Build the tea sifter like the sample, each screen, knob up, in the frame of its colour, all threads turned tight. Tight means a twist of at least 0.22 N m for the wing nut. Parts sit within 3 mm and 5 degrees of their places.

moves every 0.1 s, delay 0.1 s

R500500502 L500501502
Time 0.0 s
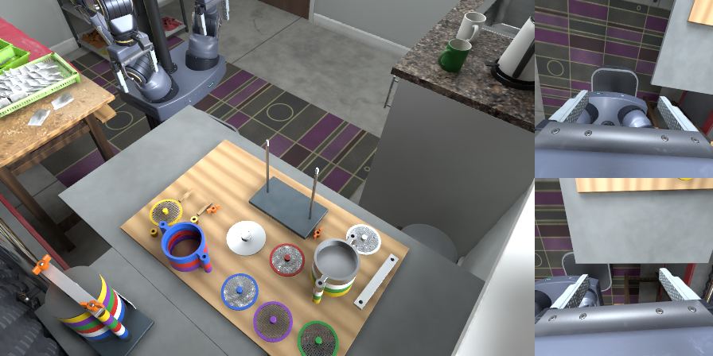C551 R403668479500600500443500418110e359634540 L454663548500600500443500418110e445635620

R500499502 L500499502
R499495501e501494500 L500495502e500495499
R499489501e501487500 L499489501e500488499
R500482502e500481500 L499483501e500481500
R500478502e501479499 L500478502e499479498
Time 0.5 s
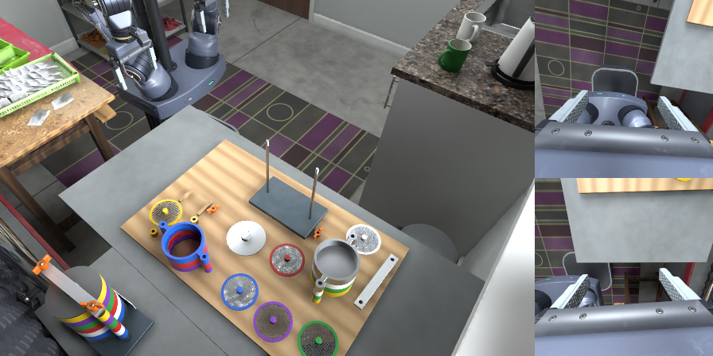C551 R403664479500600500443500418110e359631540 L454659548500600500443500418110e445633620

R500473501e503478499 L500473502e499479496
R500474501e503478499 L499474502e499479496
R500477502e502478500 L499478501e500479498
R499479502e501478500 L500479502e500478499
R499478502e501478500 L500479502e500478499
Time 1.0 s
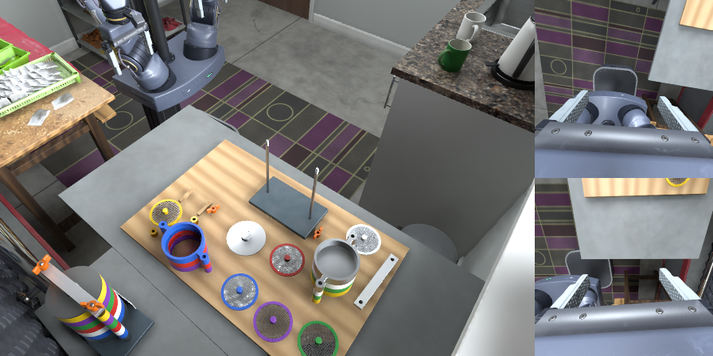C551 R403651479500600500443500418110e360620539 L454647548500600500443500418110e445622619

R500478502e501478499 L500479502e500479499
R500478502e502479499 L499479501e500479498
R500480501e501478500 L500480501e500478499
R500479501e501478500 L500479502e500478499
R499478502e501478500 L500478502e500478499
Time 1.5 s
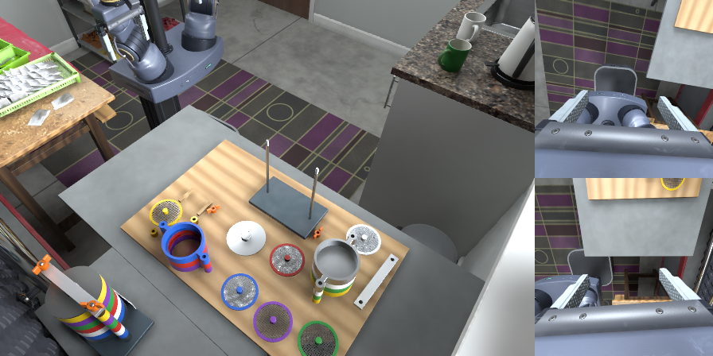C551 R403640479500600500443500418110e360609539 L454635548500600500443500418110e445611619

R499478502e501478500 L500479502e500478499
R500479502e501478500 L499480502e500478499
R500479502e501478499 L499479502e500479499
R500479502e501478500 L500478502e500478499
R499480501e501478500 L500480502e500478499
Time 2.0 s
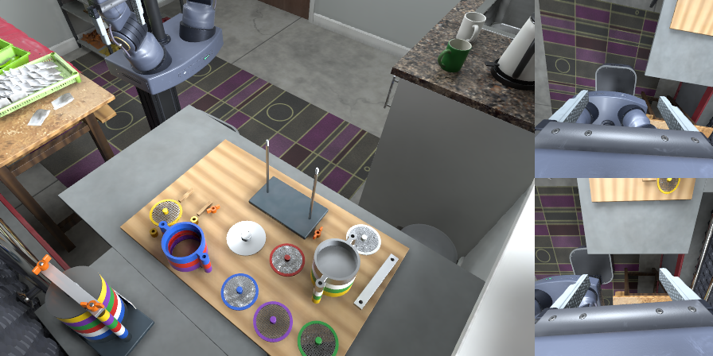C551 R403628479500600500443500418110e360597539 L454624548500600500443500418110e445599619

R499482502e500478500 L500483502e500478501
R500487502e499481500 L499488502e500480502
R500493502e499489500 L499493502e500488501
L500499502
hold
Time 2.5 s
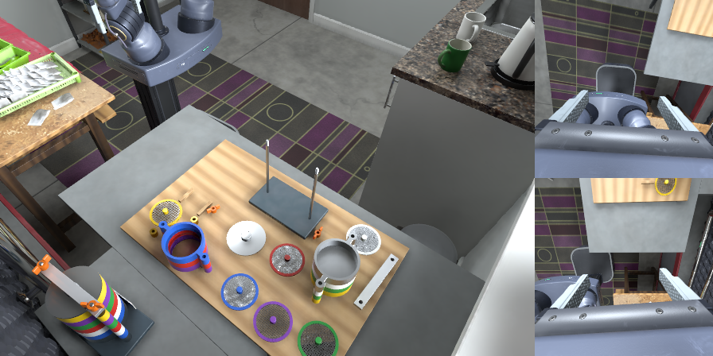C551 R403622479500600500443500418110e359587540 L454617548500600500443500418110e445589620

hold
hold
hold
B502502497
B506506491
B511510485
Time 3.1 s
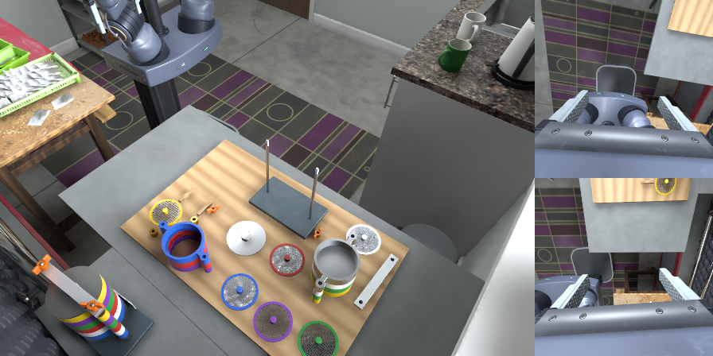C551 R403621479500600500443500418110e359587540 L454617548500600500442500418110e446589620

B515515479
B519518473
B524522466
B528526461
B532530456
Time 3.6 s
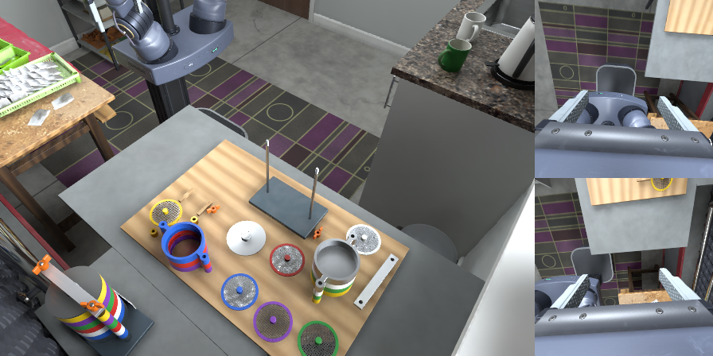C551 R403621480500600500435500424110e364587544 L460617544500600500435500424110e457589617

B536532452
B539534447
B543537442
B546540437
B549543433
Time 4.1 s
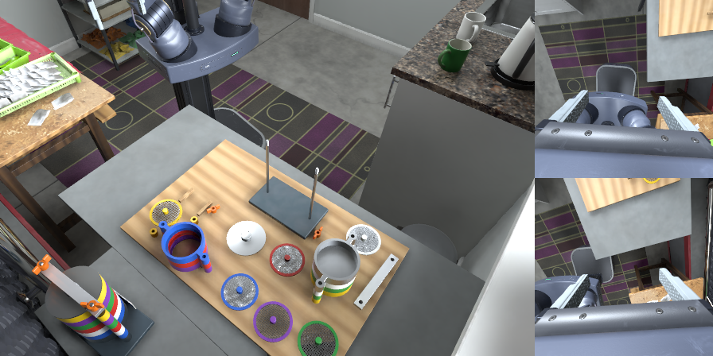C551 R404621481500600500422500437110e377587551 L472617533500600500422500438110e481589606

B550545431
B554547427
B556548425
B557548423
B558549422
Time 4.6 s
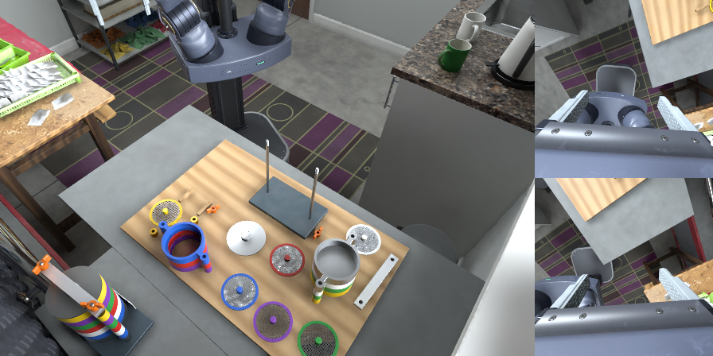C551 R405621483500600500409500459110e397587557 L485617516500600500408500460110e511589584

B558550422
B559551421
B560551420
B560550420
L501501500 B557549423
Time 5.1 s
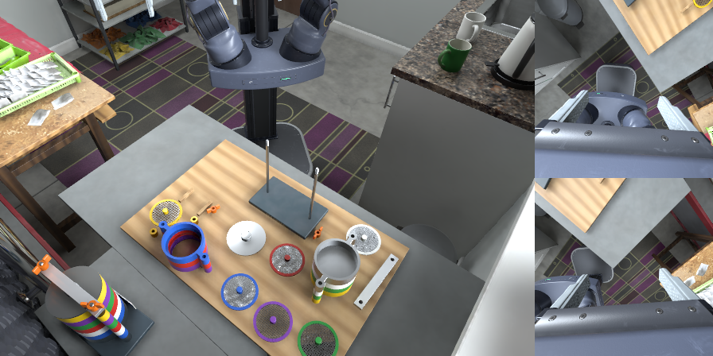C551 R408621484500600500401500487110e420587558 L493617493500600500401500487110e538589551

B557549422
B556548424
B553545429
B551544431
B549543433
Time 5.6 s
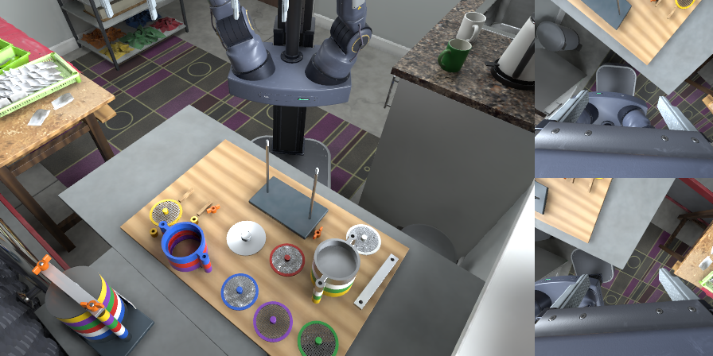C551 R409621485500600500401500514110e441587552 L494617471500600500401500514110e553589514

B545540438
B542538442
B541536444
B537533450
B532529456
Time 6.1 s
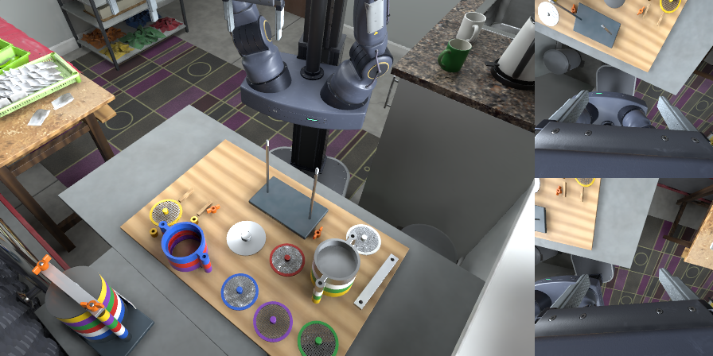C551 R411621485500600500406500535110e458587544 L490617453500600500407500536110e557589482

B528526461
R495500513 B524522466
B520518472
B516515478
B512512483
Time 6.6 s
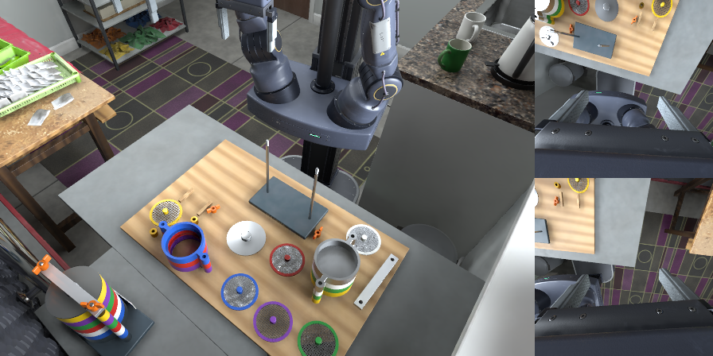C551 R412621485500600500412500547110e467587539 L487617443500600500412500547110e556589463

B507507490
hold
hold
hold
hold
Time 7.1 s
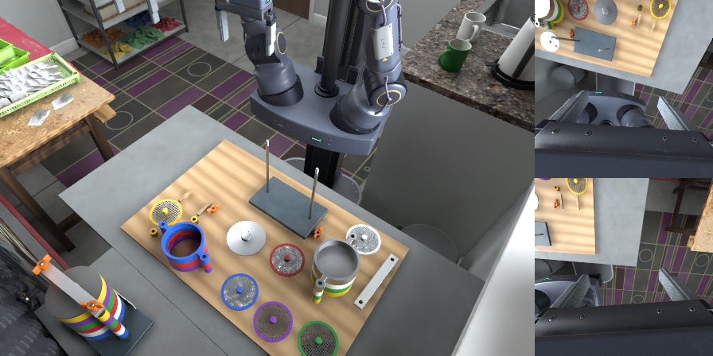C551 R413621485500600500413500549110e469587535 L486617441500600500413500549110e555589458

hold
hold
hold
hold
L503507496500500500460
L507515488500501500460
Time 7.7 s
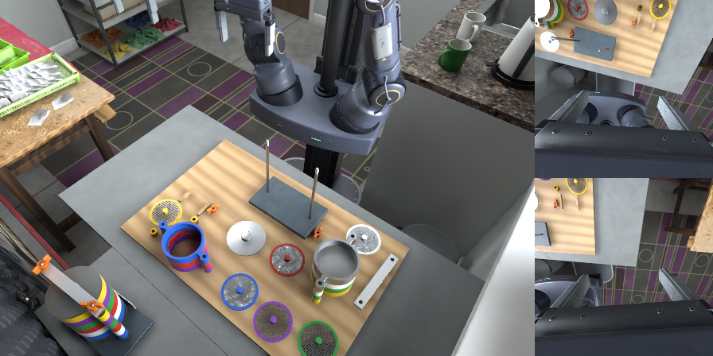C551 R413621485500600500413500549110e468587535 L486617441500600500413500549110e554589458

L512524478500501500460
L515531471500501500460
L518536466500502500460
L519539464499502500460
L519538464499502500467
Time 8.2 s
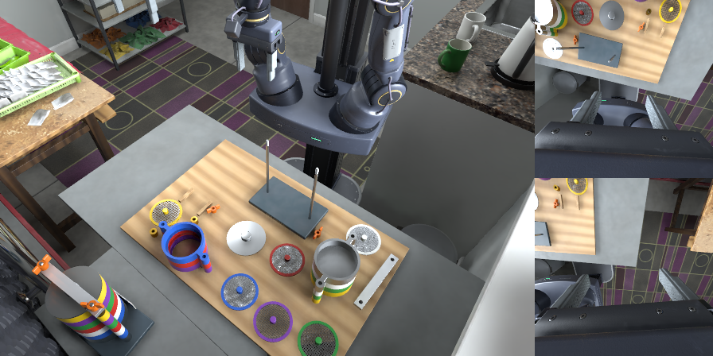C551 R413621485500600500413500549110e468587535 L493630428500600500414500551063e564588453

L519538464
L519538464500502500500
L519539464500502500500
L520539464500502500500
L520539464
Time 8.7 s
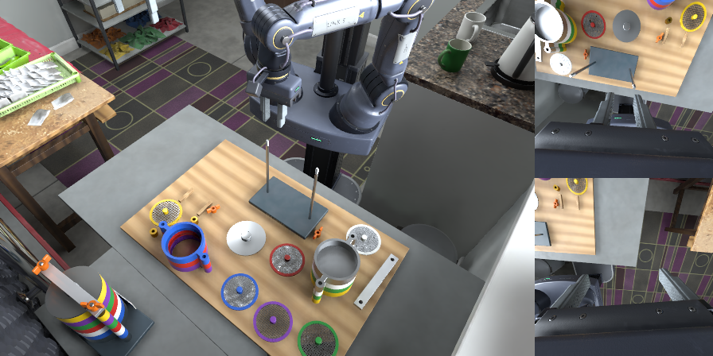C551 R413621485500600500413500549110e468587535 L503650409500600500416500554030e570589447

L520539463499502500500
L518538464
L518538465500502500500
L519538465500502500500
L520539464
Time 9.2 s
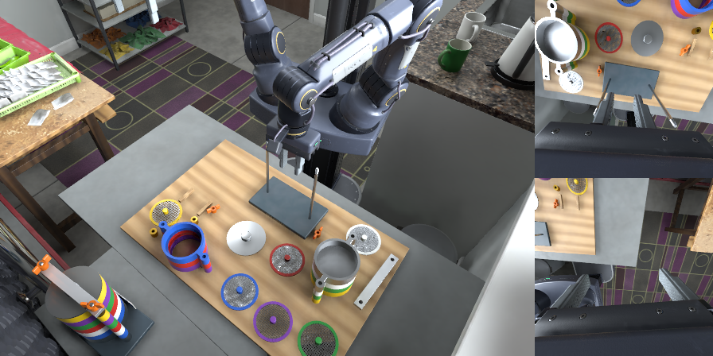C551 R413621485500600500413500549110e468587535 L513669389500600500418500557030e571592438

L519538464499502500500
L519538464
L519539464499502500500
L518536466
L517533468500501501500
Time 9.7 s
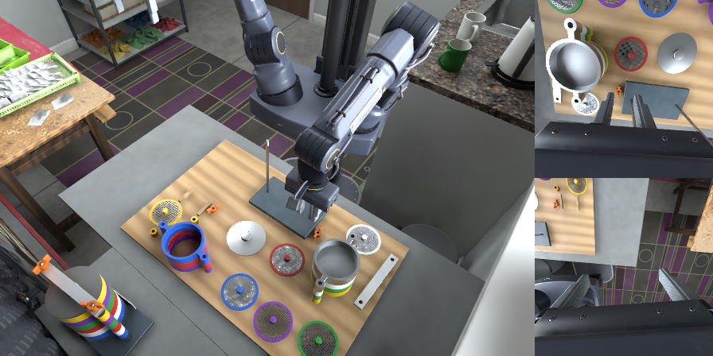C551 R413621485500600500413500549110e468587535 L523690370500600500420500560030e568600426

L513526476500501500500
L509518485
L503508494499501500500
L501503499
hold
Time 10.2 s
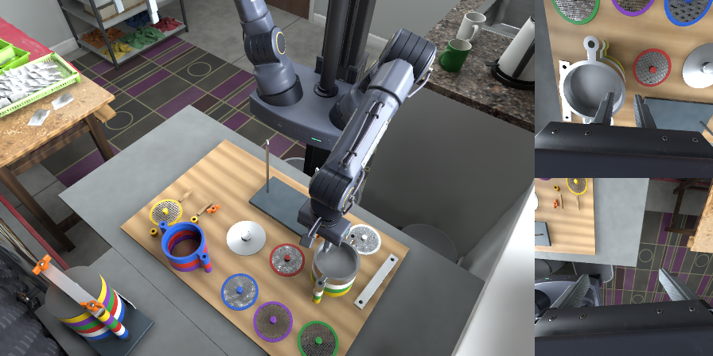C551 R413621485500600500413500549110e468587536 L529701358500600500421500561030e568607418

hold
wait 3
L499500503
hold
hold
hold
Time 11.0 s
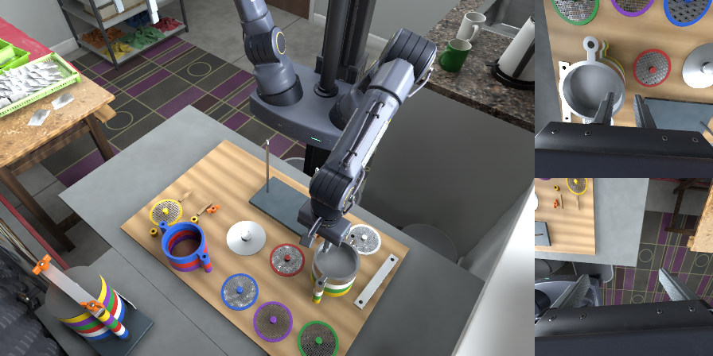C551 R413621485500600500413500549110e468587536 L529702358500600500421500561030e568607418

R501507495500498500460 L500507502
R504513487500495500460 L500515503
R508522476500490500460 L501519503
R511528469500487500460 L500517503500499500470
R513533463499485500460 L500510503
R513534461499485500460
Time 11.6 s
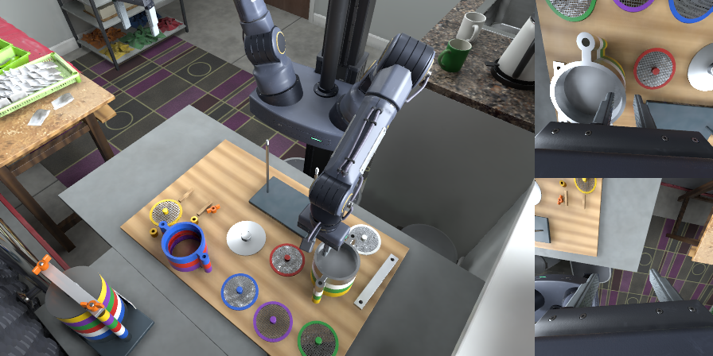C551 R416629476500600501407499538073e468587533 L529708359500600500421500561030e567609416

R514534461499484500460
R513534462500485500500
R514535460500484500500
R514535460500484500500
R514535461499484500500
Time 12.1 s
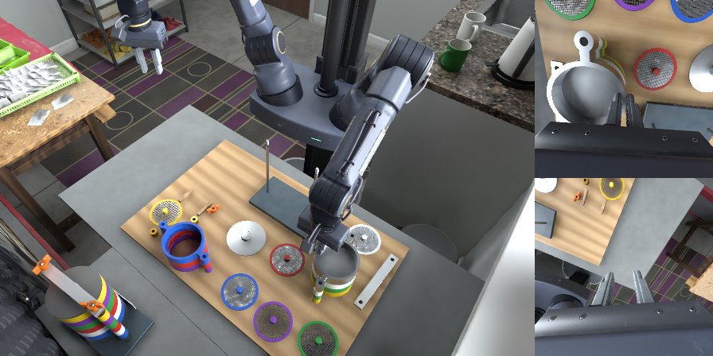C551 R423646455500600501401500511030e465588522 L529709359500600500420500561006e567609416

R513535461499485500500 L499499502
R513534462499485500500 L500492502500501500500
R514534461499484500500 L501483504500503500500
R514533462499485500500 L505470511499510500500
R513533462500485500500 L509461519499518499500
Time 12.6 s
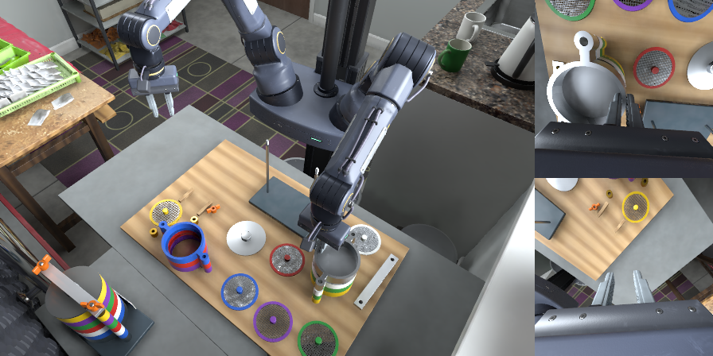C551 R430664433500600500402500482030e462592506 L529706359499600501422499562006e568608417

R513534461500485500500 L512455524499524499500
R513534462499485500500 L513456525500526499500
R514535460499484500500 L514454527500527499500
R514535461499484500500 L513454528500527499500
R514534461499484500500 L511456530500528500500
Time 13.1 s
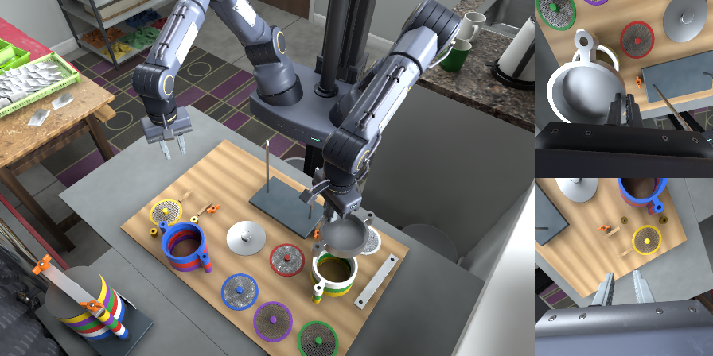C551 R438681412500600501410500456030e459601486 L536684370500600500452500588006e580596429

R513534462499485500500 L508459531500529500500
R514534461499485500500 L501464536500530499500
R513534462499485500500 L493472540500530499500
R513532464499485500500 L484481543500530500500
R512530467500486500500 L477488546500530500500
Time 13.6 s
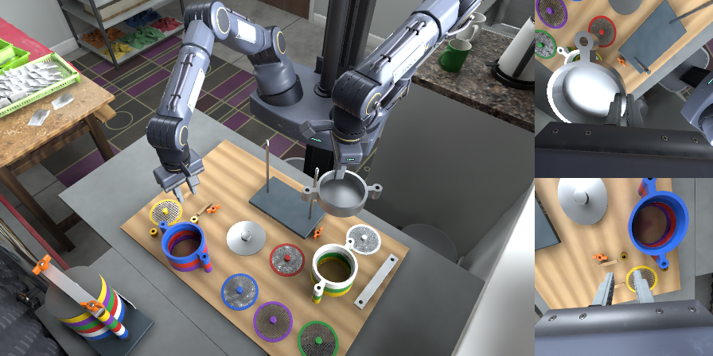C551 R445699391500600500426500433030e460617467 L538664387500600500503500600006e592590443

R510523474500489500500 L473494548500529500500
R506516483499493500500 L471498547500527500500
R502507494 L473501543500524500500
R501503500 L475504538500521500500
L483508526500514501500
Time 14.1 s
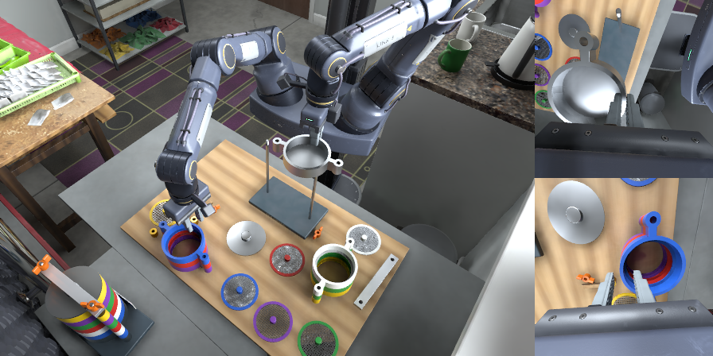C551 R449709378500600500438500422030e463632456 L526661410501600500551499586006e592588447

L491510514500507501500
L497507506500503501500
hold
L499499502499500500500
hold
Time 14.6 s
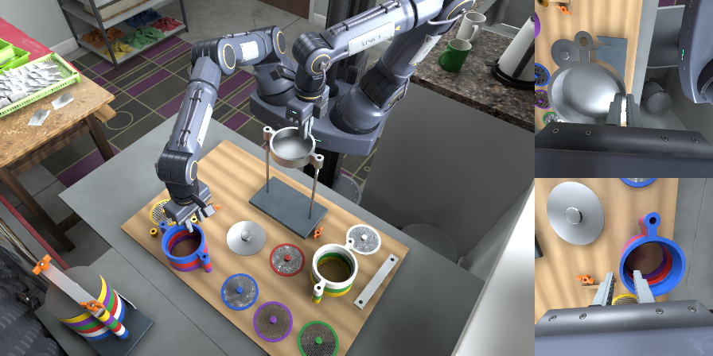C551 R449709378500600500438500422030e463632456 L522665417500600501563499578006e591588447

hold
L500500501
hold
R500501504
L499501500
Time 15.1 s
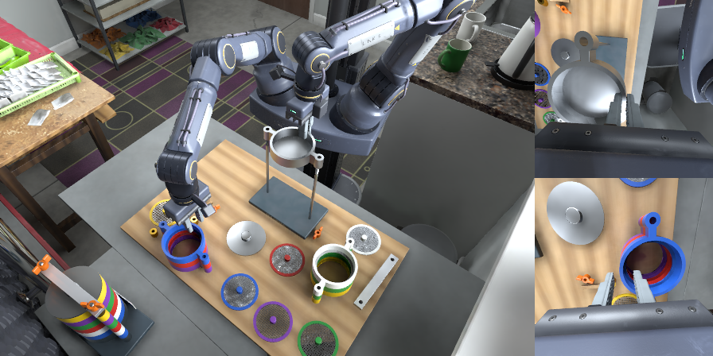C551 R449709378500600500438500422030e463632456 L522665417501600500563499578006e591588447

R499501504
hold
L499499502499500501500
hold
L499502502
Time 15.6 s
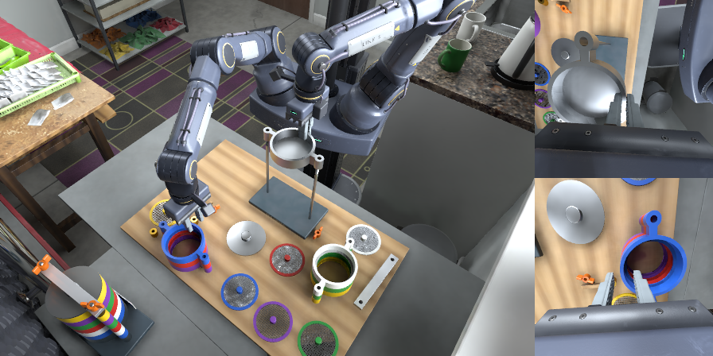C551 R449709379500600500438500422030e462632456 L522665416500600500563500578006e591588447

L499506501
L499509500
L499509501499500501500
L499509502
L499509502
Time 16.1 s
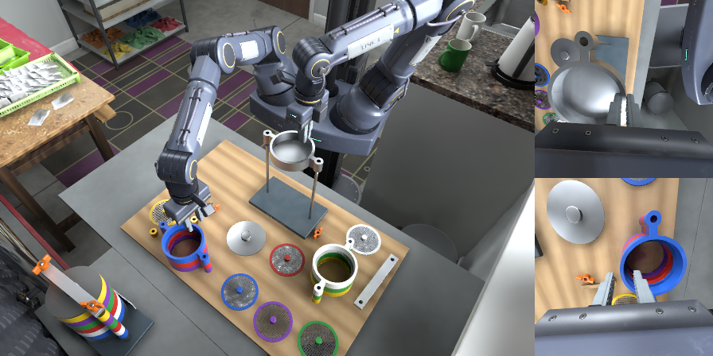C551 R449709379500600500438500422030e462632456 L521668416500600500563500578006e590588446

L499509501
L499509501
L499506501
L499503502
hold
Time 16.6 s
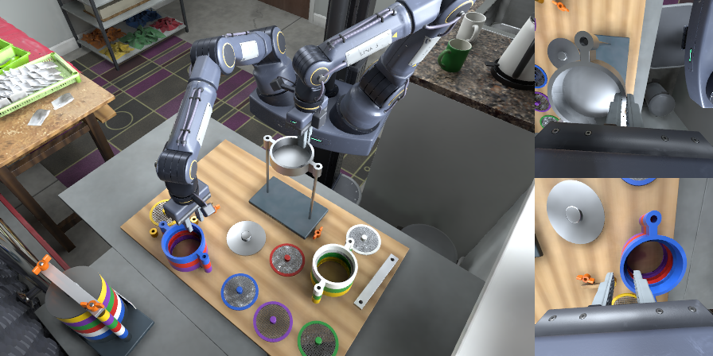C551 R449709379500600500438500422030e462632456 L521672416499600499563501578006e589588445

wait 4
L498499502
hold
hold
hold
R501505503 L499508502
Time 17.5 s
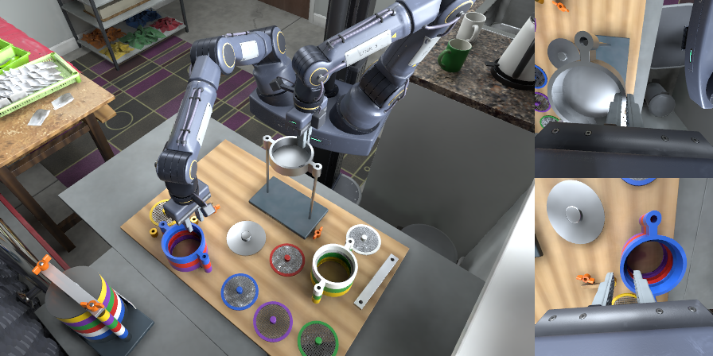C551 R449709379500600500438500422030e462632456 L521673416499600499563501578006e589588445

R501510503 L499517502
R501514503 L500529502
R501514503 L499537502
R501513503 L499542502
R501511504500499501470 L499543502
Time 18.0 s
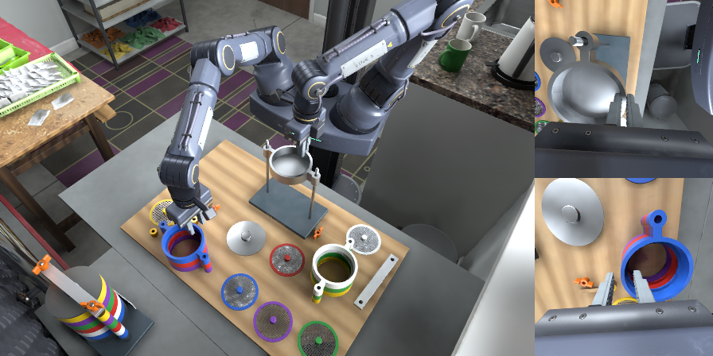C551 R450714379500600500438500422030e462633455 L521683416499600499563501578006e586590442

R501507503 L499544502
R501502502500500500500 L499544502
L499543502
L499542502
L499541502
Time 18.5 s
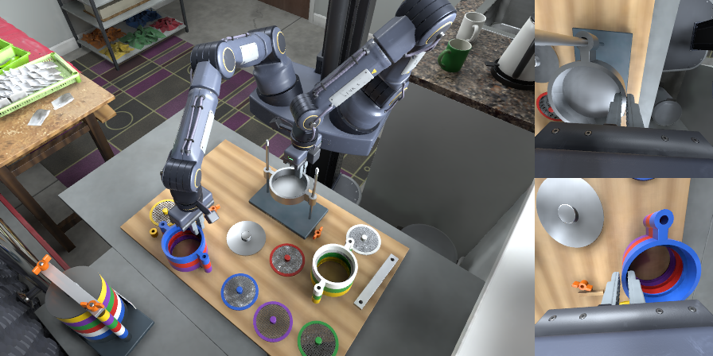C551 R450717379500600500438500422007e462634455 L521706416499600499563501578006e576594433

L499538502
L499528502
R500500503 L500520502500500500519
R501494504 L499509502
R503487505
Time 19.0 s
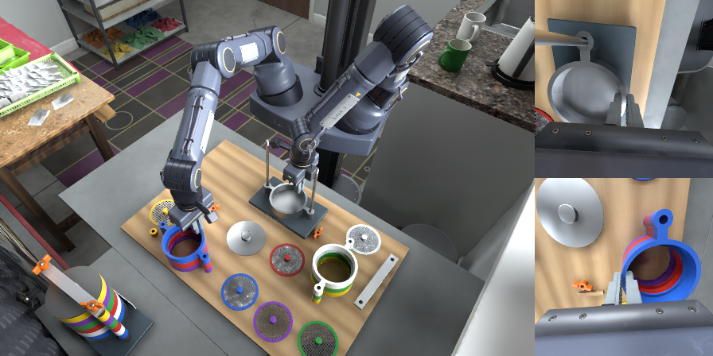C551 R450717379500600500438500422006e462634455 L521723416499600500563501578006e565601427

R511480508
R520476512 L500501501
R528472517
R532472520 L500499501
R535471521 L499492501
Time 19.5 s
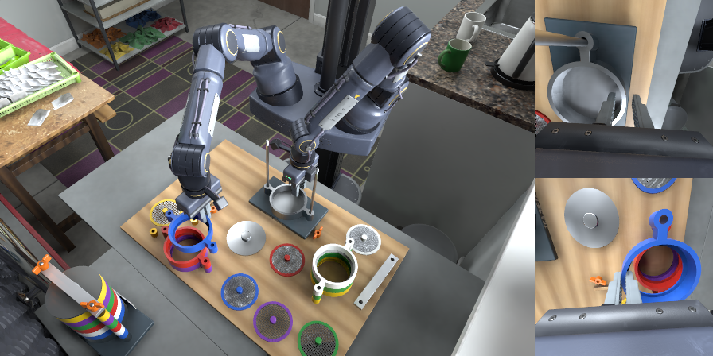C551 R458706383500600500438500422006e465623460 L521724416499600500563501578025e564601426

R537471521 L499484502
R537472522 L503479508500498500500
R536472522 L508479514500496500500
R536471521 L516480521500491500500
R537471521 L523481523500486499500
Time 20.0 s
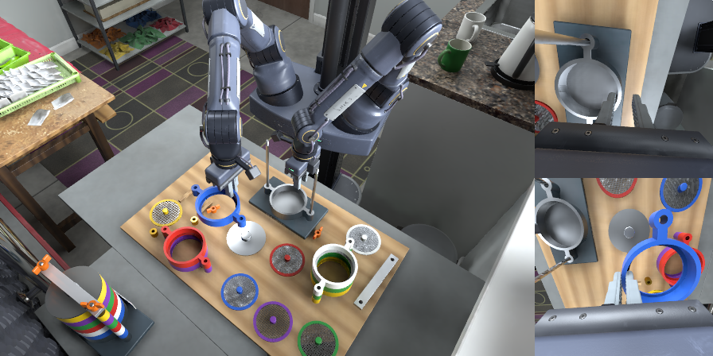C551 R476691393500600500438500422006e472607470 L523716419499600500561501579025e571597431

R536472522 L529481510500482499500
R536472522 L531482492500481500500
R536472521500501500500 L532484474500482500500
R536473521 L530486464500484500500
R536473521 L528486459500484499500
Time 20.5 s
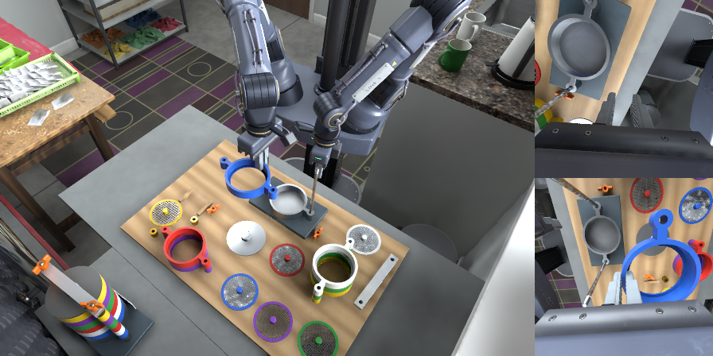C551 R496676403500600500438500422006e479597480 L537706419499600499535501594025e586590441

R536473521 L527486457500484499500
R535476521 L527486457500485500500
R533480520 L527487457500485500500
R529490518 L527487458500485500500
R523500514e517501496 L527486457500485499500
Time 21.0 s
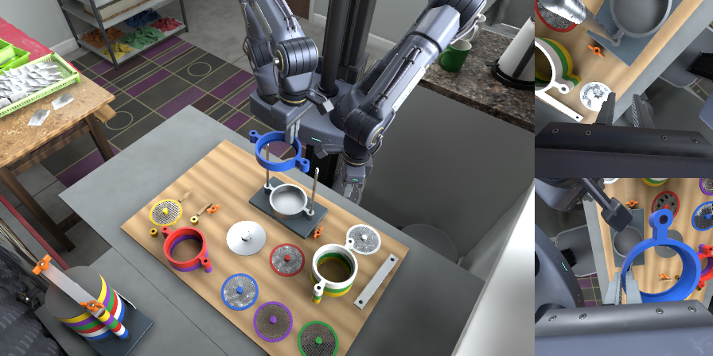C551 R514663413499600500437500422006e485592488 L552698396499600500508500600025e594591442

R513510509 L526487459499486500500
R506514505 L523488463499487500500
R501510503 L517491473500490500500
R499505502 L512494482500493499500
L506498492
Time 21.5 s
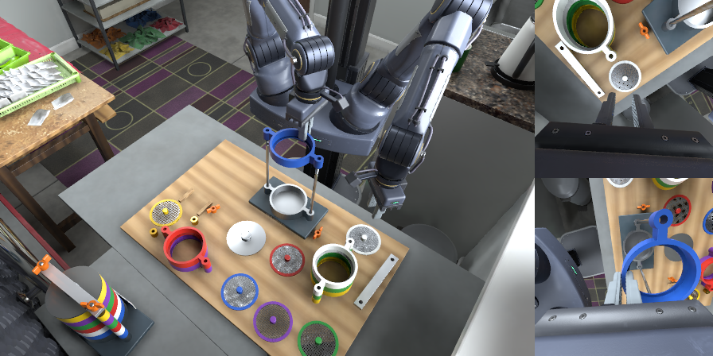C551 R522666417499600500437500422006e488591489 L565692375499600500484500599025e595593438

hold
hold
hold
R500504501
R500508501
R499511501500501500500
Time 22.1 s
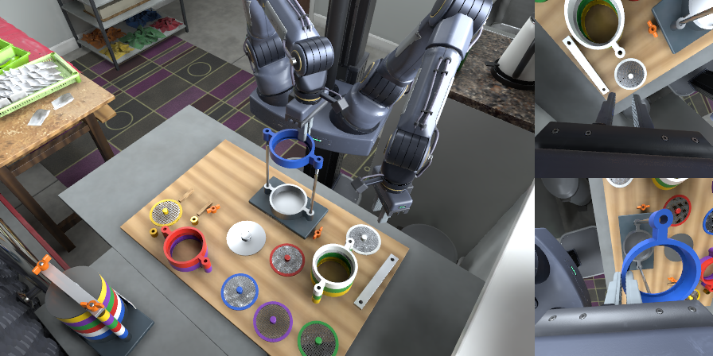C551 R521667416500600500437500422006e488591489 L566691373500600500481500598025e595593437

R499510502
R499510502500500500500
R499510502 L499500502
R499510502
R499509502
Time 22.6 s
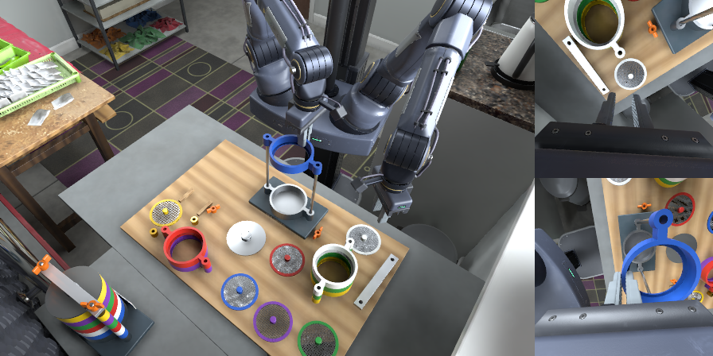C551 R521672416500600501437500422006e489592488 L566691373500600500481500598025e595593437

R499506502
hold
hold
hold
R500509502
R500519502
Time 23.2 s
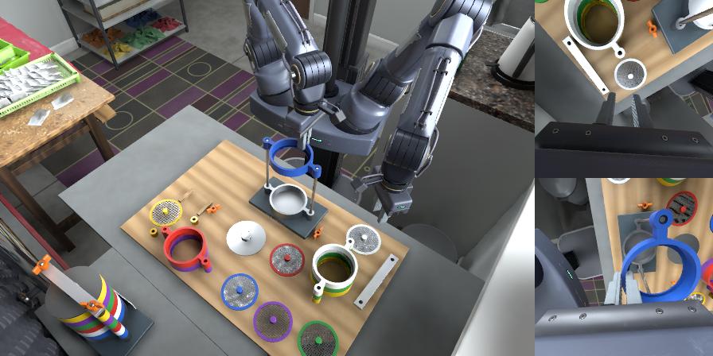C551 R521674416500600501437500422006e489592487 L566691373500600500481500598025e595593437

R499531502
R499539501
R499545502
R499545502
R499544502
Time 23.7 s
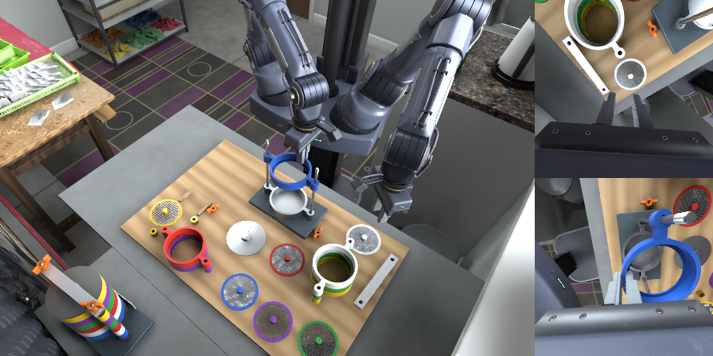C551 R521690416499600501437500422006e490595481 L566691373500600500481500598025e595593437

R499545502
R499543502
R499540501
R500529501
R500519502499500500519
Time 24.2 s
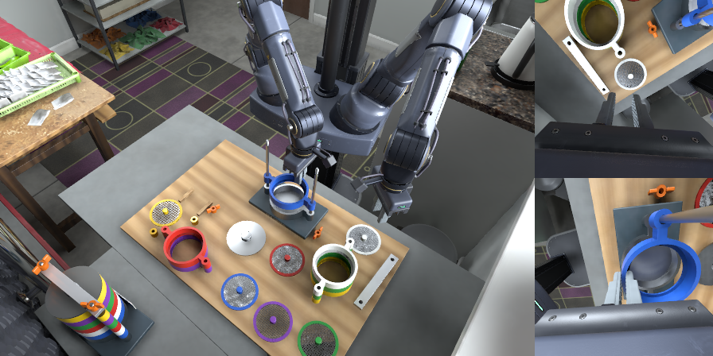C551 R521713416500600501437500422006e492602471 L566691373500600500481500598025e595593437

R500509502
R499503502
R499500501500500500500
hold
hold
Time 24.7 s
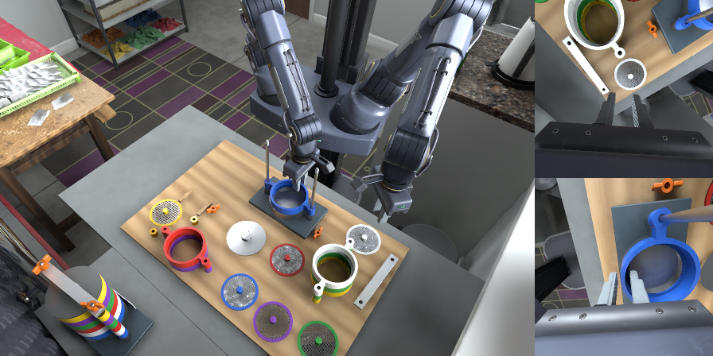C551 R521718416500600500437500422025e493604469 L566691373500600500481500598025e595593437

R500499502 L498500501500499500500
R500492502 L491503499499498501500
R500482501 L481507496499496502500
R499468501 L468511493498493503500
R499458501 L458514489498491503500
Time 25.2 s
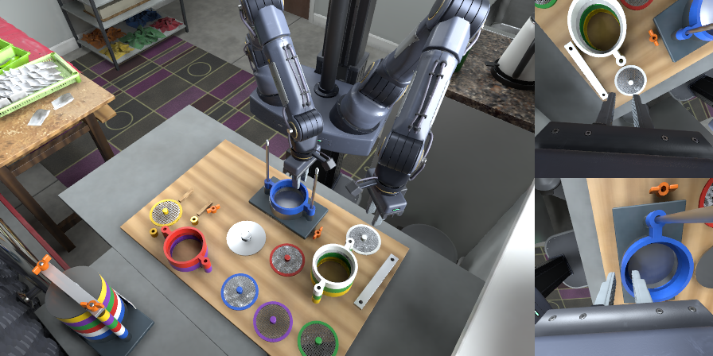C551 R521712416500600500437500422025e493603470 L561693371498600499477501597025e593594435

R499451502 L451516487498490504500
R499447502 L448518486497489504500
R495448500 L447519486497488504500
R489453497500500500505 L447518485497488504500
R478467492 L448518485497489505500
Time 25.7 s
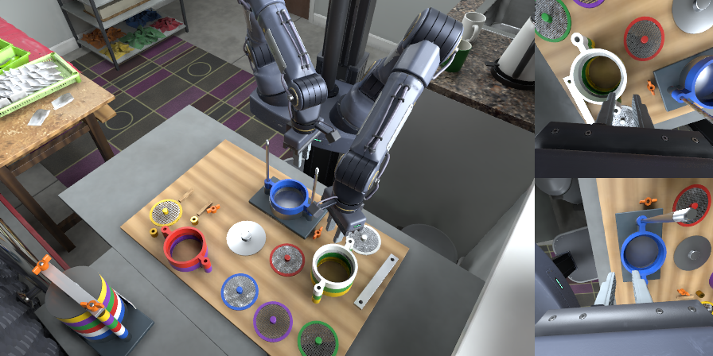C551 R520686416500600500437500422025e489595482 L536701364492600494459502591025e579600424

R468482488 L449518485497489505500
R458499484 L448518485497489505500
R453511481e492513479 L448518486497489504500
R452517481e492516476 L448517486497489504500
R453518481 L449517485497489504500
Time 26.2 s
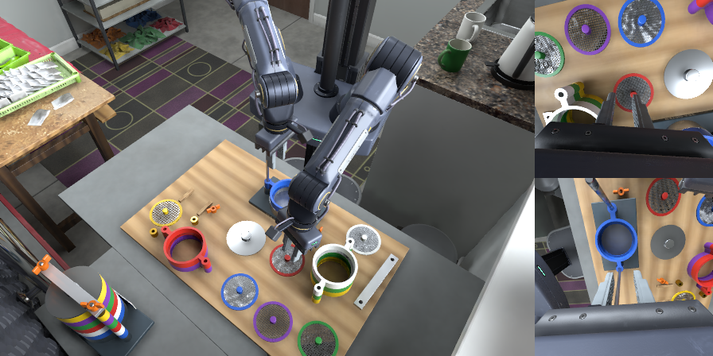C551 R501682407500600501437500422030e482596482 L509711355487598488441502581025e561611417

R453519481 L450518484497488505500
R453519481499499500500 L450518482497488505510
R453520481 L454517479497489504500
R453520481 L460515477497490504500
R454520480 L473512479497492503500
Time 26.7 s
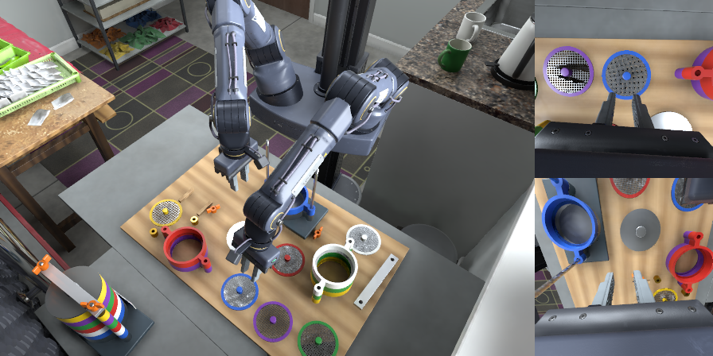C551 R477692397500600500438500422030e473604474 L483719345483597480426501567025e542628413

R456521480 L485508484498495502500
R458526480 L493504491499497502500
R464530480 L498501498499499501500
R471534480
R477535481
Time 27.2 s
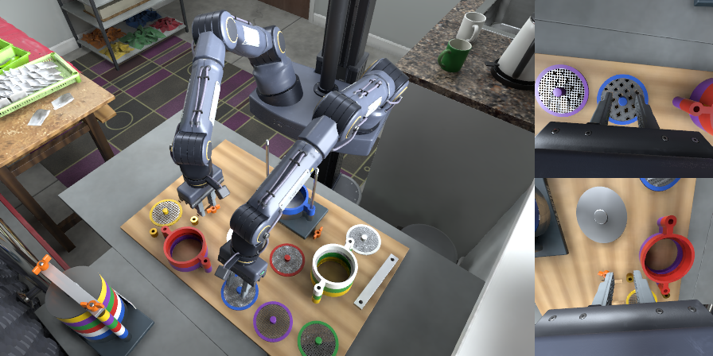C551 R456705385500600500438500422030e465619463 L477722339482595477421500562035e536640411

R485529486
R492520491
R497510496
R499504500
hold
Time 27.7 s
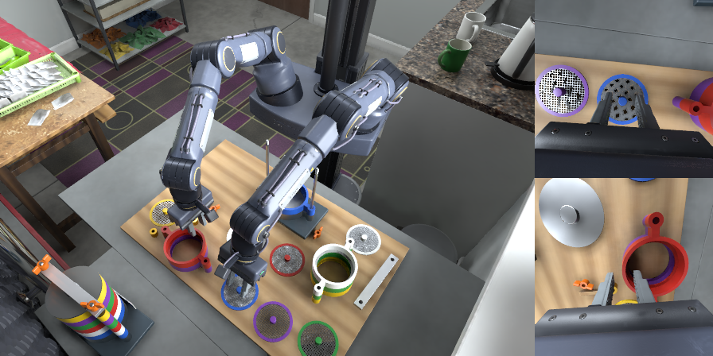C551 R450715379500600500438500422030e463633455 L477722339481595477422500562035e536640411

R500500503500499500500
hold
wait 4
L501500502
hold
hold
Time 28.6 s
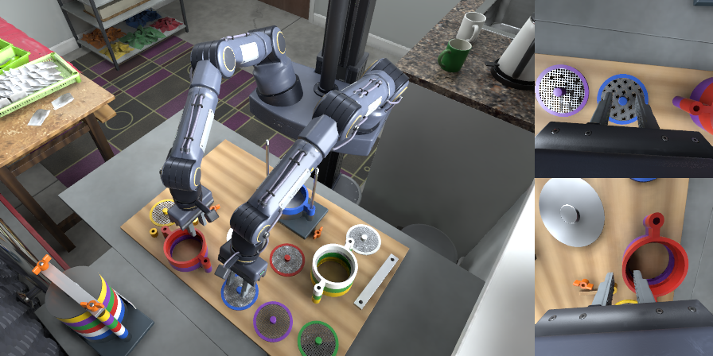C551 R450715379500600500438500421030e463633455 L478722339481595477422500562035e536640411

hold
L500506503
L501513504
L502517504
L502514504
L501508503
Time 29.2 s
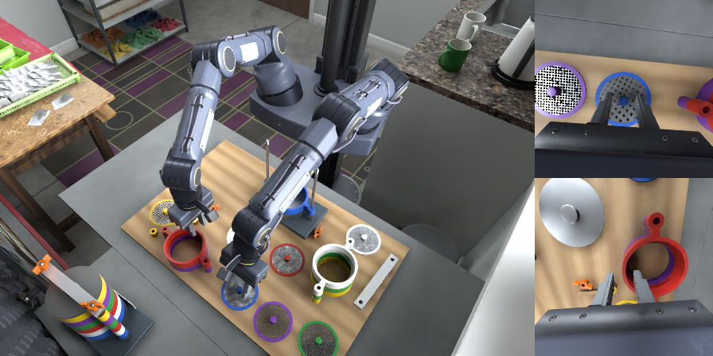C551 R450715379500600500438500421030e463633455 L478727340482595477422500562035e536641410

hold
hold
L500500502500500500464
hold
hold
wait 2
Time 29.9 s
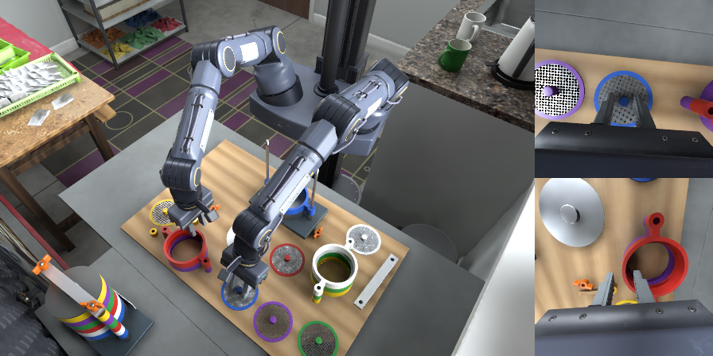C551 R450715379500600500438500421030e463633455 L478728340481595477422500562022e536642410

hold
L500499502
L500493503
L502485506
L507478516
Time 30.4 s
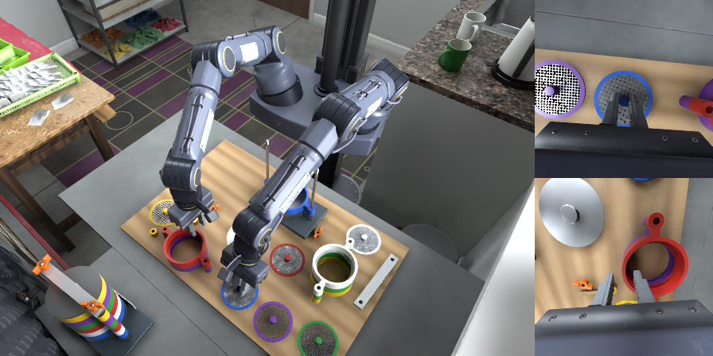C551 R450715379500600500438500421030e463633455 L478727340481595477422500562014e536641410

L512474526
L516471535
L519469540
L521469543
L521470543
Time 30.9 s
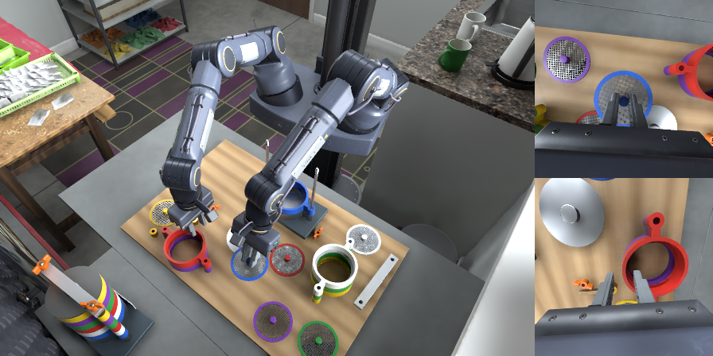C551 R450715379500600500438500421030e463633455 L486712355481595476422500562014e543619418

L520471543
L520471543
L520470543
L521470543
L520470542
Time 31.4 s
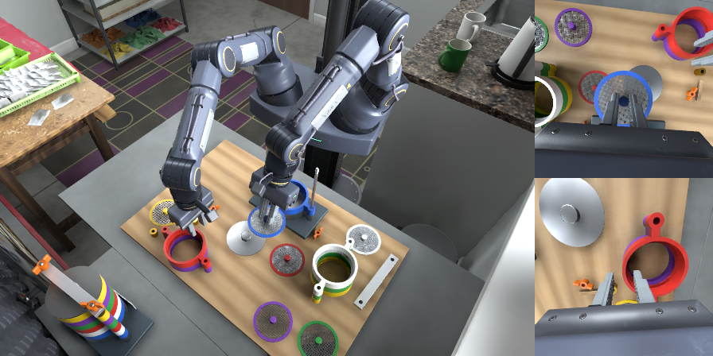C551 R450715379500600500438500421030e463633455 L497697377481595476422499562014e555599434

L520471542
L520472543
L520476542
L518488538
L515504532
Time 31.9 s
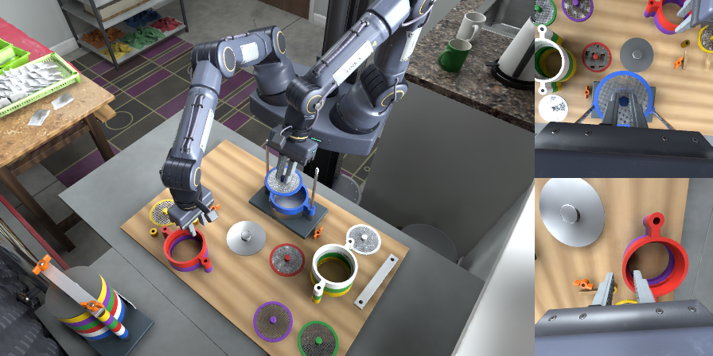C551 R450715379500600500438500421030e463634455 L508683398481595477422499562014e573587450

R499501502 L510525522
L505541513e482504494
L502550507
L500547504
L500538502
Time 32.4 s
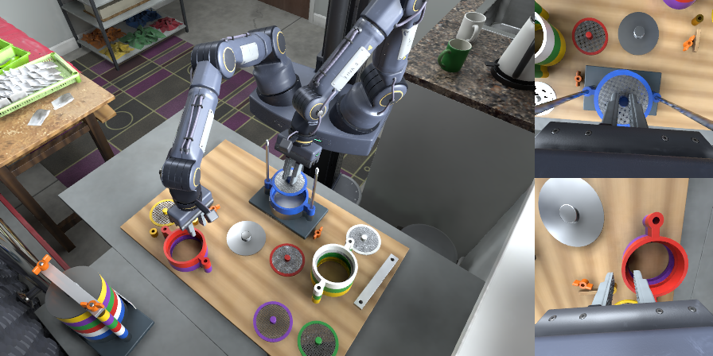C551 R450715379500600500438500421030e463634455 L512700406481596477421500562014e570587452

L499525502
L499513502
hold
hold
hold
hold
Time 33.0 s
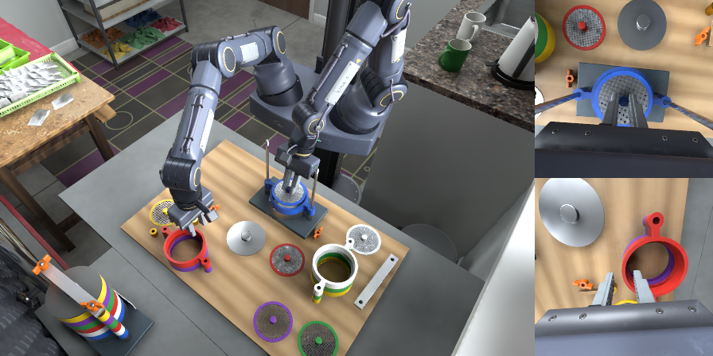C551 R450715379500600500438500421030e463634455 L512709406481595477422500562014e560590449

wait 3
L499506501
L499511500500500499500
L499514501
L500514502
L500513502
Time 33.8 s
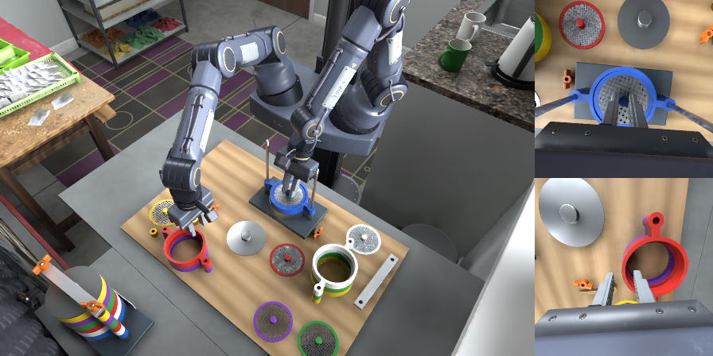C551 R450715379500600500438500421030e463634455 L512713405482596477422500562014e557592448

L500512502
L500508502
L500504502
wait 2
L499501501500500500519
hold
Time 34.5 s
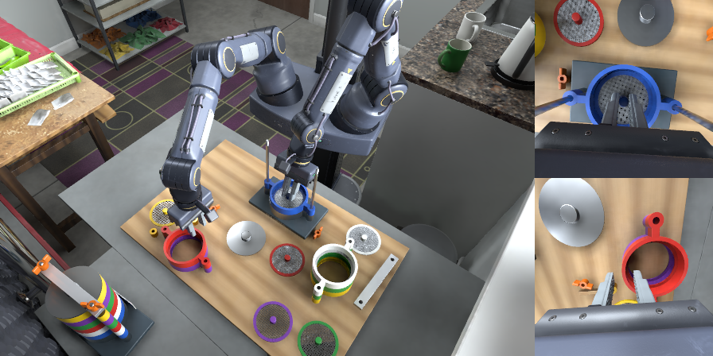C551 R450715379500600500438500421030e463634455 L512716405482596477421500562014e553593446

hold
hold
hold
hold
L500496502
L500486502
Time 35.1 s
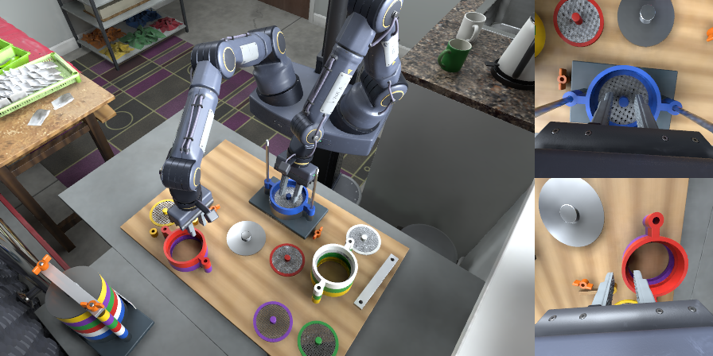C551 R450715379500600500438500421030e463634455 L512716405482596477421500562033e553593446

L499473502
L498459502
L499450502
L499444502
L499444502
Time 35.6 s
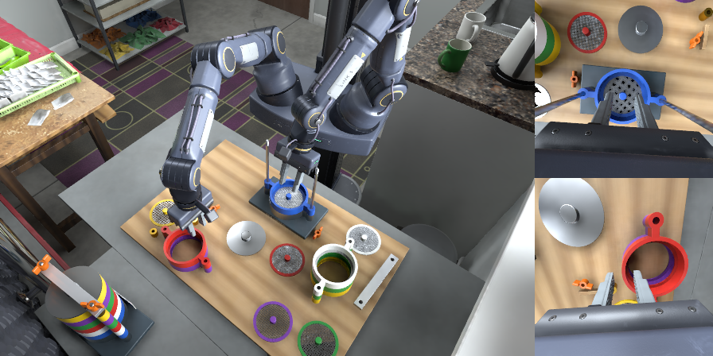C551 R450715379500600500438500421030e463634455 L512700405482596477421500562033e567588451

L499443502
L500447500
L501450497
L503462490502500499497
L506478482503500498500
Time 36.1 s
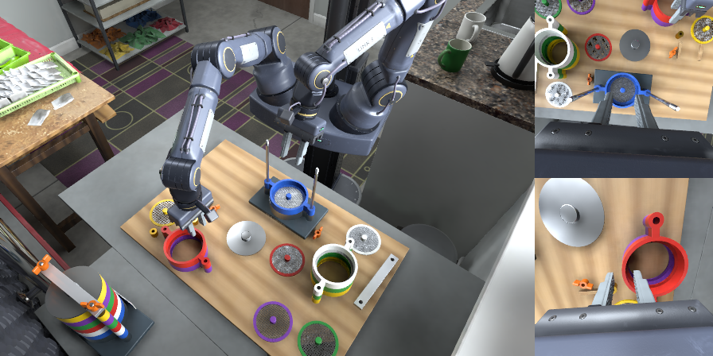C551 R450715379500600500438500421030e463634455 L513672404482596477421500562033e584585456

L510500472504500496500
L512519465504500496500
L514531461505499496500
L514535461505499496500
L515536461505500496500
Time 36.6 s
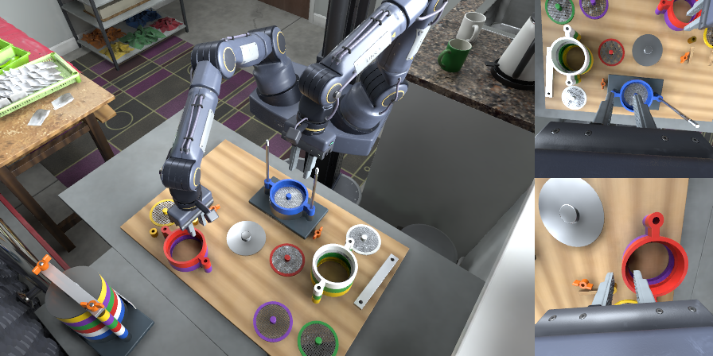C551 R450715379500600500438500421030e463634455 L518673389487598484421500562030e578587449

L515537461504500496500
L514537462504499496500
L514539462505499496500
L512540466505500496500
L510541473504500496500
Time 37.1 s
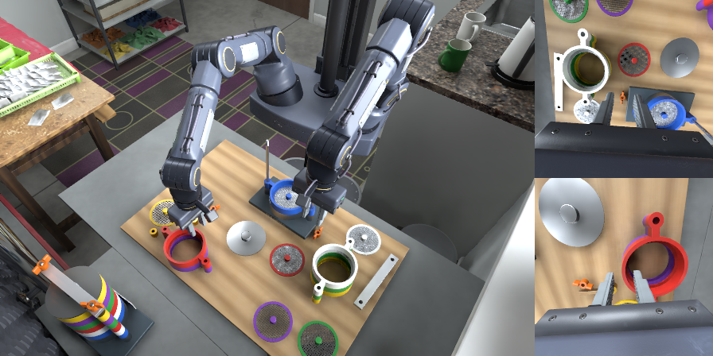C551 R450715379500600500438500421030e463634455 L525692368495600494421500561030e566597432

L507537482503500497500
L504529492503500498500
L502518498
hold
hold
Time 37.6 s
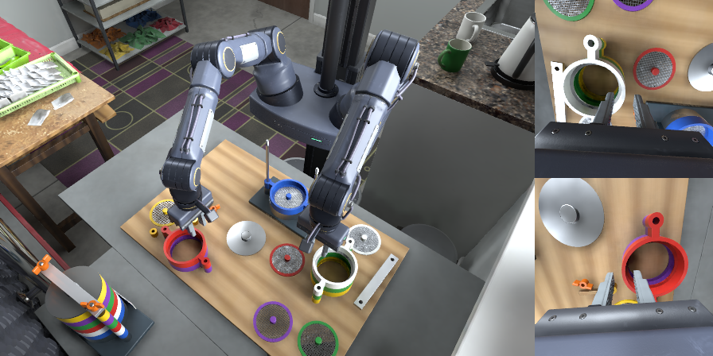C551 R450715379500600500438500421030e463633455 L529709359500600501421500561030e560608419

L499500502
hold
L499504502
L500511502500499499500
L500516502
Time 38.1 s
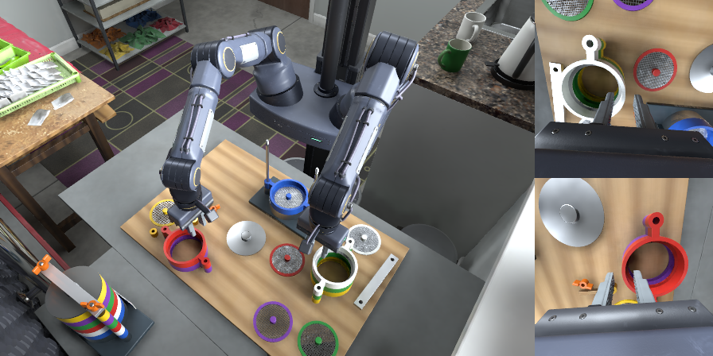C551 R450715379500600500438500421030e463634455 L529710359500600500421500561030e560609419

L500518502
L500513502500499500470
L500506502
L499502502499500500500
hold
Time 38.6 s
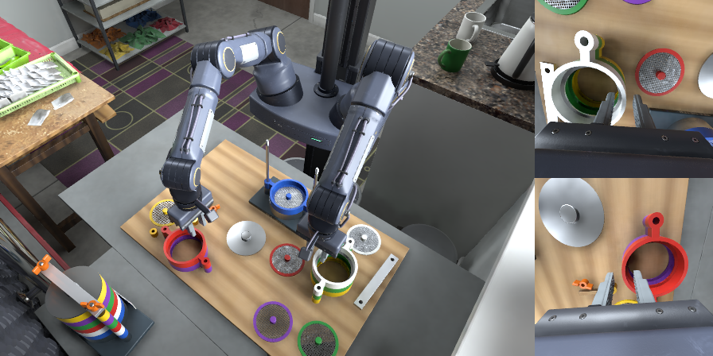C551 R450715379500600500438500421030e463634455 L529716359501600500420500560021e558611417

hold
L500499501
L500494502
L500486503500501500500
L502475507500507500500
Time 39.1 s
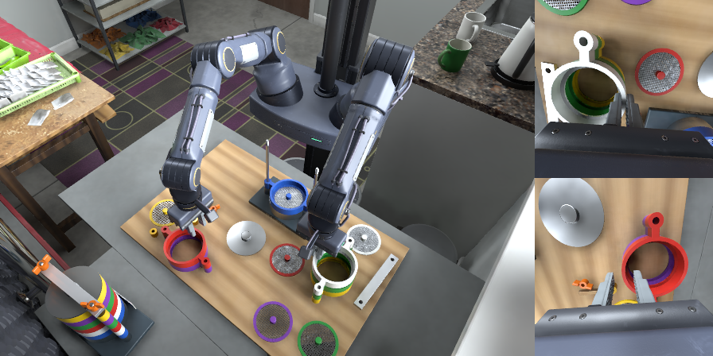C551 R450715379500600500438500421030e463634455 L529715359501600500420500560006e558611417

L507463514500515500500
L510455521500521500500
L512451525500525500500
L512452525500526499500
L512452525500527499500
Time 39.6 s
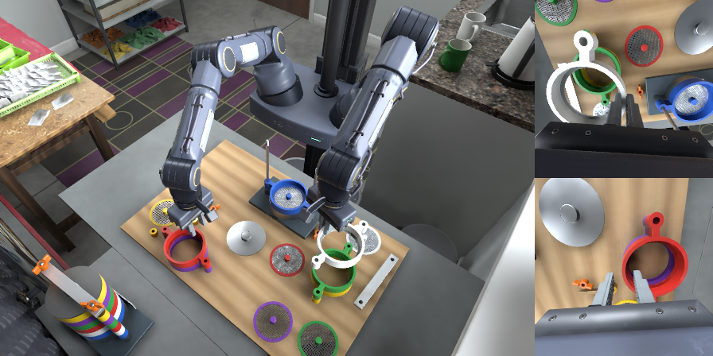C551 R450715379500600500438500421030e463634455 L534694367500600500443500582006e569600427

L511451526501527500500
L511452527501527500500
L507455529500528500500
L501460535500530499500
L491469542500531499500
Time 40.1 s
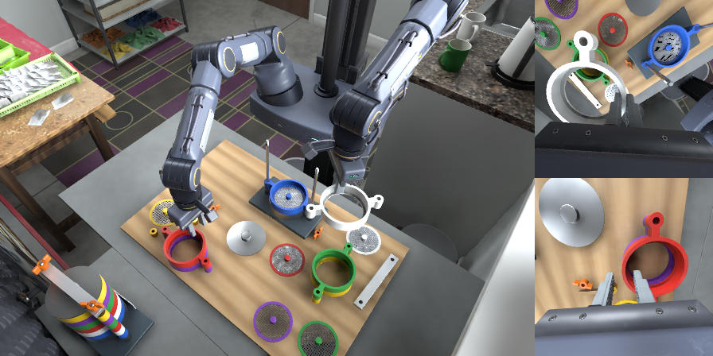C551 R450715379500600500438500421030e463634455 L539670381500600500490500600006e584590440

L482480546500531500500
L476490548501529500500
L471497549501528500500
L470502547500526500500
L472505543500524500500
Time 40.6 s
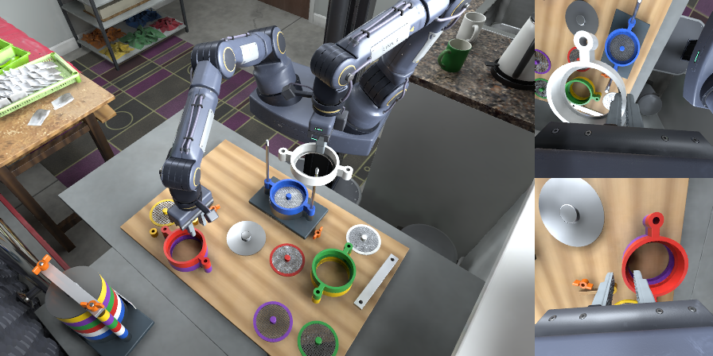C551 R450715379500600500438500421030e463634455 L529662404501600500542500591006e590587449

L478508535500518500500
L486511522501511500500
L493510511500505500500
hold
hold
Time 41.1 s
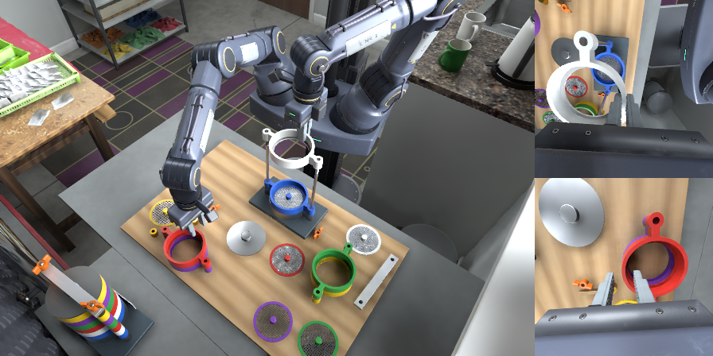C551 R450715379500600500438500421030e463634455 L521666416501600500563500578006e588587449

hold
hold
hold
L500500501
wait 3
L500505501500501501500
L500509501
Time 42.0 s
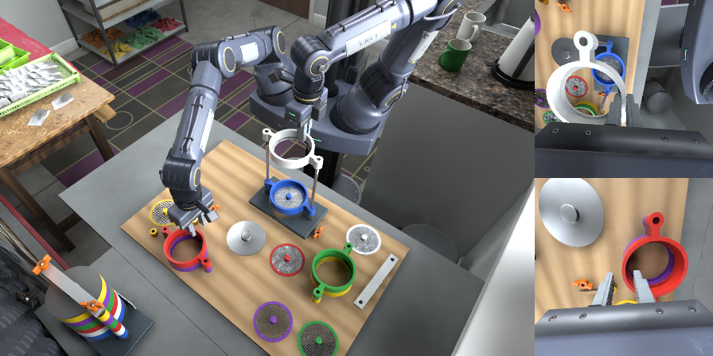C551 R450715379500600500438500421030e463634455 L521666416501600500562500578006e588587449

L500511501
L500511501
L499510501
L499510502
L499510502
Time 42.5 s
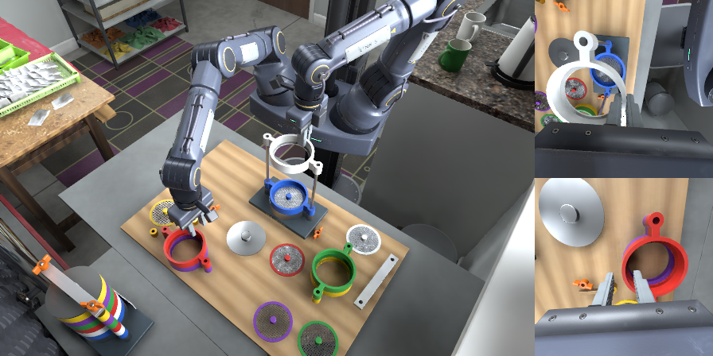C551 R450715379500600500438500421030e463634455 L521671416500600500563500578006e587587448

L500509502
L500506501
hold
hold
hold
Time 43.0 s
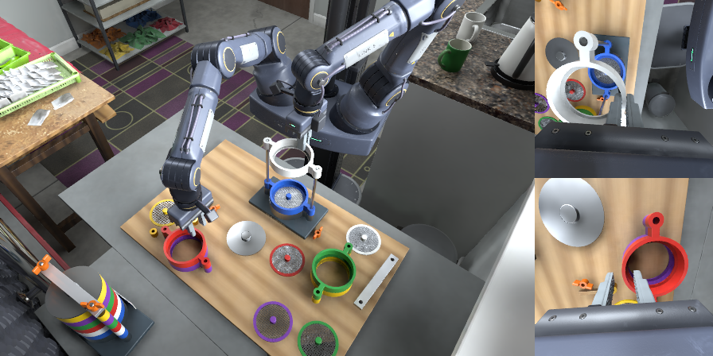C551 R450715379500600500438500421030e463634455 L521674416500600500563500578006e586587448

L499510501
L499521501
L499534501e488503491
L500542501e484504489
L499548501
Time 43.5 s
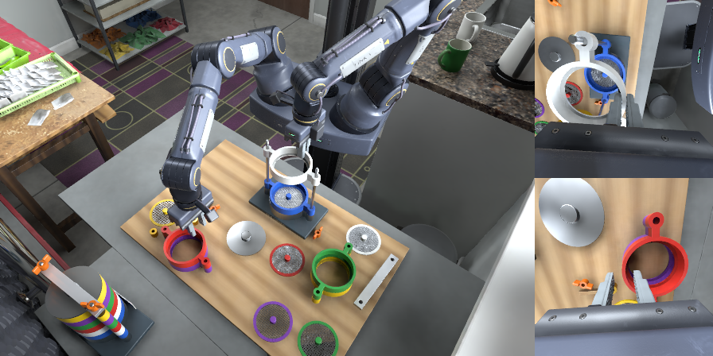C551 R450715379500600500438500421030e463634455 L521684416500600500563500578006e584588446

L499549501
L500545502
L500542502
L500533502
L499522501500500500519
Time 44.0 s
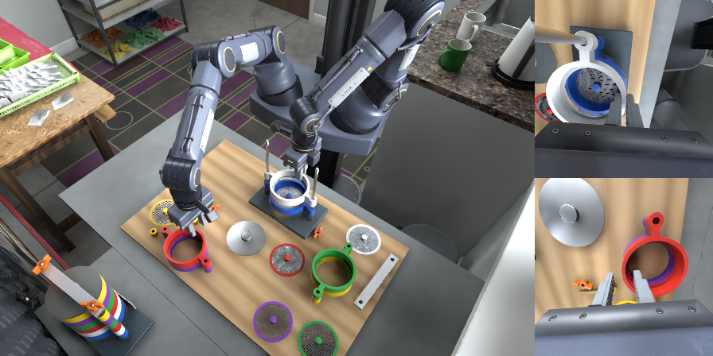C551 R450715379500600500438500421030e463634455 L521708416500600500563500578006e571592439

L499510501
hold
hold
L500501502
hold
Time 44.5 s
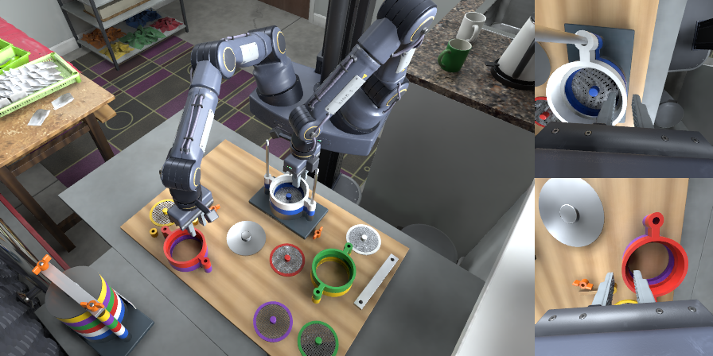C551 R450715379500600500438500421030e463634455 L521712416500600500563500578025e568594436

L499499502
L499491502
L500482503500499500500
L503476508500495500500
L508477512500489500511
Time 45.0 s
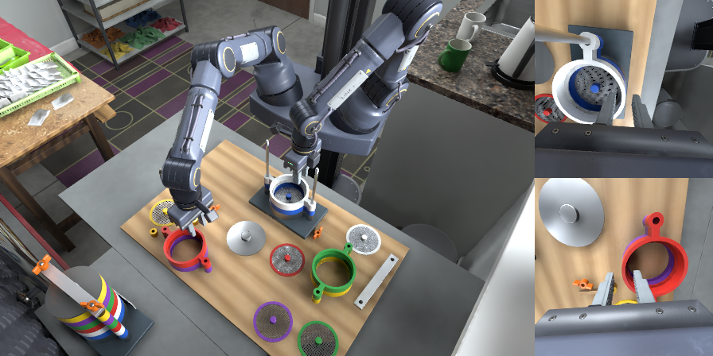C551 R450715379500600500438500421030e463634455 L522707416500600500562500578025e570592438

L519484509500481500500
L529494501500475499500
L536506488500471499500
L538515477500470500500
L540520469500469500500
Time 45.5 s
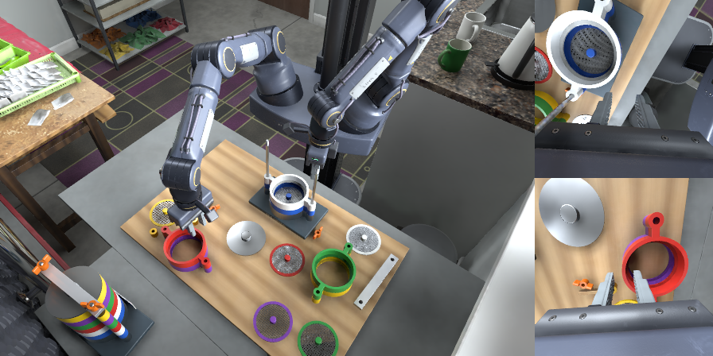C551 R450715379500600500438500421030e463634455 L535703415500600500527500596036e581589444

L539520468500471500500
L539521467500472499500
L539521468500472499500
L538521467499471499500
L536521465499471500500
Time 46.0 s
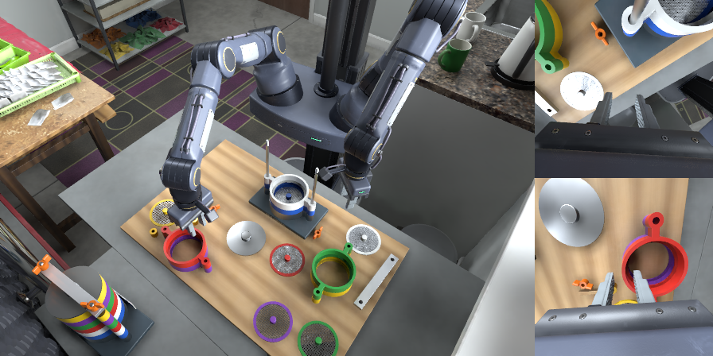C551 R450715379500600500438500421030e463634455 L555714397500600501474499597036e583592437

L529521463499470500500
L520520463500471500500
L507515470499478499500
L499509479499485499500
L495504490499493500500
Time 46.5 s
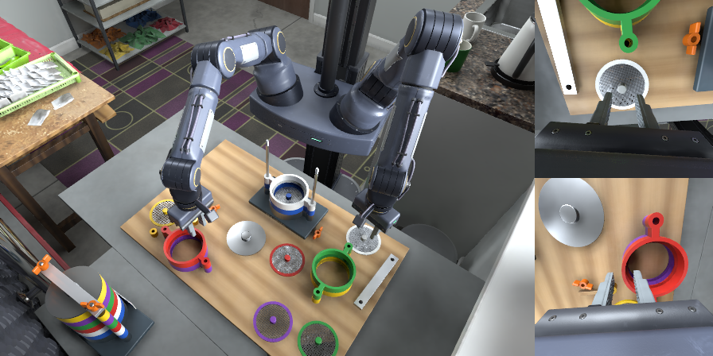C551 R450715379500600500438500421030e463634455 L566723379500600500433500574036e580599425

L497501498500497500500
hold
hold
hold
L500500501
L500503502
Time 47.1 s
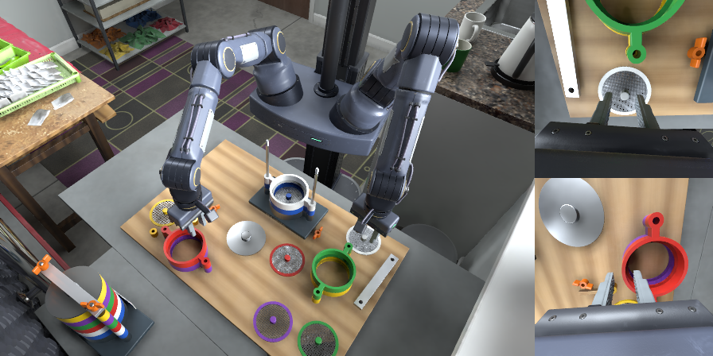C551 R450715379500600500438500421030e463634455 L565723377500600500430500571036e578601423

L500509503
L499513504
L499514503
L500511503
hold
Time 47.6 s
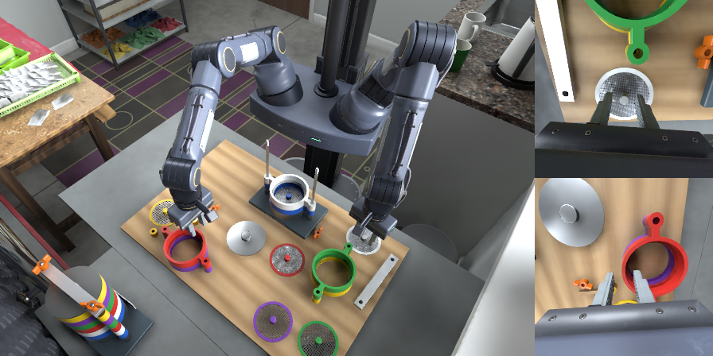C551 R450715379500600500438500421030e463634455 L566729378500600500430500571036e577603421

hold
hold
L499500502499500500464
hold
hold
hold
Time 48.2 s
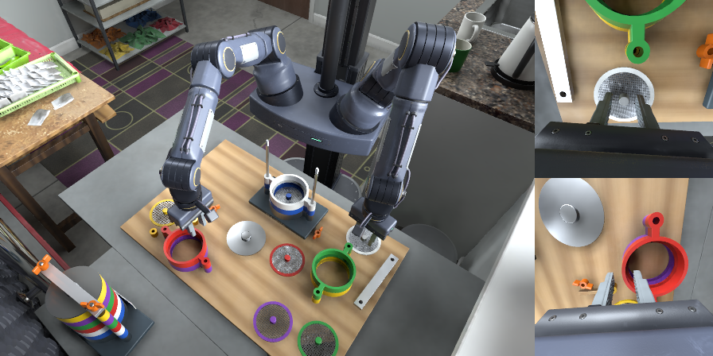C551 R450715379500600500438500421030e463634455 L566729378500600500430500571036e577604420

hold
hold
hold
hold
L500495502500501500500
L500487503
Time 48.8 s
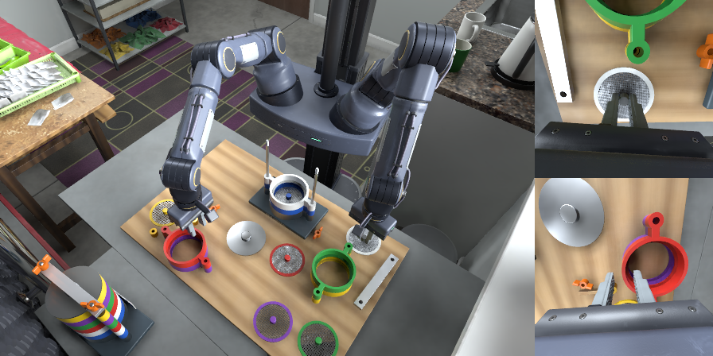C551 R450715379500600500438500421030e463634455 L566729378500600500430500571014e577604420

L501475509500503500500
L503465519500506500500e514482523
L497462528500509500500
L485464534500510500500
L473470535500511499500
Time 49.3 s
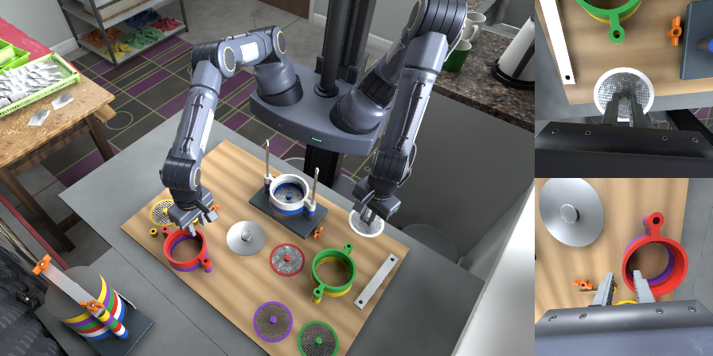C551 R450715379500600500438500421030e463634455 L565714386499600499437500578014e582595432

L464475535500511499500
L458480534501510500500
L457482533501510500500
L457483532500510500500
L457482532500510500500
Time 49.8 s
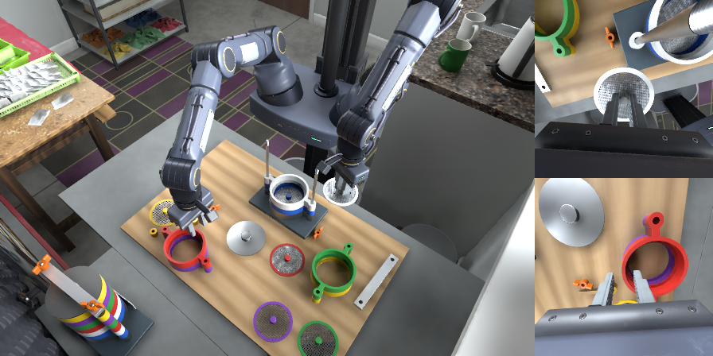C551 R450715379500600500438500421030e463634455 L546702403500600500453500588014e584588445

L455483531500510500500
L453485528501511500500
L454491516501512500500
L456498501500512501500
L463506486500511501500
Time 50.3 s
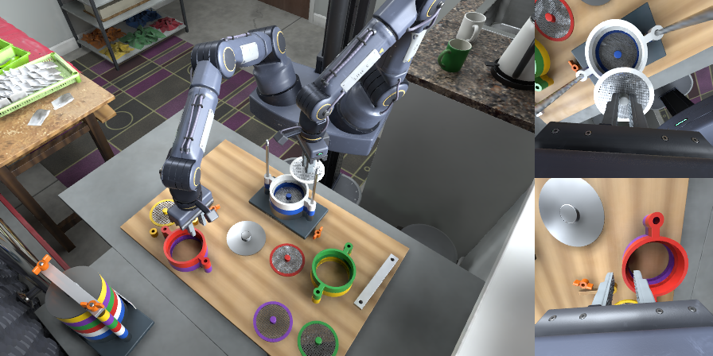C551 R450715379500600500438500421030e463634455 L523695414501600500471500596014e576587448

L473513477500509500500
L483517478500506500500
L492519488
L497515498
hold
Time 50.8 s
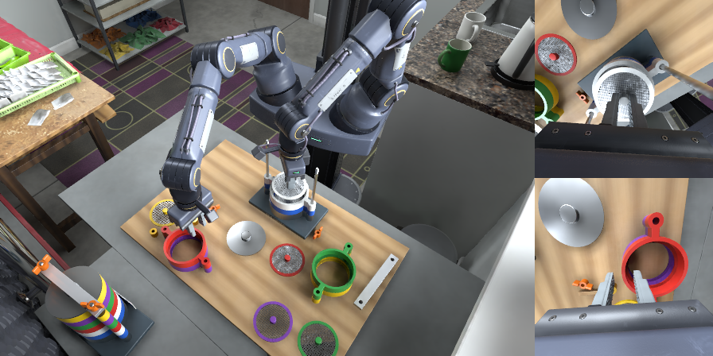C551 R450715379500600500438500421030e463634455 L513702406500600500483500598014e563593440

hold
L500500501
hold
L500503501
L499508501
L499512501
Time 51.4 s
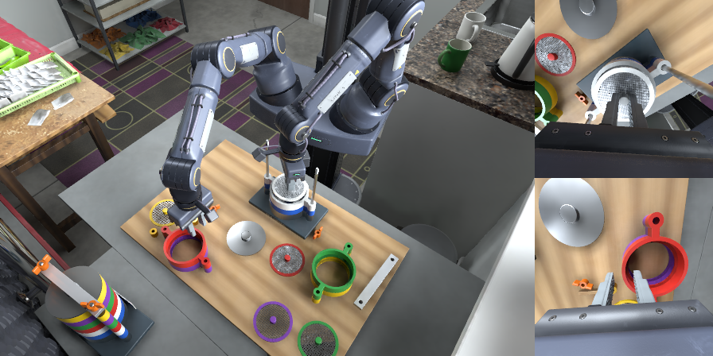C551 R450715379500600500438500421030e463634455 L513703406500600500482500598014e562594439

L500513501
L500513501
L499513501
L499510502
L500505502
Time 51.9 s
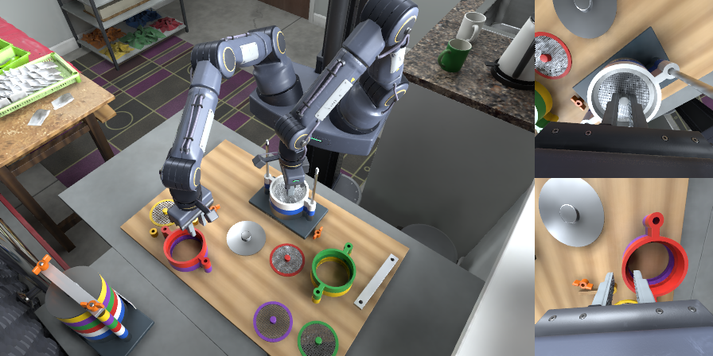C551 R450715379500600500438500421030e463634455 L513710405500600500482500598014e559596437

hold
hold
hold
R500506502 L499501501500500500519
R500511503
R500514503
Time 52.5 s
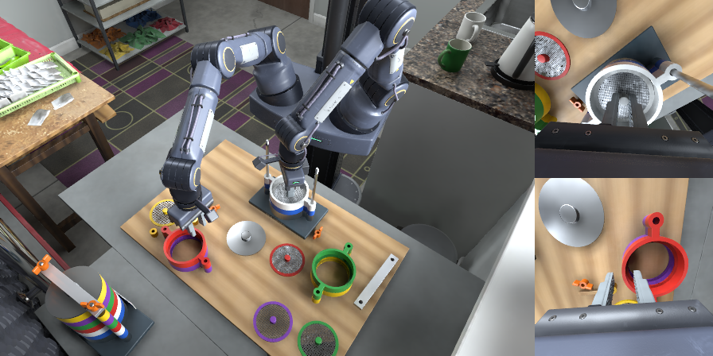C551 R450716379500600500438500421030e463634455 L513711405500600500482500598014e558596436

R500513503
R500513502 L500501502
R500511502499501500470 L500499502
R500507502 L499492502
R499503503500500500500 L500483503
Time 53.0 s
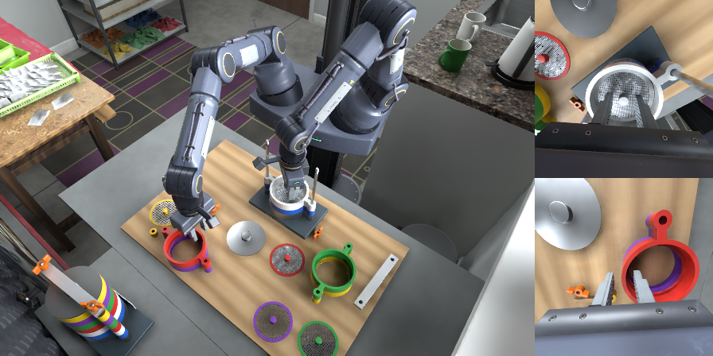C551 R450722379500600500438500422030e462637454 L513711405500600500482500598033e559596436

L503474507
L507468513
L512463521
L518462525
L525466518
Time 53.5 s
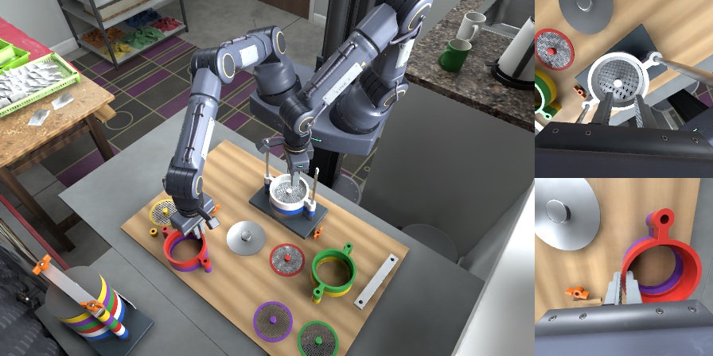C551 R450723379500600500438500422006e462637454 L516697410500600500482500598033e569590443

R501499502 L531474505
R502493502 L535486487
R504484504 L538496474
R513475509 L538502466500499500500
R524470515 L536505464
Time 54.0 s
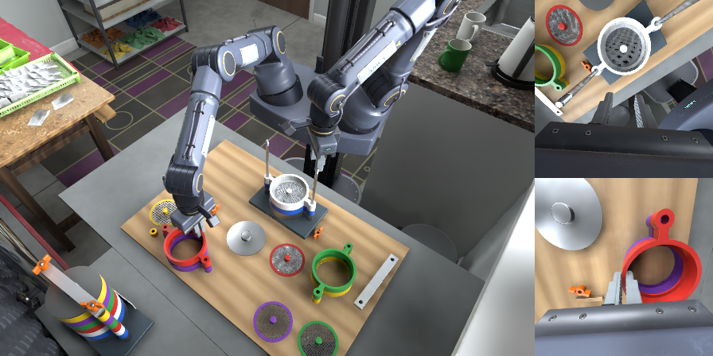C551 R451720379500600500438500422006e463635454 L533686408500600500482500598033e586587449

R533466520 L537507462
R537466522 L536507463
R539466523 L535507463e496506484
R540465523 L535507463
R538466523 L533506465
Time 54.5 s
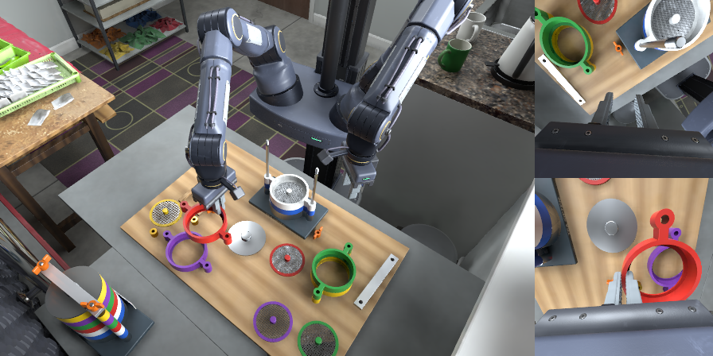C551 R468703388500600500438500422006e469615464 L552689388499600501482499598033e589588445

R539466523 L531506468
R539467523 L523504476499499500500
R539466522500501500500 L515503485
R540465523 L507501493
R539466523
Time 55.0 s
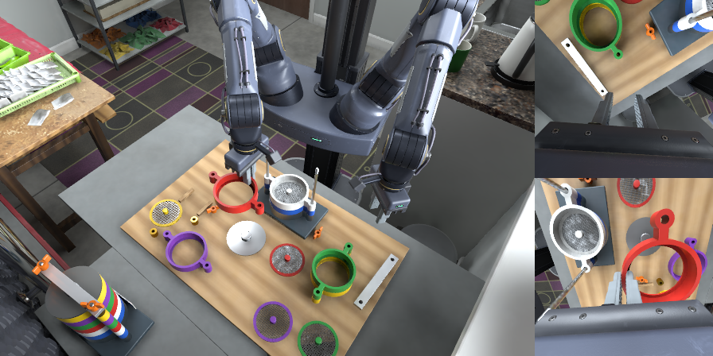C551 R488685399500600500438500422006e477601476 L566691373499600500481500598033e589591438

R539466523 L499500501
R540465523
R540468522
R539471522500500499500
R533482520
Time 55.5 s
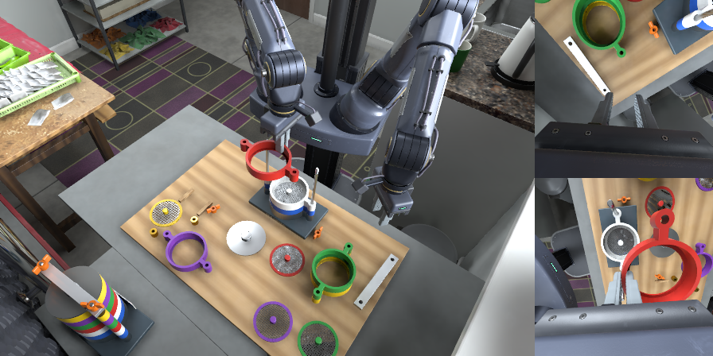C551 R509667410499600500437499422006e484593486 L566691372499600500481500598033e589592438

R527494517
R516508510
R507515505
R502512503
hold
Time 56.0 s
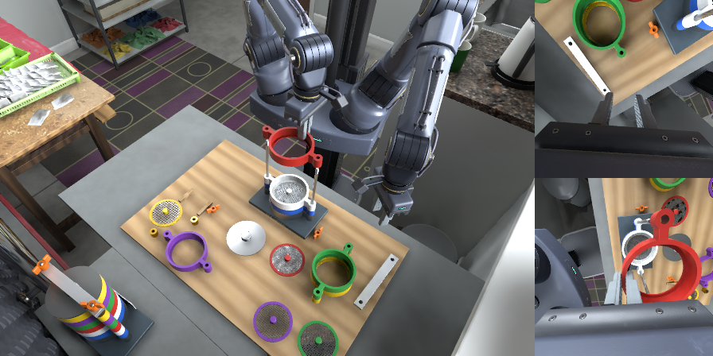C551 R521665416500600500437500422006e488591489 L566691372500600500481500598033e588592438

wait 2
R499501502
hold
R499503502
R499507502500499500500
R499510503
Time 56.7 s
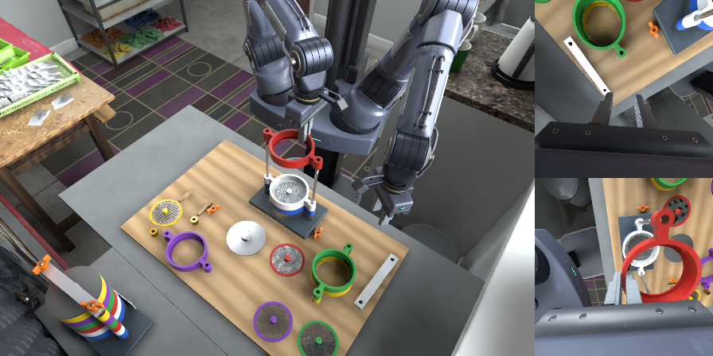C551 R521666416500600500437500422006e488591489 L566691372499600500481500598033e588592438

R499511502
R499511502500500501500
R499510502
R499510502
R499510502
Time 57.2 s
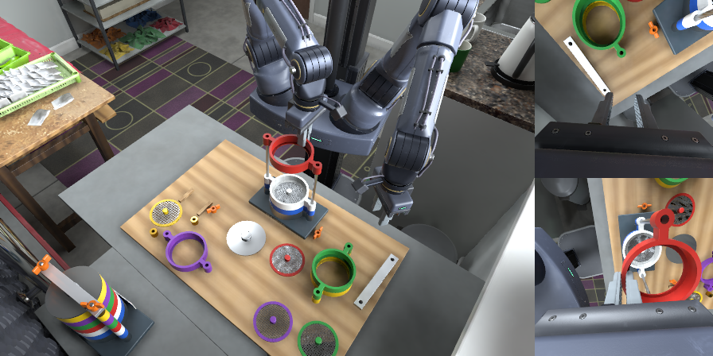C551 R521671416499600501438500422006e488592487 L566691372499600500481500598033e588592438

R499508502
hold
hold
R499502501501500500500
hold
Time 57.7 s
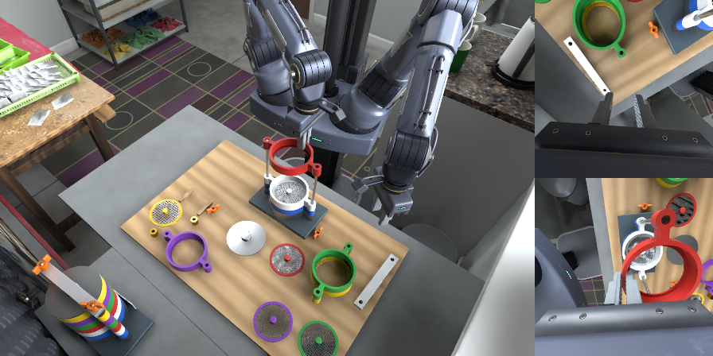C551 R521674416500600500438499422006e488592487 L566691372499600500481500598033e588592438

R499500501
R500495501
R500490502
R500486502
R499486502
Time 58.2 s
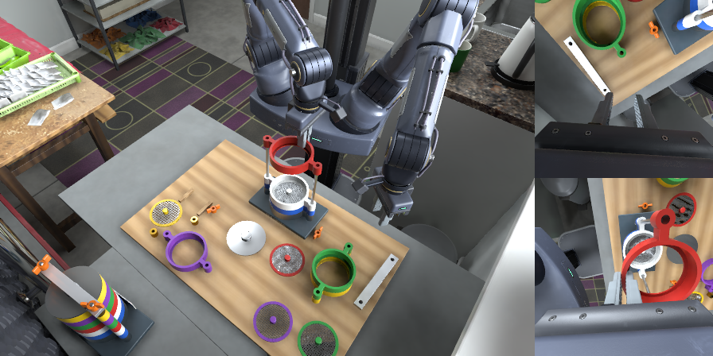C551 R521671416500600501438500422006e488592487 L566691372499600500481500598033e588592438

R499487502
R499491502
hold
R499499502
hold
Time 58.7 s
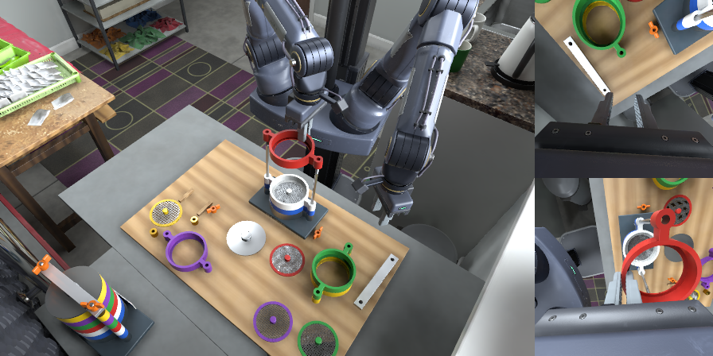C551 R521666416500600501438500422006e488591489 L566691372499600500481500598033e588592438

hold
R500505502501500502500
R500509502502500503500
R500511501
R499510501
R499510502
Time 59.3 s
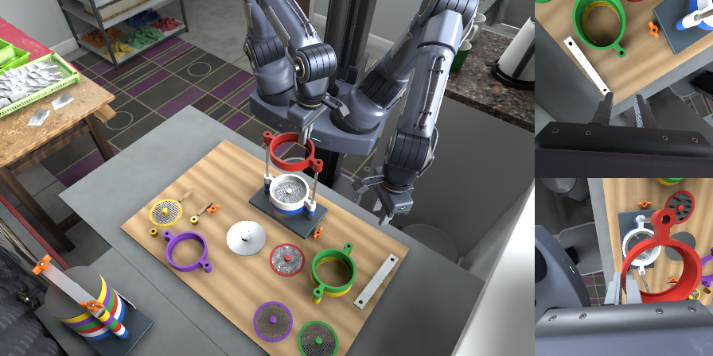C551 R521669416497600502438500422006e489592487 L566691372499600500481500598033e588592438

R499512502
R499513501e512507486
R499511501
hold
hold
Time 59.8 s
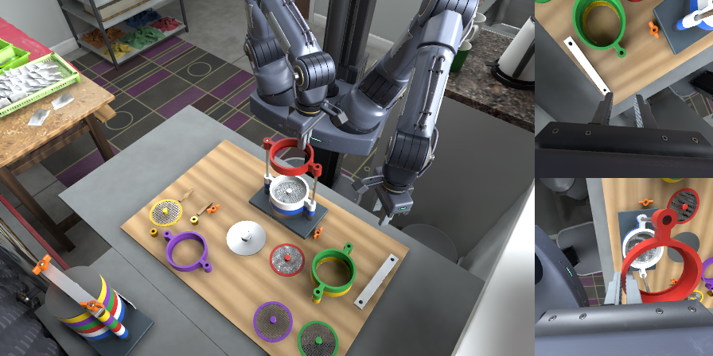C551 R521674416497600503438500422006e490592486 L566691372499600500481500598033e588592438

hold
R499496501
R499491501
R499487501
R500486502
R500486502
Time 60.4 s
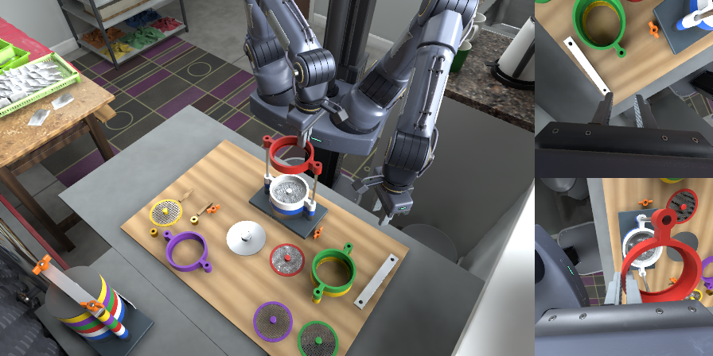C551 R521671416497600503438501421006e490592486 L566691372499600500481500598033e588592438

R500488502
R499493502
hold
hold
hold
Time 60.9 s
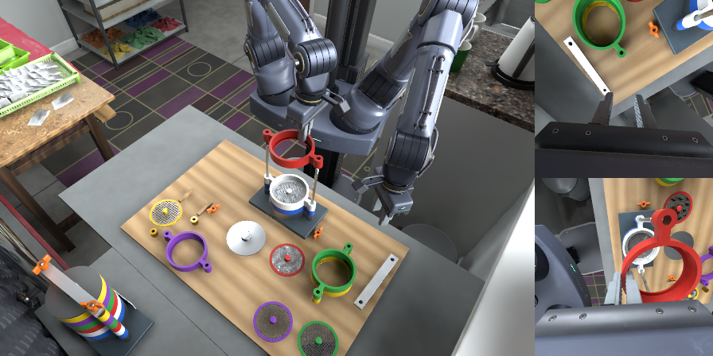C551 R521666416497600503438500422006e490591488 L566691372499600500481500598033e588592438

R499505502501500503500
R499509502503500505500
R500511502
R499511502
R499511503
R499512502
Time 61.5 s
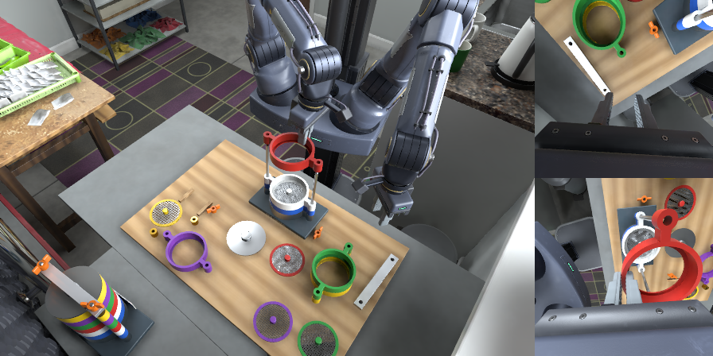C551 R521670416493600505438499422006e492592486 L566691372499600500481500598033e588592438

R500511502
R499509502
R499506502
hold
hold
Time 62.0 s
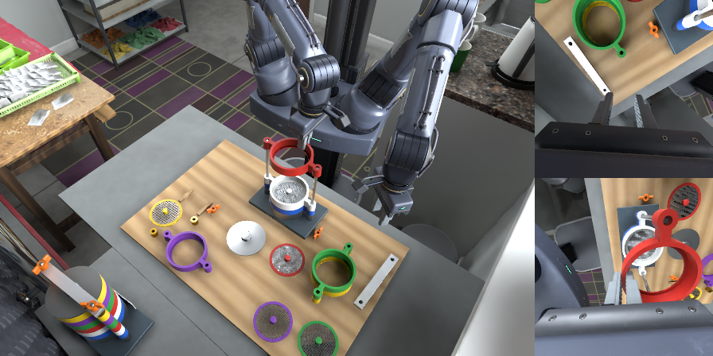C551 R521675416493600505438500422006e492593484 L566691372499600500481500598033e588592438

hold
R499507502
R499517502
R499529502
R499536501
R499541502
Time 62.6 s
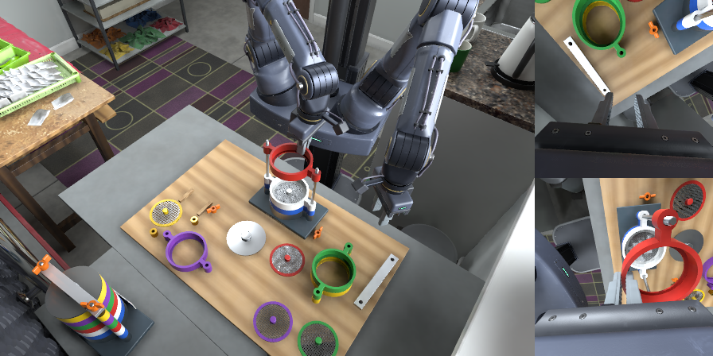C551 R521681416493600505438500422006e492594482 L566691372499600500481500598033e588592438

R499541502
R499539502
R499535501
R500526501
R499517502500500500519
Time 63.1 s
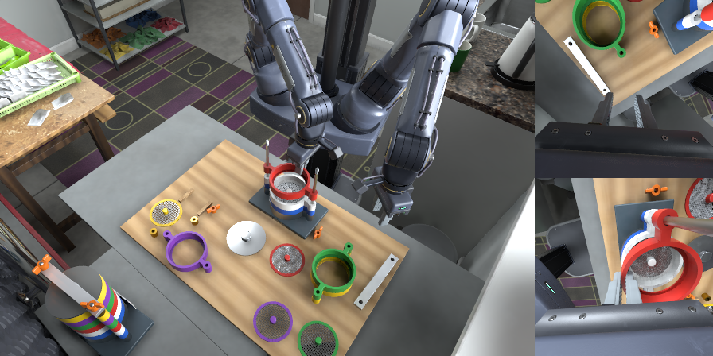C551 R521701416493600506438500421006e494600474 L566691372499600500481500598033e588592438

R499509502
hold
hold
hold
hold
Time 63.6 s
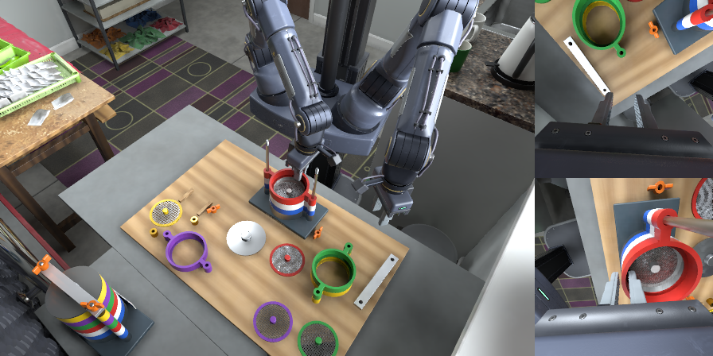C551 R521706416493600506438500422021e495601472 L566691372499600500481500598033e588592438

R500498502 L498501502
R500491502 L491505502500498500500
R499481501 L481510501500496500500
R495468499 L469517500500493499500
R489460497499500500505 L459523500500490499500
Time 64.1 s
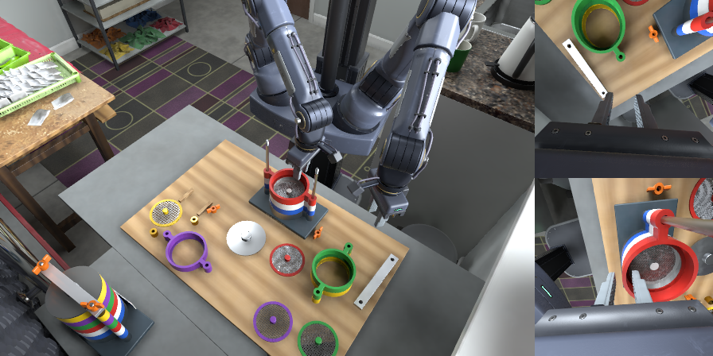C551 R521702416493600506438500421025e494600474 L563693372499600500478500598033e586592436

R476462492 L452527499500489500500
R464470486499500499500 L449529499500488501500
R455483482 L449529498500488500500
R451493480 L450529499500488500500
R450499480499500499500 L451528498500488500500
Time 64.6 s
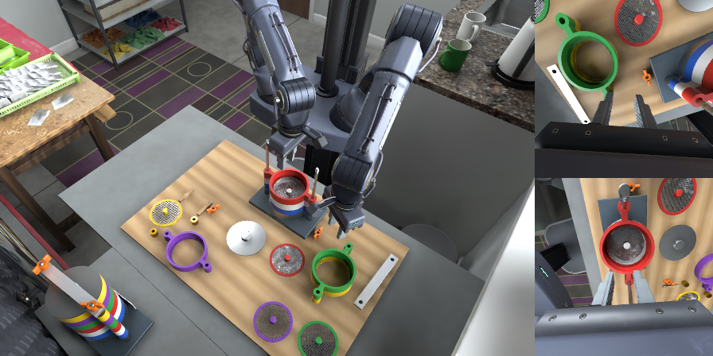C551 R507685410494600504438500421030e486597479 L539707371500600500459500591033e568600427

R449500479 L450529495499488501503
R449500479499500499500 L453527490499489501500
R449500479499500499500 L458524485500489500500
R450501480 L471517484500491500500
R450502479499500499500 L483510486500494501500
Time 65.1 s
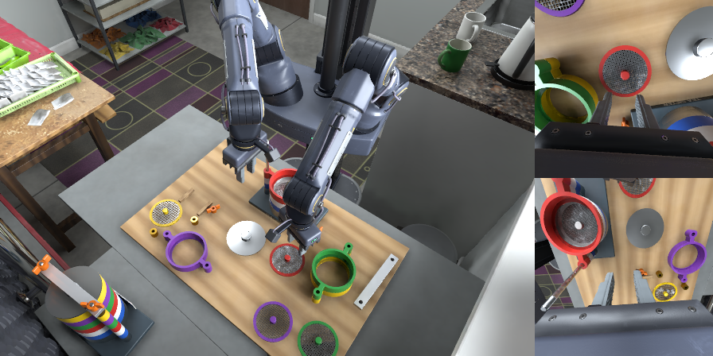C551 R481684399496600504438500422030e475603474 L515721366500600500441500581036e548614420

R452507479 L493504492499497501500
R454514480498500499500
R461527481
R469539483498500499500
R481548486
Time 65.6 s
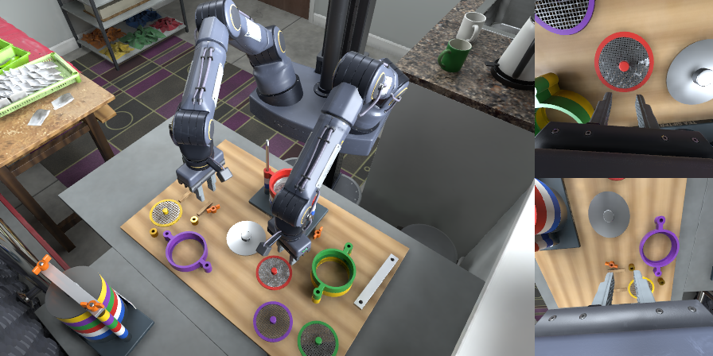C551 R457690387498600502438500422030e466615465 L510723362500600500437500577036e545619417

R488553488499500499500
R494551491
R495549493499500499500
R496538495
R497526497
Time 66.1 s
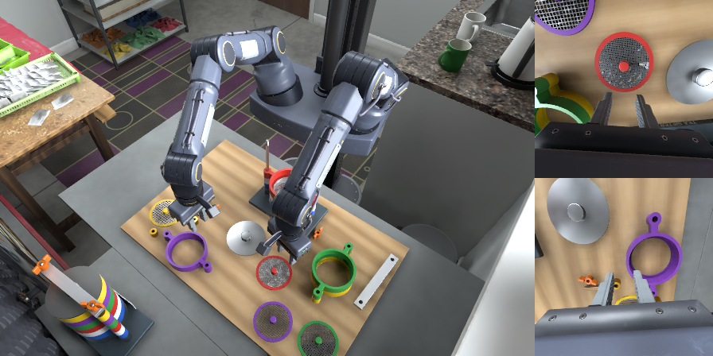C551 R451715380500600501438501421030e462632456 L510723362499600500437500577036e545619417

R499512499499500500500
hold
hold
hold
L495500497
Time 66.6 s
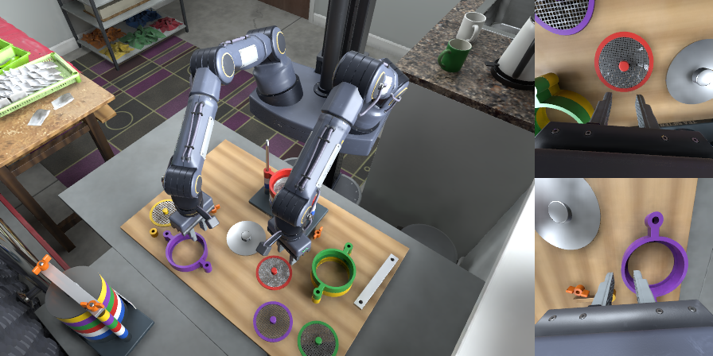C551 R450722379500600501438500422030e462637454 L510723362500600500437500578036e545619417

L490500492500501499500
L484501486
L482501484500501500500
L483501486500501500500
L488500490
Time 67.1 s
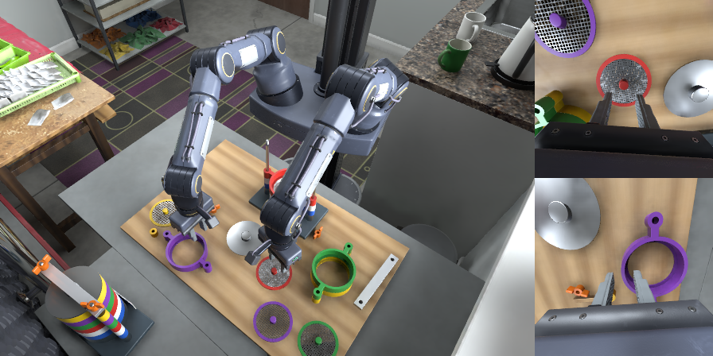C551 R450722379500600500438500422030e462637454 L504723355500600500438500578036e542625415

L494500496
L498500500
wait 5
L500500502
hold
hold
L500506502
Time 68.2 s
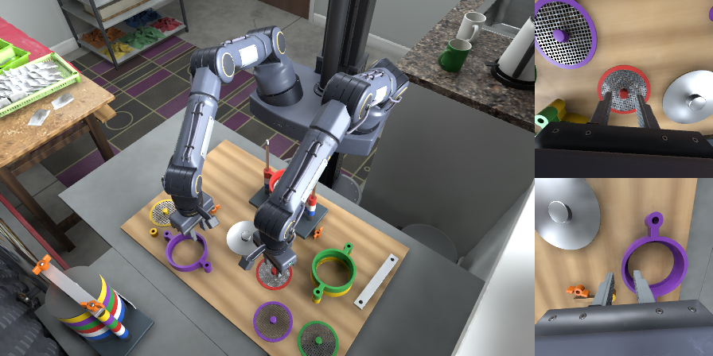C551 R450722379500600500438500422030e462637454 L501723353500600500438500579036e540629413

L500512502
L500516503
L500514502
L500509502
hold
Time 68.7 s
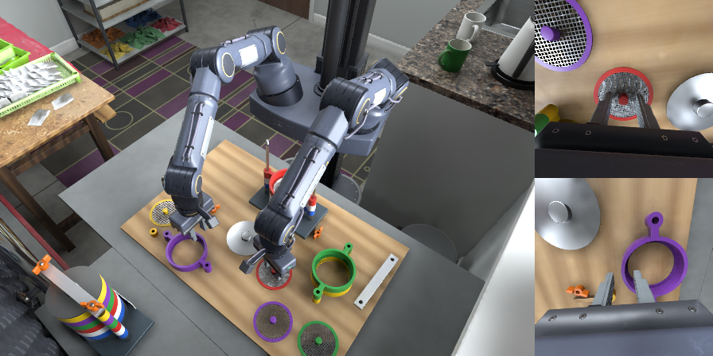C551 R450722379500600500438500422030e462637454 L501729354500600500438500579036e539632412

hold
L500500502500500500463
hold
hold
hold
hold
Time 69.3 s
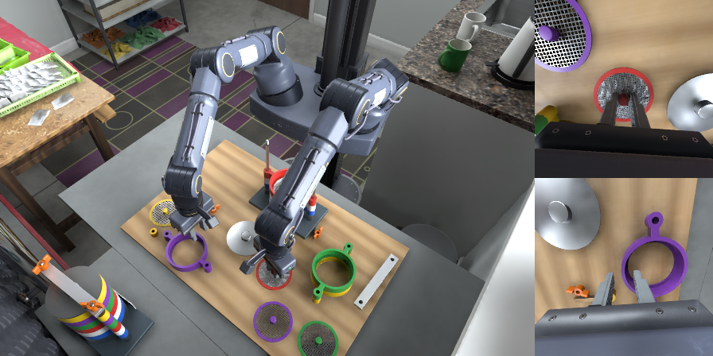C551 R450722379500600500438500422030e462637454 L501729354500600500438500579015e539632412

hold
L500498502
L500491502
L500480502
L500465501e505489503
L500454502
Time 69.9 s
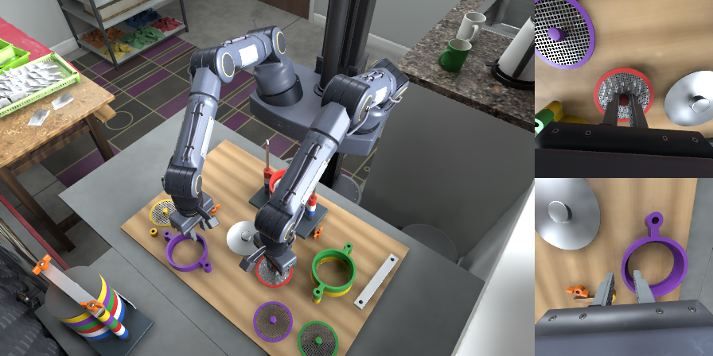C551 R450722379500600500438500422030e462637454 L502724354500600500438500579014e540630413

L500448507500502500500
R500501503 L502448515500504500500
L505455528500507500500
L508466540500510500500
L510478549500513500500
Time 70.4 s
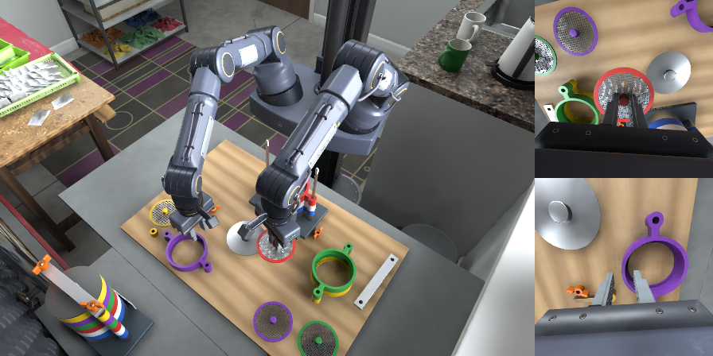C551 R450722379500600501438500422030e462637454 L503699361500600500444500583014e545615421

L511487554500515499500
L511493557500515499500
L511494556500515500500
L511496555501515500500
L511497554501514499500
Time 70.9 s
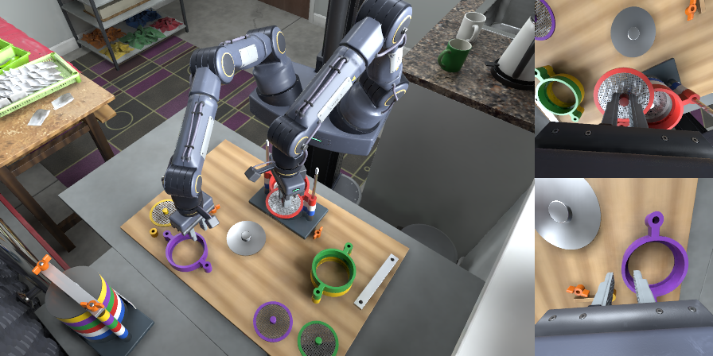C551 R450722379500600501438500422030e462637454 L509693388499600500467500595014e557597436

L510501547500512499500
L507505536500509500500
L503510521500505500500
L501512509500502500500
L500510503
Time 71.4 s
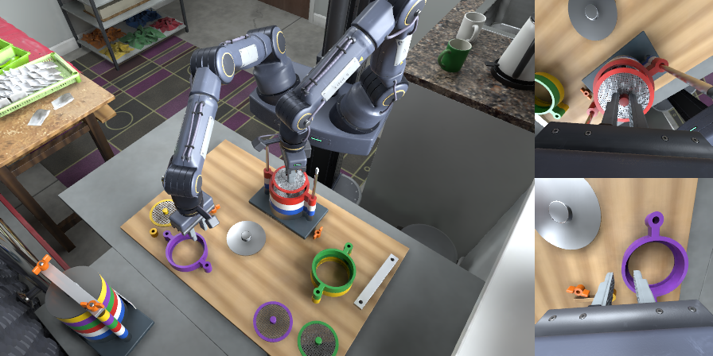C551 R450722379500600500438500422030e462637454 L513695406500600500484500599014e565590444

hold
hold
hold
L498505500
L497510499500500499500
L498513500
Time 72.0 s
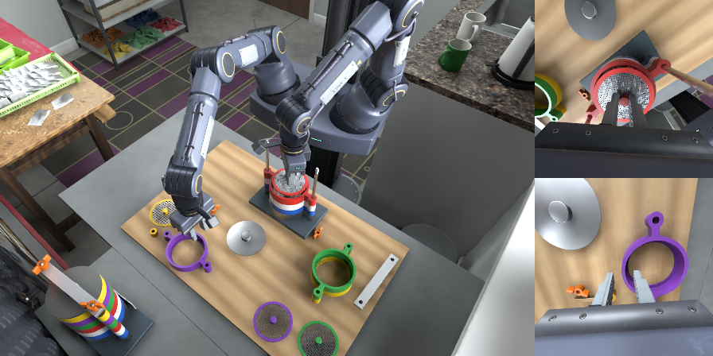C551 R450722379500600500438500422030e462637454 L513698406500600500484500599014e563591444

L499514501
L500514501
L500513502e495506493
L500508502e498504495
Le501503495
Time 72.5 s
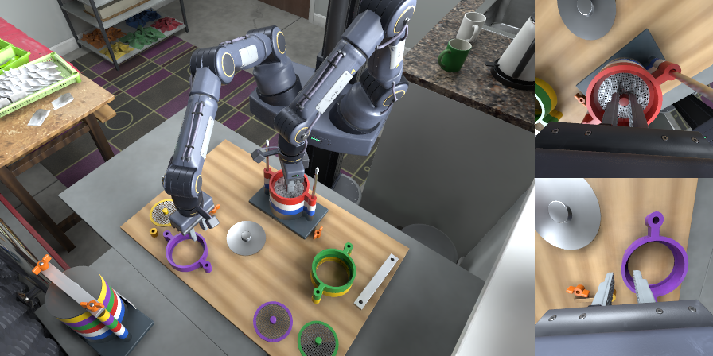C551 R450722379500600500438500422030e462637454 L513705406501600500484500599014e559593441

hold
hold
L499501501500500500519
hold
hold
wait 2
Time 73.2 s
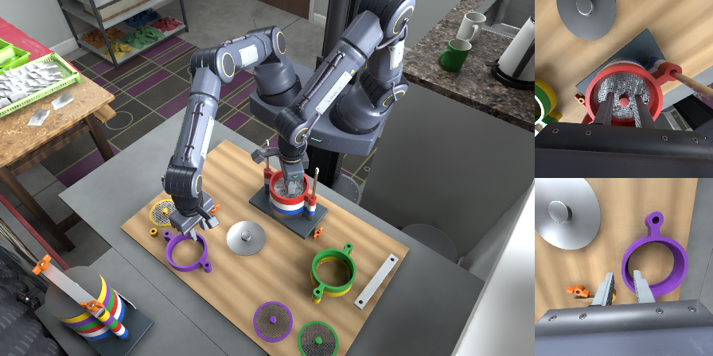C551 R450722379500600500438500422030e462637454 L513705406501600500484500599033e558594442

L500500502
L500496502
L499488502
L500476499
L501465496500498500500
L504463487500495500496
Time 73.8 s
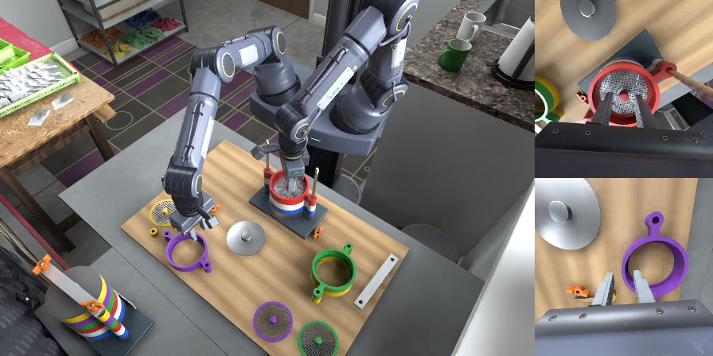C551 R450722379500600500438500422030e462637454 L513700405501600500484500599033e561592443

L508468476500492500500
L513481464500488500500
L516494456500486500500
L517504453500484500500
L517508453500484500500
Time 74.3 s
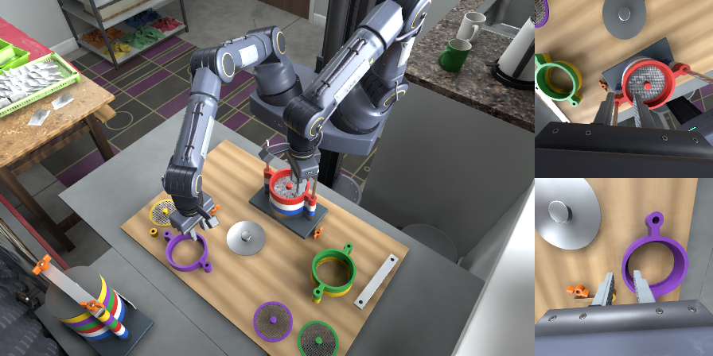C551 R450722379500600500438500422030e462637454 L518687391500600501468500595029e566592441

L517511452499483500500
L516515454499483500500
L515523458499482499500
L513533466500481500500
L509541476500481500500e485528471
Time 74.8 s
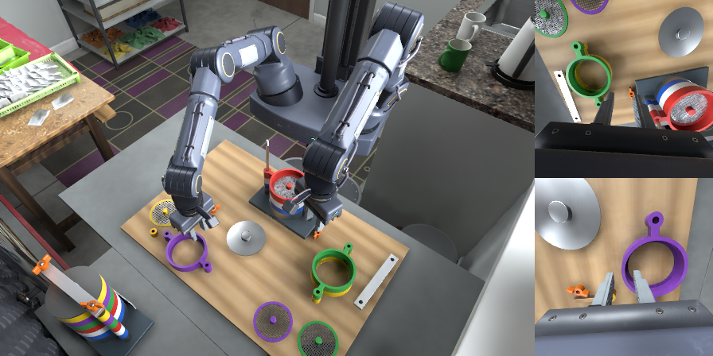C551 R450722379500600500438500422030e462637454 L526694366500600501441500581029e561600429

L505545487499482500500
L501539496499487500500
L500529501499491500500
L500517502499495500500
L499508502
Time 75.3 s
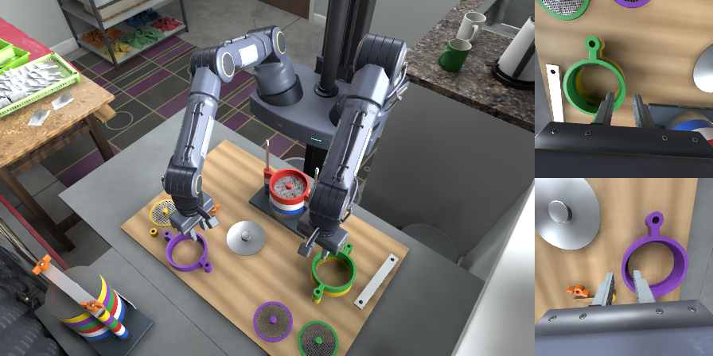C551 R450722379500600500438500422030e462637454 L529713359500600501421500562029e554610420

hold
L499500501500500500500
hold
L500500502
L500504502
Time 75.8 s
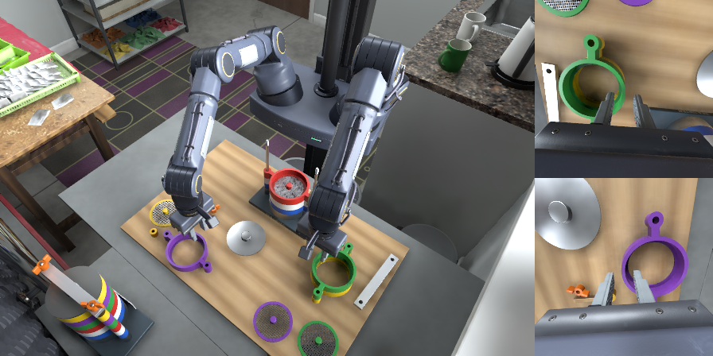C551 R450722379500600500438500422030e462637454 L529715359500600500420500560029e554611419

L500511502
L500516502
L500518502
L499514502500500500470
L499507502
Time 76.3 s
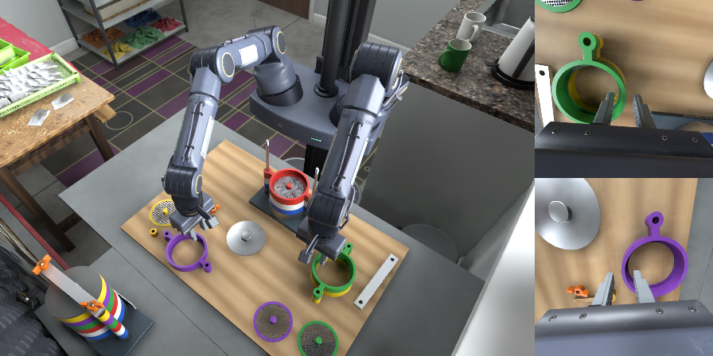C551 R450722379500600500438500422030e462637454 L529721359500600500420500560029e553613418

hold
hold
hold
hold
hold
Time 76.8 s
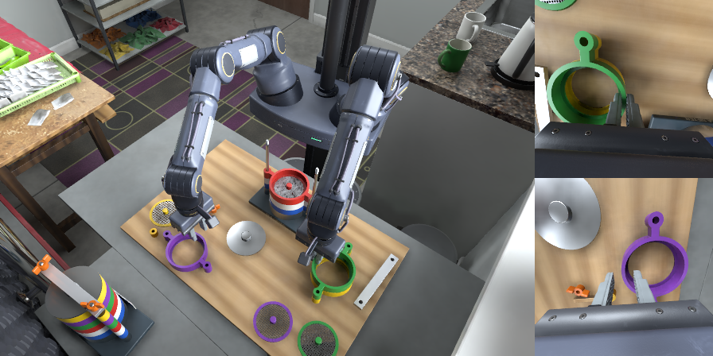C551 R450722379500600500438500422030e462637454 L529722359500600501420500560006e552614417

hold
L500496502
L500488502499501500500
L502476506499506500500
L506464512500513500500
L508457518500518500500
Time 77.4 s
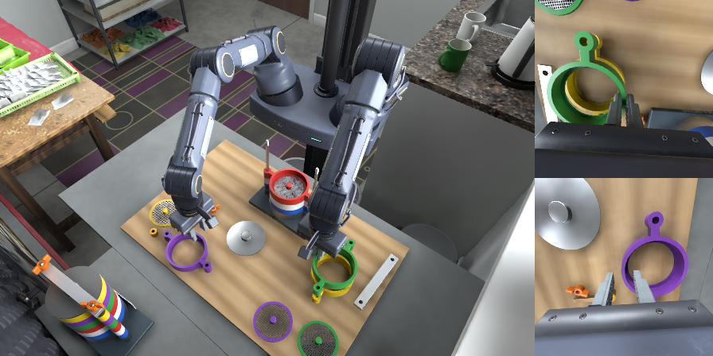C551 R450722379500600500438500422030e462637454 L530716360500600500424500565006e554611419

L510453520500521500500
L510452522500523499500
L511451522500524499500
L511452522500524500500
L511453521501524500500
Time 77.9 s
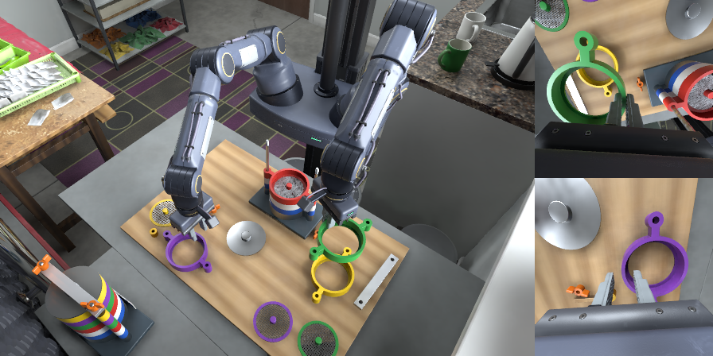C551 R450722379500600501438500422030e462637454 L535691370500600500455500589006e568597431

L509452523501524500500
L508452525500525499500
L504457529500526499500
L497462536500528500500
L488473541500528500500
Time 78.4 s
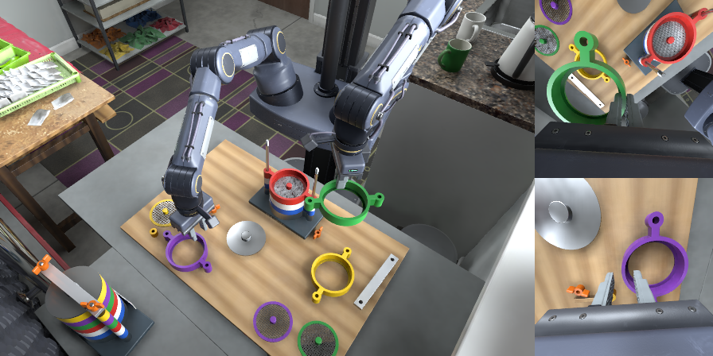C551 R450722379500600500438500422030e462637454 L540667382500600500498500600006e583589443

L480483546500528500500
L474494547500527499500
L471500547500525500500
L472504544501522500500
L473507541501521500500
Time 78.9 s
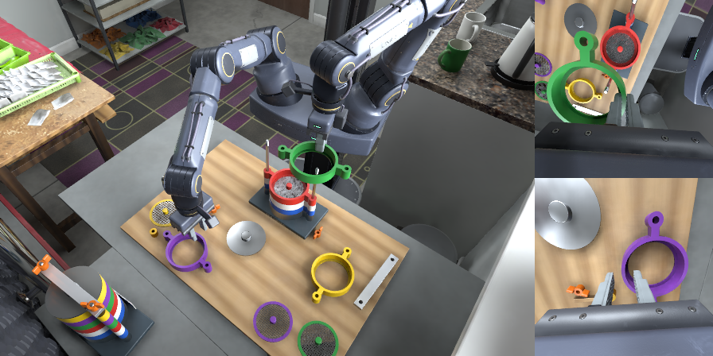C551 R450722379500600500438500422030e462637454 L529662405500600500545500589006e589586451

L479510532500516500500
L487511521500510501500
L494509510500504501500
hold
hold
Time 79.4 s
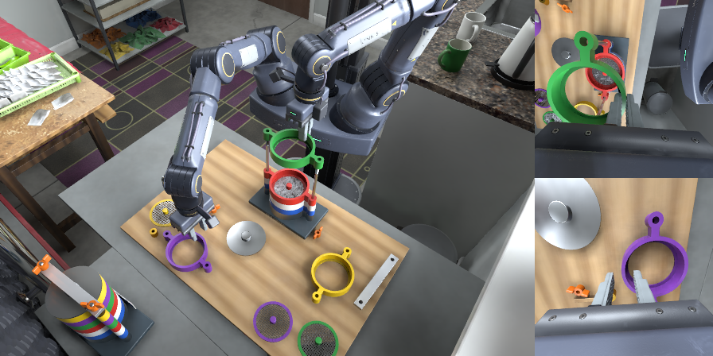C551 R450722379500600500438500422030e462637454 L521666416500600500562500578006e587586452

L499500502500500500500
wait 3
L499501501
hold
hold
L499500501
hold
L499501502
L499505502
L500508501499500499500
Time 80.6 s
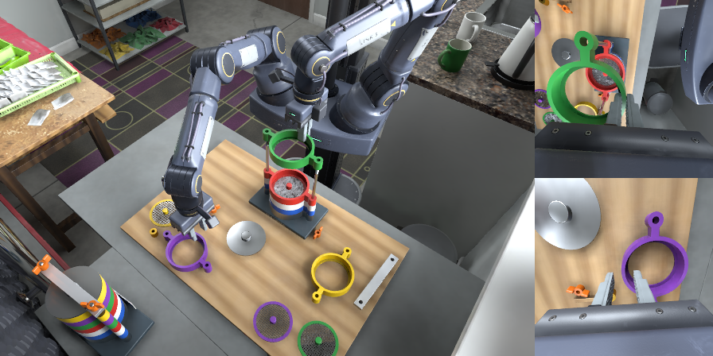C551 R450722379500600500438500422030e462637454 L521666416500600500562500578006e587586451

L500510501
L500510502
L499511501e497501500
L499510501
L499510502
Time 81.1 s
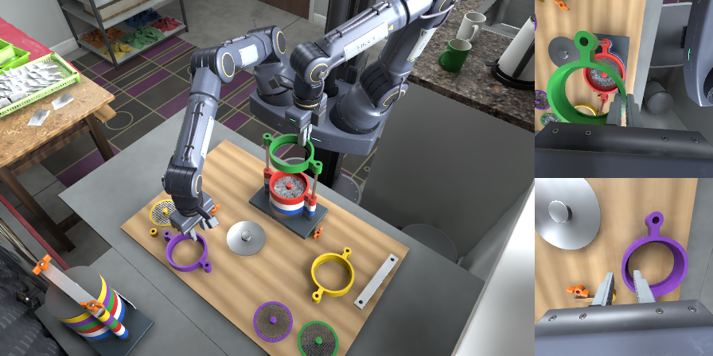C551 R450722379500600500438500422030e462637454 L521671416501600500562500578006e585586451

L500509501
L500506501
hold
hold
L499499501
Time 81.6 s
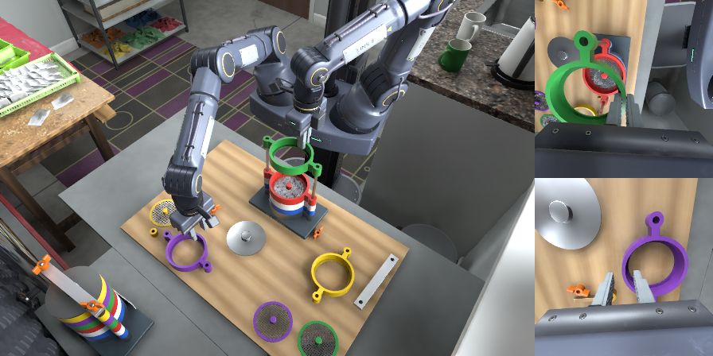C551 R450722379500600500438500422030e462637454 L521673416500600499562501578006e585586451

L499494501
L499489501
L500485502
L499485502
L499488502
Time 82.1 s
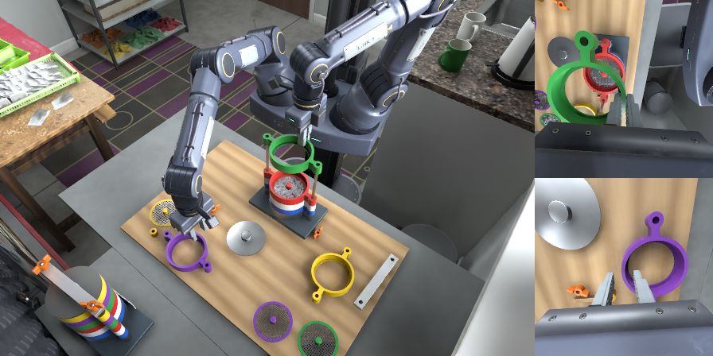C551 R450722379500600500438500422030e462637454 L521669416501600500562499578006e585586452

L499494502
hold
L499500501
hold
L500501501
L500505502
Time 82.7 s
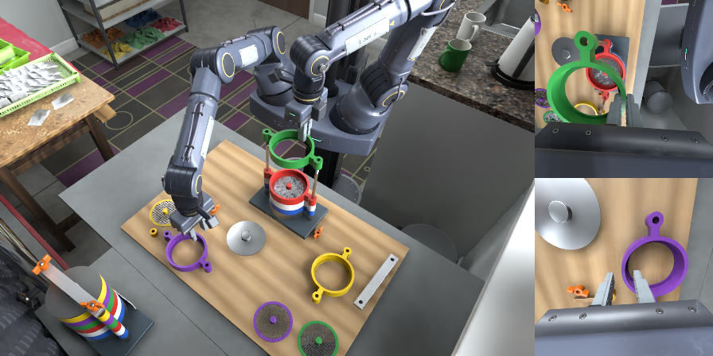C551 R450722379500600500438500422030e462637454 L521666416501600500562500578006e586586452

L500508502
L500510501
L500510501
L499511502
L499511502499500500500
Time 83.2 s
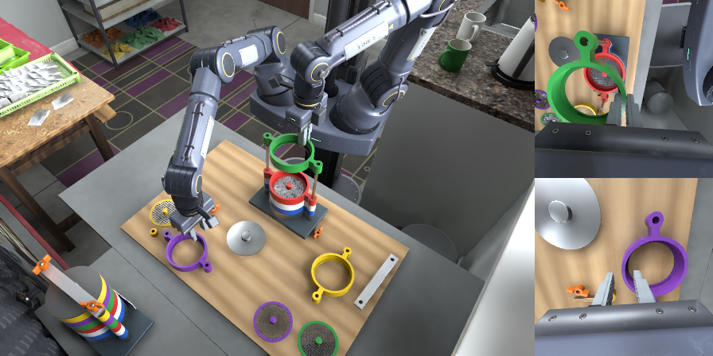C551 R450722379500600500438500422030e462637454 L521670416501600500562500578006e585586452

L499510502
L499509502
hold
L499505501
hold
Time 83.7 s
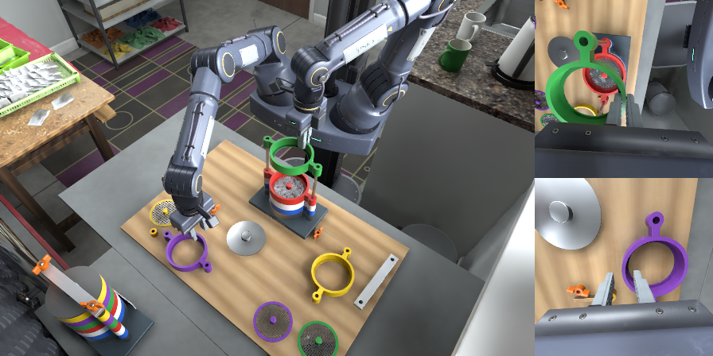C551 R450722379500600500438500422030e462637454 L521673416500600498563502578006e585586451

hold
L499499501
L499494501
L499488501
L499485502
L499486502
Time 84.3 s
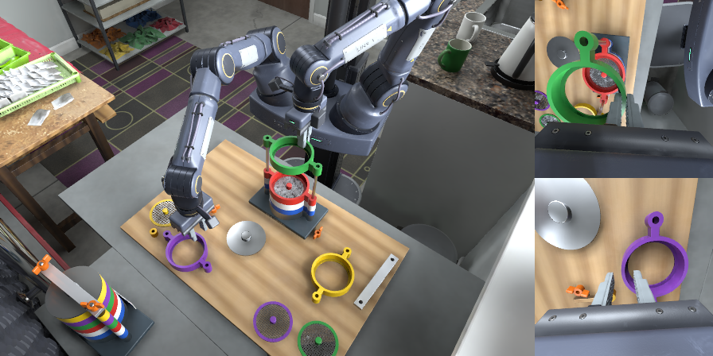C551 R450722379500600501438500422030e462637454 L521671416501600500562500578006e585586451

L499488502
L499493502
hold
hold
hold
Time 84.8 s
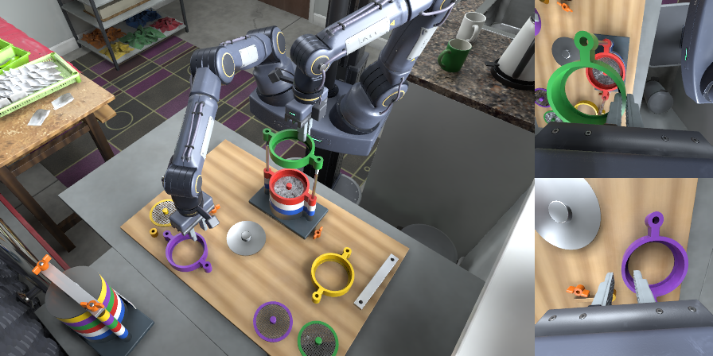C551 R450722379500600500438500422030e462637454 L521666416501600499562500578006e586586452

L500505501
L500509502
L500511502
L500510502
L500510501
L499510502
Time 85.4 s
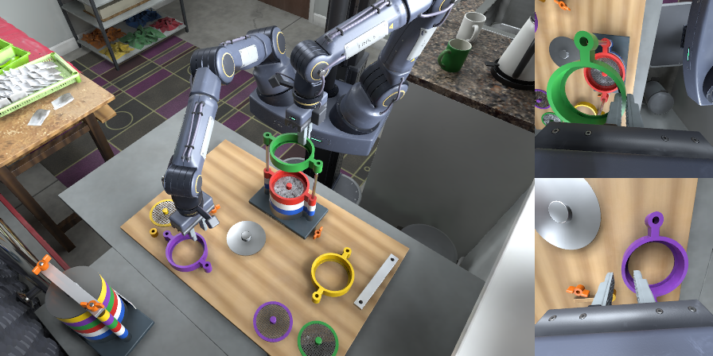C551 R450722379500600500438500422030e462637454 L521670416501600499562500578006e586586452

L499510502
L499509502
L500506501
hold
hold
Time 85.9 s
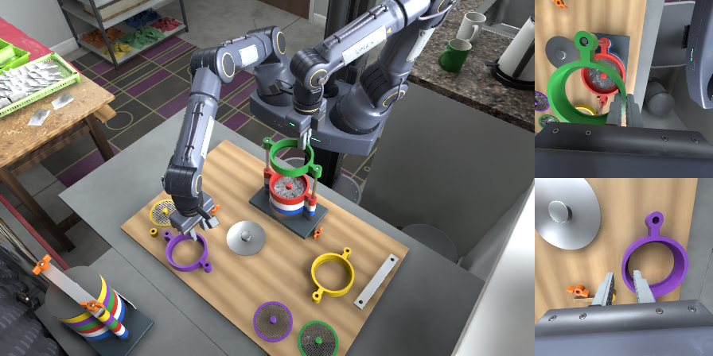C551 R450722379500600500438500422030e462637454 L521674416501600499562500578006e584586451

hold
L499509502
L499519502
L499531502
L500538501
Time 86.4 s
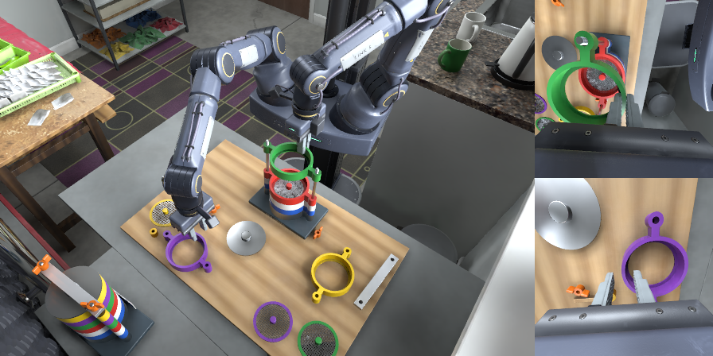C551 R450722379500600500438500422030e462637454 L521679416501600499562500578006e583587450

L500542501
L499538502
L499530502
L499520501500500500519
L500510501
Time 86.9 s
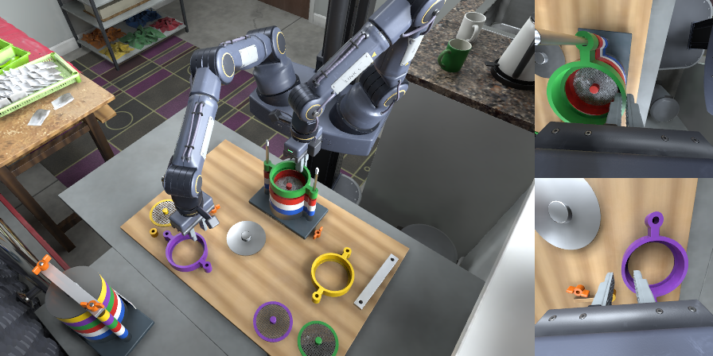C551 R450722379500600500438500422030e462637454 L521697416501600499562500578006e574589445

hold
hold
hold
hold
L499499502
L499491502
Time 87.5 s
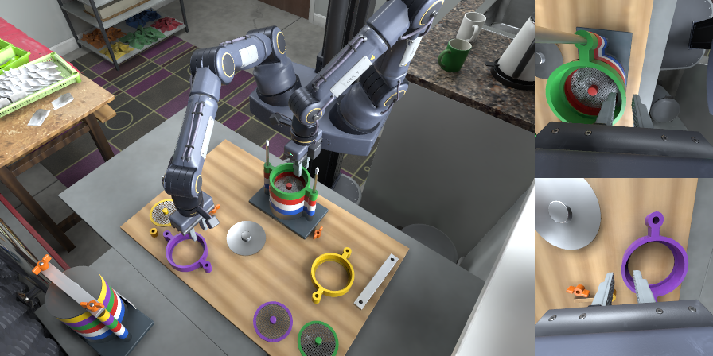C551 R450722379500600500438500422030e462637454 L521699416501600499562500578025e573589444

L499481502
L499466502
L499456501
L500448499
L501448494500498500511
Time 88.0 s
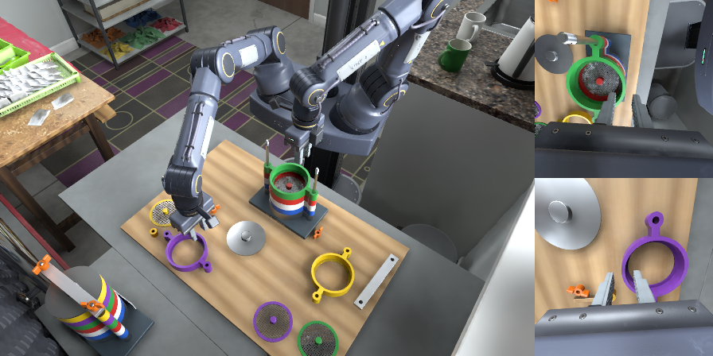C551 R450722379500600500438500422030e462637454 L521683416501600499562500578025e580587448

L503454482499493502500
L506466470499489503500
L509481458500485504500
L511493450499483504500e494503489
L512502448499482504500
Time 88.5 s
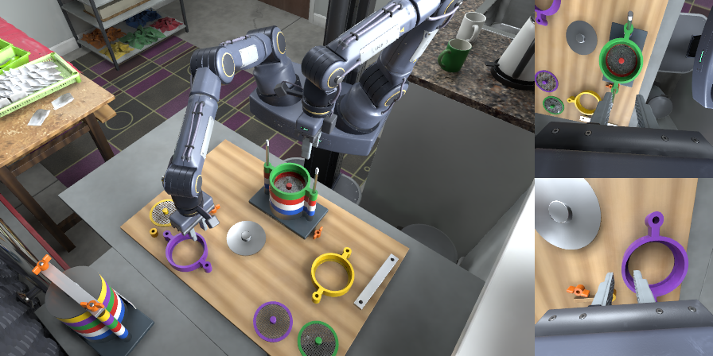C551 R450722379500600500438500422030e462637454 L524665401496600498548503588036e587587450

L511504448499482505500
L512505446499482505500
L511506447498482505500
L511506448498482505500
L512505448498482505500
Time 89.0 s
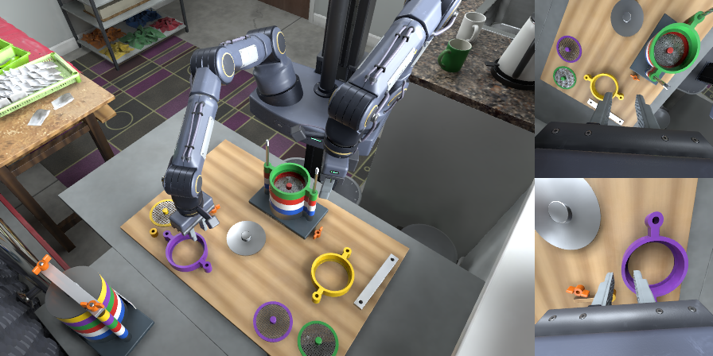C551 R450722379500600500438500422030e462637454 L530667372489599494517508598036e581590441

L512505447499482505500
L511506447499481505500
L510509448499481506500
L508514449498481506500
L504523451498479506500
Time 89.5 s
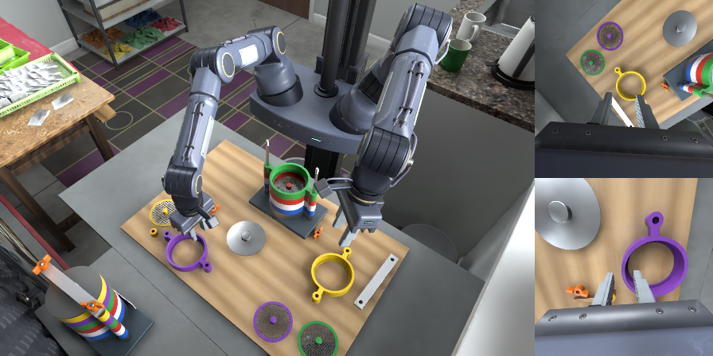C551 R450722379500600500438500422030e462637454 L536670344482598488483508598036e575598427

L498532458498479506500
L493541465498479506500
L490546472499480505500
L487549476499481505500
L486549479498482505500
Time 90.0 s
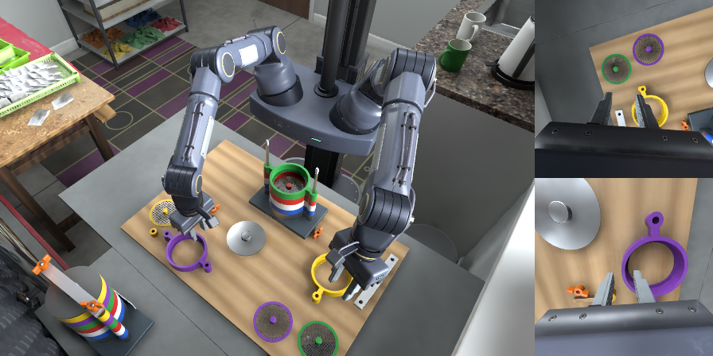C551 R450722379500600500438500422030e462637454 L534689323479596480448506585036e568613412

L486551479498481505500
L486550479498482505500
L487547481499483505500
L488543483499484505500
L490534487499487504500
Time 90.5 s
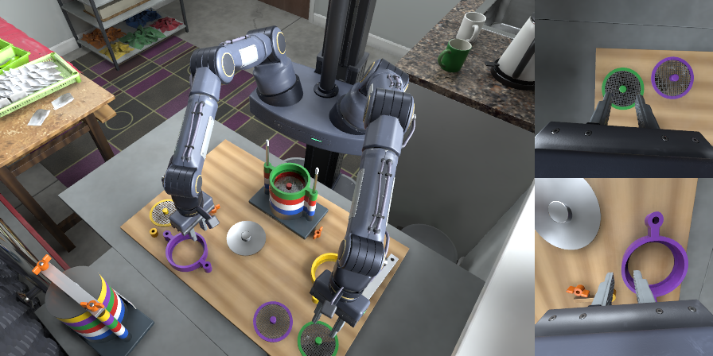C551 R450722379500600500438500422030e462637454 L528714311478593471423502564036e561631403

L494522492499492502500
L497511497499496501500
hold
hold
hold
hold
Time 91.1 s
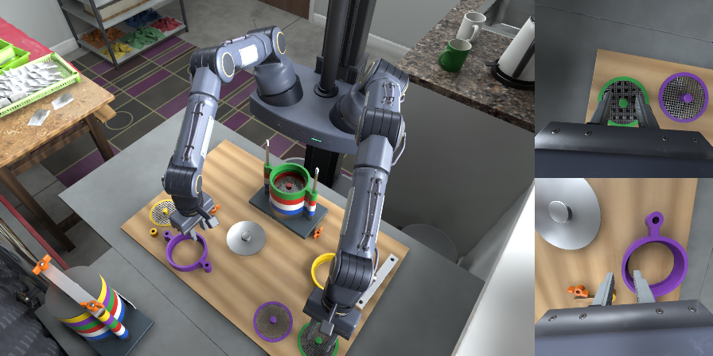C551 R450722379500600500438500422030e462637454 L526723307478592468417500556036e558641399

hold
L500499504
hold
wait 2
L501506504
L501512504
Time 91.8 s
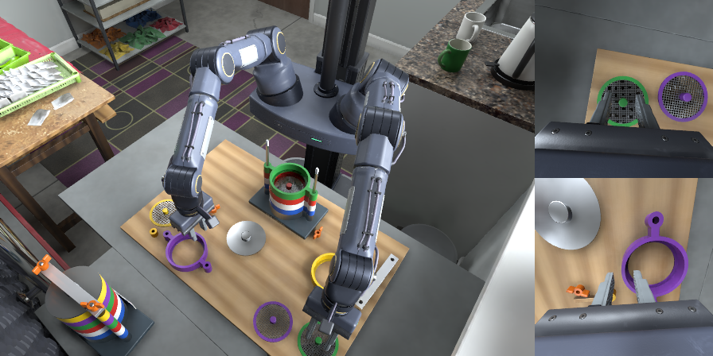C551 R450722379500600500438500422030e462637454 L526722308478592468417500556036e558640400

L501515505
L500513504
L501508504
L500503503
hold
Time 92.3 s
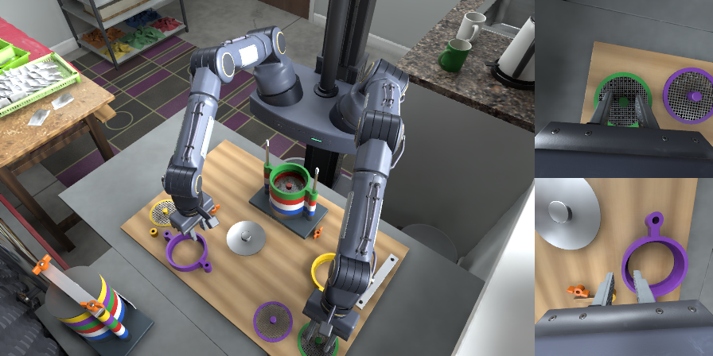C551 R450722379500600500438500422030e462637454 L526728308479592468417500556036e558643399

L500500503500499500464
hold
hold
hold
hold
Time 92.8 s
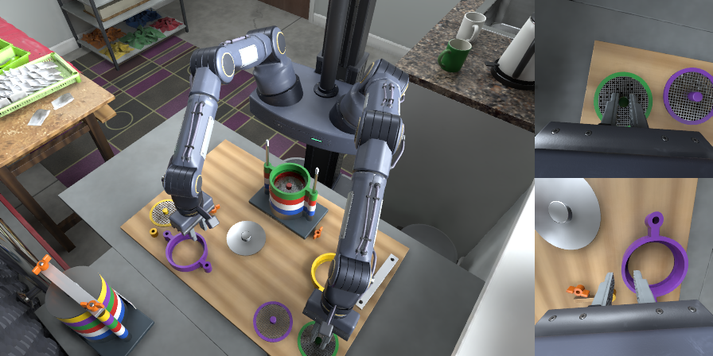C551 R450722379500600500438500422030e462637454 L526728308479592468417500555015e558642399

hold
L500498503
L500491503
L499481504e501501499
L499468508e501489504
L497458514e502478508
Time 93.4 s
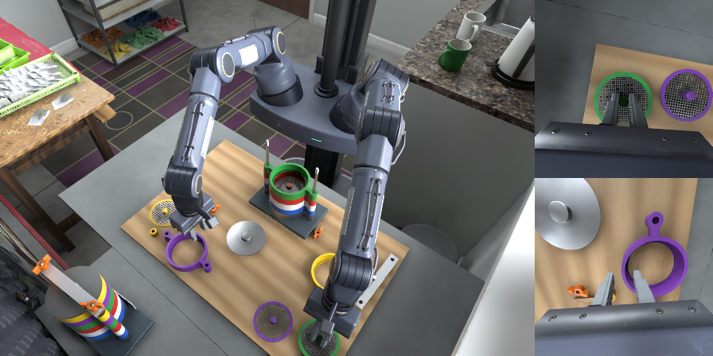C551 R450722379500600500438500422030e462637454 L526724309479592468417500555014e558640400

L496454523e504468514
L495457531e504464518
L494462539e504462523
L493466544e505463526
L493470547e505465528
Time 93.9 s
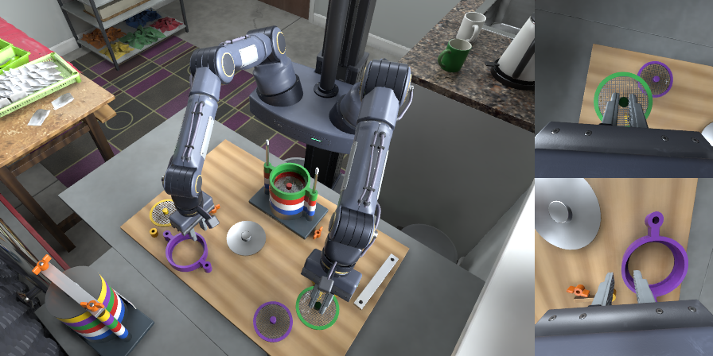C551 R450722379500600501438500422030e462637454 L524702323478592467416500555014e558619411

L493470547
L493472547
L492472547
L492471547
L492471547
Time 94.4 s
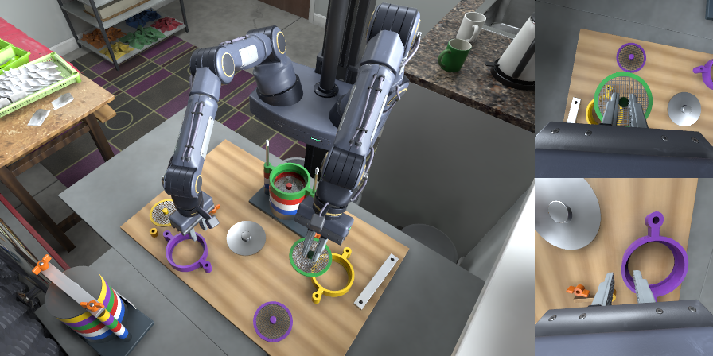C551 R450722379500600501438500422030e462637454 L521687346478592467417500555014e561599430

L492471547
L492470548
L493471547
L492471548
L492472547
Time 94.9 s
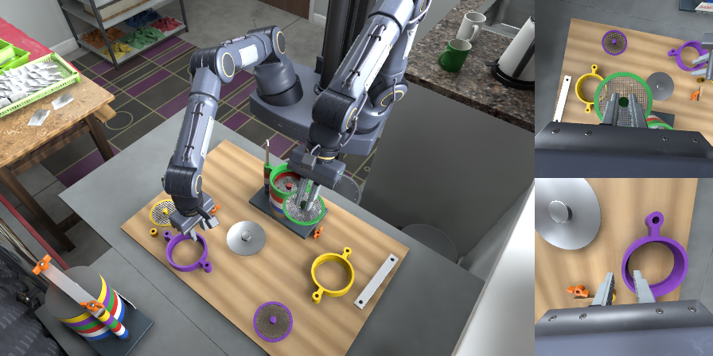C551 R450722379500600501438500422030e462637454 L518671370478592467416500555014e569588450

L492471547
L493472547
L492473548
L493483544
L493494541
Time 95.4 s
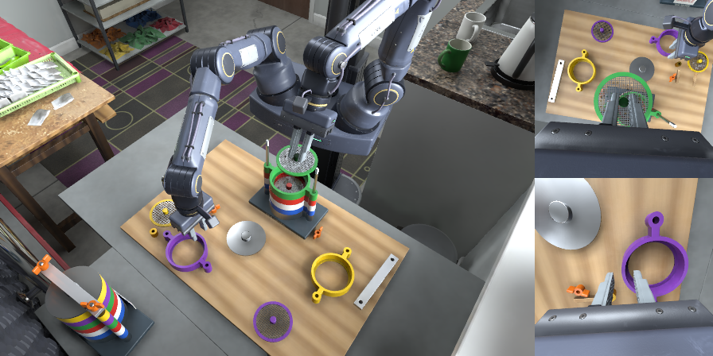C551 R450722379500600501438500422030e462637454 L514657393478592467416500555014e582583462

L495515531
L497532521e495500503
L498546512
L499551506
L500551502
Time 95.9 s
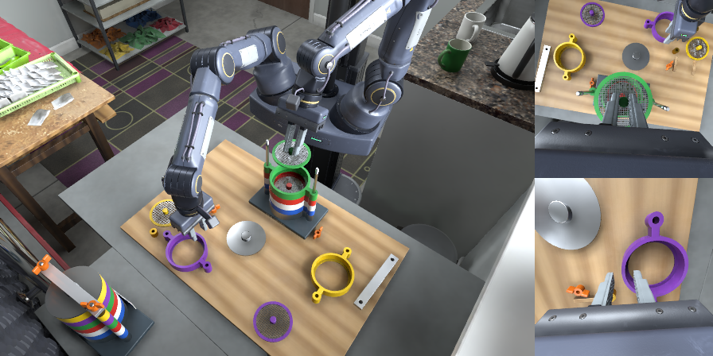C551 R450722379500600500438500422030e462637454 L512670405479592468416500555014e583583466

L500547502
L500537502
L500524502
L500512502
hold
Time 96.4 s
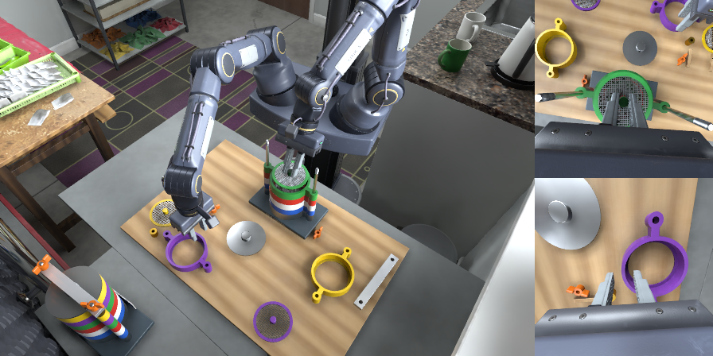C551 R450722379500600500438500422030e462637454 L512689405479592468416500555014e570584464

hold
hold
L499505502
L499511502
L499514502
L499514502
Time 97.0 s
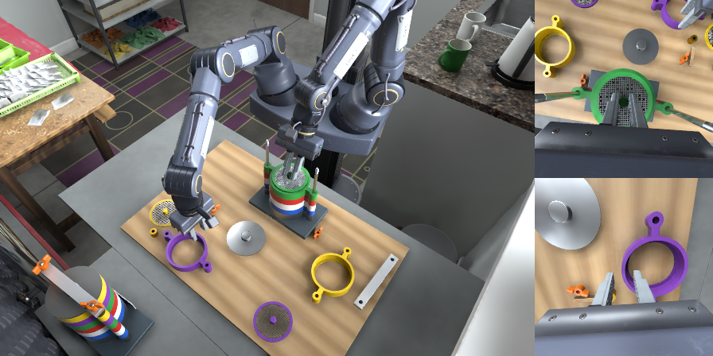C551 R450722379500600500438500422030e462637454 L512692405479592468417500555014e567585464

L500513502
L500512502
L500507502
hold
hold
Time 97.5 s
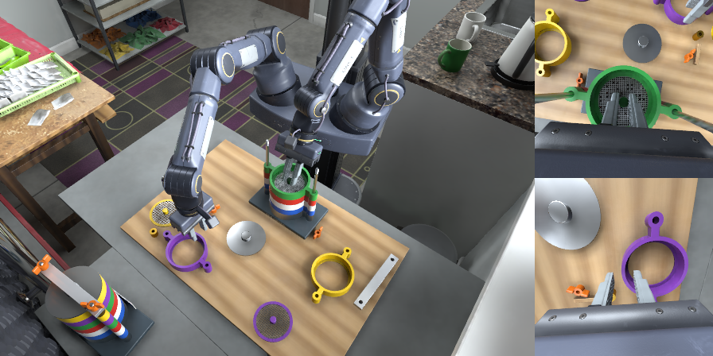C551 R450722379500600500438500422030e462637454 L512698405478592468417500555014e562586462

R500505502 L499501502500500500519
R500510502
R500513503
R500514503
R500513503
R500511502499500500470 L500499502
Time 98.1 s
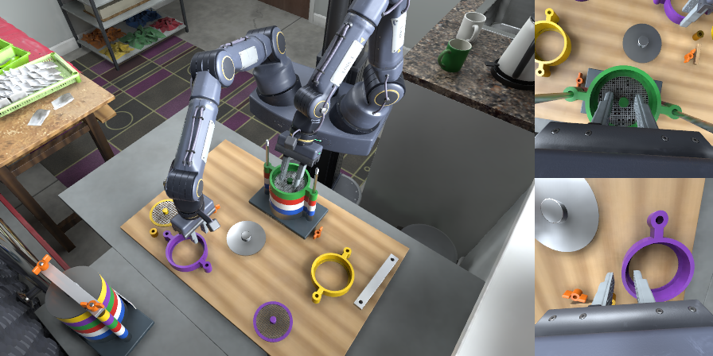C551 R450726379500600501438501422030e462639453 L512698405478592468417500555033e562586462

R500507502 L500491502
L500482504
L503477510500503499500
L509479518501506497500
L520482524503511495500
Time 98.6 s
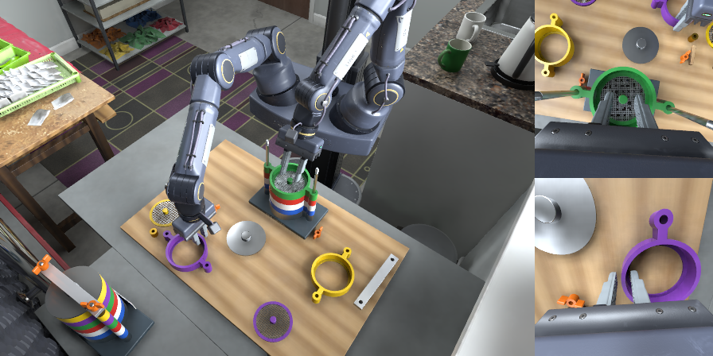C551 R450729379500600500438500422014e461640453 L513692406478592468417500556033e568584464

L530487524504515493500
L538493509505517492500
R500499502 L542498490506518492500
R500492502 L542503473506517492500
R502482504 L541505465505516492500
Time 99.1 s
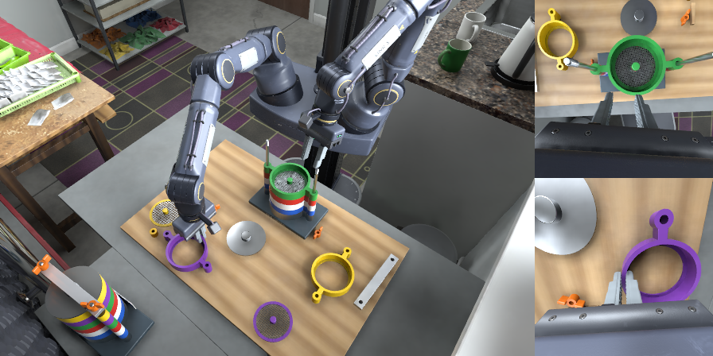C551 R450729379500600500438500422006e461641453 L529686411482596480435504576033e590584461

R508470507 L539506462504516493500
R515463511 L539506462504516493500
R524460515 L540507461504515493500e480506474
R531462519 L539507461504515493500e478508470
R534465521 L537506463503515494500e481511467
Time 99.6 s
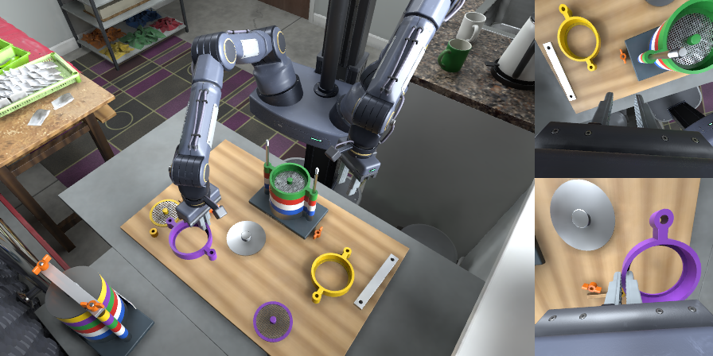C551 R456714382500600499438499422006e464627458 L550689390491599493459503591033e587586452

R536467521 L534505465503514494500
R537468522 L527504473502511495500
R537468522 L518503483502507496500
R537468522 L508501493501504498500
R538468522
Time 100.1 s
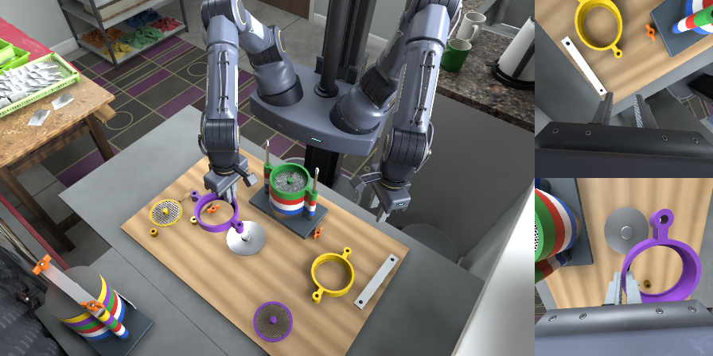C551 R475696392500600500438499421006e471609468 L566691374499600500479500598033e581590441

R537468522
R537467522
R537468522e523487510
R537468522
R536469521500501500500
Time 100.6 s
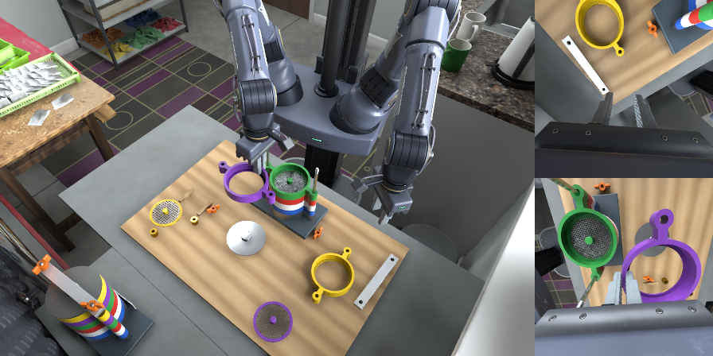C551 R495679402500600500438500421006e479598479 L566691373500600500481500598033e581591440

R537468522
R538470522
R536474521
R530486518
R523498514
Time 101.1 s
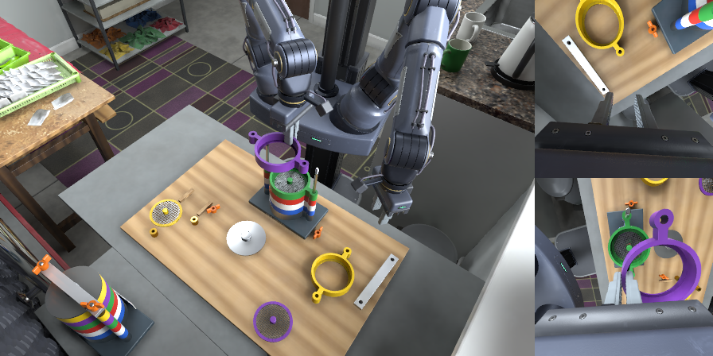C551 R514663413499600500437499422006e486592488 L566691373500600500481500598033e581591440

R514510509
R506515505
R501511503
R499505502
hold
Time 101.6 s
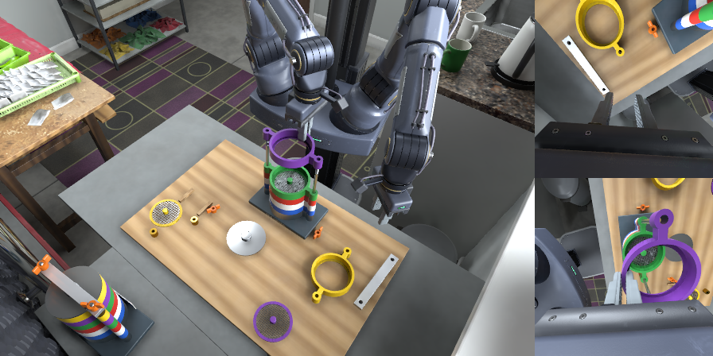C551 R521666416500600500437500422006e488591489 L566691373500600500481500598033e581591440

hold
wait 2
R500505502
R500509502
R499511502
R499510502
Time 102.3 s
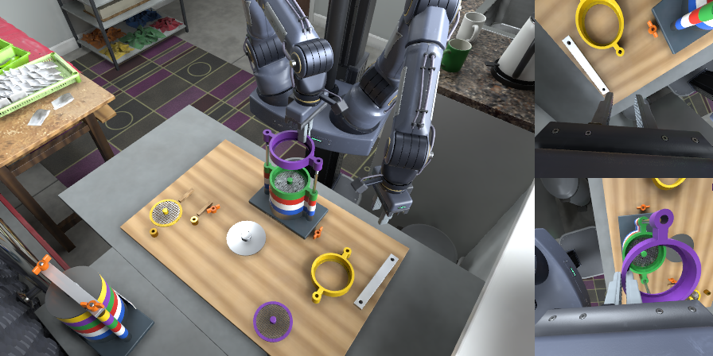C551 R521668416500600500437500422006e488591489 L566691373500600500481500598033e581591440

R499510502
R500510502
R499510502
R499509502
hold
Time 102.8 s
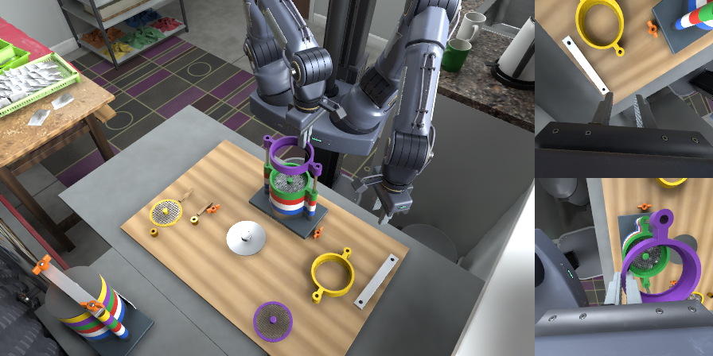C551 R521673416500600500437500422006e488592488 L566691373500600500481500598033e581591440

hold
R499501502
hold
R499502502
R500507502
R500514502
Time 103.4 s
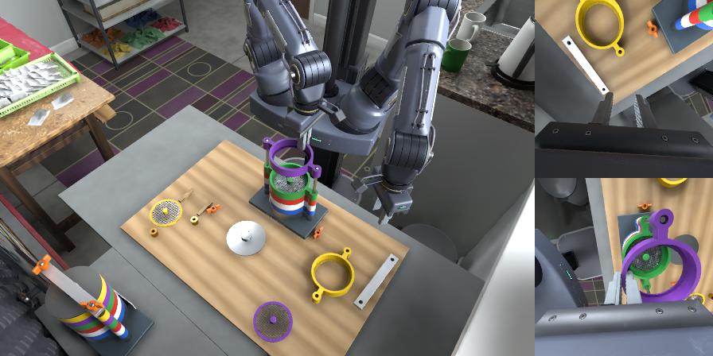C551 R521675416500600500437500422006e488592487 L566691373500600500481500598033e581591440

R499523501
R499530501500500500500
R499532502
R499529502
R499521502
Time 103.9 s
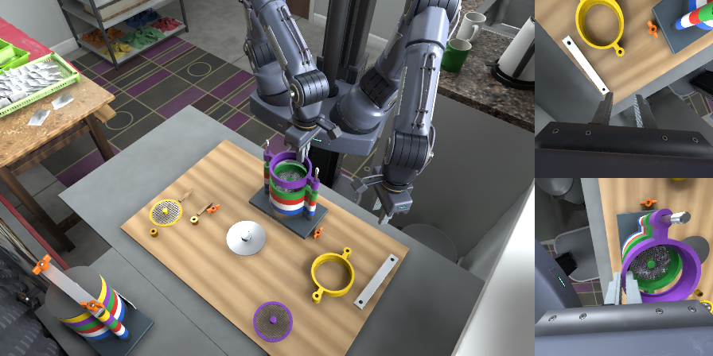C551 R521688416500600500438500422006e489594483 L566691373500600500481500598033e581591440

R500514502500500500519
R500507502
hold
R499501502
hold
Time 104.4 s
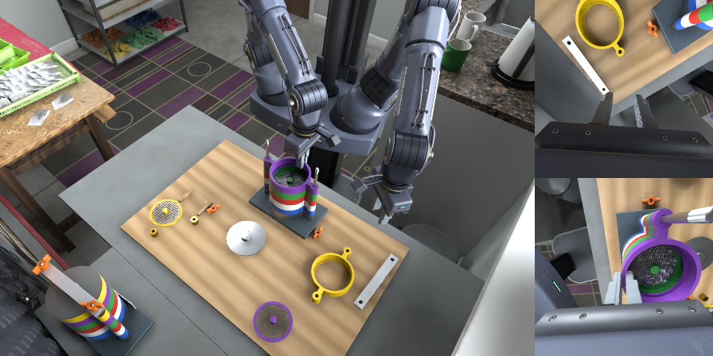C551 R521693416500600500437500422008e490596480 L566691373500600500481500598033e581591440

hold
L498500501499499500503
L492503496499497501500
R499499502 L484507490498495502500
R499491501 L474513482497491503500
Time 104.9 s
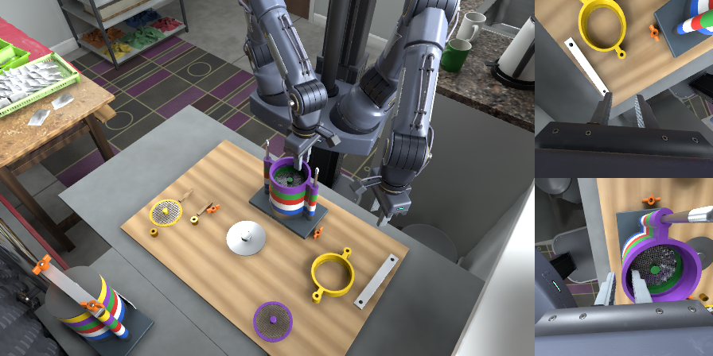C551 R521693416500600500438500422025e490596480 L564692371499600499478500598036e580591439

R500482502 L465517475496487505500
R503477508500505500500 L459519471496485506500
R504475516500512500500 L457520469495485506500
R497482523500521500500 L457520469495485506500
R487489527500528500500 L457519468495484506500
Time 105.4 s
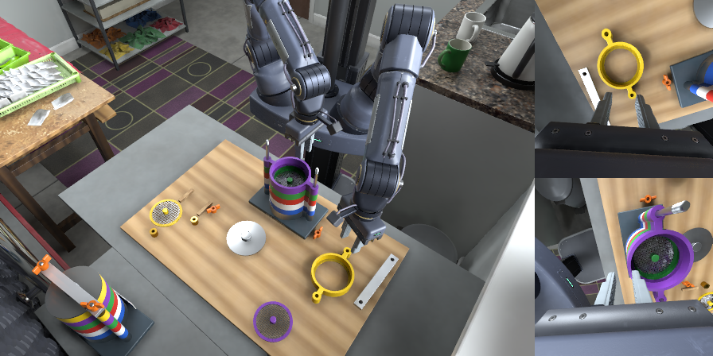C551 R522683420500600500429500429025e489593486 L546701357492599492456504590036e567598429

R474498528500532500500 L456520467495484507500e472532473
R464504526500532500500 L457519468495485507500
R456508526500532500500 L457520468495484506500
R454510524500532500500 L458519468495484506500
R453511524500532500500 L458520468494484506500
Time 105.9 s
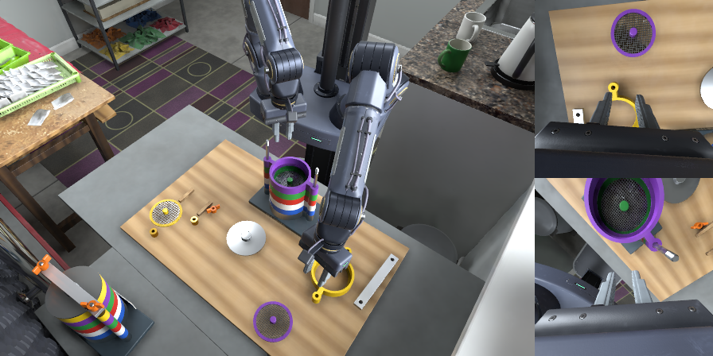C551 R506683433500600500402500478025e484587500 L523711339485597481432504573036e552613419

R451511524500533500500 L458520467494484507500
R452511524500532500500 L460519468495485506500
R452511524500532500500 L463517470496486506500
R453511523500531500500 L470513478496489504500
R456510522500529501500 L481508486497493503500
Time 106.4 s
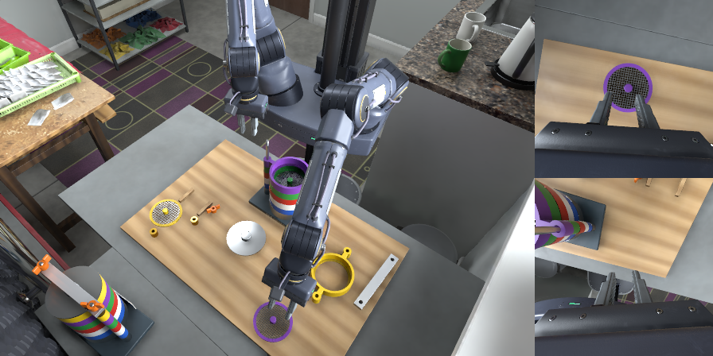C551 R482688445501600500407501536025e477585511 L502721323481593469415501552036e539634411

R466508518500523501500 L491503494498497502500
R476505513500516500500 L497501499
R488503507501508500500
hold
hold
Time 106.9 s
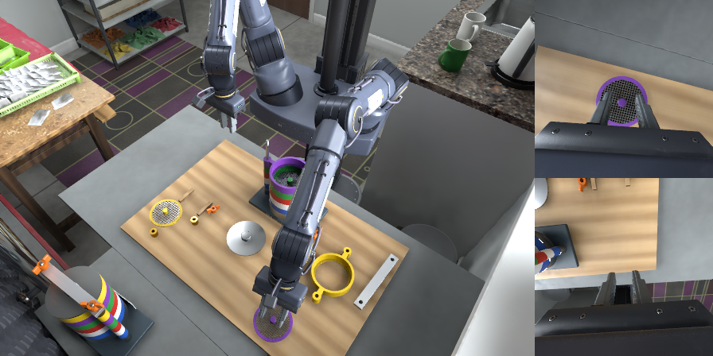C551 R469691451500600500422500563025e474586516 L499722320481592466413500549036e537640410

hold
L501506503
L502512503
L502516503500499499500
L502513503
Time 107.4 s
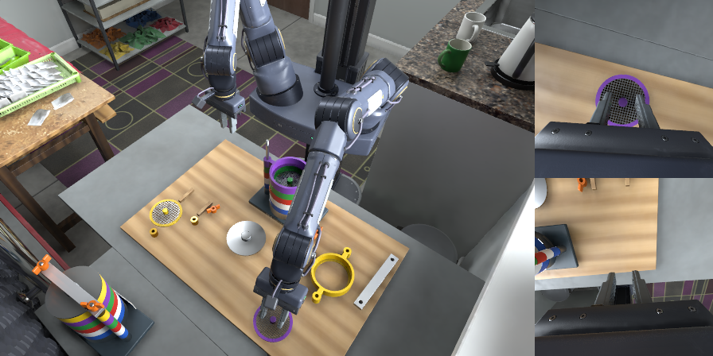C551 R469691451500600501422500563025e474586515 L499725320481592466413500549036e537641410

L501508503
hold
hold
L500500502500500500464
hold
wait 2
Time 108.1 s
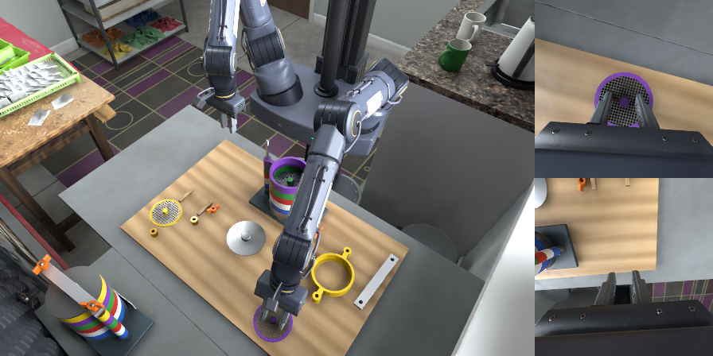C551 R469691451500600501422500562025e474586515 L500728320482592466412500548036e536643409

hold
hold
L500498502
L500491503
L500480504
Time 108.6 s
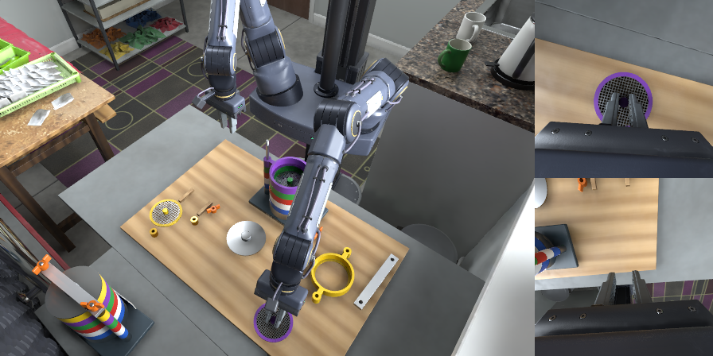C551 R469691451500600501422500562025e474586515 L500728320482592466412500548014e536643409

L500467508
L502457514500501500500e504473511
L502453524e504463518
L504455534500501500500
L505463542500501500500
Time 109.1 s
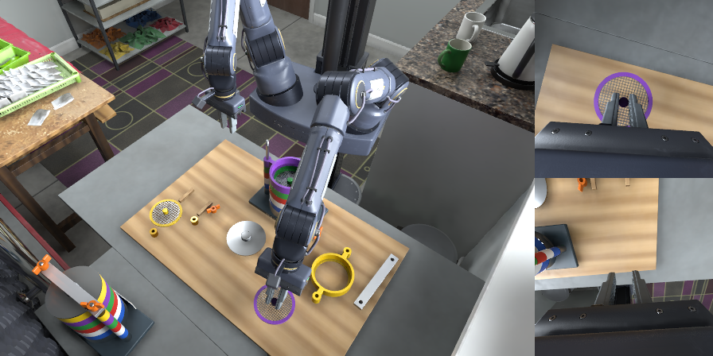C551 R469691451500600501422500562025e474586515 L501709327481592466413500549014e537628416

L506468546500502499500
L506471548
L506470549500502499500
L506471548
L506471549500501500500
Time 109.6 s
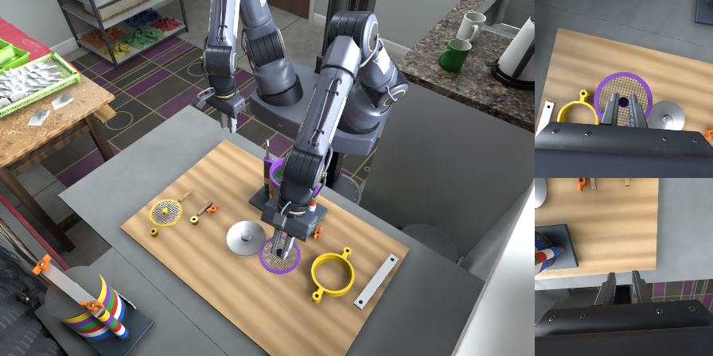C551 R469691451500600501422500562025e474586515 L504692351480592466414500552014e542605435

L506472549500501500500
L506471549501502499500
L506471549501502499500
L506470549e526481534
L506471550500501500500e528484534
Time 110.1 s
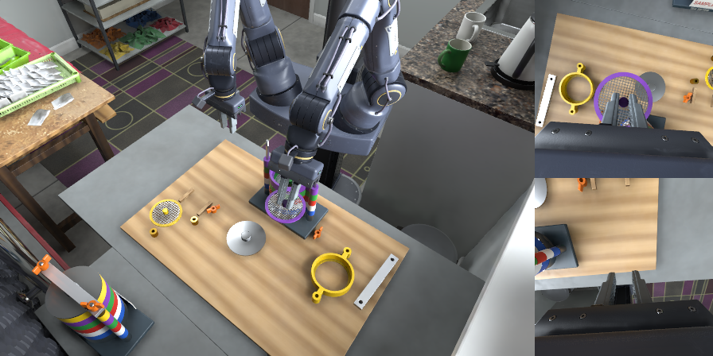C551 R469691451500600501422500562025e474586515 L508677375479592467416500554014e554590455

L505472549500502499500
L506476548500502499500
L505482547
L505499540500501500500
L503516530
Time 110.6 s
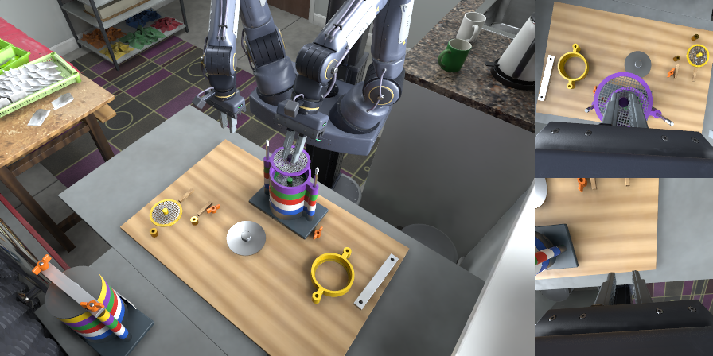C551 R469691451500600501422500562025e474586515 L511665399478592468417500556014e570583474

R499501501 L502533518
L500542509
L500538504
L500526503
L500512503
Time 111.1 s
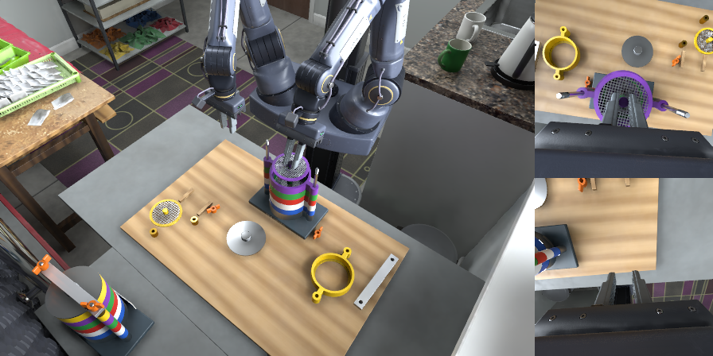C551 R469691451500600501422500562025e474586515 L512682405478592468418500557014e567584475

L500504502
hold
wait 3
L499505501
L498510500500500499500
L499514500
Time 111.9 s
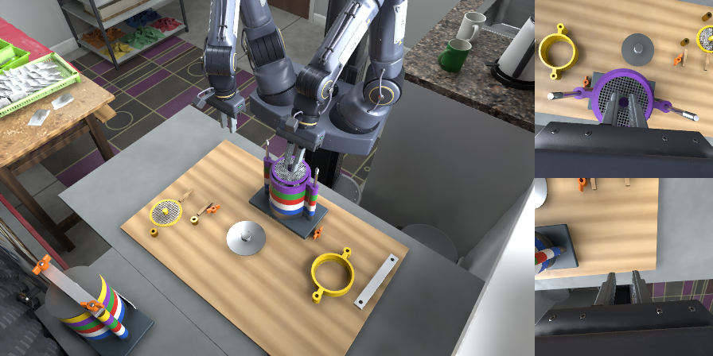C551 R469691451500600501422500562025e474586515 L512685405478592468418500557014e565584474

L499514501
L500513502
L500511503
L500507502
hold
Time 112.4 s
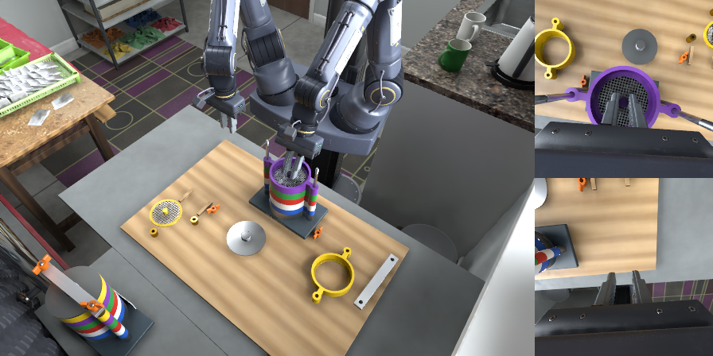C551 R469691451500600501422500562025e474586515 L512691405479592468418501557014e560585472

hold
L499501502
L499501502500500500519
hold
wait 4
L499499502
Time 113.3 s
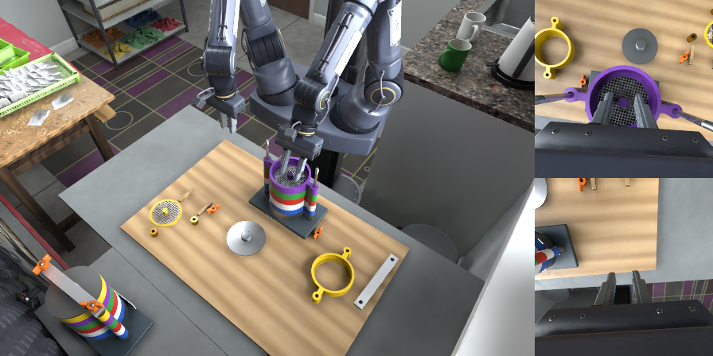C551 R469691451500600501422500562025e474586515 L512691405479592468418501557033e560586472

L499491502
L499481502
L500468501e521495504
L500459500500500500497e525495505
L502458494501500499500e523496498
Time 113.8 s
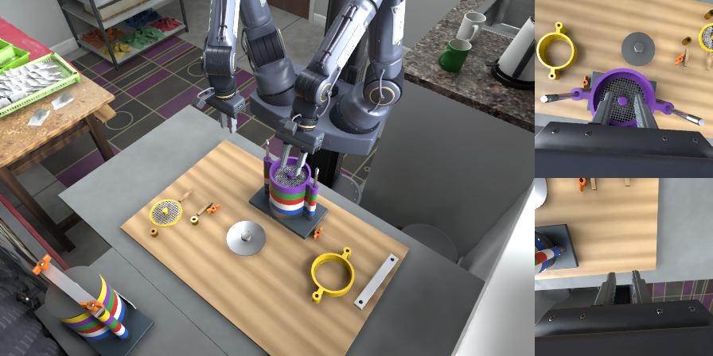C551 R469691451500600501422500562025e474586515 L512684405478592468418500557033e565584474

L505465486502500498500e516498489
Re507499492 L509481475504501497500e504500477
L512498466505501497500
L514513460505500496500
L515522458505500496500
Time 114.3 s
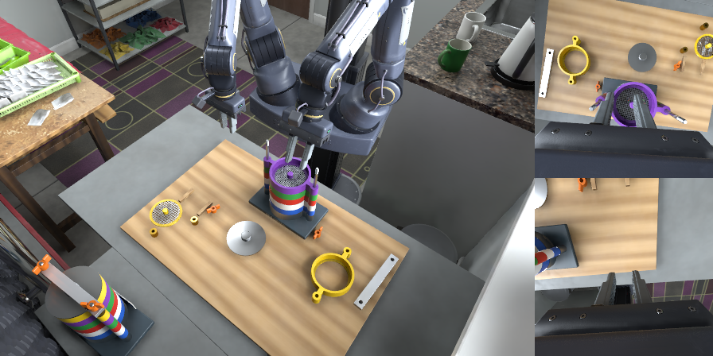C551 R469691451500600500422500562025e475585515 L515670394481594473418500558030e569584470

L515526459505501496500
L516527458505501496500
L515528460505501496500
L515530461506501496500
L513536466506501496500
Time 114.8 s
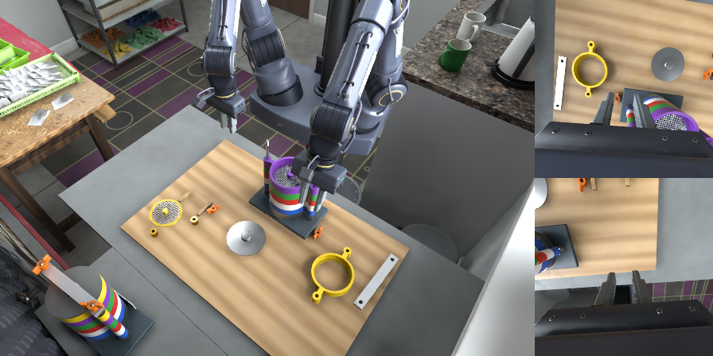C551 R469691451500600500422500562025e475585515 L523683372488598483419501559030e557591449

L511542472506501496500
L508547483506501496500e482534459
L506550491506500496500
L502550498505500496500
L501546501504501496500
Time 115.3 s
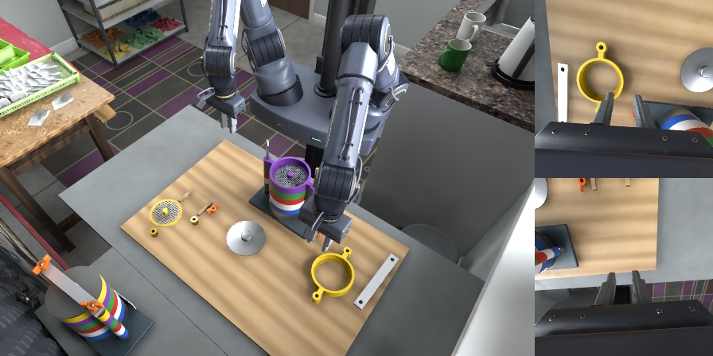C551 R469691451500600500422500562025e475585515 L529705359496600495420500560030e547606429

L501536502503501497500
L500524502
L500511502501500499500
hold
hold
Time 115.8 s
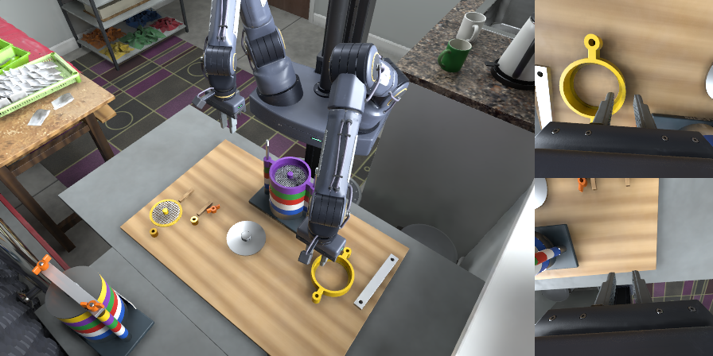C551 R469691451500600501422500562025e475585515 L529721359500600500420500561030e543616422

hold
R493505495499498500511 L500507502
R486509488499497500500 L500515502499500501500
R477516479500495500500 L500519501
R471520472500493500500 L500516501500500500470
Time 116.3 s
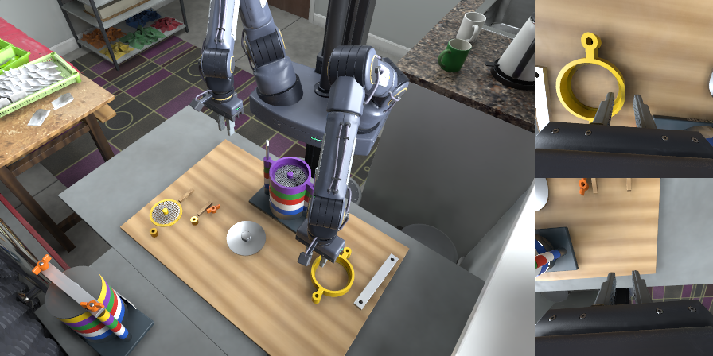C551 R466693448500600500420500561025e475586512 L529724359500600500421500561030e542617421

R466523467500491500500 L499510501
R465524465500491500500
R465524466499492500500
R464525465499492500500 L500500502
R464524465499491501500
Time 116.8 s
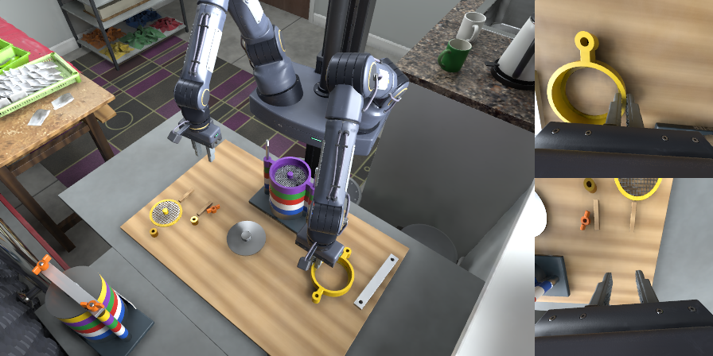C551 R450704431500600501413500549036e468595490 L529728358500600500421500561006e542619419

R465524465499491501500
R465523465499491500500
R465523466499491500500 L500499502
R466523466499492500500 L500491502499501500500
R469521470499493501500 L501480504499503500500
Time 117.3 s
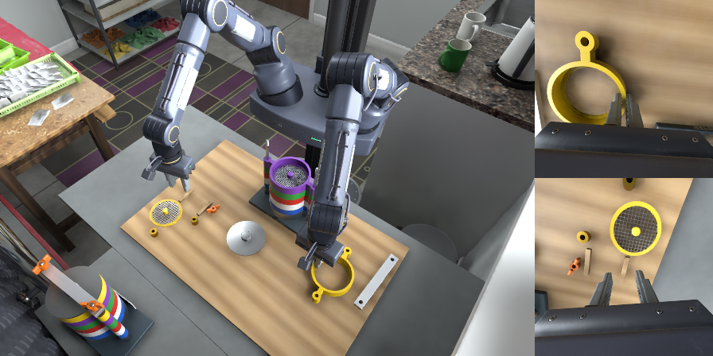C551 R431716412501600500406500534036e457613473 L529728359500600500421500561006e542619420

R477515477499494501500 L504467509500509500500
R483511485500496501500 L507457515500516500500e518475513
R492505493500498500500 L509451519500521500500
L510449521500523499500
L510449521500523499500
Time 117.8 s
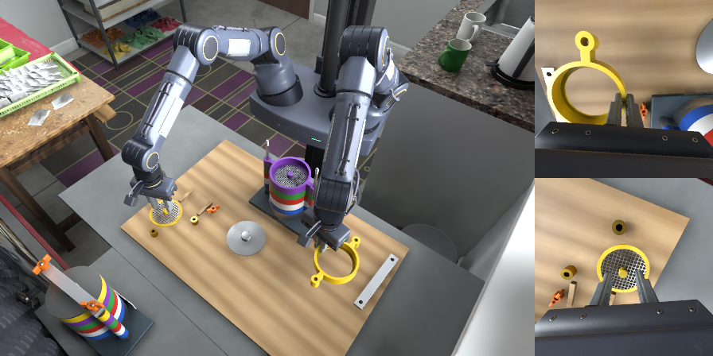C551 R420724401500600501403500526036e452628464 L532711363499600499435500576006e549606428

L510449521500523499500
L510448521500523500500
L510448521500523500500
L510448521500523499500e529485518
L508450523500524499500e527488517
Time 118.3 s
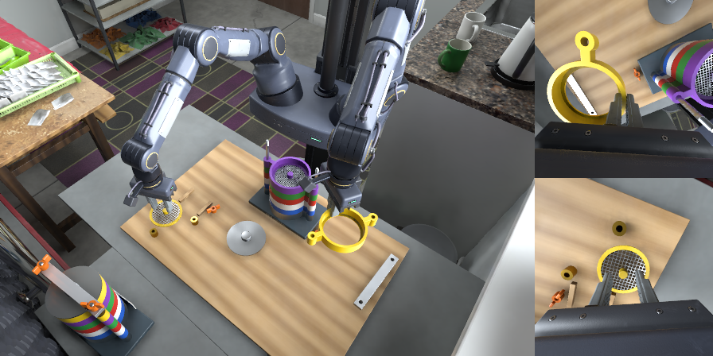C551 R420723401500600500403500526036e452628464 L538684374499600499471500596006e566592442

L502454529500526499500
L496461536500528500500
L486473543500528500500
L478485548500527499500
L471496550501526499500
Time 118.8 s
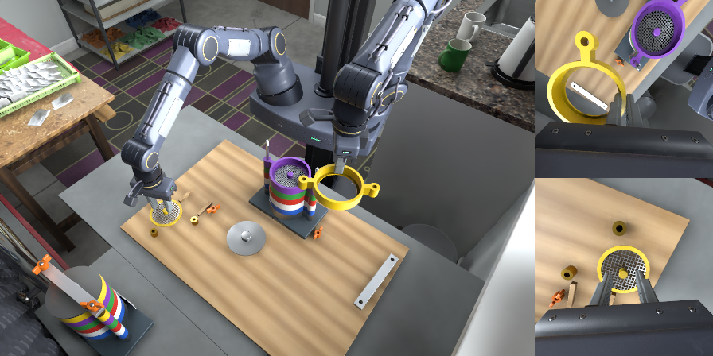C551 R421723401500600500403500526036e452628464 L538662389499600499518501598006e582585453

L470503548501524500500
L470507546500522500500
L474509541500519500500
L481511529500513500500
L490512517501507500500
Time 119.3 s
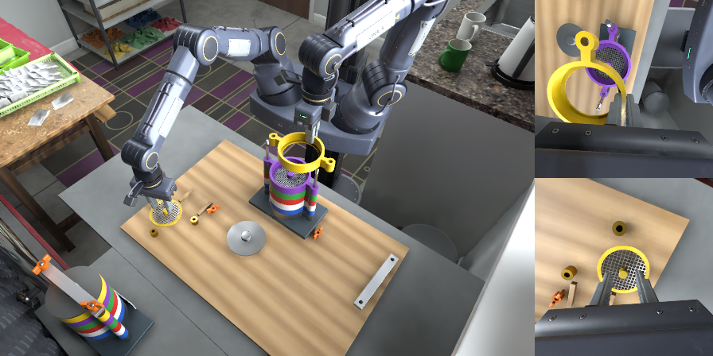C551 R420723401500600500403500526036e452628464 L524663412500600499557500582006e585584458

L496508507
L498503503500501501500
L499501502
hold
hold
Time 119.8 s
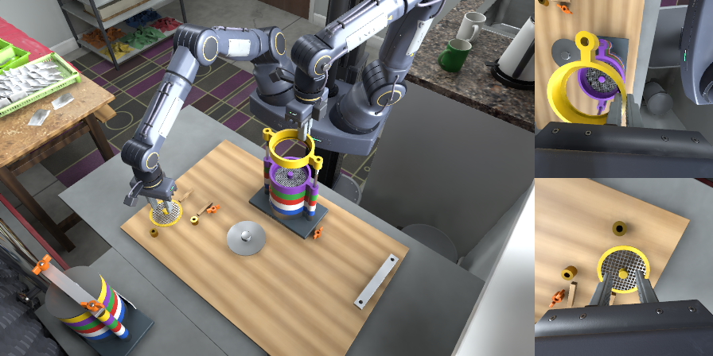C551 R421723401500600500403500526036e452628464 L521666417500600500563500578006e583584458

L499504501499499500500
L499508500499499499500
L499510500
L499510501
L500510502
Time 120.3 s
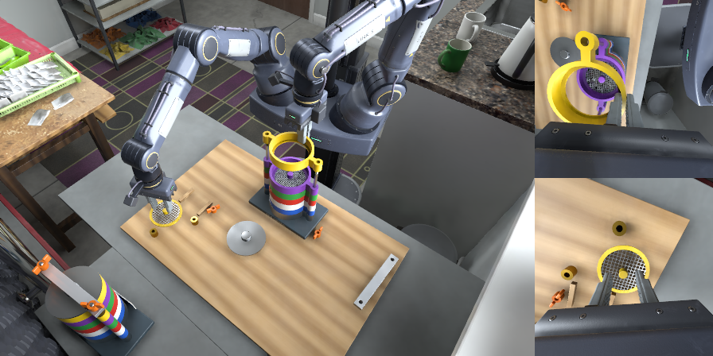C551 R420723401500600500403500526036e452628464 L521669416501600499562500578006e582584458

L500510502
L500510501e496500499
L499509501
hold
hold
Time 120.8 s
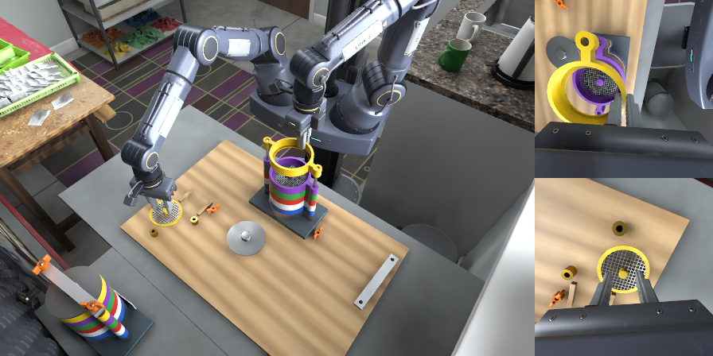C551 R420723401500600500403500526036e452628464 L521674416501600499562500579006e580584458

hold
R500505503 L499507502
R501509504 L499515502
R501511504 L500523502
R501510504 L500525501
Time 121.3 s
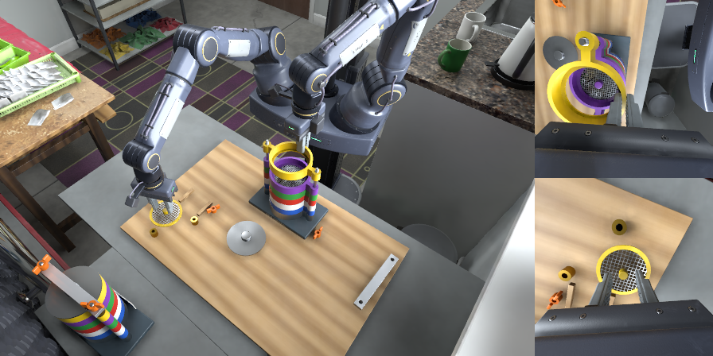C551 R421726402500600500403500526036e451628464 L521678416501600499562500579006e578585457

R500511503499500500500 L500523502
R500510502 L499515502
R500506502 L499508502
hold
hold
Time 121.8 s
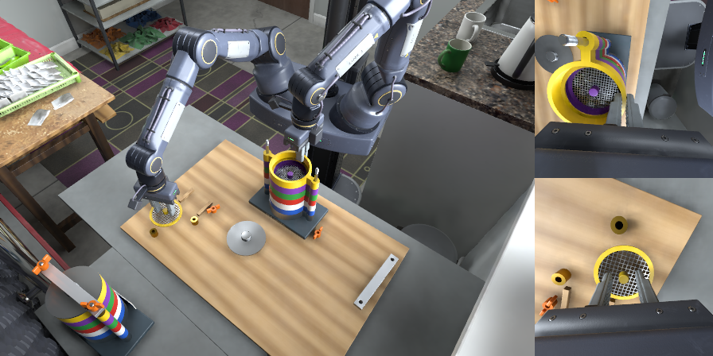C551 R421729402500600500403500526036e451630463 L521686416501600499562500578006e574585455

R500501501500500500464 L500502501500500500519
hold
hold
hold
hold
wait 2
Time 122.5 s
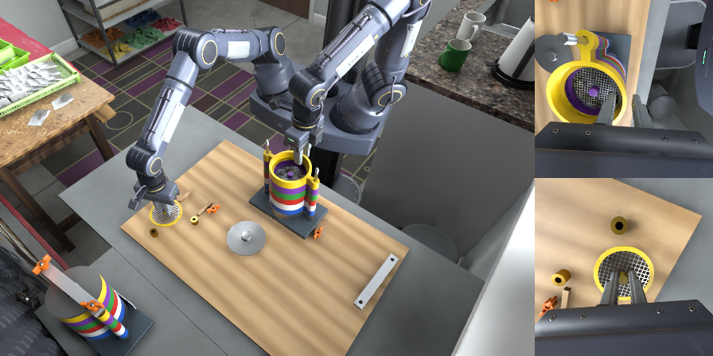C551 R421730402500600500403500526015e451630463 L521686416501600499562500578025e574585455

L499500502
L499499502
L499491502
R500499502 L500482503500499500500
R500491502 L503476507500497500500
R500481502 L508476512500494500500
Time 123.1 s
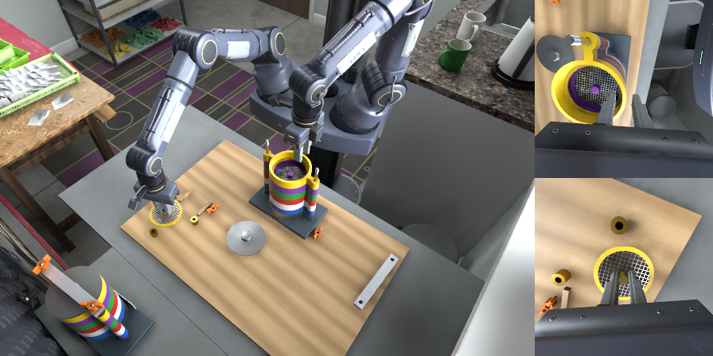C551 R421729402500600500403500526014e451630463 L521683416500600499562500579025e576585456

R500466502 L516483508500489500500
R501454502 L524492499500484500500
R505446501 L532502483500482500500
R511446502 L535509470500481500500
R521449502 L536514462500481500500
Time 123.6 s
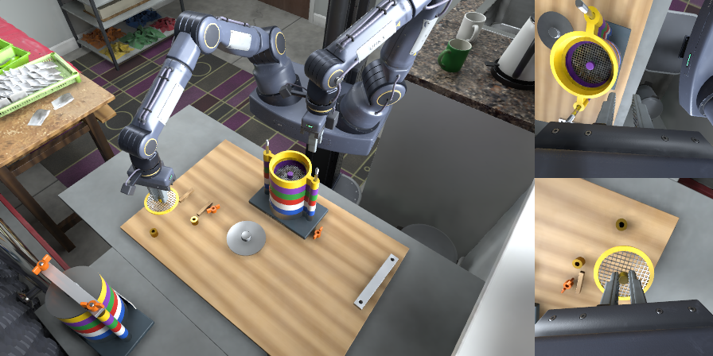C551 R422711402500600500403500526014e454620468 L531676416500600500544500590025e588584458

R531456503 L534515461500482500500e491502489
R541463504 L534515460499482500500
R546470505 L533515460499482499500
R550474504 L534516460500482500500
R550476504 L533516461500483500500
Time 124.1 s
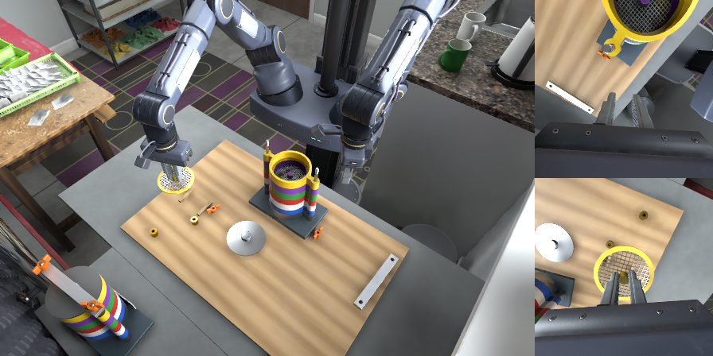C551 R439688403500600499403500526014e464606476 L549683394500600500511500599025e585585453

R551476504 L532515462499484500500
R551476504 L529513465499485500500
R552476504 L523510473499488500500
R551476505 L515507484499492500500
R550476505 L506503493
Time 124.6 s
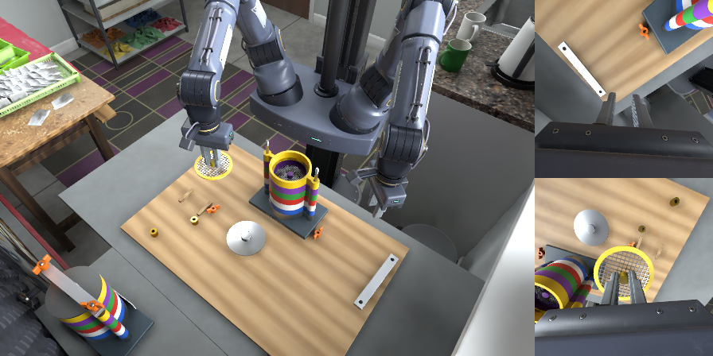C551 R466675404500600500403500526014e475597482 L565690375500600500484500599025e579589442

R550476505
R551476504e528499495 L499500502500500499500
R552476504
R551480504
R549486504
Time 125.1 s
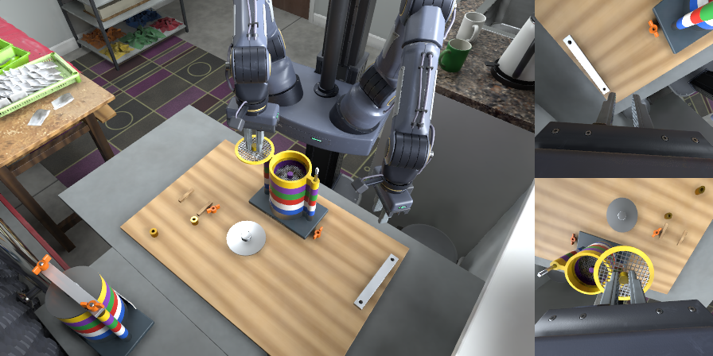C551 R493662405500600500403500526014e486593486 L567691373500600500480500598025e578590441

R542501504
R532518503
R519536502
R509545502
R502540502
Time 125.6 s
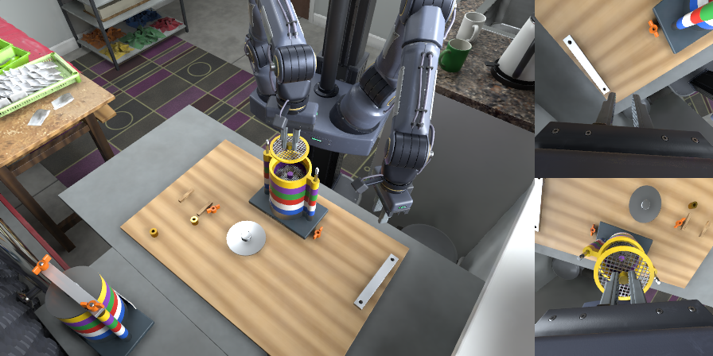C551 R512666406500600500403500526014e494593484 L567691373500600500481500598025e578590441

R500526502
R499514502
hold
hold
hold
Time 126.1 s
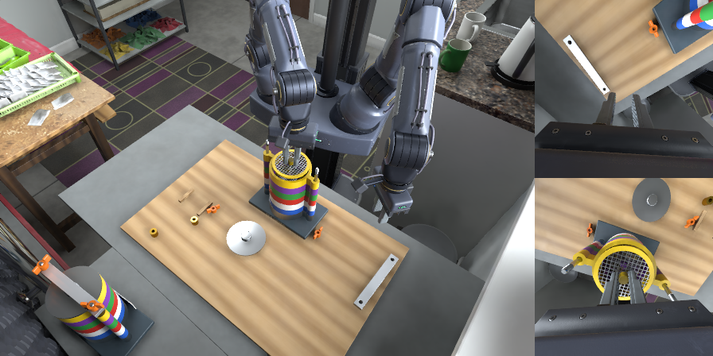C551 R513678406500600500403500525014e495595481 L567691373500600500481500598025e578590441

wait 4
R499506502
R498511502
R498514503
R499514503
R500513502
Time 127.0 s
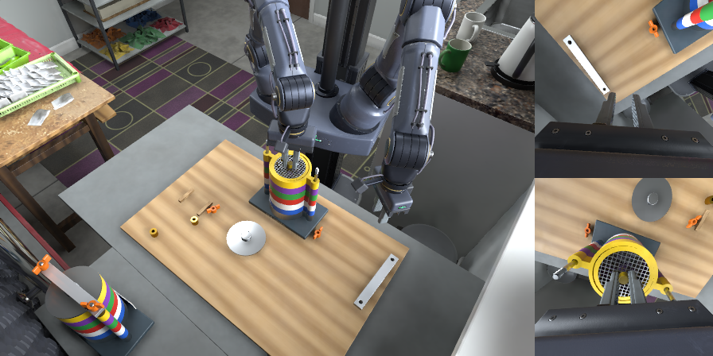C551 R513682406500600500403500525014e495595480 L567691373500600500481500598025e578590441

R500512502
R499508501
hold
R499501502
hold
R500501502500500500519
hold
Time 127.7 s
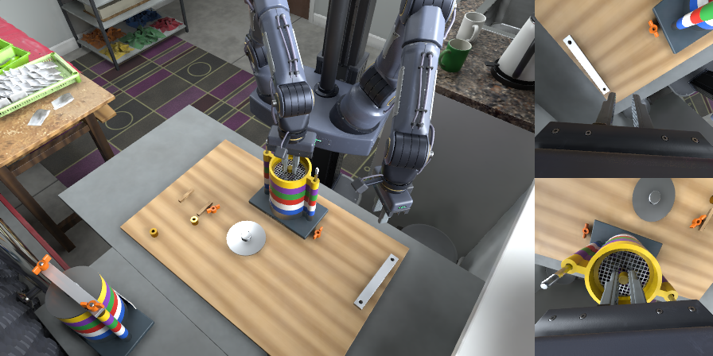C551 R513686406500600500403500526014e495596479 L567691373500600500481500598025e578590441

hold
hold
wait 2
R499499502
R499492502
R500483503 L498500502500499500500
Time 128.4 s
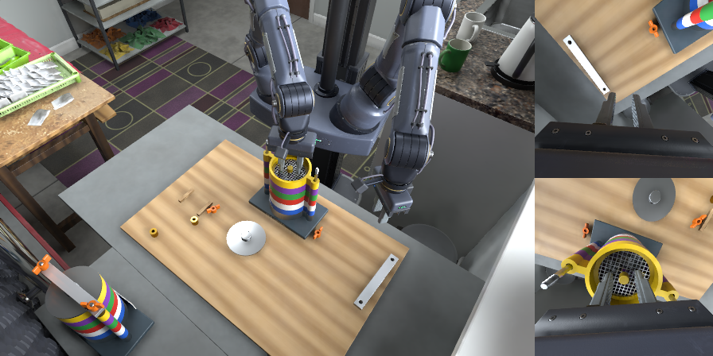C551 R513686406500600500403500526033e495596479 L567691373500600500481500598025e578590441

R503479509500501500500 L490498503500496500500
R506479517500503500500 L480496505500492500500
R508483531500506500500 L466494508500487500500e479503498
R505488542500508500500 L456493510500482500500
R491497545500509500500 L449492511499480500500
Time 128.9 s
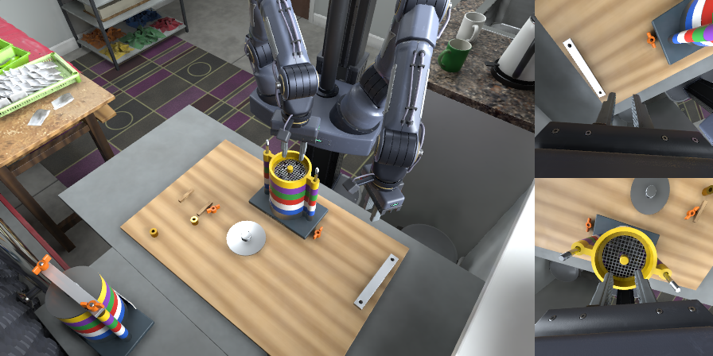C551 R515677412500600500405500530033e495592487 L559690374500600500470500595025e574590442

R475505543500510499500 L446491511500478500500
R462512536500510499500 L445491510500478500500
R456515531500509500500 L445492510500478500500
R453517528501508501500 L445491511500477500500e466510502
R452517528501508500500 L446491511500477501500e466512503
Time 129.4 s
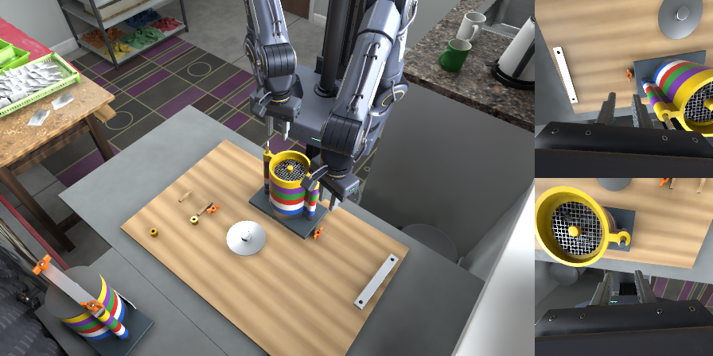C551 R502679432500600499411501545033e486586504 L532685379501600500437501577025e559592446

R452517528500508500500 L446491511500478501500
R454517527500508500500 L447492510500478500500
R456516526500508501500 L446494510500478500500
R458516524500507501500 L446498509500478500523
R467512519500505500500 L451509507500481501500
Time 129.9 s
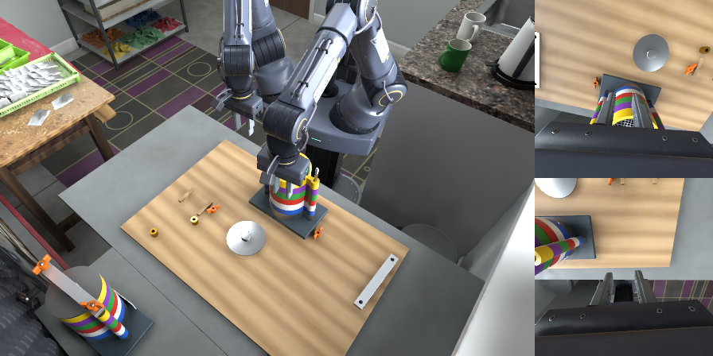C551 R479688445500600500418500558033e477585513 L504681383501600500411501546025e541598450

R478508513500504500500 L458523503500484501500
R489504507 L470539498500489500500
L481549495500494500500e477529484
L490554492
L494554492499499501500
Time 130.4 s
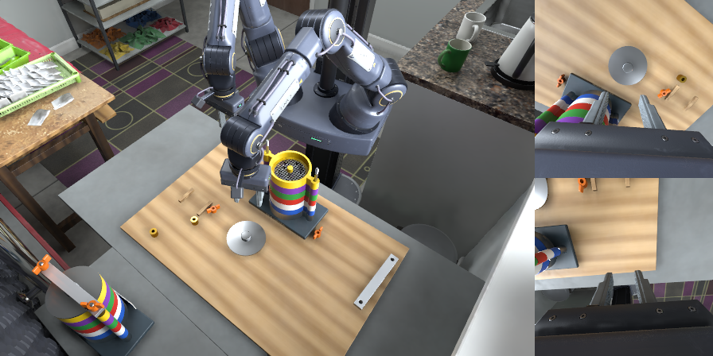C551 R469691451500600500422500562033e474586516 L485694384501600500403501523048e526612447

L495552492
L496547494
R499501502 L497537495
L498525497
L498512499
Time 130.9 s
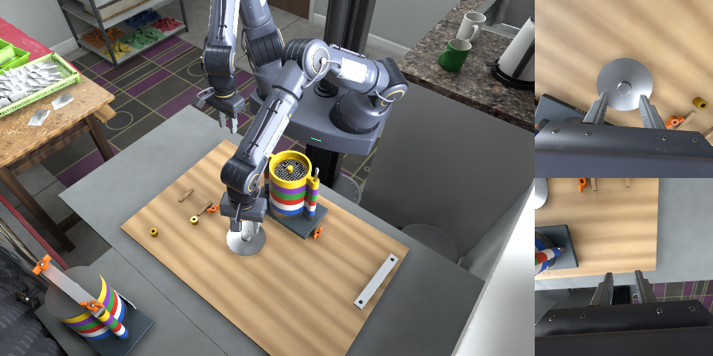C551 R469691451500600500422500562033e474585515 L482719379500600500402500522048e519624440

hold
hold
hold
L500506502
L500513502
L501516503
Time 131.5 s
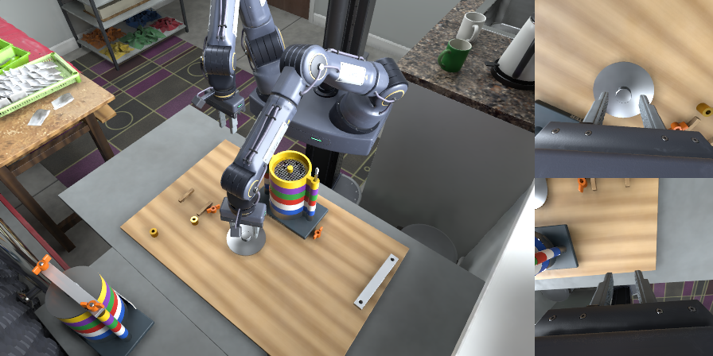C551 R469691451500600500422500562033e474585516 L482723379500600500402500522048e518627439

L500513502
L500508502
hold
hold
L500500501500500500460
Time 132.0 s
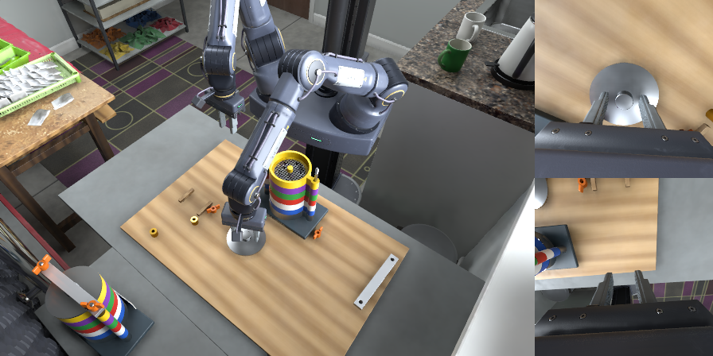C551 R469691451500600500422500562033e474585515 L482728379500600500402500522048e517629438

L500500501500500500460
L500500501500500500460
hold
L499501502500500500460
L499501502500500500468
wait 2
L500499501
L500492501
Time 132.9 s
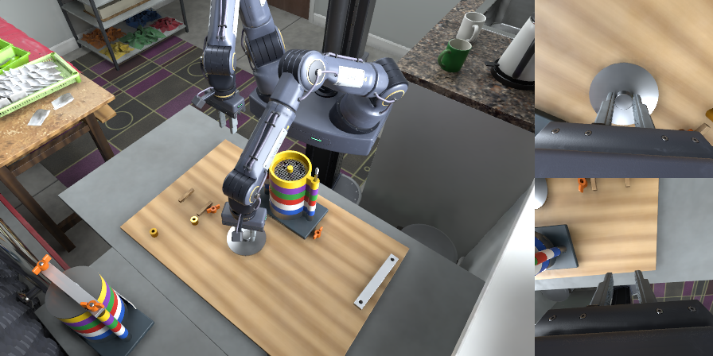C551 R469691451500600500422500562033e474585515 L482728379500600500402500522027e517629438

L499481501
L499466501e507487502
L499455502
L499448502
L500446502
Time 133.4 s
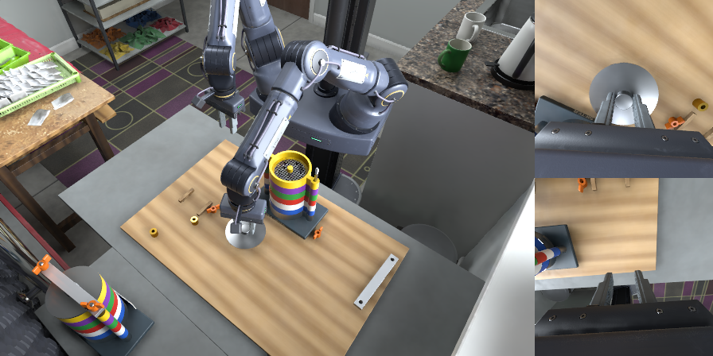C551 R469691451500600500422500562033e474586516 L482716379500600500402500522027e519623441

L501447502
L503446504
L508448510
L516452516e518476511
L523458523
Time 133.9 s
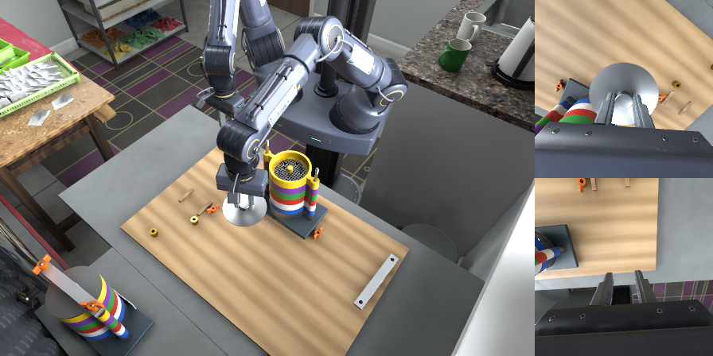C551 R469691451500600500422500562033e474586516 L484688381500600500402500522027e527611445

L529466528
L534472532500501499500
L536477534
L536482535
L536487534
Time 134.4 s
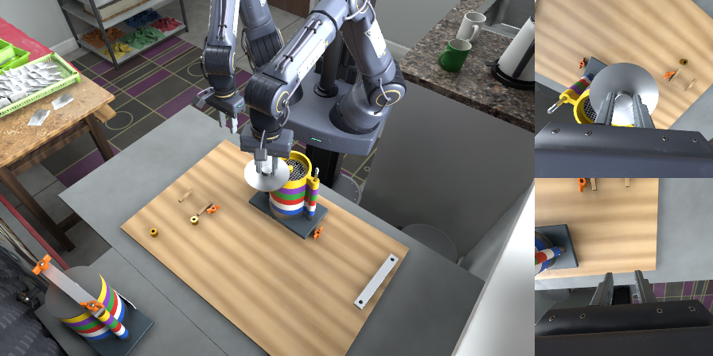C551 R469691451500600500422500562033e474586516 L499671394500600500403500523027e542595459

L529500528e528485515
L521512521
L511519511
L504518504
L500512502
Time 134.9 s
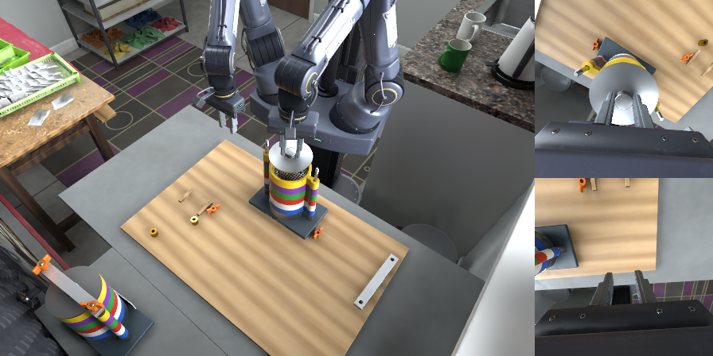C551 R469691451500600500422500562033e474586515 L513672406500600500403500523027e555587469

hold
hold
hold
L499507500
L498513500
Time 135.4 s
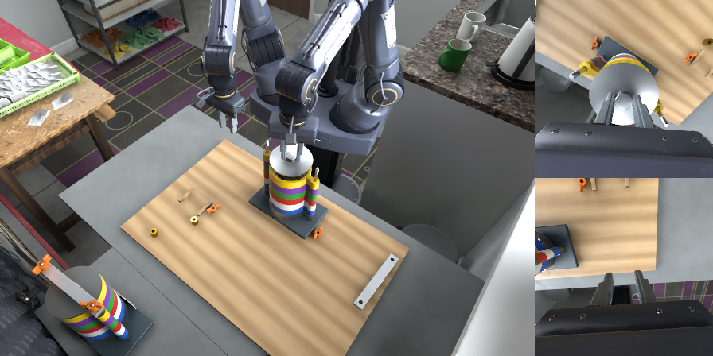C551 R469691451500600500422500562033e474586515 L513675406500600500403500523027e554588468

L499515500
L499511501
L500507502
hold
hold
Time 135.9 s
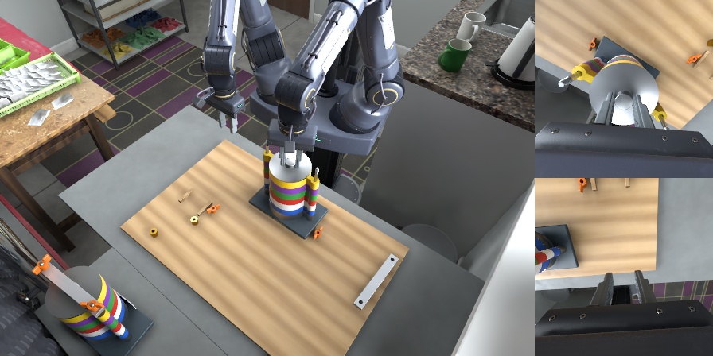C551 R469691451500600500422500562033e474586515 L513680406500600500403500523027e551589467

R496505494500499500507 L499501501500500500519
R493509486500498500500
R488515476500496500500e507507459
R484519468500495500500 L500501502
R482523461500495500500 L500501502
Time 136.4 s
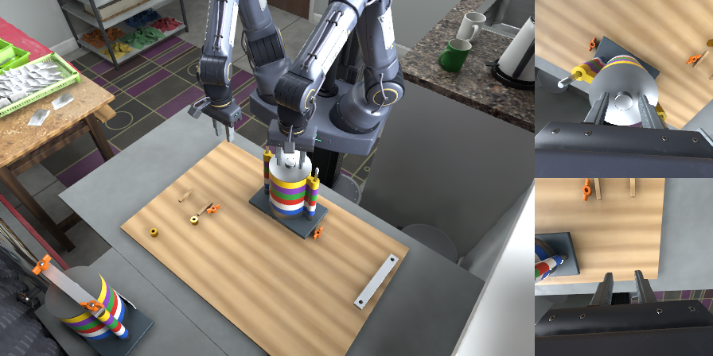C551 R465695443500600500419500559037e475587508 L513680406500600500403500523046e551589466

R481525459499494500500 L500499502
R481525459499494500500 L499491502
R480524458499494500500 L500482503
R481524457499494500500 L503476508500501500500
R481524458499494500500 L509476512500502500497
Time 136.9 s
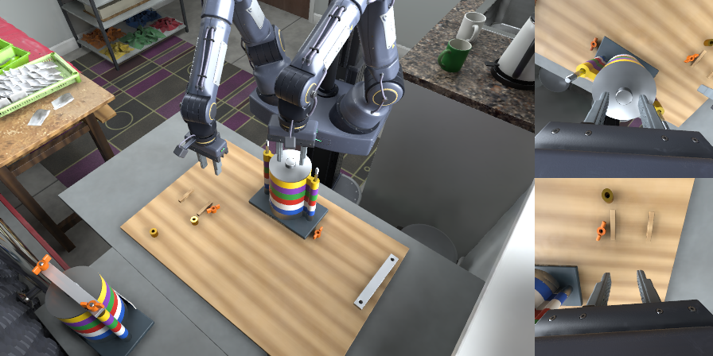C551 R455708421500600501414500551040e471597483 L513676406500600500403500523046e553588467

R481524459499494501500 L520485511500504500500
R481524458499494501500 L531496505500506500500e528493497
R483522461499494500500 L539509493500507500500e524496489
R483521464499494500500 L545517483500507499500e520498482
R487516473499496500500 L547522476500506499500e514500476
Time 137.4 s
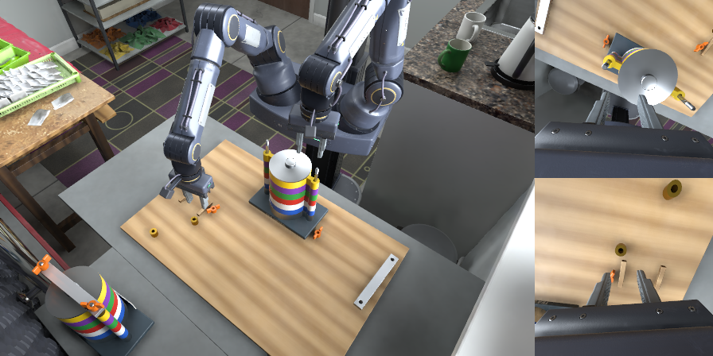C551 R446719400500600500409500541040e466616465 L527673406499600500405499532043e566584469

R492511482500497500500 L545523475500506500500e509502474
R496505492 L543523475499506500500
L543523475499506500500
R499500502 L544523475499506500500
L544524474500507499500
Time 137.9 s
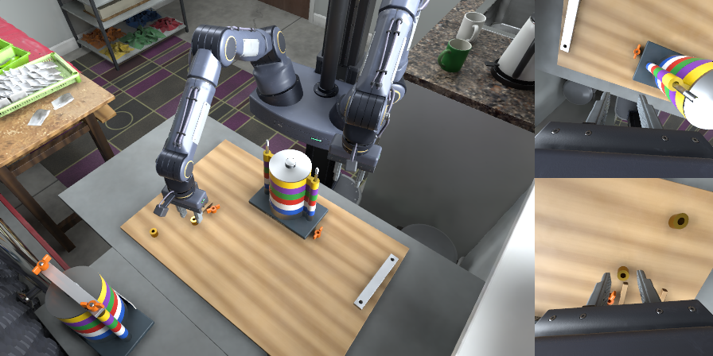C551 R443723393500600501407500538040e464626459 L550685392499600500409499542043e572585459

L543523475500507499500
L542523475499506500500
L542525473499506500500
L538526471499507500500
L527530467500507500500
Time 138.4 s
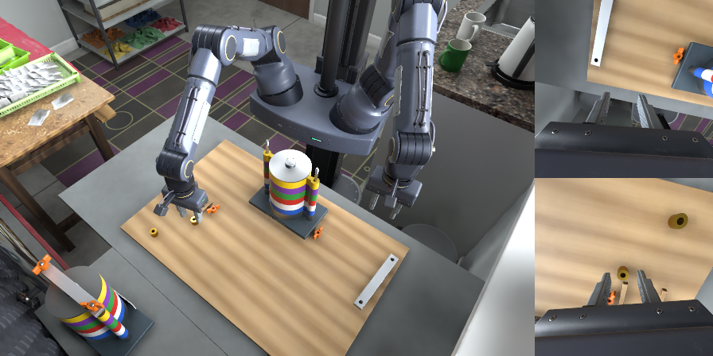C551 R443723393500600500407500538040e464625459 L573697377500600500415500553043e574589444

L516534463500507500500e489533446
L501537462499507499500
L490537463499507500500
L482535464499506500500
L481533466499506500500
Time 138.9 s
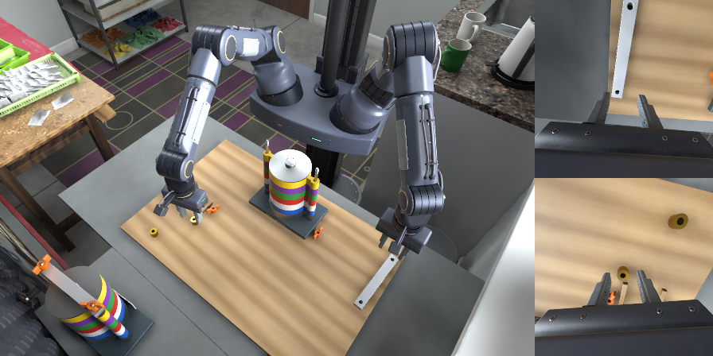C551 R443723393500600500407500538040e464625459 L576715358500600501422499563043e569603422

L483525475499505500500
L488516485
L493507493499501500500
hold
hold
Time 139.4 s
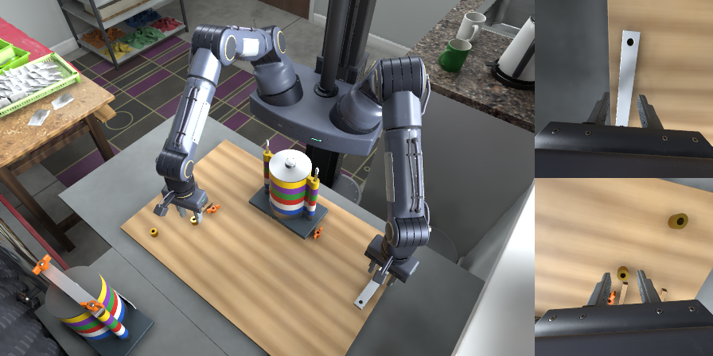C551 R443723393500600500407500538040e464625459 L570725347500600500426500567043e565616411

hold
R501507503
R503513505499500500500
R503517505
R501515503
R499510502
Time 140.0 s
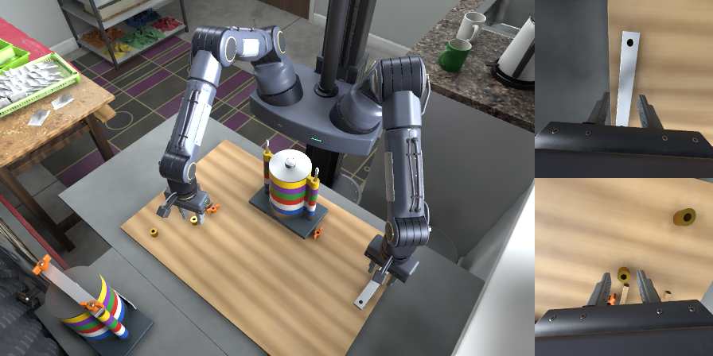C551 R444727394500600500407500538040e464626458 L570725347500600500426500567043e565616411

hold
hold
R500500502500500500460
hold
hold
hold
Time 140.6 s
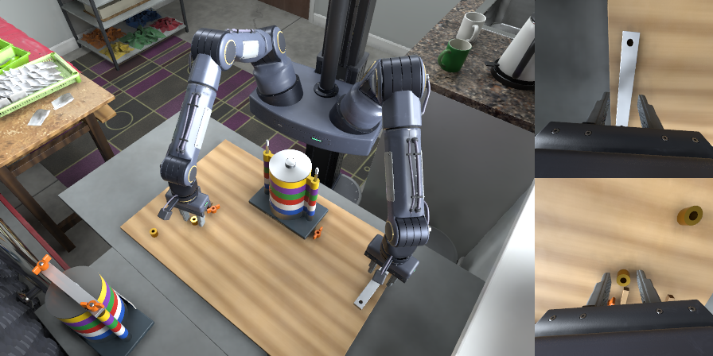C551 R444730394500600500407500538039e463627458 L570725347500600500426500567043e565616411

hold
hold
R500499501
R500492501
R500481502
R501467502
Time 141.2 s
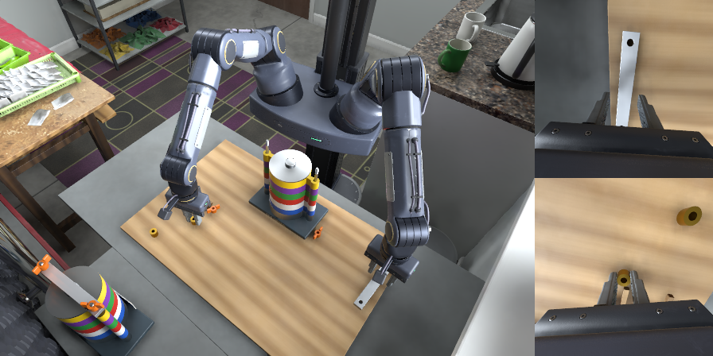C551 R444728394500600500407500538020e463627458 L570725347500600500426500567043e565616411

R504457502
R511452502
R520452502
R530456502
R538463502
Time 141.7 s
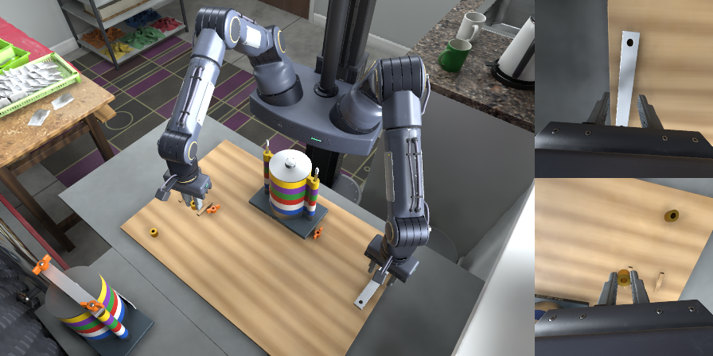C551 R449707394500600500407500538020e468615465 L570725347500600500426500567043e565616411

R544468502
R546472502
R548474502
R549474502
R547475503
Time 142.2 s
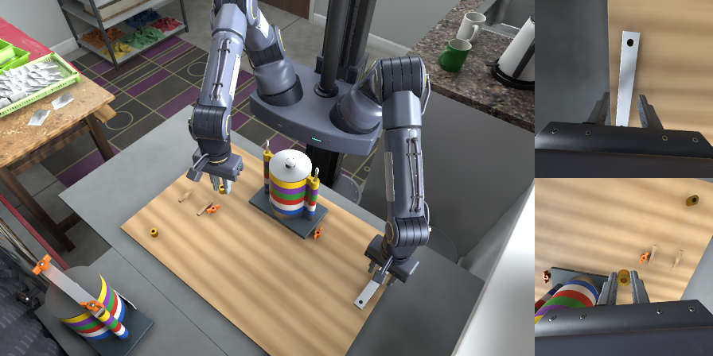C551 R471690393500600500407500538020e479605470 L570725347500600500426500567043e564616411

R547475502
R549474502
R549474502
R548475503
R548475503
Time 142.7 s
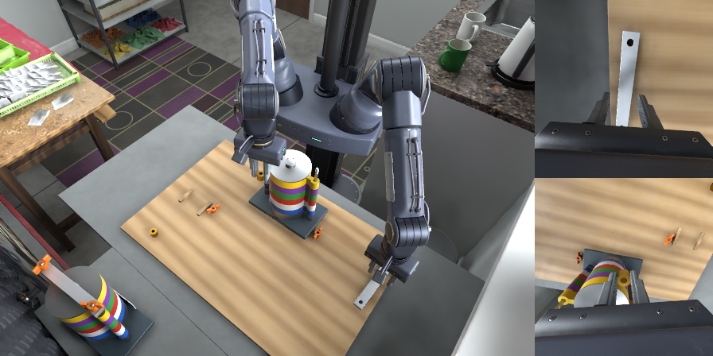C551 R496676393500600500407500538020e490600473 L570725347500600500426500567043e564616411

R548475503
R548475502
R542480502
R538485503
R525495503
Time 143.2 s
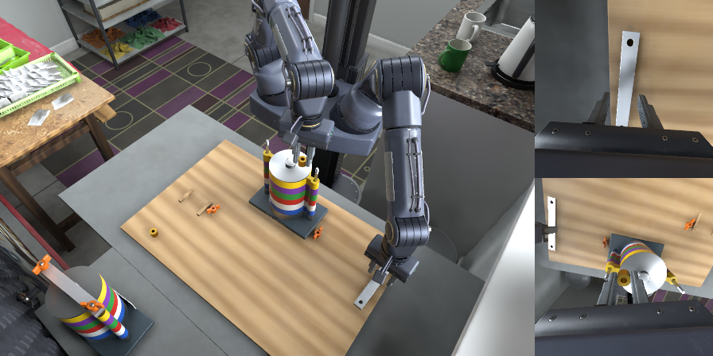C551 R521663393500600500407500538020e502601473 L570725347500600500426500567043e564616411

R513503503
R503505502
hold
hold
R499501503
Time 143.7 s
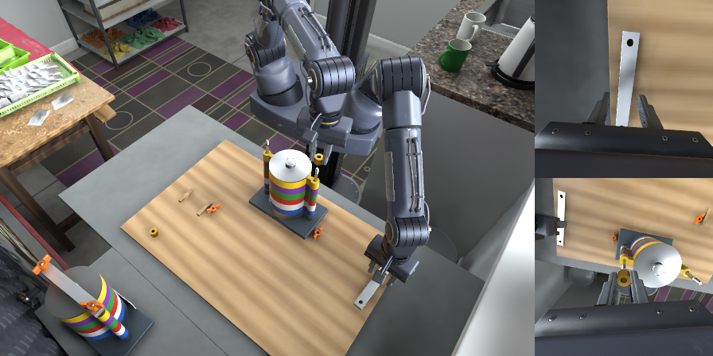C551 R528662393500600500407500538020e505602472 L570725347500600500426500567043e564616411

R499502503
R499507503
R499513503
R499517503
R499516503
R499513503
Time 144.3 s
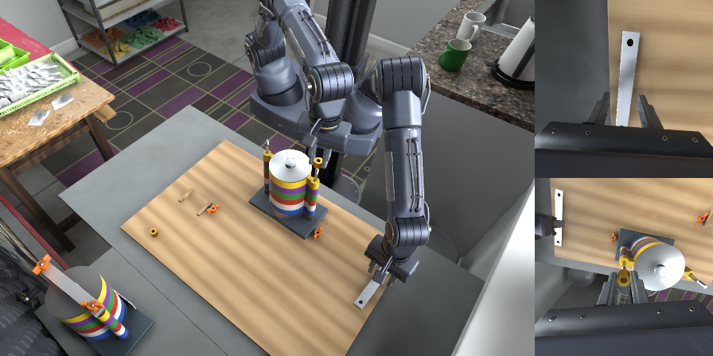C551 R528667394500600500407500538020e505602472 L570725347500600500426500567043e564616411

R499511503
R499510502
R499511502
R499510502
R499509502
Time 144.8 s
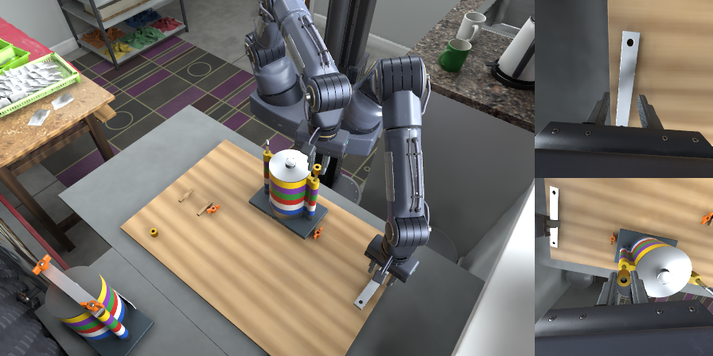C551 R528673394500600500407500538020e505602472 L570725347500600500426500567043e564616411

R499505503
hold
R499500502
hold
R499502502
R499507502
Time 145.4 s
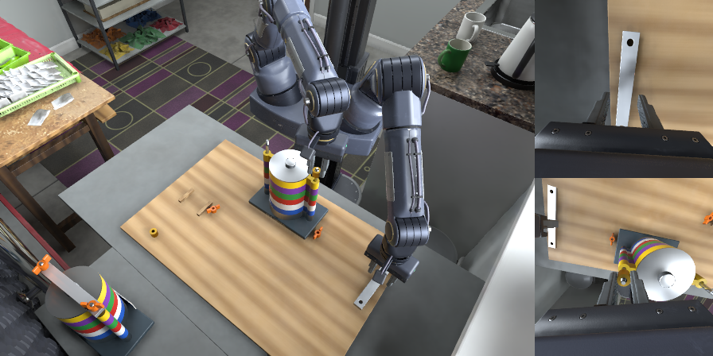C551 R528675394500600500407500538020e505603471 L570725347500600500426500567043e564616411

R499513502
R499515502e511513489
R499514503500500500518e510512489
R499508502
R499503502
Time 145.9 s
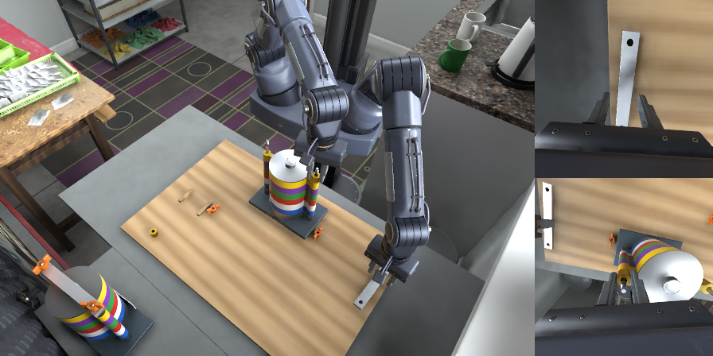C551 R528680394500600500407500538020e506604471 L570725347500600500426500567043e564616411

hold
R500499503
R499491503
R499481502
R498469502
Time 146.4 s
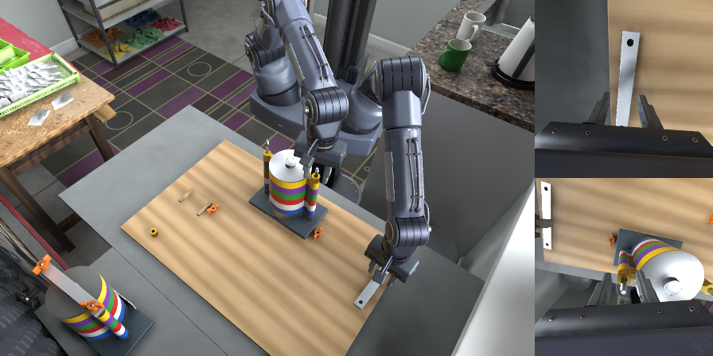C551 R528680394500600500407500538038e506603471 L570725347500600500426500567043e564616411

R496464502500500500503
R486471502499501500500
R474486500
R461504498499502501500
R452517497498502501500
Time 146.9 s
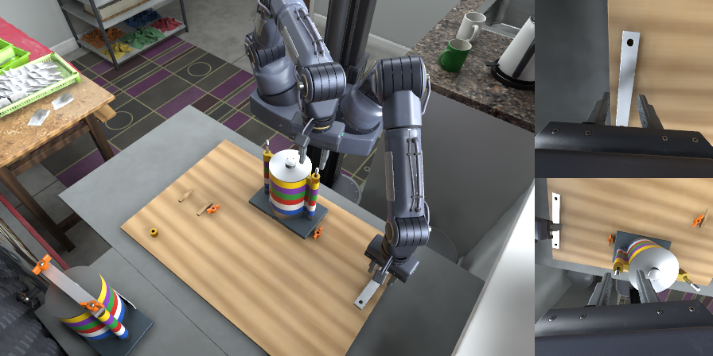C551 R523666393500600499408500539038e503601473 L570725347500600500426500567043e564616411

R449526497498502501500
R449527497498502501500
R450528497
R449528497498501501500
R449528497498502501500
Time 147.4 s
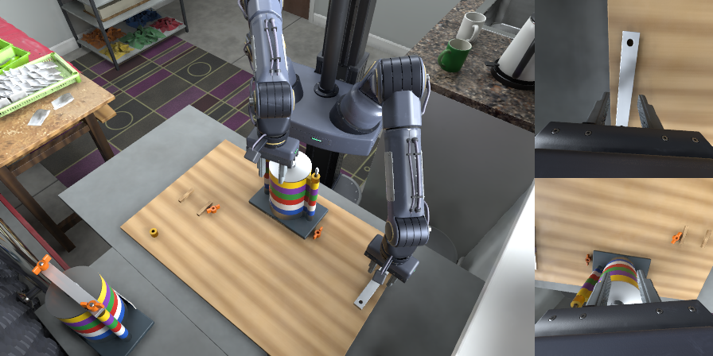C551 R498677391498600497409500541041e492601472 L570725347500600500426500567043e564616411

R449528497498502501500
R451528497498502501500
R450529497498502501500
R449528497498502501500
R450527497498502501500
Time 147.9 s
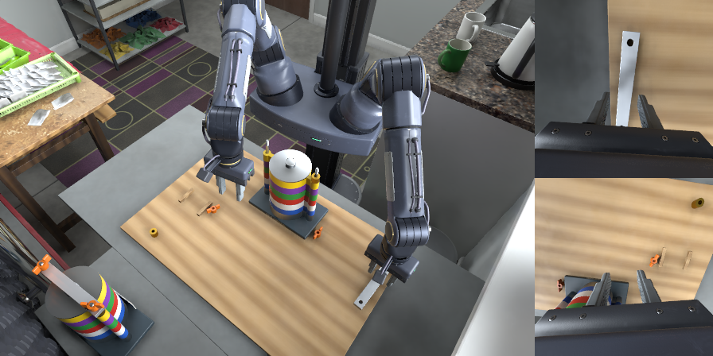C551 R472692388497600494410500544041e481606468 L570725347500600500426500567043e564616411

R450528497498502501500
R450528497497501501500
R449529497498501501500
R451527497498502501500
R450528497498502501500
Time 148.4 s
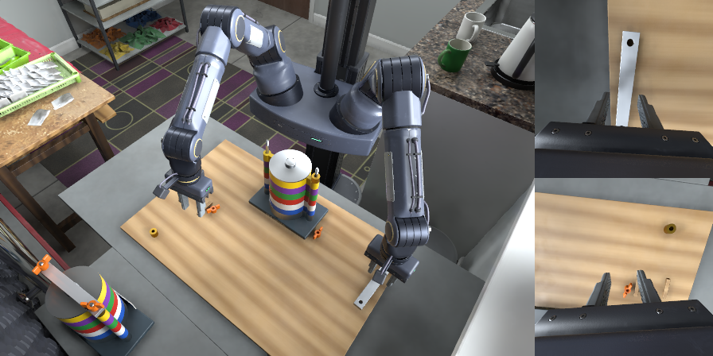C551 R446706386495599491412500547041e468617463 L570725347500600500426500567043e564616411

R451527497497502501500
R453526497
R455525497498502502500
R466520498
R477514500
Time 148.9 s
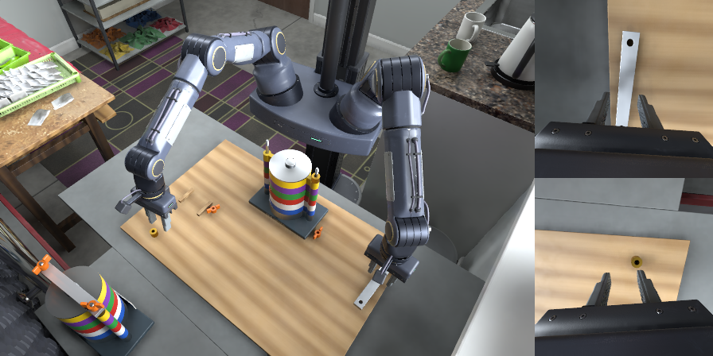C551 R421719383493599488413500550041e456633459 L570725347500600500426500567043e565616411

R489506501499500500500
hold
hold
hold
hold
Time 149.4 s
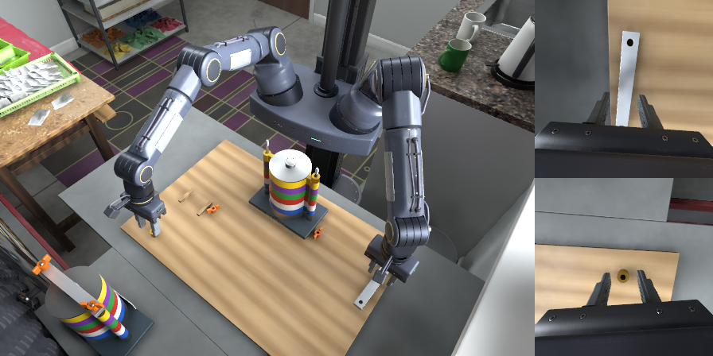C551 R415723383493599487414500550041e453639458 L570725347500600500426500567043e565616411

hold
hold
R501501502
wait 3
R501507503
R501513504
R502517505
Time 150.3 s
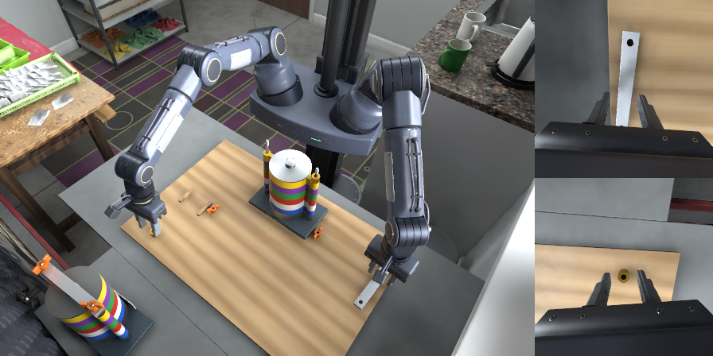C551 R415724383493599487414500550041e453639458 L570725347500600500426500567043e565616411

R502514504
R501510503
hold
hold
R500500502500500500460
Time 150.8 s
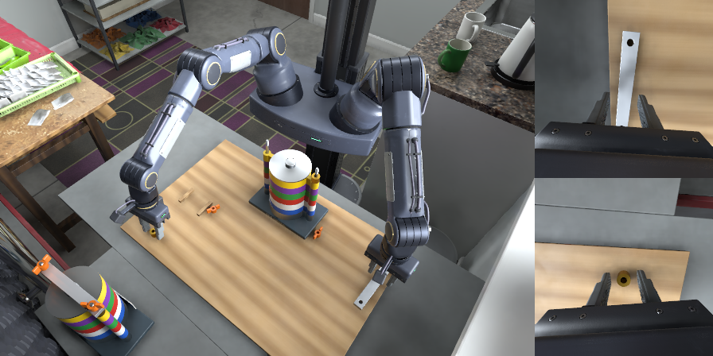C551 R415729383493599487414500550041e452641457 L570725347500600500426500567043e565616411

hold
hold
hold
hold
hold
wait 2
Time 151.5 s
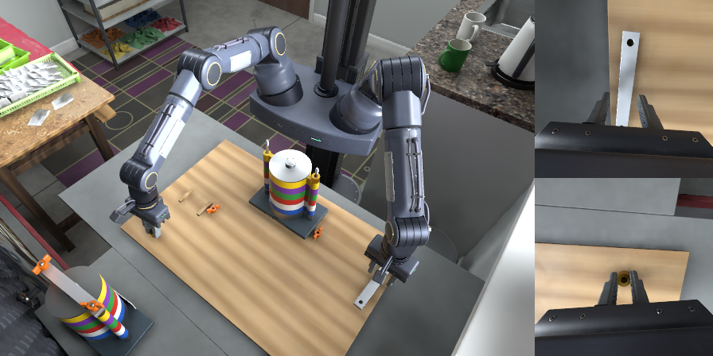C551 R415729383493599487414500550019e453641457 L570725347500600500426500567043e565616411

R500499503
R501493503
R504486504
R514477508
R524472512
R533468515
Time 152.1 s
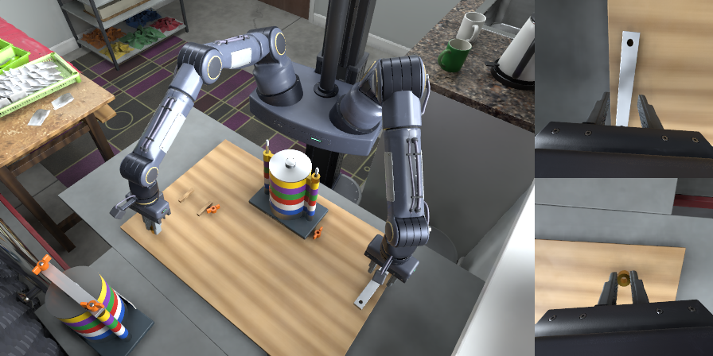C551 R418724385493599487414500550019e454635459 L570725347500600500426500567043e565616411

R537468518
R540467519
R540467519
R540468519
R541468519
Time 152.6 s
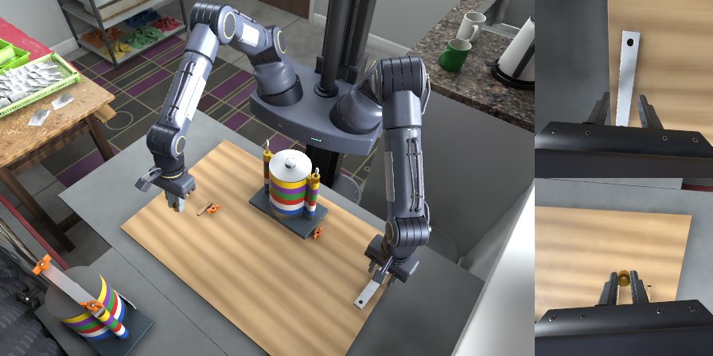C551 R437707392492599487414500550019e465613468 L570725347500600500426500567043e565616411

R540468519e529475515
R540468519
R540468519
R540468519
R541468519
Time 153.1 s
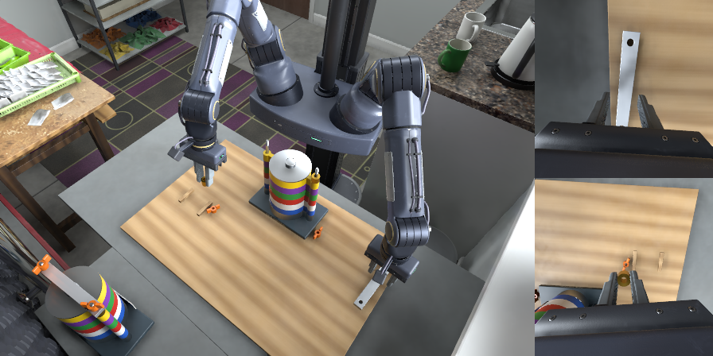C551 R458690401492599487414500550019e477598480 L570725347500600500426500567043e564616411

R540469519
R540468519
R539468519
R540468519
R539470518
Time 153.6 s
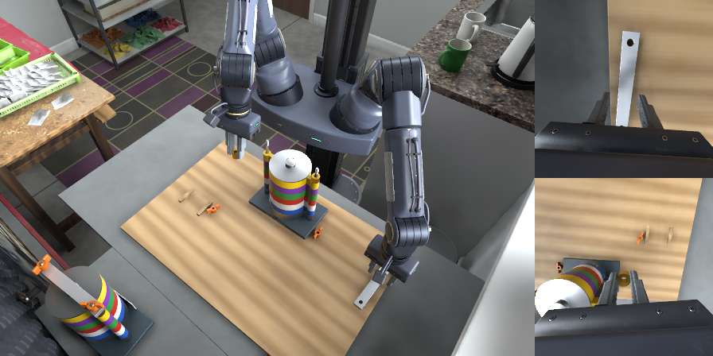C551 R480673410492599487414500550019e485589495 L570725347500600500426500567043e564616411

R536475517
R531480515
R520492511
R510501506
R504504503
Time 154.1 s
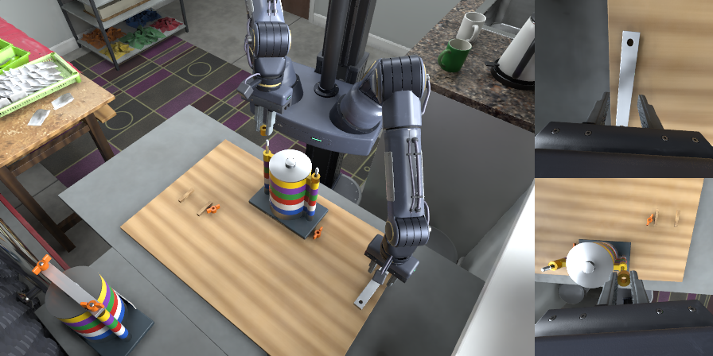C551 R496661417492599487414500550019e489585504 L570725347500600500426500567043e564616411

R501502502
hold
R499501502
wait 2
R498501501
hold
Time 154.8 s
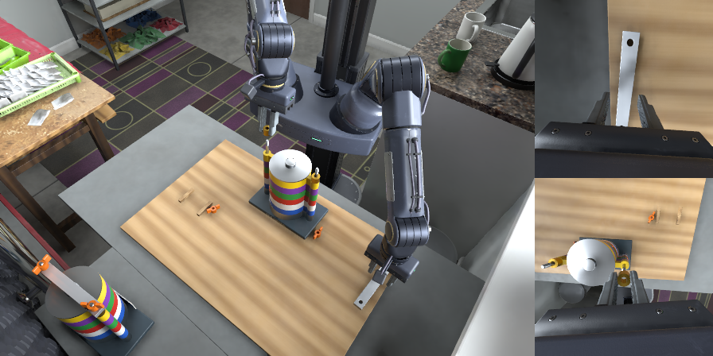C551 R498662418492599487414500550019e489585504 L570725347500600500426500567043e564616411

hold
hold
R499507502
R500514502
R500516502
R500515502499500500500
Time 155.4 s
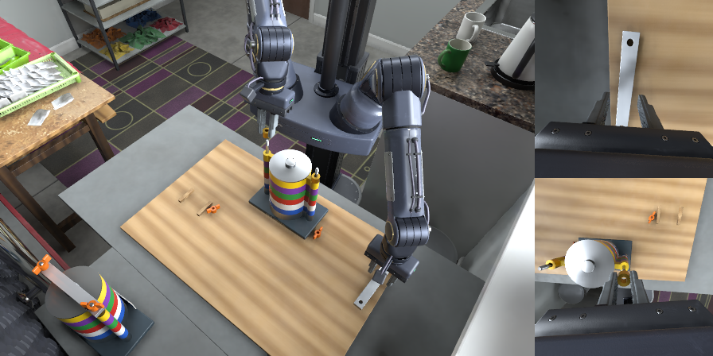C551 R497665418492599487414500550019e489586503 L570725347500600500426500567043e564616411

R499513503
R499511503
R499510502
R500510502
R500510501
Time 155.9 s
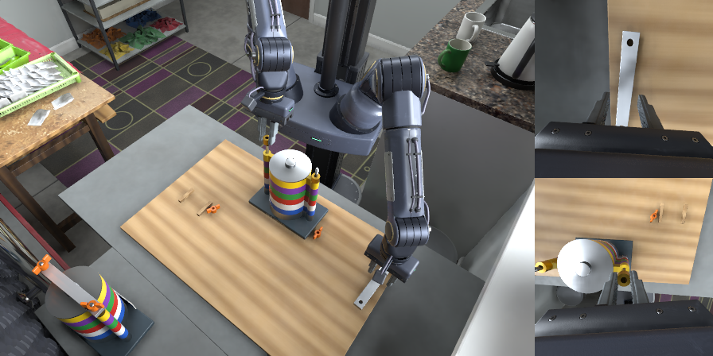C551 R497671418492599487414500550019e489586501 L570725347500600500426500567043e564616411

R499509501
hold
R499502502
hold
hold
R500507502 L500504502
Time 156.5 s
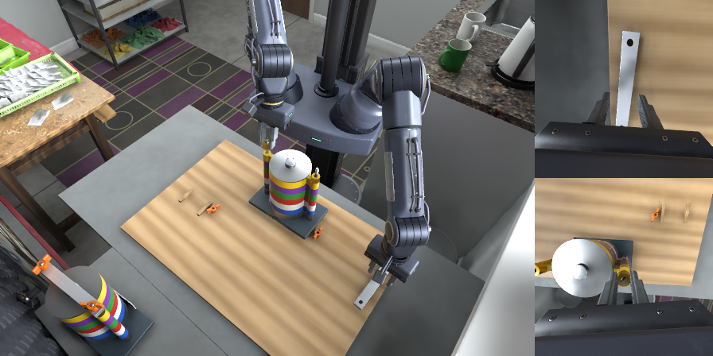C551 R498675418492599487414500550019e490586500 L570725347500600500426500567043e564616411

R500513502 L500508503
R499516502 L499510503
R499513502500500500519 L499509503
R499508502 L499508503500500500500
L500508503500500500460
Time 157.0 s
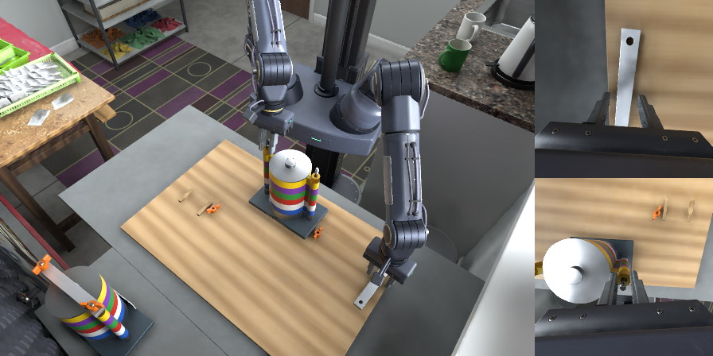C551 R498680418492599487414500550021e490587498 L570729348500600500426500567043e564617410

L500505502500500500460
L500502502500500500460
hold
hold
L499499501500500500467
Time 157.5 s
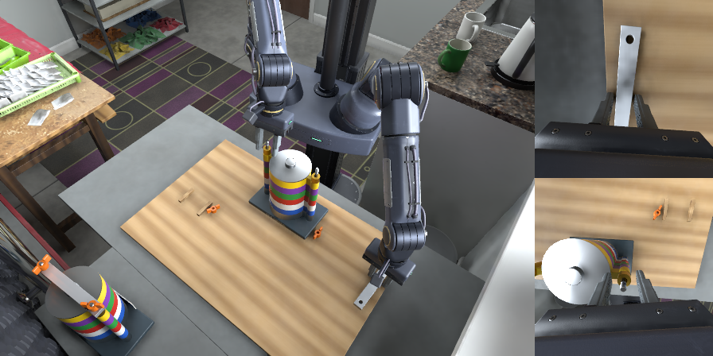C551 R498681418492599487414500550038e490587498 L570730348500600500426500568025e564619409

hold
hold
R499499502 L500500502
R499492502
R500483502
R500475502
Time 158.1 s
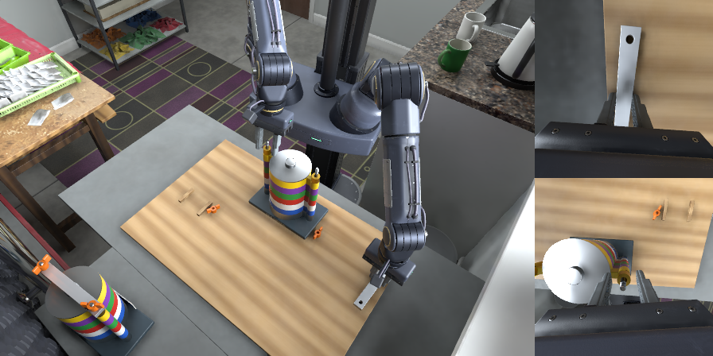C551 R497679418492599487414500550038e490587498 L570730348500600500426500568023e564619409

R498473501500500500516 L499498502
R492480499500498500500 L499491502
R484490496501494500500 L500480501
R471500491501490500500 L500466501e503491506
R460506486502486500500 L499455501
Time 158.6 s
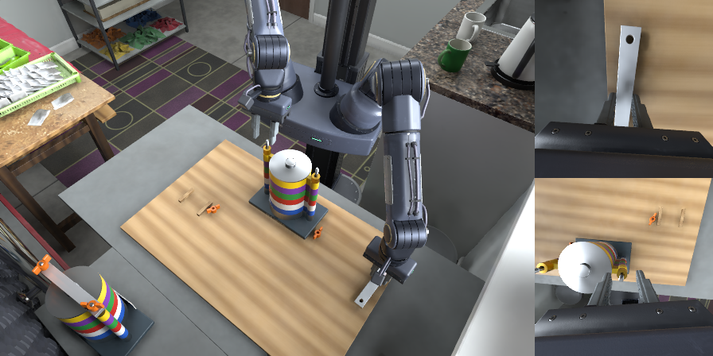C551 R495668417493599487412500547038e488586501 L570727348500600500426500567023e565617410

R453511484502483500500 L496449504500502500500
R451514483503482500500 L494447507500505500500
R452517483502482500500 L488450514500509500500
R452521483503480500500 L481452520500514500500
R459530487503479500500 L474459527500519499500
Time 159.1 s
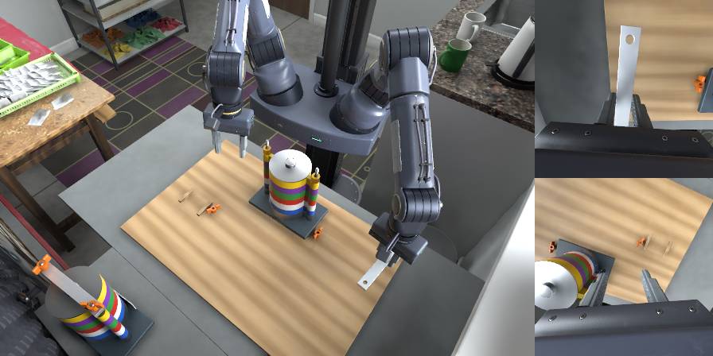C551 R472674408496599490402498520054e478591491 L568702350499600500431500572023e567604422

R467540490503478500500 L470464531500522499500
R480548494502478500500 L467469534500524500500e503486522
R490552497502480500500 L467472535500525500500
R496555501502481501500 L466472536500526500500
R498556502502481501500e498526470 L465472536500526500500
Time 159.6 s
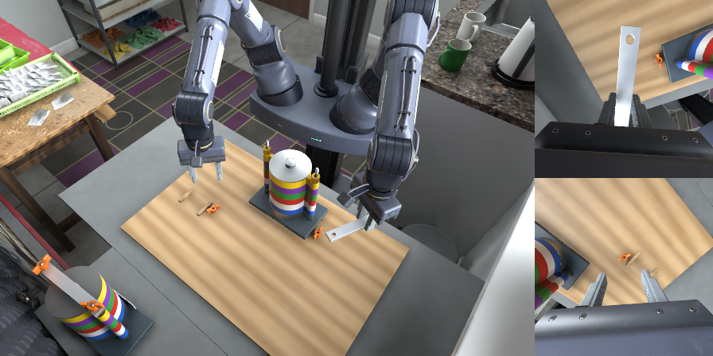C551 R457694402500600495402499482054e468602478 L553683365500600500464500593023e570593438

R500552502502483500500 L466473536501525500500
R500549502502484500500 L466473536501526500500
R500536502501488500500 L466473535500526500500
R500525502501492500500 L466472536500525500500
R500512502 L466472536500525500500
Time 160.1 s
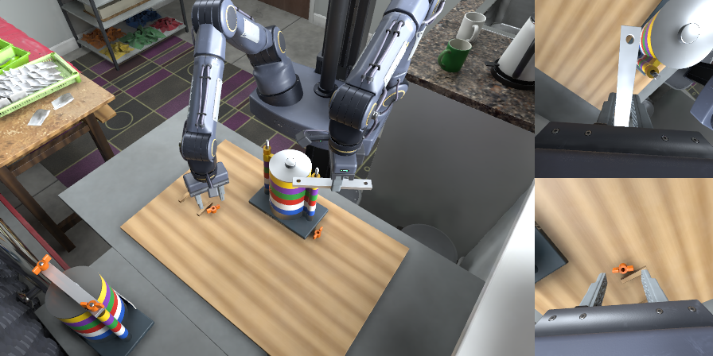C551 R457720403500600499411500454054e464614467 L536669383500600500510500599023e576587449

R499505502500499500500 L467474535500525500500
L467481535501525500500
L469490533501523500500
R500500501 L475507526500518500500e491500501
L483521518500513501500e491501499
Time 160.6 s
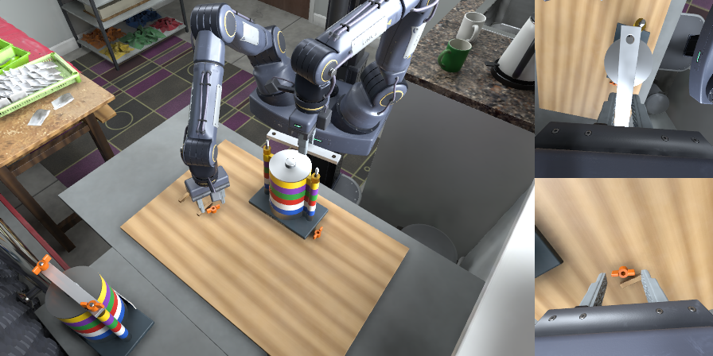C551 R457723403500600500413500451054e464616466 L519658401500600500552500585023e576586453

L491526510500507501500
L496521504
L499512502
hold
hold
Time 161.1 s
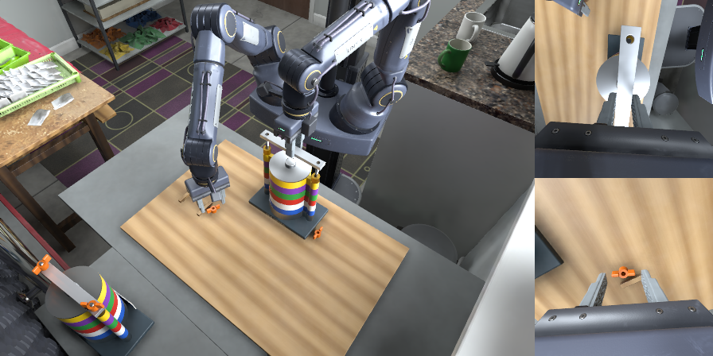C551 R457723402500600500413500451054e464616466 L514667405500600500562500578023e572586453

hold
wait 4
L499501501
hold
hold
hold
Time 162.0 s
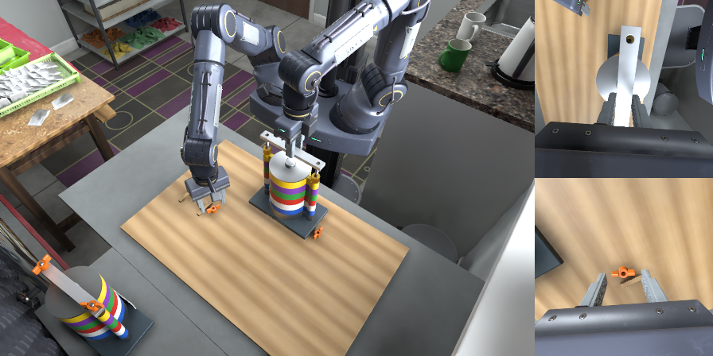C551 R457723403500600500413500451054e464616466 L514668405500600500562500578023e572586453

L500504501
L499509501
L499513501
L500513501
L500512501
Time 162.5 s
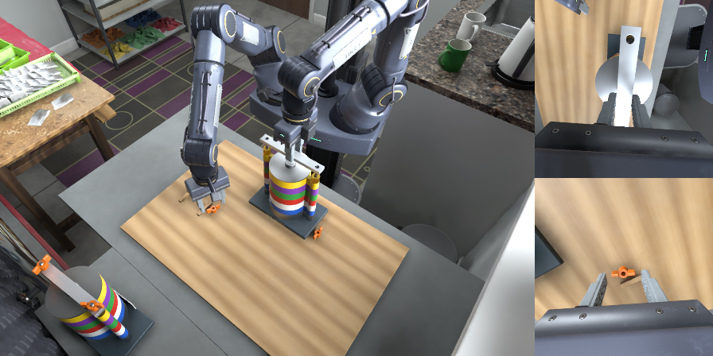C551 R457723403500600500413500451054e464616466 L514671405500600500562500578023e571586453

L499511502
L499511502
L500510502
L500508502
hold
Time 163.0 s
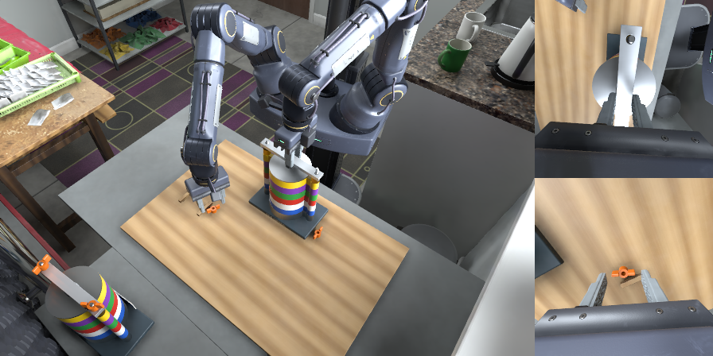C551 R457723403500600500413500451054e464615466 L514676405499600500562500578023e570587452

hold
L500500502
L500493502500500499500
L499486502
L499482502
L499484502
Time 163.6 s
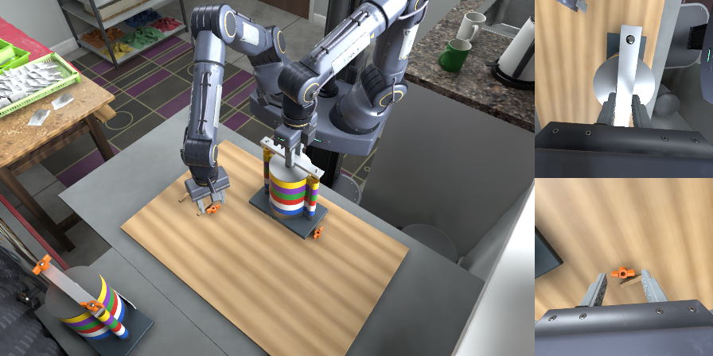C551 R457723402500600500413500451054e464616466 L514673405500600500562500578023e571587452

L499486502
L500491502
hold
hold
hold
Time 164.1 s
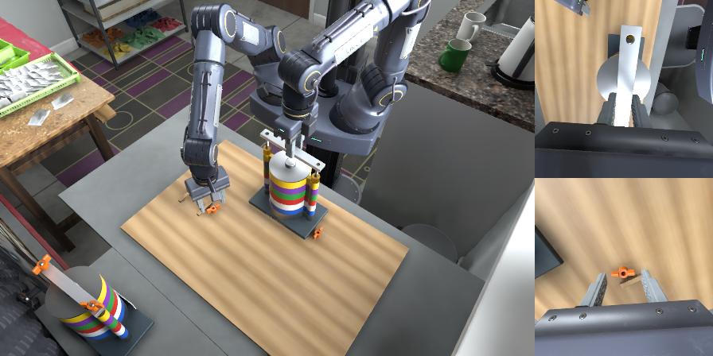C551 R457723403500600500413500451054e464616466 L514667405500600500562500578023e572586453

L499506501498500498500
L499511501497500496500
L499513501
L499512501499500499500
L500512502
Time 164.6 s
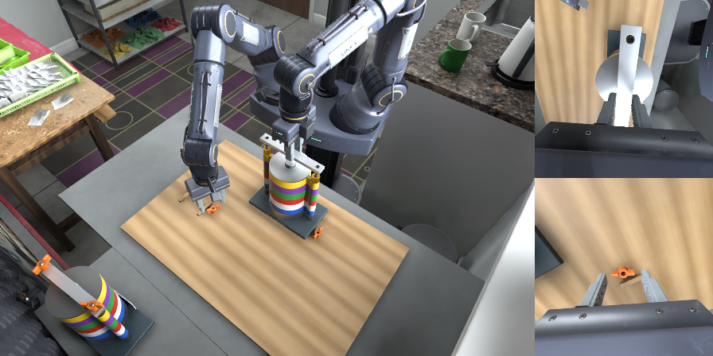C551 R457723403500600500413500451054e464616466 L514671404504600498562500578023e570587453

L500513502
L500512502
L499510502
L499506502
hold
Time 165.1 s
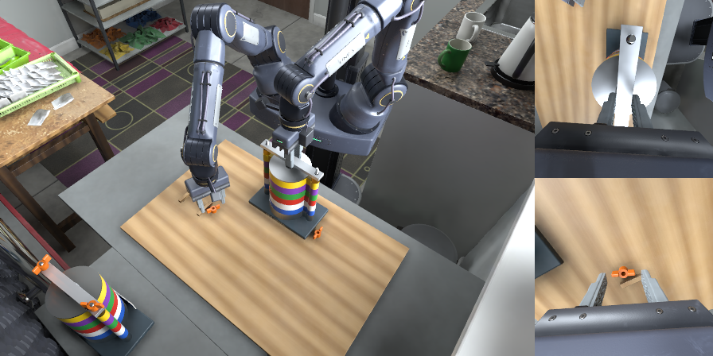C551 R457723403500600500413500451054e464616466 L514676404504600497562500578023e568587452

hold
hold
R500505502500500500495 L499501502500500500519
R500510502
R500512502
R500512501
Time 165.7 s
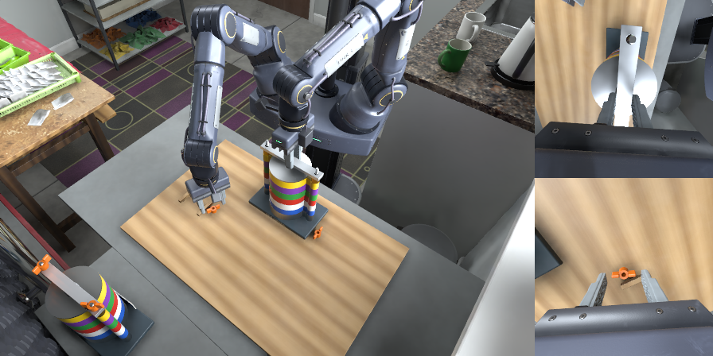C551 R457724403500600500413500451054e464616465 L514677405504600497562500578026e568587452

R500512501 L500501501
R500511501500501500460 L500500501
R500507502500501500460 L499493502
R500504502499500500490 L500485501501500501512
R500504502500500500490 L504483495502500503500
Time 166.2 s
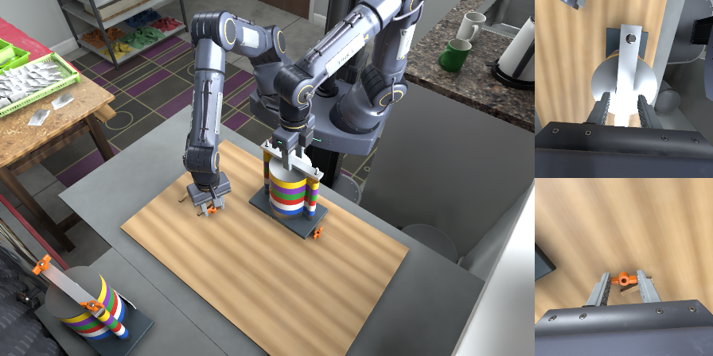C551 R457729402500600500412500452041e464619463 L514676405504600497562500578042e568587452

R500504502500500500490 L511483488505500506500
L519484478508500510500e519502487
L525486470511501514500
L528491467512501516500
R500503502 L529498466512500516500
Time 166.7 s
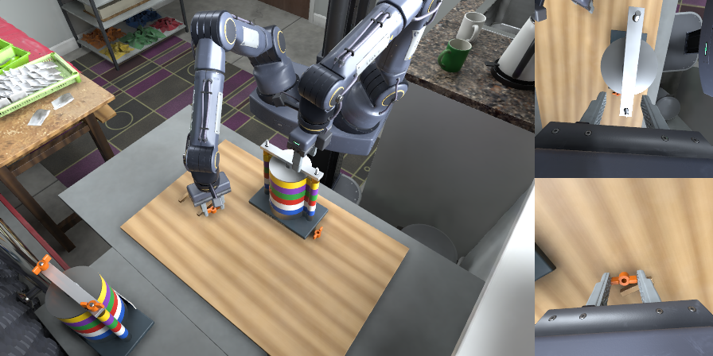C551 R457729402500600500412500452041e464619463 L521668396490599508563500578054e576587448

R500496502500499500500 L523514473510500513500
R500486503500496500500 L517529480508500510500
R502471506500486500500 L510543490
R504459509500475500500 L504552497501500502500
R505453511500467500500 L500555502e485516474
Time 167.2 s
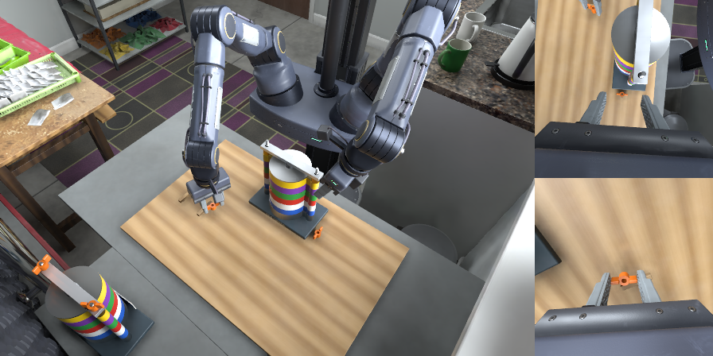C551 R458723403500600500417500444041e463615467 L532677382470592524563500578054e579592436

R506452513500464500500 L500555502500500500500e484518473
R509451513500461500500 L500556502e486521471
R512452513500460500500 L500555501e488524470
R517454512500459500500 L500552501e489526470
R522457513501459500500 L500548502e491526472
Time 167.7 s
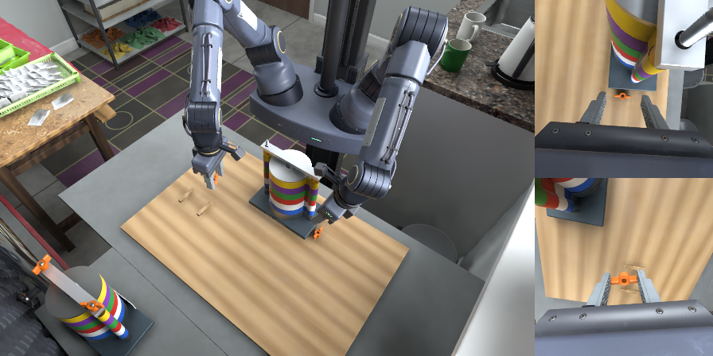C551 R462698409499600499468499405041e462603481 L533706382470592525563499577054e572600425

R529460512501459500500 L500537502
R533463512500461499500 L499525502
R536465512500461499500 L499512501
R537467512500462500500
R539468511500461500500 L500500501
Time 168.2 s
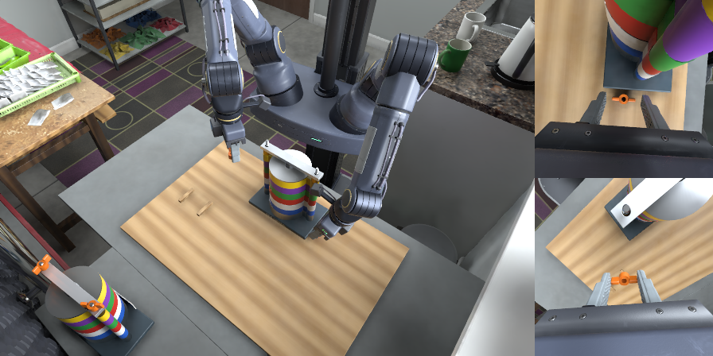C551 R477676414500600499539500408041e463596492 L533723382470592525563500577054e569608417

R538469511500462500500
R532475510500466500500
R528481509500472500500
R518493506501481499500
R509502504501490499500
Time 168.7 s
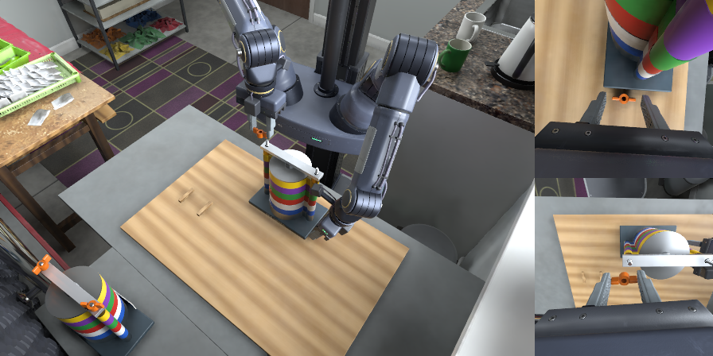C551 R496662418499600499586500448041e466594495 L533723382470592525563500577054e569608417

hold
hold
R499501502
hold
R499502502
R500508502
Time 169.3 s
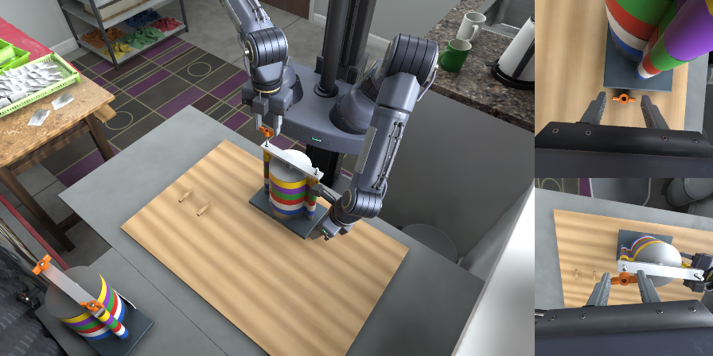C551 R498662419500600500590500456041e466594494 L533722382470592525563500577054e569608417

R500514503499500500500
R500516503
R500515503
R499513502
R499512502
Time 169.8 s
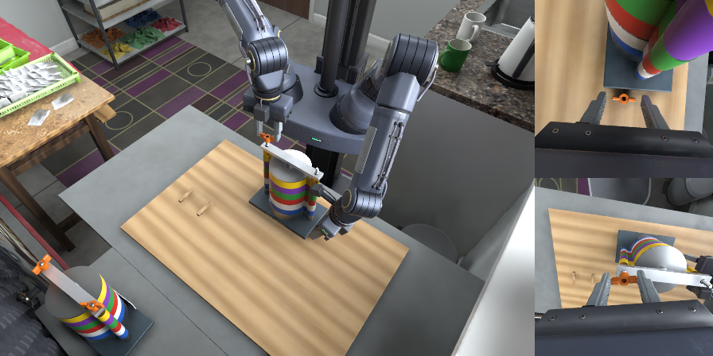C551 R499669419500600500590500456041e466594493 L533722382470592525563500577054e569608417

R499510502
R499509502500503500500
R500506501500522500500
R501506501500542500500
R501506500500553500500
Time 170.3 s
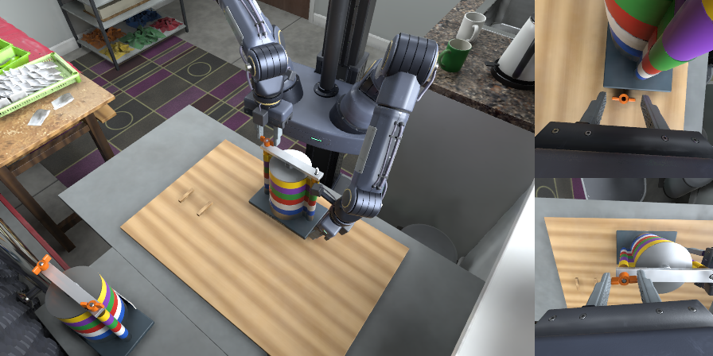C551 R499671419500600499580500439041e466595492 L533722382470592525563500577054e569608417

R501506499500555500500
R501506499500555499500
R500506498500556499500
R500506498500556499500
R499506498500552500500e520500489
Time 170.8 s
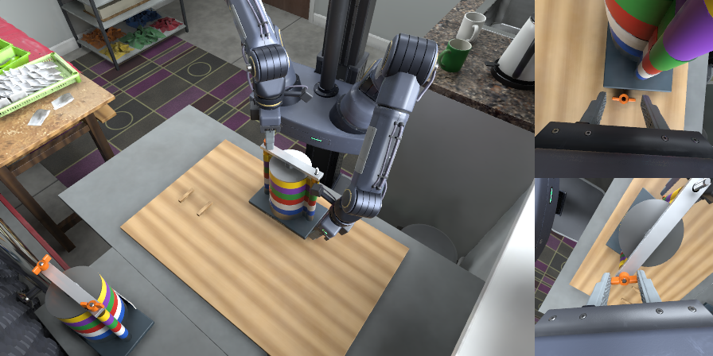C551 R499671418500600500495500400041e472592492 L533722382470592525563500577054e569608417

R499505499500534500500
hold
R500505500499503500500
hold
hold
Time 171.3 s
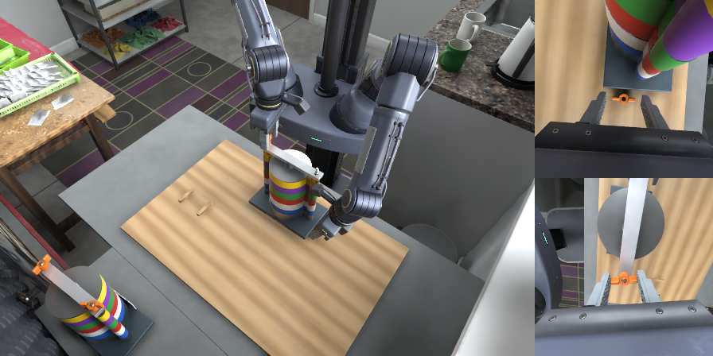C551 R499672418499600500456500410041e477591493 L533722382470592525563500577054e569608417

R500505500499500500513
hold
hold
hold
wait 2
R498500503500499499500
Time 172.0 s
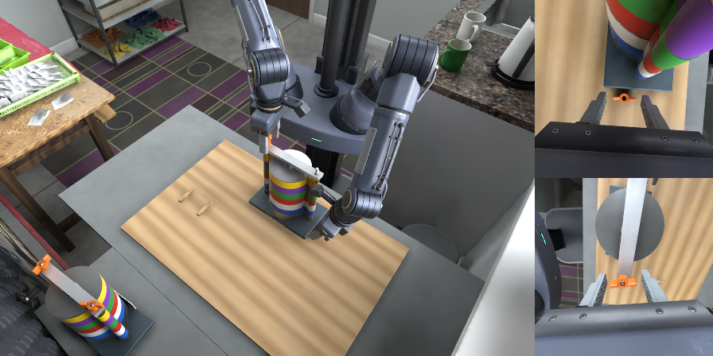C551 R499673417499600500456499410054e477591492 L533723382470592525563500577054e569608417

R489501507500496499500
R481501513500493500500
R482501520500490500500
R491501524500490500500
R499501525500490500500
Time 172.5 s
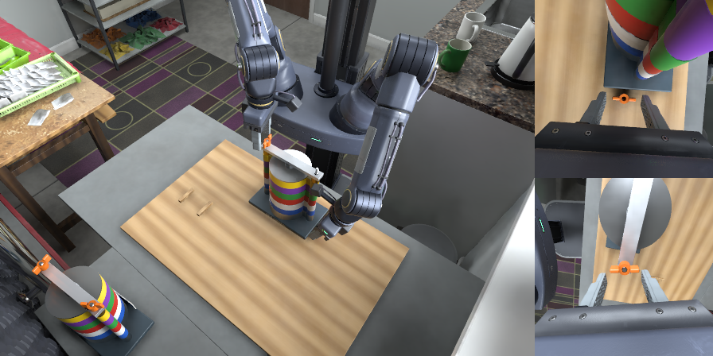C551 R494673421500600500464500407054e473590497 L533722382470592525563500577054e569608417

R504501523500490500500
R507501517500490500500
R509501512500490500500
R515501506500490500500
R521501501500491500500
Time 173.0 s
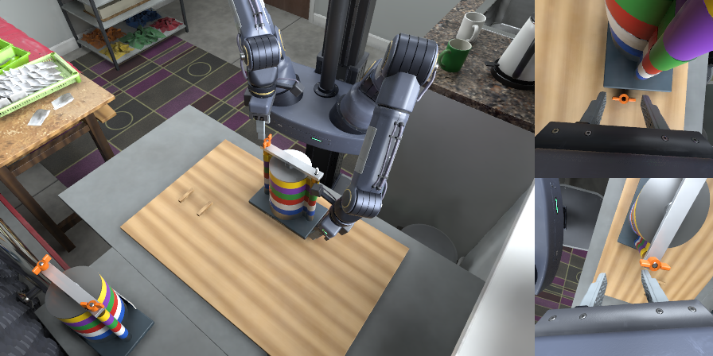C551 R496673431500600500482500402054e472588504 L533722382470592525563500577054e569608417

R521501493500490500500
R518501487500490500500
R505501481500490500500
R493501480499490500500
R480501484499490499500
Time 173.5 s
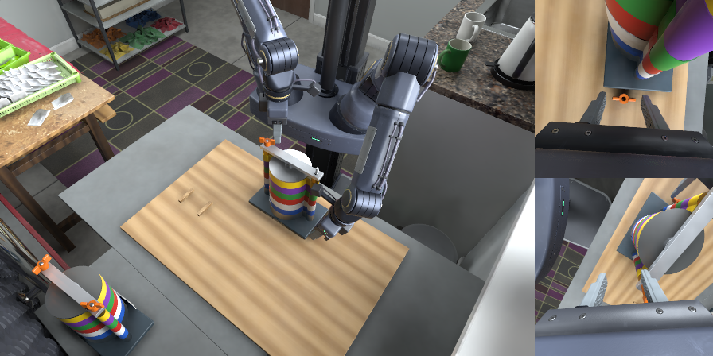C551 R504673426499600500499500400053e474590497 L533722382470592525563500577054e569608417

R472501490500490499500
R468501500500490500500
R470501508499490501500
R479501517499490500500
R489501522500491500500
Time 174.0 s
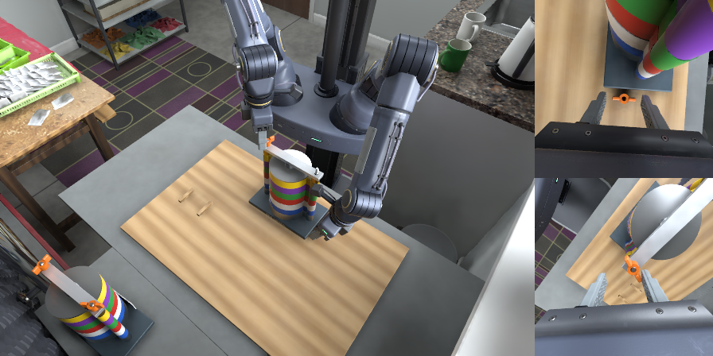C551 R492673422500600500518500402054e469592497 L533723382470592525563500577054e569608417

R502501523500491500500
R513501520500490500500
R522501513500490500500
R525500504500490500500
R521501494500490500500
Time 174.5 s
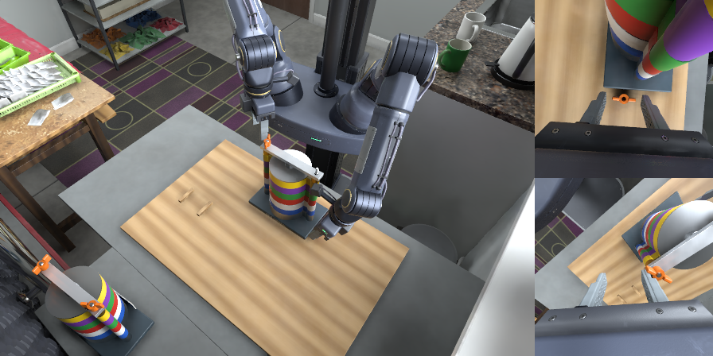C551 R494673431500600499534499406054e468590504 L533722382470592525563500577054e569608417

R513501485500490500500
R501501480500490500500
R491501477500490500500
R480501480500490499500
R473501485499490499500
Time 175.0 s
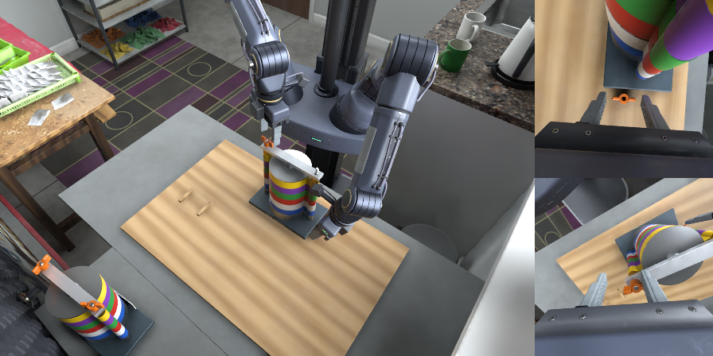C551 R499673423499600500550500414053e469592496 L533722382470592525563500577054e569608417

R470501496499490500500
R475501507500490501500
R483501517500490501500
R493501523500491500500
R504501524500491500500
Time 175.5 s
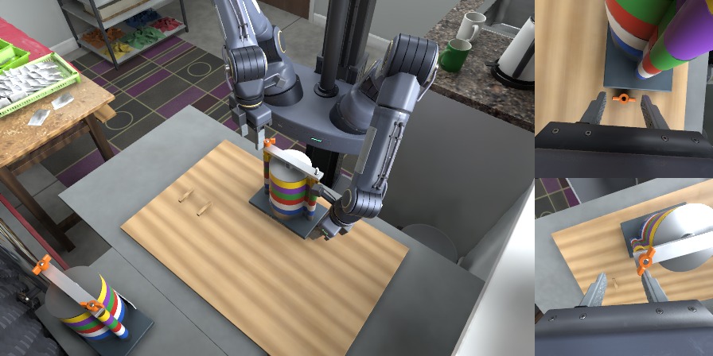C551 R487673421500600500566500425055e465593497 L533723382470592525563500577054e569608417

R514501521500490500500
R521501514500490500500
R522500504500490500500
R518501492500490500500
R512501482500490499500
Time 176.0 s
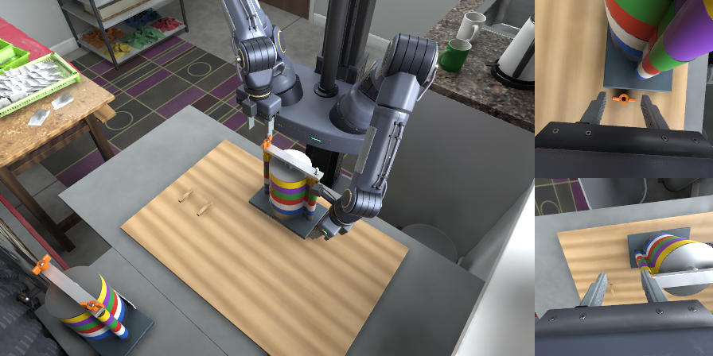C551 R494674429499600500577500437054e465592502 L533722382470592525563500577054e569608417

R501501475500490499500
R491501473500490500500
R482501477499490500500
R476501485499490500500
R475501498500490500500
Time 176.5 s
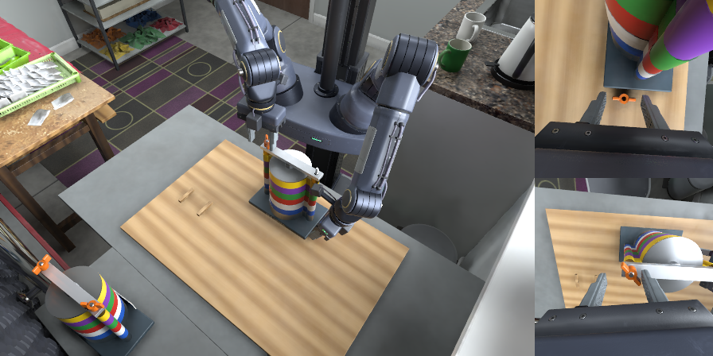C551 R493674417500600500588500452054e465596491 L533723382470592525563500577054e569608417

R478501509500491500500
R486501518499491500500
R494501525499490500500
R505501526500490500500
R513501523501490500500
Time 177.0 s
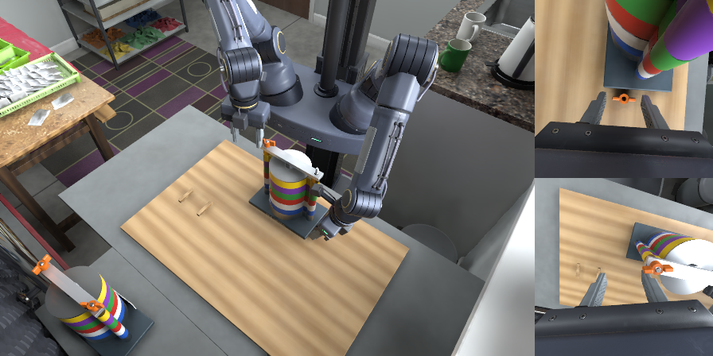C551 R485674421500600499595500468054e460595497 L533722382470592525563500577054e569608417

R519500512500490500500
R521500500500490500500
R519501488500490500500
R513501479500490500500
R504501472500490500500
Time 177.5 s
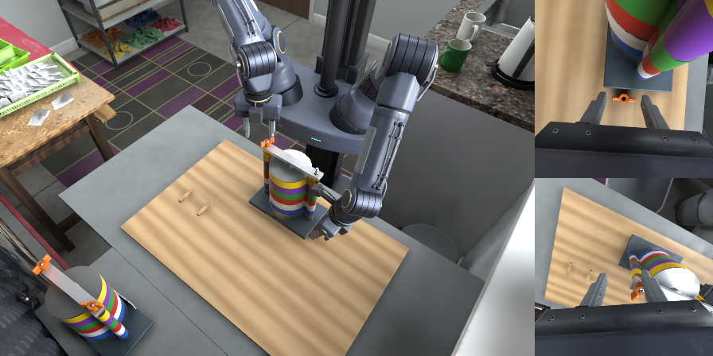C551 R493674424499600500599500485053e462595496 L533722382470592525563500577054e569608417

R498500474500490499500
R502501491499490499500
R510501512499491500500
R510500516
R505500508500498500500
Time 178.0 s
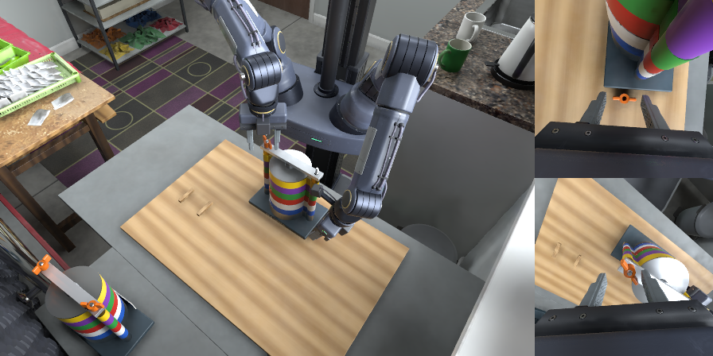C551 R496674416500600500600500503054e462598489 L533723382470592525563500577054e569608417

hold
hold
R499501502500500500466
hold
hold
R499500502
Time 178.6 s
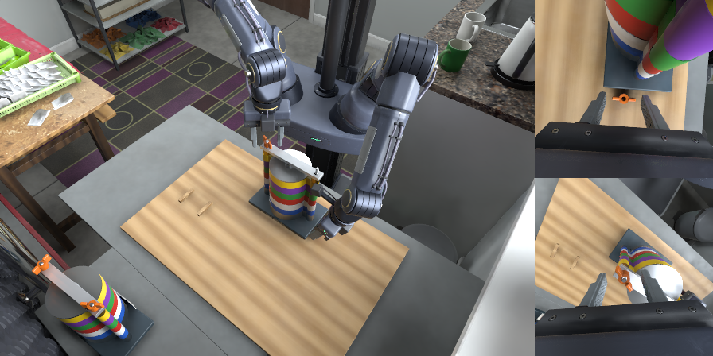C551 R498674418500600500600500505054e463598489 L533722382470592525563500577054e569608417

hold
hold
hold
hold
R499501502499504500500
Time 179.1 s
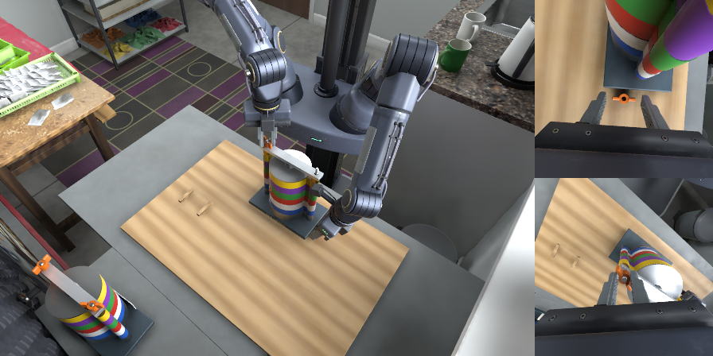C551 R498674418500600500600500505020e463598490 L533722382470592525563500577054e569608417

R500501502499523500500e512499492
R500500502500544500500
R499500501500556500500
R499500501500557500500
R499500501499557500500
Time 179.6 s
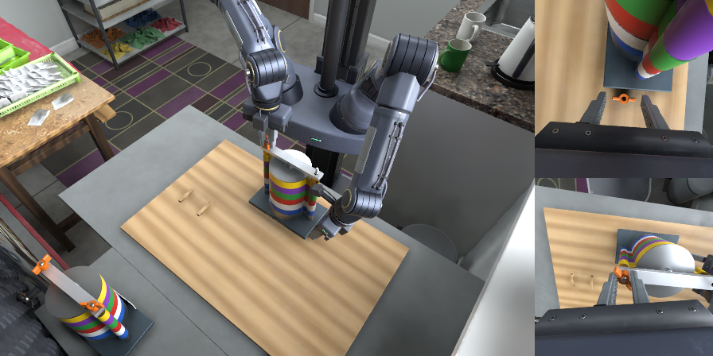C551 R498674418500600500584500446020e466595491 L533722382470592525563500577054e569608417

R499500501499558500500
R500500502500558500500
R500501502500559500500
R500501502500558500500
R500500501500557500500
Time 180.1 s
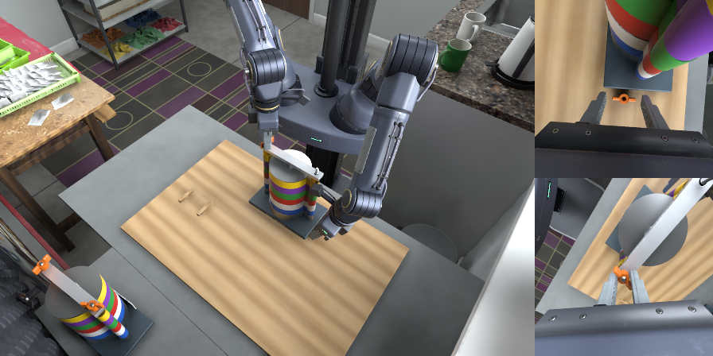C551 R498674418500600500496500400020e473593492 L533722382470592525563500577054e569608417

R500500501500557500500
R500500501499559500500
R500500501499558500500
R500500501499558499500e521499492
R500500501499558499500
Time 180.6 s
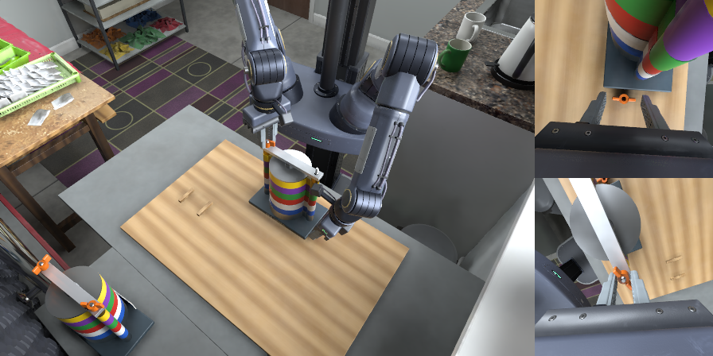C551 R498674418500600500413500452021e479590493 L533722382470592525563500577054e569608417

R500500500499559500500
R500500500500558500500
R500500500500558500500
R500500500499559500500
R499500501499559500500
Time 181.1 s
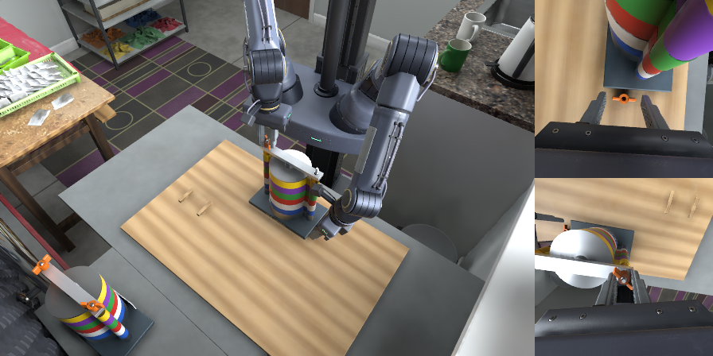C551 R498674418500600500414500551023e487589494 L533722382470592525563500577054e569608417

R499500501499559499500
R499500501499559499500
R500500501500560500500
R500500501500560500500
R500500501499560500500
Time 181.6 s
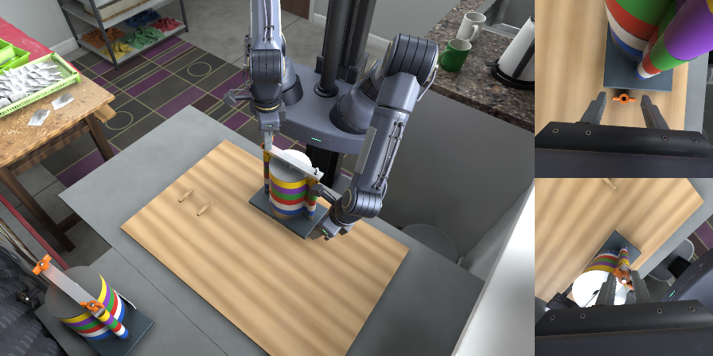C551 R498674418500600500498500600024e495588495 L533722382470592525563500577054e569608417

R500499501499557500500e527506491
R500499501500537500505
hold
hold
R500499501499503500500
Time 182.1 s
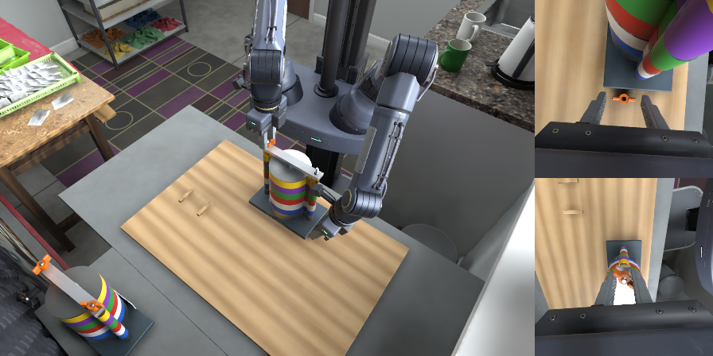C551 R498674418500600500556500583025e502589494 L533722382470592525563500577054e569608417

hold
hold
R500500501500511500500
R500500501500519500500
R500500500499516500500
hold
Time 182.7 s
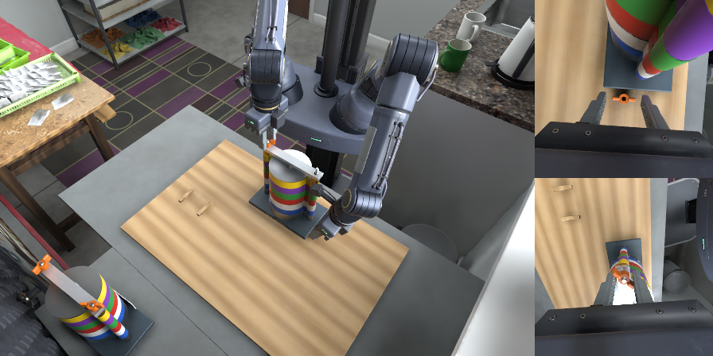C551 R498674418500600500566500575027e503589494 L533722382470592525563500577054e569608417

hold
R500500501500506500519 L500507501499500499500
L500514501497500497500
L501518502497501496500
R500500501 L500516502497501496460
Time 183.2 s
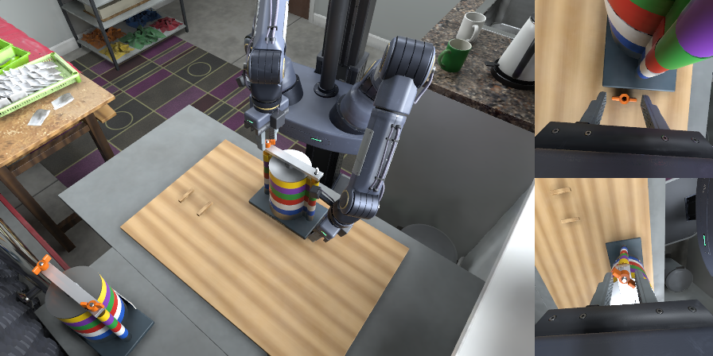C551 R498674418500600500568500573041e503589494 L533726382473593523563500577054e568609416

L500510502498500498460
L499503502499500499460
L500500501499500500460
L499499501499500500460
L499500502500500500490
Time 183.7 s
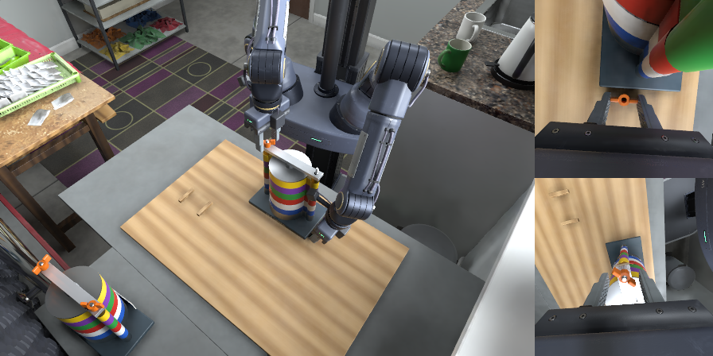C551 R498674418500600500570500571046e504589494 L533730382475595520564500577041e565611415

R499499502 L499500502500500500490
R499492502 L500500501500500500490
R500484503 L500500501
R502479508499495500500
R504478514499489500500
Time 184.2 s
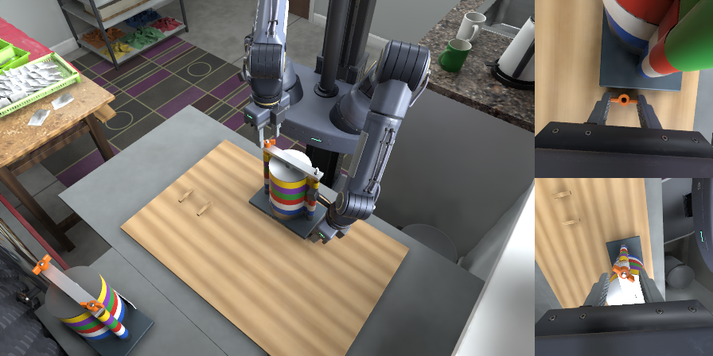C551 R498669418500600500570500571046e503588496 L533729382475595521564500577041e565611415

R501484522500480500500
R495494528500474500500 L499499501
R485505529500471500500 L501491500500499500500
R478512528500470500500 L503481499500496500500
R472517528500470500500 L506469496500484500500
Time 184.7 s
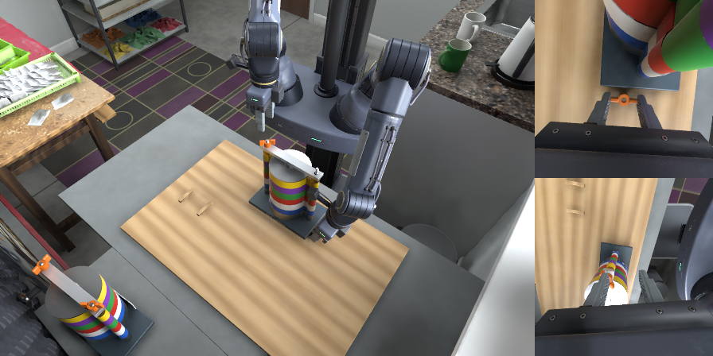C551 R495665430500600499536501593046e496585507 L534727382475595521563500578041e566610416

R469520527500470500500 L509460493500471500500e512478521
R467522527500470500500 L511453491500461500500
R467523526500470501500 L511450490500456499500
R466523526500470501500 L510449491500452499500
R466524526500470500500 L509449493500450500500
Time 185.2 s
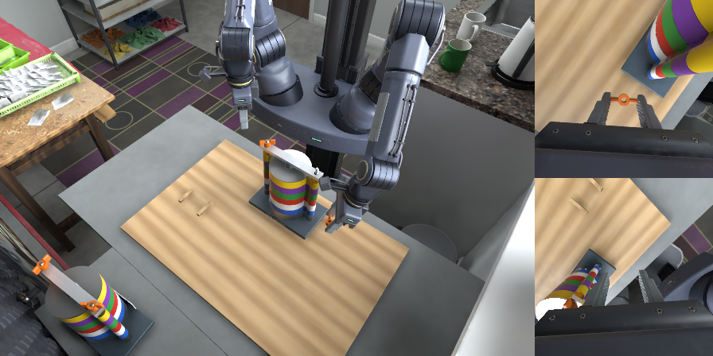C551 R480676443500600499482501598046e483584516 L539704377468595502507500600041e572597430

R466523526500470500500 L507452497500452500500e503481538
R466523526500470501500 L505453499500451500500e496485539
R467522526500471501500 L502453502500451499500
R470520524500473500500 L500456504500452499500
R476517519500478500500 L498459506500451500500e468497535
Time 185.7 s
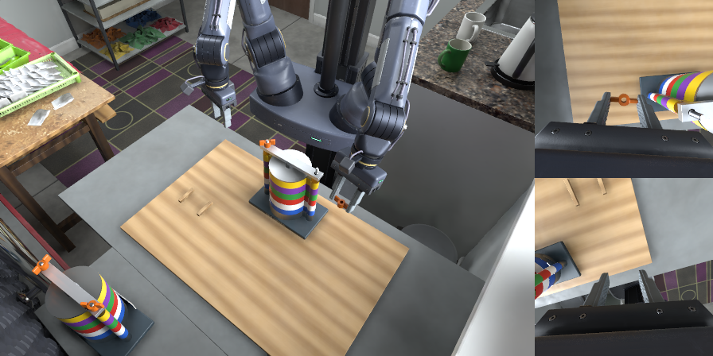C551 R463687456500600500435500576046e475585521 L542680375477595476428500569041e574586454

R483512513500485500500 L496465508500451500500
R491507507500492501500 L494472510500450499500
L493479513501451499500
L490484515500450500500
L489488516500451500500
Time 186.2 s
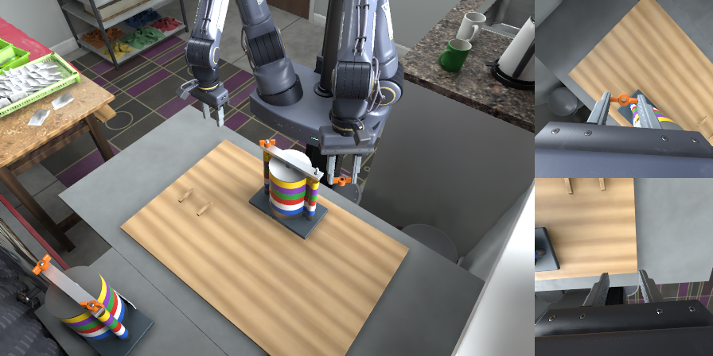C551 R457691460500600500422500562046e472585522 L540664380504595468401500489041e551588475

L487492517500451500500e448532500
L486494518500452500500e454533493
L485496519500452500500
L485497520500452500500
L486499519500455500500
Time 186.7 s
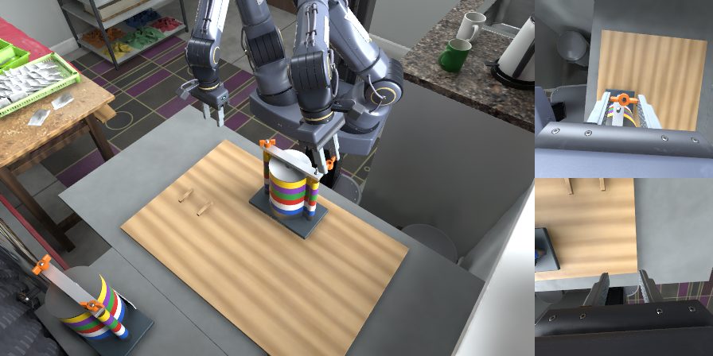C551 R457691460500600500422500562046e473586522 L533660388527594482446500416041e526605479

L488501517500462500500
L492506512500474500500
L495510507500486500500
L498508503
L499504502
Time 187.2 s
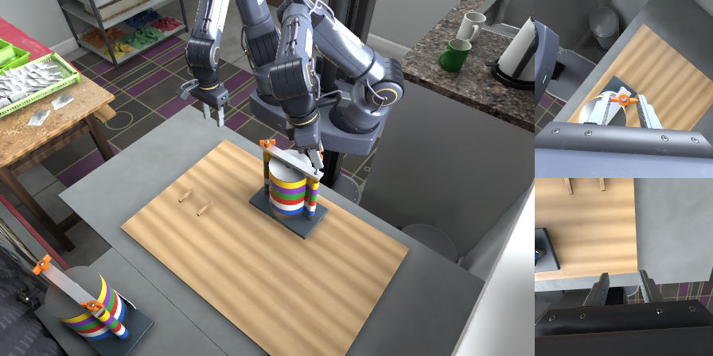C551 R457691460500600500422500562046e473586522 L528662394533594497492500400041e517614475

hold
hold
L499507501e497504491
L499513501500500501500
L498516501
L499515502
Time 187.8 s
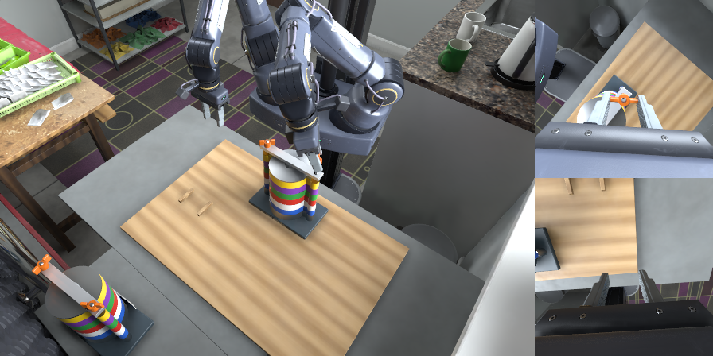C551 R457691460500600500422500562046e473585522 L528665394532595497491500400041e516615475

L499513502
L499512502
L499511501
L499515501501502500500
L499515501501514501500
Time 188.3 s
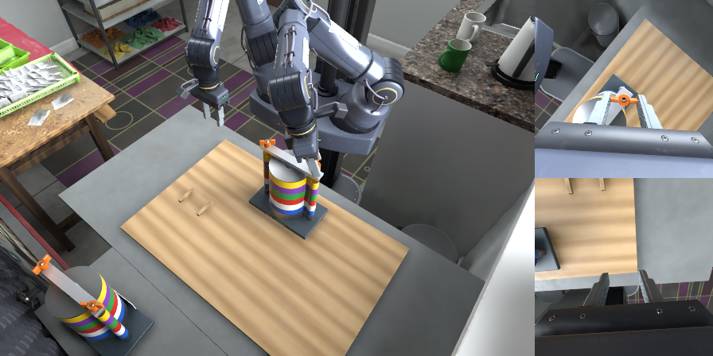C551 R457691460500600500422500562046e473585522 L528669394533594496492499400041e514617476

L500510501500528501500
L499503502499536501500e514483514
L499503502500537500500
L499503502500537500500
L499503502501537500500
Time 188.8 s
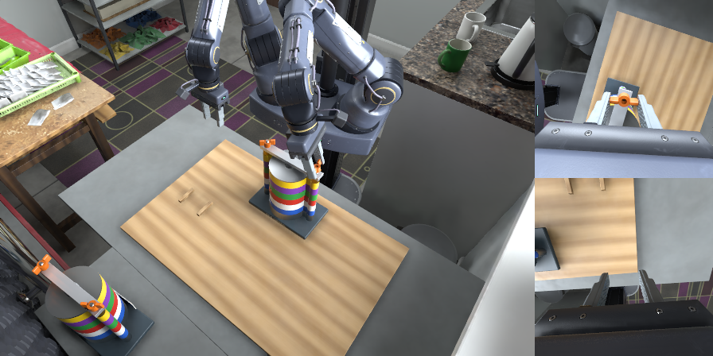C551 R457691460500600500422500562046e473586522 L528672394527595483449499414041e519612484

L499503502501538499500e526476502
L499503502500537499500
L499502502500537500500
L499502502500538500500
L499502502500537500500
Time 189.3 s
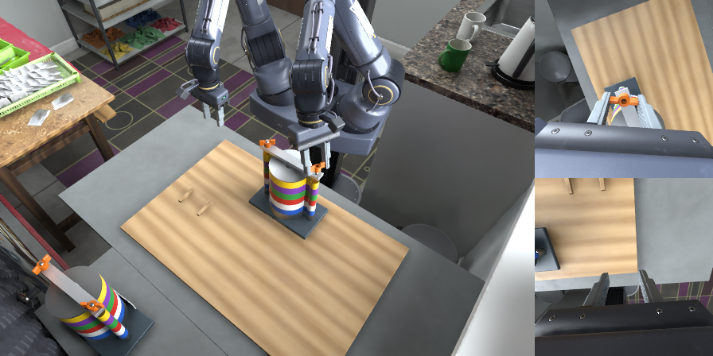C551 R457691460500600500422500562046e473586522 L528672394512595470407499463041e534599489

L499502502500535500500
L499502502500523500500
hold
hold
hold
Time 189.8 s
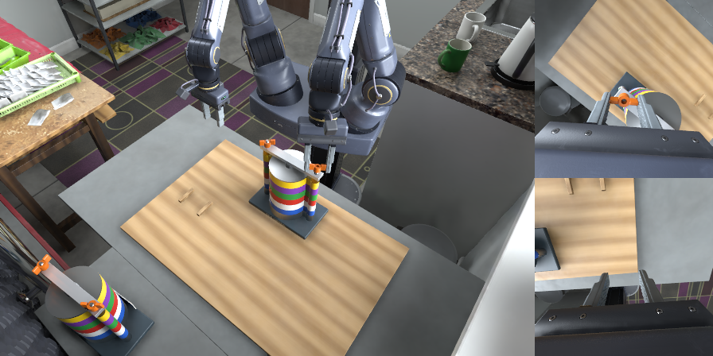C551 R457691460500600500422500562046e473586522 L528672394497595468400499508041e550590485

L499501502506500499500e497499482
L499499502512500499500
L499498502515500499500
L499496502514500499500
L499492502509498500500
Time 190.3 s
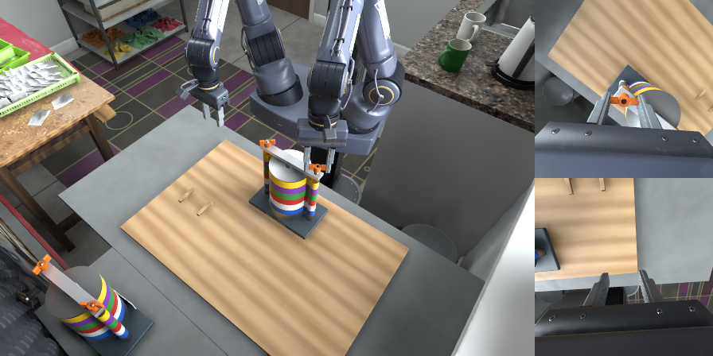C551 R457691460500600500422500562046e472586522 L528672394498598482400500508041e548590479

L499489502504493500500
L499490502501479500500
L499494501500465500500
L499496500500456500500e469516497
L500497500500454500500e468519495
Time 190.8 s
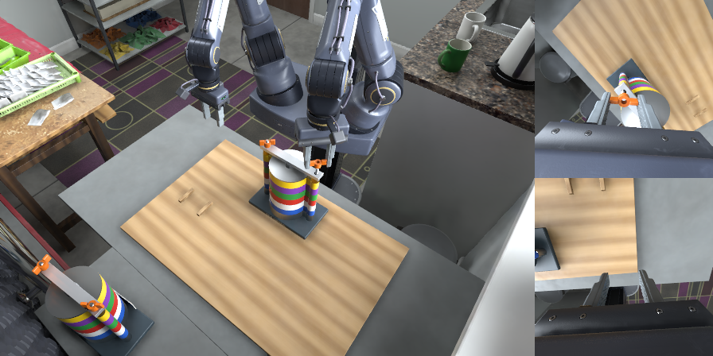C551 R457691460500600500422500562046e472586522 L528668394502600490402500480041e544592476

L500497501500454500500
L500497501500453500500
L500496501500454499500
L499497501500453499500e477520484
L499497502500453500500
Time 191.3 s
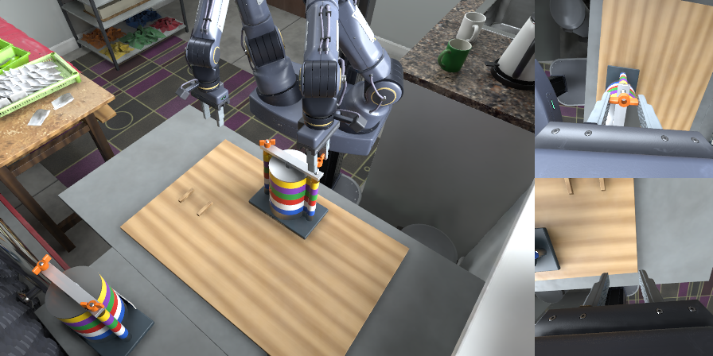C551 R457691460500600500422500562046e472586522 L528665393508600495449500414041e529602477

L499497501500453500500
L499496501500453500500e484516479
L499497501500455500500e485516479
L499499502500465500500
L499502502500475500500
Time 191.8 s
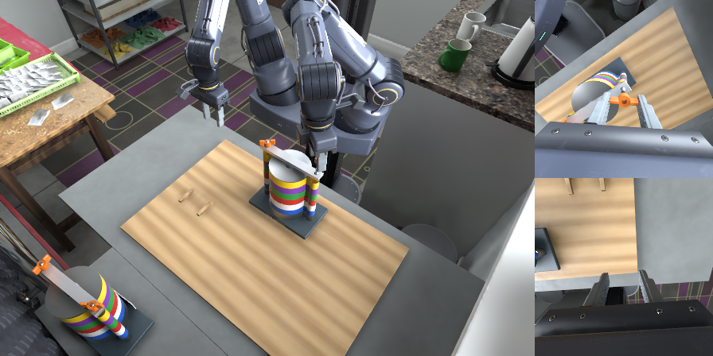C551 R457691460500600500422500562046e473585522 L528663393510599503530500404041e519611472

L499502502500487500500
hold
hold
L500506502
L500512502
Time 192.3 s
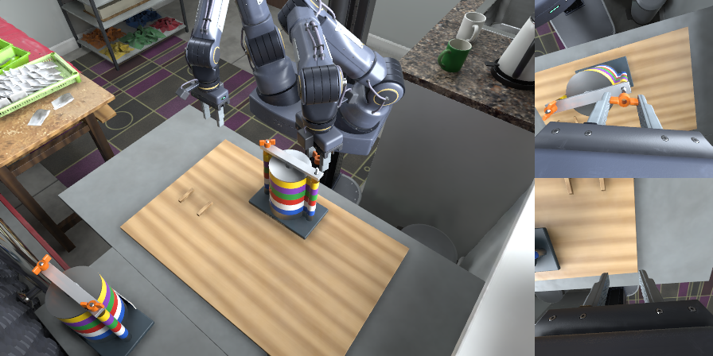C551 R457691460500600500422500562046e473585522 L528664393509599505551500414041e518613471

L500515502
L500515502
L500512502
L499509502
hold
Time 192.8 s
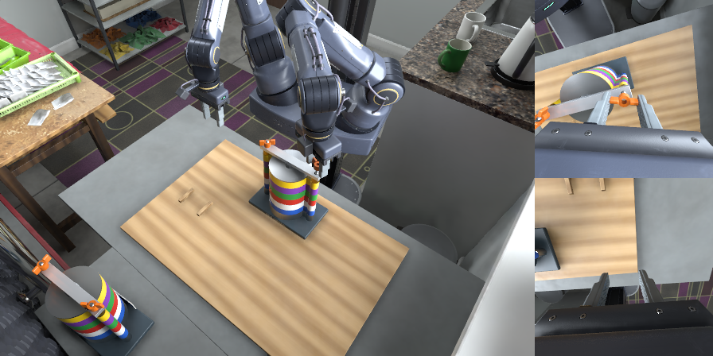C551 R457691460500600500422500562046e473585522 L528670393509599505550500414041e516615471

hold
hold
L499503501499499500500
L499506501
L499508501
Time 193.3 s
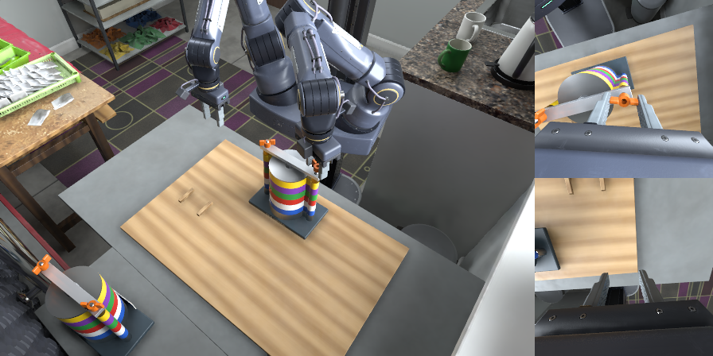C551 R457691460500600500422500562046e473585522 L528672393509599505551500414041e516615471

L499508502500504500500
L499505502500522500500e504496495
L499502502500542500500e510488500
L499502503500553500500
L499502503500555500500
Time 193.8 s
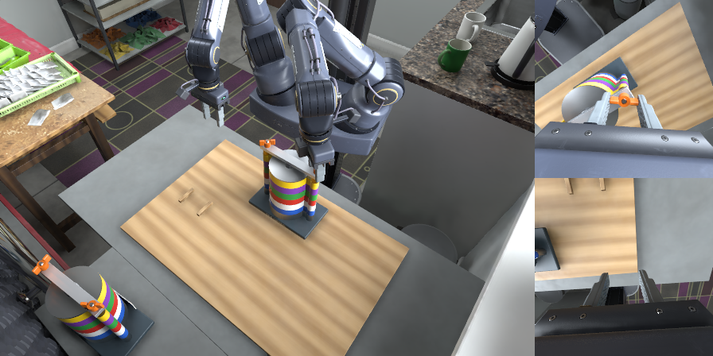C551 R457691460500600500422500562046e473585522 L528674394510599501515500401041e517614473

L499502503500556500500
L499502503500556500500e525476499
L499502503500556500500
L500502503500551500500
L499502503500533500500
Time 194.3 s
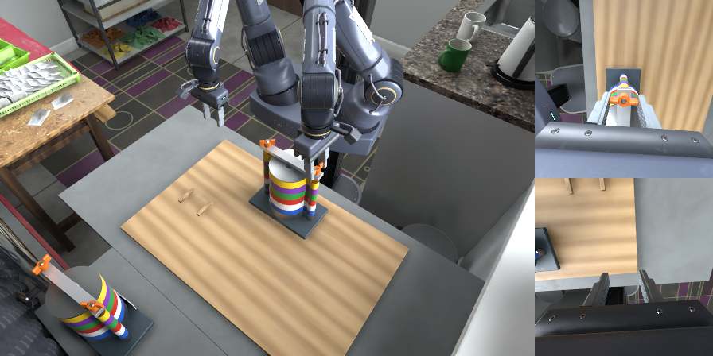C551 R457691460500600500422500562046e473586522 L528674394507599492426500432041e529602477

L499502503500515500500
hold
hold
L499502503500500500513
hold
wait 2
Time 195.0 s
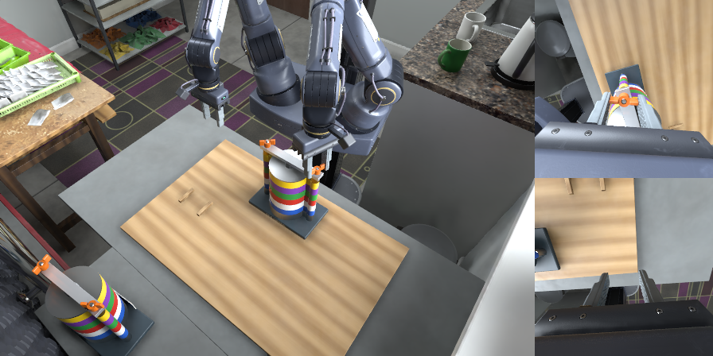C551 R457691460500600500422500562046e472586522 L528674394505599491414500449041e534598478

hold
hold
L499499502500499500500
L497497507502496501500
L495496513503492502500e499501495
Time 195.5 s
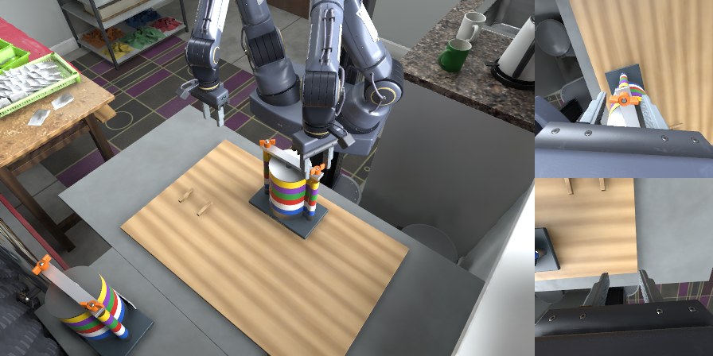C551 R457691460500600500422500562046e472586522 L528674395505599491414500448054e534598478

L499497518504490503500e501499500
L505499522504490503500
L512500521504490503500
L515501518503490503500
L514501511502491502500
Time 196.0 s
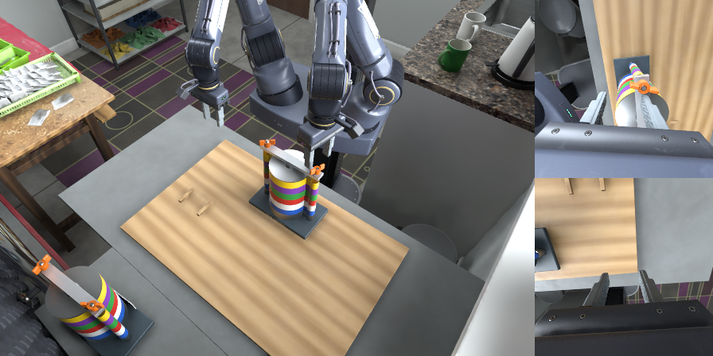C551 R457691460500600500422500562046e472585522 L530673403501600499425500434054e536597482

L512501505501491500500
L515501497500490500500
L518500489500490500500
L514500482500490500500
L506501479500490499500
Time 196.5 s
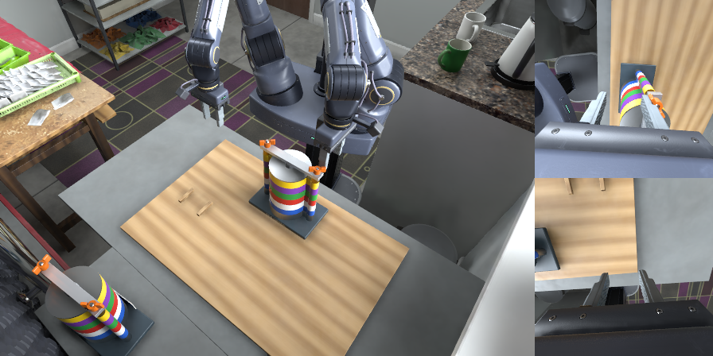C551 R457691460500600500422500562046e473585522 L538673402499600500437500422054e537596481

L492501482500490499500
L482501488499490500500e485512480
L474500497499490500500
L470501506499490500500
L472501517500491500500
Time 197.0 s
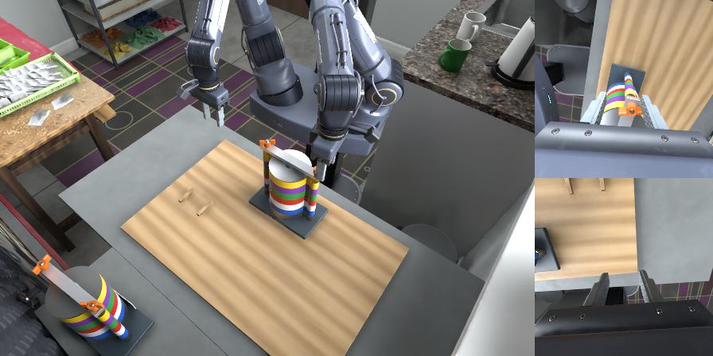C551 R457691460500600500422500562046e472586522 L532673395501600500452500412053e531600475

L479501523500491500500
L491500525500490500500
L503500523500490501500
L514501518500490501500
L522501510500490500500e502498497
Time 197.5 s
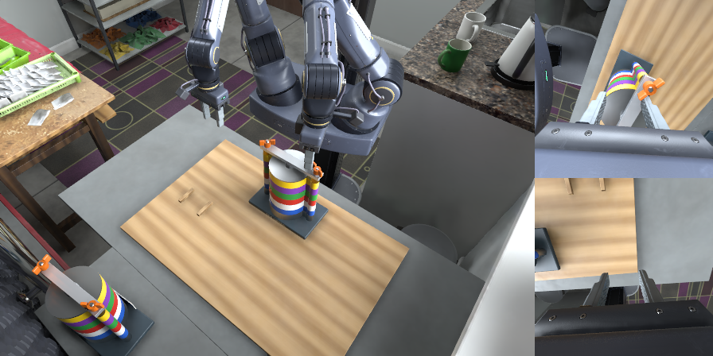C551 R457691460500600500422500562046e472586522 L526673405500600499468499405054e528603484

L524501499500490499500
L522501490500490499500
L513501484500490500500
L502500481500490500500
L489500482500490500500
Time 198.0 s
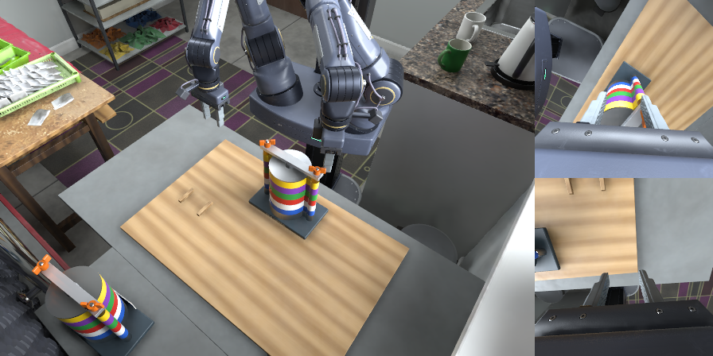C551 R457691460500600500422500562046e473586522 L536674401500600500486500401053e528603482

L479501486500490500500
L471501494499490500500
L468501503499490500500
L472500513500491500500e489511503
L481501519500490500500
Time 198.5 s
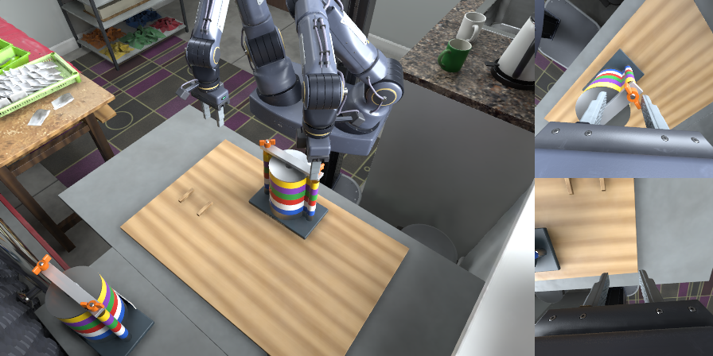C551 R457691460500600500422500562046e473586522 L524674397500600499504499400054e522608478

L494501522500490500500
L506501523500490500500
L517500518500490500500
L523500510500490500500
L524501500500490500500
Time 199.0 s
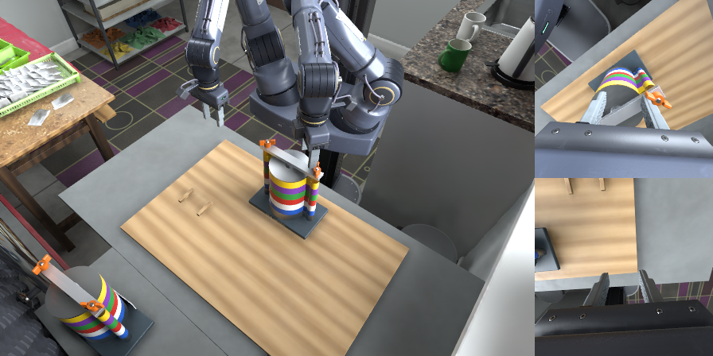C551 R457691460500600500422500562046e472586522 L525674406500600499521499402054e521610487

L520501491500490500500
L509501482500490500500
L500500478500490499500
L487501478500490499500e490509468
L477501482500490500500e489512473
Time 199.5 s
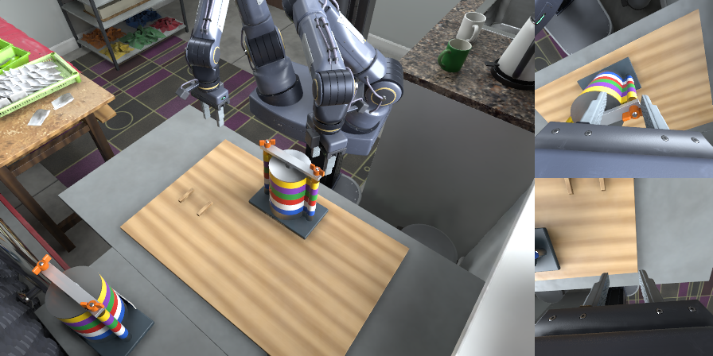C551 R457691460500600500422500562046e473586522 L531674399500600500538500408053e520610480

R499501502 L471501491499490500500e490512482
L471501501499491500500e492511492
L477501511500491500500
L485500519500490500500
L497500523500490501500
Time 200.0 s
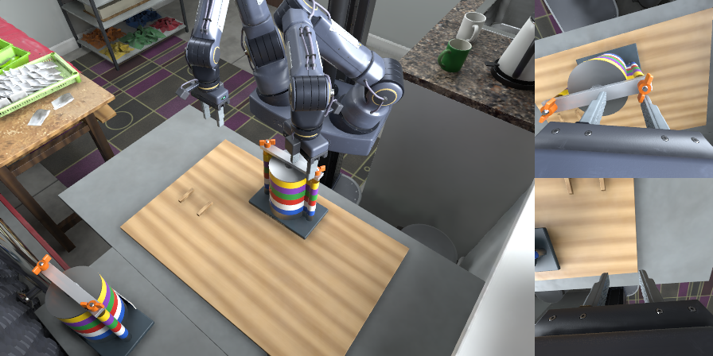C551 R457691460500600500422500562046e472586522 L519674397501600500554500416054e515616477

L508501524500491501500
L518501518500490500500
L522501511500490499500
L522500499500490500500
L516500489500490500500e498499474
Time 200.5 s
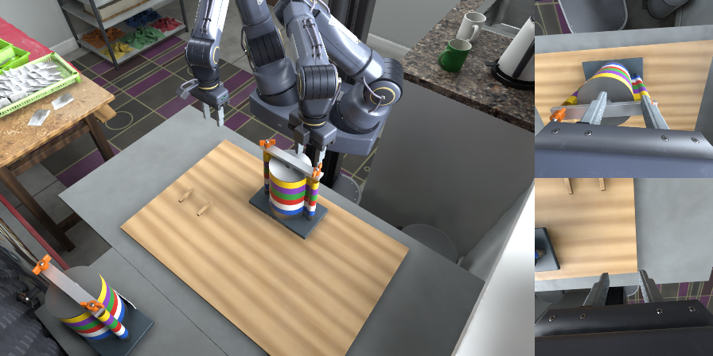C551 R457691460500600500422500562046e472586522 L525674405500600500568500427053e516616486

L508500480500490499500e495503466
L498501475500490499500
L487501475500490500500
L482501479500490500500
L496500491499490500500
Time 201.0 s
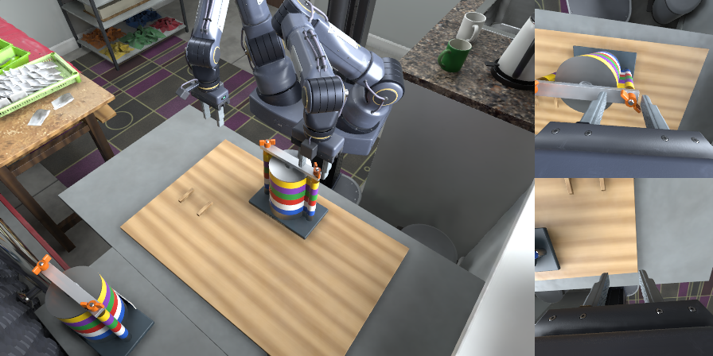C551 R457691460500600500422500562046e473585522 L525674394500600500580500440054e514618475

L515500503499491500500
L516500508
L507501505500498500500
L500501502
hold
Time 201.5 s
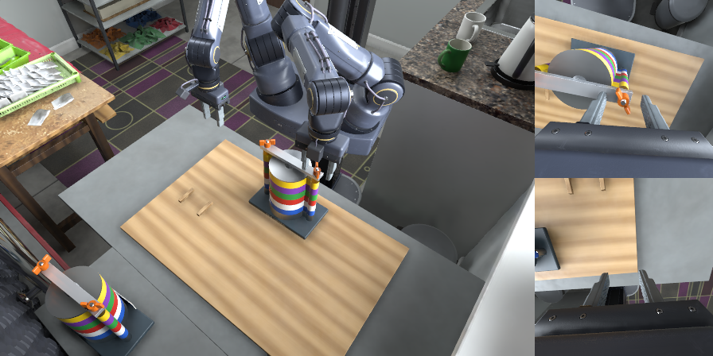C551 R457691460500600500422500562046e472585522 L528674394500600500586500449054e513618473

hold
L499500502500498500500
L499499502500497500466
hold
hold
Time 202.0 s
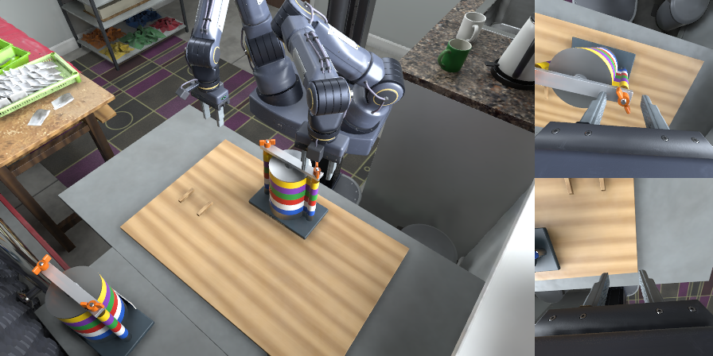C551 R457691460500600500422500562046e472586522 L528674394500600500587500451054e513619473

hold
hold
hold
hold
hold
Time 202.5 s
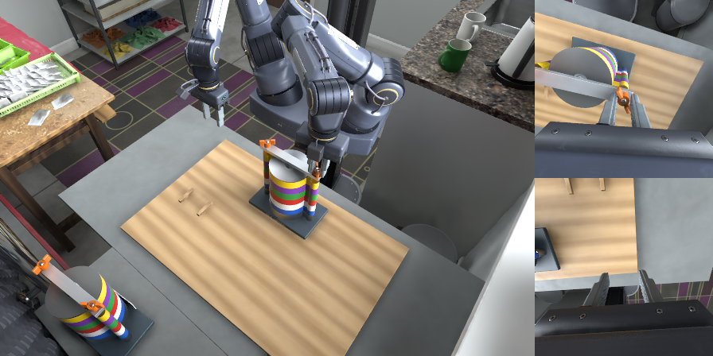C551 R457691460500600500422500562046e472586522 L528674393500600500587500451020e513619473

L499500502500503500500
L499500502500522500500e506493492
L500500502500544500500
L500501502500556500500
L500500502500558500500e520476492
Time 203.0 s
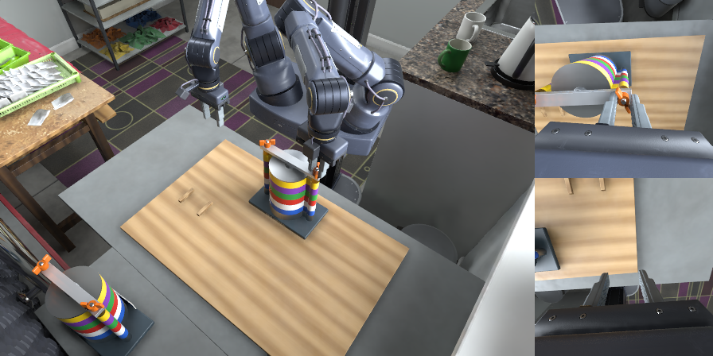C551 R457691460500600500422500562046e472586522 L528674394500600500561500421020e516616474

L500500502500559500500
L500500502500558500500
L500500502500558501500e525477488
L500500502500558500500
L500500502500558500500
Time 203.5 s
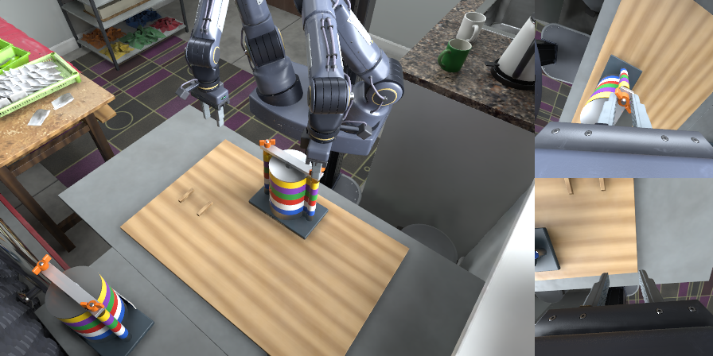C551 R457691460500600500422500562046e472586522 L528674394500600500463500407021e527604474

L500500501500559500500e528480484
L500500501500559500500
L500499501500558500500
L500499501500558500500e529486482
L500499501500555500500
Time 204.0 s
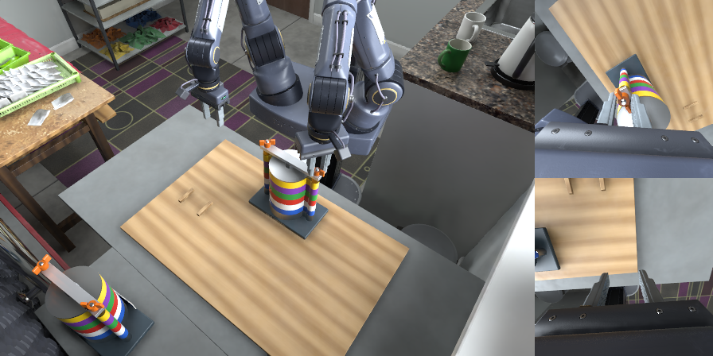C551 R457691460500600500422500562046e472585522 L528674394500600500401500484022e541594470

L500499501500536500500
L500499501500514500500
hold
hold
L500499501500515500500
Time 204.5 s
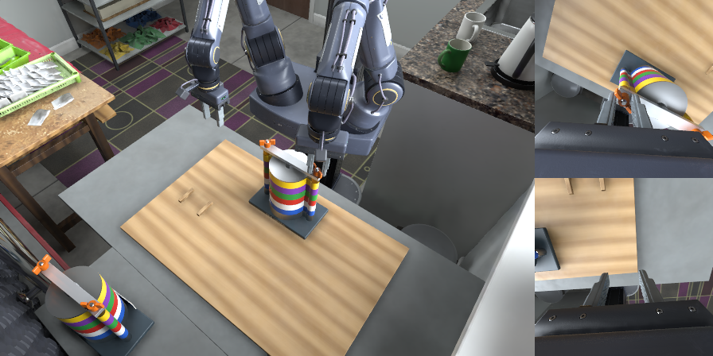C551 R457691460500600500422500562046e472586522 L528674394500600500403500526023e548590467

L500499501500528500500
L500499501500522501500
hold
L500499501500502500500
hold
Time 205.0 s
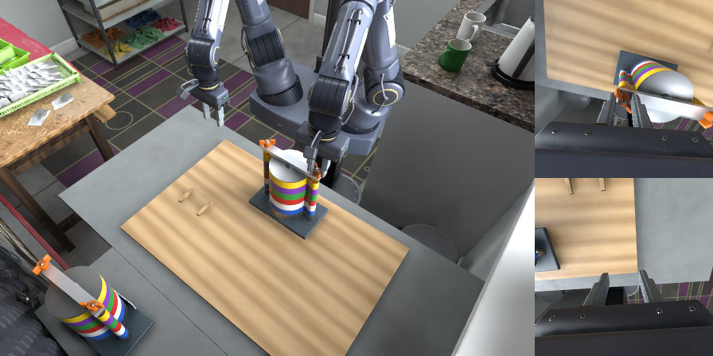C551 R457691460500600500422500562046e472586522 L528674394499600500414499550023e552589465

L500499501500503500500
L500499501500516500500e504500491
L500499501499527500500
L500499501499522500500
hold
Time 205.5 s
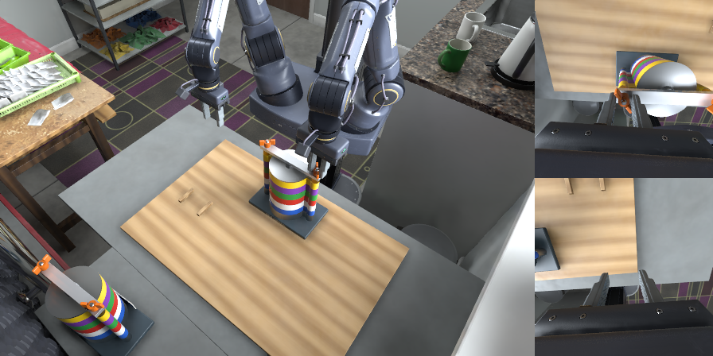C551 R457691460500600500422500562046e472586522 L528674394500600500428500569023e554588464

hold
hold
L500499502500516500500
L500499502500529500500
L500499502500524500500
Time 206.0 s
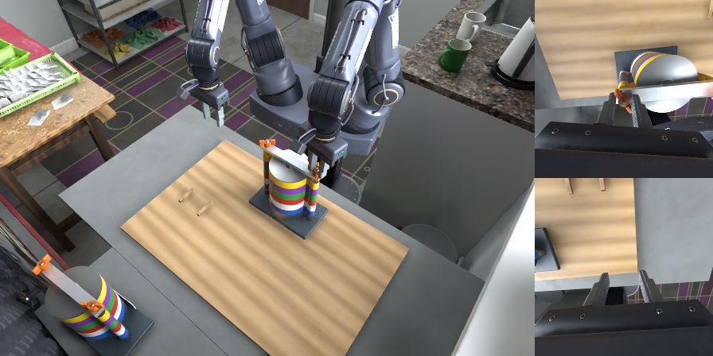C551 R457691460500600500422500562046e472586522 L528674394500600500440500580023e556588463

hold
hold
hold
L500499502500516500500
L500499502500529500500e508500489
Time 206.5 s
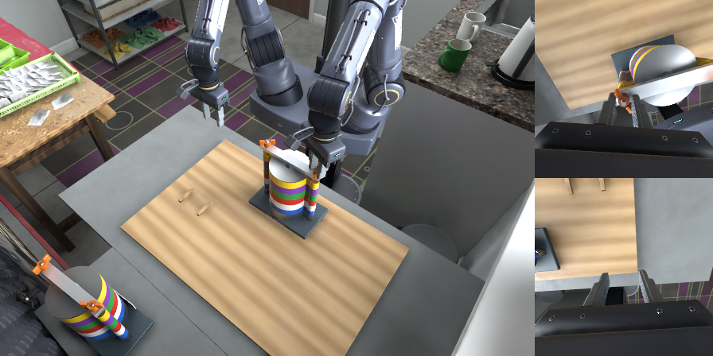C551 R457691460500600500422500562046e472586522 L528674394500600500452500588023e559587462

L500499502500525500500
L500499502
hold
hold
L500499502499508500516
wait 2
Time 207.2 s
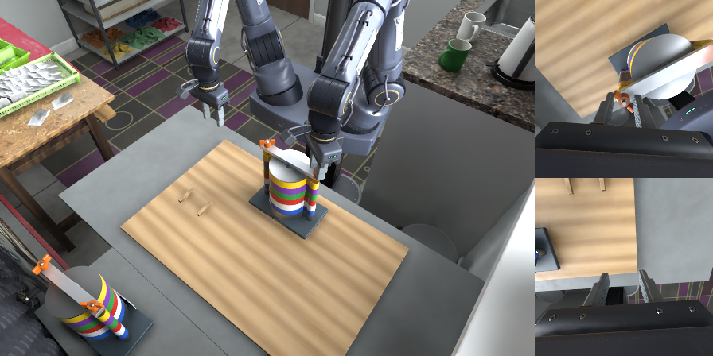C551 R457691460500600500422500562046e472586522 L528674393500600500471500596030e560587461

hold
L499501503500504500500
L499501502
hold
hold
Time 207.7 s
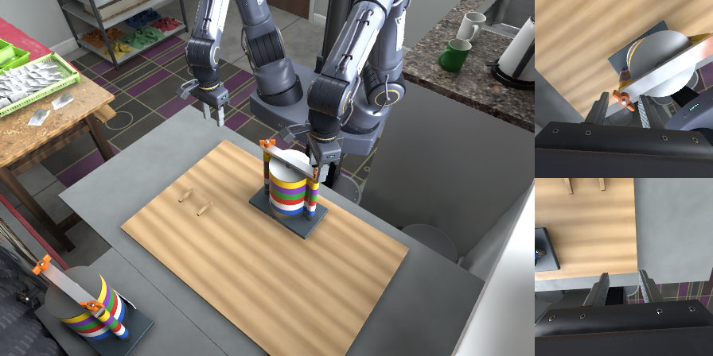C551 R457691460500600500422500562046e472586522 L528674394500600500477500597046e561587461

hold
L500492502
L500483502
L502475502
L507472501
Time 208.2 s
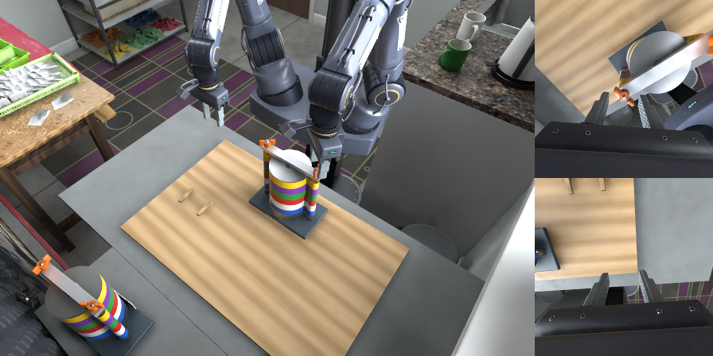C551 R457691460500600500422500562046e472586522 L528669393500600500478500597046e562586461

L521474500
L535479498
L542485497
L543489498e528497497
L533494499
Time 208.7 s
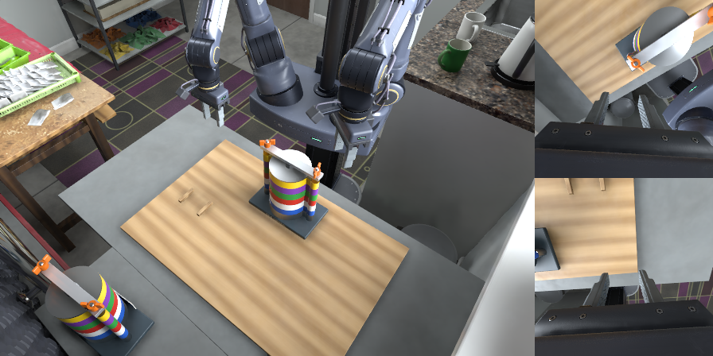C551 R457691460500600500422500562046e472586522 L543658392499600500478500597046e576584462

L522496500
L511498501
hold
hold
hold
hold
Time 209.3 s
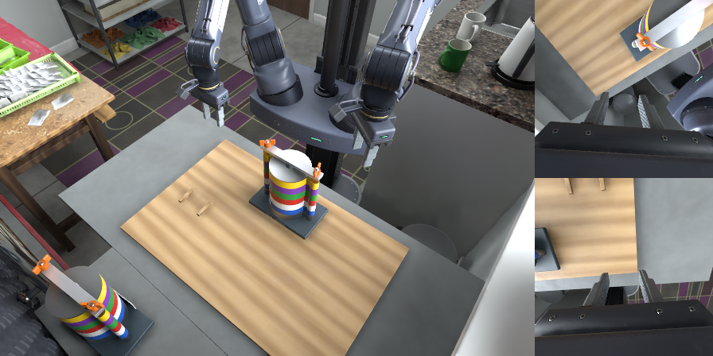C551 R457691460500600500422500562046e472585522 L552656391500600500478500597046e583583463

L500500503
hold
hold
hold
hold
hold
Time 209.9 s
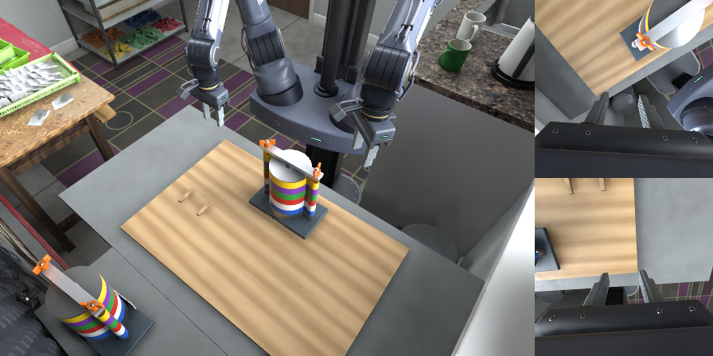C551 R457691460500600500422500562046e472585522 L552656391500600500478500597046e583583463

hold
hold
hold
hold
hold
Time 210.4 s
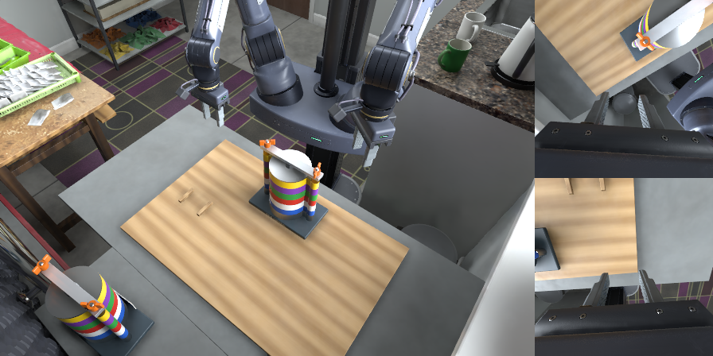C551 R457691460500600500422500562046e472585522 L552656391500600500478500597046e583583463

done
